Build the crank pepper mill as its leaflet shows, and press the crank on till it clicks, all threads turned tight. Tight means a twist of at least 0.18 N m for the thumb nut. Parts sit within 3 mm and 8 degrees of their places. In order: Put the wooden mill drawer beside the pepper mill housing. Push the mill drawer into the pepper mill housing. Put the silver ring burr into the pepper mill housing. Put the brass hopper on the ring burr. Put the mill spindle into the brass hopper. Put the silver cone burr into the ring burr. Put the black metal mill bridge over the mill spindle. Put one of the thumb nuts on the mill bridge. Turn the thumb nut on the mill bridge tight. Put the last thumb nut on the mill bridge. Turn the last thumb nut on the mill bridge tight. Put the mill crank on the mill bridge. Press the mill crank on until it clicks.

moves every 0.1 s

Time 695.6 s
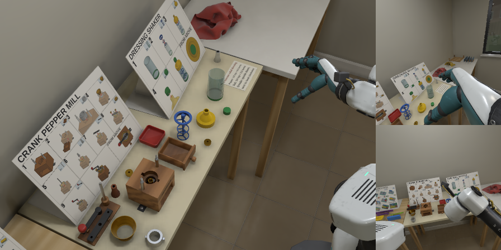C551 R576697452430565531517473595096t515488623i521606624m504606625r487607622l472604602e671712434

R499498498
R499497498
R500493498e499498505
R501487498e500493506
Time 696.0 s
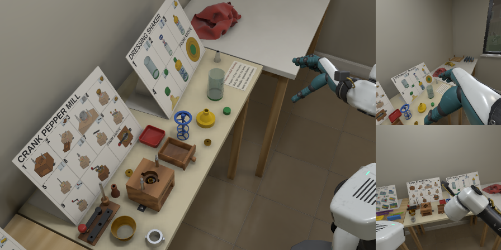C551 R576696452430565531517473595096t515488623i521606624m504606625r487607622l472604602e671711434

R502482498e501486506
R501479498e501481506
R500475498e502476503
R499472498500500501500e504472499
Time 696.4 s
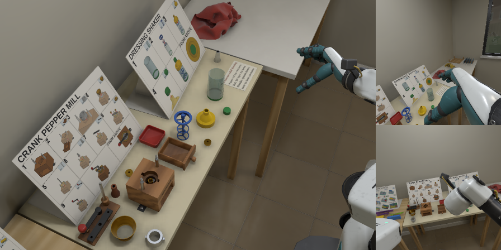C551 R577686452430565531517473595096t515488623i521606624m504606625r487607622l472604602e673701433

R498473498e503473499
R498477498e502477502
R498479498e501479503
R499480498e501480504
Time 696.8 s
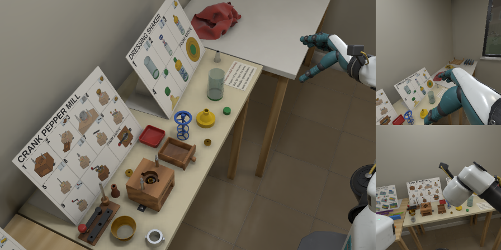C551 R577677452430564531517473595096t515488623i521606624m504606625r487607622l472604602e675689431

R499479499e501479504
R498479499e500479504
R498479498e500479504
R498478498e501478504
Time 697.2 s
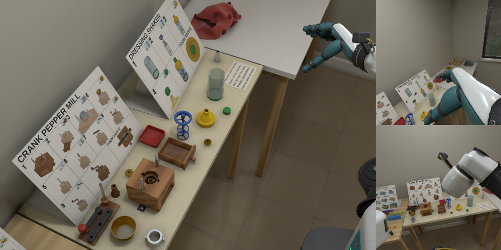C551 R577668452430564531517473595096t515488623i521606624m504606625r487607622l472604602e676679430

R498478499e500478505
R497478499e500478504
R497479499e500479504
R497480498e500480504
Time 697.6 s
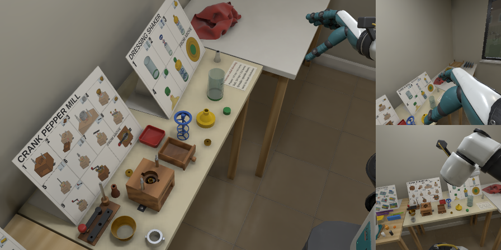C551 R577659452430564531517473595096t515488623i521606624m504606625r487607622l472604602e677667429

R497481498e499482506
R498479499e499480505
R498478499500500499500e499480504
R498478499e499480504
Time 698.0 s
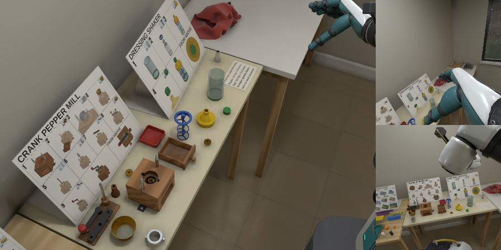C551 R577651452430565531517473595096t515488623i521606624m504606625r487607622l472604602e678658429

R497479498e499481505
R497479498e499482506
R497478499e499481505
R497480499e498483507
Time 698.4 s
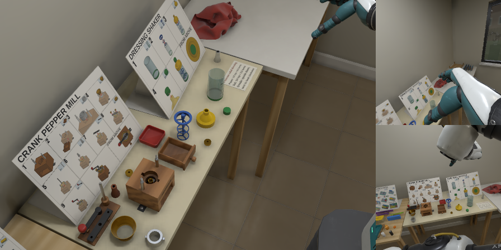C551 R577642452430565531517473595096t515488623i521606624m504606625r487607622l472604602e678647428

R497480498e498484507
R497481498e498485508
R497484498e497489512
R497489498e497494511
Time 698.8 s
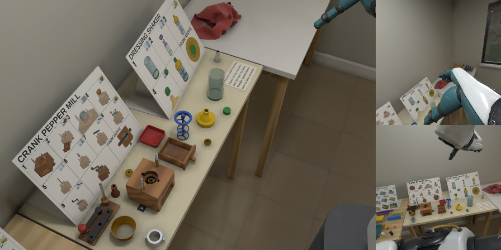C551 R577635452430565531517473595096t515488623i521606624m504606625r487607622l472604602e678639430

R498493499e498499508
hold
R498498498
hold
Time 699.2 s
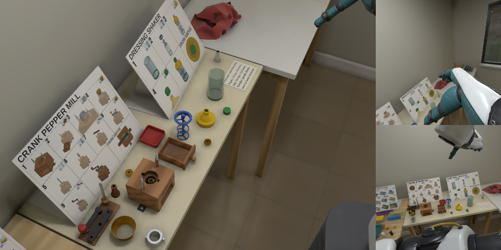C551 R577635452430565531517473595096t515488623i521606624m504606625r487607622l472604602e678638431

hold
hold
B501503500
B504512501
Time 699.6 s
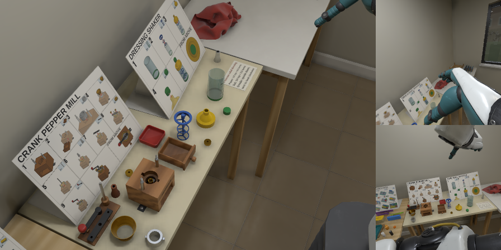C551 R577635452430565530517473595096t515488623i521606624m504606625r487607622l472604602e677638430

B508524501
B511535501
B514545502
B517553503
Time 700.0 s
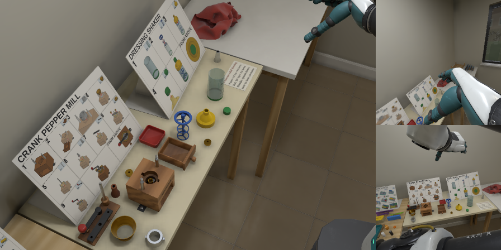C551 R566635436430565530516473595096t515488623i521606624m504606625r487607622l472604602e670635414

B518558503
B519560503
R499498502500500500500 B519560503
B518558503
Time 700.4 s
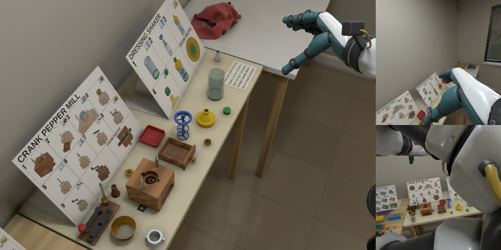C551 R550635412430565530515473595096t515488623i521606624m504606625r487607622l472604602e654637395

B517554502
R500498500 B515547502
B512539502
B509529501
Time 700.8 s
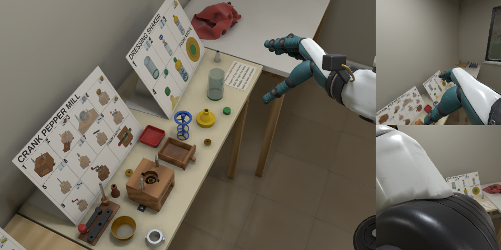C551 R539635394430565529515473595096t515488623i521606624m504606625r487607622l472604602e642639378

B506517501
hold
R501500503
hold
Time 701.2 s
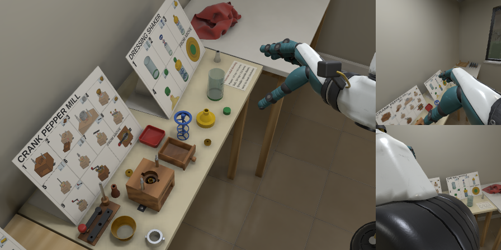C551 R538635393430565529515473595096t515488623i521606624m504606625r487607622l472604602e639639374

hold
hold
hold
hold
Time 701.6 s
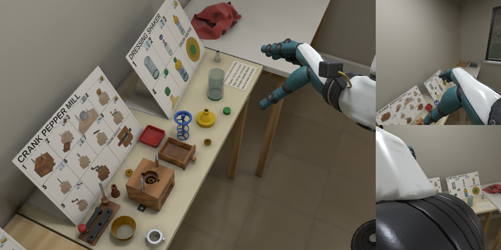C551 R538635392430565529515473595096t515488623i521606624m504606625r487607622l472604602e640637372

hold
hold
hold
hold
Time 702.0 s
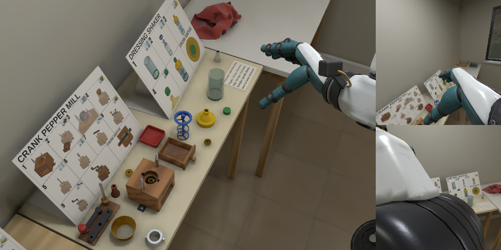C551 R538635393430565529515473595096t515488623i521606624m504606625r487607622l472604602e639638373

hold
Ri501500500r500487501l500497502
Ri502500500m501500500r500460494l502476507
Rm502500500r502439468l506444494
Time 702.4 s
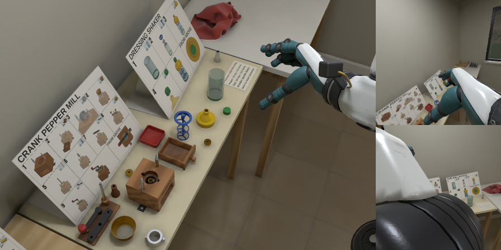C551 R538635392430565529515473595096t515488623i522605624m504606625r487578620l473589608e639637372

Ri502500500m502500500r503449451l507439465
Rr502475453l504462454
Rr501495474l501490464
Rl500500488
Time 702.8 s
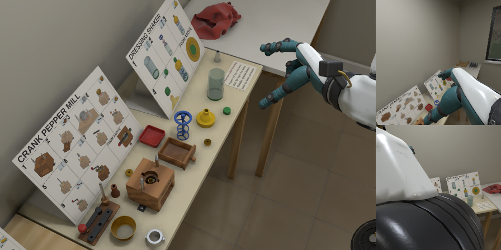C551 R538635392430565529515473595096t515488623i524605624m506606625r490540569l478538565e639637373

Rl501500498
Rr500500499l501500498
R496499499499500501500l500501497
R494499499497500502500l500501497
R491499500495500503500
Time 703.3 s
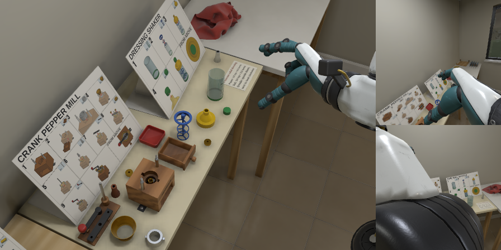C551 R537635392429564528515475596096t515488623i524605624m506606625r490540566l478539560e639638373

R489499501494501504500
R487500501492501505500
R485501501490501506500
R482501503489502507500
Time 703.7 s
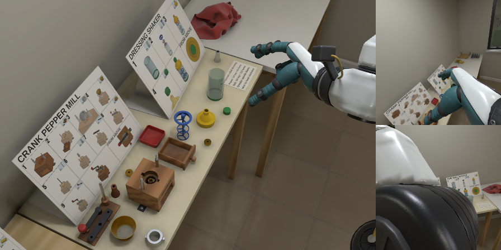C551 R533636393424561522518488598096t515488623i524605624m506606625r490540566l478539559e636637375

R480502504487502508500
R479503505484503509500
R477504507482504510500
R476506509481506510500
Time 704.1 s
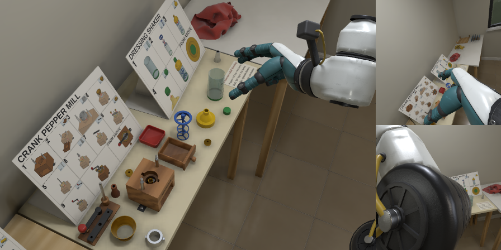C551 R524637396417554512522513597096t515488623i524605624m506606625r490540566l478539559e630636379

R475508510480507511500
R474509512478508512500
R473512515476510512500
R473515517474512511500
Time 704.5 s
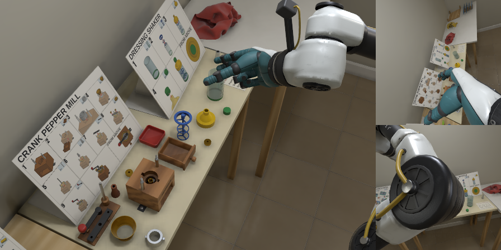C551 R513642402409541507528547584096t515488623i524605624m506606625r490540566l478539559e622637385

R473518519473514511500
R474522522472516511500
R475526525471519511500
R476531528469522511500
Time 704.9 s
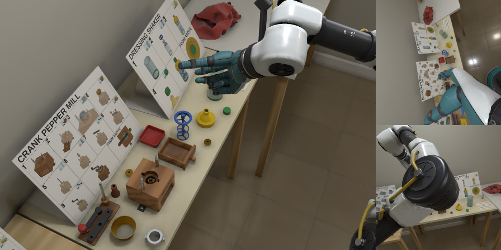C551 R503651413406529515533581549096t515488623i524605624m506606625r490540566l478539559e613639391

R479535529469524510500
R483540531469526510500
R486545532468528510500
R487547531468529511500
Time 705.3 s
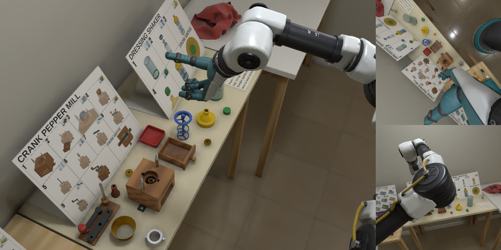C551 R496669428411526538526596494096t515488623i524605624m506606625r490540566l478539559e604647397

R485546526466529514500
R479538516464528521500
R473524506464524527500
R470507498467519530500
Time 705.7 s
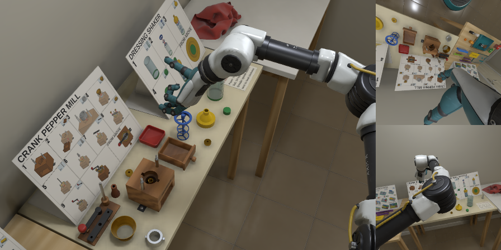C551 R488686437423527558485581443096t515488623i524605624m506606625r490540566l478539559e600659402

R472494495469516532500
R475486495470516533500
R479483499470516532500
R484483504469515531500
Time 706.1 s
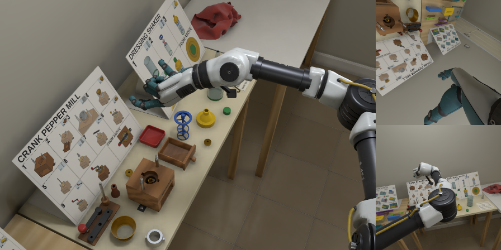C551 R477682438428520567440531426096t515488623i524605624m506606625r490540566l478539559e599672403

R489486509468516530500
R494489513467517529500
R499492516467517528500
R503496519467517527500
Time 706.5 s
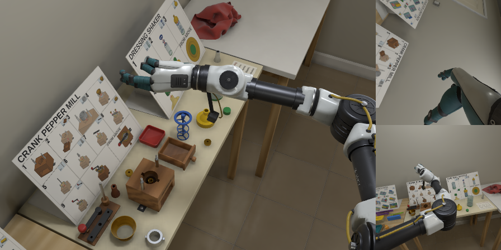C551 R475679445437525573423467445096t515488623i524605624m506606625r490540566l478539559e599685403

R507502522467517525500
R510508523467518524500
R512513523468518522500
R514518521469518521500
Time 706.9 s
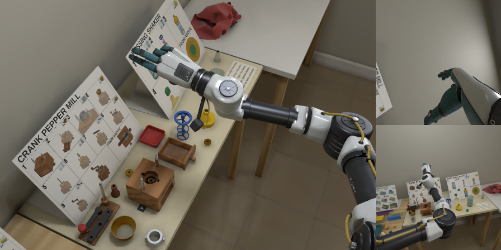C551 R480684455444540573435425491096t515488623i524605624m506606625r490540566l478539559e598698401

R515523519470518520500
R516527517471518518500
R516530514472517516500
R517533510474517515500
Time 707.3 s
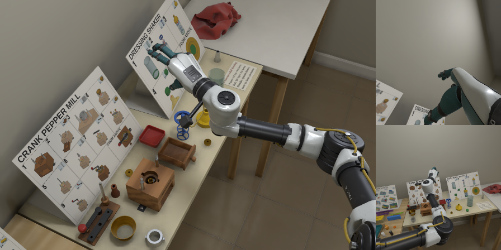C551 R487698463449556566462417541096t515488623i524605624m506606625r490540566l478539559e596709398

R517535507475517513500
R516536504476517511500
R515536500478516509500
R514535497480515508500
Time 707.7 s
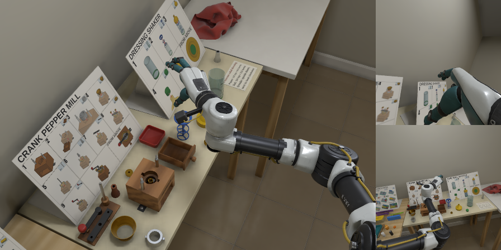C551 R494714465452568556491433574096t515488623i524605624m506606625r490540566l478539559e594718394

R513534495481514507500
R512531494482513506500
R511530492484512505500
R510527491486511504500
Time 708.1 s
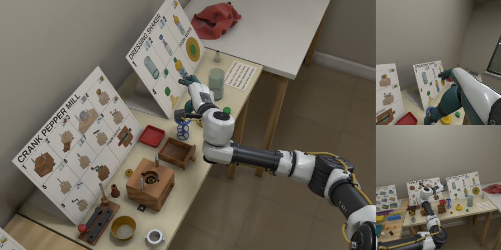C551 R499729462454576546513455588096t515488623i524605624m506606625r490540566l478539559e592724391

R509524490487510503500
R508520491489508502500
R507517491491507501500
R506514492492506501500
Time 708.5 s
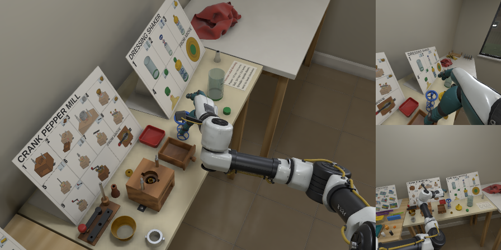C551 R503740458456581538526471592096t515488623i524605624m506606625r490540566l478539559e591727388

R504510493494505501500
R503507495496503500500
R502504496498502500500
R501501498499501500500
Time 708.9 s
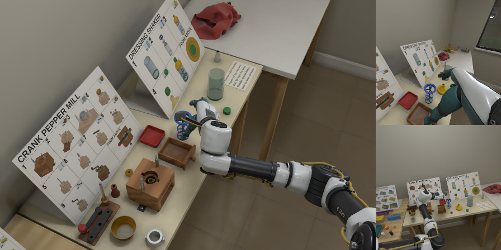C551 R504744456457583535531477592096t515488623i524605624m506606625r490540566l478539559e590729387

hold
R500498499
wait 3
R500497498
R500496497
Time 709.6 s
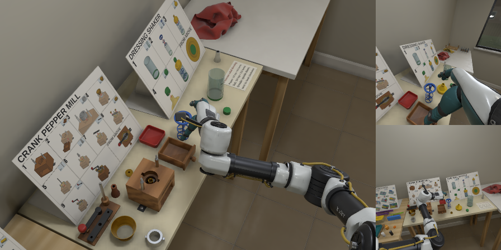C551 R504744456457584535532478592096t515488623i524605624m506606625r490540566l478539559e590729387

hold
hold
hold
R501513499497502501500
R502528498494504502500
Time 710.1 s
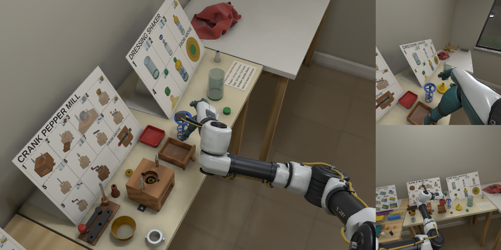C551 R505745456457584534533479592096t515488623i524605624m506606625r490540566l478539559e590730386

R504540498491505502500
R505545498490506503500
R504546498490506503500
R502542498492505502500
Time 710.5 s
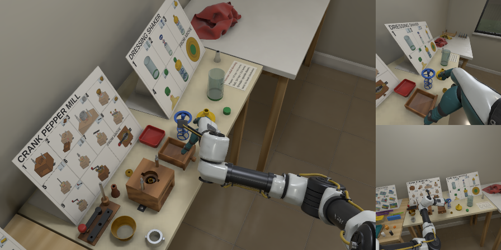C551 R506765455456586526541494591096t515488623i524605624m506606625r490540566l478539559e588736381

R499532499494503502500
R496523501497502501500
R495515502
R495510501
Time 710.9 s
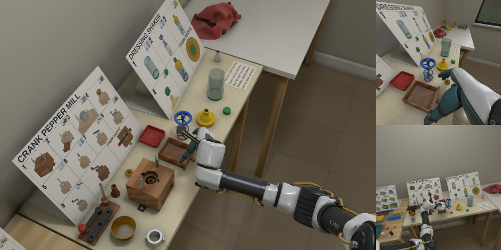C551 R505777456456587522544500590096t515488623i524605624m506606625r490540566l478539559e583739377

R498503500500500500500
R500500499
hold
hold
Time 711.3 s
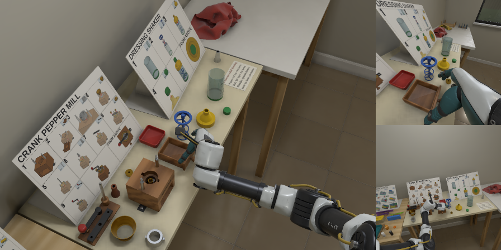C551 R504778456456587522544500590096t515488623i524605624m506606625r490540566l478539559e582740376

R496500501
R491503504
R488506505
R487508505500500501500
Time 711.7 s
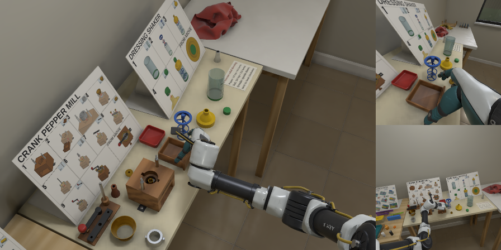C551 R500781458455587522544500590096t515488623i524605624m506606625r490540566l478539559e576740375

R490511504
R494513503
R497514501
R499514499
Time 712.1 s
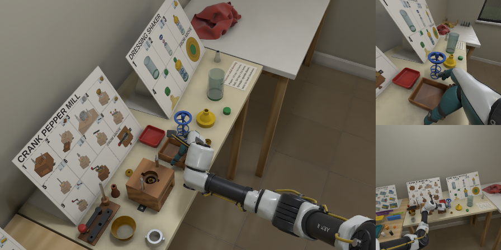C551 R498787460455587522544500590096t515488623i524605624m506606625r490540566l478539559e570740373

R501512498
R501507499
R501503499
hold
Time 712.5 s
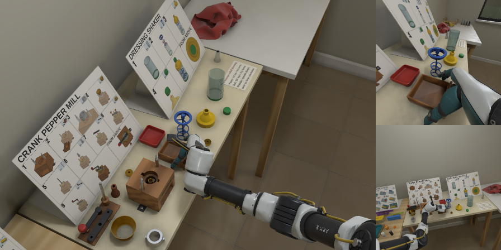C551 R498791460455587522544500590096t515488623i524605624m506606625r490540566l478539559e568741372

hold
Rt500505501i500493501m500494500
Rt500512501i500485501m500488500
Rt500512501i500486501m500488500
Rt500513500i500490500m500488500
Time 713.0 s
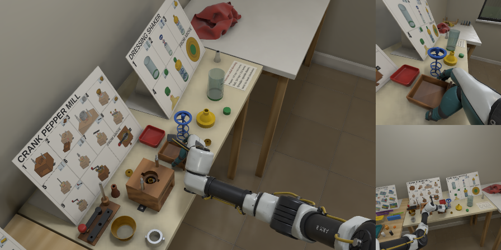C551 R498791460455587522544500590081t515498624i524592626m506596625r490540566l478539559e568741372

Rt500503500i500499500m500498500
Rt500510501i499496500m500497500r500501498l501500498
Rt501519502i499491501m500494500r500500497
Rt501522501i499489501m500491500r500500497l501500497
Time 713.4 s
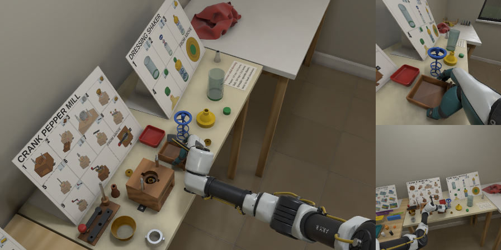C551 R498791460455586522544500590075t515502625i524592626m506592625r490540564l479539558e568741372

Rt501523499i499486500m500489499r500500497
Rt501522499r500500497l501500497
Rr500500497
Rr500500497l500500498
Rr500500497l500500498
R500496499
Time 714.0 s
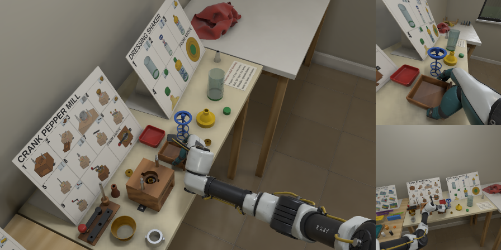C551 R498791460455587522544500590074t515502625i524591625m506591625r490540559l479539554e568741372

R501491499r500501498l500501498
R502484498
R506476493
R511468488500499499500r500501499l500501499
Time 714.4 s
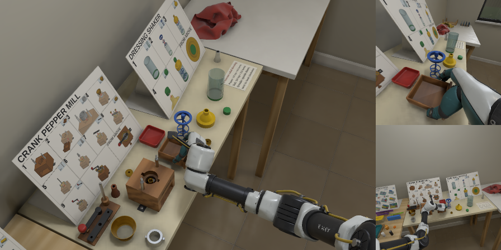C551 R499785459455586522544500590074t515502625i524591625m506591625r490541558l479540552e572741373

R519465480500499498500
R525466473500498497500
R529470467499497496500r499501499l500501500
R529474464498496495500
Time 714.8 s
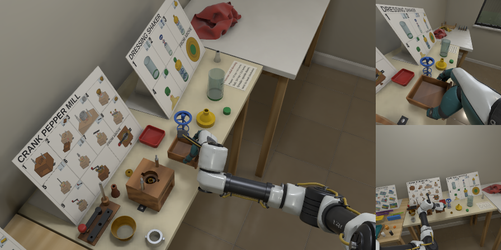C551 R508772448458588521542498591074t515502625i524591625m506591625r490541557l478541551e590738378

R524483461497495493500
R517494459497495492500
R506507457497496493500
R495516456497497494500
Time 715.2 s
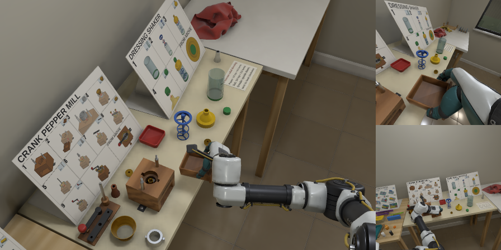C551 R516769431465592515536498593074t515502625i524591625m506591625r490542556l478542551e601737378

R487522456497498495500
R483524459498498496500
R483524467498499498500
R486521477499500499500
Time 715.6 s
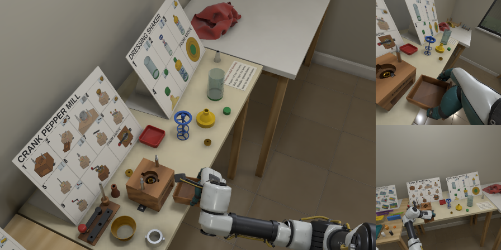C551 R509780414470595511533500594074t515502625i524591625m506591625r490542556l478542551e590752358

R490515488
R494509496
R497504499
hold
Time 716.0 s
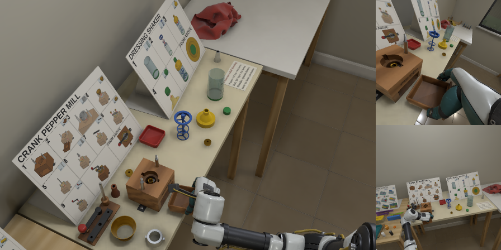C551 R506785412471595511534500594074t515502625i524591625m506591625r490542556l478542551e586755353

hold
hold
hold
R498498500
R496498502
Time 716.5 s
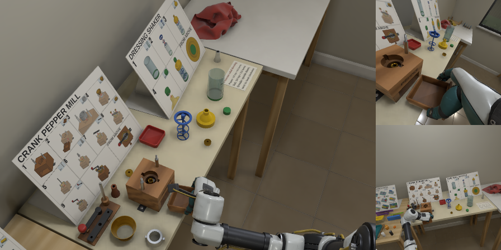C551 R506785412470595511534500594074t515502625i524591625m506591625r490542556l478542551e585755353

R494498503
R494499503
R494498502t503523499r500501499
R496497501
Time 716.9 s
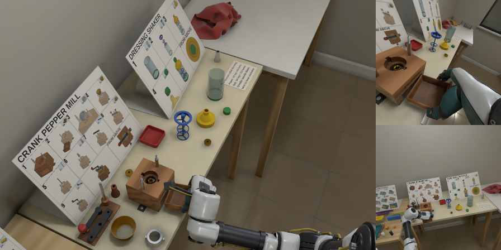C551 R503785413470595511534500594074t515502625i524591625m506591625r490542556l478542551e583754353

R497497500
R499497500
R499496500
R499496501t500522499
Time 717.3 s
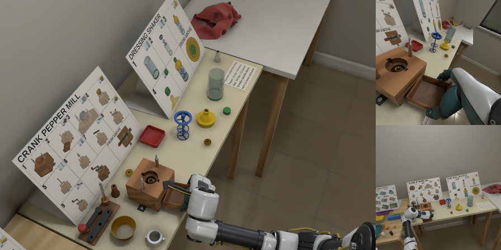C551 R503784414470595511534500594074t516502625i524591625m506591625r490543556l478542551e582754353

R499497501
R499498501
R498499500501501502500
R497500499501502503500
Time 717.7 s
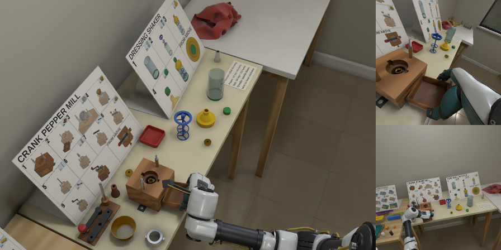C551 R502784415469594512535500594075t515501624i524591625m506591625r490543556l478542551e581754354

R497501499501502503500
R497501499502502504500
R497501498502503505500
R497502498502503505500
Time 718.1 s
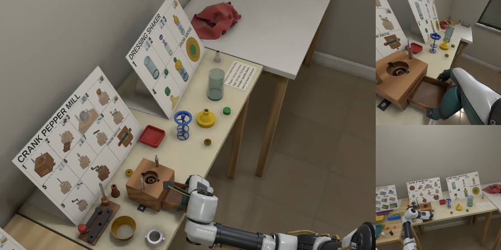C551 R500786415464592515538500592075t515501624i524591625m506591625r490543556l478542551e581755352

R496502498502503505500
R497502498502503505500
R497502498502503505500
R497502498503503505500
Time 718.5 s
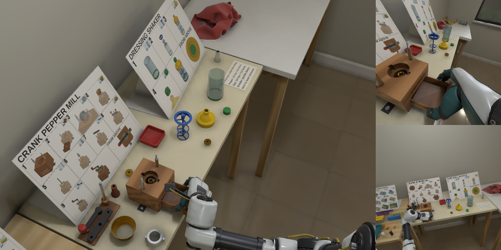C551 R498787415458589519542500591075t515501624i524591625m506591625r490543556l478542551e581756350

R497502498502503505500
R498502498502503504500
hold
hold
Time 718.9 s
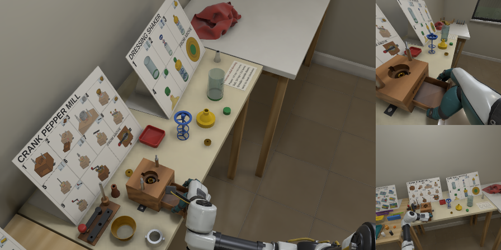C551 R498788414455586523545500589075t515501624i524591625m506591625r490543556l478542551e581756348

R500498499
hold
R499498499
R496498501
R493498502
R490498503
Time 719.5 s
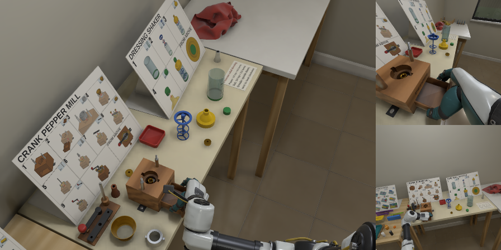C551 R496788415455586523545500589075t515501624i524591625m506591625r490543556l478542551e579756348

R489498504
R490499504
R492499503
R496498501
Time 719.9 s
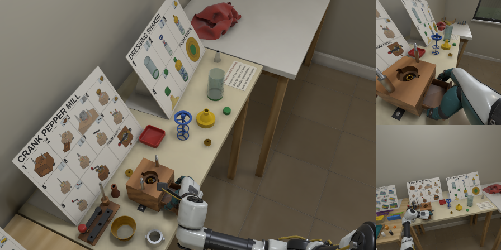C551 R492789417455586523545500589075t515501624i524591625m506591625r490543556l478542551e574755349

hold
R500498499
Ri500488501m499491500
Rt501517501i500491501m499493500
Rt500506500i500497500m500498500
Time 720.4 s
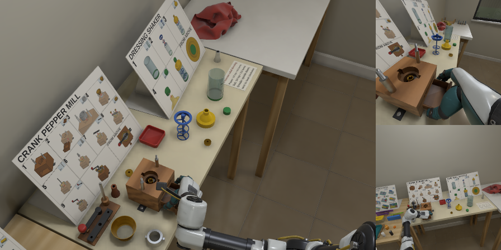C551 R491788417455586523545500589075t515501624i524591626m506592625r490543556l478542551e574755349

Rt500499500i500501500m500501500
Rt500497500i500503500m500503500
Rt500495500i500505500m500505500
Rt501488499i499511500m500514500r500498504l501498503
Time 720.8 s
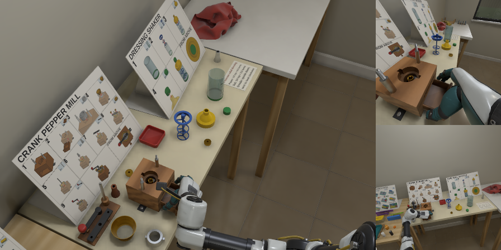C551 R491788417455586523545500589084t515496624i524596626m506596626r490543556l478542551e574755349

Rt500489499i499509500r500499504l500499503
Rt500493499i500505500r500498507l501498505
Ri500503499m500502499l500499503
Rr500500504
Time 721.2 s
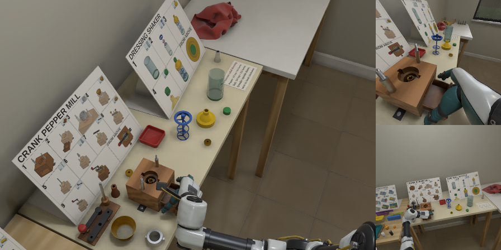C551 R491788417455586523545500589096t515487623i523603625m506607625r490540563l478540556e574755349

R501498498r500500502l500500502
R504493497500499500500r500500502
R507488496500498500500r500500502
R512486495500495500500l501500502
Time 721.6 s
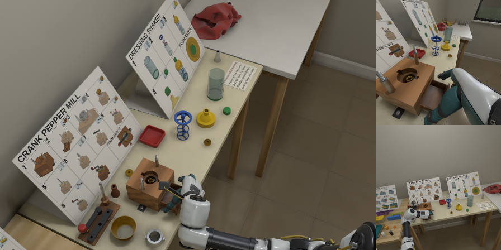C551 R493785416454586522543500590096t515487623i523603625m506607625r490541565l478540558e576755349

R516488494500492500500r500500501
R519493493500487500500
R520497492500483500500
R521500491500481500500
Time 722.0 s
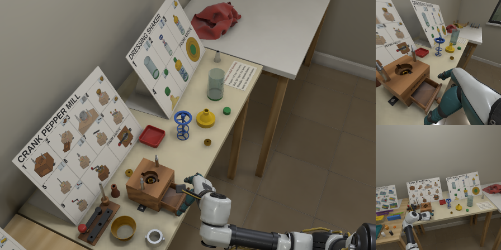C551 R501784413451586512524500597096t515487623i523603625m506607625r490540566l479539559e591754354

R521501491500481500500
R519502490499482500500
R516503489499484499500
R509507486500488499500
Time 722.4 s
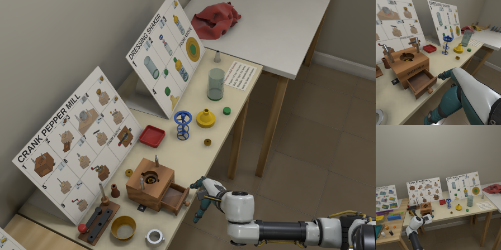C551 R509785408451587499498500600096t515487623i523603625m506607625r490540566l479539559e610747362

R502511484500492500500
R495512486
R490511491
R486507498
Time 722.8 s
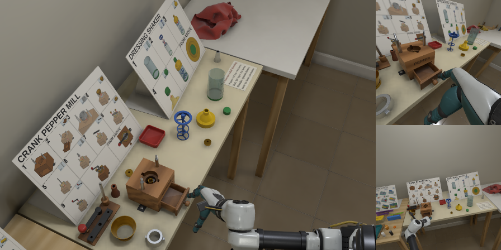C551 R507791403450587496494500600096t515487623i523603625m506607625r490540566l479539559e610750356

R485503504
R485500506i501503499
R485500506i501504499
R485499506
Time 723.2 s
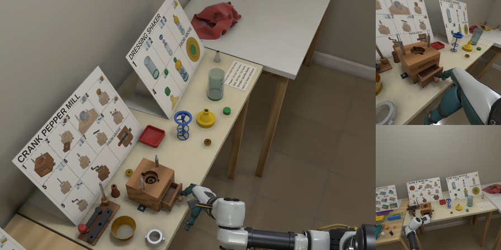C551 R500791406450587496494501600096t515487623i523605625m506607625r490540566l479539559e603752355

R486498505
R488498504
R491499503
R493499502
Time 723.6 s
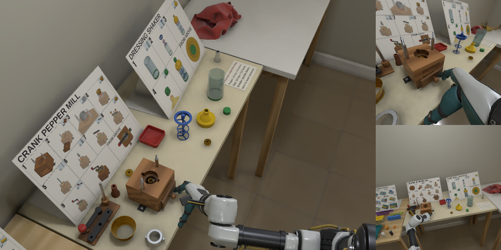C551 R496791409451587496494501600096t515487623i524606624m506607625r490540566l479539559e597753355

R495499501i500499500
R497498501
Ri501500500
hold
Ri502501500
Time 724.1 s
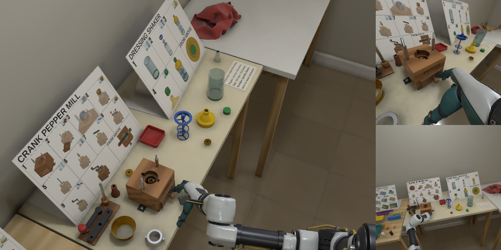C551 R495791409450587497494500600096t515487623i522605625m506607625r490540566l479539559e595753355

hold
hold
Ri503502499
hold
Ri503503499
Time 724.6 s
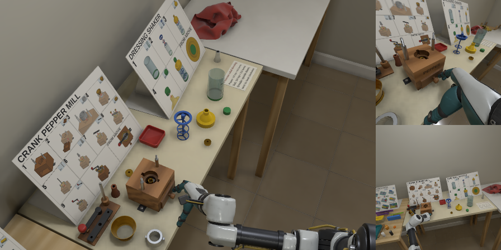C551 R495791409450587497494500600096t515487623i523605624m506607625r490540566l479539559e595753355

hold
Ri503503499
hold
Ri503502499
Ri503501499
Ri503500499
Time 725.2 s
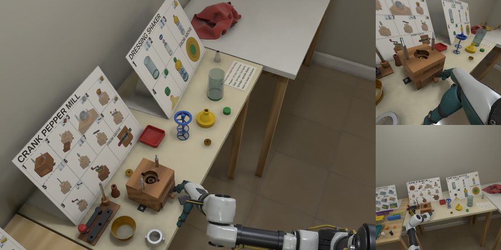C551 R495791409451587497494501600096t515487623i524605624m506607625r490540566l479539559e595753355

R498498499i502498500
Ri502497501
Ri502496502
Ri501495502
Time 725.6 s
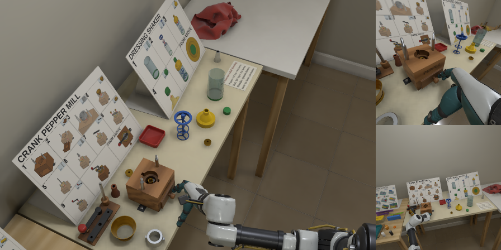C551 R495791409451587497494500600096t515487623i524602625m506607625r490540566l479539559e595753355

Ri501494502
Ri501495501
Ri500496501
hold
hold
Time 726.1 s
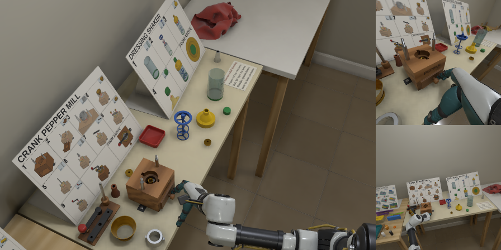C551 R495791409450587497494500600096t515487623i525597626m506607625r490540566l479539559e595753355

Ri499498500
hold
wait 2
Ri499498501
hold
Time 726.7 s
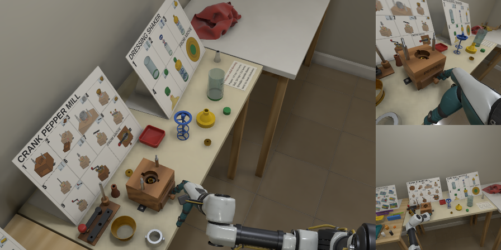C551 R495791409450587497494500600096t515487623i523596626m506607625r490540566l479539559e595753355

Ri499497501
hold
Ri500498500
Ri500499500
hold
R503494497i501501500
R508487495
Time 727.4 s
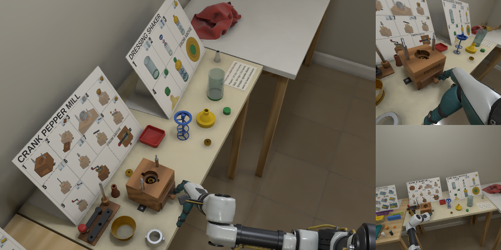C551 R495791409451587497494501600096t515487623i522596627m506607625r490540566l479539559e596753355

R512478493500499500500
R513470493t500503501i501505499m500497500
R509468493501496500500t500517501i500492499m500487500
R503471494502492499500i500492499m501487501
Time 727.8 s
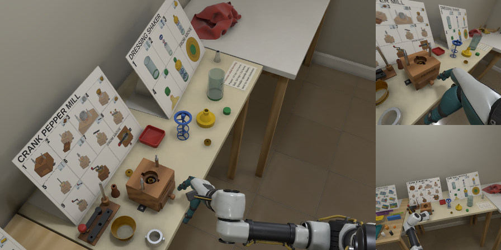C551 R500780406450587496491500600092t515492624i524597626m506602625r490540566l479539559e604749361

R498478494503488498500t500513500i500492499m501487500
R494485493505485498500t500501500i500503499m500497500
R492490492505482498500t500508501i500497500m500493500r500500499l500500499
R492492492505481498500t500503500r500499500l500499500
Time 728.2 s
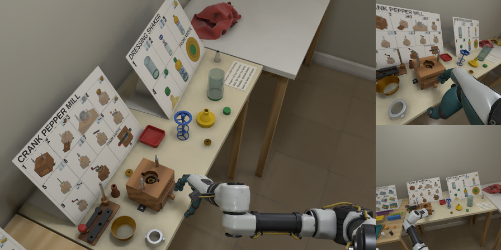C551 R499773403455589491470495595072t515504625i523591625m506591625r490540566l479539559e607744368

R492493493505482498500t500510500m500496500r500500499l500500499
R492494493505482498500t501516499i500493500m500494499r500500497l500500498
R491495493505481498500t500498500i501500500m500499500r500500501l500500501
R492496493505482498500i500501500r500500501
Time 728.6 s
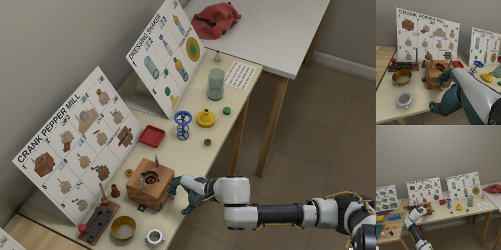C551 R496771401461591486445489583051t516517624i524583626m506584625r490540564l478539558e608740373

R492496492505482498500
R492496492505482498500m500501500
R491497492505482498500t500499500m500501500
R491497493505481498500
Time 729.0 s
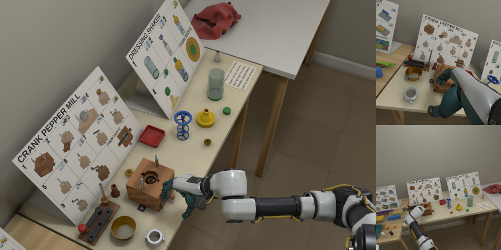C551 R492770398468593483425486564063t515507625i523586626m506586625r490540566l478539560e606737377

R492497493505481498500
R492497492505482498500
R492498491505482498500
R492499492505482498500
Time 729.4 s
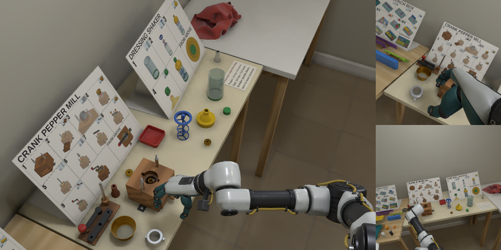C551 R489770395476596482410485540064t515507625i523586626m506586625r490540566l478539560e602736379

R492500492505481498500
R492500492505481498500
R492499492505482498500
R492500491506482498500
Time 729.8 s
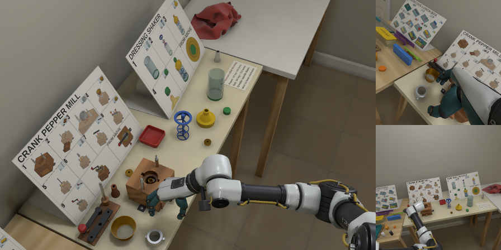C551 R486771392484597484402486513064t515507625i523586626m506586625r490540566l478539560e595737379

R492500491506482498500
R492501491505481498500
R492501491505481498500
R492502491505481498500
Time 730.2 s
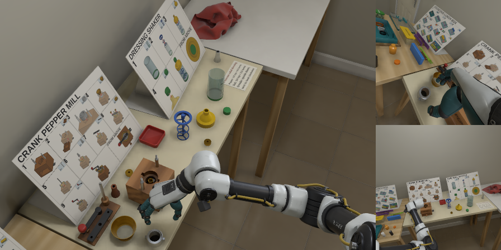C551 R483772389491599488402490485064t515507625i523586626m506586625r490540566l478539560e586740377

R492502492505482498500
R492503491505482498500
R493504492506482498500
R493506492506482498500
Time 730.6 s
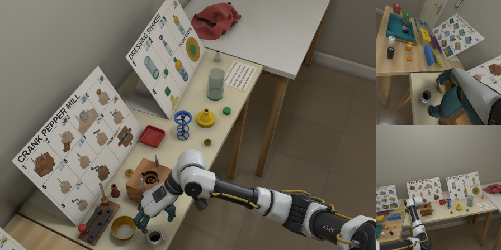C551 R480774386497600494410495458064t515507625i523586626m506586625r490540566l478539560e575742373

R494508492504485498500
R495510493503488498500
R498510496503492499500
R500509497
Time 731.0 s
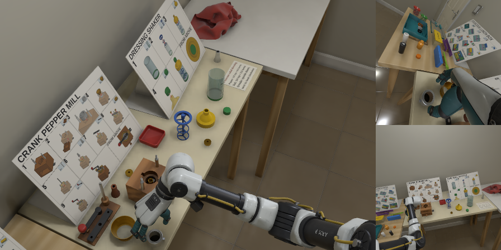C551 R478779384500600499419500442064t515507625i523586626m506586625r490540566l478539560e567743368

R501506499501499500500
hold
R500498499500500500500
hold
hold
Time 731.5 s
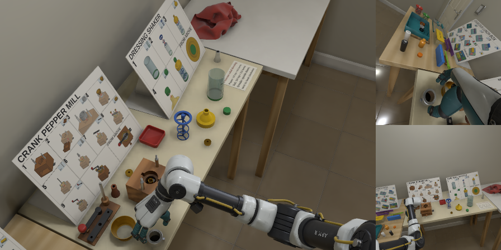C551 R478780384500600500419500441064t515507625i523586626m506586625r490540566l478539560e566744367

R501499498
R501503499
R500508500
R500512500
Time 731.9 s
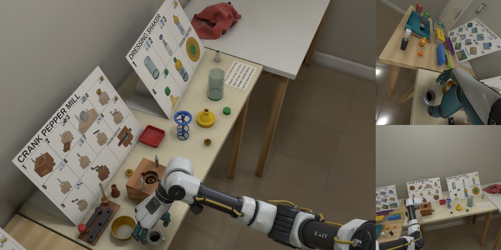C551 R478783384500600500419500441064t515507625i523586626m506586625r490540566l478539560e566744367

R500514499
R500515499
R500514499
R501510499
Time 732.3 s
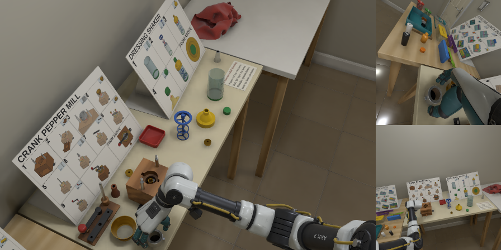C551 R477790384500600500419500441064t515507625i523586626m506586625r490540566l478539560e565745365

R501506499
hold
R500499499
Rt500505500i500496500m500495500
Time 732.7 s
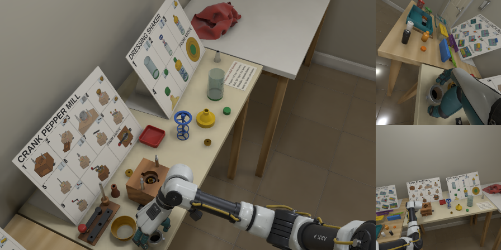C551 R477792384500600500419500441064t515507625i523586626m506586625r490540566l478539560e565745364

hold
Ri500496500m500495500
Rt500504500i500496500m500495500
Rt500504500i500496500m500495500
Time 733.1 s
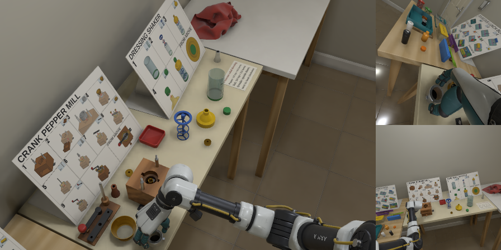C551 R477791384500600500419500441052t515513625i523580626m506579625r490540566l478539560e565745364

Rt500504500i500495500m500495500
Rt500504500i500495500m500495500
Rt500504500i500494500m500495500
Rt500499500i500494500m500495500
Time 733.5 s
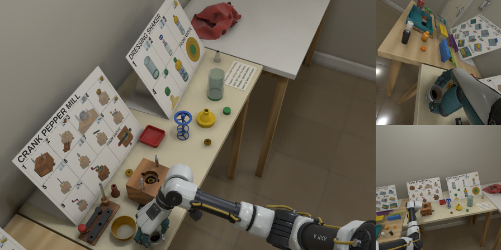C551 R477791384500600500419500441044t515516625i523575626m506575626r490540566l478539560e565745364

Ri500497500m500500499
Rt500506499i500498499m500498499l501500499
Rt501514498i500497499m500496499r500500497l501500497
Rt501518497i500495498m500493498
Rt501516498i499494499r500500497l501500497
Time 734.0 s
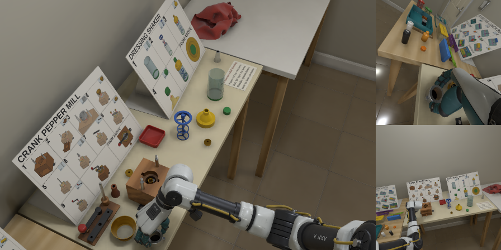C551 R478792384500600500419500441042t515517624i524574625m507574625r490540564l479539558e565745364

Ri499492499m500492498r500500497l501500497
hold
Rr500500497l500500498
R501497499r500500497l500500498
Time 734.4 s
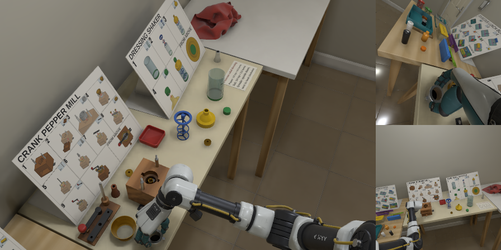C551 R477791384500600500419500441041t515517625i524573625m507574625r490540561l479539555e565745364

R501492499
R501484499i499493499r500501498l500501498
R501473499501501500500
R503464500501502500500
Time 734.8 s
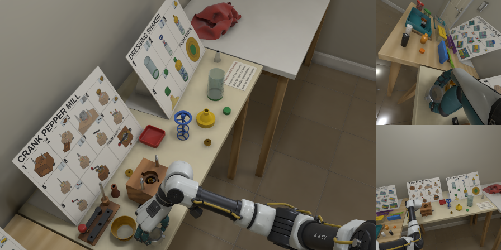C551 R478786384500600500419500441041t515517625i524573626m507574625r490540558l479540552e566745366

R509456505501504499500r500501499l500501499
R515454510500507499500
R522457518500508500500
R526461526500509500500m499492498r499501499l500501499
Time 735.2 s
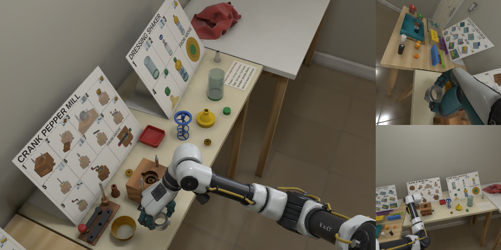C551 R483768389501600501414501449041t515517625i524573626m507574625r490541557l478541551e575738377

R523467534500509500500
R516471540500509500500
R501478543500508500500
R487485545500507500500
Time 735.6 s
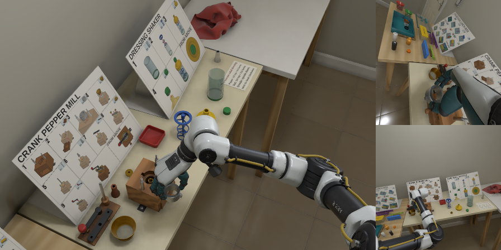C551 R490757406501600501408501460041t515517625i523573626m506574625r490542556l478542551e584724390

R474494543499507500500
R467501538500506501500
R467509528500504501500
R472514519500503500500
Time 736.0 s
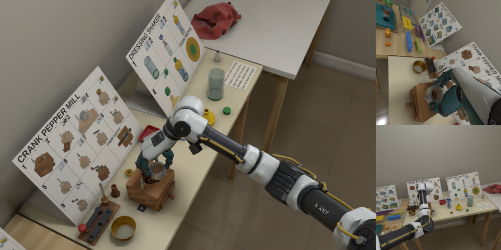C551 R478757423500600499405500469041t515517625i523573626m506574625r490542556l478542551e563724386

R483518510501502500500
R492519503
R499517500
R500511499
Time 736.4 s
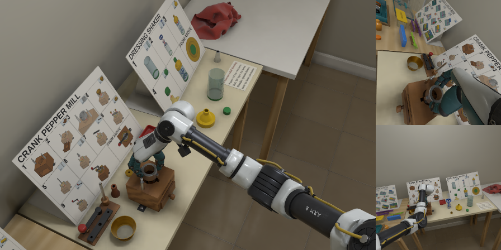C551 R473766426500600499405500470041t515517625i523573626m506574625r490542556l478542551e554723382

R501505498
hold
hold
hold
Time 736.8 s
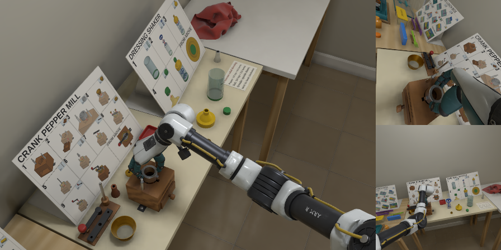C551 R473768426500600500405500470041t515517625i523573626m506574625r490542556l478542551e554724382

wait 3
R502496499
hold
R502497498
Rt500515498r500501499
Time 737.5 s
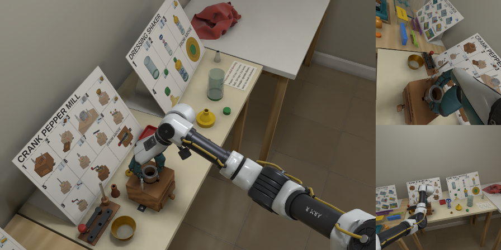C551 R474768426500600500405500470041t515517625i523573626m506574625r490542556l478542551e554724382

hold
hold
R501499499
R501501498
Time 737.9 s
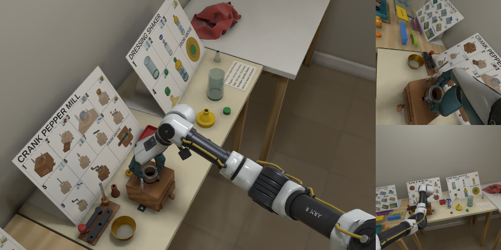C551 R474768426500600500405500470041t515517625i523573626m506574625r490543556l478542551e554724382

R501502498
R501503498
R501504498
R501504498
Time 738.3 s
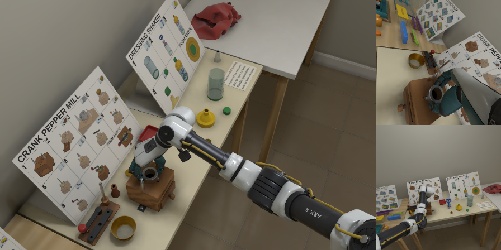C551 R474771426500600500405500470041t515517625i523573626m506574625r490543556l478542551e554724381

R501503498
R501501498
R501500499
R501498499
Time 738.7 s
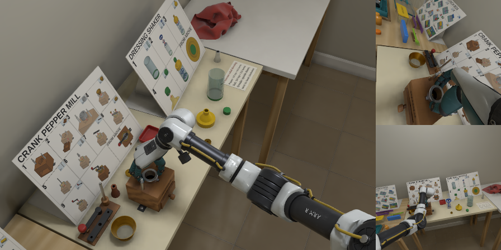C551 R473773426500600500405500470041t515517625i523573626m506574625r490543556l478542551e553725381

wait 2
Rt500512498i500495499m500494498
Rt500504500i500498500m500498500
Rt500499500i500501500m500501500
R501498498t500497500i500503500m500503500
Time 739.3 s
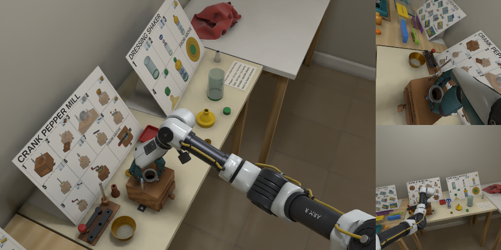C551 R473772426500600500405500470043t515516625i524574626m506574626r490543556l478542551e553725381

Rt500495500i500505500m500505500
Rt500494500i500508500m500507500r500498504l500498504
Rt500498500i500506500m500505500r500499504l500499503
Ri500503500r500498507l501498506
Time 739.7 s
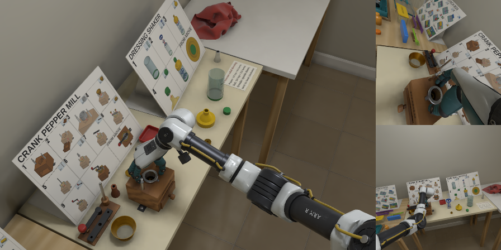C551 R473772426500600500405500470055t515511625i524581626m506581625r490541559l478540553e553725381

Rl501499503
Rr500500504l500500502
Rr500500502l500500502
Rr500500502l501499502
Rr500500502l501499503
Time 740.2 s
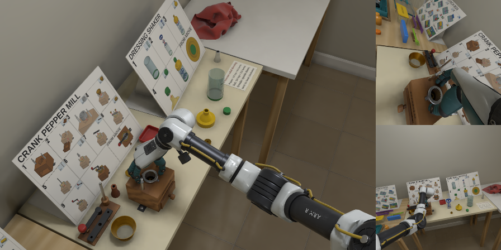C551 R473772426500600500405500470055t515512625i524582626m506582625r490540564l478539558e553725381

R502496499
R502490499r500500501
R501482499
R501473498
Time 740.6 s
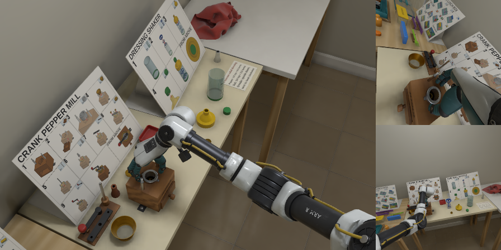C551 R474769426500600500405500470055t515512625i524582626m506582625r490540566l479539560e554724381

R500467496
R497471489
R492481481t500494500i500506500m500507500
R486498471t500483500i500516500m500518500
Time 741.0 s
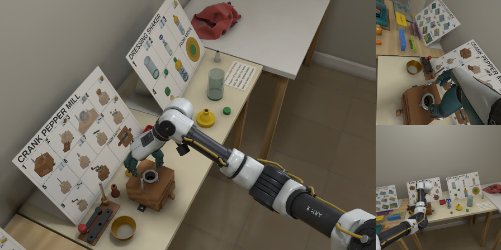C551 R472758422500600500405500470057t515511625i524583626m506583625r490540566l479539560e554724382

R482511463i500516500
R480518458500499500500t500489499i500511499
R479520456
R479520457
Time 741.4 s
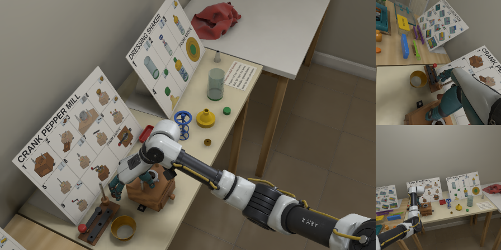C551 R462766406500600500405500469089t515495625i524599625m506599625r490540566l479539560e549731372

R481520459
R485519466500499500500
R489517475
R494513486
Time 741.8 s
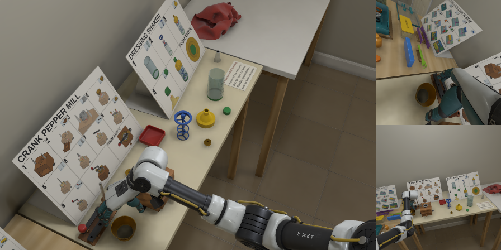C551 R455774392500600500405500469090t515494624i524599625m506599625r490540566l479539560e544736362

R498510494
hold
R501500499
hold
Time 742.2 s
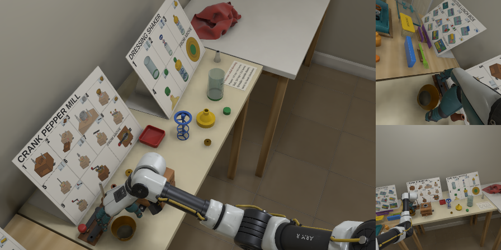C551 R454778391500600500405500468090t515494624i524599625m506599625r490540566l479539560e544737360

R501498498
hold
hold
R501503499
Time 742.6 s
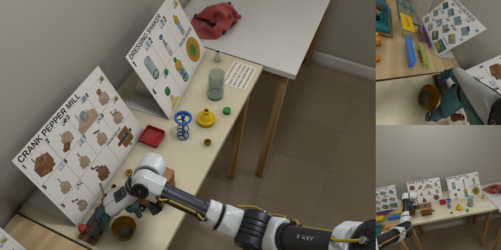C551 R454778391500600500405500468090t515494624i524599625m506599625r490540566l479539560e544737360

R501509499
R501513499
R501514499
R501515499501500500500
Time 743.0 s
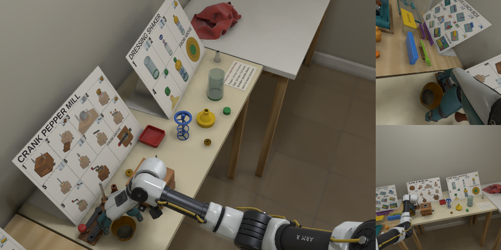C551 R454784391500600500405500468090t515494624i524599625m506599625r490540566l479539560e544737359

R501514499
R501510499
R501506499
hold
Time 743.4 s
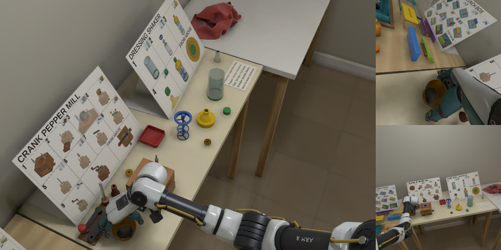C551 R454789391500600500405501468090t515494624i524599625m506599625r490540566l479539560e543738358

hold
hold
Rt500506500i500494500m500495500
hold
R501499499i500494500m500495500
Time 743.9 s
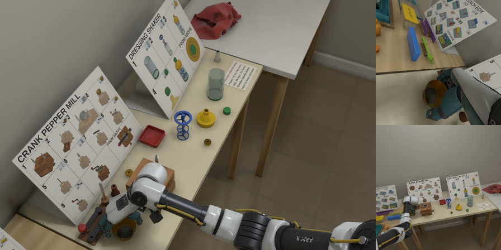C551 R454789391500600500405500468079t515500624i524594625m506595625r490540566l479539560e543738358

Rt500505500i500494500m500495500
Rt500505500i500494500m500495500
Rt500505500i500494500m500495500
Rt500501500i500499500m500495500
Rt500499500m500495500
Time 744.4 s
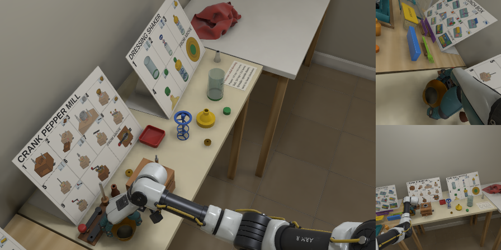C551 R454789391500600500405500468071t515502624i524589625m506588625r490540566l479539560e543738358

Rm500499500
Rt500507500i500496500m500499499r500500499
Rt501514500i500494500m500497499r500500497l500500498
Rt501518500i499492500m500494499l501500497
Ri499492500m500493500r500500497
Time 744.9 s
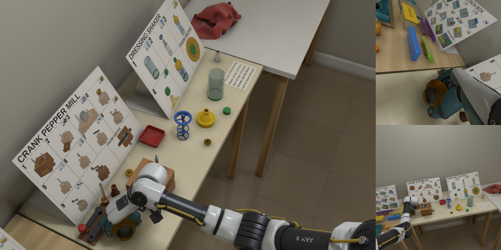C551 R454789391500600500405500468067t515505624i524588625m506588625r490540563l479539557e543738358

Ri499490500m500491500r500500497l501501497
Rr500500497
Rm500492499r500500497l500500498
Rt500516500r500500497l500500498
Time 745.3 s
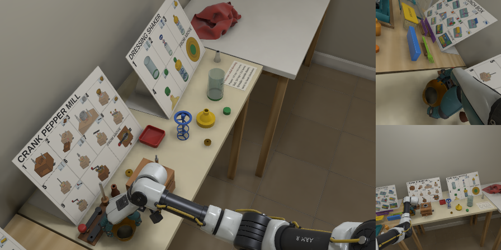C551 R454789391500600500405500468067t515505624i524587625m506587625r490540560l479539555e543738358

R500494498
R500488498r500501497l500501498
R501479499
R502470501500501500500
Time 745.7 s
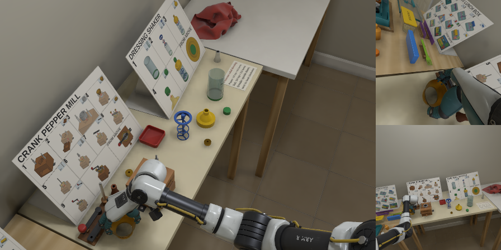C551 R454783391500600501405500469067t515505624i524587625m506587625r490541557l479540552e544738359

R503461503500503500500r500501499l500501499
R505454507500505500500
R508451512500507500500
R510450517500509500500r499501499l500501499
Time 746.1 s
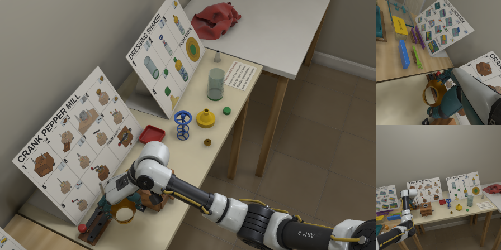C551 R457765395500600501403500477067t515505624i524587625m506587625r490542557l478541551e546736363

R512452521500512500500
R514455525499515500500
R516459528499517500500
R518465530500517500500
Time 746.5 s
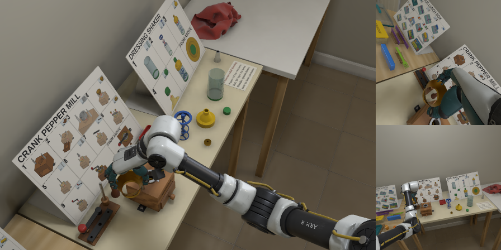C551 R463747407500600500400500500067t515505624i524587625m506587625r490542556l478542551e550732372

R518476531500518500500
R518487532500519500500
R517499531500518500500
R515512527500516500500
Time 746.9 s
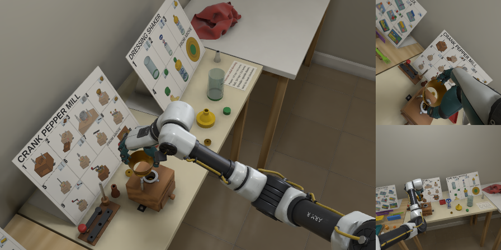C551 R470744420500600500404500526067t515505624i524587625m506587625r490542556l478542551e556729379

R512524521500512500500
R509530514501508500500
R506530507501505500500
R503526501
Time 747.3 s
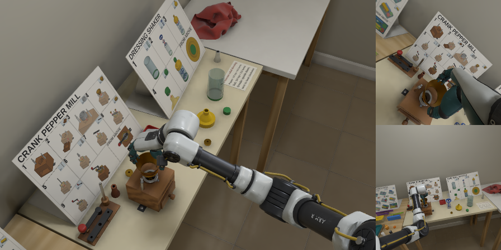C551 R474757426500600500407500537067t515505624i524587625m506587625r490542556l478542551e562732379

R501520499
R500514499
R500507499
R501502498
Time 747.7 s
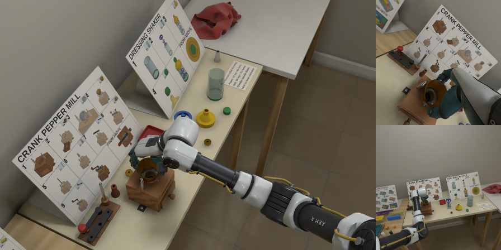C551 R473763426500600500407500537067t515505624i524587625m506587625r490542556l478542551e562734377

hold
hold
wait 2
R501499499
R501501499500500499500
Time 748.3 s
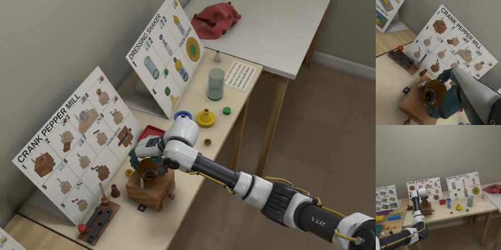C551 R474763426500600500407500537067t515505624i524587625m506587625r490542556l478542551e563734377

R501502499
R501502499
R501503499
R501503499
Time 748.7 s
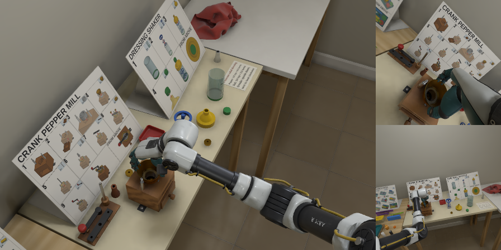C551 R474766426501600500407501537067t515505624i524587625m506587625r490542556l478542551e562735376

R501502499
R501501498t501512500i499493500m500495499
R501500498t500504500i500498500m500498500
Rt500499500i500501500m500501500
Rt500497500i500503500m500503500
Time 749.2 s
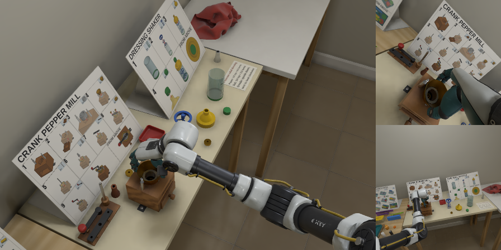C551 R474767426501600500407501537070t515503624i524588625m506588625r490542556l478542551e562735376

Rt500495500i500505500m500505500
Rt500492500i500509500m500509500r500500503l501498504
Rt500496500i500507500m500506500r500499504l500499503
Ri500503500r500498507l501498506
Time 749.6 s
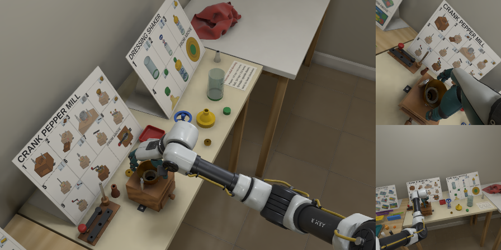C551 R474767426501600500407501537085t515496624i524597625m506596625r490542559l478541554e562735376

Rr500500504l500499503
Rr500500504l500500503
Rl500500502
Rr500500502
Rr500500502
R501497499l501500501
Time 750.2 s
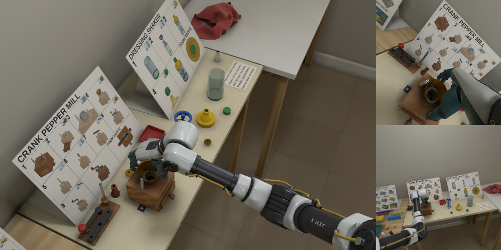C551 R474767426501600500407501537084t515497624i524596625m506596625r490541565l478540558e562735376

R501492499r500499501
R501486499
R501480499
R501476499
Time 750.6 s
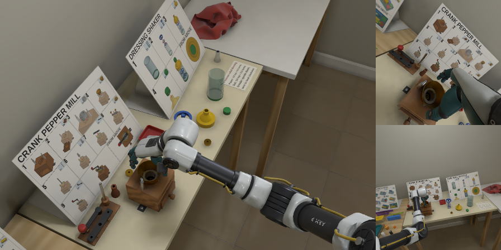C551 R474762426501600500407501537084t515497624i524596625m506596625r490540566l479540559e562734377

R500475498
R500478498
R501486499
R501494499
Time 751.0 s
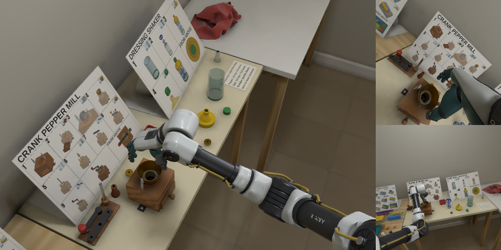C551 R474754426501600500407501537084t515497624i524596625m506596625r490540566l479540559e561731379

hold
hold
hold
Rt501499500i499501500m500494499
Rt500496500i496505500m499473492
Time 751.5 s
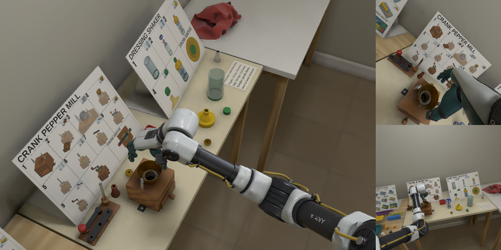C551 R474754426501600500407501537083t515497624i523597625m506592625r490540566l479540559e561731379

Rt500493499i493507499m499453471
Rt500492499i493507499m500457455
hold
hold
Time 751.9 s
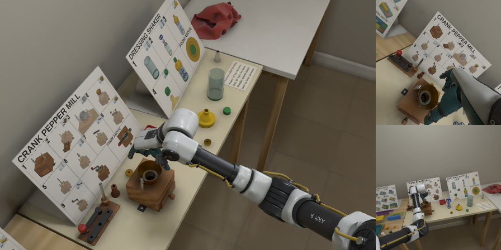C551 R474754426501600500407501537071t515488623i516605624m505544581r490540566l479540559e561731379

Ri499501500m501498493
Rm501500495
hold
R500497498501500500500t500510501i499495501m500500498
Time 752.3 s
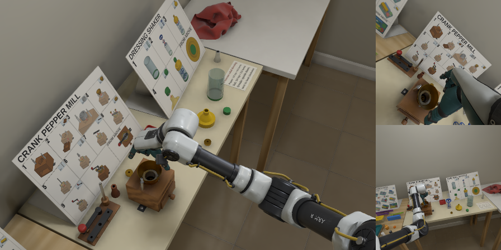C551 R474754426501600500407501537071t515488623i515604624m506544575r490540566l479540559e561731379

R492492495504497499500t500516501i500488501
R482488492508494499500t500515501i500488501
R474487488511492499500t500512500i500491499
R470489487513490498500t500514500i500491499
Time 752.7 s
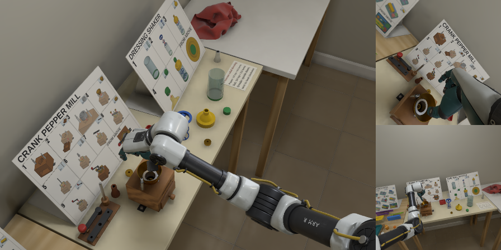C551 R465750424502599512404498528045t515506624i515590625m506543574r490540566l479540559e552731374

R468492486514489498500t500514500i500489500
R467495486514489498500t500513500i500487500
R468500486514489499500t500510500i500488500
R468503487514489499500t500508500i500488500
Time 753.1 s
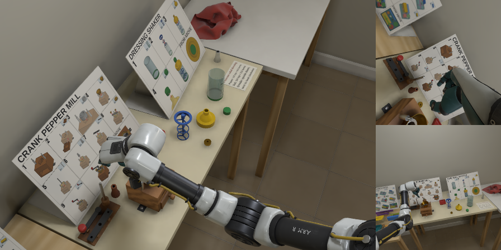C551 R451750420502595532401498511022t515522624i515575625m506543574r490540566l479540559e538729364

R469508487514489499500t500499500i500498500
R471512487513490499500t501505499i501493499m500500498r500500499l500500499
R477515489510492499500t500500499i500498500m500501500r500500501l500499501
R484515492508494499500t500506499i500493499m500500499r500500499l500499500
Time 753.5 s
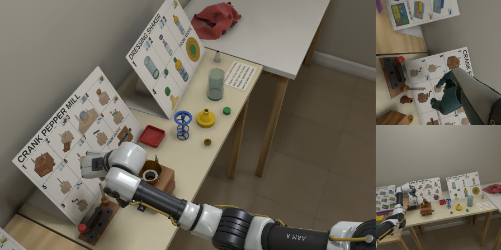C551 R439756416499588547400500497016t515525624i516569625m506544573r490540566l478539559e530727355

R492513495t499501501i499498501m500500501r500500501l500500501
R498510497502499501500t500503500i500497500r500500499
R500504499t500500501i500500501r500500501
R501500499
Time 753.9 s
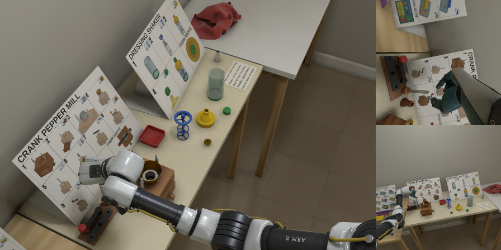C551 R437760416498587550400500495013t515527624i515567626m506543574r490540566l478539560e529727353

R501497499500500500500
R501498498
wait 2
R502504498500499500500
R502510498
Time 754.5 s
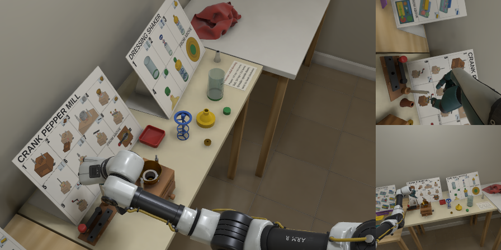C551 R437760416498587550400500495014t515527625i515567626m506543574r490540566l478539560e529727353

R502515498
R501515498
R502513498
R502509498
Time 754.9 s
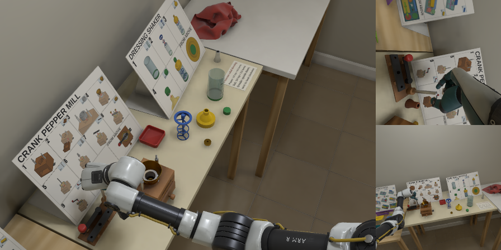C551 R437767415498587550400500495014t515527625i515567626m506543574r490540566l478539560e529728353

R501504498
hold
hold
Rt500506500i500493500
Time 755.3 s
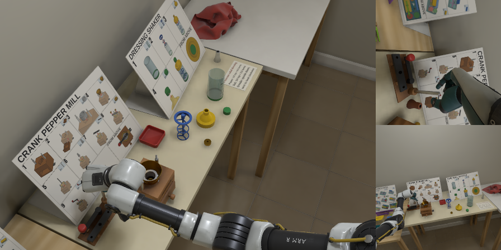C551 R437769415497587550400500495013t515527625i515567626m506543574r490540566l478539560e530728353

hold
Rt500506500i500492500
Rt500506500i501492500
Rt500505500i501493500
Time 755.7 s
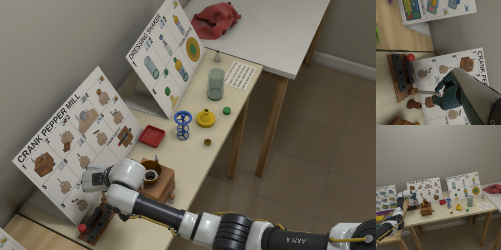C551 R437769415497587550400500495001t515534625i516557626m506544574r490540566l478539560e530728353

Rt500506500i501492499
Rt500502499i500496499
Rt500507497i501491497m500500499r500500499l501500499
Rt501513495i502487495m500500497r500500497l501500497
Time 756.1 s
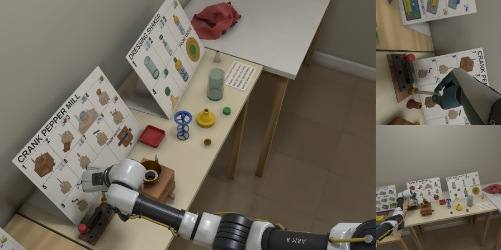C551 R437769415498587550400500495000t515535625i516554626m506544574r490540566l479539559e530728353

Rt502517494i503484494
Ri503485494m500500497r500500497
R501497499m500500497r500500497l501500498
R501492499m500500497l501501498
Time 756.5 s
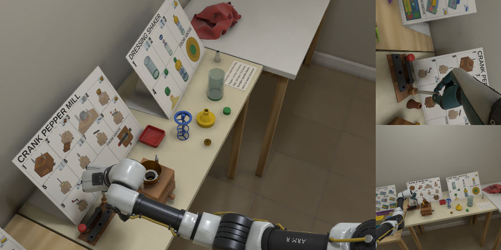C551 R437769415498587550400500495000t515536624i518554626m506544569r490540562l479539556e530728353

R502485499t501515495m500500497r500500497l501501498
R503475499m500500497r500500497l500500498
R505468500500500499500
R510460501t502516495m500500497r500501497l500500498
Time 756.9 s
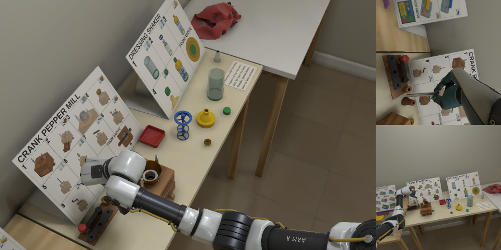C551 R438758416498587550400501495000t514536624i518553626m506544566r490540559l479540554e530728354

R516456503
R524456506
R529457508m500501498r500501499l500501499
R534461510500500500500
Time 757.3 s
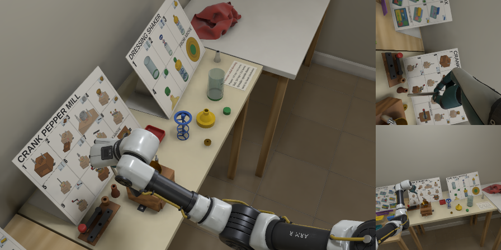C551 R449740419498586550400500494000t514537624i518554626m506544563r490541557l478541552e534729359

R538466511
R542475512t504515495r500501499l500501499
R543485512
R539499511
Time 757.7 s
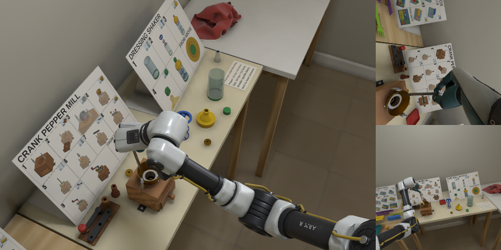C551 R466732424497586550400500494000t515537624i518554626m506545563r490542556l478542551e547731370

R531511508
R520521505
R510526502
R504526500
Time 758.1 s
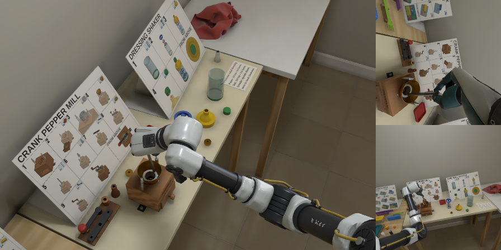C551 R474742426498587550400501494000t515537624i518554626m506545563r490542556l478542551e561735376

R501522499
R500516498
R501510498
R502508499t505515495r499501500
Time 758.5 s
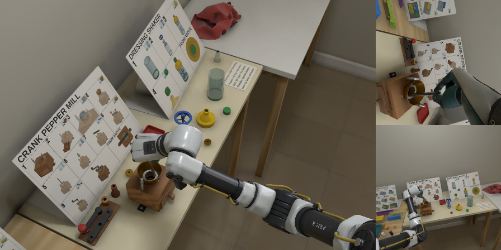C551 R473748425497586550400500494000t514537624i518554626m506545563r490542556l478542551e563737374

hold
hold
hold
hold
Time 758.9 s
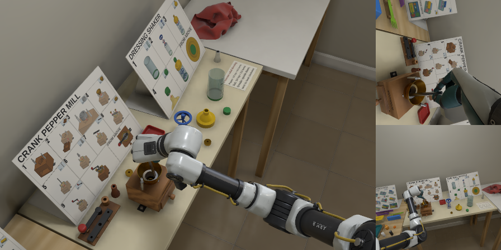C551 R474748426497586550400500494000t515537624i518554626m506545563r490543556l478542551e564737374

hold
hold
R501502499499502503500
R501505500498504506500
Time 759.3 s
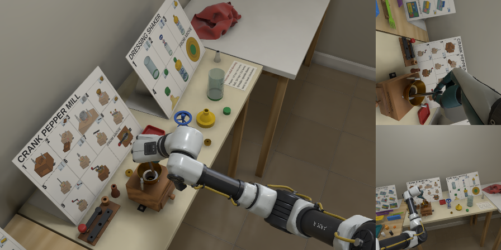C551 R473749426496587550400497496000t516538624i518553626m506545563r490543556l478542551e565738374

R501507500497505506500
R501508500497505506500
R501508500498504505500
R501508500498503503500
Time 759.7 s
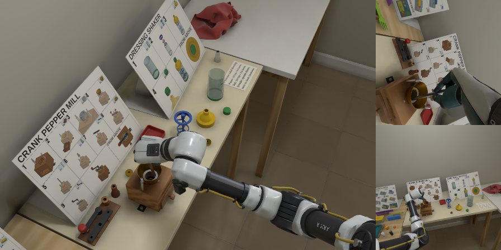C551 R473752426492588547401489503000t515538624i518554626m506545563r490543556l478542551e569739374

R501508499t506513495
R501509499
R501511499
R501513499
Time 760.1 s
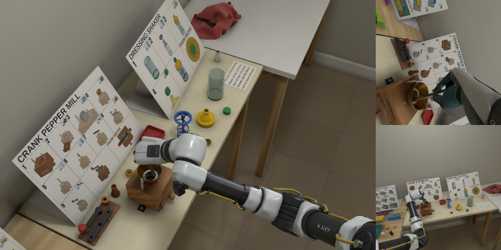C551 R473753426491588547401488503000t515538624i518555626m506545563r490543556l478542551e569740374

R502514500499500499500
R500508500t500510497i501487495
hold
Rt499510496
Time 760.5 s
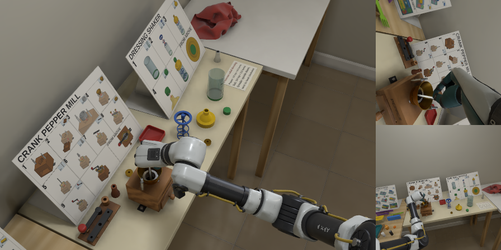C551 R473757426491588546401489504000t516540623i517550625m506545563r490543556l478542551e570741373

R501497498t501512496
Rt501512496i502487495
hold
Rt501508497i501490496m500501499r500501499l500500499
Rt500501500i500497499
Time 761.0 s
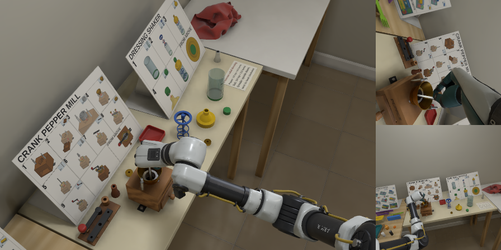C551 R473757426491588546401488504000t515540624i517550625m506545562r490543556l478542550e570741373

R500499499t500501499m500500502r500499501l501499501
Rm500499504r500498503l501499503
R500498499i500497499m500499504r500498504
Rm500499503l501499503
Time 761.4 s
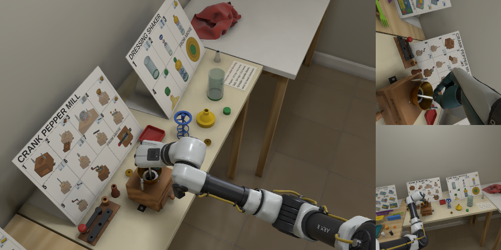C551 R473757426491588546401488504000t515539623i517551625m506545566r490542559l478541553e570741372

Rm500499502
R500497501498501499500t500501499i500499499m500499502r500500501
R499495504495503497500t500495500i499506501m500500504r500500502l500500502
R497493508491504495500t500489501i499515501m500500506r500498504
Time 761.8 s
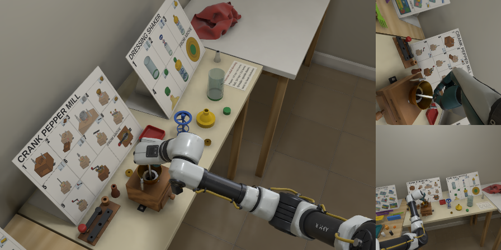C551 R473757428495591542401491507000t515537623i517553626m506544570r490541561l479540555e567740373

R496492511488506494500t500487501i498517500m500500506
R496491512487507493500t500491501r500499503l500500502
R496491512486506492500r500500502
R496490512486506492500l500500502
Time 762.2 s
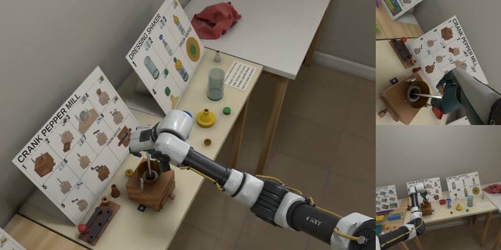C551 R471754433508597522401504516015t515526624i515568625m506544574r490540565l478540557e555731376

R497490512486507492500r500500501
R497491512486507493500l500500501
R497491512487506493500
R497492510489505493500
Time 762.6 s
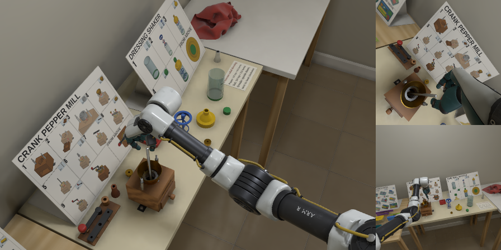C551 R470751438520598500405519523015t515525625i515568625m506544574r490540566l478540558e541717378

R498493507491504495500t500501500l501499501
R499494505494504496500
R501496503496503497500
hold
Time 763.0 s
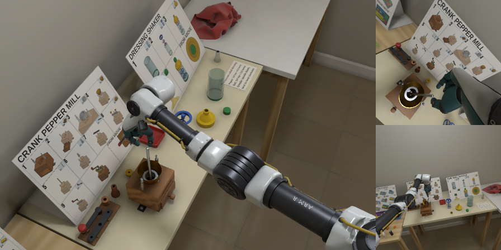C551 R470750440525596490407526526015t515526624i515568625m506544574r490540566l479539559e531698378

hold
R502498497
hold
hold
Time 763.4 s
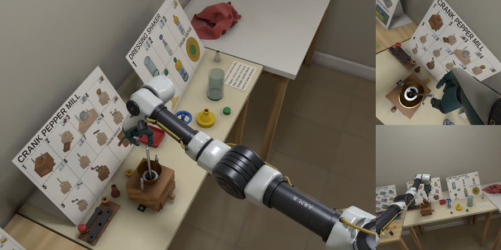C551 R470750440525596490407526526015t515526624i515568625m506544574r490540566l479539559e531697378

hold
hold
R504502497
R504506497499499500500
R505509498
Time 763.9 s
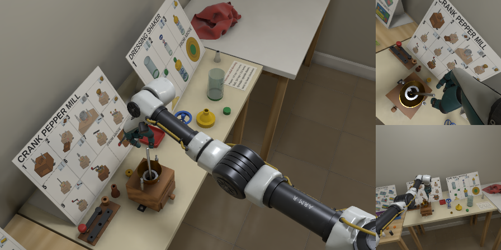C551 R470752440525596489407527525015t515526624i515568625m506544574r490540566l479539559e531697378

R505509497499500500500
R506511496499500500500
R505509496499500500500e498491501
R504506496
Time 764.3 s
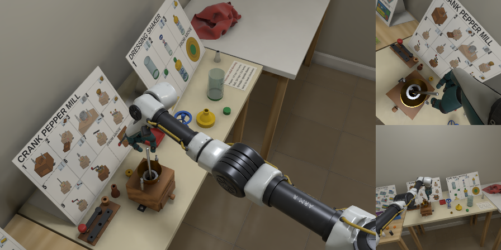C551 R471758440525596488407527524015t515526624i515568625m506544574r490540566l479539559e530696379

R503502496
hold
R503498497500500500500
hold
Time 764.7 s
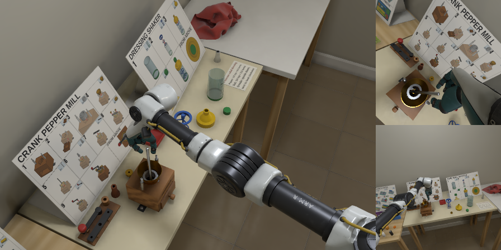C551 R471759440525596488407527524015t515526624i515568625m506544574r490540566l479539559e530695378

hold
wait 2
Re502503501
R503497496t500505500i500496500
R503497496
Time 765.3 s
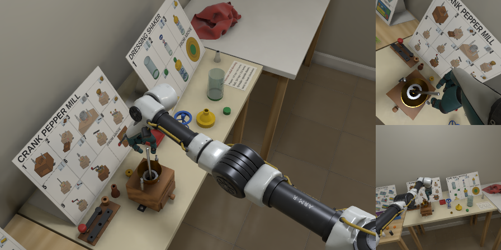C551 R471759440525596488407527524013t515527625i515568625m506544574r490540566l479539559e531697379

Rt500505500i500496500
Rt500505500i500496500
Rt500504500i500496500
Rt500505500i500496500
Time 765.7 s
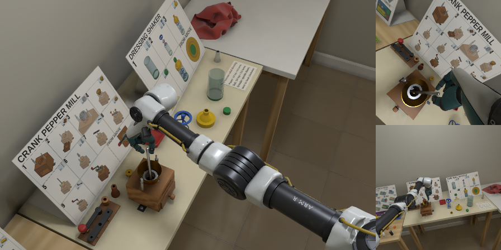C551 R471758439525596488407527524004t515534625i515563625m506543574r490540566l479539559e531698379

Rt500505500i501496500
Rt500505500i501496500
Rt500505500i501496500
Rt500502500i500495500
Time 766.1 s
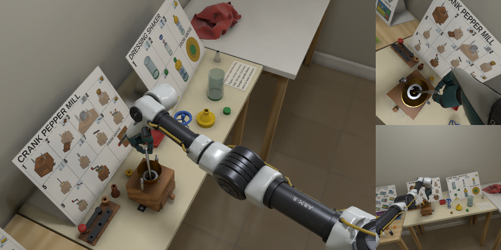C551 R471758439525596488407527524000t515538625i516559626m506543574r490540566l479539559e531698379

Rt500504499i500497499m500500499
Rt501508497i501493497m500500497r500501498l500500498
Rr500500497
Rt500510497i501491497m500500497l501500497
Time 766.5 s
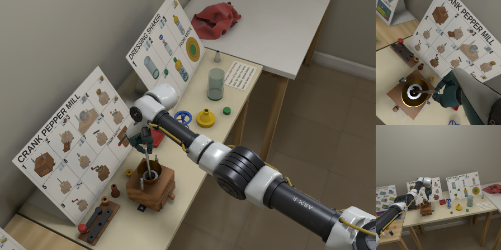C551 R471758439525596488407527524000t515539625i516558625m506544572r490540564l479539558e531698379

Rm500500497r500500497
Ri501491498m500500497r500500497l501501498
Rm500500497l500500498
Rt501509497m500500497r500500497l500500498
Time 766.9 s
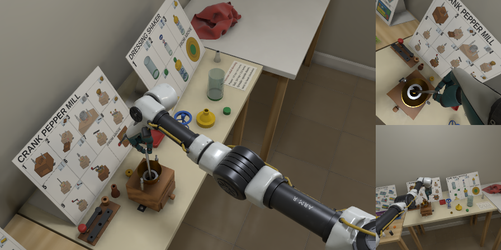C551 R471758439525596488407527524000t515539625i516558626m506544569r490540561l479540555e531698379

hold
R502496497501499500500m500500497r500501498l500501498
R502494497502499501500
R502492496504498502500
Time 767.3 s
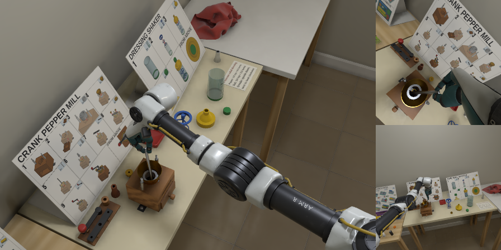C551 R471757439525596489407527524000t515539625i516558626m506544565r490540559l479540553e532701378

R503491495505497502500m500501499r500501499l500501499
R503489493506496503500
R503490492508495504500
R503491490509494504500r499501499
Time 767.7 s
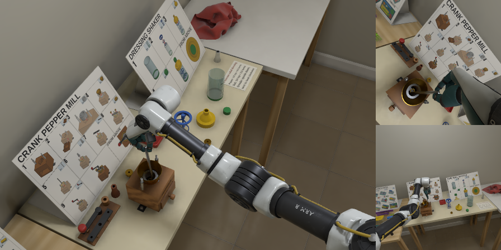C551 R472754438521598500404521521000t515539625i516558626m507545565r490541558l478541552e540715378

R502491489510494505500
R502492489510494505500
R503493489510494505500
R504493489511494505500
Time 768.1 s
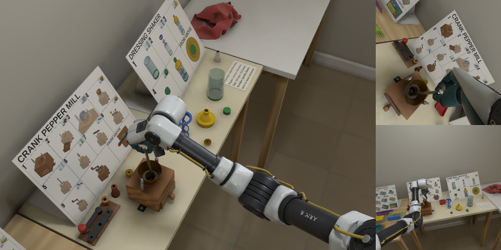C551 R472752434514598517402511514000t515539625i516558626m507545565r490542557l478541552e549725378

R504494488511493504500
R504495488510493504500
R504496488510493505500
R505497488511494505500
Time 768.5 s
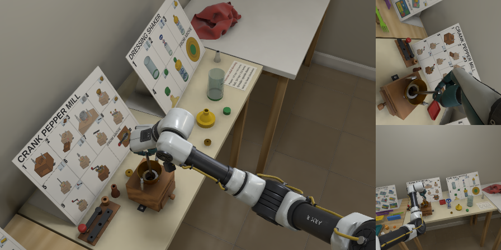C551 R473750430505594534400503505000t515539625i516558626m507545565r490542557l478541552e558732377

R505497488510494505500
R505497489509494504500
R504498491508495503500
R503499492506497503500
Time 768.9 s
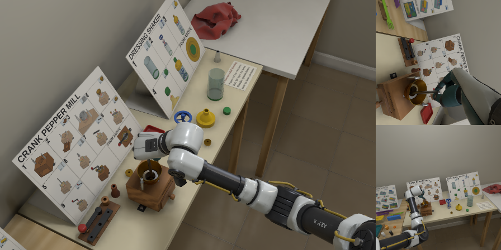C551 R474749427496588547400497497000t515539625i516558626m507545565r490542557l478541552e566737376

R503499494505497502500
R502499496503498501500
R501498497
hold
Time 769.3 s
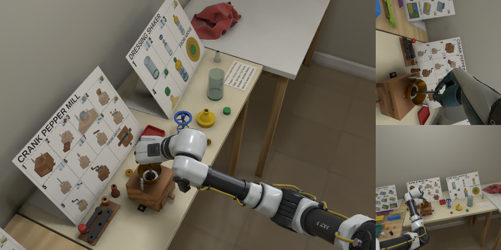C551 R475750425493586551400496494000t515539625i516558626m507545565r490542557l478541552e569738375

hold
hold
hold
R501500499500499502500
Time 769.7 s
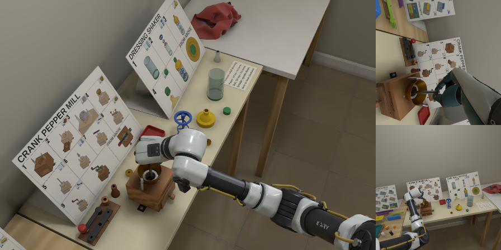C551 R475750425493586551400496494000t515539625i516558626m507545565r490542557l478541552e569738375

R501502500499499503500
R501504500499499502500
R500504499
R500505499500500501500
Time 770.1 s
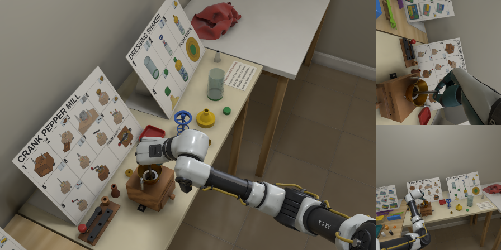C551 R475751426490586550401493493000t515539625i516558626m507545565r490542557l478541552e571739376

R500505498
R501505498
R501505499
R501505499
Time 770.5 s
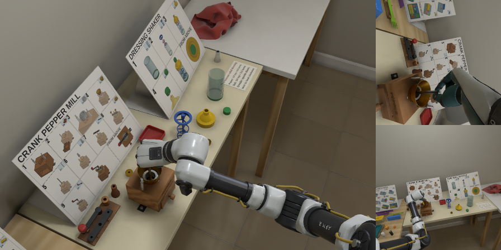C551 R474755426490586550401492493000t515539625i516558626m507545565r490542557l478541552e572739375

R500503498
R500501498
hold
R501498499t500508498i502490497
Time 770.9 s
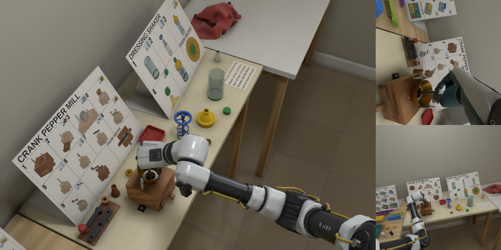C551 R474756426490586550401492493000t515539625i516558626m507545565r490542557l478541552e572740374

hold
Rt500506498i501493498
Rt501503499i500498499
Rt500499500i499502500
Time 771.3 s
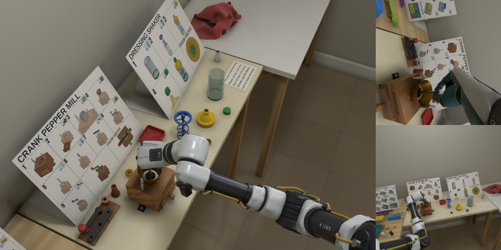C551 R474756426490586550401492493000t515538625i516557626m507545565r490542557l478541552e572740375

Rt500497500i499504500
Rt500495500i499505500
Rt500487499i499511499m500500502r500498503l500500502
Rt500490499i499507499m500499506r500499506l500500503
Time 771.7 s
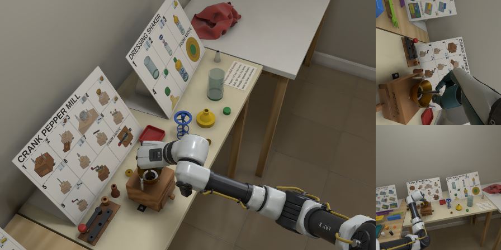C551 R474756426490586550401492493006t515533625i515563626m507545565r490541558l478541552e572740375

Ri500504500m500500505l500499503
Rm500501504r501499503l500499502
Rm500500502r501499503l501498504
Rm500500502r500500502
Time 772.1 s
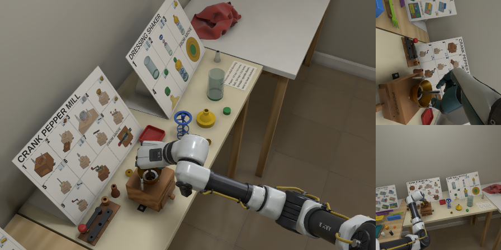C551 R474756426490586550401492493015t515526624i515568626m507545570r490540563l478540556e572740375

Rr500500502
Rm499500502l500500502
Rr500500501
hold
R500497499m500499501
R500491499
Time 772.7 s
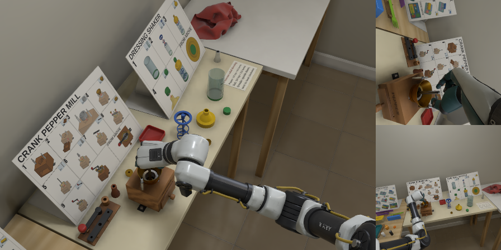C551 R474756426490586549401492493015t515526624i515568626m506544573r490540566l478539560e572740375

R501485499m500499501
R501481498m500500501
R501482498
R500487499
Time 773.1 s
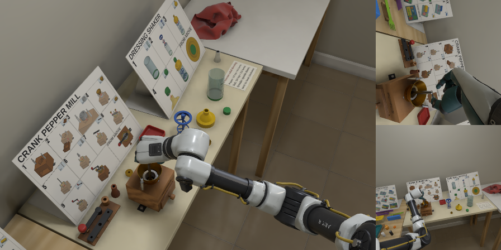C551 R474749426490586550401492493014t515526624i515568626m506543574r490540566l478539560e571738376

hold
hold
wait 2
Rt500496501i500505501m500500504
Rt500485503i500516502m499505523
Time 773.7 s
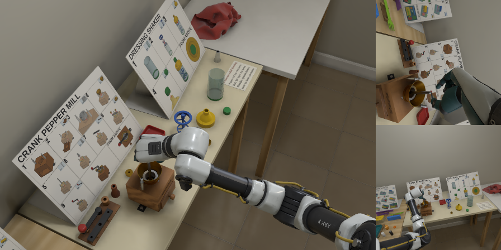C551 R474749426490586550401492493016t515525624i515569626m506543575r490540566l478539560e571738377

Rt500473502i503528501m498528544
Rt501469498i506530497m498552544
Rt501476496i505521496m499552527
Ri506511497m502537507
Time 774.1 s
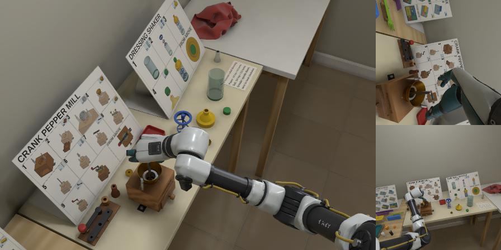C551 R474749426490586550401492493085t515493625i520599626m504588625r490540566l478539560e571738377

Ri504507498m502518500
hold
Rt500506501i501495500m501493500
Rt500512501i500488500m501488500
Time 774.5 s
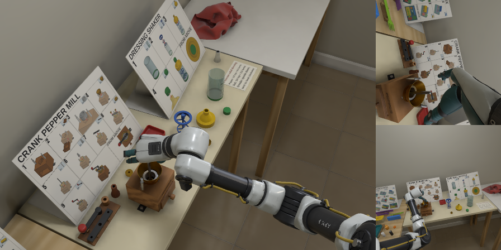C551 R474749426490586550401492493096t515489623i524603625m506604625r490540566l478539560e571738377

Rt500515501i500489500m500488500
Rt500513500i500494499m500488500
Rt499513500i500491499m500488500
Rt499513500i500488500m500488500
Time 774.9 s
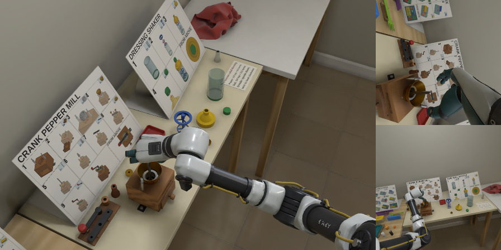C551 R474749426490586550401492493067t515506624i524590626m506587625r490540566l478539560e571738377

Rt500513500i500489500m500488500
Rt500511500i500488500m500488500
Rt500509500i500488500m500489500
Rt500501500i500498500m500499500l501500499
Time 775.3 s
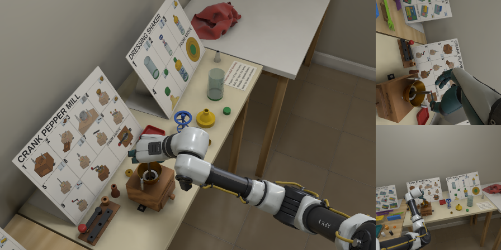C551 R474749426490586550401492493038t515521624i524574626m506572625r490540566l478539560e571738377

Rt501506499i500497499m500497499r500500498l501500497
Rt500499500i500499500m500499500r500501500l501500500
Rt500504499i500495499m500496499r500501499l500500499
Rt500501500i500497500m500499500r500500501l500500502
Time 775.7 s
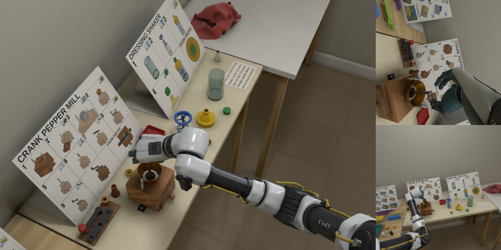C551 R474749426490586550401492493032t515523624i524571625m506570625r490540565l479539559e571738377

Rt500503500i500499500m500499500l500500501
Rt500500501i500500501r500500501
Rt500502500i500499500m500498500
Rt500499500i500501500m500501500
Ri500499500m500501500
hold
Ri500499500
hold
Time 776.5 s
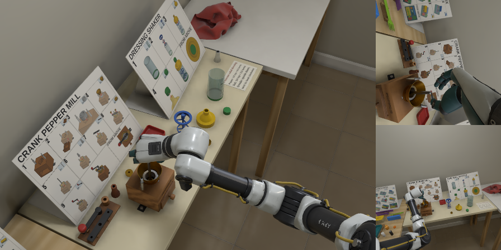C551 R474749426490586550401492493030t515524624i524569625m506570625r490540566l479539560e571738377

B500498500
B501495499
B501490499
B501486498
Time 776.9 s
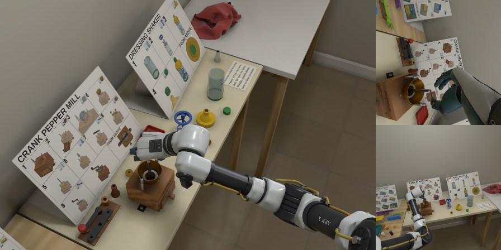C551 R475748428490586550401492493030t515524624i524569625m506570625r490540566l479539560e571737379

B502482497
B502478497
B502474497
B503470496
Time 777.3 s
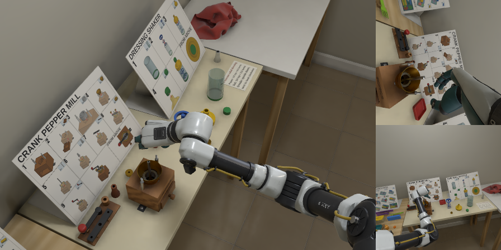C551 R478749440490586550400492494030t515524624i524569625m506570625r490540566l479539560e573737389

B503467495
B503464495
B504462495
B504458494
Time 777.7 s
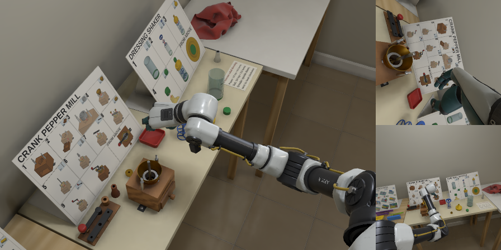C551 R483749458491586550400492496030t515524624i524569625m506570625r490540566l479539560e577737404

B504455494
B504452494
B505451493
B505449493
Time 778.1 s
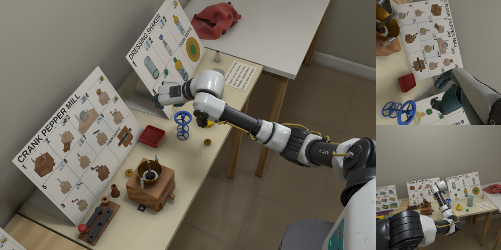C551 R489749481492586550400492498030t515524624i524569625m506570625r490540566l479539560e583737425

B505448493
B505446493
B505446492
R501498498 B505444492
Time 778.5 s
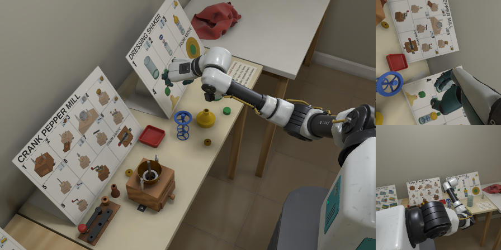C551 R497749506493586550400492500030t515524624i524569625m506570625r490540566l479539560e589738448

B505443492
B505443492
B505444492
B505443493
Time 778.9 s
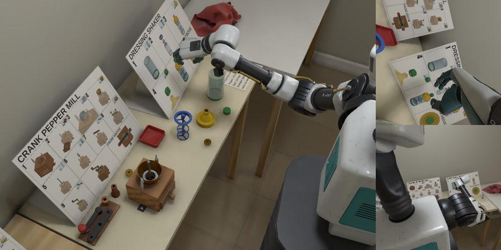C551 R506749533494586550400492503030t515524624i524569625m506570625r490540566l479539560e597738472

B505445493
B505446493
B505448493
B504450493
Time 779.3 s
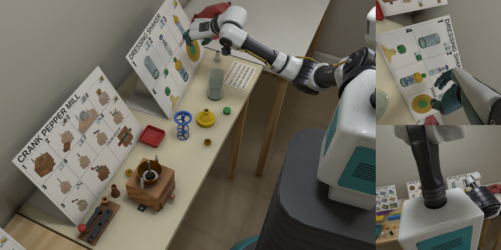C551 R515749558496586550400492505030t515524624i524569625m506570625r490540566l479539560e604738495

B504451493
B504453493
B504457494
B504459494
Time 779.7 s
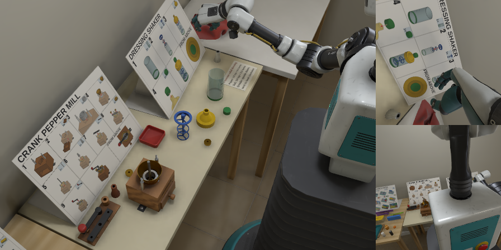C551 R524749579496586550401492507030t515524624i524569625m506570625r490540566l479539560e612738515

B504461495
B504464495
B503468496
B502472496
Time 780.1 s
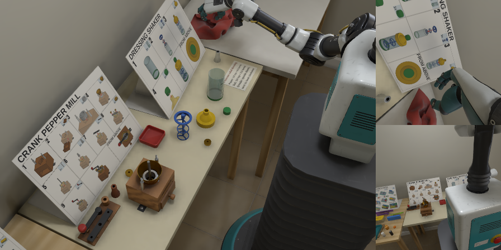C551 R530749595497586550401492508030t515524624i524569625m506570625r490540566l479539560e617738530

B502476497
B502479497
B502482497
B501487498
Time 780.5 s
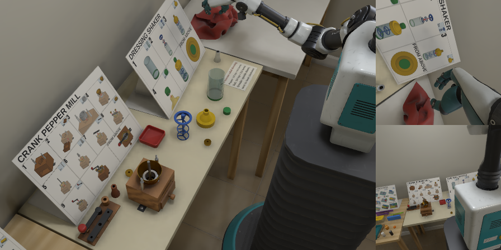C551 R534749604498586550401492509030t515524624i524569625m506570625r490540566l479539560e621738539

B501491499
B501495500
hold
hold
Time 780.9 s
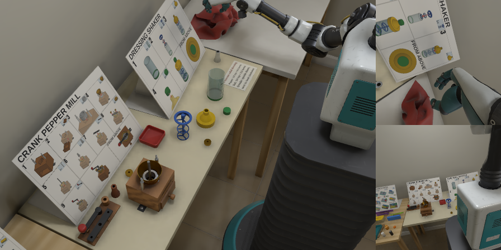C551 R535749606498586550401492509030t515524624i524569625m506570625r490540566l479539560e622738542

hold
hold
hold
R501505495496502500500
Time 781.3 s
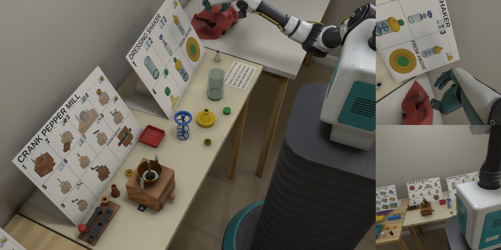C551 R535749605498587550401492509030t515524624i524569625m506570625r490540566l479539560e622738542

R502511489492505501500
R502516485489507501500
R503518483487508501500
R503520482486509501500
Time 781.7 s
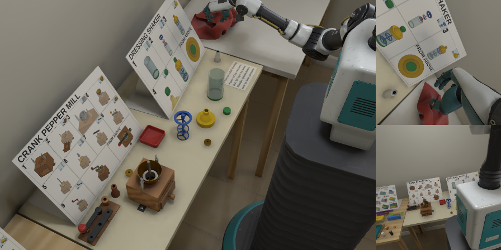C551 R536757599501594534403493521030t515524624i524569625m506570625r490540566l479539560e622740540

R504521482486509502500
R504521483486509502500
R504521483486509501500
R504521483486508501500
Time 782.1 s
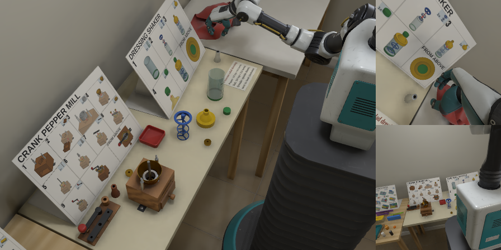C551 R537767591501599514407496535030t515524624i524569625m506570625r490540566l479539560e624742537

R503520484487507501500
R502519487490506501500
R502516491493505501500
R501512495
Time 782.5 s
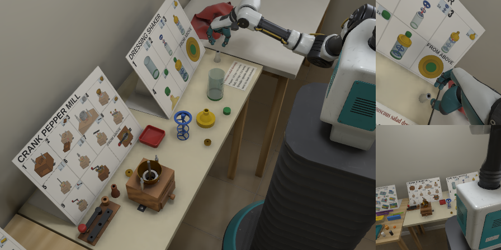C551 R538775586500600500410500543030t515524624i524569625m506570625r490540566l479539560e626744535

R501508497
R500504498500500500500
hold
hold
hold
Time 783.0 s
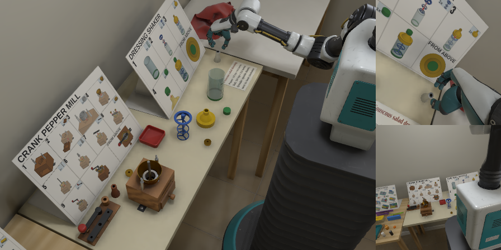C551 R538778586500600500410500543030t515524624i524569625m506570625r490540566l479539560e626745534

R500504499500501500500
R500510498500502500500
R501514498500502500500
R500515498
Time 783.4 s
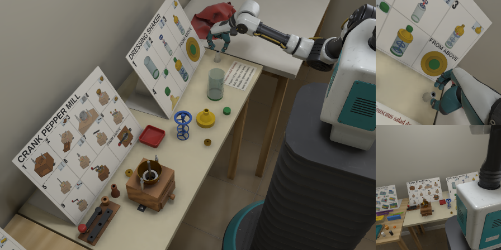C551 R538782585500600500411500545030t515524624i524569625m506570625r490540566l479539560e626746532

R500513498
R500508499
R501503500
R500500499
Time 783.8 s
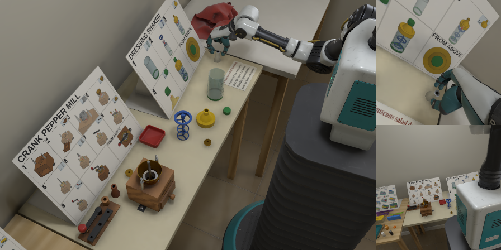C551 R538786585500600500411500545030t515524624i524569625m506570625r490540566l479539560e625747530

hold
Rt500504500i500495500m500496500
hold
Rt500504500i500495500m500496500
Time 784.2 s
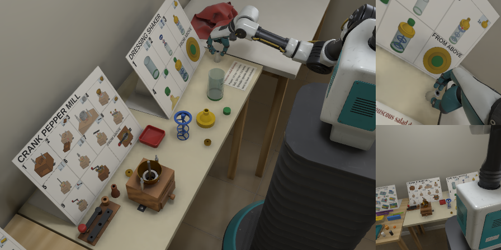C551 R538786585500600500411500545023t515527624i524565625m506566625r490540566l479539560e625747530

Rt500504500i500495500m500496500
Ri500495500m500496500
Rt500504500i500495500m500496500
Rt500504500i500495500m500496500
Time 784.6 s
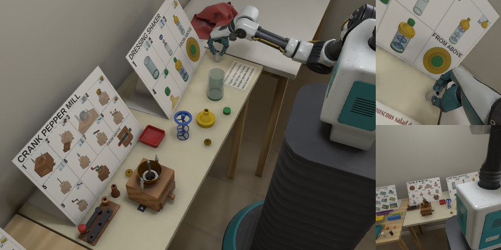C551 R538786585500600500411500545014t515531624i524559625m506562625r490540566l479539560e625747530

Rt500504500i500495500m500496500
Rt500499500m500496500
Ri500500499m500495501
Rt500504499i499497499m500499500
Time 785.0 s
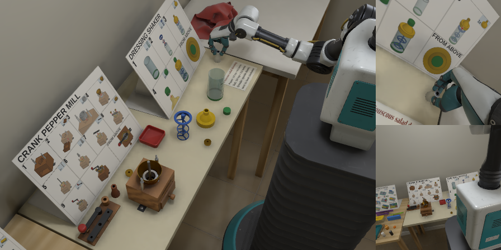C551 R538786585500600500411500545012t515530625i524557625m506557626r490540566l479539560e625747530

Rt501511498i499496499m500499499r500500499l500500499
Rt501513497i499494499m500499498r500500497l500500497
Rt501511497m500497498l501500497
Ri499493498m500495498r500500497
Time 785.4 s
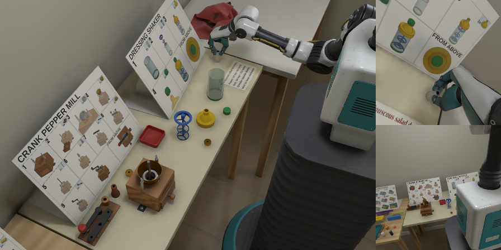C551 R538786585500600500411500545009t515533624i524556626m507559625r490540563l479539557e625747530

Rr500500497l501501497
hold
Rr500500497
Rt502511497r500500497l500500498
R500497499l500500498
R500492499r499501497l500500498
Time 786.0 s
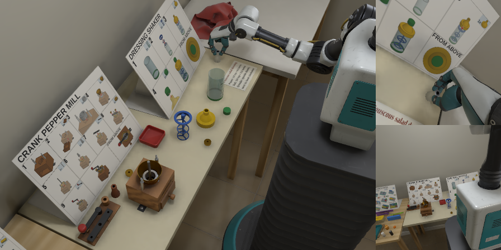C551 R538786585500600500411500545009t515533624i525556626m507559625r491540559l479540553e625747530

R500484499i498493497m499495497l500501498
R501473498t502512497m499494497
R503464495500499500500r500501499l500501499
R505455492500497500500t502513496r500502499
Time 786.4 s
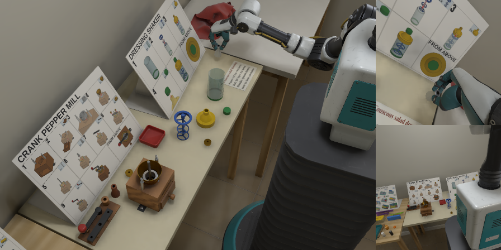C551 R538776585500600500411500545008t516534624i524555625m506558625r490541557l479541551e627745534

R507450490500496500500t501513496m500494497
R508446488500495500500
R509448486500495500500
R508453487500496500500
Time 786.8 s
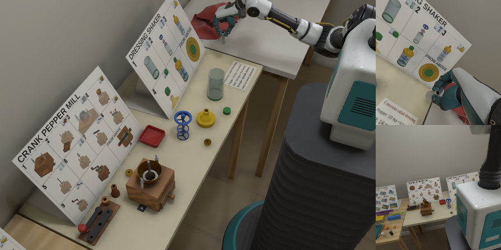C551 R541755580500600501408499539008t516534624i524555625m506558625r490543556l478541551e633737543

R506462489499496499500
R503478494
R501491497
hold
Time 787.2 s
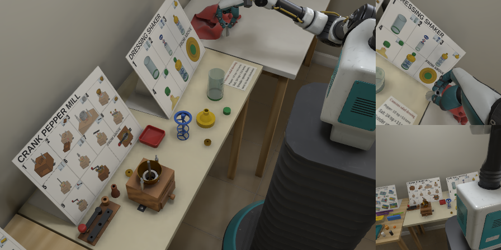C551 R543745578500600500407500536008t516534624i524555625m506558625r490543556l478541551e635731548

hold
hold
B500503500
B499509500
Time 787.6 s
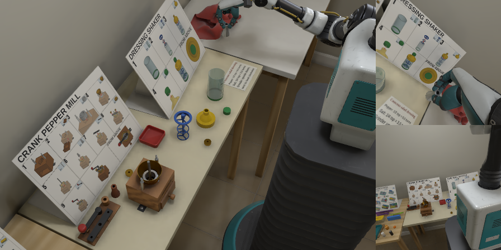C551 R543746577500600500407500536008t516534624i524555625m506558625r490543556l478541551e635731548

Rt500512496m500493497 B499516501
B499522501
B498528501
R499497498 B498535502
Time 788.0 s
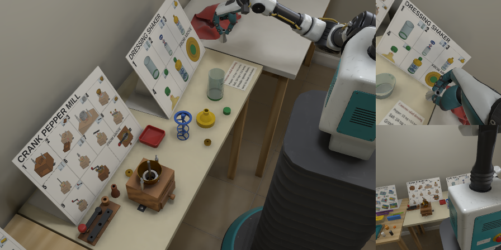C551 R539746566500600500407500536007t515534624i524555625m506558625r490543556l478541551e631732539

B498540502
B497545502
B497550502
B497553502
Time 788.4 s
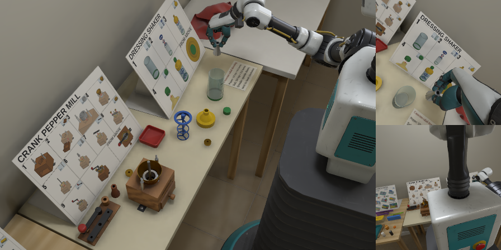C551 R533745550500600500406500535007t515534624i524555625m506558625r490543556l478541551e624732521

B497558502
B496561503
B496564503
B496566503
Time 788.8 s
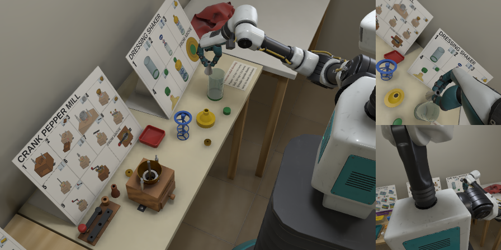C551 R522745520500600500406500534007t515534624i524555625m506558625r490543556l478541551e615732496

B496568503
B496570503
B496570503
B496567503
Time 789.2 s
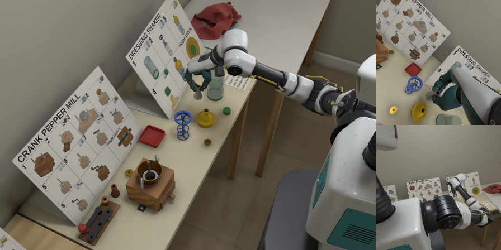C551 R511745490500600500406500533007t515534624i524555625m506558625r490543556l478541551e605731467

B495567503
B496566502
Rt499512497 B496563502
B496560503
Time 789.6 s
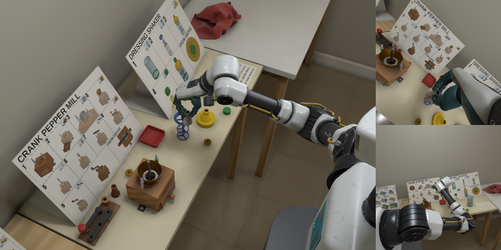C551 R502745463500600500405500533008t515534624i524555625m506558625r490543556l478541551e596731440

B496558503
B497555502
B497550502
B497544502
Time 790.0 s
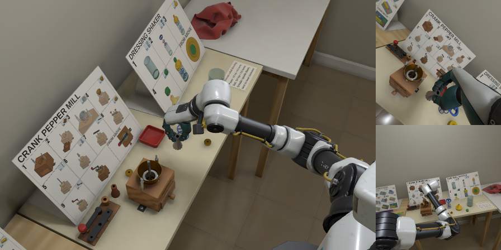C551 R494745440500600500405500532007t514534625i524555625m506559625r490543556l478541551e589731417

B498540502
B498534502
B498528501
B499522501
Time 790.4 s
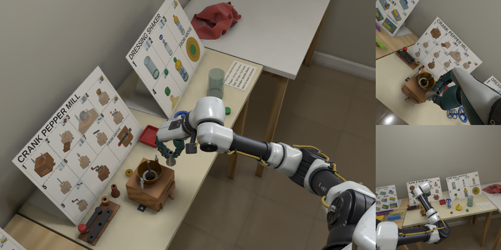C551 R490745426500600500405500531007t514534625i524555625m506559625r490543556l478541551e584731402

B499515501
B499509500
hold
hold
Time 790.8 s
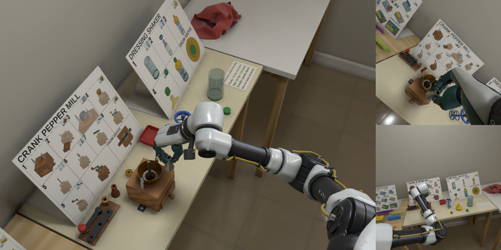C551 R489745423500600500405500531007t514534625i524555625m506559625r490543556l478541551e583731398

Rt501512496m500492496
hold
hold
hold
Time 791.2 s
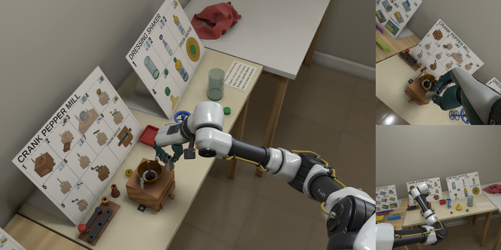C551 R489745423500600500405500531007t515534624i524555625m506559625r490543556l478541551e582731398

hold
hold
hold
R493488500500499500500
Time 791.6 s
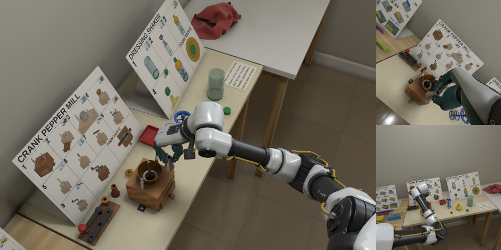C551 R489745423500600500405501531007t515534624i524555625m506559625r490543556l478541551e582731398

R485477501500498500500
R475475503500497500500
R470480504501496500500
R471491504501496500500
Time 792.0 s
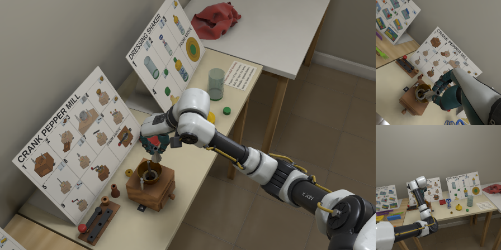C551 R478737425500600500404500527007t515534624i524555625m506559625r490543556l478541551e564733394

R478502503501497500500
R488508502
R496507500
R500504499
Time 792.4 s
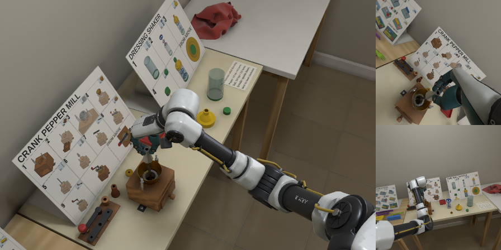C551 R473740426501600500403500525007t515534624i524555625m506559625r490543556l478541551e556734390

R500500498500500501500
R500498498
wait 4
R501497498
hold
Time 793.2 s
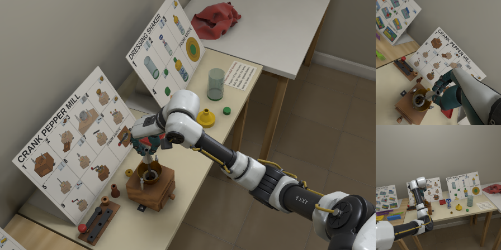C551 R473740426500600500403500525007t515534624i524555625m506558625r490543556l478541551e557734390

hold
hold
R501499498500497500500
R502501498500494500500
R502502498501494500500
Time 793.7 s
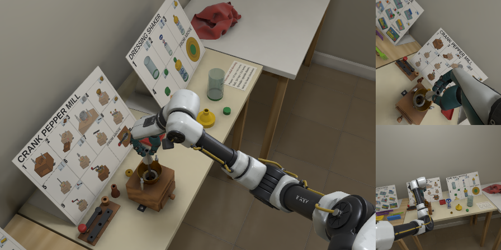C551 R474741426500600500402500521007t515534624i524555625m506559625r490543556l478541551e557734391

R502502498501495500500
R501502498500497500500
R501502499
R501502498
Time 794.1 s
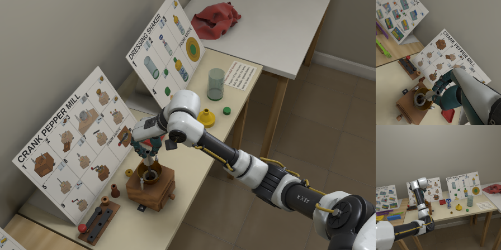C551 R474743426500600500401500516007t515534624i524555625m506558625r490543556l478541551e559734391

R501501498
hold
Rt502512496
hold
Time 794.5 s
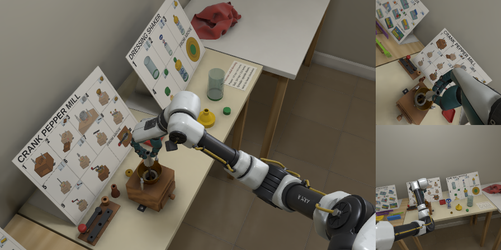C551 R474744426500600500401500516007t515534624i524555625m506558625r490543556l478541551e559735391

hold
R500504499
R500510499
R501515498500501500500
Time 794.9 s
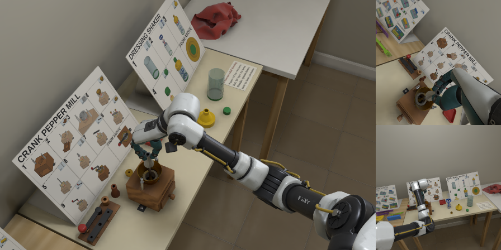C551 R474746426500600500401500516007t516534624i524555625m506558625r490543556l478541551e559735390

R501517498501502500500
R501520498
R500519498501501500500
R501520498
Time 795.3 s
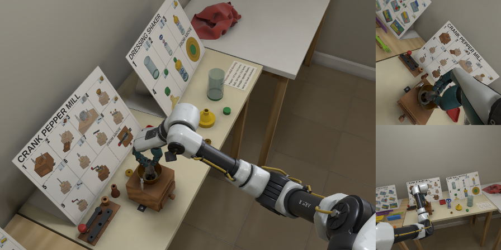C551 R474755426500600501402500518007t516534624i524555625m506558625r490543556l478541551e561739387

R501519498
R501518499
R501517499
R500513499
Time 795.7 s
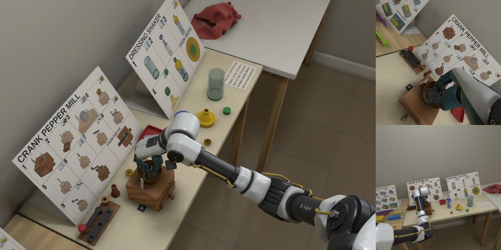C551 R474764426500600501402500518007t516534624i524555625m506558625r490543556l478541551e563742384

R500509498
R501506498
R501503499t500509497i498495498m500494497
R501500499t500503499i499498499m500498499
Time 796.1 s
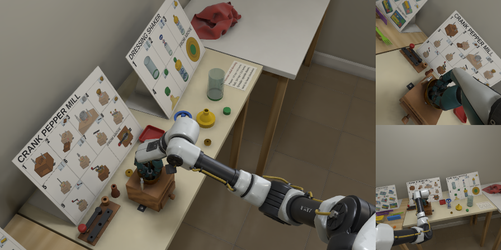C551 R474768426500600501402500518008t516534624i524555625m506558625r490543556l478541551e563743383

Rt500499500i500501500m500501500
Rt500497500i500503500m500504500
Rt500496500i500504500m500505500
hold
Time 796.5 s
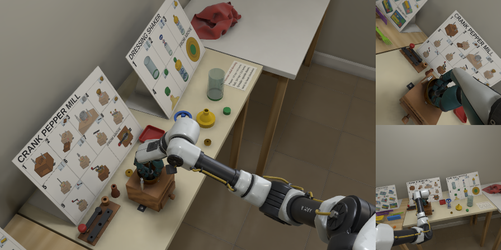C551 R474768426500600501402500518014t515531624i524558625m506561625r490543556l478541551e563743383

Rt500499500i500502500
hold
Rm500502500
hold
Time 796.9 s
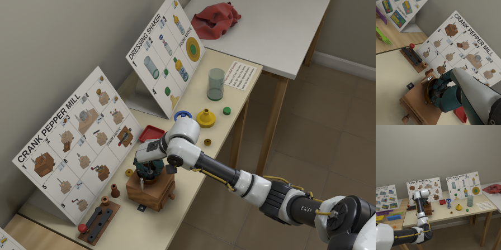C551 R474768426500600501402500518016t515530624i524560625m506563624r490543556l478541551e563743383

Rm500502501
Rm500503501
Rt501499500
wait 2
R499499499
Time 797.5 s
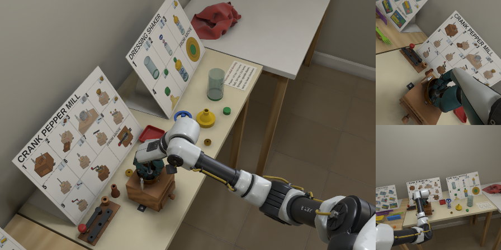C551 R474768426500600501402500518016t516531624i524560625m506563625r490543556l478541551e563743383

hold
Rm500503501
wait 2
R500493499t500498500
R500486499
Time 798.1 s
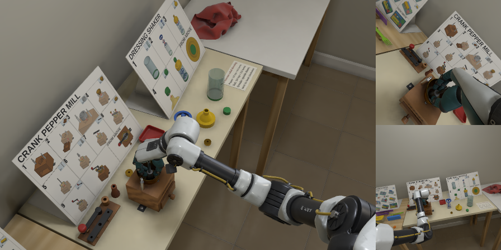C551 R474766426500600501402500518018t516529624i524560625m506565625r490543556l478541551e563742383

R500477499t500499500
R500471498t499501500i500503500m500499500r500499502l500499501
R498467496500501500500m500498500r500499504l500499503
R495467494500502500500t499497500i500507500m500502500r500497505l501497504
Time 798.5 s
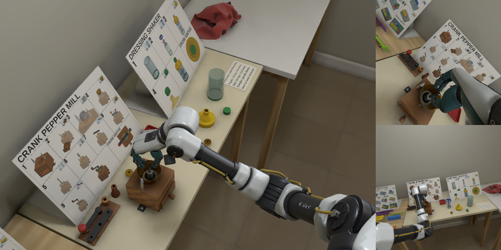C551 R473754425500600501402500519019t515530624i524563625m506564626r490542559l478540553e561740386

R487476488500503500500r500499506l501499505
R479488481500504500500r500500504
R471502473499506500500i499501500r500500504l500500502
R465513469500507500500r500500502l500500502
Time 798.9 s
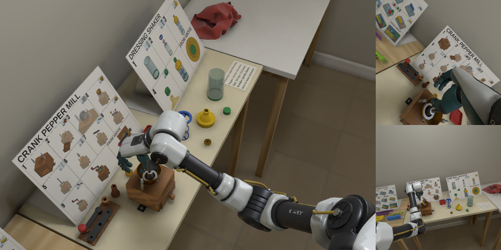C551 R463752417500600500404500526026t515526624i524567625m506567626r490540564l479539557e548741378

R464521468500507500500m501500500r500500502
R465525469500508500500l500500502
R468527471501508500500r500500501
R469529471501507500500
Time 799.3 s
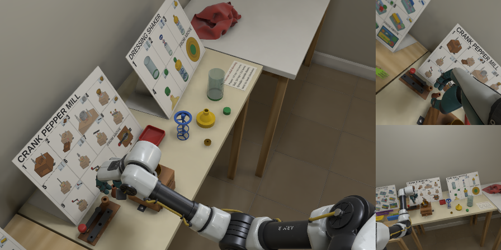C551 R448764405501600500407501537026t515526624i523567625m507567626r490541566l478539559e535742360

R471531473500506501500
R473533476500506501500
R480530481501505500500
R486526486501503500500
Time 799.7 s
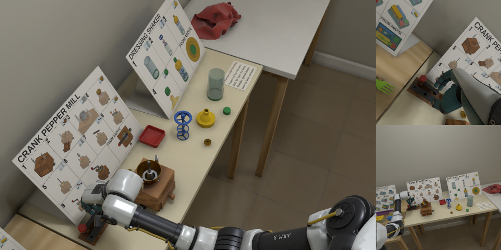C551 R437777396501600500410501544026t515526624i523567625m507567626r490541566l478539559e528741350

R493519492
R498513497500501501500
R501505499
hold
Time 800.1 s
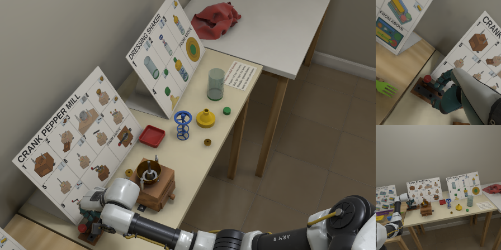C551 R435782395500600500411500545026t515526624i523567625m507567626r490541566l478539559e528740348

hold
hold
R501503499
R503508499
R504512499
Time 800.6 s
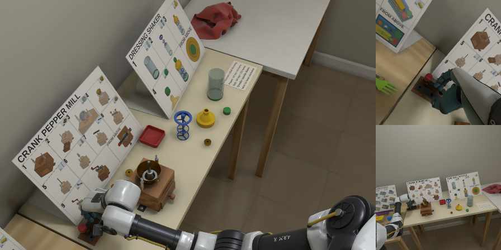C551 R436785395500600500411500545026t515526624i523567625m507567626r490541566l478539559e528741348

R503513499
R502511499
R501510499
R501507498
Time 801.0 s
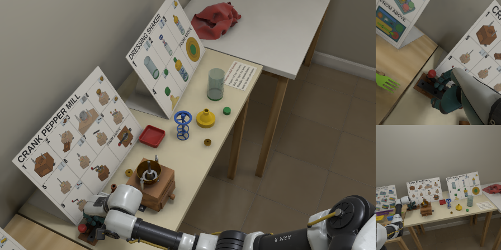C551 R436790395500600500411500545026t515526624i523567625m507567626r490541566l478539559e529742348

R502505498
R502503498
R502502498
hold
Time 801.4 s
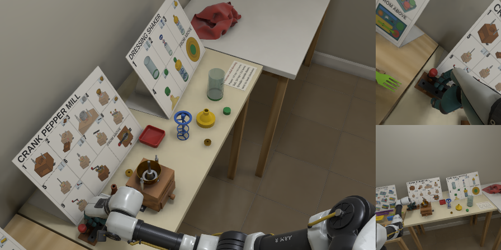C551 R437792395500600500411500545026t515526624i523567625m507567625r490541566l478539559e529742348

Rm499500500
R501501499t500504500i500495500m500495500
hold
Rt500504500i500495500m500501500
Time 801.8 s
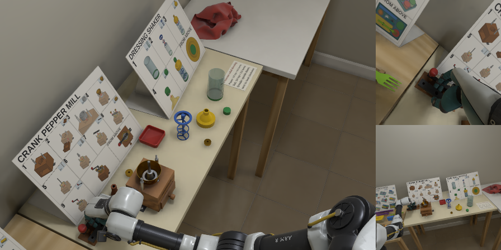C551 R437792395500600500411500545019t515529624i523564626m507563625r490541566l478539559e530742348

Rt500504500i500495500
Rt500499500i500499500m500499500
Rt500504499i500497499m500495500r500500499l501500499
Rt501510497i499495498m500492498r500500497l501500497
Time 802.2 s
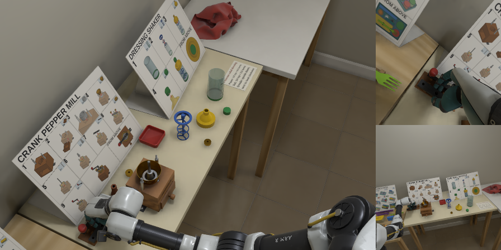C551 R437792395500600500411500545017t515530624i524562626m507562625r490541565l479539559e530742348

Rt501514496i499493498m499492497
Rm499495498r500500497l501500497
Rt501514496i499493498m499494498r500500497l501501497
Rm500494498
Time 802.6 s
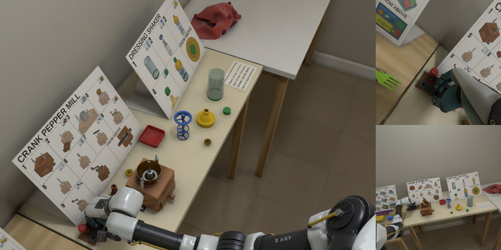C551 R437792395500600500411500545015t515531624i524562625m506561625r490540561l479540555e530742348

Rt502513496r500500497l500500498
Rr500500497l500500498
R501498499
R501493499
R501485499r500501498l500501499
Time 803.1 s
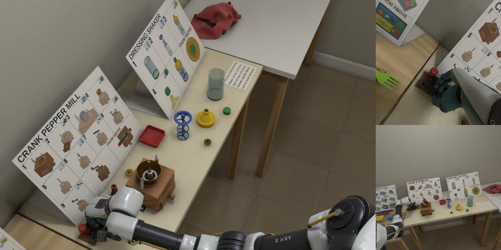C551 R437792395500600500411500545015t515531624i524562625m506561625r490540558l479540553e530742348

R502474501
R505465503
R510459508r499501499l500501499
R514455512
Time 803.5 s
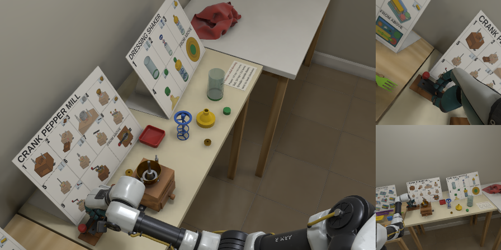C551 R439779397500600500411500545015t515531624i524562625m506561625r490541557l479541552e530743349

R519455516
R523455520r500502499
R526458522
R528460524
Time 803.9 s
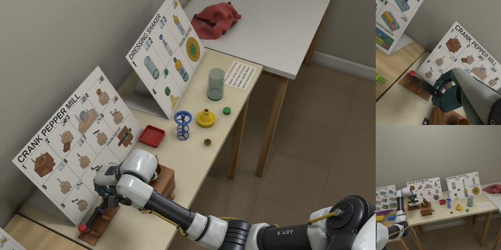C551 R449761405500600500411500545015t515531624i524562625m506561625r490543556l478542551e534743357

R530463526
R532467528
R534475529
R535482530
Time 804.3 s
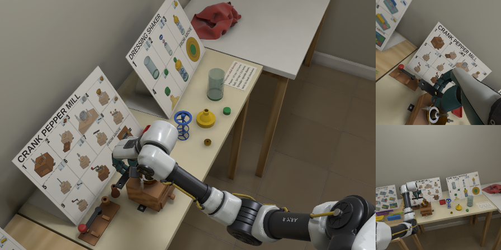C551 R462748417500600500411500545015t515531624i524562625m506561625r490543556l478542551e543742372

R530492526
R524501520
R515507512
R507508505
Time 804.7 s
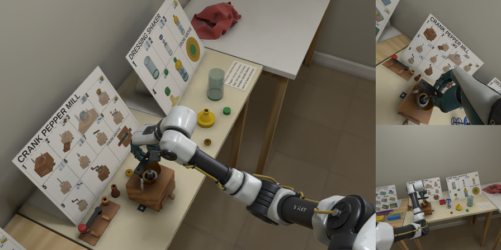C551 R473748426500600500411500545015t515531624i524562625m506561625r490543556l478542551e555740383

R502504500
hold
hold
hold
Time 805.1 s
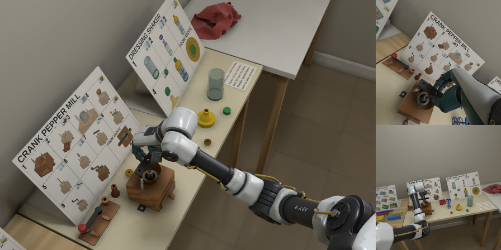C551 R473750426500600500411500545015t515531624i524562625m506561625r490543556l478542551e556741383

hold
hold
R501500499501499500500
R501501499502498501500
R502502499
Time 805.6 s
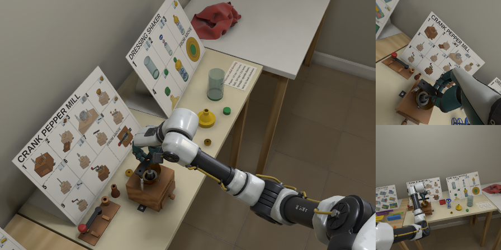C551 R473751426499600501410499543015t515531624i524562625m506561625r490543556l478542551e557741383

R502502499501499501500
R501503499
R501502499
R501502499
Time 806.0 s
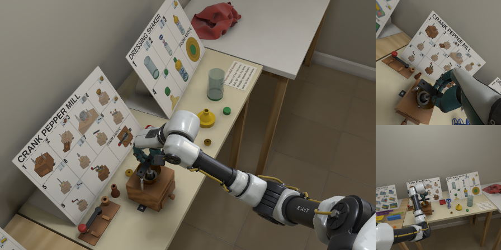C551 R474753427499600502410498543015t515531624i524562625m506561625r490543556l478542551e559742383

hold
R500499498
hold
hold
R501498499
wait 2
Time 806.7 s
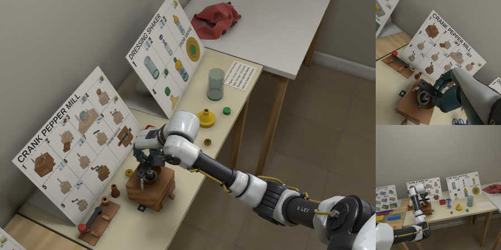C551 R474754427499600502410498543015t515531624i524562625m506561625r490543556l478542551e559742382

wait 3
R501501499
R501505499
R501508498
R500509498
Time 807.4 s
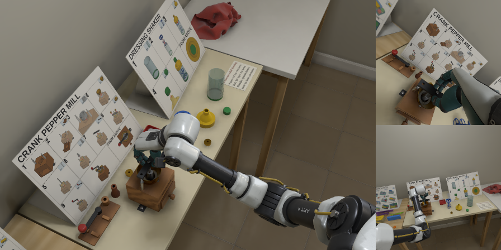C551 R474756427499600502410498543015t515531624i524562625m506561625r490543556l478542551e560743382

R500507499t501512497i499492498
R500505499
R501505498
R501506498
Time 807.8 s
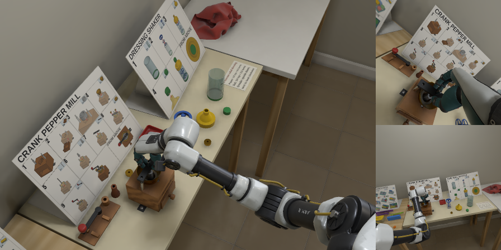C551 R474760427499600502410498543015t515531624i524561626m506561625r490543556l478542551e560744381

R501507499
R501506499
R501505500
R501503500
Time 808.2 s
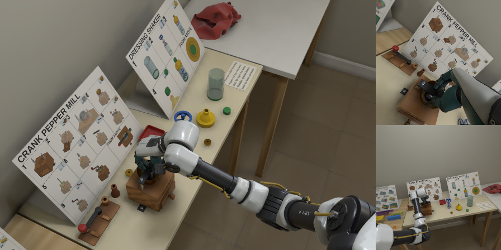C551 R474763427499600502410498543015t515531624i524561626m506561625r490543556l478542551e561745380

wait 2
R501499500t500510497i499494498m500496498
Rt500503499i500498499m500499499
Rt500499500i500501500m500501500
R501499499t500497500i500503500m500503500
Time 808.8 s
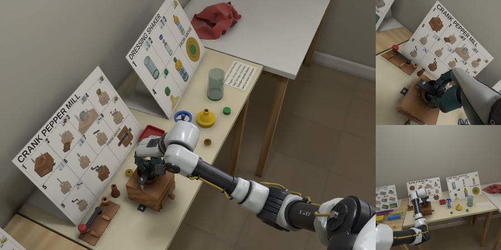C551 R474764427499600502410498543018t515529624i524563626m507562625r490543556l478542551e561745380

Rt500495500i500505500m500505500
Rt500494500i500507500m500506500r500498503l500500503
Rt500497500i500505500r500496505l500499503
Ri500502500r500499505l501498506
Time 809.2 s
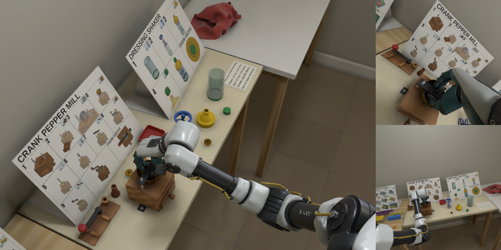C551 R474764427499600502410498543029t515524624i524569626m507568625r490540559l478541554e562745380

Rt500501500r500499503l500499504
Rr500500502l500500503
Rr500500502l500500502
Rr500500502
Rr500500502
R500497499r500500502l500500501
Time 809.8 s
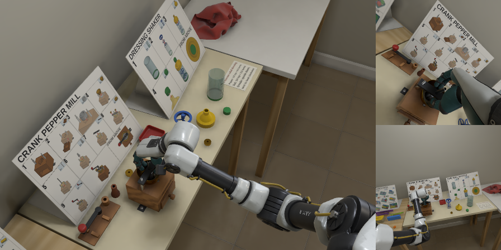C551 R474764427499600502410498543028t515525624i524569626m507569625r490541564l478540558e561745380

R500490499r500500502
R501482499r500500502
R501473499500499500500l501499501
R501468498500498500500t500495500i500504500m500505500
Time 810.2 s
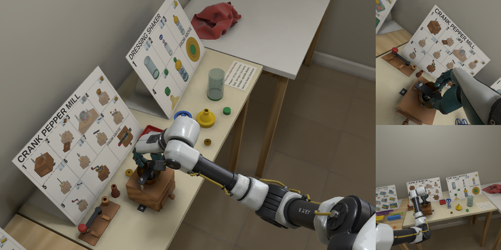C551 R474758427499600502409498542028t515525624i524569626m507569625r490540566l478540559e560743382

R503468499500494500500
R504472500500490500500
R506479501500486500500
R507484502500484500500
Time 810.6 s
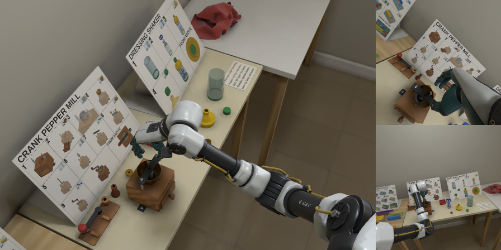C551 R475747427499600502405498530038t515521624i524573626m507574625r490540566l479539560e562737389

R507488501500485499500
R505490501500488500500
R503494500500493500500
R501497499
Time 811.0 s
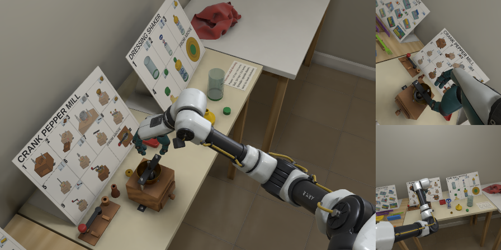C551 R478743428499600502401499513038t515520624i524573626m507574625r490540566l479539560e565733395

hold
hold
hold
hold
B499497503
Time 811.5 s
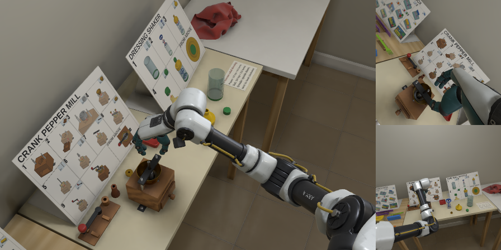C551 R477743428499600502401499512038t515520624i524573626m507574625r490540566l479539560e565733395

B498492508
B497486514
B495480520
B494475526
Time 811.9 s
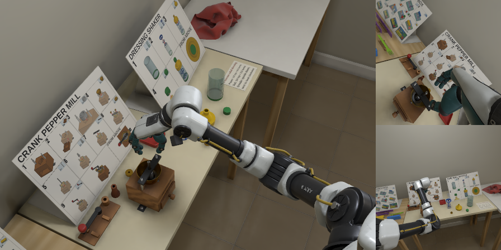C551 R474743430499600502400499508038t515520624i524573626m507574625r490540566l479539560e564732400

B493470530
B492467534
B492463538
B491460541
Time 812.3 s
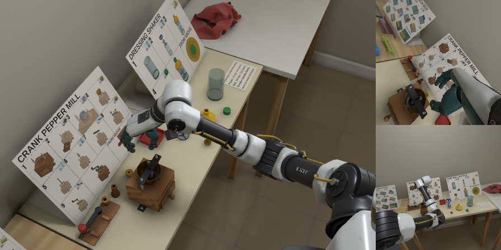C551 R468743432499600502400499497038t515520624i524573626m507574625r490540566l479539560e560732411

B490458543
B490457543
B491456544
B491457544
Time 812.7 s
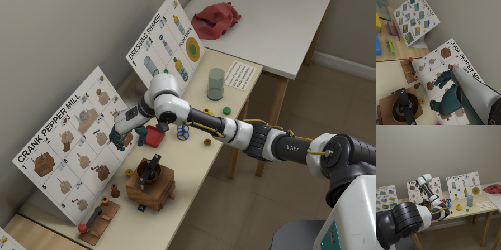C551 R460743435498600501401499483038t515520624i524573626m507574625r490540566l479539560e554733426

B491459542
B491460540
B492463538
B492466535
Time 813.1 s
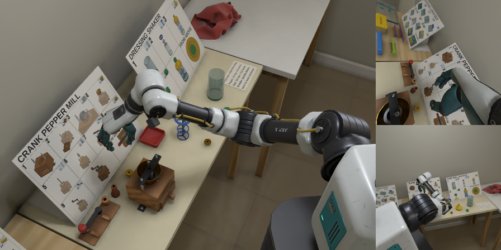C551 R452743435498600501404499472038t515520624i524573626m507574625r490540566l479539560e546733438

B493471530
B494476525
B495481520
B497486514
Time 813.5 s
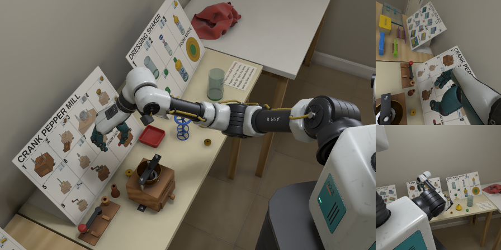C551 R448743435498600501406499465038t515520624i524573626m507574625r490540566l479539560e541733445

B498492508
hold
R501498498
hold
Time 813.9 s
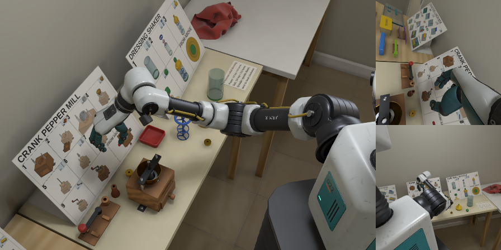C551 R447743435498600501407499464038t515520624i524573626m507574625r490540566l479539560e540733446

hold
hold
R502507503500495500500
R504517504500489500500
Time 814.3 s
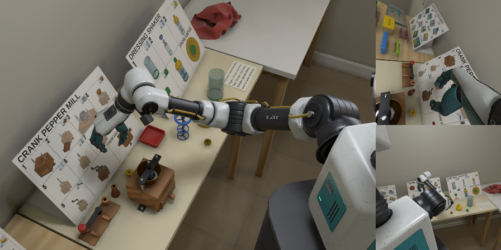C551 R448746436498600501409499459038t515520624i524573626m507574625r490540566l479539560e541732448

R506524505500485500500
R507528506500483500500
R507531507500482500500
R506532507500481500500
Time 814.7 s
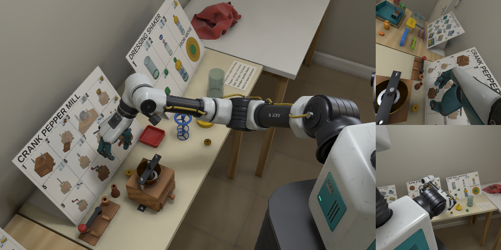C551 R450759439499600501422499437038t515520624i524573626m507574625r490540566l479539560e544732451

R506531507500481500500
R506531507500481499500
R507531507500481499500
R506530506500482500500
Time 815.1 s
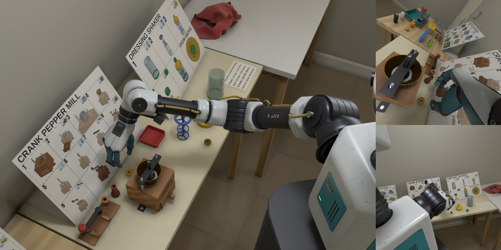C551 R453773442500600500442500418038t515520624i524573626m507574625r490540566l479539560e542732450

R505528505500485500500
R504523504500489500500
R503517501500493500500
R502511500
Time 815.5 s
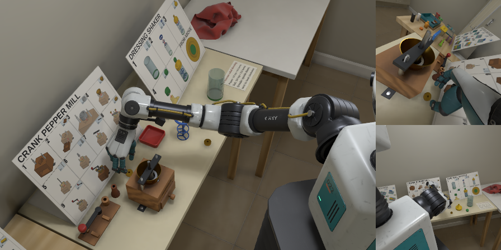C551 R454783444500600499455499411038t515520624i524573626m507574625r490540566l479539560e538732446

R502505500
hold
hold
hold
R502503499
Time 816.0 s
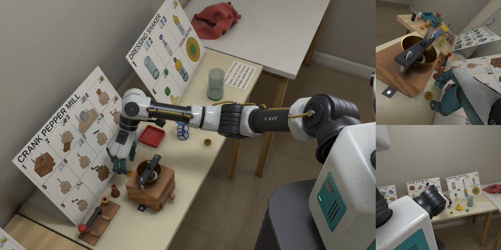C551 R454784444500600500455500411038t515520624i524573626m507574625r490540566l479539560e538733445

R502508499501500500500
R502513499
R502514499
R502514499
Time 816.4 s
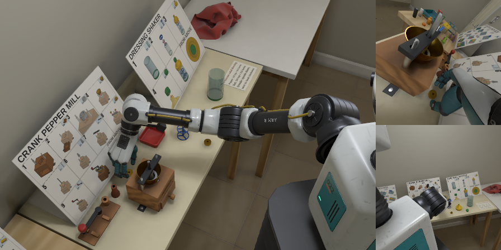C551 R454790444500600500455500411038t515520624i524573626m507574625r490540566l479539560e538734443

R501513499
R501510499
R501506499
R502502499
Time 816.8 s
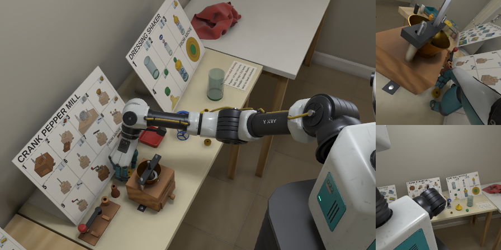C551 R454795444500600500455500411038t515520624i524573626m507574625r490540566l479539560e536734441

hold
hold
Rt500506500i500494500m500495500
hold
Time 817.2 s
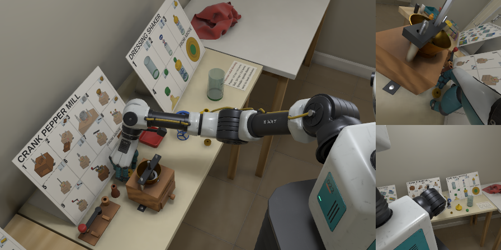C551 R454795444500600500455500411033t515523624i524570626m507571625r490540566l479539560e537734441

Ri500494500m500495500
Rt500504500i499494500m500495500
Rt500503500i500494500m500495500
Rt500503500i500494500m500495500
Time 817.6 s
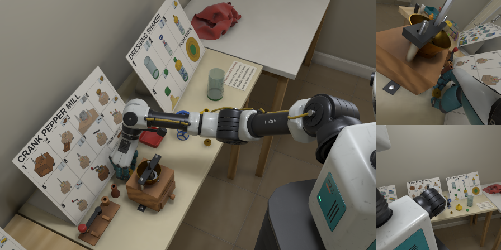C551 R454795444500600500455500411021t515528624i524563626m507565625r490540566l479539560e537734441

Rt500504500i500493499m500495500
Rt500499500i500499499m500495500
Rt500506499i499496499m499498499r500500499l500500499
Rt501514496i498494498m499496498r500500497l500500498
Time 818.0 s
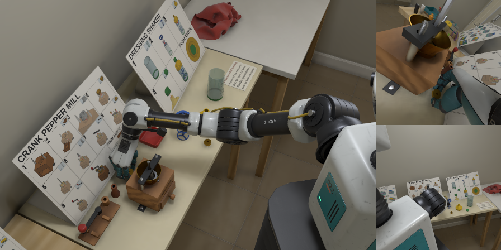C551 R454795444500600500455500411019t515527625i524561626m506563625r490540566l479539559e537734441

Rt501517495i498493498m499496497l501500497
R501498499t501513497i499494498m500496498r500500497
Ri499492498m500494498r500500497l501501497
Rt501512497r500500497
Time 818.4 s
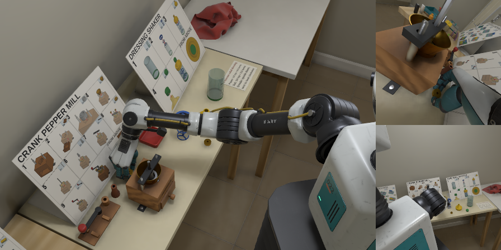C551 R454795444500600500455500411018t515529624i524561626m506563625r490540562l479539556e537734441

Rt501513497r500500497l500500498
R501497499t501514496r500500497l500500498
R501493499i499492497l500500498
R501486499t501515496m500494497r500501497l500501498
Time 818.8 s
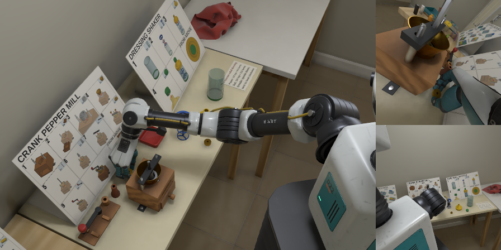C551 R454794444500600500455500411017t515529624i524560626m506563625r490540559l479540553e537734441

R501479497i498491497m500493497l500501498
R499472494500499500500
R497466488500498500500t502516495r499501499l500501499
R494463481500497500500
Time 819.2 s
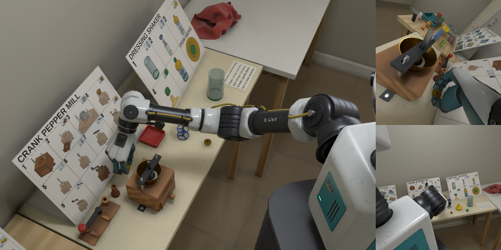C551 R453782441500600501457500410017t515529624i524560626m506563625r490541557l478541551e538733444

R491461475500497500500
R489461470500496500500t502517495r500502499
R488461469500496500500i498490497
R488461469500496499500m500492497
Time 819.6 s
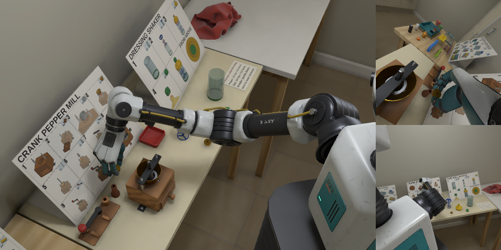C551 R447766429500600501462500408017t515529624i524560626m506563625r490543556l478541551e531732438

R489462470500496499500
R490463470500496500500
R492468474500496500500
R494474479500497500500
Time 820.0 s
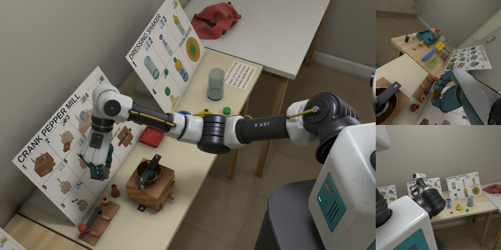C551 R442752417500600501467501406017t515529624i524560626m506563625r490543556l478541551e522728430

R497484488
R499493496
hold
hold
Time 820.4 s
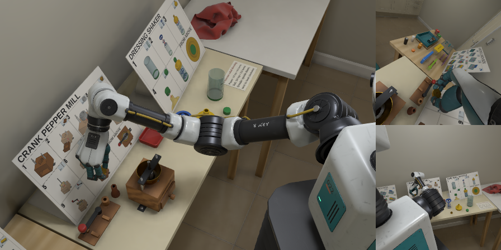C551 R441750416500600501468501405017t515529624i524560626m506563625r490543556l478541551e520726427

R502498499
B502506494
B505517482
B508529470
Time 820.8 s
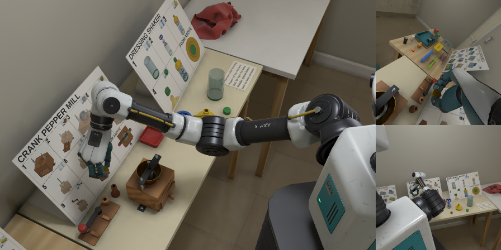C551 R443750417500600500464500407017t515529624i524560626m506563625r490543556l478541551e521726425

B511539459
B515548450
B517555443
B519560438
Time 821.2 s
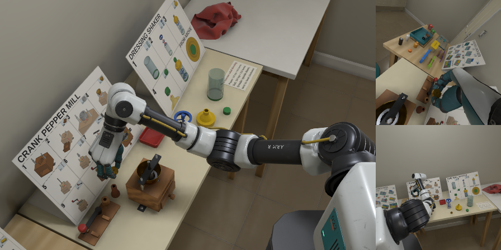C551 R451749416500600501450501413017t515529624i524560626m506563625r490543556l478541551e529726414

B520560437
B520560437
B518557440
B516551446
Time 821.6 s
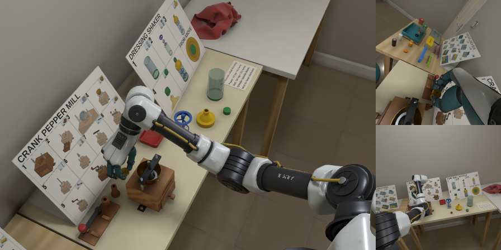C551 R459750415501600500435501424017t515529624i524560626m506563625r490543556l478541551e535726399

B514545453
B511536463
B507524474
B503512487
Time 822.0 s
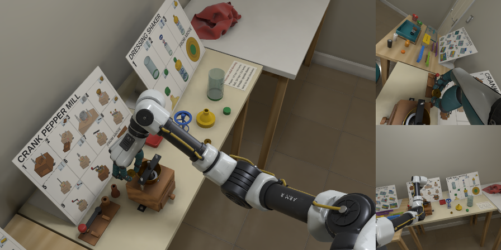C551 R463749413501600501427501431017t515529624i524560626m506563625r490543556l478541551e538726389

hold
hold
hold
hold
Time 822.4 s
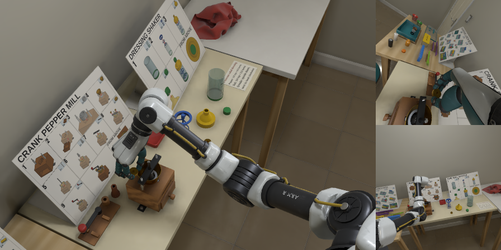C551 R464750415500600500427500431017t515529624i524560626m506563625r490543556l478541551e539726388

hold
R506500498500497500500
R512504502500494500500
R513508503500494500500
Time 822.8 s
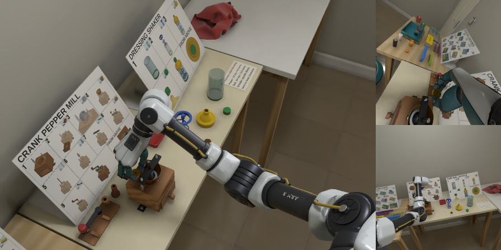C551 R466751415500600500431501427017t515529624i524560626m506563625r490543556l478541551e540726389

R510510502500496501500
R506510500
R502507498500499500500
R500503497
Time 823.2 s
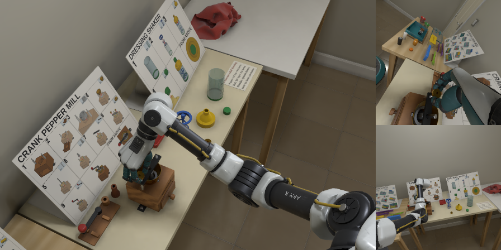C551 R468756415500600500433500425017t515529624i524560626m506563625r490543556l478541551e542728389

hold
hold
hold
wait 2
R502500499
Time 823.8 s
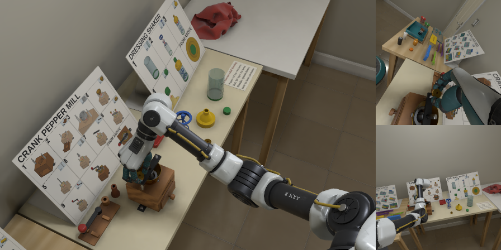C551 R468756415500600500433500425017t515529624i524560626m506563625r490543556l478541551e542728389

R503501500
R503501500
R503501500
R502500500
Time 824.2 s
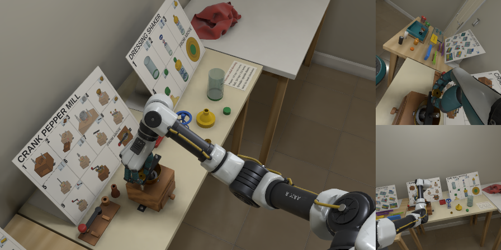C551 R469757416500600500434500425017t515529624i524560626m506563625r490543556l478541551e543728389

hold
hold
hold
R500500499
R500502499
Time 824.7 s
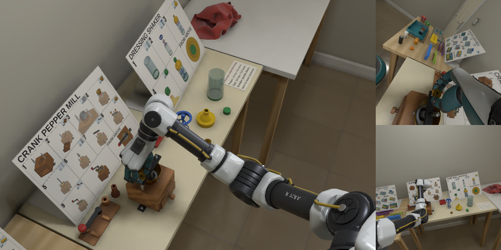C551 R469758416500600500433500425017t515529624i524560626m506563625r490543556l478541551e543728389

R500503499
R501504499
R501503499
R501502499
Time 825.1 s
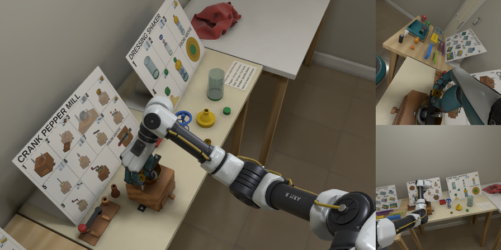C551 R469760416500600500433500425017t515529624i524561626m506563625r490543556l478541551e543729389

R501501499
hold
hold
R500500499500522500500
R500500499500543500500
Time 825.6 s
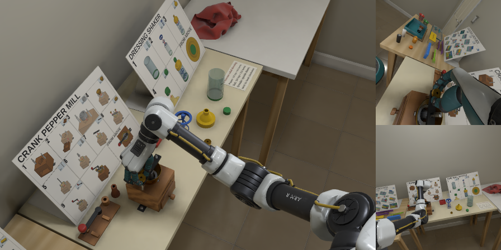C551 R468760416500600500425500433017t516529624i524561626m506562625r490543556l478541551e546731389

R501499499500552500500t500517495m499494498
R501499499500552500500
R500499499501553500500
R500498499501553500500
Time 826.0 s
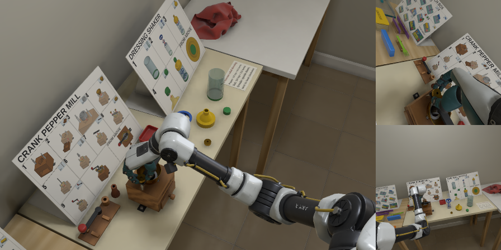C551 R468760416500600500400500503017t514529624i524561626m506563625r490543556l478541551e556742382

R500498499500554500500
R500498500500552500500
R501498500501552500500
R501498499501552499500t501513496i499492497m500494497
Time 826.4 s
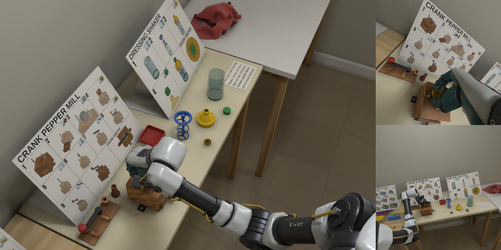C551 R468760416499600499432500573017t514529624i524561626m506563625r490543556l478541551e547748364

R501498499501552499500t500504499i500497499m500498499
R501497499501545499500t500499500i500501500m500501500
R501497499501509500500t500497500i499504500m500503500
R502498499501470500500t501495500i500505500m500505500
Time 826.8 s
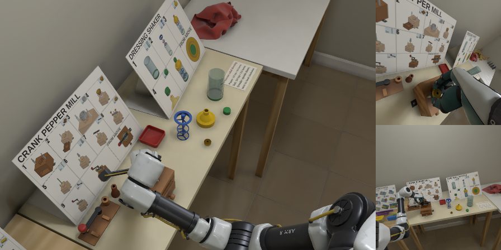C551 R468759416499600500477500597021t514527624i524562626m506565626r490543556l478541551e537745356

R503498499501451500500i500504500
R501497499500448500500t500499500i500506500m500502500r500499502l500499502
R500498499500447500500t500501500i500503500r500496503l500499504
R499498498500447500500r500499505l500499503
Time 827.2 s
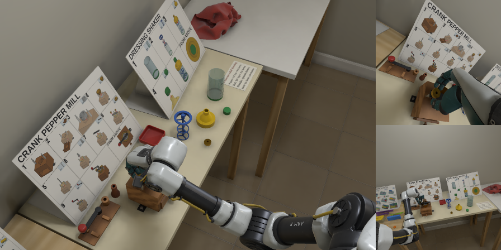C551 R469760416500600500417500556029t514525624i524568626m506568625r490542558l478540553e550748369

R500498498500447500500r500499503l501499505
R500497498500447501500m501500500r500501505
R500497499499447501500l501499504
R500497499499447501500t501505500i500493499m500495500r500499505
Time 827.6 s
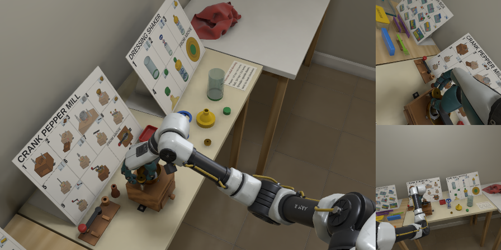C551 R468760416501600501401501483028t514525624i524569626m506568625r490541563l479539558e555740384

R500496499499447501500r500499503
R500496498499454501500t500505500i500493500m500495500l500500501
R500496498500490501500t500499500i499500500m500494500
R501497498500529501500
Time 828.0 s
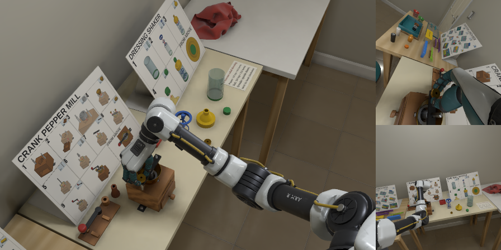C551 R468760416500600501423501436021t515527625i524563626m506562626r490540566l479539560e547732389

R503498498500548500500m500494500
R502498498499552500500t501509498i500495499m500498498r500500499l500500499
R500499499500553501500t501514496i499491498m500493496r500500497l500500497
R500499499500554501500t502519494i499489497m499490494l501500497
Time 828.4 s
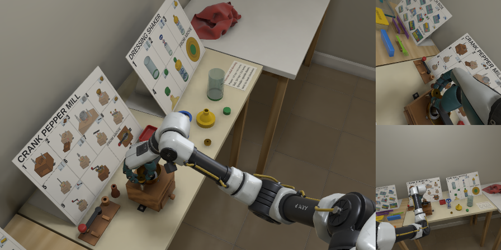C551 R468759416500600500400500503019t515529624i524562625m506563626r490540565l478539559e556742382

R500499499500553500500t502518495r500500497
R500498499500552500500r500500497l501501497
R500498499501553499500m500491496
R500498499501553499500t501513496i499494498m500493497l500500499
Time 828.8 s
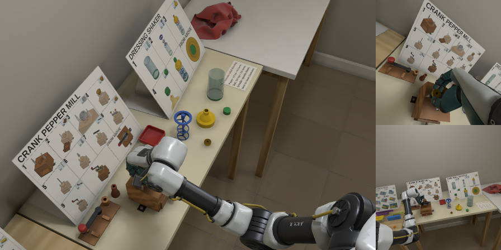C551 R468760416499600499431500572017t515529624i524561625m506562625r490540561l479540555e547748364

R501498498501553499500t500504499i499498499m500498499r500500501l500499501
R501498498501545499500t500499500i500501500m500501500r500500502
R500498498501511499500t500497500i500503500m500503500l500500502
R501498498500471500500t500496500i500503500m500503500l500500501
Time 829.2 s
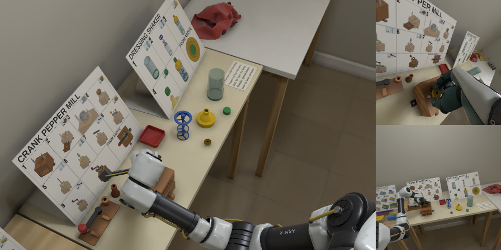C551 R468759416500600500477500597021t515527624i524563625m506564626r490540563l479539556e537745356

R502498499500452500500i500503500
R502498499501448500500t501500500
R500498499501448500500t500501500i500503500m500502500r500500501l500500501
R499498498500447500500r500500502l500500502
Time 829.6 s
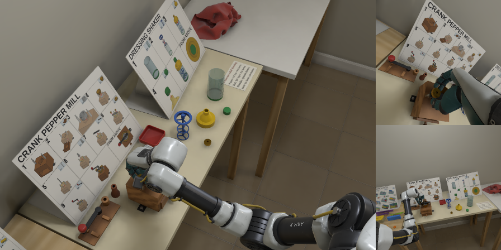C551 R469760416500600501423500564026t515525624i524566625m506566626r490540563l479539557e550748368

R499497498499447500500
R500497498499447501500r500500502
R500497499499448501500l501500501
R501497499499447500500t500504500i500495500m500494499
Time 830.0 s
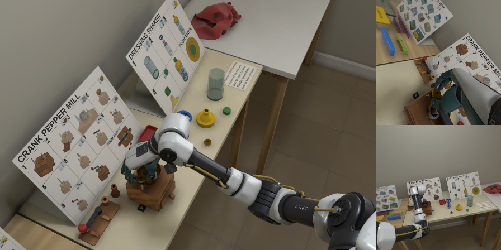C551 R468760416501600501401501483027t515526624i524568625m506568626r490540565l479539559e555740384

R500497499500447501500
R500497499500451501500t500504500i500495500m500494500
R500497498499469501500t500499500i499495500m500501500
R500497498499488500500t500504499i499498499m500499499
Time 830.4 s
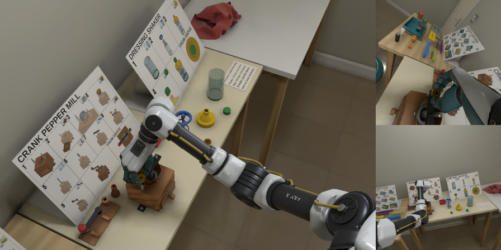C551 R468760416500600501432500427020t515527625i524563626m506563626r490540566l479539559e544729389

R501497498t501511497i499496499m500496498r500501498l500500498
Rt501514496i499496498m500495498r500500497
Rt500508498i500498499m500498499l501500497
Rt500509498i500497499m500497499r500500497
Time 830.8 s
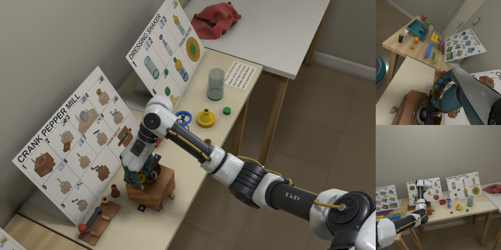C551 R468760416500600500433500425018t515529624i524563625m506562625r491540563l479539557e543729389

Rt501510498i499496499m500496499r500500497l501500497
Rt501511497
R500497498t501513497i499495499m500495498r499500497l500500498
Rl500500498
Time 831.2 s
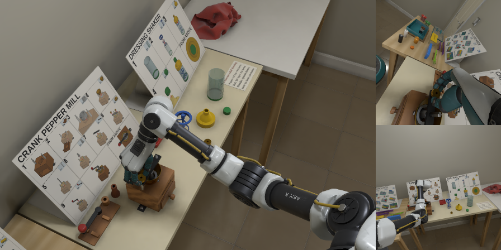C551 R468760416500600500433500425018t515529624i524562625m506562625r490540560l479539554e543729389

Rt501515496i499494498m500494498r500501497
Rt501517495i499493498m500493498r500501498l500501498
R500497498500512500500t501518495r500501498
R500497499500532500500m499493497r499501499
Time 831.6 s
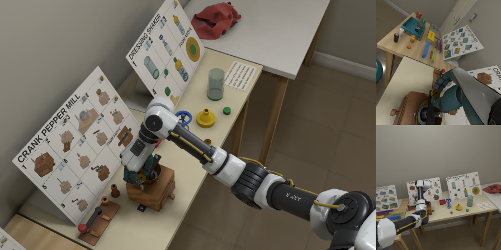C551 R468760416500600500424500434018t515529624i524562625m507561625r490541557l479540552e544730389

R501498499500547500500l500501499
R501498498500552501500
R500498498500552501500r500501499
R499498498500553500500
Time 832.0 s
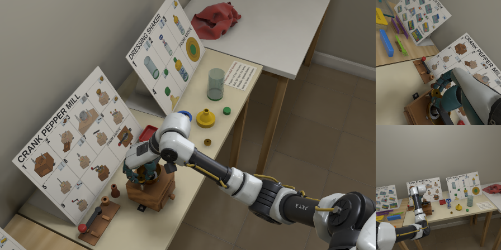C551 R468760416500600500400500504017t514530624i524562625m506562625r490542556l478541551e556741383

R499498498500552500500
R500498498501553500500
R500498498501553500500
R500498499501553499500
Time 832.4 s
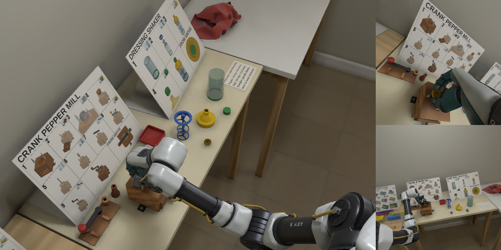C551 R468760416499600500432499573017t513530624i524562625m506562625r490542556l478541551e549748366

R500498499500552499500t502509498i499497499m500496498
R500498499500552499500t501500500i500499500m500499500
R500498498501530499500t500498500i500502500m500502500
R500498498501488499500t500496500i500504500m500504500
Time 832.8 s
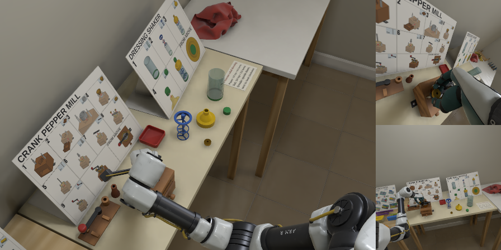C551 R468759416499600500477500597021t513527625i524563625m506565626r490542556l478541551e537745355

R502499499500459499500i500505500
R503498499501449499500i500503500
R502498499501447499500t501499500i500502500m500501500r500499502l500499502
R500499499500446500500r500497503l500499505
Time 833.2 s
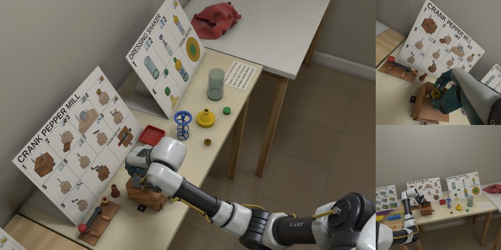C551 R468759416500600501418500557027t513525625i524567625m506567625r490541557l478540552e548748366

R500499498500447500500t502500500r500499506l500499504
R501498498500447500500t501501500m501501500
R501498499500447500500r500499503l500500502
R501498499499448500500r500500502
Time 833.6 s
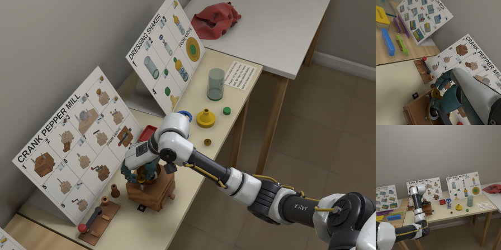C551 R468760416500600501402501483027t515526625i524567625m506568625r490540563l478540556e555741383

R501498499499448500500t500506500i500495500m500495500r500500504l501499504
R501498499499447500500
R500497499499470500500t500501500i500495500m500495500
R500497498500512501500i500499500m500495500
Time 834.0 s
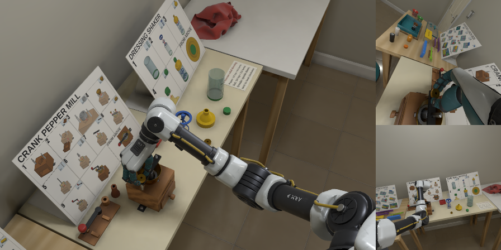C551 R468759416500600500423500436021t515526625i524563626m506563625r490540566l479539559e546731389

R502499498500541500500m500495500
R503498498500551500500m500495500
R501498498500552500500t501506499i500497500m500498499
R500499499500553501500t501512497i499494498m499494497r500500498l500501498
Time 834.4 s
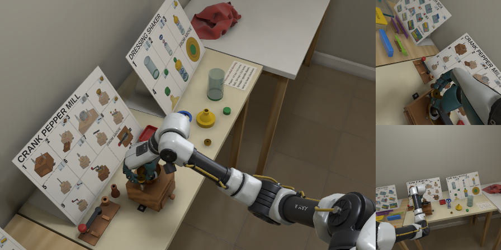C551 R468759416500600500400500504020t514527625i524562626m507563627r490540566l479539560e556741383

R500500499500552500500t502518495i499491497m499491495r500500497l501500497
R500499499500552500500t502519494m499490495l501500497
R500499499500553500500r500500497l501501497
R500499499500553499500t502518495m500490496r500500497l501500497
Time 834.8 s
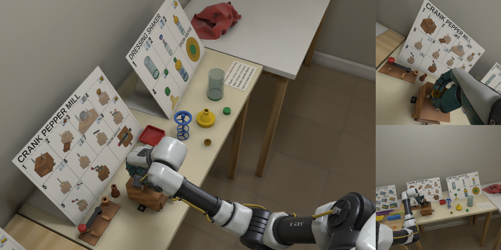C551 R468759416499600499431500573017t514529624i524561625m506562626r490540562l479540556e549748366

R500499498500553499500t501509498i499496499m500495498r500500499l500500499
R500499498501553499500t500499500i499500500m500500501r500500502l500499502
R501498498501530499500t500498500i500502500m500502500r500500502l500500502
R501499498501488498500t500496500i500504500m500504500
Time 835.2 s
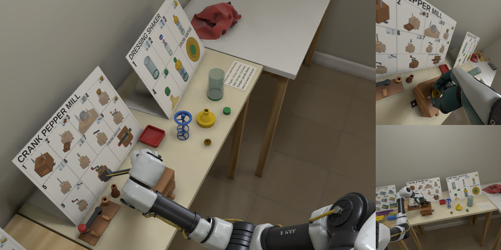C551 R468759416499600500480499598021t514527624i524562625m506564627r490540563l479539557e537745356

R502499499500459498500
R502498499500449500500
R501498499500448500500t501501500i500502500m500502499r500500501l500500501
R500498498500447500500i500502500r500500502l500500502
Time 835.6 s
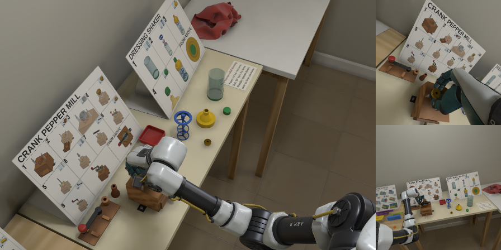C551 R468760416500600500418500557026t514525624i524565625m506567626r490540564l479539557e549748366

R500498498500447500500i500502500
R500498498500447500500i500502500l500500502
R500498499500447500500r500500501
R500497499499448501500
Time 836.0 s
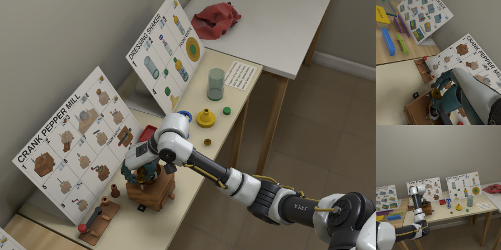C551 R468760416501600501402501482027t515526624i524568625m506568625r490540566l479539559e555741383

R500497499499448501500t500505500i500496500m500495500
R500497499499447500500
R500497499499459500500t500502500i500496500m500495500
R500497498499479501500t500499500i500496500m500495500
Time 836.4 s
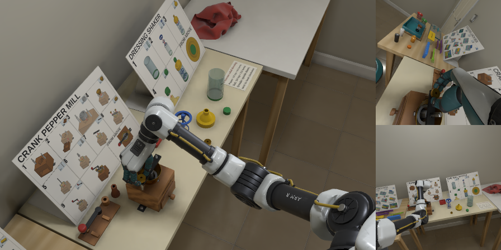C551 R468760416500600500432500427021t515527625i524564625m506563625r490540566l479539559e544730389

Ri500496500m500495500
Ri500495500m500495500
Rt500507498i499499499m500499499
R501498499t501514497i499497499m500497498r500501498l500500498
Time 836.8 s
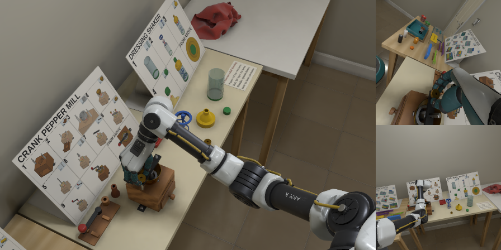C551 R468760416499600500433500425019t515527624i524562625m506561626r490540566l479539559e543729389

R501498499500504499500t502520495i498495498m500494496r500500497l501500497
R501498499500522500500i499493498m500492496
R501498498501541500500t502518495i498491497m500490496r500500497l501501497
R501498498501550500500r500500497
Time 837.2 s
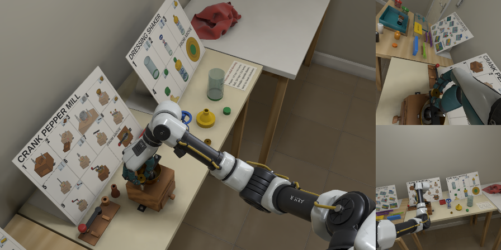C551 R468760416500600501409501458017t515529624i524562625m507561625r491540562l479540556e550734388

R500498498500552500500l500500498
R500498497500552501500i499491497m499490496r500500497l500500498
R500498497500552501500
R500498498500553500500r500501497l500501498
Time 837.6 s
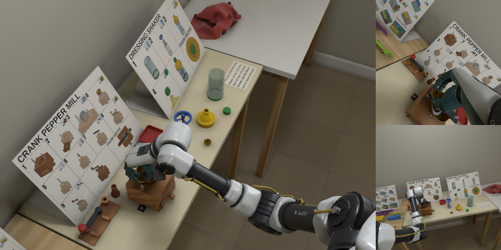C551 R468760416500600500405500532017t514529624i524562625m506561625r491540559l479540553e555745377

R500498498500553500500
R500498497500553500500
R500498497500552499500t502513496i499494498m500493497l500500499
R499498498500552499500t501504499i499498499m500497499l501500500
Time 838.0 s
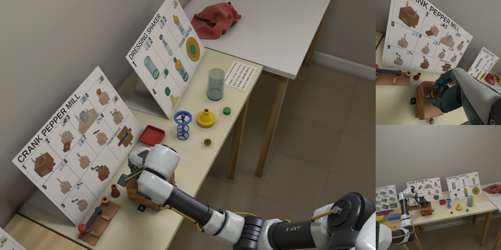C551 R468760416499600499455500589018t514529624i524562625m506562626r491541557l479541552e544748360

R499498497501546499500t500499500i500501500m500501500r500500501l500500501
R500498497501509499500t500497500i500504500m500503500l500500501
R500498498501471499500t501496500i500505500m500504500
R502499499501452499500i500504500
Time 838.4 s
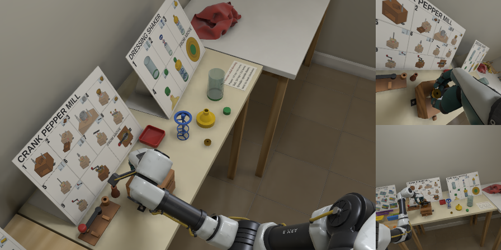C551 R468760416500600500453499588025t514525624i524566625m506566626r491541558l478541553e540747357

R501498499500447500500t500499500
R501498499500447500500m500502500r500500502l500500502
R500498498500447500500t501501500r500498503l500500503
R500498498500447500500i500501500r500498503l500500503
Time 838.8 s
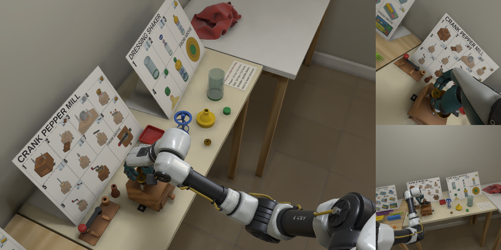C551 R468760416500600501405500530027t514525624i524567625m506568626r491540561l478541555e553747373

R500497498500448500500r499500502
R500497499499448500500r500500502l500500502
R500498499499448500500t500505500i499496500m500494499r500501504l501498504
R500498500499447500500r500501504
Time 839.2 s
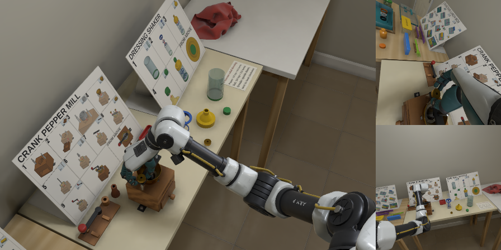C551 R468760416501600501411501455024t515527625i524566625m506565625r491539564l479539559e553737387

R501497499500454501500t500502500i500496500m500494500
R500497498499490501500t500499500i500496500m500498500
R500498498499529500500i500496500m500501500
R502498498500549500500i500496500
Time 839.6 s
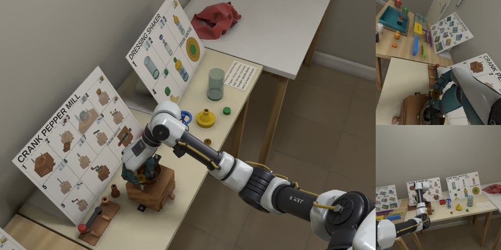C551 R468760416500600500410501457022t515526625i524562625m506563625r490540566l479539560e550734388

R502497498500552500500t500506499i500499500m500498500
R501498498500552501500t501512497i499497498m500494498r500500498l500500498
R499499499500552500500t501518495i498494497m500490496r500500497
R499499499500552500500t502517495i498492497m499489496l501500497
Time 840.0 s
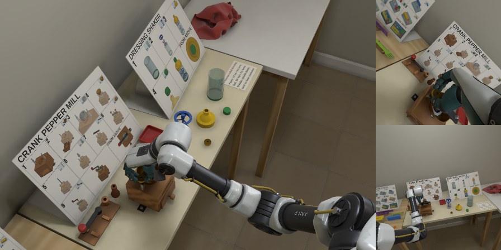C551 R468759416500600500405500532018t515529624i523561625m507563625r490540564l479539558e555745377

R500499499500553500500r500500497l501500497
R501499499500553500500r500500497
R501499499500552499500t501512497i499495499m500493497r500500498
R501499499500552498500t500504499i500498499m500498499r500500501l500500501
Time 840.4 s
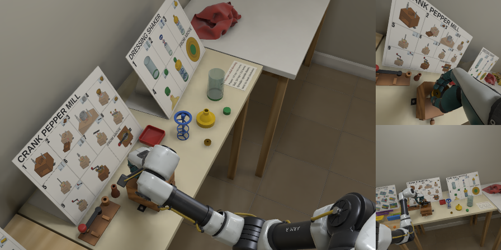C551 R468759416499600500455500590018t516529624i523562625m506563626r491540561l479539556e544748360

R501498499500546498500t499499500i500501500m500501500
R501498498501509499500t499497500i500503500m500503500
R501499498501470499500t500497500m500503500r500500501
R502499499500452499500
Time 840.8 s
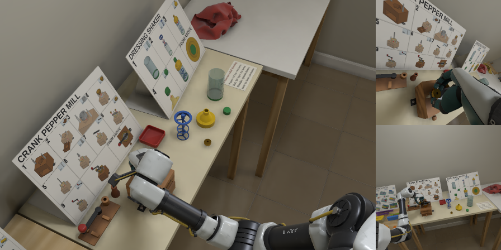C551 R468760416500600500453500588024t515526624i523564625m506566626r491540563l479539557e540747357

R501498499500448500500t500499500i500502500m500503500r500500501l500500501
R500498499500447500500i500502500r500500502l500500502
R499498498500447500500i500502500m500501499
R499497498500446501500
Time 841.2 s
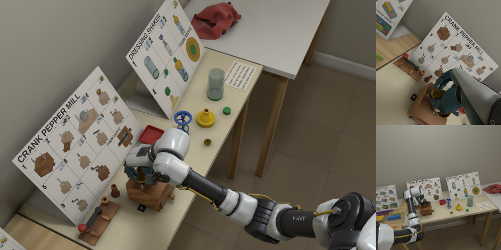C551 R468760416501600501405500531027t515526624i523566625m506568625r491540565l479539559e552747373

R500497498499446501500i500501500r499500501l500500501
R501497499499447500500
R501497499499447500500t500505500i500496500m501496500
R500497499499447501500
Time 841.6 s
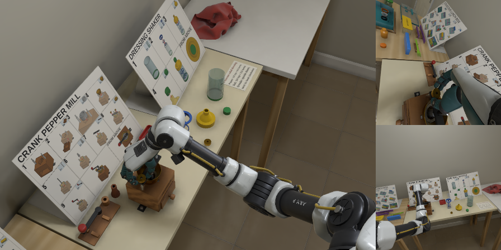C551 R468760416501600501411501455023t515527624i523565625m506566625r490540566l479539560e553737387

R500497498499451501500m500496500
R499496497499469501500t500499500i500501500m500496500
R500496497499488500500m500495500
R501497498500498500500
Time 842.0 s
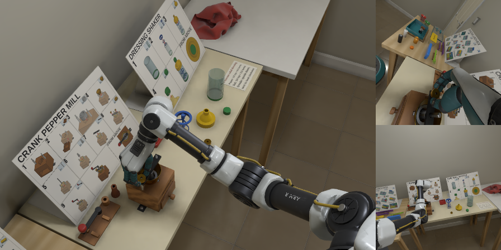C551 R468759416500600500433500426023t516526625i524565625m507562625r490540566l479539560e543729389

Rt499503499m499500500
R501498499500503500500t500510498i500496500m500498499r500500499l500500499
R501498499500521500500t501516496i499493498m500495497r500500497l501500497
R500498499500541500500t501519495i499492498m500492496
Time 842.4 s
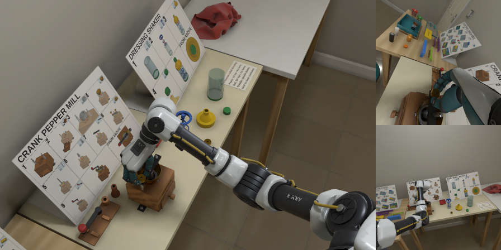C551 R468760416500600501419501441018t515529624i523562625m507562625r490540564l479539558e546731389

R501498498500551500500r500500497l501501497
R501498498500552501500t502517495i499494498m499492497r500500497l501501497
R500498497500553501500
R499498498500553500500t504516495i499493498m499491496r500501497l500500498
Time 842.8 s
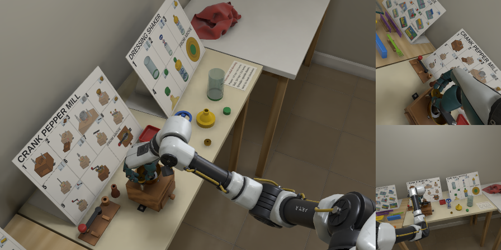C551 R468760416500600500401500514017t514530624i523562625m506562625r490540560l479540555e556743381

R499498498500552500500r500501497l500500498
R499498498500552500500
R500498498500552500500i499494498r500501498l500501498
R499498498501553499500t503513497i499495499m500494498
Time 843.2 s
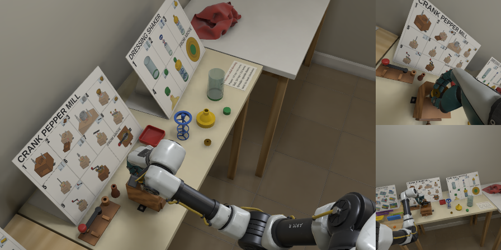C551 R469760416499600499439500579017t515529624i524562625m505561625r490541558l478540552e547748364

R499498498501553499500t501504499i500498499m500498499r500500501l500500501
R499498498500546499500t500499500i500501500m500501500
R499498498500510499500t500497500i500503500m500503500
R500498498501471499500t500497500i500503500
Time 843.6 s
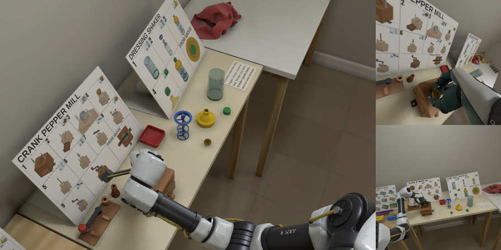C551 R468759416499600500470500595022t515527624i524564625m505565625r490541559l478540553e537745356

R502499499501452499500
R502498499500447499500
R501498499500447500500i500501500m500502500r500500502l500500502
R500498498500447500500i500502500m501503500l501498503
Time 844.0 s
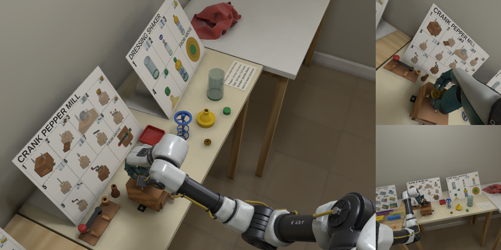C551 R468760416500600501413500549025t514526624i524566625m505566625r490541560l478540555e550748368

R500499498500447500500
R500498498500447500500r500500502l501499503
R501498499499447500500r500500502
R501497499499447500500t501505500i500497500m500496500r500500505l500501503
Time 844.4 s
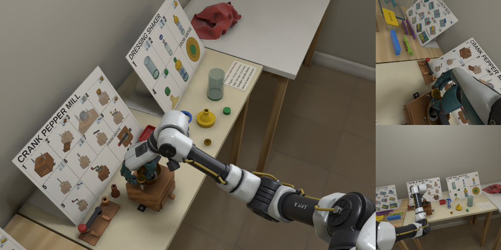C551 R468760416501600501404501473027t514526624i524567625m506568625r490541563l479538558e555740384

R500497500499447500500
R500497499499454500500m500495500
R500497498499490501500t500499500i500497501m500495500
R500498498500529501500i500497501
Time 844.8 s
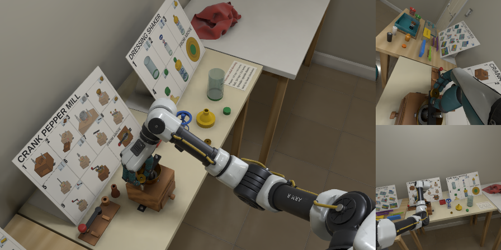C551 R468760416500600501419500442021t516526625i524564626m506562625r490541566l479539560e547732389

R502498498500548500500i500496500m500495500
R502498498499552500500i500494500m500501500
R501498498500553500500t500505499i500497499m500498499
R500499499500554500500t501511497i499495498m500494497r500500498l500500498
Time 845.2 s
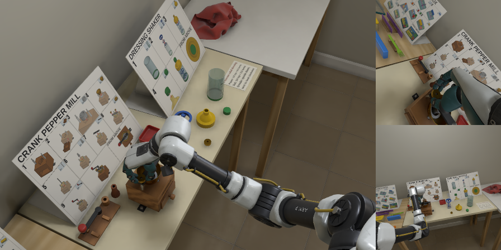C551 R468759416500600500400500504020t515526625i524560626m506563626r490541566l479539560e556743381

R500499499500553500500t501517495i498493497m499490496r500500497
R500499500501552500500t502518495i498493497m499489495l501500497
R501499500501553499500r500500497
R501498499500553499500t501512497i499495498m500492497
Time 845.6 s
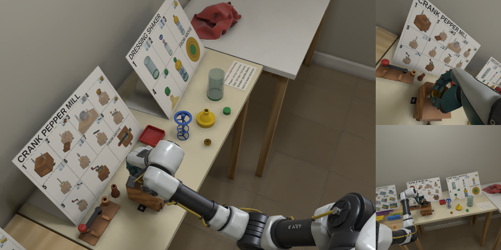C551 R468760416499600500439500579017t516529624i524560625m506562626r490540562l479539557e547748364

R501498499500552499500t500504499i500498500m500498499r500500501l500500501
R501498499501545499500t499499500i500501500m500501500
R501498498501509499500t499497500i500503500m500503500
R501498498500471499500t500496500i500503500m500503500
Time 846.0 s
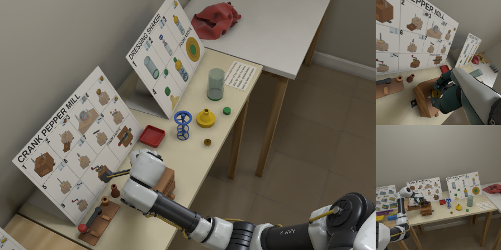C551 R468760416500600500470500595022t515527624i524562625m506565626r490540564l479539558e537745356

R503499499500452500500
R502498499501448500500t500499500
R500498499501447500500t500502500
R499498498500447500500
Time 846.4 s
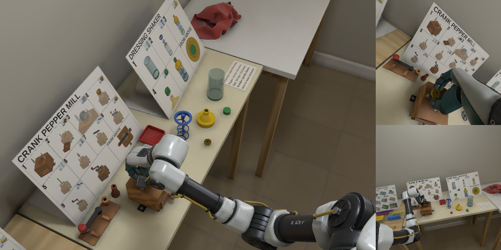C551 R468760416501600501413500549025t515526624i524564625m506567626r490540564l479539558e550748368

R499498497499446500500
R500497498499447501500
R500497499499448501500
R501497499499447500500t500505500i500495500m500494499r500500502l500500502
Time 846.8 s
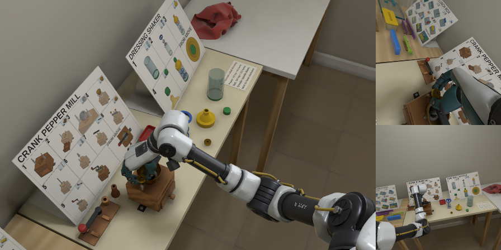C551 R468760416501600501404501474024t515526624i524564625m506566626r490540564l479539558e555740384

R500497499499447501500
R500496498499450501500t500499500i499495500m500494500
R500496498499468501500t500503499i499497499m500499499
Rt500511497i498495498m500497498r500500498l500500498
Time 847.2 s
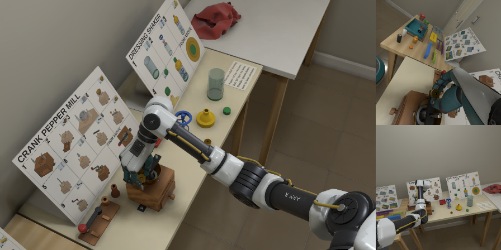C551 R468760416500600500432500427020t516526625i524561626m506561626r490540566l479539560e543729389

Rt500519495i499493497m500496497r500500497
Rt500519495i499491497m500495498l501500497
R500497498m500494498r500500497l501501497
Ri498490497m500493497r500500497
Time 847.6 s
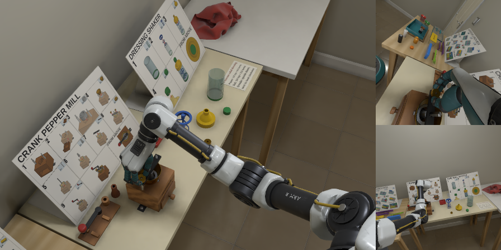C551 R468760416500600500433500426017t515529624i525562626m506562625r490540562l479540556e543729389

R500497498501511500500l500500498
R500498498501532500500r500500497l500500498
R501498498500547500500
R501497498500551501500t502518495m499494498r499501497l500501498
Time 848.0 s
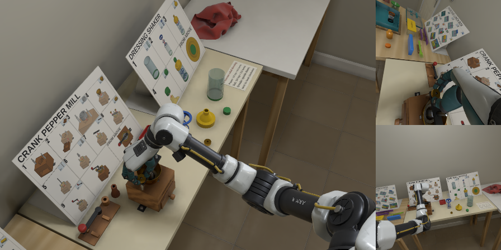C551 R468760416501600500406501467017t513529624i524561626m507562625r491540559l479540554e552736387

R500498498500551501500
R499498498500552501500
R499498499500552500500t505517495m500493497r500501498l500501498
R500498499500553500500
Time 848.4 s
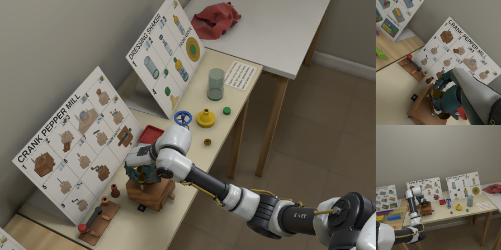C551 R468760416500600500409500541017t513529624i524561626m506562625r490542557l478541552e554746375

R500498498500553500500
R500498498500553499500
R500498498500552499500t502509498i499496499m500496499
R500498498501552499500t499500500i500499500m500499500
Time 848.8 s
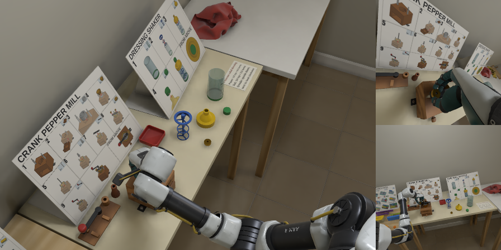C551 R468760416499600500464500593018t513529624i524561626m506562625r490542556l478542551e542747359

R500497498501530499500t500498500i500502500m500502500
R500498498501489499500t501496500i500504500m500504500
R501499499500459499500t501496500i500505500m500504500
R502499499500449499500m500502500
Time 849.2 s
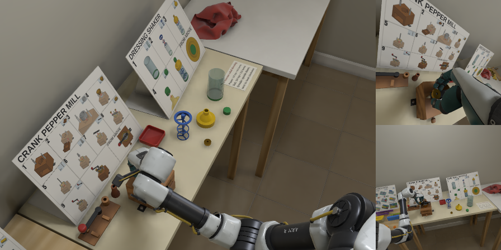C551 R468759416500600500446500584026t514525624i524566626m506567626r490542556l478542551e542747359

R502498499500447499500t501500500i500503500r500499502l500499501
R501499498500446500500r500499503l500499503
R500499498500447500500m500501500r500499507l501497504
R500498498500448500500l501499505
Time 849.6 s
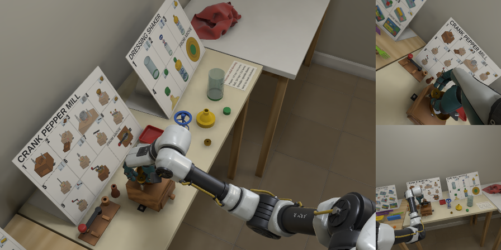C551 R468760416501600501402500521027t515525624i524568626m506568625r490540561l478539554e554746375

R500497498500448500500r500499504
R501498499499447500500r500500502l500500502
R501498499499447500500t500506500i499493500m500495500r500500503l500500503
R501498499499447500500
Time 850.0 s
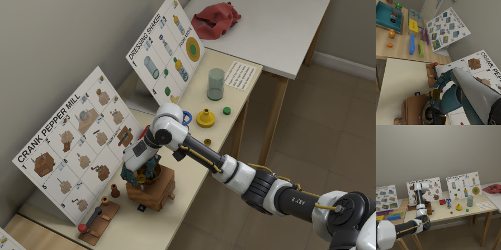C551 R468760416500600501415501447023t515527625i524565626m506566626r490540565l478539558e551736387

R500497499499470501500t500503500i500493500m500494500
R500497498499511501500t500499499i500498499m500494499
R502498498500541500500t500500499m500494500
R502498498500551500500m500497500
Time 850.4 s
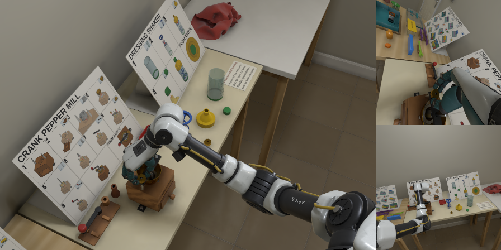C551 R468759416500600501406500466021t515526624i524562625m507561626r490540566l478539559e552736388

R501498498499552500500t501509499i499494499m500497499
R501499499500553500500t502515497i499491498m499493496r500500497l501500498
R500500499500553500500t502519495i499489497m499490494
R500500499500553500500r500500497l501500497
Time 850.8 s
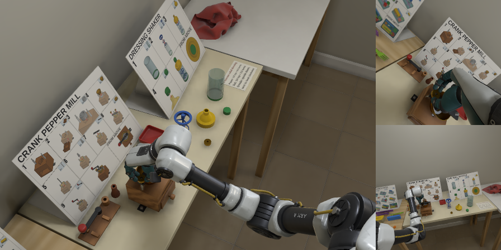C551 R468759416499600500409499541017t514528624i524560625m506561625r490540563l479539557e554746375

R501499499500553499500t502518495m500489495r500500497
R501499498500553499500t503518495m500490496r500500497l500500498
R500499498501553499500t501509498i499495499m500495498r500500499l500500499
R501499498501553499500t500499500i499500500m499500500r500500502l500500501
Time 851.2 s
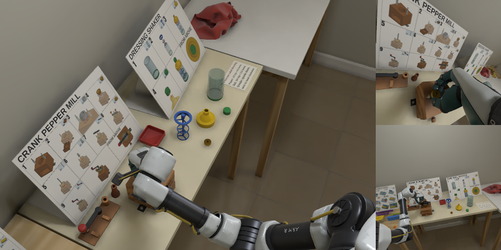C551 R468759416499600500465500593018t514528624i525560626m507562626r490540561l479540555e542747359

R501499497501529499500t500498500i500502500m499502500r500500502
R500499498500488499500t500496500i500504500m499504500
R501499498500459499500t501496500i500504500m500503499
R502498499501449499500t500499500i500503500
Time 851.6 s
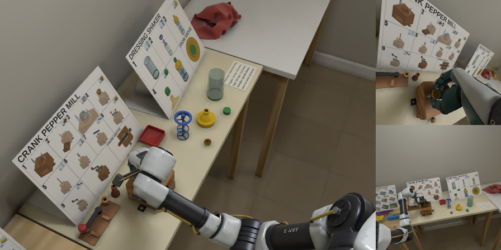C551 R468759416500600500446500584026t514524624i525564626m506566625r490540563l479539557e542747359

R502498499501447499500t501501500i500504500m500502500r500500502l500500501
R500498498500447500500i499503500l500500502
R499498498499447500500m500501500r500500502
R500498498500447500500
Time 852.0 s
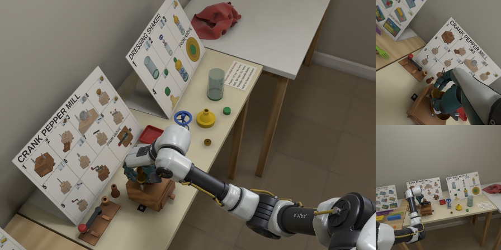C551 R468760416501600501402500521027t515526624i524567626m506568625r490540565l479539559e554746375

R500498499500448500500r500500501l500500501
R500498499499447500500
R500497499499447500500t500506500i500493500m500495500
R500497499499448501500
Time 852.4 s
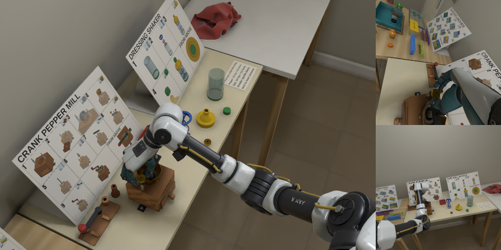C551 R468760416501600501415501447023t515527625i524564626m506565625r490540566l479539559e551736387

R500497499499459501500t500503500i500493500m500495500
R500496498499479501500t500500499i500498499m500495500
R501497498500494500500m501495500
Rm501495500
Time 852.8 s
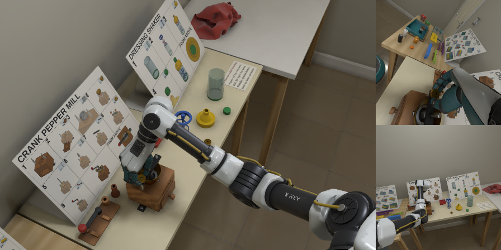C551 R468760416500600501433500425020t515526624i524562626m506561626r490540566l478539559e543729389

Rt500506499i499496499m500499499
Rt501513497i499493498m499496497r500500498l500500498
R501498499500504500500t501518496i499490498m499493496r500500497
R501498499500522500500t502516496i499491498l501500497
R501498499500541500500r500500497
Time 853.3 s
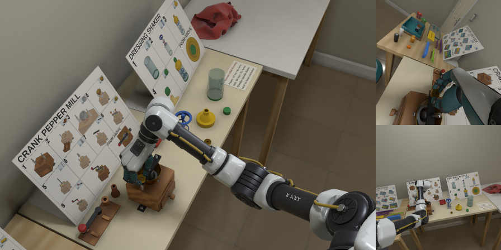C551 R468760416500600500424500435017t515528624i525561626m506560625r490540563l479539557e546731389

R501498498500550500500t502516496r500500497l501501498
R501498498500551500500t502517495i497490496m500492496l501501498
R501499498500552500500t503517495m500491496r500500497l500500498
R500499498500553501500l500500498
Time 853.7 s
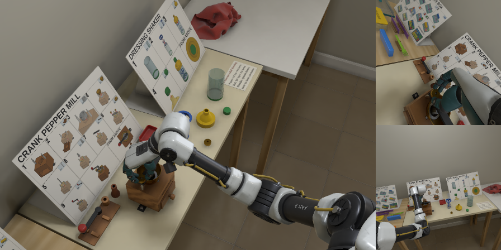C551 R468760416500600500400500504017t514529624i524561626m506561625r491540560l479540555e556742381

R500498498500552500500r500501497l500500498
R500498498500553500500
R500498497501553499500l500501498
R500498497501553499500t503513497i499493498m500493497
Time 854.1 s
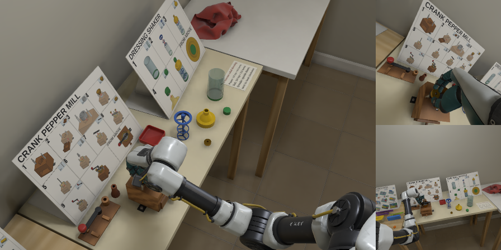C551 R468760416499600500431500573017t514528624i524561625m506561625r491541557l479540552e547748364

R500498497500553499500t501504499i500497499m500498499l500500501
R500498497500546499500t500499500i500501500m500501500r500500501
R500498497501510499500t500497500i500503500m500503500
R500498497501471499500t501495500i499504500m500504500
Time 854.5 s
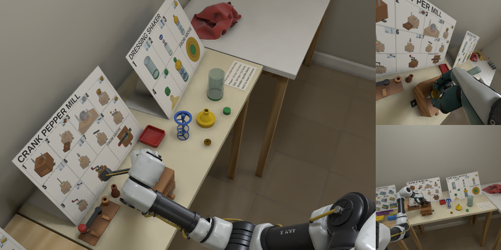C551 R468759416499600500477500597021t514527624i524563626m506564626r491541558l479540553e537745356

R501499499500451499500
R501498499500448500500t500499500
R501498499500447500500t500501500i500503500m500502500r500499501l500499501
R500498498500448500500t500502500r500498503l501499502
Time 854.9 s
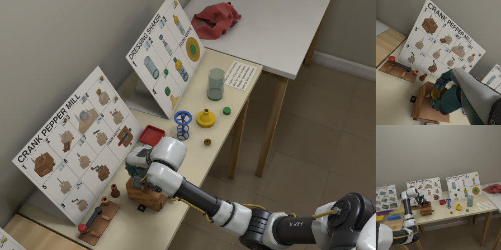C551 R468760416500600500417500556027t514524624i523566626m506567626r491541558l479540553e550748368

R500498498500447500500r500498503l501498503
R500498498500447500500r499501504
R500498499499447500500r499501504l500500502
R501498499499447500500t500505500i500494500m500494500r499501504l500501504
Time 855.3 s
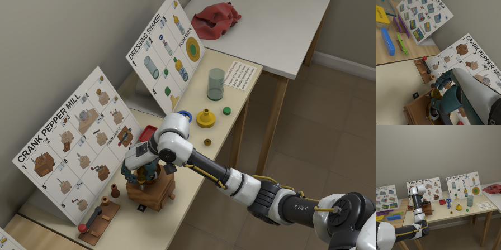C551 R468760416501600501401501483028t515525624i523568626m506568626r490540563l479538557e555740384

R501497500499447501500r500500503
R500497499499455501500t500505500i500494500m500494500l500500502
R500497498499490501500t500499500i500494500m500499500
R500498498500529500500t501507498i500495498m500497498
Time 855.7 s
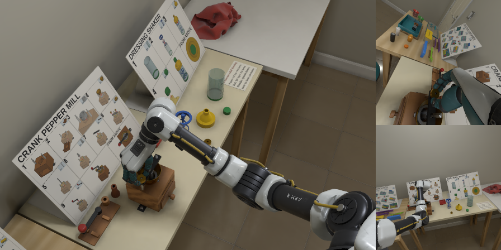C551 R468760416500600500423500436021t515526625i524562626m506562626r490540566l479539560e547732389

R502498498500548500500t501515496i499495498m500495497r500500497l500500498
R502498498499553500500t503521494i498493497m499492496l501500497
R500498498500553501500t503518495r500500497
R499498498500552500500t504517495i499491497m499490496r500500497l501501497
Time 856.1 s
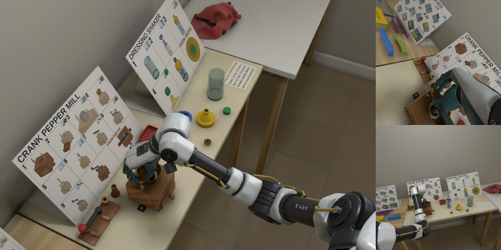C551 R468760416500600500400500504017t513530624i524562625m506562625r490540563l479539557e556743381

R499497498500552500500i499491497r500500497
R499497499500553500500r500500497l500500498
R500498498501553500500t504517495m500492497r500500497l500500498
R500497498501553500500t503513497i499494498m500494498
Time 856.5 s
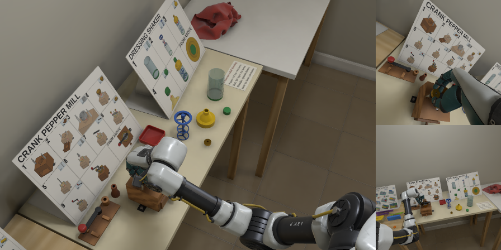C551 R468760416499600500431500573017t514529624i524561625m505562625r490540560l479540554e547748364

R500497498500553499500t501504499i499498499m500498499r500500501l500501500
R499497498500546499500t500499500i500501500m500501500l500500501
R499497498501510499500t500497500i500503500m500503500
R500498498501471499500t500496500i500504500m500503500
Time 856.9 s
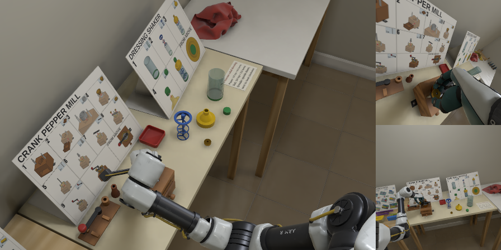C551 R468759416499600500477500597021t513528624i524563625m505565626r490540561l478540554e537745356

R502499499501452500500
R502498499500448500500t500499500
R501497499500447500500t501500500i500502500m500502500r500500502l501500502
R500497499500447500500l500500502
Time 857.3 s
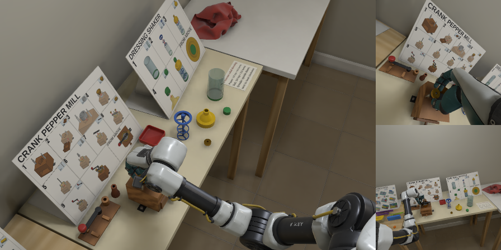C551 R468759416500600501417500556026t513525624i524567625m505566625r490540561l479540555e550748368

R500498498500447500500m501501500r500500502
R500498498500448500500t501500500r500500502l500500502
R500498499499448500500r500500502
R500498499499448500500t501505500i500495500m500495500r500501503l501499503
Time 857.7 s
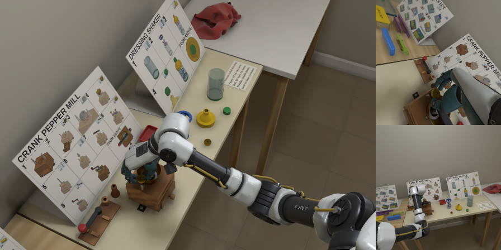C551 R468760416501600501401501483027t514525624i524568625m506567625r490540564l479540558e555740384

R500497499499447501500
R500497499499451501500t500505500i500495500m500495500
R500496499499469501500t500499500i500495500m500495500
R500497498499489500500t500503499i499498499m500498499
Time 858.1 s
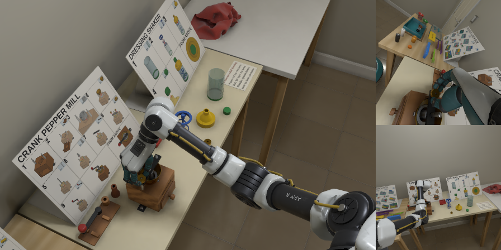C551 R468760416499600500432500427020t516527625i524563626m506562626r490540566l479539560e544729389

Rt500511497i499497499m500497498r500500498l500501498
Rt501518495i499495498m500495497r500500497l500500497
Rt501519494i499493498m500494497
R500497498t501518495i499492498m500493497r500500497l501500497
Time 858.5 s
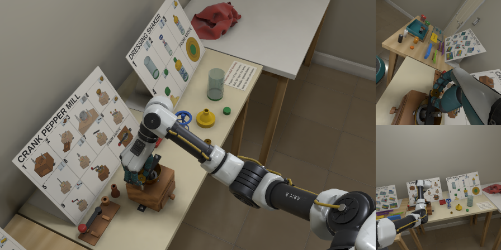C551 R468760416500600500433500426018t516529624i524562625m506562625r491540563l479539557e543729389

R500497498501511500500m499492497r500500497
R500497498501532500500l501501498
R501498498500547500500r499500497l500500498
R501498498500551500500
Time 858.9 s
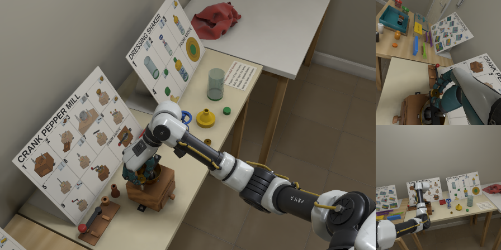C551 R468760416500600501410501457017t515529624i524561625m506561625r490540560l479540555e552736388

R500498498500552501500m500493497r500501497l500500498
R500498498500552501500
R500498498500553500500
R499498498500553500500t503517495r499501498l500501499
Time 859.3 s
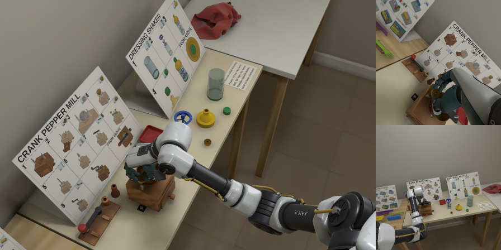C551 R468760416500600500405500532017t514529624i524561625m506562625r491541558l479540553e554746375

R499498498501553500500
R500498498501552499500
R500498498500552499500t502509498i499496499m500496499
R500498498500553499500t500499500i500499500m500499500r501500501l500499501
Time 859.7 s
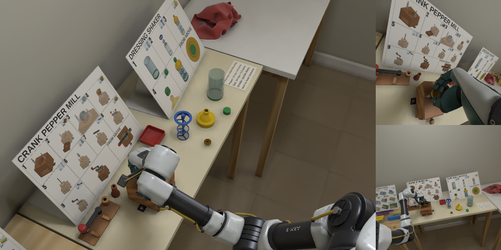C551 R468760416499600500455500589017t513529624i524561625m506562625r490542556l478541552e542747359

R500498498501530499500t500498500i500502500m500502500
R500498498501488499500t500496500i500504500m500504500
R501499499500459499500t501496500i500505500m500503499
R502498499500449499500
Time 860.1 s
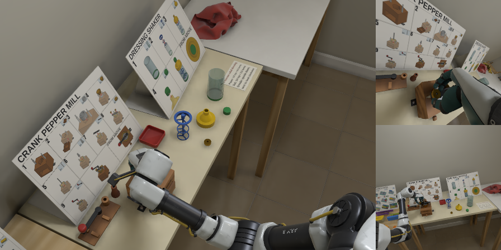C551 R468759416500600500454500589025t513526624i524565626m506566626r491542557l478540553e542747359

R502498499501447500500t501500500i500503500m500502500r500499501l501500501
R501499498500447500500r499499502l501499502
R500499498500447500500t501501500r499499506l501499505
R500498498500447500500
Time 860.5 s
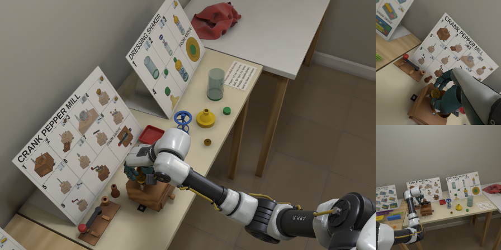C551 R468760416500600501405500531027t514525624i524568626m506568625r490541560l479539555e554746375

R501498499500447500500i499500500l500500503
R501498499499447500500m501500500r500500502l500500502
R500498499499447500500t501505500i500494500m501495500r500500503l500500502
R500497499499448500500i500494500
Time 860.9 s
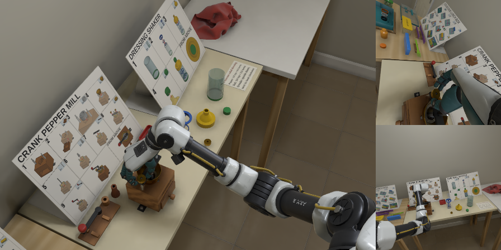C551 R468760416500600501411501455026t515526624i524567626m506567626r490540565l479538559e551736387

Rt500502500i500494500m500494500
R500497498500512501500t500499500i500494500m500494500
R502498499500542500500i500499500m500494500
R503498498499551500500m500494500
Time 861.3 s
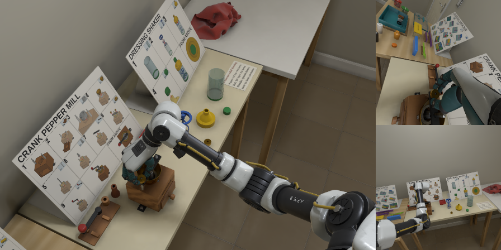C551 R468759416500600501409500457021t515525625i524561626m507561626r490540566l479539560e552736388

R501499499500552500500t501508498i499496498m499496497r500500499
R500499499500553500500t501514497i499492498m499492496r500500497l501501498
R501499499500554500500t501519495i498490497m499490494l501500497
R501499499500553500500r500500497l501500497
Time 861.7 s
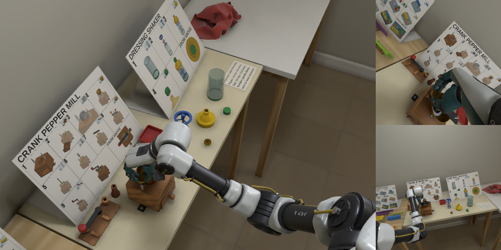C551 R468759416500600500405500533017t515528624i524559625m506562626r490540564l479539558e554746375

R501499500501553500500m499489495r500500497l501500497
R501499500501553499500i499491497m499488495r500500497
R502500499500554499500t501508498i500496499m500494498r500500499l500500499
R502500499500553499500t500499500i499500500m501500500r500500502l500500502
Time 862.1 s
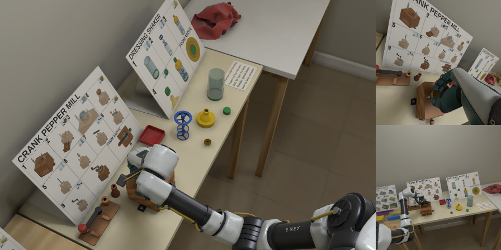C551 R468759416499600499455500589016t515529624i524559625m506562626r490540561l479539555e542747359

R502499498501530499500t500497500i499503500m500502500r500500502l500500502
R501499498501489499500t500496500i499504500m500504500
R502499498501459499500t500496500i500504500m500504499
R502498499501449500500
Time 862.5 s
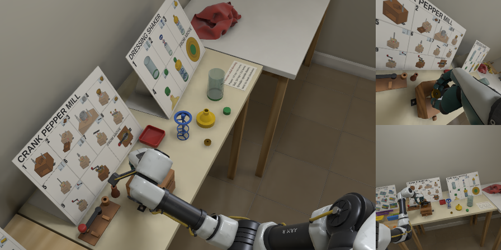C551 R468760416500600500461500592023t515526624i523563626m506566627r490540563l479539557e542747359

R501498499500448500500t500501500i500503500m500502500
R500498499500448500500i500503500m500502500r500500501
R500498498500448500500l500500501
R500497498500447500500m500500499r500500502l500500502
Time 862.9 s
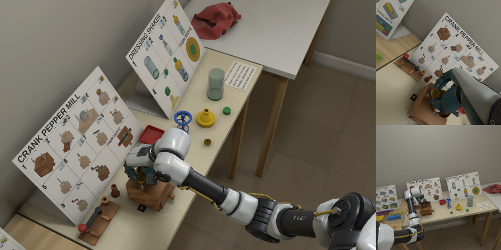C551 R468760416501600501405500531027t515526624i523567626m507569626r490540564l479539557e554746375

R500497498500447500500r500500502
R500497499499448501500
R500497499499447501500t500505500i500494500m500495500r500500501l500500501
R500497499499447500500
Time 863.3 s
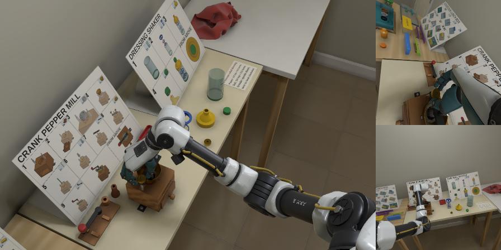C551 R468760416500600501411501455025t515527624i523566626m507568625r490540565l479539559e551736387

R500496499499459501500i500494499m500495500
R499496498499479501500t500498500i500498499m500495500
Rm500495500
R501497498m500495500
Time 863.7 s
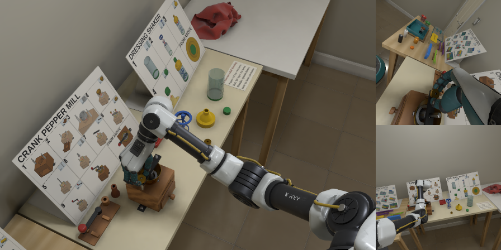C551 R468760416500600500434500425022t516525625i524562625m507562626r490540566l479539560e543729389

Rt500506499i500499500m500499499
R501498499500512500500t501514497i499495499m499496498r500500498l500500498
R501499500500532500500t501516496i499494498m499495497r500500497l501500497
R502499499500547500500
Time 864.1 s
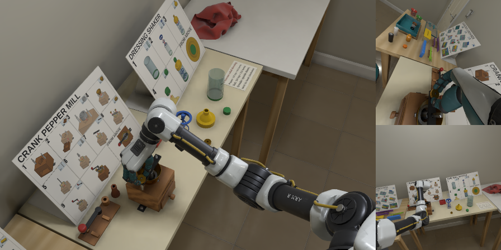C551 R468760416500600500419500441018t515528624i524562625m506561625r490540564l479539558e548733389

R501498498500552500500t502514496i499493498m500494497r500500497l501501497
R500499498500553500500t503515496i499492498m500492497r500500497
R500499498500552500500t504516496i499491497m500491496l500500498
R500499498500552500500r500500497l500500498
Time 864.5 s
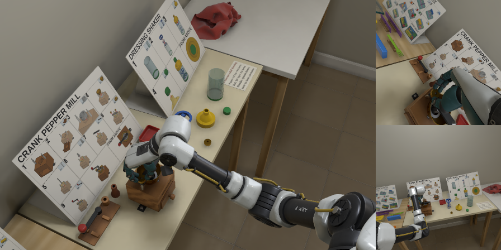C551 R468759416500600500401500514016t514530624i524561625m506561625r490540561l479540555e555744380

R500500498500552500500i498492497l500500498
R500502498500552500500t502508498i499498500m500495498r500501497l500501498
R500502498500553499500t502507498i499498500
R500503498500553499500t502505498i499500500m500496498r500501500
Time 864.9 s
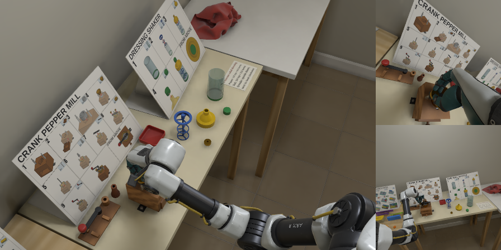C551 R468758416499600500439499579008t514535623i523557624m506560625r490541558l479540552e545748362

R500503497500553498500t501499500i500505501m500501499r500500503l500500502
Rt502492501i501511501m500507500r500499504l500499506
R501503498500490499500t502489502i501512502m500508501r500499507l500499504
R502503498500461499500t502487502i501509501m500508501
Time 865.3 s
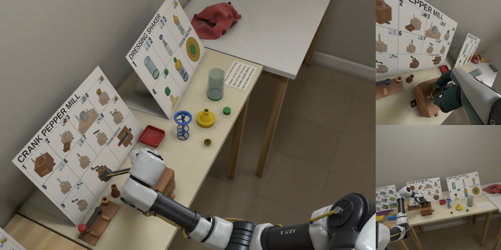C551 R468758416499600500471499596017t514534622i524566625m506566625r491540562l478539557e538746357

R502502498501451499500t502486502m500504500r499501503l500500502
R502503497501449499500t500486502i500501500m500501500r500500502
R500499498500449500500t500496501r500500501
R500498498500449500500t499502500l501500501
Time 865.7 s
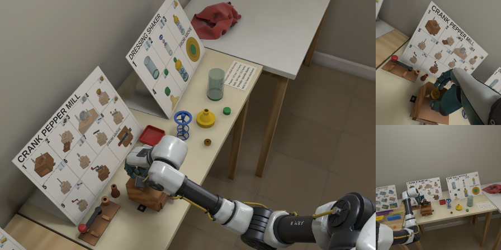C551 R468760416500600500415500552035t516520625i524570626m506570625r490540566l478539559e551748369

R500497498500449500500t499504500
R501498498500448500500
R501498499500449500500t500502500
R501497499499461501500
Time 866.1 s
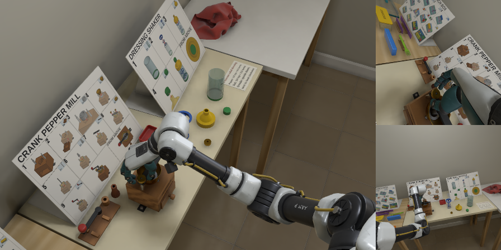C551 R468760416501600501402501480031t515524625i524570626m506570625r490540566l479539559e555740385

R500496499499480501500
hold
R501498498
hold
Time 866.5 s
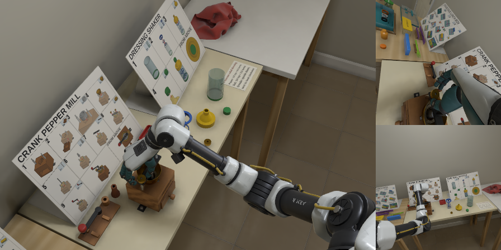C551 R468759416500600500407500464030t515524625i524570626m506570625r490540566l479539559e553737387

hold
hold
R501500500
hold
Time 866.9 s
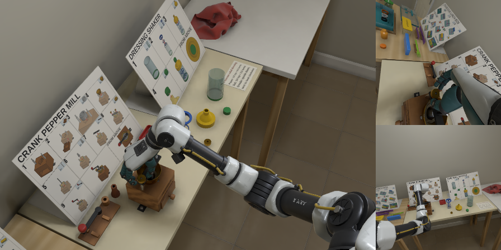C551 R468760416500600500407500464030t515524625i524570626m506570625r490540566l479539559e553737387

hold
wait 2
R501499498
R502500498
R502500498
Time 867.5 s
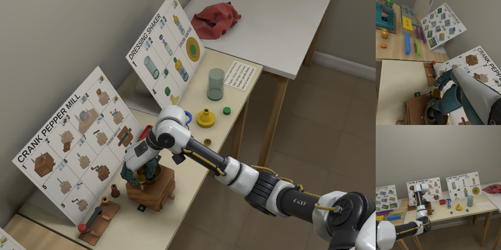C551 R469760416500600500407500464030t515524625i524570626m506570625r490540566l479539559e554737387

R501499499
hold
Rt500505500i500494500m500495500
hold
Rt500505500i500494500m500495500
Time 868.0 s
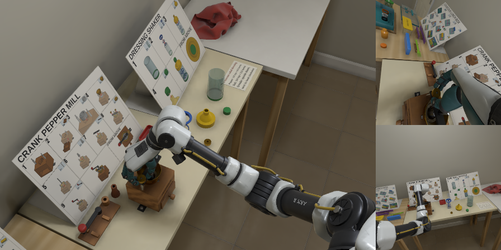C551 R469760416500600500407500464022t515528625i524564626m506565626r490540566l479539559e554737387

Rt500505500i500494500m500495500
Rt500501500i500498500m500499500
Rt501514496i499493498m500494497r500500498l500500499
Rt503527490i498488495m499488494r500500497l500500497
Rt504535484i497483493m499484492
R501498499500505500500r500500497
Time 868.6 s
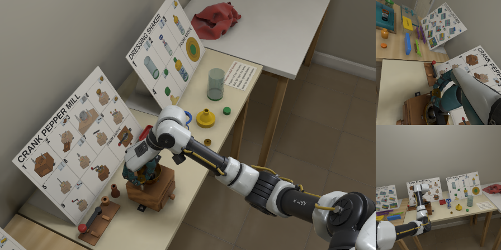C551 R469761416500600500407500464016t516531624i524562625m506564625r490540564l479539557e554737387

R501498499500512500500t503533485i497483493m499483492r500500497l501501498
R501498499500517500500m499482492l501501498
R501498499500519500500r500500497l500501498
R500498499501520501500
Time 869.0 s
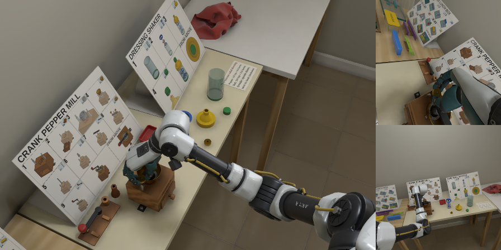C551 R469761416500600500401500485015t513532624i525561625m505564625r490540561l479540554e557740385

R501498499501520500500r500500497l500500498
R501498499500520500500
R501498499500519500500t509531486i495484494m500481491r500501498l500501498
R501498499501519500500
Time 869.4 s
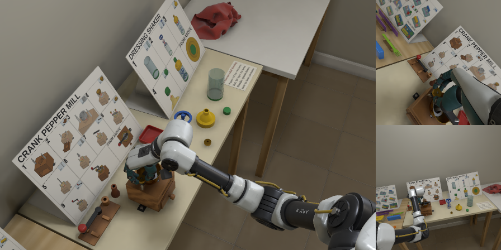C551 R469761416499600500401499514014t510533623i525561625m505564625r491540558l479541552e557744379

R501498499501520500500
R501498499500520500500t511531486i496482493r499501499l500501499
R501498499500520499500
R502498498500520499500
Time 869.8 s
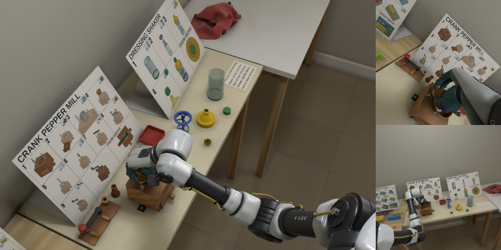C551 R469761415499600500409499542015t510533623i524561625m504564625r490541557l478542551e554748372

R502498498500520500500t513532486r500502499
R502498498500515500500
R502498498501507499500
hold
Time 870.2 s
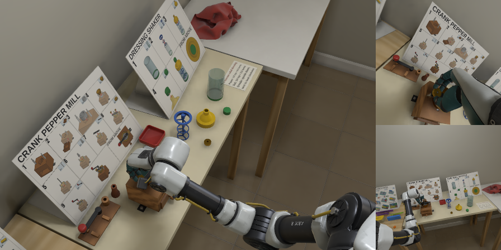C551 R469761415499600500420499559014t510533623i524562625m504564625r490543556l478542551e551749367

R502498498500501499500
Rt515531486i496480492
hold
Rt508516495i498490497m501490496
Rt499500500i499500500m500499500
Rt499498500i500502500m500502500
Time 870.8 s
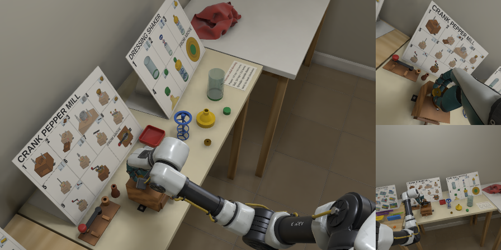C551 R469760415500600500420499560016t510533623i525563626m503565626r490543556l478542551e551749367

Rt500496500i499504500m500504500
Rt502489500i500509499m500509499r500499502l500499501
Rt504489500i499509499m501510499r500497503l501498504
Rt504492501i499508499m502506500r500499505l500499503
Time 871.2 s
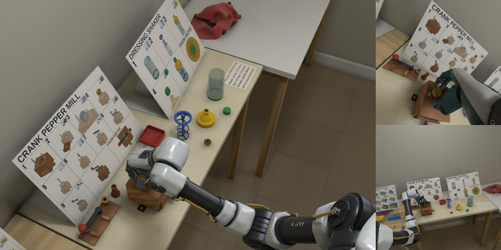C551 R469760415500600500420500560033t511524624i525571625m503574625r490542557l478541552e551749367

Rt503497501i499502500m502499500r500499503l501498505
Ri499499500m502497500r500501505l500500503
Rt501500500m501497500r500499505l500500503
Rr500499505l500500502
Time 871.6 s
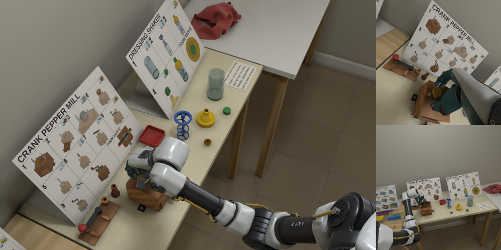C551 R469761415500600500420500560037t514521624i523573625m506573625r490541563l478540557e551749367

Rt501500500r500500502
Rr500500501
R500498499500496500500l500500501
R499498500500488500500
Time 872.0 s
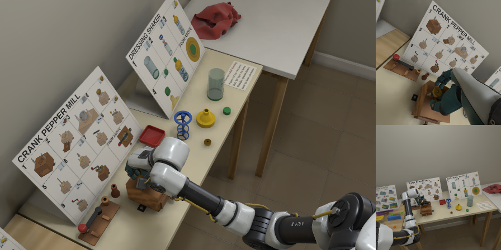C551 R469761415500600500419500558037t515521624i523573625m506572625r490540566l478540558e551749367

R498498501500476500500
R499498501500461500500l501499501
R501498500500451501500t500503500m500499500
R501498499500448501500t501512498i500495500m500494499r500500498l501500499
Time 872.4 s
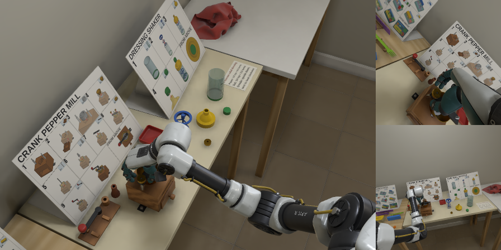C551 R469761416501600501401501511036t515521624i523573625m506572625r490540566l479539560e556744380

R501497499500456501500t500503499i500499500m500499499r499500500l501500500
R501497499500471501500t501512497i500494499m500494498r500500498l500500498
R501497498499485500500t500496501i500501501m500501501r500500501l500500501
R501497498499494500500t500504500i500497500m500497500r500500499l500500499
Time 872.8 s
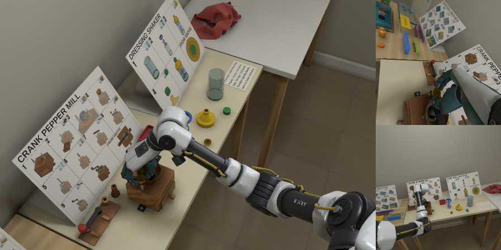C551 R469761416500600501406500465023t515529623i523569625m506567624r490540565l479539558e554737387

Rt501510498i500495499m500496499r500500497l500500498
Rt500496501i501500500m500501501r500500501l500500501
R500499499t500496501i500497501m500500501
Ri500498501m500502501
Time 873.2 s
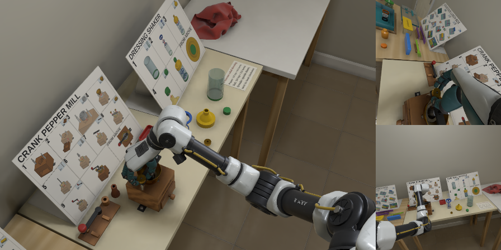C551 R469760416500600500407500464025t515527624i524567625m506568625r490540565l479539559e554737387

Ri500495500
Ri500494500
Ri500494500
Rt500507499i499497499m500497499
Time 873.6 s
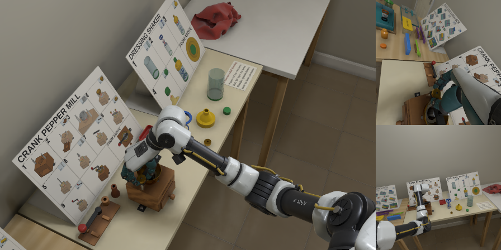C551 R468760416500600500407500464024t515526624i524562626m506568625r490540566l479539560e554737387

Rt501520494i498491496m500490497r500500497l500500498
Rt503531488i497485494m500485494l501500497
Rt502524491i498487495m500490496r500500497
Rt502522492i498486495r500500497l501501497
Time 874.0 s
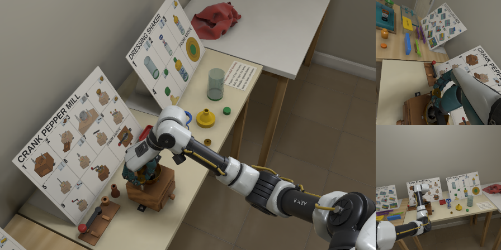C551 R469761416500600500407500464017t516531623i524562625m506564624r490540563l479539557e554737387

R500497499500504500500r500500497
R501497499500512500500r500500497l500500498
R501498499501518500500r500500497l500500498
R502498499501520500500
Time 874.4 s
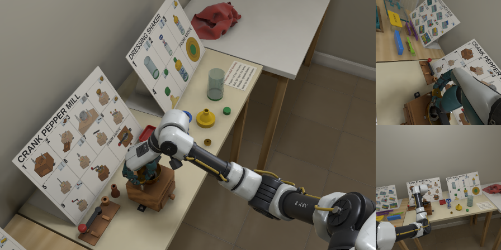C551 R469761416500600500402500482017t514531623i524562625m507564624r490540559l479540554e556739386

R502498499500519500500r500501497l500501498
R502498499500519500500
R502498499500520500500t507524491i497486495m499487495l500501498
R502498499501520500500t509527489i497484494m499485494r499501499
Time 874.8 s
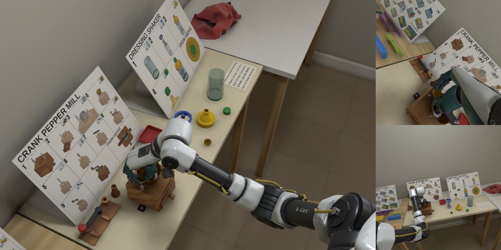C551 R469761415499600500401499510016t510532623i524561625m507565625r490541557l478541552e558743381

R502498499501520500500t511530487i497483493m499483493
R502498499500520500500t513530487r500501499l500501499
R502498499500520499500m498482492r500502499
R502498499501520499500t516529487i495486494
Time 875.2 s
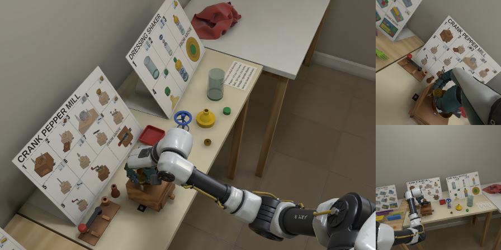C551 R469761415499600500407499538014t513533623i526558624m507567625r490543556l478542551e556747374

R503498499501520499500
R502498499500520499500
R504498501501516499500t499521491i496485494m500476489
R506498501501509499500t494511496i498488496m500482493
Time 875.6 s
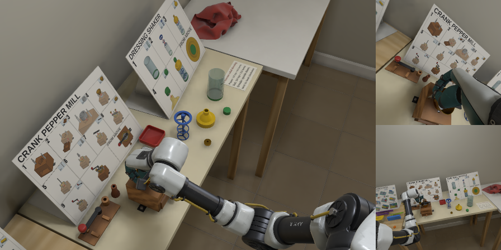C551 R468760414498600500419499559000t525550617i523556624m507565625r490543556l478542551e551749367

Rt494512495i498487495
Rt494513494i498486494m498481492
Rt494513493i497484493m499480491
Rt496509496i497487495m500482493r500500501l500499501
Rt493494502i498497498m500492496r500499502l501498502
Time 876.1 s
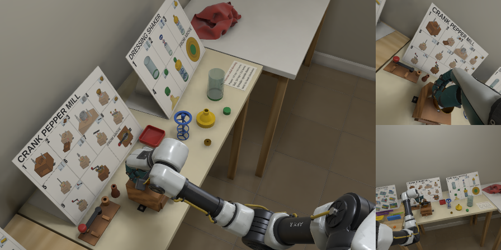C551 R468760415498600500420498560000t526551617i526557625m506565626r490543556l478542551e551749367

Rt490477506i498509500m501503499r500499505l501499505
Rt489470507i500512500m500507499r500498505l501498505
Rt488469508i500513501m500507500r500499504
Rt488474504m500505500l500500502
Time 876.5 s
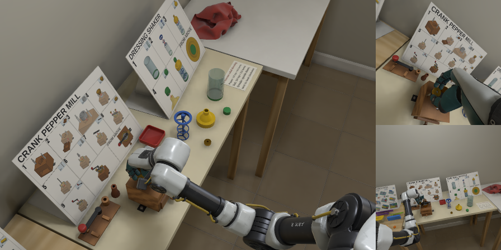C551 R470760415499600501420499561029t518526624i525570625m506572625r490541562l479539556e552749367

Rt496492501i499504500r500500502l500500502
Rt500500499i499502500m500499500r500500502
Rt502504500i499500500m500499500r500500502l500500502
Ri500499500r500500502
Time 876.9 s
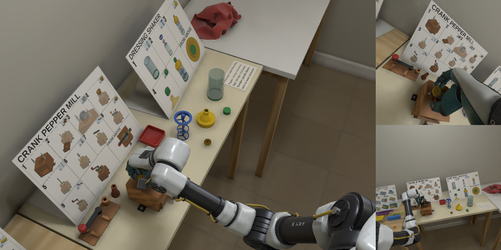C551 R469761415500600501420499560038t514520624i523574626m506573625r490541564l478539558e551749366

Rl500500501
Rr500499501
Rr500499501
hold
hold
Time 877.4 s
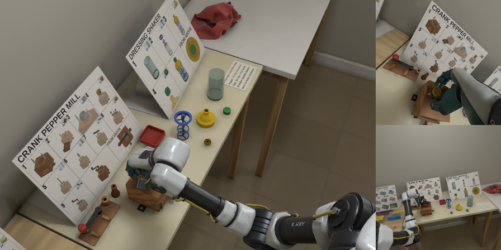C551 R469760415500600501420499560037t515521625i524573626m506573625r490540566l478539559e551749366

R499499500500492500500
R497500501500483500500
R498500501500471500500
R500499500500461500500t500501500i500499500
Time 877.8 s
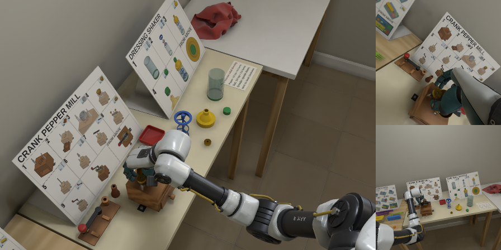C551 R468761416500600501405500532036t515521625i524572626m506573625r490540566l478539559e554747373

R501498499500456500500t500507498i500496499m500497499l501500500
R501497499500457500500t500503500i500497500m500497500
R501497499500467501500t500508498i500496499m500497499r500500499
R501497499499480501500t501513497i499494499m500494499r500500497l500500497
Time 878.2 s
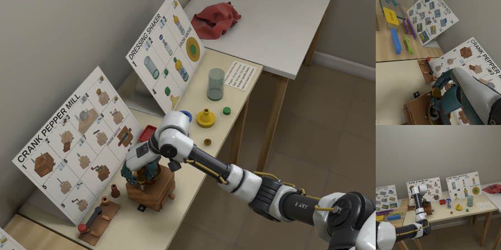C551 R469761416500600501402500479026t515527623i524568625m506569625r490540565l479539559e556740385

R501498498499491500500t500502500i500499500m500499500r500501500l500499500
R501498499500497500500t500495502i500502501m500501501r500500501
Rt499492502l500500502
Rt500501501i500496501m500496501
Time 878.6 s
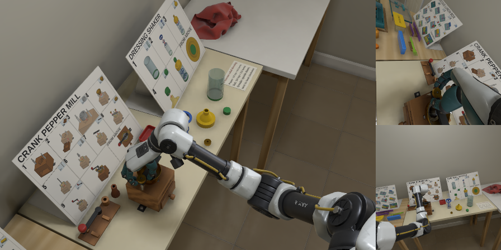C551 R469761416500600500404500474029t515524625i524569626m506569625r490540566l479539559e556739386

Rt500506500i500495500
Ri500494500m500495500
Rt500506500i500493500m500494500
Rt500507498i500495499m500496498
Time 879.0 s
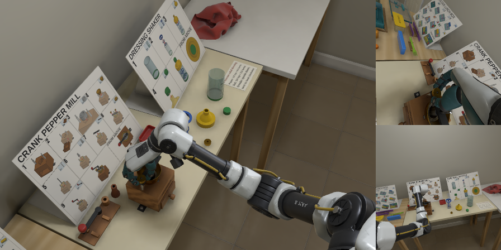C551 R469761416500600500403500474019t515529625i524563627m506564626r490540566l479539560e556739386

Rt502520493i498490496m499490496r500500498l500500498
Rt503532486i497485493m499485492r500500497l501500497
Rt504535484i497483493m499484492
R500497498500501500500i497482493m500483492r500500497l501501497
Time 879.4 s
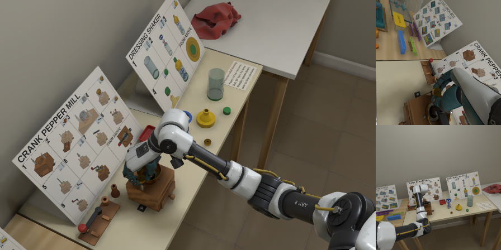C551 R469761416500600500403500474016t516532624i524563625m505563625r490540563l479539557e556739386

R500497498500508500500r500500497
R500497498500515501500l500500498
R501498498500519501500r500500497l500500498
R501498498500520500500
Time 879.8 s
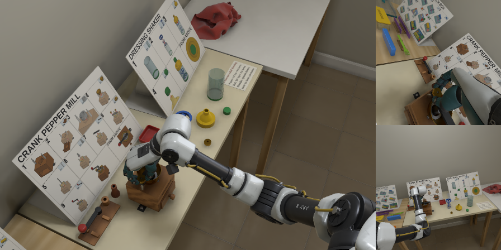C551 R469761416499600500400499496016t512532624i524562625m507564625r490540560l479540554e557742383

R501498499500520500500t507533485r500501497l500501498
R501498499500519500500
R501498499501520500500t512533485m498481491l500501498
R501498500501520499500r499501499
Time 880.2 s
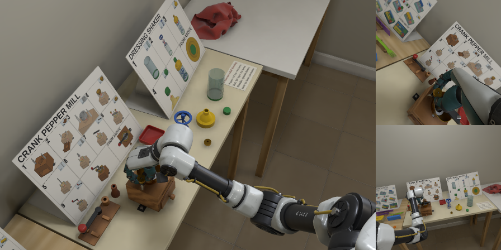C551 R469761415499600500403499524015t507533623i524560625m508565626r490541557l478541552e557745378

R502497500500520499500t515533485m497480491
R502497500500520500500t517533484i497485494m497479490l500501499
R502498500501520500500t518533485r500501499
R502497499501520499500
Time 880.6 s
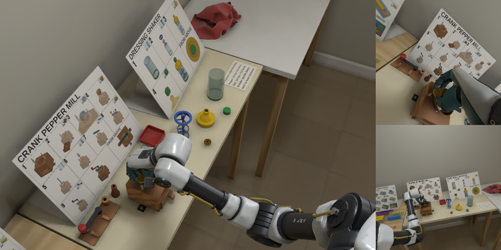C551 R469761415499600500414499550014t508534623i525561625m504565625r490542556l478542551e554748371

R501497498500520499500
R502498499501519499500
R503498501501513499500t500524488i497486494m501477489r500501500
Rt493512494i498487495m501481492
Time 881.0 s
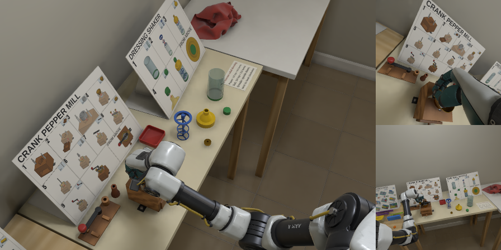C551 R467761415499600500427499568000t526551617i523557624m504563625r490543556l478542551e549749364

hold
R507498499t493513493
Rt495513493i497486494m501481491
Rt495503499i498492497m501487494r500499502l500499501
Rt491484505i500504500m501500498r500498506l501498505
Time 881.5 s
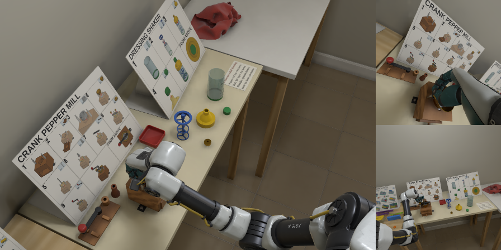C551 R468761415499600500427499568000t528552618i524558625m506563626r490542557l478542551e549749364

Rt490471507i501513501m500508500r500498505l501497506
Rt488467507i501515501m500509500r500499507l501498507
Rt487463507i499512501m500509500l500499504
Rt488479502i499504500m500503500r500499503
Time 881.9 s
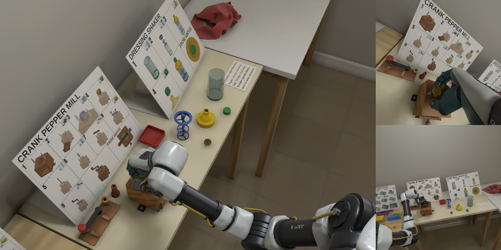C551 R470761415500600501427499568040t516518625i524573626m506573625r490541565l479539559e550749364

Rt496497500r500500502l500500501
Rt500505500
Rt502507500
Rt502504500
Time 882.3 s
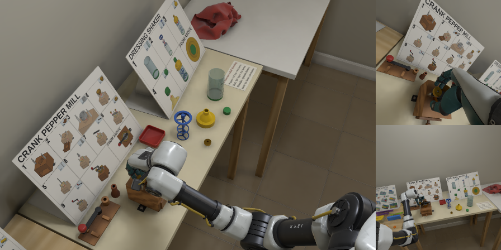C551 R469761415500600500427500568037t514520625i524573625m506573625r490540566l479539559e549749364

hold
hold
R501490499
R501480499
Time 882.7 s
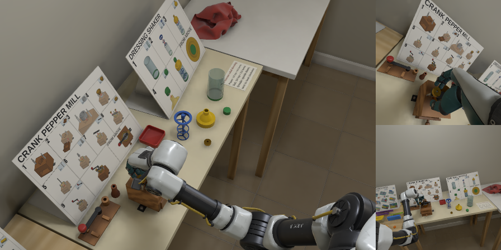C551 R469759415500600500427500568037t515521625i524573625m506573625r490540566l479539559e549749364

R503470502500499500500
R507466507500498500500t500499500i500501500
R515466516500496500500
R522470524500493500500
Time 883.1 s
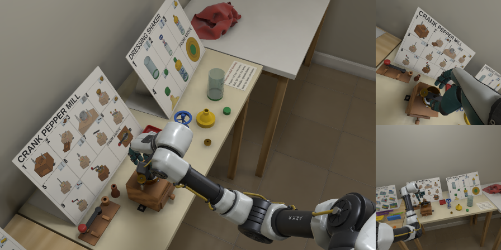C551 R473746420500600501424500565038t515520625i524574625m506573625r490540566l479539559e548745372

R529479532500491500500
R532488536500491500500
R534496538500490500500
R534502537500490501500
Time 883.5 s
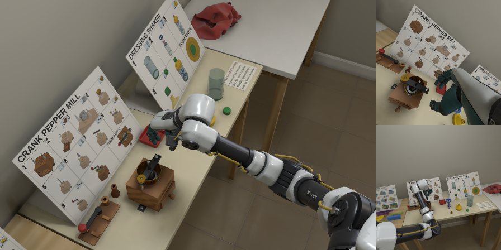C551 R487743436500600501415500553038t515520625i524574625m506573625r490540566l479539559e570735395

R533508537499490501500
R532513537499490500500
R531518536500491500500
R529522535500492501500
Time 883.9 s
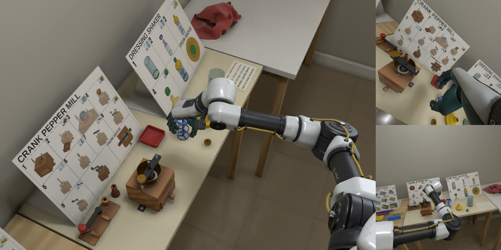C551 R502749451501600500408501540038t515520625i524574625m506573625r490541566l479539559e596712410

R528525534500492501500m500501500
R527527533500492501500
R526531531501492500500
R525534530501493500500
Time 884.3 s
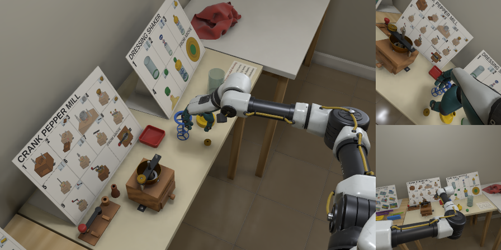C551 R513763465500600500404500529038t515520625i524574625m506574625r490540566l479539559e601703412

R522536525500494500500
R519538521500494500500
R514535515501495500500
R509529509501497500500
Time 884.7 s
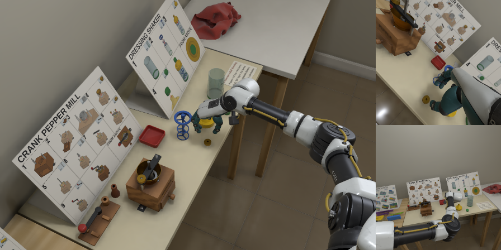C551 R521778474499600500402499522038t515520625i524574625m506574625r490540566l479539559e595714409

R505520504
R502512500501499499500
hold
R500500498500500500500
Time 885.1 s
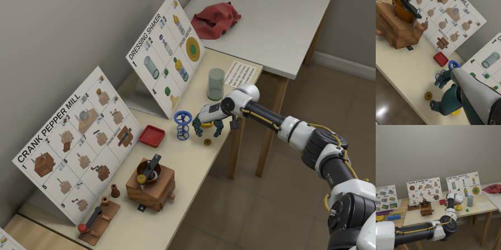C551 R522784475500600501402500520038t515520625i524574625m506574625r490540566l479539559e591719407

hold
hold
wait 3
R501497498
hold
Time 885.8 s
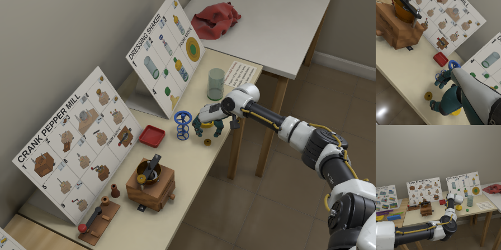C551 R522783475500600500402500521038t515520625i524574625m506574625r490540566l479539559e591719407

R500497498
hold
hold
R500503498
R500508497
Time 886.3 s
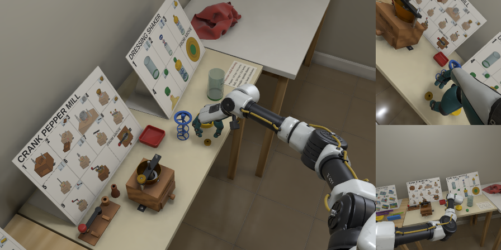C551 R522785475500600500402500521038t515520625i524574625m506574625r490540566l479539559e590719407

R500513497
R500514498
R500515498
R500514498
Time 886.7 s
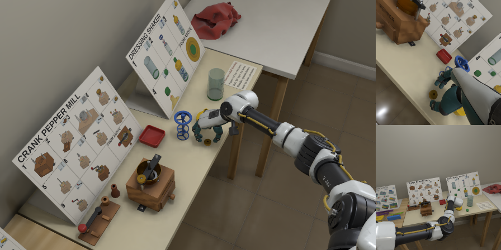C551 R522792475500600500402500521038t515520625i524574625m506574625r490540566l479539559e587723406

R500510498
R500506498
R500502498
hold
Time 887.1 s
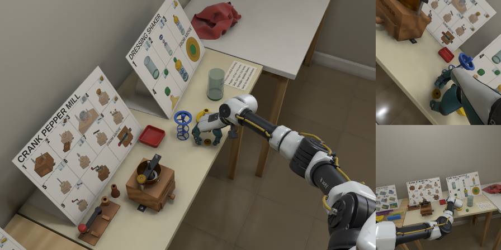C551 R521795475500600500402500521038t515520625i524574625m506574625r490541566l479539559e584724405

hold
Rt500506500i500495500m500495500
hold
Rt500506500i500495500m500495500
Rt500505500i500495500m500495500
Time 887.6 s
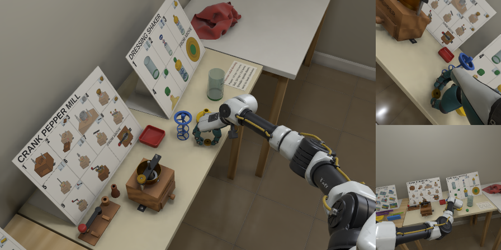C551 R521795475500600500402500521027t515526625i524568625m506568625r490540566l479539559e584724405

Rt500505500i500495500m500495500
Rt500505500i500495500m500495500
Rt500505500i500494500m500494500
Rt500500499i500494500m500500499
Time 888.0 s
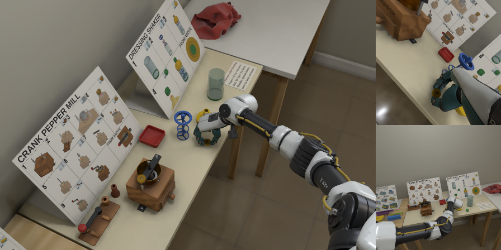C551 R521795475500600500402500521020t515529625i524563626m506564626r490540566l479539559e584724405

Rt500505498i499498499m500497498
Rt501513496i499497498m500495497r500500498l500501498
Rt502519495i498495498m500492498r500500497l501500497
Rt501514496i499495498m500494498l501501497
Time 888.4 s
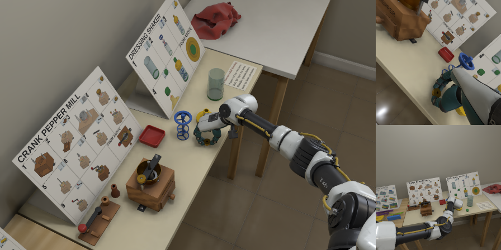C551 R522795475500600500402500521018t515531624i524563625m506565626r490540564l479539557e584724405

Rt501512497m500493498r500500497l501501497
Ri499494498r500500497
Rl500500498
Rr500500497l500500498
hold
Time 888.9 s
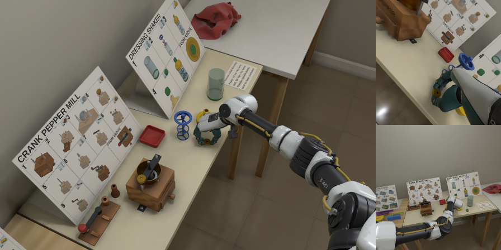C551 R521795475500600500402500521018t515531624i524563625m506565626r490540561l479540554e584724405

R501497498r500501497l500501498
R501491498
R501484498500499500500
R502476494500498500500t500512497r499501498l500501498
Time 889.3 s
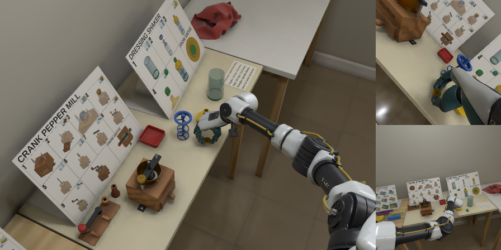C551 R522792475500600500402500520018t515531624i524563625m506565626r490541558l479541552e586723405

R502471487500496500500
R501468477500492500500
R497468467500488500500t501513496m500492497r500501499
R489469461500484500500t501515495i499494498
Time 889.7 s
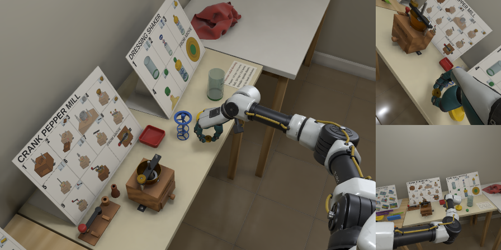C551 R521780466500600501400500509018t515530624i524563625m506564626r490542556l478542551e599713409

R482469458499482500500t501517495i499493498m499491496
R475470460499481500500i499492498m499490496
R469470464499481500500t501517495
R464471467499481500500t501514496i499494499m500491497
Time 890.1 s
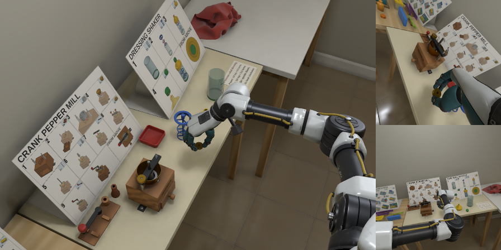C551 R511768450500600500402500482017t515531624i524562625m506564625r490543556l478542550e599709411

R461472470500482500500t501512497i499496499m500493497
R458473474500483500500
R456474477500484500500
R456478482500486500500
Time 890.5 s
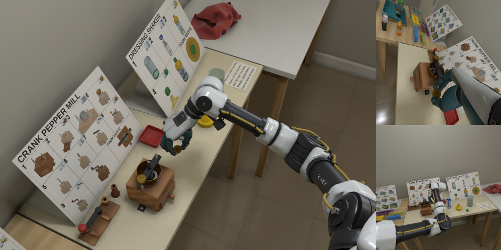C551 R493757440500600500410500457018t515530625i524562625m506564625r490543556l478542550e576722406

R460483487500488500500
R469491491500491500500
R481499495500495500500
R492505497
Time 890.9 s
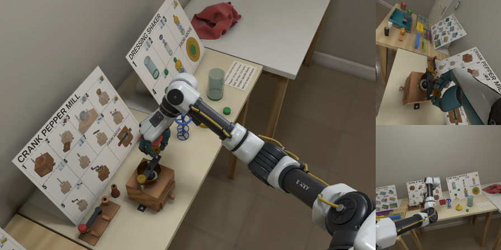C551 R479754436500600500416500445018t515530625i524562625m506564625r490543556l478542550e555723400

R499506498
R501504499501500500500t500513496
hold
hold
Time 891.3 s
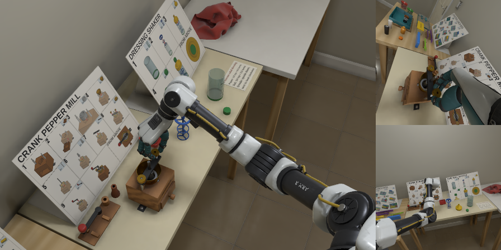C551 R479756436500600500416500445018t515531624i524562625m506564625r490543556l478542550e554724399

hold
hold
hold
R503499499
R504500499
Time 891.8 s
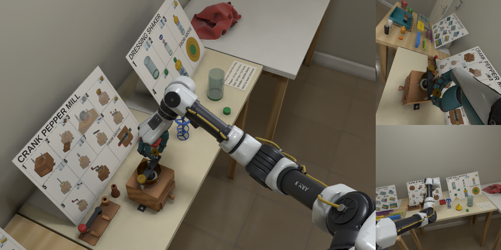C551 R479756436500600500416500445018t515531624i524562625m506565625r490543556l478542550e554724399

R503502499
R503503498
R502503498
R501503499
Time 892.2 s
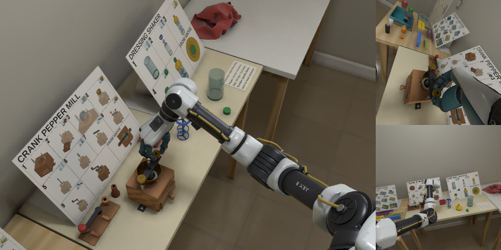C551 R480758436500600500416500445018t515531624i524562625m506565625r490543556l478542550e555725399

R501503499
R501502498
hold
Rt501512497
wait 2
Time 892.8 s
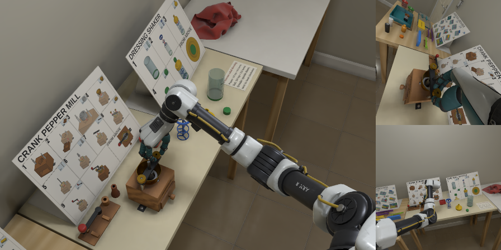C551 R479760436500600500416500445018t515531624i524562625m506565625r490543556l478542550e555725399

R501498499500520500500t501513496i499495498
R501498499500540500500t501516495i499493498m500491497
R501498499500548500500t501517495m500490497
R500498499500548500500
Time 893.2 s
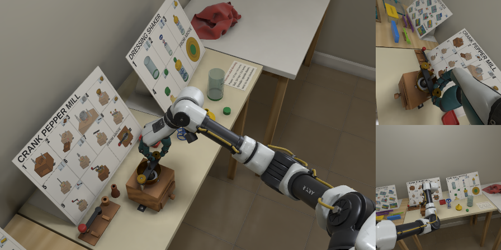C551 R479760436501600500401501488017t515532624i524562625m506565626r490543556l478542550e566731398

R500498499500549500500i498492497m500489496
R499498500501552500500
R499498500501553500500
R500498500501553500500
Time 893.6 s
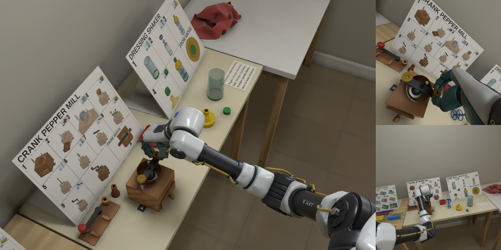C551 R479760436500600499419500559017t515531625i524562625m507565626r490543556l478542550e564741386

R501498501501553500500
R501498501500553499500t501514496i499494499m499492497
R501498500500553499500t500507498i500497499m500496499
R502498500501553499500t499500500i500501500m500501500
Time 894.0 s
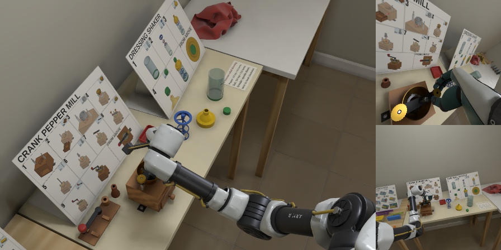C551 R479760436499600499484501599018t516530625i524562625m506564625r490543556l478542550e545743373

R502497499501526499500t500498500i500503500m500503500
R502497499501484499500t500497500i499505500m500505500
R503498500501456500500t500497500
R502498499501447500500i500501500m500501500
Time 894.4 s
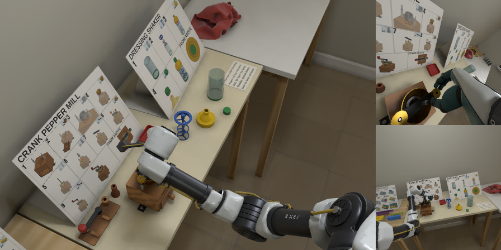C551 R479760437500600500479500598026t515527625i524567625m507569626r490543556l478542550e547744374

R500497498500446501500
R499497498500446501500t500499500i501500500r500498502l500499501
R499497498500446501500i500501500r500497503
R499497497500445501500l501497503
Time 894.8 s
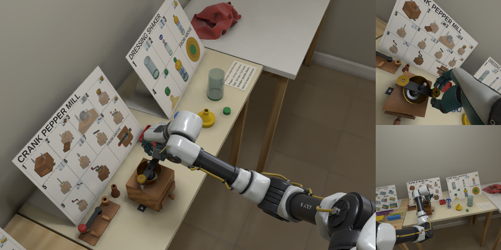C551 R479760437501600500416501555027t515526625i524567625m507568625r490541557l478541551e564741387

R499497497500447501500r500500505l501499505
R500496498499450501500r500500504l500499503
R500496499499450502500t500507500i500495500m500495500r500500507l500500506
R499496499499451502500
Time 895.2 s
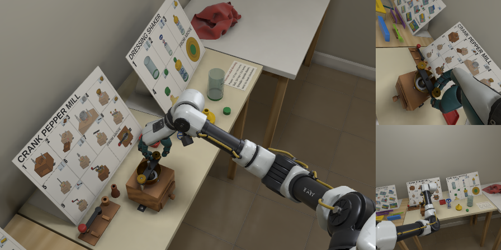C551 R479760437501600500402501482025t515527625i524567625m507567626r490540563l478539556e564731398

R499497498500463501500i500495500m500494500
R499497497500498501500t500502499i499499499m500499499
R501497498500531501500t500510497i499497499m500497498r500501499l501500499
R502497498500546501500t501518494i499495498m499495497r500500497l501500497
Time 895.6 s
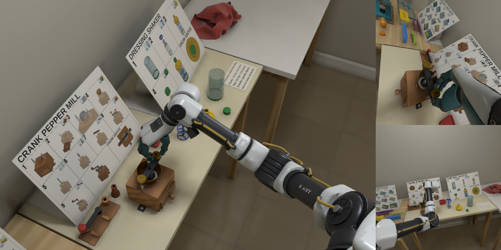C551 R479760437501600500403501474020t514529625i524564625m507564625r490540566l479539559e563729398

R501498498500548501500t503520494i499492498m499492497
R499498498500550500500t503517495r500500497l501500497
R499498498500552500500i498491498m500491497r500500497l500500498
R499498498500553500500r500500497l500500498
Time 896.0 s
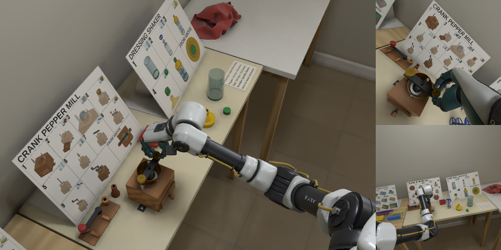C551 R479760437500600499411500545017t514532624i524564625m506563625r490540562l479539556e566739390

R499498499500554500500m500492497r500500497l500500498
R499498499501554499500
R499498499501554499500t503515496i499493498m500494498r500500498l500500498
R500498499501553499500t501507498i500497499m500498499r500501500l501500500
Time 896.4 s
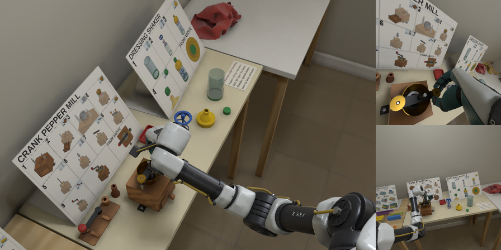C551 R479760436499600499469500595017t514531625i524564625m506563625r490540560l479539554e550744375

R500498499500550499500t500499500i500501500m500501500r500500501l500500501
R500497499500518499500t500498500i500503500m500503500
R500497499501477499500t500496500i500505500m500505500
R502498499501454499500i500504500
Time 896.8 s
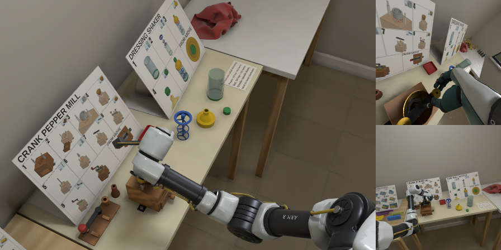C551 R479760437500600500494500600023t514528625i524566625m506566625r490540560l479539554e543742372

R502498499500447500500i500502500m500501500
R501498499500446500500t500499500r500500501l500500501
R500498498500446500500t501499500r500500502l500500502
R499498497500446500500t501500500r500501504l501499502
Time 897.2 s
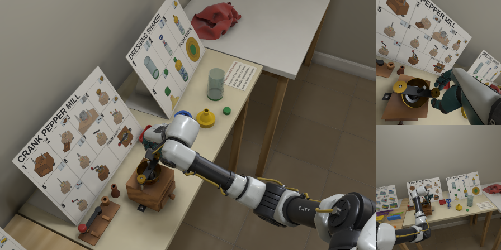C551 R479760437501600500425500567027t514526625i524568625m506567625r491540561l478539555e561742384

R500497498500446501500m500501500l501499503
R500497499499448501500r500500502l500500502
R500497499499450501500t501503500i500499500m500499500r499500502l500500503
R500497499499451501500t500506500i500495500m500496500
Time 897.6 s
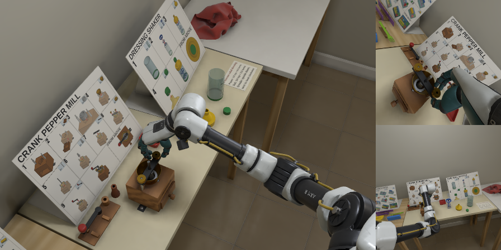C551 R479760436501600501400501496027t515526625i524568625m506568625r490540565l479539558e566733396

R500497499500451501500t500506500i500495500r500500501
R500497499500460501500t500506500i500495500m500496500
R499497498499479500500t500503499i499498500m500499500
R500497498t501511497i499496499m500497499r500500498l500501498
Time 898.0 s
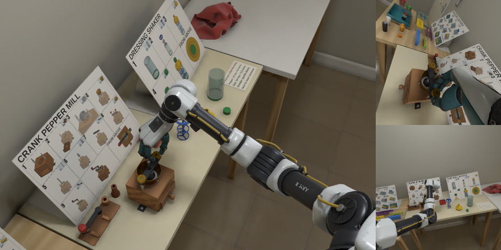C551 R479760437500600500416500445020t516529625i524564626m506564625r490540566l479539560e554725399

Rt501517494i499494497m500495497r500500497l501500497
Rt501519493i499493497m500494497l501500497
R500498498500510500500t500519494i499491498m500493498r500500497l501501497
R500497498500528500500i499491498m500492498r500500497l501500497
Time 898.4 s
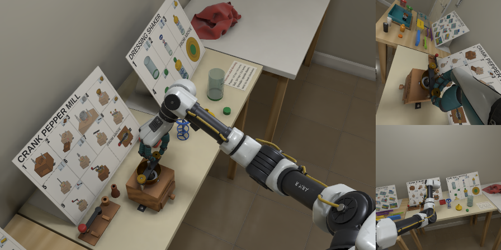C551 R479760437501600500414500449017t516531624i524564625m506564625r490540563l479539556e555725399

R501497498500542500500m500493498l500500498
R500498498501547501500r500500497l500500498
R500498498501549501500
R500498498500550500500t503518494m499492497r500501497l500501498
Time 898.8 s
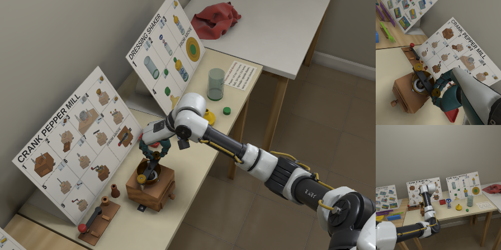C551 R479760436500600500401500513017t513531624i524563625m507564625r491540559l479540554e568735395

R499498499500551500500
R499498499500553500500
R500498499500554500500r499501499l500501499
R500498500500554499500
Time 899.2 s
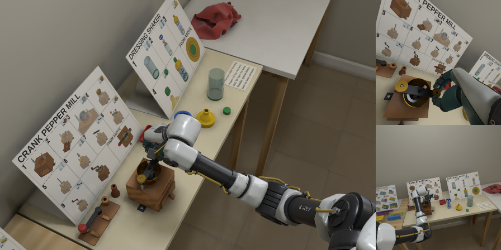C551 R479760436499600499438500578017t514531624i524563625m506564625r490541557l479540552e559744381

R500498500501554498500t502514496i499494498m500494498
R500498499501554498500t501505499i500498500m500498500r501500500
R501498499500546499500t500499500i500501500m500502500l500499501
R501498499500509499500t500497500i500504500m500504500
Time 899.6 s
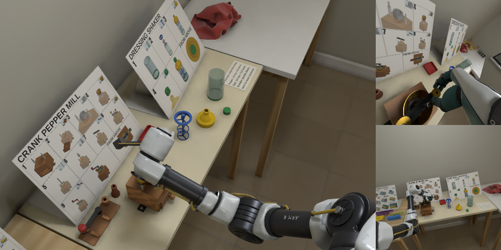C551 R479760436499600500501500600018t514530625i525563626m506564626r490541557l478541552e540741371

R501498499500471499500t500496500i500505500m500505500
R503498499501451499500
R502498499501447500500m500501500
R501498498500447500500r500499502l501500501
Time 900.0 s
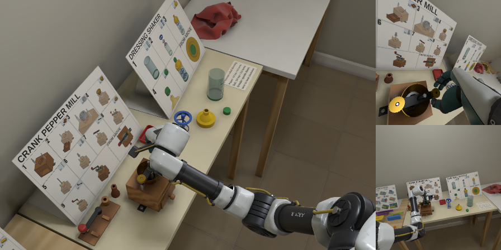C551 R479760437500600500453500588027t514526625i525568626m506569626r491541557l478540553e554744377

R500498498500446500500t501500500i499500500r499500503l500500503
R500498498500446500500r499499503
R500498498499447500500r499501504
R500498499499448500500r500500504l500500502
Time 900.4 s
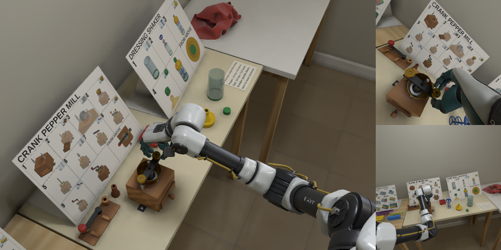C551 R479760436501600501408501538027t515526625i524568626m506568625r490541560l478540555e567737392

R500497499499450501500t500505500i500496500m501496500r500500505l501499504
R500497499499451501500t500506500i500494500m501495500r500499504
R501498499499452501500t500506500i500494500m500495500
R500498498499476501500t500502500i500499500m500499500
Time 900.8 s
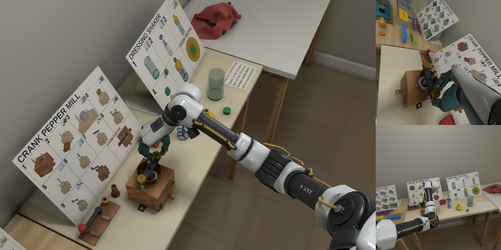C551 R479760437500600500409501459020t515529625i524564626m507565626r490540566l479539559e559727399

R500498498500514500500t501508497i499496498m500497498r500500499
R502498499500540500500t501516495i499494498m500495497r500500497l500500498
R502497498500548501500t502520494i499492498m499493497l501500497
R500497498500549500500t502518494i499491497m499492497r500500497
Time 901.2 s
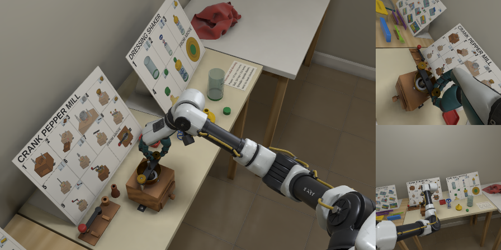C551 R479760437500600500400500499018t514531624i524564626m506564625r490540564l479539558e567733397

R499498498500550500500t502516495r500500497l501501497
R499498498501553500500r500500497
R499497498501554500500t503516495r500500497l500500498
R499497499500554500500r500500497l500500498
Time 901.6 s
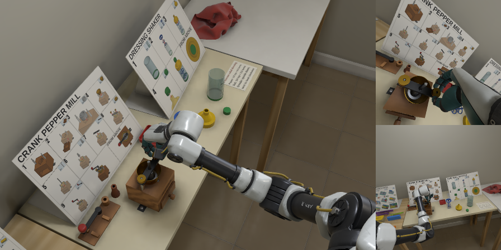C551 R479760436500600500427500568017t514531624i524563625m506564625r490540561l479540555e562743384

R500497499500553499500
R500497499501553499500t502511497i499495499m500495498
R500497499501553499500t500503500i500499500m500499500r500500501l500500501
R500497499501540499500t499499500i500502500m500502500
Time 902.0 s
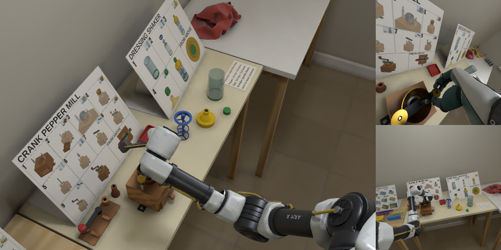C551 R479760436499600500496500600018t514530625i525563625m506563625r490540559l479540553e543742372

R500497499500501499500t500497500i500504500m500504500
R501498499500466499500m500504500
R502498499501450499500i500502500m500502500
R502498499501446500500
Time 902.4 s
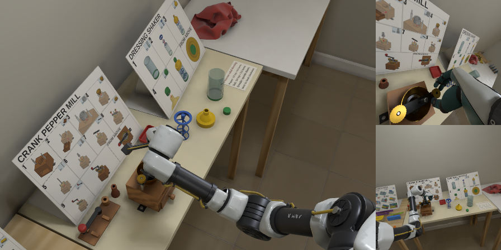C551 R479760437500600500467500595026t514527625i525567625m506568625r490540560l478540554e550744375

R501498498500446500500m500499500
R500498498500446500500t500499500r500500501l501500501
R499498498499446500500m501500500r500500502l500500502
R500497498499447500500t501499500i499501500
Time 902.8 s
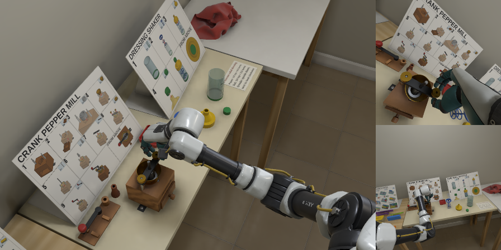C551 R479760437501600500410501543025t514526625i525567625m506567625r490540561l479540555e566739390

R500497498499449501500r500500502l500500502
R500497499500450501500t501506500i499495500m500495500r500500504l501499504
R500497499500451501500i500496500
R500497499499452501500t500506500i500495500m500495500
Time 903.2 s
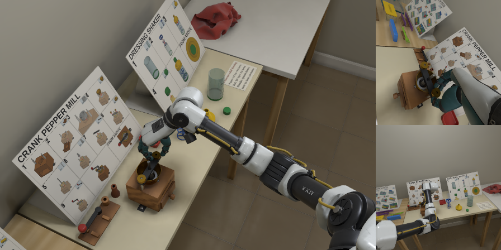C551 R479760437501600501404501471020t515529625i524565625m506565625r490540565l479539559e562729398

R500498498499468501500t500502499i500499499m500499499
R500498497500486501500t500509497i499496499m500496498r500501499l500500499
R501497498500497500500t500516494i499494498m499494497r500500497l500500497
Rt501519494i499493498
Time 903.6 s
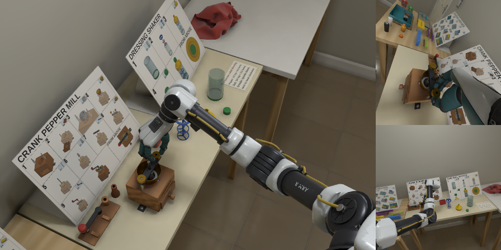C551 R479760437500600500416500445018t516530624i524564625m506563625r490540565l479539558e554725399

Rm500493498r500500497l501500497
R500497498500502500500t500514496m500494498r500500497l501501497
R500498498500516500500t500511497i499495499m500495498
R501498498500535500500t500513496i499494499m500495498r499500497l500500498
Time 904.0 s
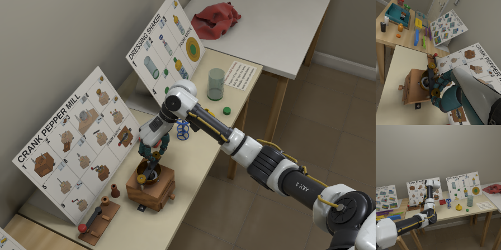C551 R479760437500600500412500453018t515530624i524563625m506563625r491540561l479540555e557726399

R501497498501545500500t501516496m500494498r499500497l500500498
R500498498500548500500t501514496i499495498m500495498l500500498
R500498498500549500500t503516495i499493498m500493497r500501498l500501498
R500498499500551500500t503517495m500492497
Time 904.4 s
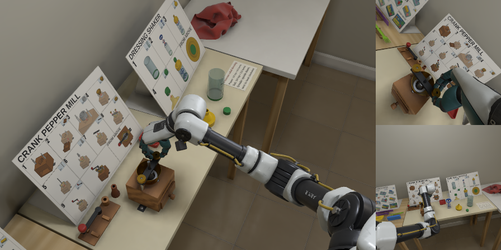C551 R479760436501600499402501521017t514531624i524563625m506564625r490540558l479540552e568736394

R500498499501552500500l500501499
R500498499501554500500r500501499l500501499
R500498499501554499500
R500498499500554499500
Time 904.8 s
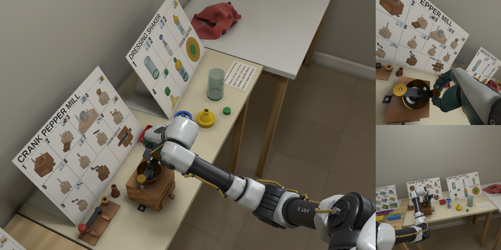C551 R479760436499600499445500583017t514531624i524563625m506564625r490541557l478541551e556744379

R500498499500553499500t502509498i499496499m500496499
R500498500500553499500t500501500i500499500m500499500
R500498499501534498500t500498500i500502500m500502500
R501498499501493498500t500497500i500505500m500504500
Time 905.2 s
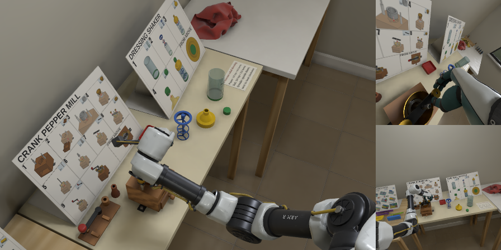C551 R479760437499600500509500600020t513529625i524563625m507564626r490541556l478541551e540741371

R502498499500461499500m500504500
R503498499500448500500m500502500
R502498499500446500500
R501498498500446500500t500499500r500499502l500499501
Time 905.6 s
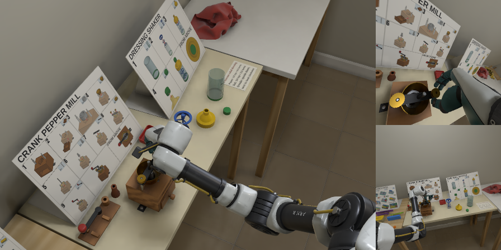C551 R479760437500600500446500584026t514527625i524568625m507568625r490541556l478541551e556744379

R500498498500447500500t501499500l500499504
R499498498500446500500r500499506l500499503
R500498498499447501500r500500504l501499506
R501498499499449501500r500500503l501499504
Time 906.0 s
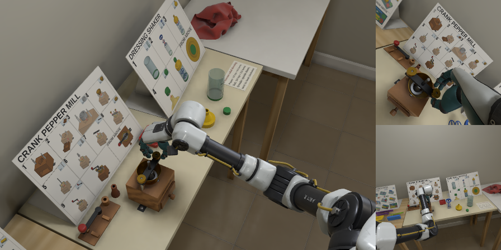C551 R479760436501600500402501522027t515526625i524568625m507568625r490540561l478540555e567736393

R501498499499451501500t500506500i500495500m500495500r500500505l501499505
R500497499500452501500
R500497499500458501500t500506500i500495500m500495500
R500497498499491500500t500502499i499499499m500499499
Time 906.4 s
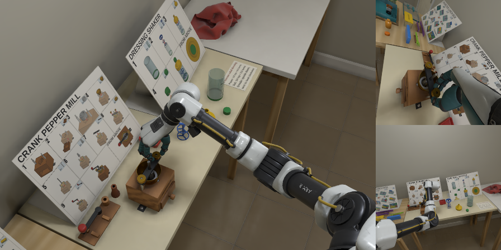C551 R479760437500600501411500455020t515529625i524564626m507564626r490540566l479539560e558727399

R500498498499527500500t500509497i499496498m500497498r500500499l500500499
R502498498500544500500t501517495i499495499m499495498r500500497l500500497
R502497498500548501500t502520494i499492498m499493497l501500497
R500498498500549500500t504518495r500500497
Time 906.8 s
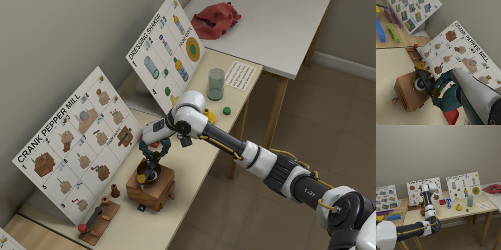C551 R479760437500600500400500506018t514531624i524565626m506564625r490540564l479539558e568734396

R499498498500551500500i498490497m500491497r500500497l501501497
R499498498501553500500
R499498498501554500500r500500497
R499498499500553499500r500500497l500500498
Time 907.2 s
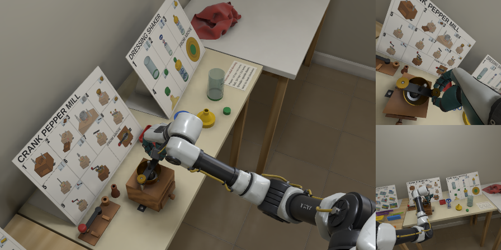C551 R479760436499600500432500573017t515531624i524564625m506563625r491540561l479540555e560743382

R499498499500554499500m500493497
R500498499500554499500t501508498i499496499m500497499r500500499
R500498499501553499500t499500500i500501500m500501500r500500502l500500501
R500498499501526499500t500498500i500503500m500503500r500500502
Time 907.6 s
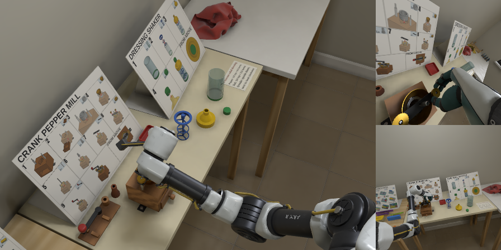C551 R479760437499600500504500600019t514529625i524564625m506563625r491540559l479540553e541742371

R500498499501484499500t501497500i500505500m500505500
R502498499500457499500
R502497499500449499500i500501500m500502500
R501497499500446500500t500498500r500500501l501500501
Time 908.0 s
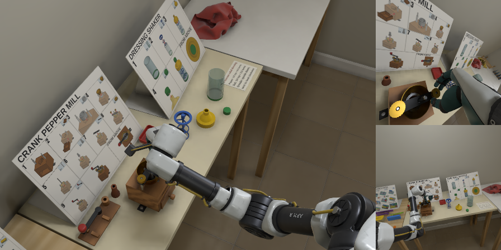C551 R479760437500600500460500592027t515526625i524568625m506568625r491540561l479540555e552744376

R500498498500446500500t500499500r500500502l500500502
R500498497500446500500l500500503
R500498498500446501500r500500502
R500498499499447501500r499500502l500500502
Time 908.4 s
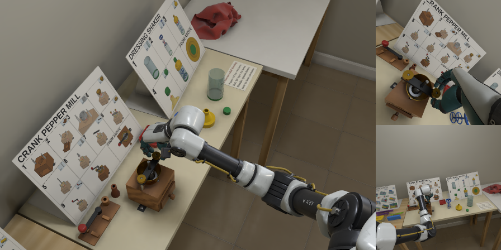C551 R479760436501600501407501536027t515526625i524567625m506568625r491540563l479540557e566738391

R501498499499450501500l500500502
R500497499499452501500t500507500i500495500m500495500r500500503
R500497499500452500500
R499497499500457501500i500495500m500495500
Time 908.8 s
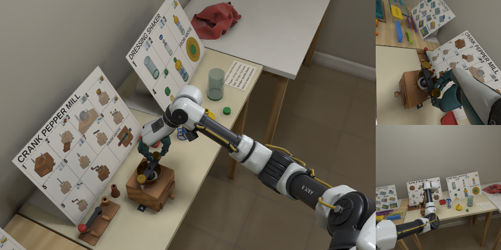C551 R479760437501600501406501465021t515529625i524565626m506565626r490540566l479540559e560728398

R500497498499474501500t500503499i500499500m500499500
Rt500511497i499496499m500497499r500501498l500500499
Rt501518494i499494498m500495497r500500497l500500497
Rt501520493i499492497m500493496l501500497
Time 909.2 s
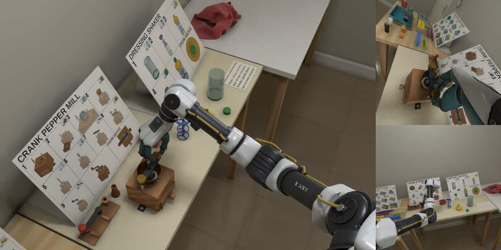C551 R479760437500600500416500445019t515530625i524564626m506564625r491540564l478540558e554725399

R500498498501506500500t501520494i499491497m500492497r500500497
R500498498501524500500t501518494r500500497l501501498
R500497498500540500500l500500498
R501497498500547500500t502519494r500500497l500500498
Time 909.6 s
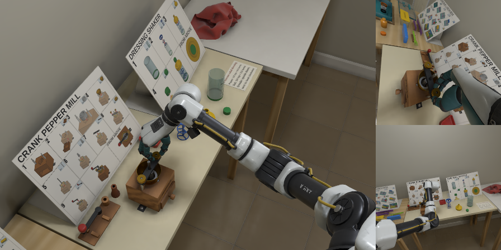C551 R479760437501600500404501474017t514531624i524563625m506564625r491540561l479540555e563729398

R500498498500549500500l500500498
R499498498500550501500r499500497l500501498
R499498499500552501500
R500498499500553500500
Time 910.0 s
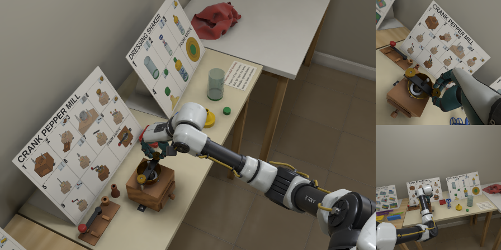C551 R479760436500600499411500545017t513531624i524563625m506564625r490540558l479541553e566739390

R500498499500554499500t504519494r500501499l500501498
R499498499501554499500
R500498500501553499500t504516495i498493498m500493497
R500498500500553499500t501507498i499497499m500497499l500500501
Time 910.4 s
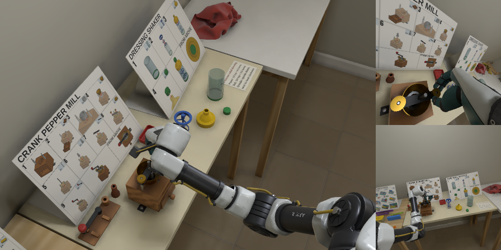C551 R479760436499600500470500595017t514531624i524563625m506563625r490541557l478542551e550744375

R500497500500550499500t499500500i500501500m500501500r500499501
R501497499500518498500t499498500i500503500m500503500
R501498499500477499500t500497500i500505500m500505500
R502499499500453499500
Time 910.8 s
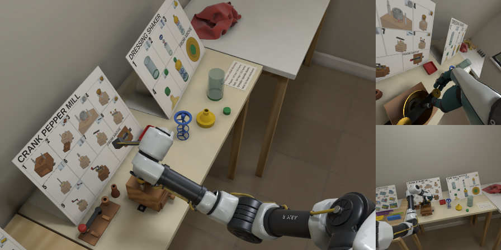C551 R478760437500600500493500600023t513528625i524566625m506566625r490540558l478542552e544742372

R503498499501447500500i500501500m500502500
R502498498500447500500t500498499l500499501
R500498498500446500500t501499500i500500501r500500503l501498503
R499498498500446500500i500501500r500500504l500499502
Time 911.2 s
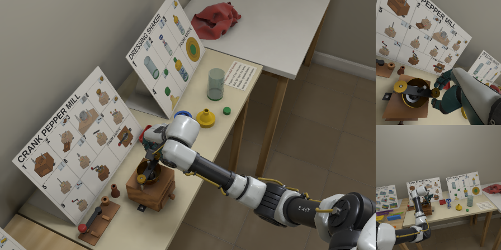C551 R479760437500600501425500566027t513525624i524567625m506569625r490540559l478540553e561742384

R500498498499447500500t502500500r500499503l501498503
R501498498499448500500r500501504l501498503
R501498499499451501500t501502500i500499500m500499500r500501504l501499505
R500498499499451501500t500505500i500496500m500495500r500501504
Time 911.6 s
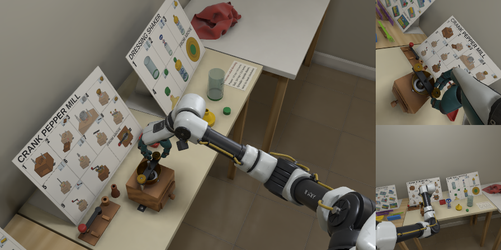C551 R479760436501600501400501497027t515526624i524568625m506568625r490540564l479538558e566733396

R500498500499450501500l500501502
R500497499499469501500t500505500i500496500m500495500
R500497498500507500500t500502500i499500500m500499500
R501498498500536500500t500506498i499498499m500498499r500500499
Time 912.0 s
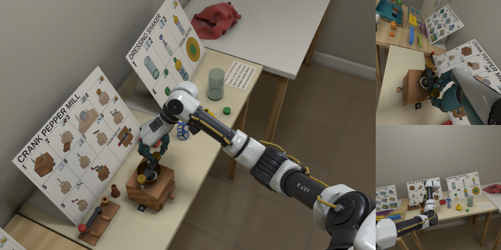C551 R479760437501600500408501462020t515528625i524564625m506563625r490540566l479539560e560728399

R502498497500547501500t501513496i499495499m500495498r500500497l500500498
R501498497500549501500t503517495i499492498m499492497
R500498498500550500500m499491496r500500497l501500497
R499498498500552500500i498490497m499490496r500500497
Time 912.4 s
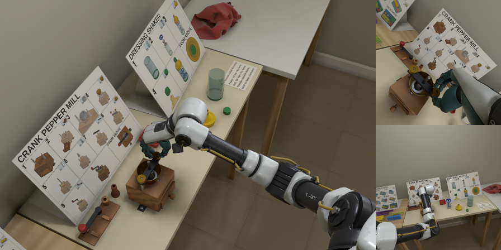C551 R479760437500600500405500531017t513531624i524564625m506563625r490540563l479539557e567737392

R499498498500553500500t505515495m500492497r500500497l501501497
R499498498500554500500r500500497
R499498498500554499500t504516495m500494498r500500497l500500498
R499498498500553499500t503513497i499493498m500496498l500500499
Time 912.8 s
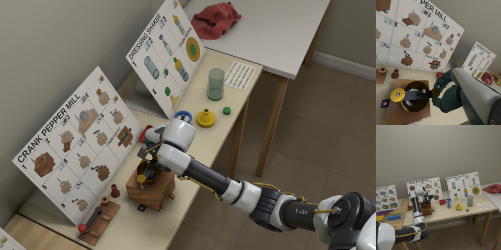C551 R479760437499600499455500589017t514531624i523564625m506561625r490540560l479540554e554744377

R499498498501553499500t501504499i500498499m500499499r500500501
R499497498501547499500t500499500i500501500m500501500l500500501
R499497499501511499500t500497500i500504500m500503500
R500498499500471499500t501497500m500503500
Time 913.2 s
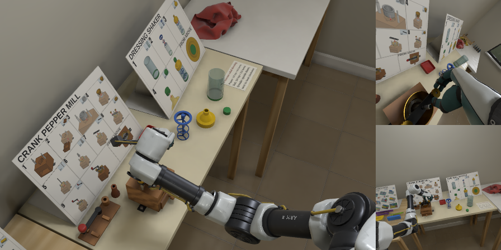C551 R479760437500600500506500600022t513528624i524565625m505564625r491540561l479540555e540741371

R502498499500451500500i500502500
R502497499500447500500
R501498498500446500500m500502500r500500502l500500502
R500498498500446500500t501499500r500501503
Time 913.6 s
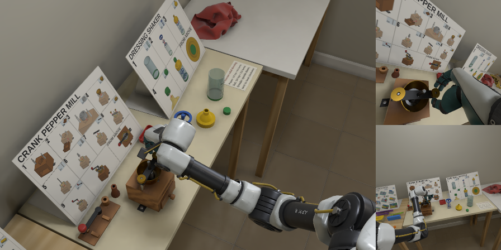C551 R479760437501600500436500577025t514526624i524567625m506566625r491540561l479540555e558744381

R500498498500447501500m501502500r499501503
R500497499499447501500r500500502l500500502
R500498499499448500500r500500502
R500497499500450501500t500503500i500497500m500497500r500500502l500499502
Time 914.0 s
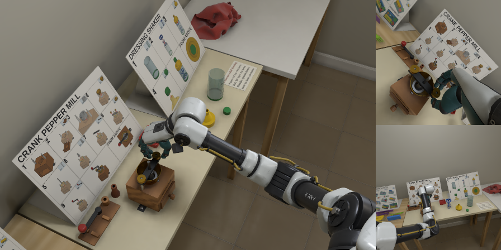C551 R479760437501600500401501511027t515526624i524567625m506568625r490540564l478540558e567735395

R500497499499451501500t500505500i500496500m500496500
R500497500499452500500i500496500
R500497498499464501500t500504500i500495500m500496500
R500498497500483501500t500502500i500498500m500499500
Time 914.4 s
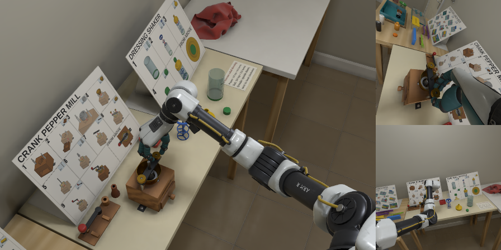C551 R479760437500600500414500448021t515528625i524564626m506564625r490541566l478539559e555725399

Rt501510497i499497499m500498499r500500498l501501499
Rt501517495i499494498m500495498r500500497l501501497
Rt502518494
R500498498500513500500i499491497m499492497r500500497l501500497
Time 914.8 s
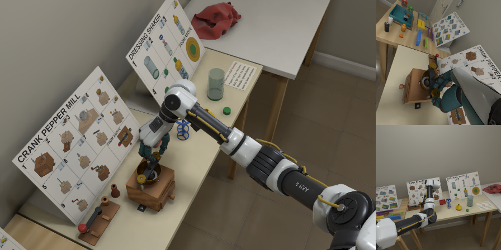C551 R479760437500600500416500445018t515530624i524564625m507564625r490541563l479540557e554725399

R500498498500532500500t502517495r500500497
R501497498500544500500l500500498
R501497498500548500500r500500497l500500498
R500498498500548500500
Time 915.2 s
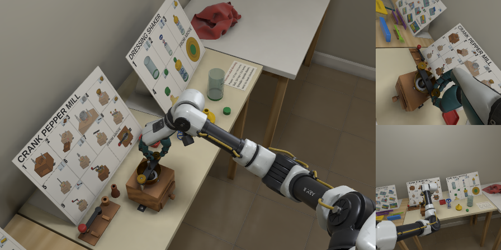C551 R479760437501600500400501499017t515531624i524563625m506563625r490540560l479540554e567733396

R500498498500550501500r500501497l500501498
R500498499500552501500
R500498499500553500500
R500498499500554499500r499501498l500501499
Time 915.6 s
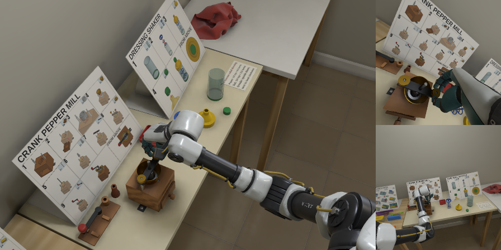C551 R479760436499600499426500568017t514530624i524563625m506563625r490541557l479541552e562743384

R500498499501554499500
R500498499501553498500t501511497i499495499m500495499r500501499
R500498499500553498500t500503500i500499500m500499500r501500501l500499500
R500497499500541499500t500499500i500502500m500502500r501499501l500499501
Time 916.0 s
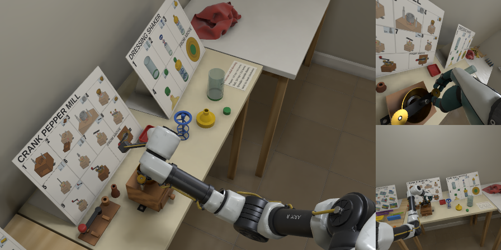C551 R479760436499600499496501600019t514530624i524563625m506563625r490542556l478541551e543742372

R501498499501501499500t500497500i500504500m500504500r500499501
R502498499501465499500
R503498499500450499500i500502500m500501500
R502498499500446500500
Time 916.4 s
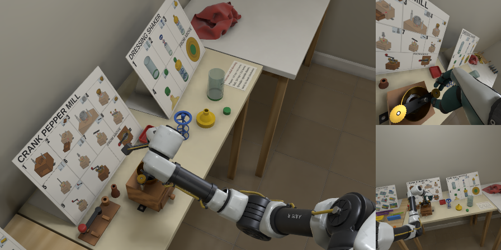C551 R479760437500600500467500595025t514527624i524567625m506567625r490541557l478540552e550744375

R500498498500446500500r500500501l501500501
R499498498500446500500t501499500i500501500r500500502l500500503
R500498498500447500500m501501500r500501504
R500497498500447501500r500500504l500499502
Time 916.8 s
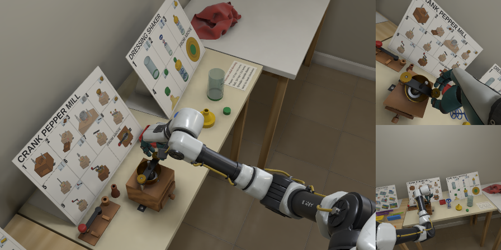C551 R479760437501600501410501544026t515526624i524567625m506567625r490541560l478540555e565739389

R501497499499448501500l500500502
R501497499499450501500t500505500i499495500m500495500r500499505l501499504
R500497499499451501500m500495500
R499498499500454500500t500505500i500495500m500495500
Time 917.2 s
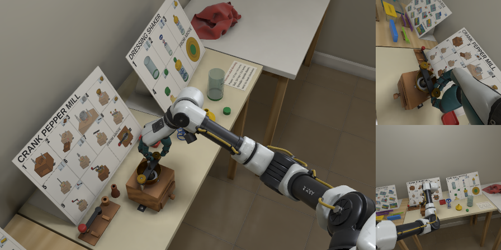C551 R479760437500600500404501472021t515529624i524565625m506565625r490540565l479539559e562729398

R500498498500483500500t500500499i500499500m500499500
R501497498500521501500t500506498i500497499m500498499r500500499
R502497498500543501500t500515496i499496498m500496498r500500497l500500498
R502498498500548501500t502519495i499493498m499493497l501500497
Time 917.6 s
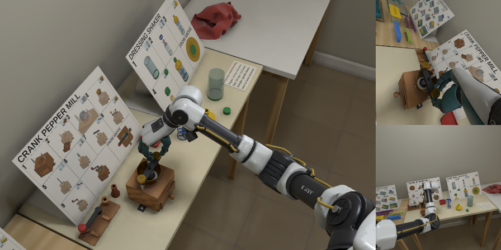C551 R479760437500600500401501484019t514530624i524564625m506564625r490540565l479539559e565731398

R500498498500549500500t503516496i499492498m499492497r500500497
R499498498500551500500m499490496r500500497l501501497
R499498498500552500500i498491497
R499498499500553500500t503515495m500491496r499500497l500500498
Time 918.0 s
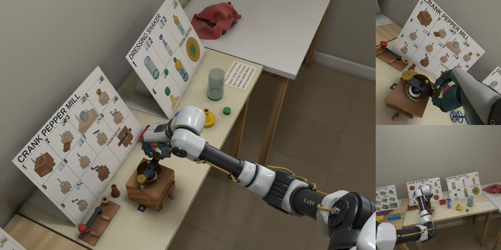C551 R479760436500600500417500556017t514531624i524563625m505563625r491540561l479540555e565741387

R499498499500553500500r499500497l500500498
R500498499501554499500
R500498499501554498500t501509498i499496499m500496499r500500499
R500498499500553499500t500501500i500499500m499500500r500500501l500500501
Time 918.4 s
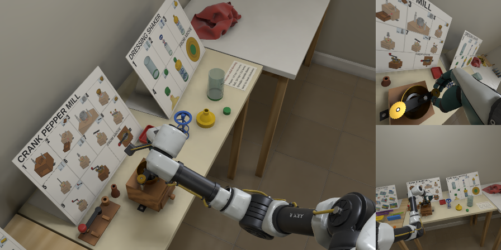C551 R479760437499600500481500598017t515530624i524563625m506562625r490540559l479540553e547744373

R500497499500533499500t500498500i500502500m500502500
R501498499501493499500t500497500i500504500m500504500
R501498499501461499500r500500501
R502498498500448500500i500502500
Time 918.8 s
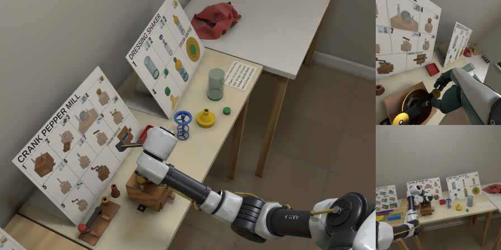C551 R479760437500600500483500598024t514527624i524566625m506566625r490540560l478540554e546743373

R501497498500446500500
R501498498500446500500r500500501l501500501
R500498498500446500500t501499500m500501500r500500502l500500502
R500498498500447500500i500501500r500501503
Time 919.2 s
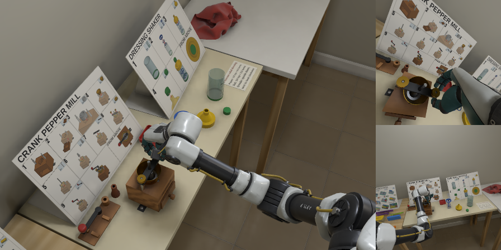C551 R479760437501600500418501557025t514526624i524567625m506567625r490540561l479540555e563741386

R500497498500447501500m501501500r500501503l500500502
R500497499499449501500r500500502
R500497499499451501500t500505500i500496500m501495500r500499503l501499503
R500497499499451501500
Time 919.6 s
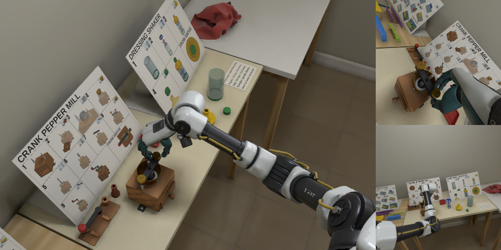C551 R479760437501600500401501486025t515526624i524567625m507567625r490540564l479539558e565731397

R500497499500454501500t500505500i500496500m500495500
R500497498500470501500t500501500i499500500m500499500
Rt500507498i499497499m499497498r500501499
Rt500514496i499495499m499495498r500500497l500500498
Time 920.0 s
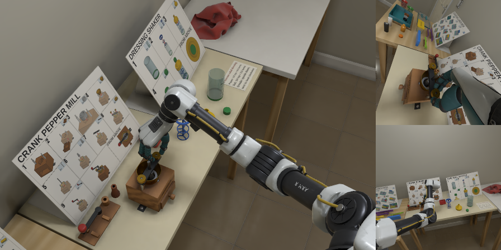C551 R479760437500600500416500445020t516528625i523564625m506564625r490540566l479539559e555725399

Rt501518494i499493498m499493497l501500497
R500498499500503500500r500500497
R500498499500520499500i499492498m500492497r500500497l501501497
R500498498500538500500t501516495r500500497
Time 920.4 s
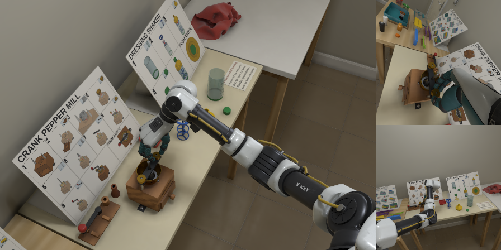C551 R479760437501600500411501455017t515531624i523563625m506563625r490540562l479539556e558727399

R501498498500547500500r500500497l500500498
R501498498500548500500r500500497l500500498
R500498498500549500500
R500498498500551500500
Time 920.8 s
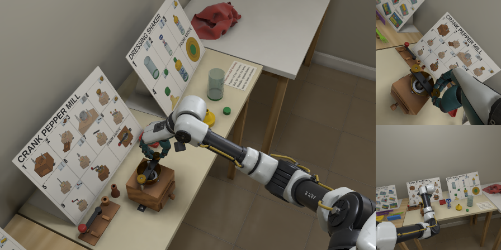C551 R479760436500600500403500524017t515531624i523563625m506563625r491540559l479540553e568736393

R500498499500553500500r500501498l500501498
R500498499501554500500
R500498499501554499500
R500498499500553499500r499501499
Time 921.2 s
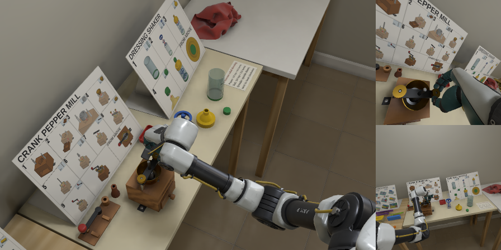C551 R479760436499600500448500585017t515531624i523563625m506563625r491541557l479541551e556744379

R500498499500554499500t501508498i500497499m500497499
R501498499500553498500t500499500i500501500m500501500r500500501
R501498499500527498500t500498500i500503500m500503500r501499501
R501498499500484499500t500497500i500504500m500504500
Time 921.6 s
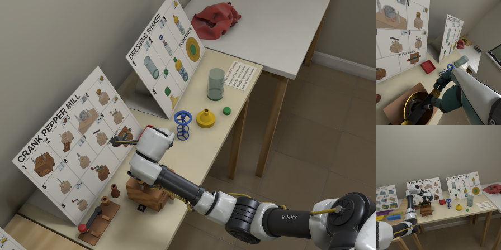C551 R479760436500600500509500600021t514529624i524564625m506565625r491541557l479541551e540741371

R502498499500456500500i500503500
R503498499501448500500
R501498499500447500500
R499498498500446500500r499500502l500499503
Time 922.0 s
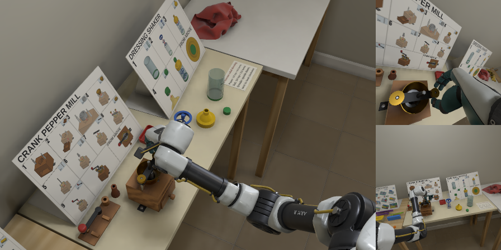C551 R479760437500600500443500582026t515527624i524567625m506567625r491540558l479541551e556744380

R499498497500446500500r499500504
R500498497500446500500t500499500r500499504l499501504
R500498498499447501500r500501504l500499505
R500497499499449501500r500500504
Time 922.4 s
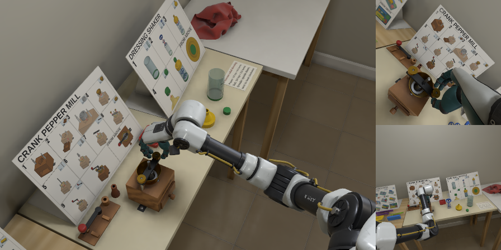C551 R479760436501600501402501518026t515526624i524567625m506567625r491540562l478540556e567736394

R500497499499451501500t500505500i500495500m500495500r499500504l501499504
R500497499499451501500
R500497498499463501500i500495500m500495500
R500497498500499500500t500501500i500498500m500499500
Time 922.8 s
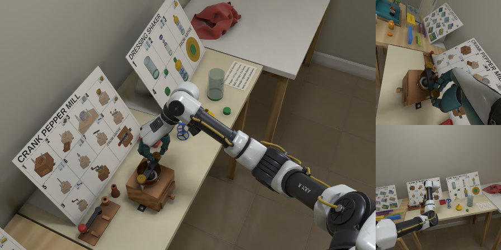C551 R479760437500600500411500454020t515528625i524564626m506563625r490540566l479539560e557727399

R501498498500532500500t501508498i499497499m500498499r500501499l500500499
R502498498500546500500t501515495i499495498m500495497r500500497l501500497
R502498498500548501500t503518494i499492497m500493496
R500498498500550501500t503516495m500491496r500500497
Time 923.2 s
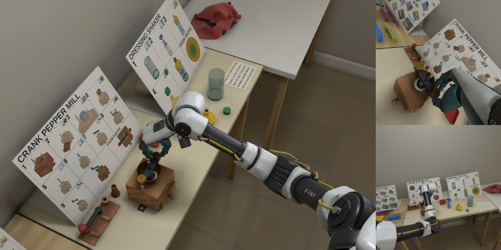C551 R479760437500600500400500509018t514531624i524564626m506564625r490540564l479539557e568734395

R499498498500552500500i498490497r500500497l501500497
R499497498500554500500
R499497498500554500500r500500497
R499498499501554499500r500501497l500500498
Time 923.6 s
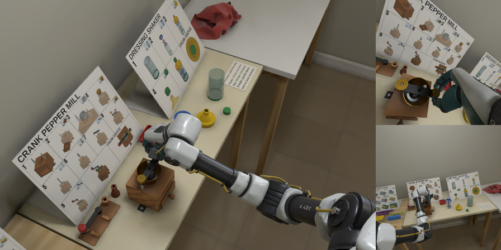C551 R479760436499600499435500576017t514531624i524564625m506563625r490540560l479539555e559743382

R500498499501553499500t502513496i499492498m500493498r500500498
R500497499500553499500t501506498i500497499m500498499r500500501l500500499
R500497499500551499500t500499500i500501500m500501500l500500501
R500497499501519499500t500498500i500503500m500503500
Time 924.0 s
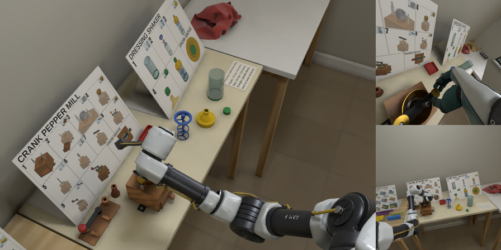C551 R479760437499600499506501600020t514529624i524564625m506563625r490540560l479539554e541741371

R500497498501477499500i500504500m500503500
R502498499500453499500t501499500
R502498499500447500500
R501498499500446500500
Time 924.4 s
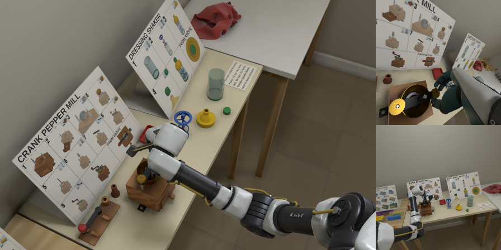C551 R479760437500600500456500590025t515527624i524568625m506566625r490540560l478539554e553744377

R500498498500446501500l501500501
R499498498500446501500m500501500r500500502l501500502
R500498498500447501500t500499500l500500504
R500497498499448500500r500500502
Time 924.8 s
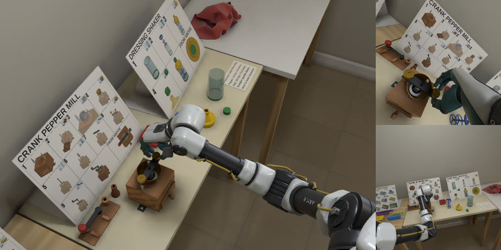C551 R479760436501600501405500533025t515527624i524568625m506567625r490540562l479539556e567738392

R500497499499450500500t500500501i500499500r500500504l500500503
R500497499499451501500t500504500i500495500m500496500
R500497500499452501500
R500497499500460501500t500506500i499495500m500496500
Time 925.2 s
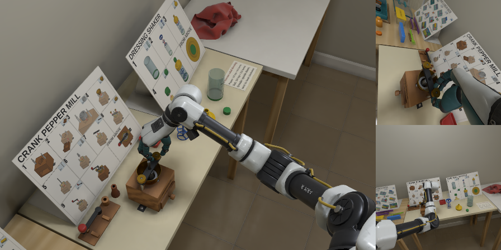C551 R479760437501600500408501462021t515529624i524565626m506565625r490540566l479539559e559728399

R500497497500479501500t501500500i499499500m500501500
R501497498500494500500t501507498i499497499m500499499r500501499
Rt501514496i499495498m500496498r500500497l500500497
Rt501518494i499492497m500492497l501500497
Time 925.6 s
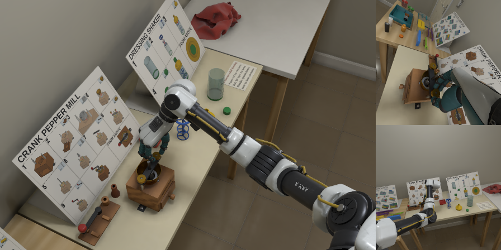C551 R479760437500600500416500445019t515530624i524564625m506564625r490540565l479539559e554725399

R500498498500509500500t501516495r500500497
R500498498500528500500i499492498r500500497l501501498
R501498498500543500500t502516495r500500497l501501498
R501498498500548501500r500500497l500500498
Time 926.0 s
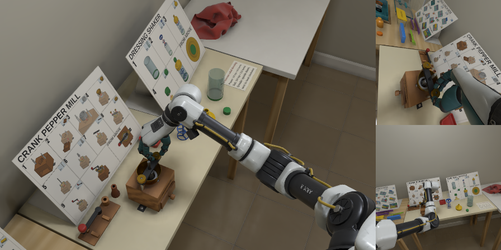C551 R479760437501600500402501478017t514531624i524563625m506564624r490540561l479540555e564730398

R500498498500548501500r500500497l500500498
R500498498500550500500
R499498499500552500500r500501498l500501498
R499499499500554500500
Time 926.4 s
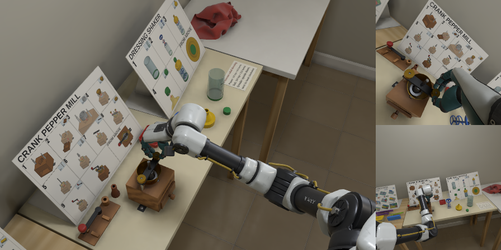C551 R479760436500600499413500549017t514531624i524563625m506564625r491540558l479540553e566740389

R500498499500553499500
R500498499500553499500r499501499l500501499
R500499499501554499500t501512496i499494498m499495498
R500499499501554498500t500504499i500498499m500498499r500500499
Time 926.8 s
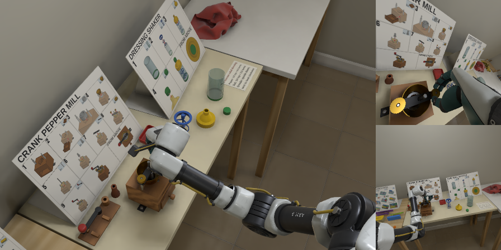C551 R479760436499600500473500596018t514530624i524563625m506563624r490541557l478541552e549744374

R500498499500546498500t500499500i500501500m500501500r501499501l500499501
R501498499500510499500t500497500i500504500m501504500
R501498499500471499500t501498500m500503500
R503498499500451499500
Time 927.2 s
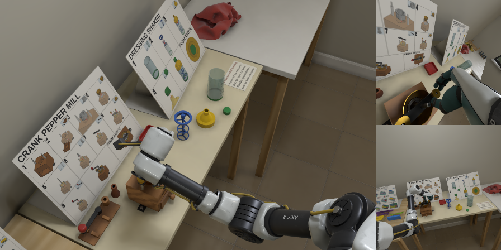C551 R479760437500600500490500599024t514527624i524566625m507567625r491540558l478540553e544743372

R502498499500447500500m499500500
R501498498500446500500m500499500
R500498498500447500500t500499500i500501500m500500501r500500502l500500502
R499498498500446501500r499500504
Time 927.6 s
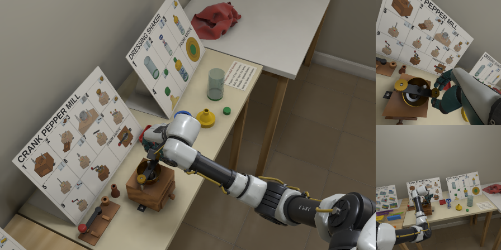C551 R479760437501600500423501563025t514527624i524567625m506567625r491540558l478540553e562742385

R500498498499447501500r499499504l501498503
R501498499499448501500m500501500l501498503
R500497499499450501500t501503500i500497500m500496500r500500505l501499505
R500497499500451501500t501504500i500496500m500494500r500501504
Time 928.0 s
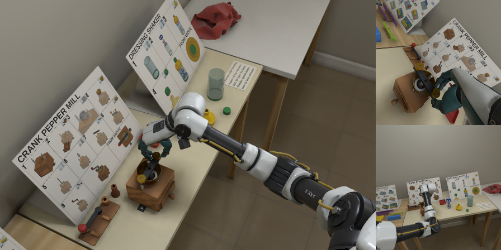C551 R479760437501600500400501493025t514527624i524567625m506567626r490539563l479539557e566732397

R500497499500452500500i500496500
R500497498499477500500t500504500i500495500m500500499
R500498497499515501500t500503499i499498499m500497498
R502498498500540501500t501511497i499497499m500496498r500500497l500500498
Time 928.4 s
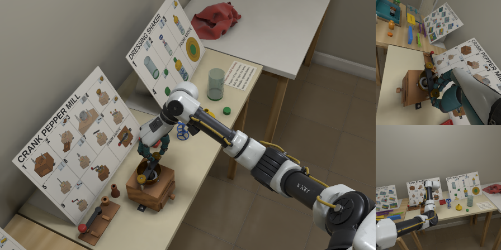C551 R479760437501600500407501464020t515528625i524563625m506564625r490540566l479539560e560728399

R502498498500548500500t502517495i498495498m500492497
R501498498500549500500t503516495i499493498m500491497r500500497l501500497
R499498498500551500500i499492498m499489496r500500497l501501497
R499498499500553500500r500500497
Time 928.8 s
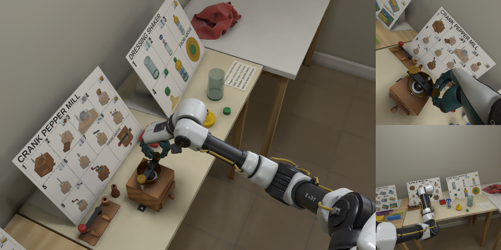C551 R479760436501600499406501534017t514531624i524563625m507564625r490540563l479539557e567738392

R500498499501554500500t503514496r500500497l500500498
R500498499501554500500r500500497l500500498
R500498499501555500500
R501498499501554499500t504510498i499496499m500494498
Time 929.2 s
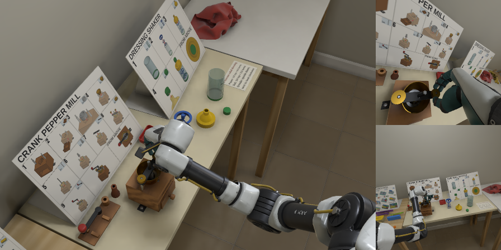C551 R479760436499600499458500591017t511531623i524562625m506563625r490540559l479540554e553744377

R501499499500554499500t503502500i500499500m500499500r500500501l500500501
R499498498501542500500t503498500i500501500m500503500
R499498498501504500500t504496500i500503500m500506501
R500499499501470499500t502496500i500504500m500506500
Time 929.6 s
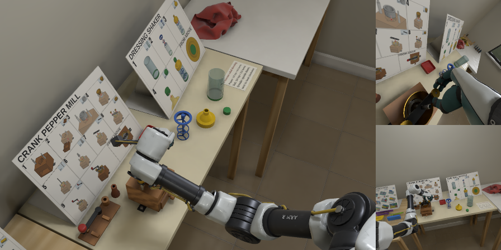C551 R479760436500600500504500600021t512528624i525564625m506565625r490540560l479540555e541741371

R502498499501455500500
R502497499500452500500i500503500r500500501l500500501
R501497499500451500500t501499500i499502500m500501500r500500502l500500502
R500497498500451501500t502499500l500499504
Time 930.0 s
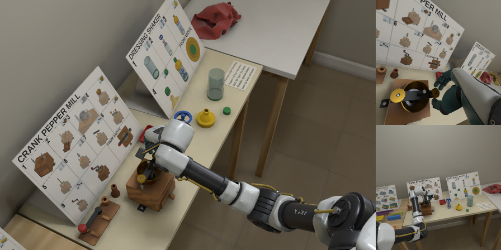C551 R479760437501600500440501580028t513526624i525568625m506569625r490540561l478540556e557744380

R499497498500452501500r500500502l501499503
R500497498500452501500t501499501m501501500r500500502l500500502
R500498499499452501500r500500502l500500501
R500498499499452501500r500500502l500500501
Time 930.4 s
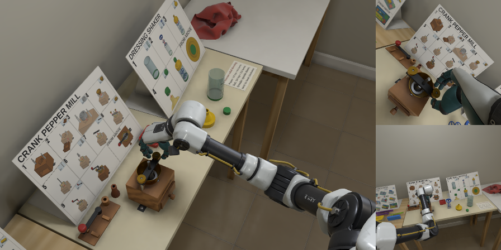C551 R479760436501600501402501520030t514524624i524569625m506569625r490540564l478539559e567736394

R500497499499452501500r500500502
R500497499500457501500
R500496499500475501500
R500497498
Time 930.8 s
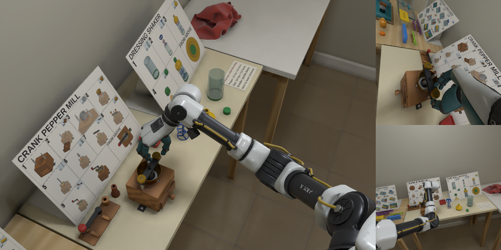C551 R479760437500600500407500464030t514524625i524569625m507570625r490540566l479539559e561728399

hold
hold
R501498499
hold
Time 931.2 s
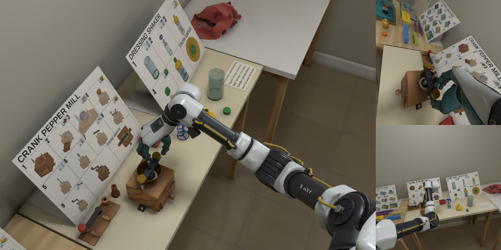C551 R479760436500600500407500464030t514524625i524569625m507570625r490540566l479539559e561728399

R500499500
hold
hold
hold
R502499499
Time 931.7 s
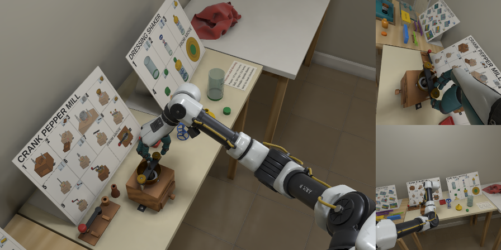C551 R479760437500600500407500464030t514524625i524569625m507570625r490540566l479539559e560728399

R502500499
R501501499
R501501499
hold
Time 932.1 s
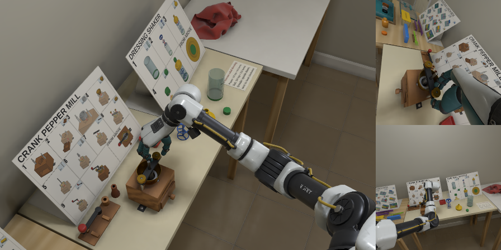C551 R479761437500600500407500464030t514524625i524569625m507570625r490540566l479539559e561728398

hold
Rt501506500i500495500m500495500
hold
Rt500506500i500495500m500495500
Rt500505500i500494500m500495500
Rt500500499i500499500m500497500
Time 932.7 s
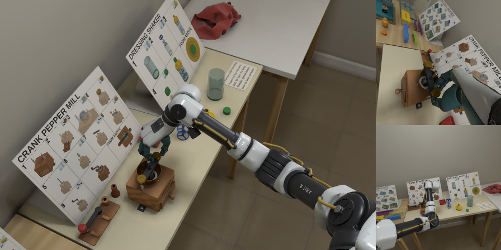C551 R479761437500600500407500464020t515529625i524564626m507564626r490540566l479539559e561728399

Rt501514496i499493498m499494498r500500499l500500499
Rt503527489i498488495m499489494r500500497l501500498
Rt504536484i497482493m499484492l501500497
R501498498500501500500t504534485r500500497
R501498498500508500500r500500497l501501497
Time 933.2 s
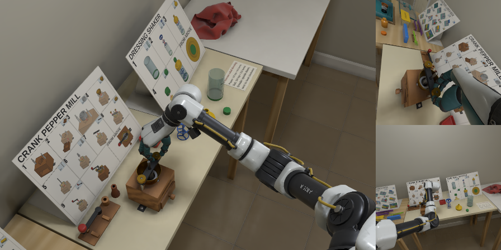C551 R479761437500600500406500466016t515532624i524564625m506563625r490540562l479539556e561728399

R501498498500515500500r500500497
R501498498500518500500r500500497l500500498
R501498499500519500500r500500497l500500498
R502498499500520500500
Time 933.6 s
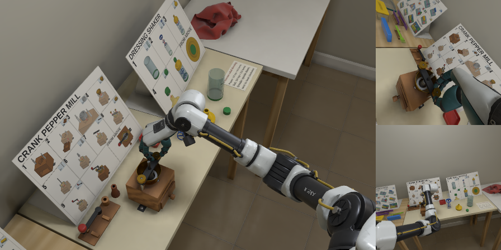C551 R479761437500600499400500492015t511533624i525562625m506564625r491540559l479539553e566732397

R502498499501520500500
R501498499501520500500t510532486m499483492r499501499l500501498
R501498499500519500500
R502498500500520499500t514532485m499482491
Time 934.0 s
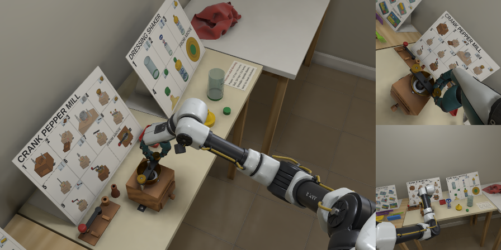C551 R479761436499600500402499521015t508533623i525562625m507565625r490541557l479540552e569735394

R502498500500520499500m499481491r500501499l500501499
R502498499501520499500
R503498499501520500500t515532486r500501499
R503498499500520500500
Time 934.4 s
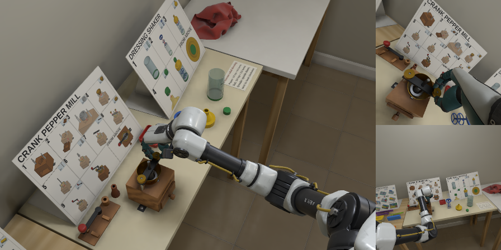C551 R479761436499600500412499548015t508534623i525562625m508566625r490541556l478541551e568740390

R503498499500519499500t517531486i496484494m497480491r500502499
R503498499500513499500
R502498498t518531486i495482493
Ri494479492m499485493
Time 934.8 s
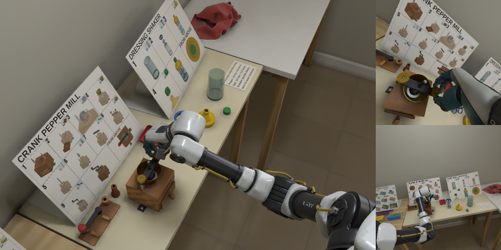C551 R480761437499600500420499560011t512536623i526566626m505558623r490543556l478541551e566742387

Rt515530485i494476490m500491496
Rt512523490i495481493m500493497
Rt504508498i500493498m500498499
Rt499499500i501500500m500502500
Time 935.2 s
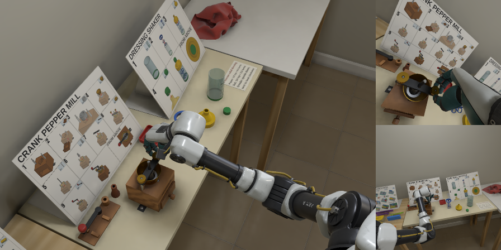C551 R480761437500600500420499561012t513535623i525568626m505558623r490543556l478541551e566742386

Rt499497500i502502500m500504500
Rt500495500i501504500m500505500
Rt502486500i500508499m501513501r500498504l500500503
Rt503487501i498506499m501515502l500499503
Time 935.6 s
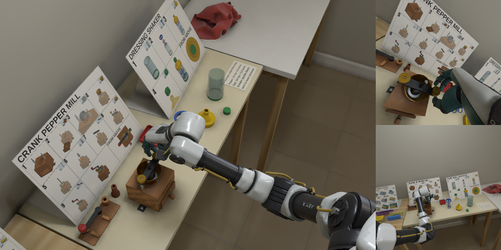C551 R480761436499600500420500561030t513526624i526574626m505568624r490542558l478541552e565742386

Rt502492501i498501500m502514502r500498507l501498506
Ri498497500m501503501r500500504l500499504
Rt501500500m500497500r500500502l500500503
Rr500500502l500500502
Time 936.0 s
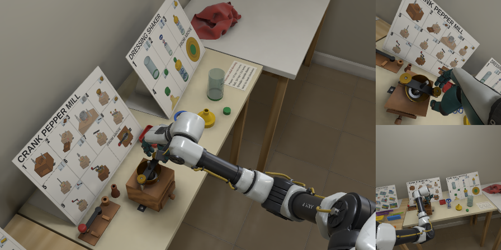C551 R480761436500600500420500560037t515521624i524573626m506574625r490541563l478540557e565742386

hold
Rr500500502
Rr500500502l500500501
hold
R500498499500499500500r500499501
R499498499500492500500l501500501
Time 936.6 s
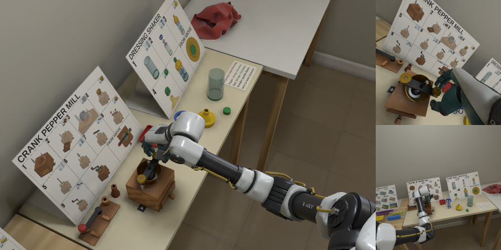C551 R480761436500600500419500559036t515521624i524572626m506573625r490540566l478540559e565742386

R497497499501483500500
R498497499501468500500
R500498499500456500500t500503500i500497500m500497500
R501498500500451500500t500507499i500496499l500500499
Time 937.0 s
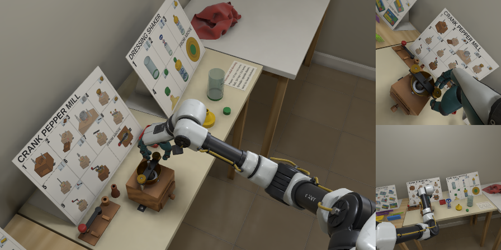C551 R479761436501600500401501511034t515522624i524571626m506571625r490540566l479540560e568736393

R500497499500452501500t500503500i500497500l500499500
R500497498499463501500t501508499i500495499m500497499r500500499l500500499
R501498498499477501500t500499500i500501500m500499500r500501500l500500501
R502498499500489500500i500501500
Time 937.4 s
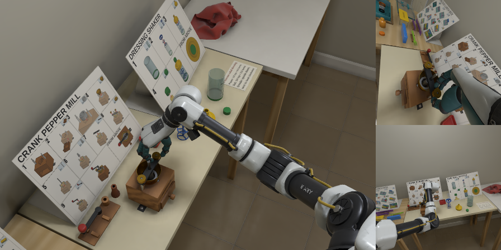C551 R479761436500600500406500465026t515527624i524568625m506569625r490540565l479539559e562729398

R502498499500496500500t499496501r500500501
Rt500498501
Rt500502500i500497500m500497500
Rt500505500i500496500m500496500
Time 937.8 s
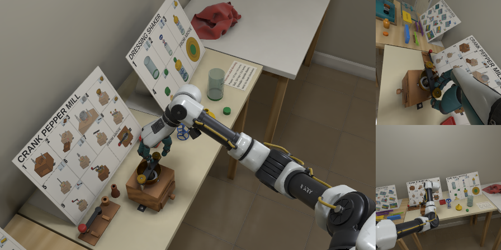C551 R479761436500600500407500463027t515525624i524568625m506568625r490540566l479539560e561728399

Rt500505500i500496500m500496500
Rt500504500i500496500m500496500
Rt500504500i500496500m500501500
Rt500499500i500496500
Rt500499500
Rt501511497i499495498m500494498r500500499l500500499
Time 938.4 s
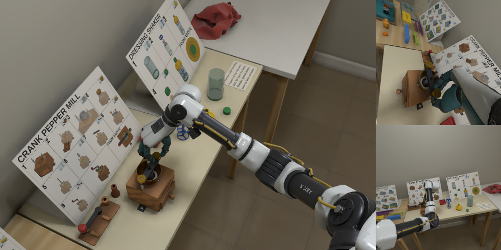C551 R479761436500600500407500464022t515528625i524563626m506567625r490540566l479539560e561728399

Rt502523492i498490496m500488496r500500497l500500497
Rt502518494i499492497m500491497l501500497
Rt502518494i499491497m500492497r500500497
R501498499500507500500t502521493i498490497m499490497r500500497l501501497
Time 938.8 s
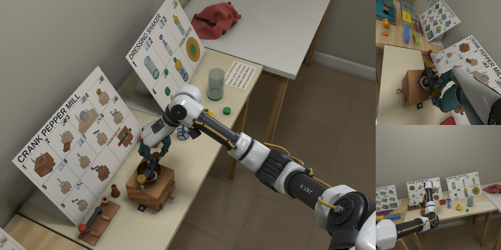C551 R479761436500600500406500465017t515531624i524562625m506565625r491540563l479539557e561728398

R501498499500515500500t502523492i498489496m499489496
R501498499501518500500t503524491i498488496m499488495r500500497
R501498499501519500500t505527489i498487495m500486494r500500497l500500498
R501498499500520500500t506530487i497485495m500484493l500500498
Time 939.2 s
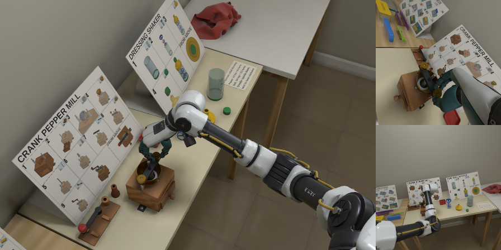C551 R479761436500600500400500490015t514533623i524561624m506566625r491540559l479540554e566732397

R501498500500520500500t506531486m500482492r499501497l500500498
R501498500501520500500l500501498
R501498501501520500500
R502498501500520500500t508531486m498480491r500501499
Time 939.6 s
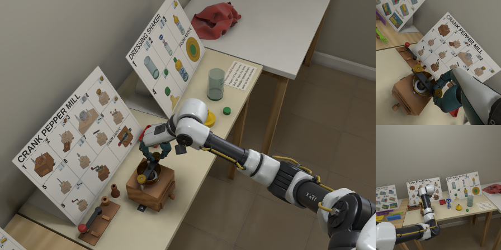C551 R479761435499600499402499519015t510533623i524559624m508567625r490541557l479541552e569736394

R502498501500521499500
R502498502501521499500t512530486i498489495m497478490r500502499l500501499
R502498502501521499500
R502498501501520499500t514530487
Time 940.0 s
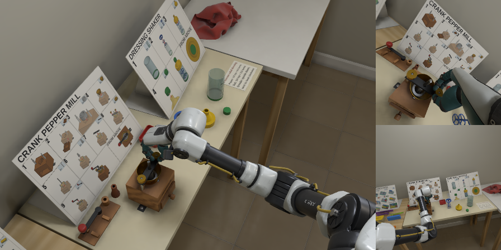C551 R479761434499600499411500546007t520539621i524555623m505567626r490543556l478542551e568740389

R503498502501520499500t506529487i497490496m500476489
R505498503501514499500t496519491i498491497m501480492
Ri498489496
Ri498488495m498482492
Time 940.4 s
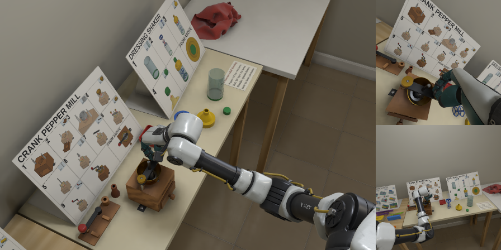C551 R478761435498600500419499559000t525552617i523556624m508564626r490543556l478542551e565742386

Rt494513493i498487495m498481491
Rt496512494m498481492
Rt495505498i498491497m499485494r500500501l501499501
R507500501500501498500t492488504i499502499m499496497r500499504l501497503
Rt489472507i500512501m499506499r500498508l501498507
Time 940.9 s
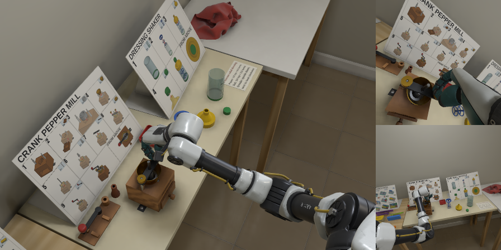C551 R478760435498600500419499559000t526552617i523559625m507565626r490542557l479541552e565742386

Rt489469507i501513500m499508499r500499505l500499504
Rt487466508m499507500l500499503
Rt487471504i500504500r500500502l500500502
Rt496492500m500501500
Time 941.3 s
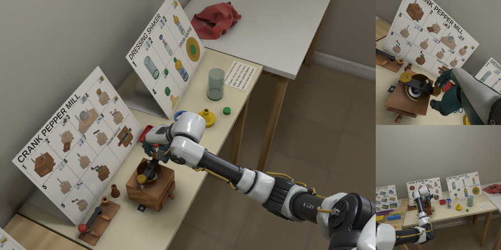C551 R481761436500600500420500560039t514518625i524572625m506573625r490541563l479539557e565742386

Rt501502500m500499500l500500502
Rt503506500r500500502
hold
Rt501502500r500499501
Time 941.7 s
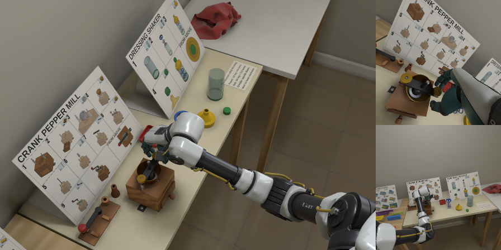C551 R480761436500600500420500560037t515520625i524572625m506572625r490541565l478539559e565742386

hold
hold
R499498500500495500500
R498498501500487500500t500504500i500497500m500497500
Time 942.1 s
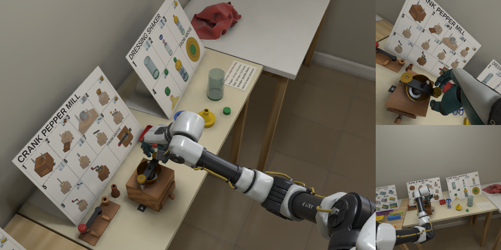C551 R479761436500600500417500555036t515521625i524572625m506572625r490540566l478539559e565742386

R498498501500474500500t500506499i500498500m500498499
R500498500500463500500t500503500m500498500
R501498500500468501500t500506499i500497500m500497500
R501497499500481501500t500499500i500499500m500499500
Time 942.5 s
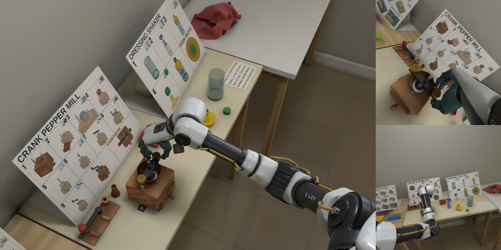C551 R479761437500600500401500515027t515527624i524569625m506569625r490540566l478539559e568736394

hold
R500498498500498501500i500501500m500501500
hold
hold
hold
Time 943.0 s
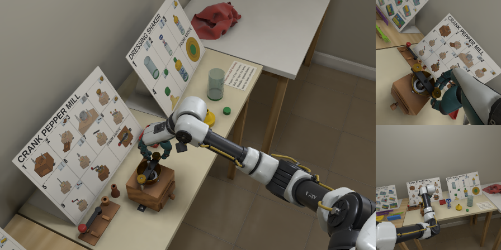C551 R479761436499600500401499512030t515524624i524569625m506569625r490540566l478539559e568735395

R501498499t500504500i500496500m500496500
hold
Rt500504500i500495500m500496500
Rt500504500i500495500m500496500
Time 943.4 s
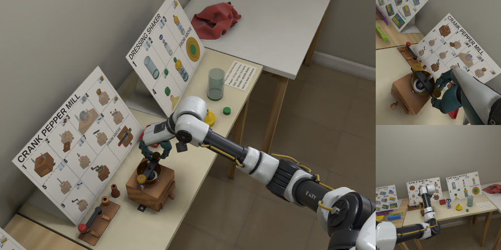C551 R479761437499600500401499512022t515528624i524565625m506565625r490540566l478539559e568735395

Ri500495500m500496500
Rt500501500i499500500m500501500
Rt501510497i499495498m500496498r500500499
Rt502523492i498489496m500490495r500500497l501500498
Rt504533486i498483494m499484493
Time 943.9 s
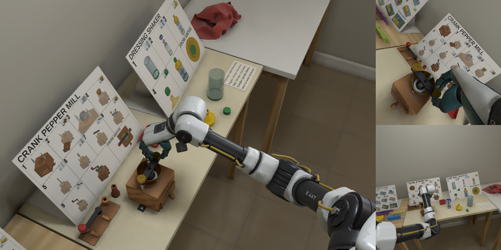C551 R479761436500600500401500512018t515531624i524563625m506564625r490540565l479539559e568735395

Rr500500497l501501497
R500498499500503500500i497482493m499484493r500500497
R500498498500510499500l500500498
R500498498500517499500r500500497l500500498
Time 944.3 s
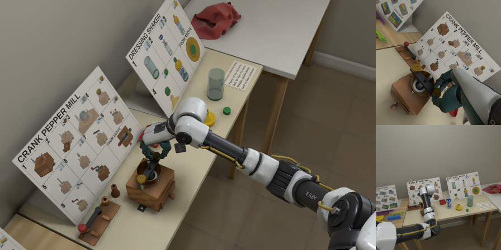C551 R479761436500600500402500518016t514531624i524562625m505563624r490540561l479540556e568736394

R501498499501519500500
R501498499501520500500t507532486i498484494r500501497l500501498
R501498500500520500500
R501498500500520500500t510532486r500501498l500501498
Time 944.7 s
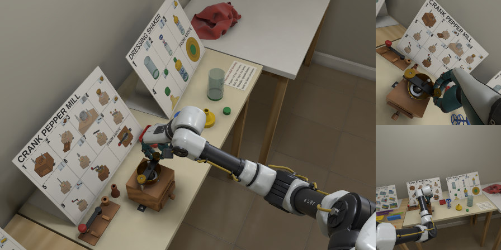C551 R479761436500600500411500545015t510532623i525561625m505563625r490541558l479541553e567740389

R501498499500519500500
R501498499500520499500
R501498499501520499500t514531486m501483492r499501499l500501499
R501498498501517500500i495484493
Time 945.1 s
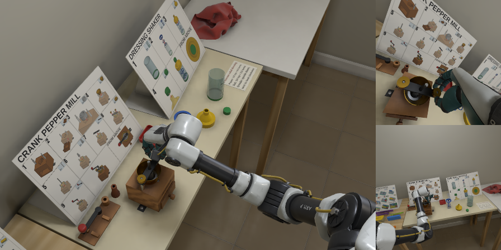C551 R479761436500600500427500569014t508533623i526561625m506563625r490541557l478541552e562743383

R501498497500509500500
Rt517531486i495483493r500502499
hold
hold
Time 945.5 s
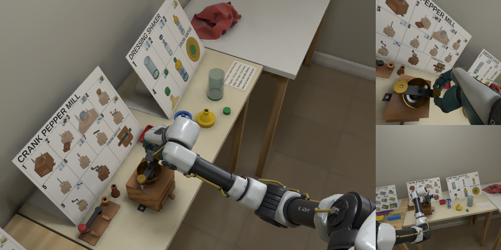C551 R479761436499600500433499574015t511532623i525562625m508564625r490543556l478542551e560744382

R500498497500507499500
R500498497500514500500t515532485
R499498497500517500500
R499498497500517500500
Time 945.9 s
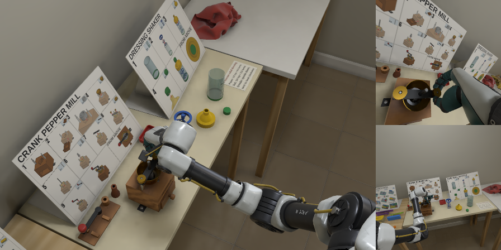C551 R479761436500600500446499584016t511532623i525561625m508565625r490543556l478542551e556745378

R498499497500517500500
R500499498500516499500t503527487m497479490
R503498496499510499500t492511495i498488496m498482493
Ri498488496
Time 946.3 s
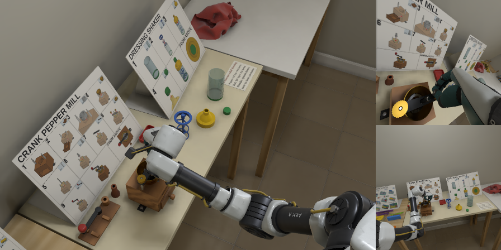C551 R477761437499600500464499593000t526551617i523556623m506561625r490543556l478542551e550745374

hold
Rt493513493i498485494m498481491
Rt496512494
Rt495502499i499491496m498488494r500499502l501499501
Rt491484506i500504500m499500498r500499504l500499503
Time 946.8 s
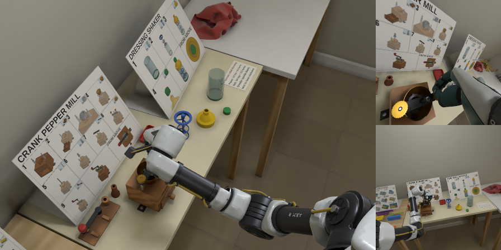C551 R477761437499600501465499594000t527552617i524558625m507562626r490543556l478542551e550745374

Rt489471507i501513500m499509499r500496507l501498504
Rt489469508i501514501m499510500r500498508l501498507
Rt487466507i500510501m500509500
Rt490478501m500504500
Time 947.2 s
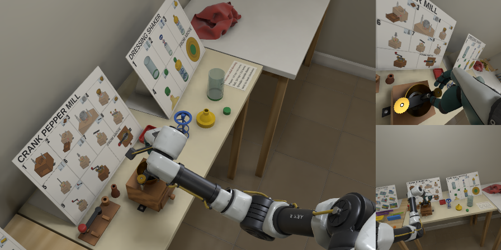C551 R478761435500600500465500594033t516523625i525571625m506572625r490540565l479539558e550745374

Rt497495500m500501500r500500501l500500501
R499499500t501503500m500499500
Rt503506500
Rt502504500
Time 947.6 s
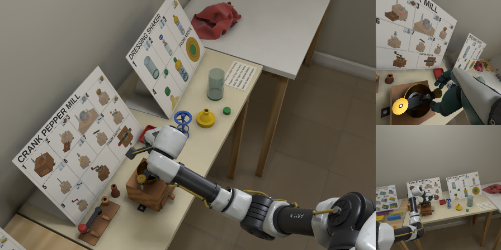C551 R478761436500600500465500594038t514519624i524572626m506573625r490540566l479539559e550745374

hold
hold
hold
hold
R501489499
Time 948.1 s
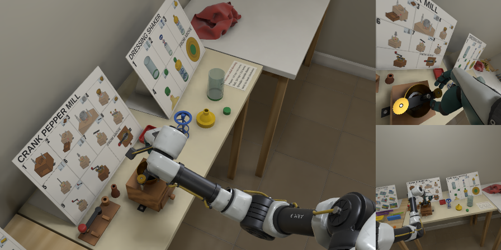C551 R478761436500600500465500594036t515521624i524572626m506573625r490540566l479539559e550745374

R500479498
R494471495500497500500
R488469490500494500500i500499500
R478475484500489500500t500506499i499496499m500497499
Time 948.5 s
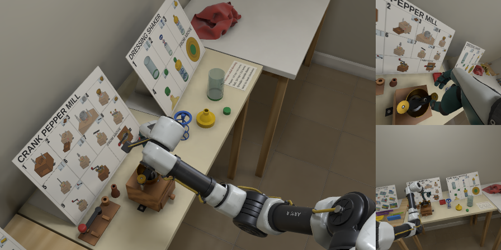C551 R474750433500600500459500591036t515521624i524572626m506573625r490540566l479539559e545742375

R470486478500485500500t500503500i500497500m500497500
R464499475500483500500t501508498i499495499m500496499r500500499l500500499
R461509473501481500500t500500501i500500501m500499500r500500501l500500501
R461518473500481500500i500501500
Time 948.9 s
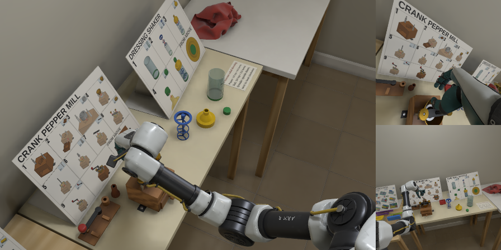C551 R458751423501600500436500577027t515526624i523568626m506569624r490540566l479539559e535739368

R462524473500481501500m500500501r500500501l500500501
R463529474500482501500t500499500m500500501
R465533475500483501500
R468537478500484501500
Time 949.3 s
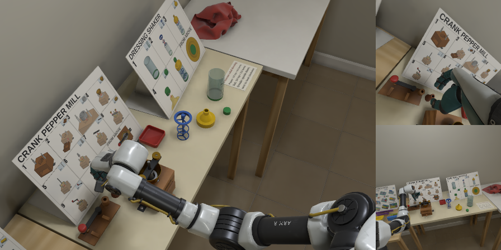C551 R442765413501600500418501558029t515525624i524569625m506569625r490540567l479539560e528737361

R473539480501486501500
R479537484500490501500
R486532489500493501500
R493523494500496501500
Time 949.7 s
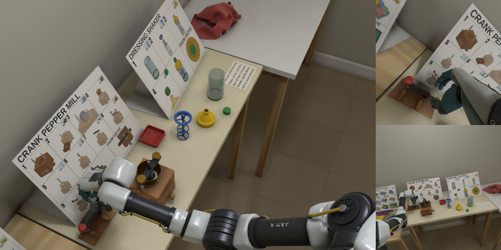C551 R433780408501600500411501545029t515525624i524569625m506569626r490540567l479539560e524734358

R498514497
R500505499
hold
hold
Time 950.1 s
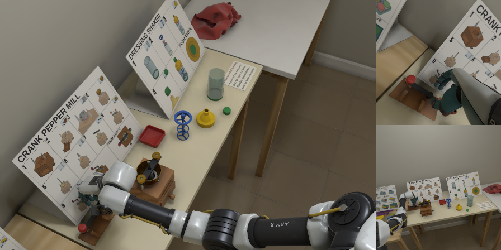C551 R433783408500600500411500545029t515525624i524569625m506569626r490540567l479539560e524734358

R501503499
R501508499501499500500
R500512499
R500514499
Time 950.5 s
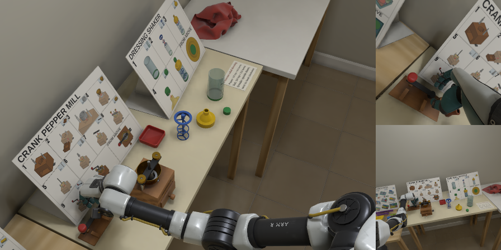C551 R432787408500600500410500544029t515525624i524569625m506569626r490540567l479539560e524733358

R501514499
R501513499
R501509499
R501506499
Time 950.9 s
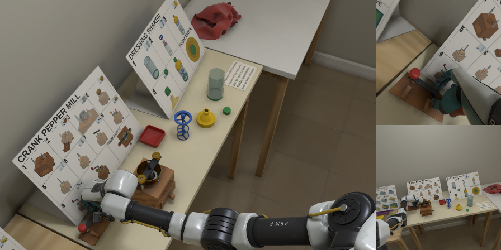C551 R433793408500600500410500544029t515525624i524569625m506569626r490540567l479539560e523733358

hold
hold
hold
Rt500505500i500495500m500495500
hold
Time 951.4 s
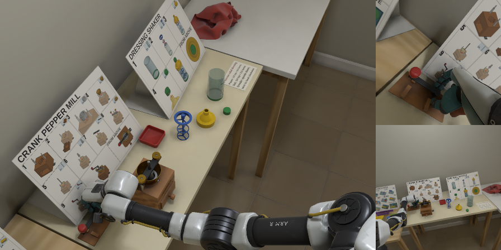C551 R433794408500600500410500544025t514527624i524567625m506567626r490540567l479539560e523732358

Rt500505500i500495500m500495500
Rt501505500i500495500m500494500
Ri500495500m500495500
Rt500505500i500495500m500494500
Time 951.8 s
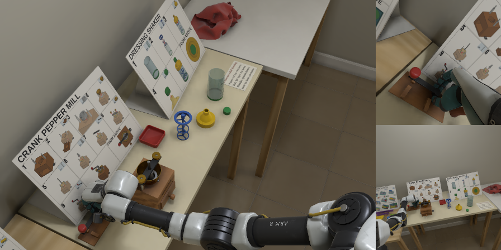C551 R433794408500600500410500544015t515531625i524562626m506560626r490540567l479539560e523732358

Rt501500500i500499500m500494500
Rt501508498i499497499m500496498r500500499l500500499
Rt502516494i499493497m500494496r500500497l501500497
Rt502517494
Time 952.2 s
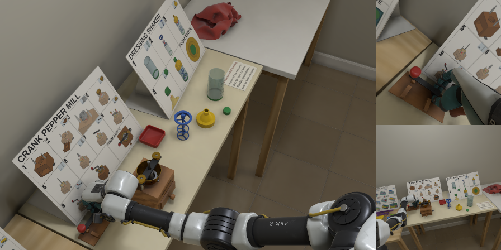C551 R433794408500600500410500544012t515533624i524560625m506558625r490540565l479539558e523732358

Rr500500497l501501497
Rt501514496i498492498m499493497r500500497l501500497
Rr500500497
Rr500500497l500500498
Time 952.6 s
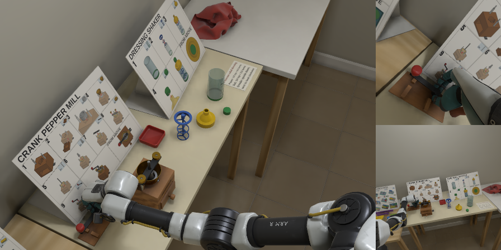C551 R433794408500600500410500544011t515533624i523561625m506558625r490540561l479539555e523732358

hold
R501495499i499492497r500501497l500500498
R501490499
R502482499r500501498l500501498
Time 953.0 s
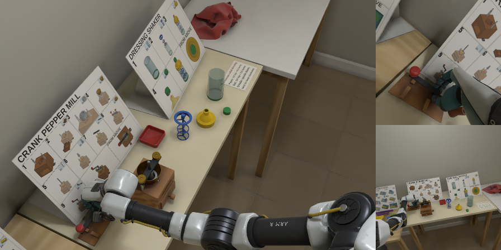C551 R433791408500600500410500544011t515533624i523560625m506558625r490541558l479539553e523733358

R504474500
R508467502499499501500m500496498r499501498
R514462506
R522460509498499500500t503515495i498489497r500501499l500501499
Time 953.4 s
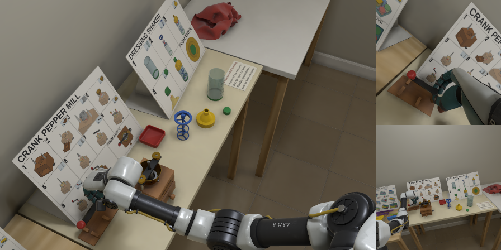C551 R437778410499600500410499543008t514535624i524561625m506555623r490541557l478541552e527736359

R527459512498499501500t503517494i498488496m500497499r500502499
R531461514497499501500t504519493i498487495m500495499
R533462515497499501500
R534464515497499501500
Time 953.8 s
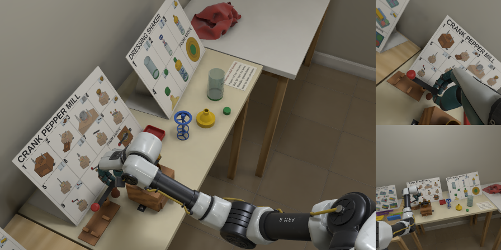C551 R450762416497600496409499542007t514536624i524561625m506555624r490543556l478541551e536740367

R535466516497499500500i497487495m500496498
R536468516497499500500
R538470517496499501500
R536478516496499501500
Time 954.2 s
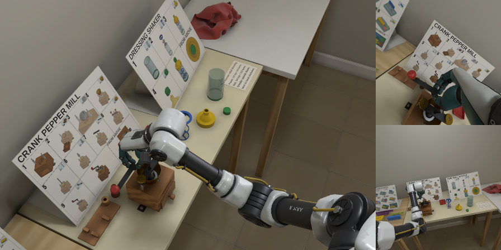C551 R466750423496600492409499541007t514536623i523561625m506555623r490543556l478541551e549740381

R531486514497499501500
R522494510
R512500504
R505502501499500500500i498486495m500497499
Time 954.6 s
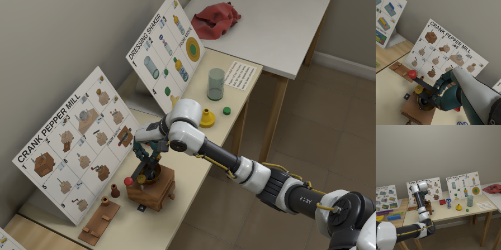C551 R474749426495599490408500540008t514535624i523561626m506555624r490543556l478541551e561738390

R501501499
hold
hold
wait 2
R501499501493497501500
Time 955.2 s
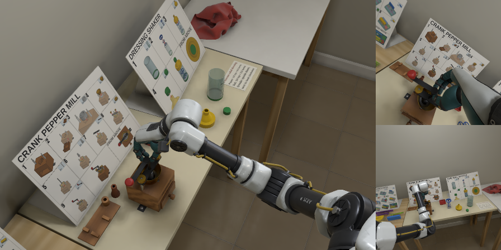C551 R474749426495599489408500540008t514535624i524561626m506555624r490543556l478541551e562738390

R501500503486494502500t503517494m500498500
R502500505483493503500
R502501505482493504500
R501500505482493504500
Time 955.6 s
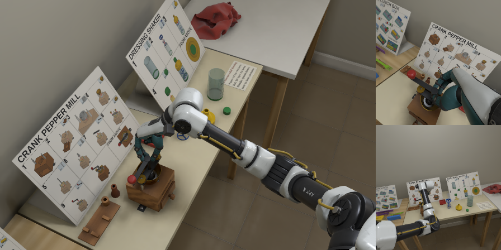C551 R474750428493594467405504531008t514535624i524561626m506556624r490543556l478541551e565731398

R501500504484494503500t504516494
R501500502488495502500
R501500500492497501500
R501498500496499501500
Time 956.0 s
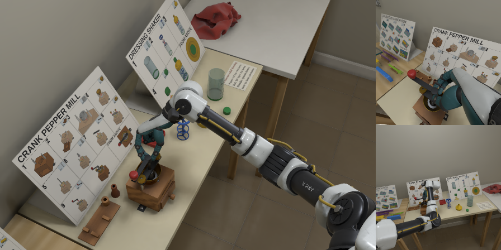C551 R474751429494586449403506522008t515535624i524561626m506555624r490543556l478541551e563727401

hold
hold
R501498498
hold
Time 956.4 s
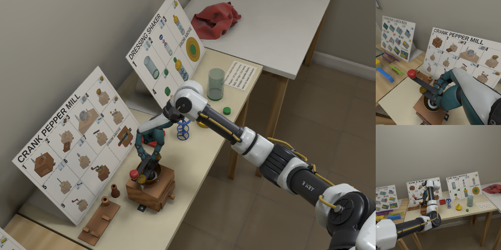C551 R474751429493585448403506522008t515535624i524561626m506555624r490543556l478541551e563726401

R501499498501499501500
R501501498
R501502499501499501500m500499500
R501502499501499501500
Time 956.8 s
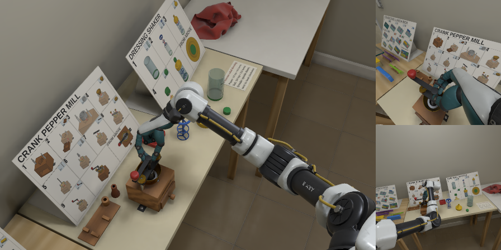C551 R474752429493586450402504521008t515535624i524561626m506555624r490543556l478541551e564727401

R501502498501500501500
R501502498
R501502498500501500500
R501503498500502500500
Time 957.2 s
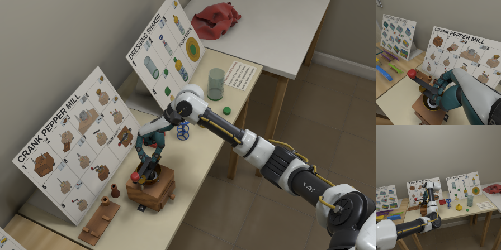C551 R474754429492586450403504522008t515535624i524561626m506556624r490543556l478541551e564727400

R501502498500502500500
R501501499500502500500
hold
hold
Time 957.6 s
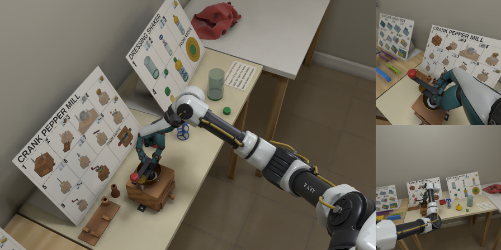C551 R474755429491586450403504524008t515535624i524561626m506555625r490543556l478541551e565728400

Rt504515495i497485494
hold
Rt503512496i498488496
Rt501504499i500496499m500500501
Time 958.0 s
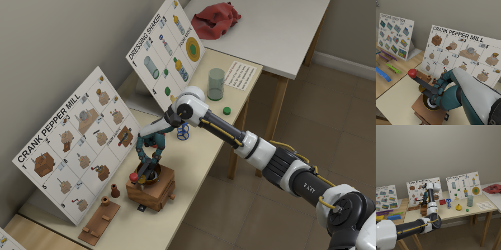C551 R474755429491586450403504524008t515535624i524561626m506555624r490543556l478541551e565728400

Rt500499500i500501500m500501500
Rt500497500i500503500m500504500
Rt500496500i500505500m500506500
Rt500490500i500509499m500514500r500498504l500500503
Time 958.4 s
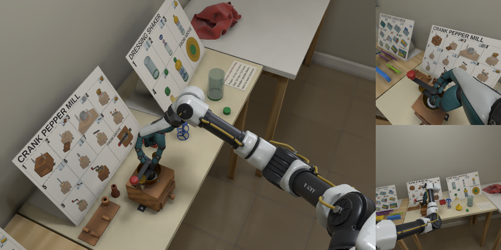C551 R474755429491586450403504524017t515531624i524566626m506560625r490543556l478541551e565728400

R501499498t500492500i500506499m500511500r500499503l500499503
Rt500495500i499502499r500498507l501498506
Ri500499500r500500504l500499503
R500498499m500500501r500500504l500500503
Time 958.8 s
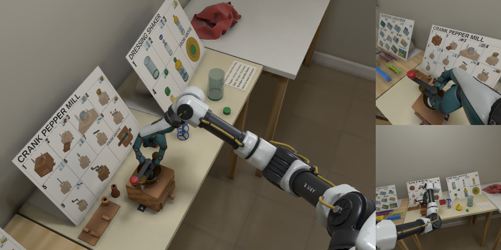C551 R475755428491586450403504524030t515524624i524569625m506570625r490541563l478540556e566728400

R500497499r500500502l500500502
R500492498501500500500r500500502
R501487498502501500500
R501484498505502499500r500500502l501500501
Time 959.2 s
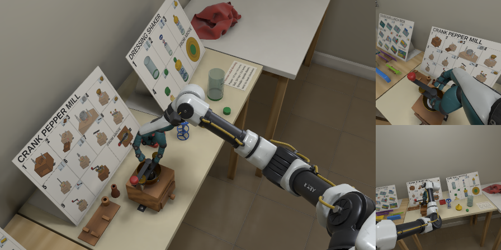C551 R474752429491587452403503525030t515524624i524569625m506569626r490541565l478540558e566728400

R501485497508503498500r500499501
R500488495512505497500r500499501
R500492494515506496500l500499501
R500493495516506495500
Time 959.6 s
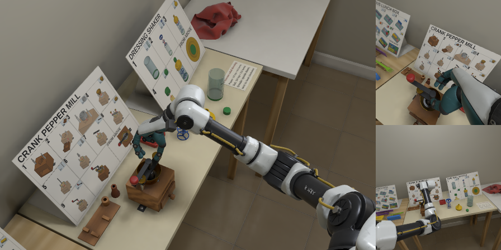C551 R475748428493595470406503533030t515524624i524569625m506569626r490540566l479539559e566730398

R500493495516506496500
R499493495515506496500
R500494495515506496500
R500494495514506496500
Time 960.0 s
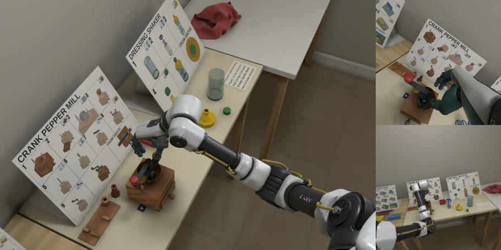C551 R474746427497600492409501542030t515524624i524569625m506569626r490540566l479539560e561736391

R500495496511505497500
R500496497506502498500
hold
hold
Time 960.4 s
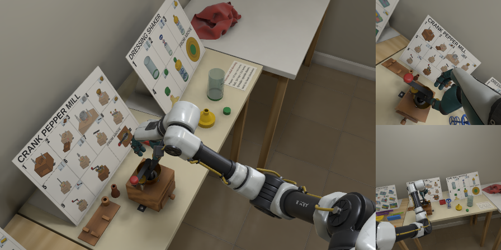C551 R474745427499600500411500545030t515524624i524569625m506569626r490540566l479539560e557739387

hold
Ri500501500
Rt515504501i500512501m500505501r500500501
Rt540525493i502538497m500525504r499500517l500499504
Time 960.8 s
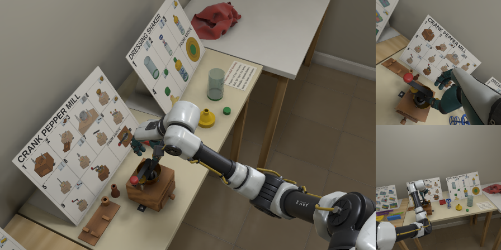C551 R474746427500600500411500545033t523526625i524576626m506572626r490540567l479539560e557739387

Rt550545477i503560483m500557496r496527548l497508529
Rt536559461i502554476m499571480r491578546l486542544
Rt503559455i500535477m498551479r493598516l480574527
Rt487540469i500517485m498524484r496577485l481571499
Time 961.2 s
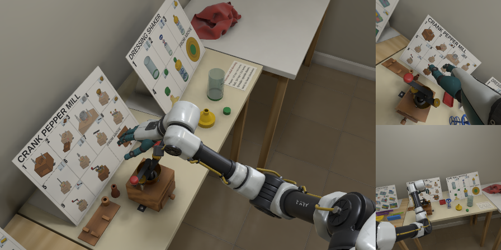C551 R474746427500600499411500545034t567593582i527638602m505645611r482624614l462593604e557739387

Rt491518485i500505496m499509491r501528486l494540486
Rt497502499i496490510m499498501r501504496l500516488
Rt499485510i490460526m499457519r501475515l502499501
Rt489471514i491429527m500410504r504432511l506466514
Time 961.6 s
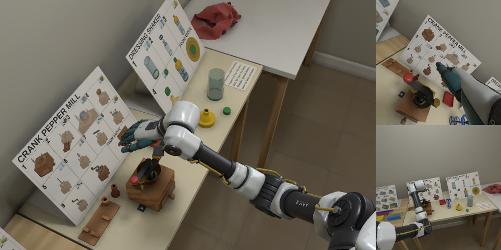C551 R474746427500600500411500545010t557595582i519618618m503623622r483624613l460616592e557739387

Rt477459509i496422514m502405466r506408477l514428499
Rt468458496i499448502m503441453r506431451l516429469
Rt476470493m502482464r503470455l507457460
Rt485482494l505490471
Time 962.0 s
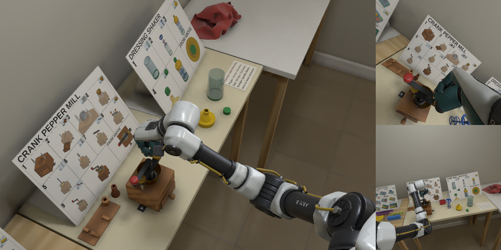C551 R474746427500600500411500545000t527549583i516554626m506544578r490540571l476538567e557739387

Rt494494498i500496499m500499495r500499493l504500492
R500499499t498498499m500500498r500500496l501500495
R500502499t498498499i501496499l501500497
R500504499
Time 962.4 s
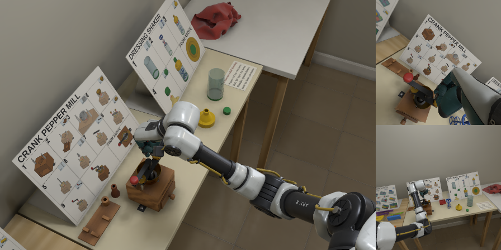C551 R474747427500600499411500545000t522545581i517550625m506544575r490540567l478538560e557739386

R501506498
R501505498
R500503498
R500500499
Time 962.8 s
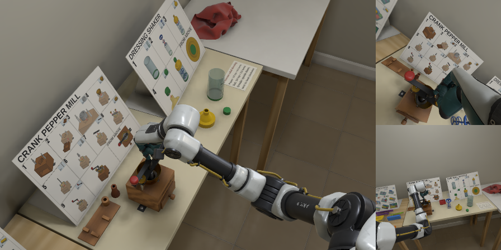C551 R474749427500600499411500545000t521544580i518548625m506544575r490540566l478539560e558740386

hold
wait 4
R500497498
hold
R501498498
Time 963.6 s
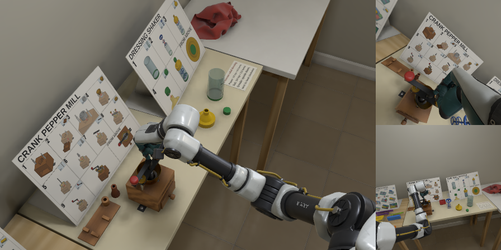C551 R474749427500600500411500545000t521544580i518548625m506544575r490540566l478539560e558740386

hold
hold
R500499499
R500501499
R500502498
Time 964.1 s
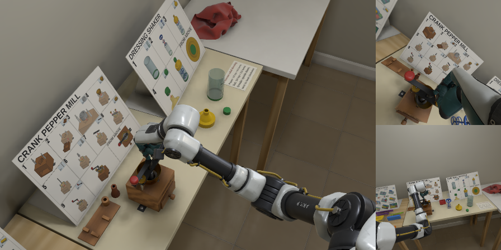C551 R474749427500600500411500545000t521544580i518548625m506544575r490540566l478539560e558740386

R501503498
R501504499
R501506499
R502507498i499500500
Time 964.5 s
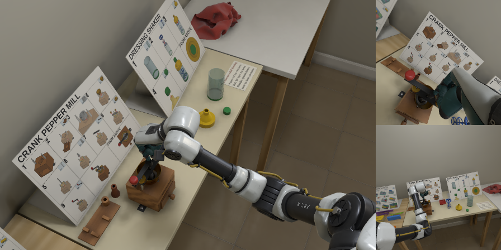C551 R474750427499600500411499545000t521544580i518547624m506544575r490540566l478539560e559741385

R502508498500500499500
R501508499i499501500
R501509499
R502510499
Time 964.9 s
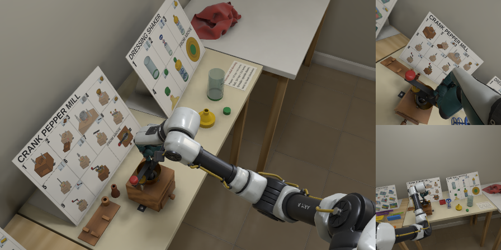C551 R474751427498600501411498545000t521544580i518546624m506544575r490540566l478539560e559741385

R502510498
R502511498i499501501
hold
Ri499503501
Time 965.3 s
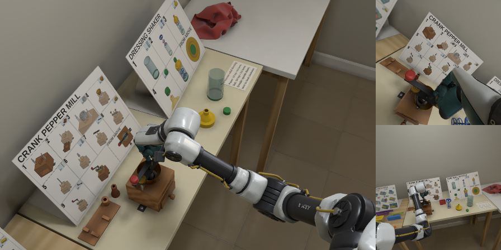C551 R474750427497600501411497545000t521544580i518546624m506544575r490540566l478539560e559741385

R503512498i499504501
hold
hold
Ri499505502
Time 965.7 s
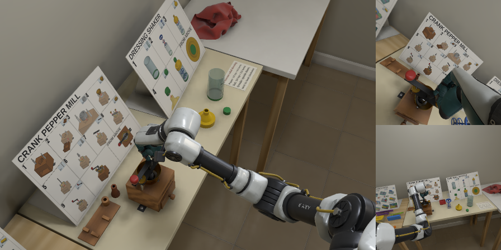C551 R474750427497600501411497545000t521544580i517547624m506544575r490540566l478539560e559741385

R502513499i498506502
Ri499505502
R502514499i499504501
Ri499505501
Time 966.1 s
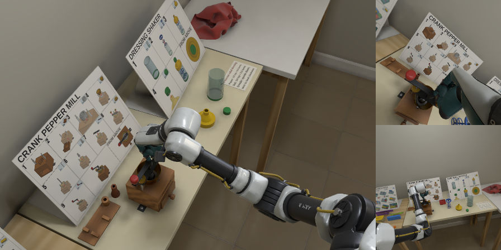C551 R474750427497600501411497545000t521544580i517546624m506544575r490540566l478539560e559741385

hold
R502515499i498506502
Ri498509503
Ri499506502
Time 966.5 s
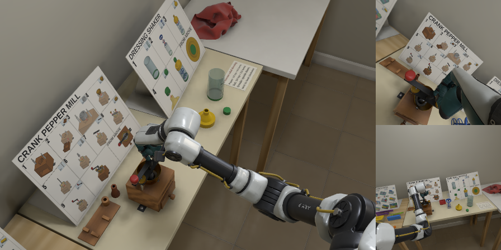C551 R474751428497600501411497545000t521544580i518546623m506544575r490540566l478539560e559741385

Ri498507502
Ri498508503
Ri499506502
R502514498i498509503
R502511498i498508502
R502508498i498509502
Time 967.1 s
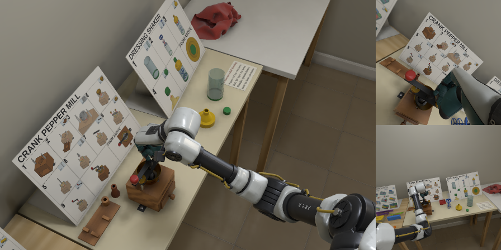C551 R474750428497600501411497545000t521544580i518546624m506544575r490540566l478539560e559741385

R502503498i498508502
R502498498
R501493498i500499500
R501489498i500496499
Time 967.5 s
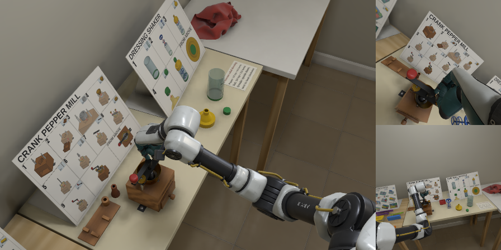C551 R475750427499600500411499545000t521544580i517552625m506544575r490540566l478539560e559740386

R500486498i501495499
R500487498i500500501
Ri500499500
R501496499i500499500
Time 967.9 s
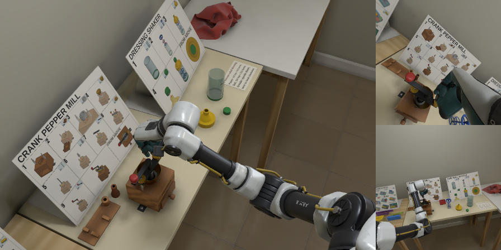C551 R474745427499600500411500545000t521544580i517549625m506544575r490540566l478539560e557739386

hold
hold
hold
R501491498
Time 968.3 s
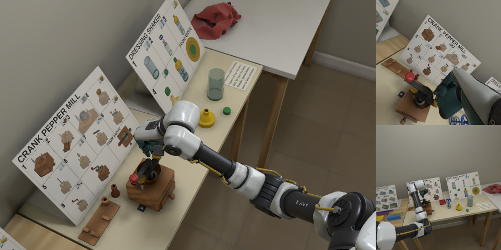C551 R474745427500600500411500545000t521544580i517548625m506544575r490540566l478539560e557739387

R501483498501500502500
R501476498503500505500
R502473498504500507500
R503471498504500510500
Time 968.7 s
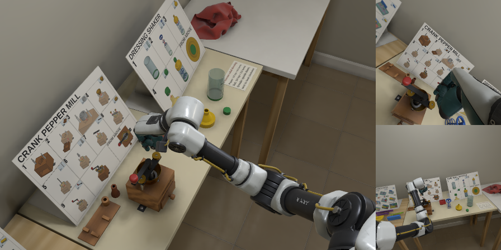C551 R474737427494600504411493545000t521544580i517548625m506544575r490540566l478539560e558737389

R503471498505500512500
R502474497505500511500
R501479497504500509500
R501487498503500506500
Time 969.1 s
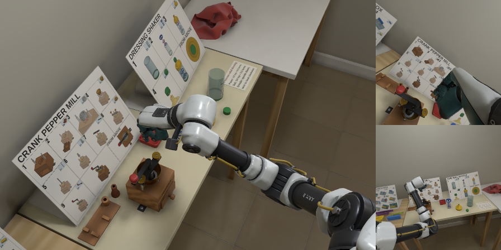C551 R475726427478597511413476544000t521544580i517548625m506544575r490540566l478539560e566736393

hold
R500499498500500500500
hold
hold
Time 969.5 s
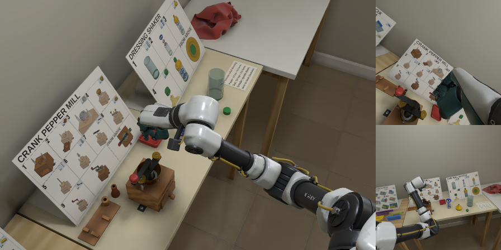C551 R475726427477597512414474543000t521544580i517548625m506544575r490540566l478539560e567736394

R500498499
Rt500500508i499509502m500500504r500500501
Rt498493528i499527505m499505523r500499513l500498505
Rt496470542i500541503m498528543r498513541l500501527
Rt495447534i503544500m498551544r497544553l496525546
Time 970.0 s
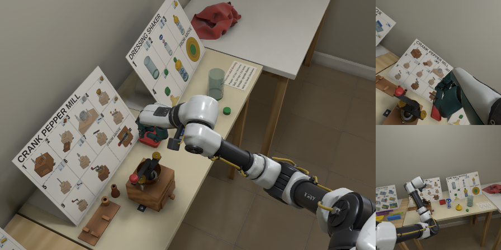C551 R475725427477597512414474543007t519537608i516570629m505549599r490539583l479536568e567736394

Rt496452516i505536496m499551527r497561540l493560538
Rt498472501m500532509r500549515l493560517
Rt499490497m500518500r501525501l498538499
Rt500496499r500513498l501514495
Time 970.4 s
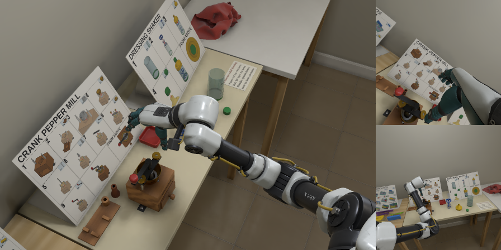C551 R475725427477597512414474543096t515490624i521605624m504600626r488599623l471597606e567736394

Rl501507496
hold
hold
hold
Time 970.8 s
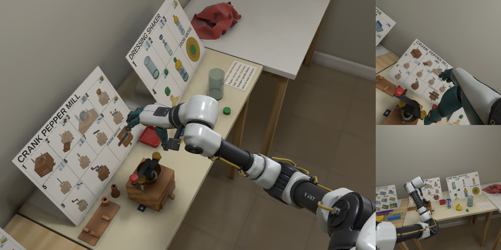C551 R475725427477597512414474543096t515488623i521605624m504606625r487607622l472601604e567736394

hold
hold
hold
hold
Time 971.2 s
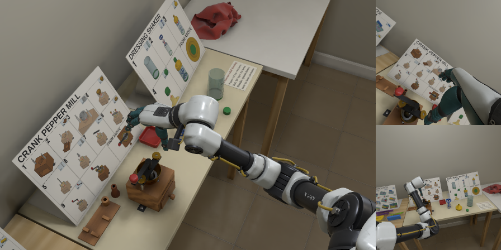C551 R475725427477597512414474543096t515488623i521605624m504606625r487607622l472601604e567736394

hold
hold
hold
hold
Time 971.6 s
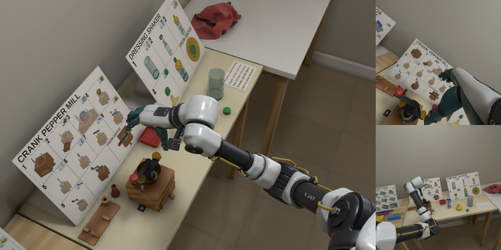C551 R475725427477597512414474543096t515488623i521605624m504606625r487607622l472601604e567736394

done
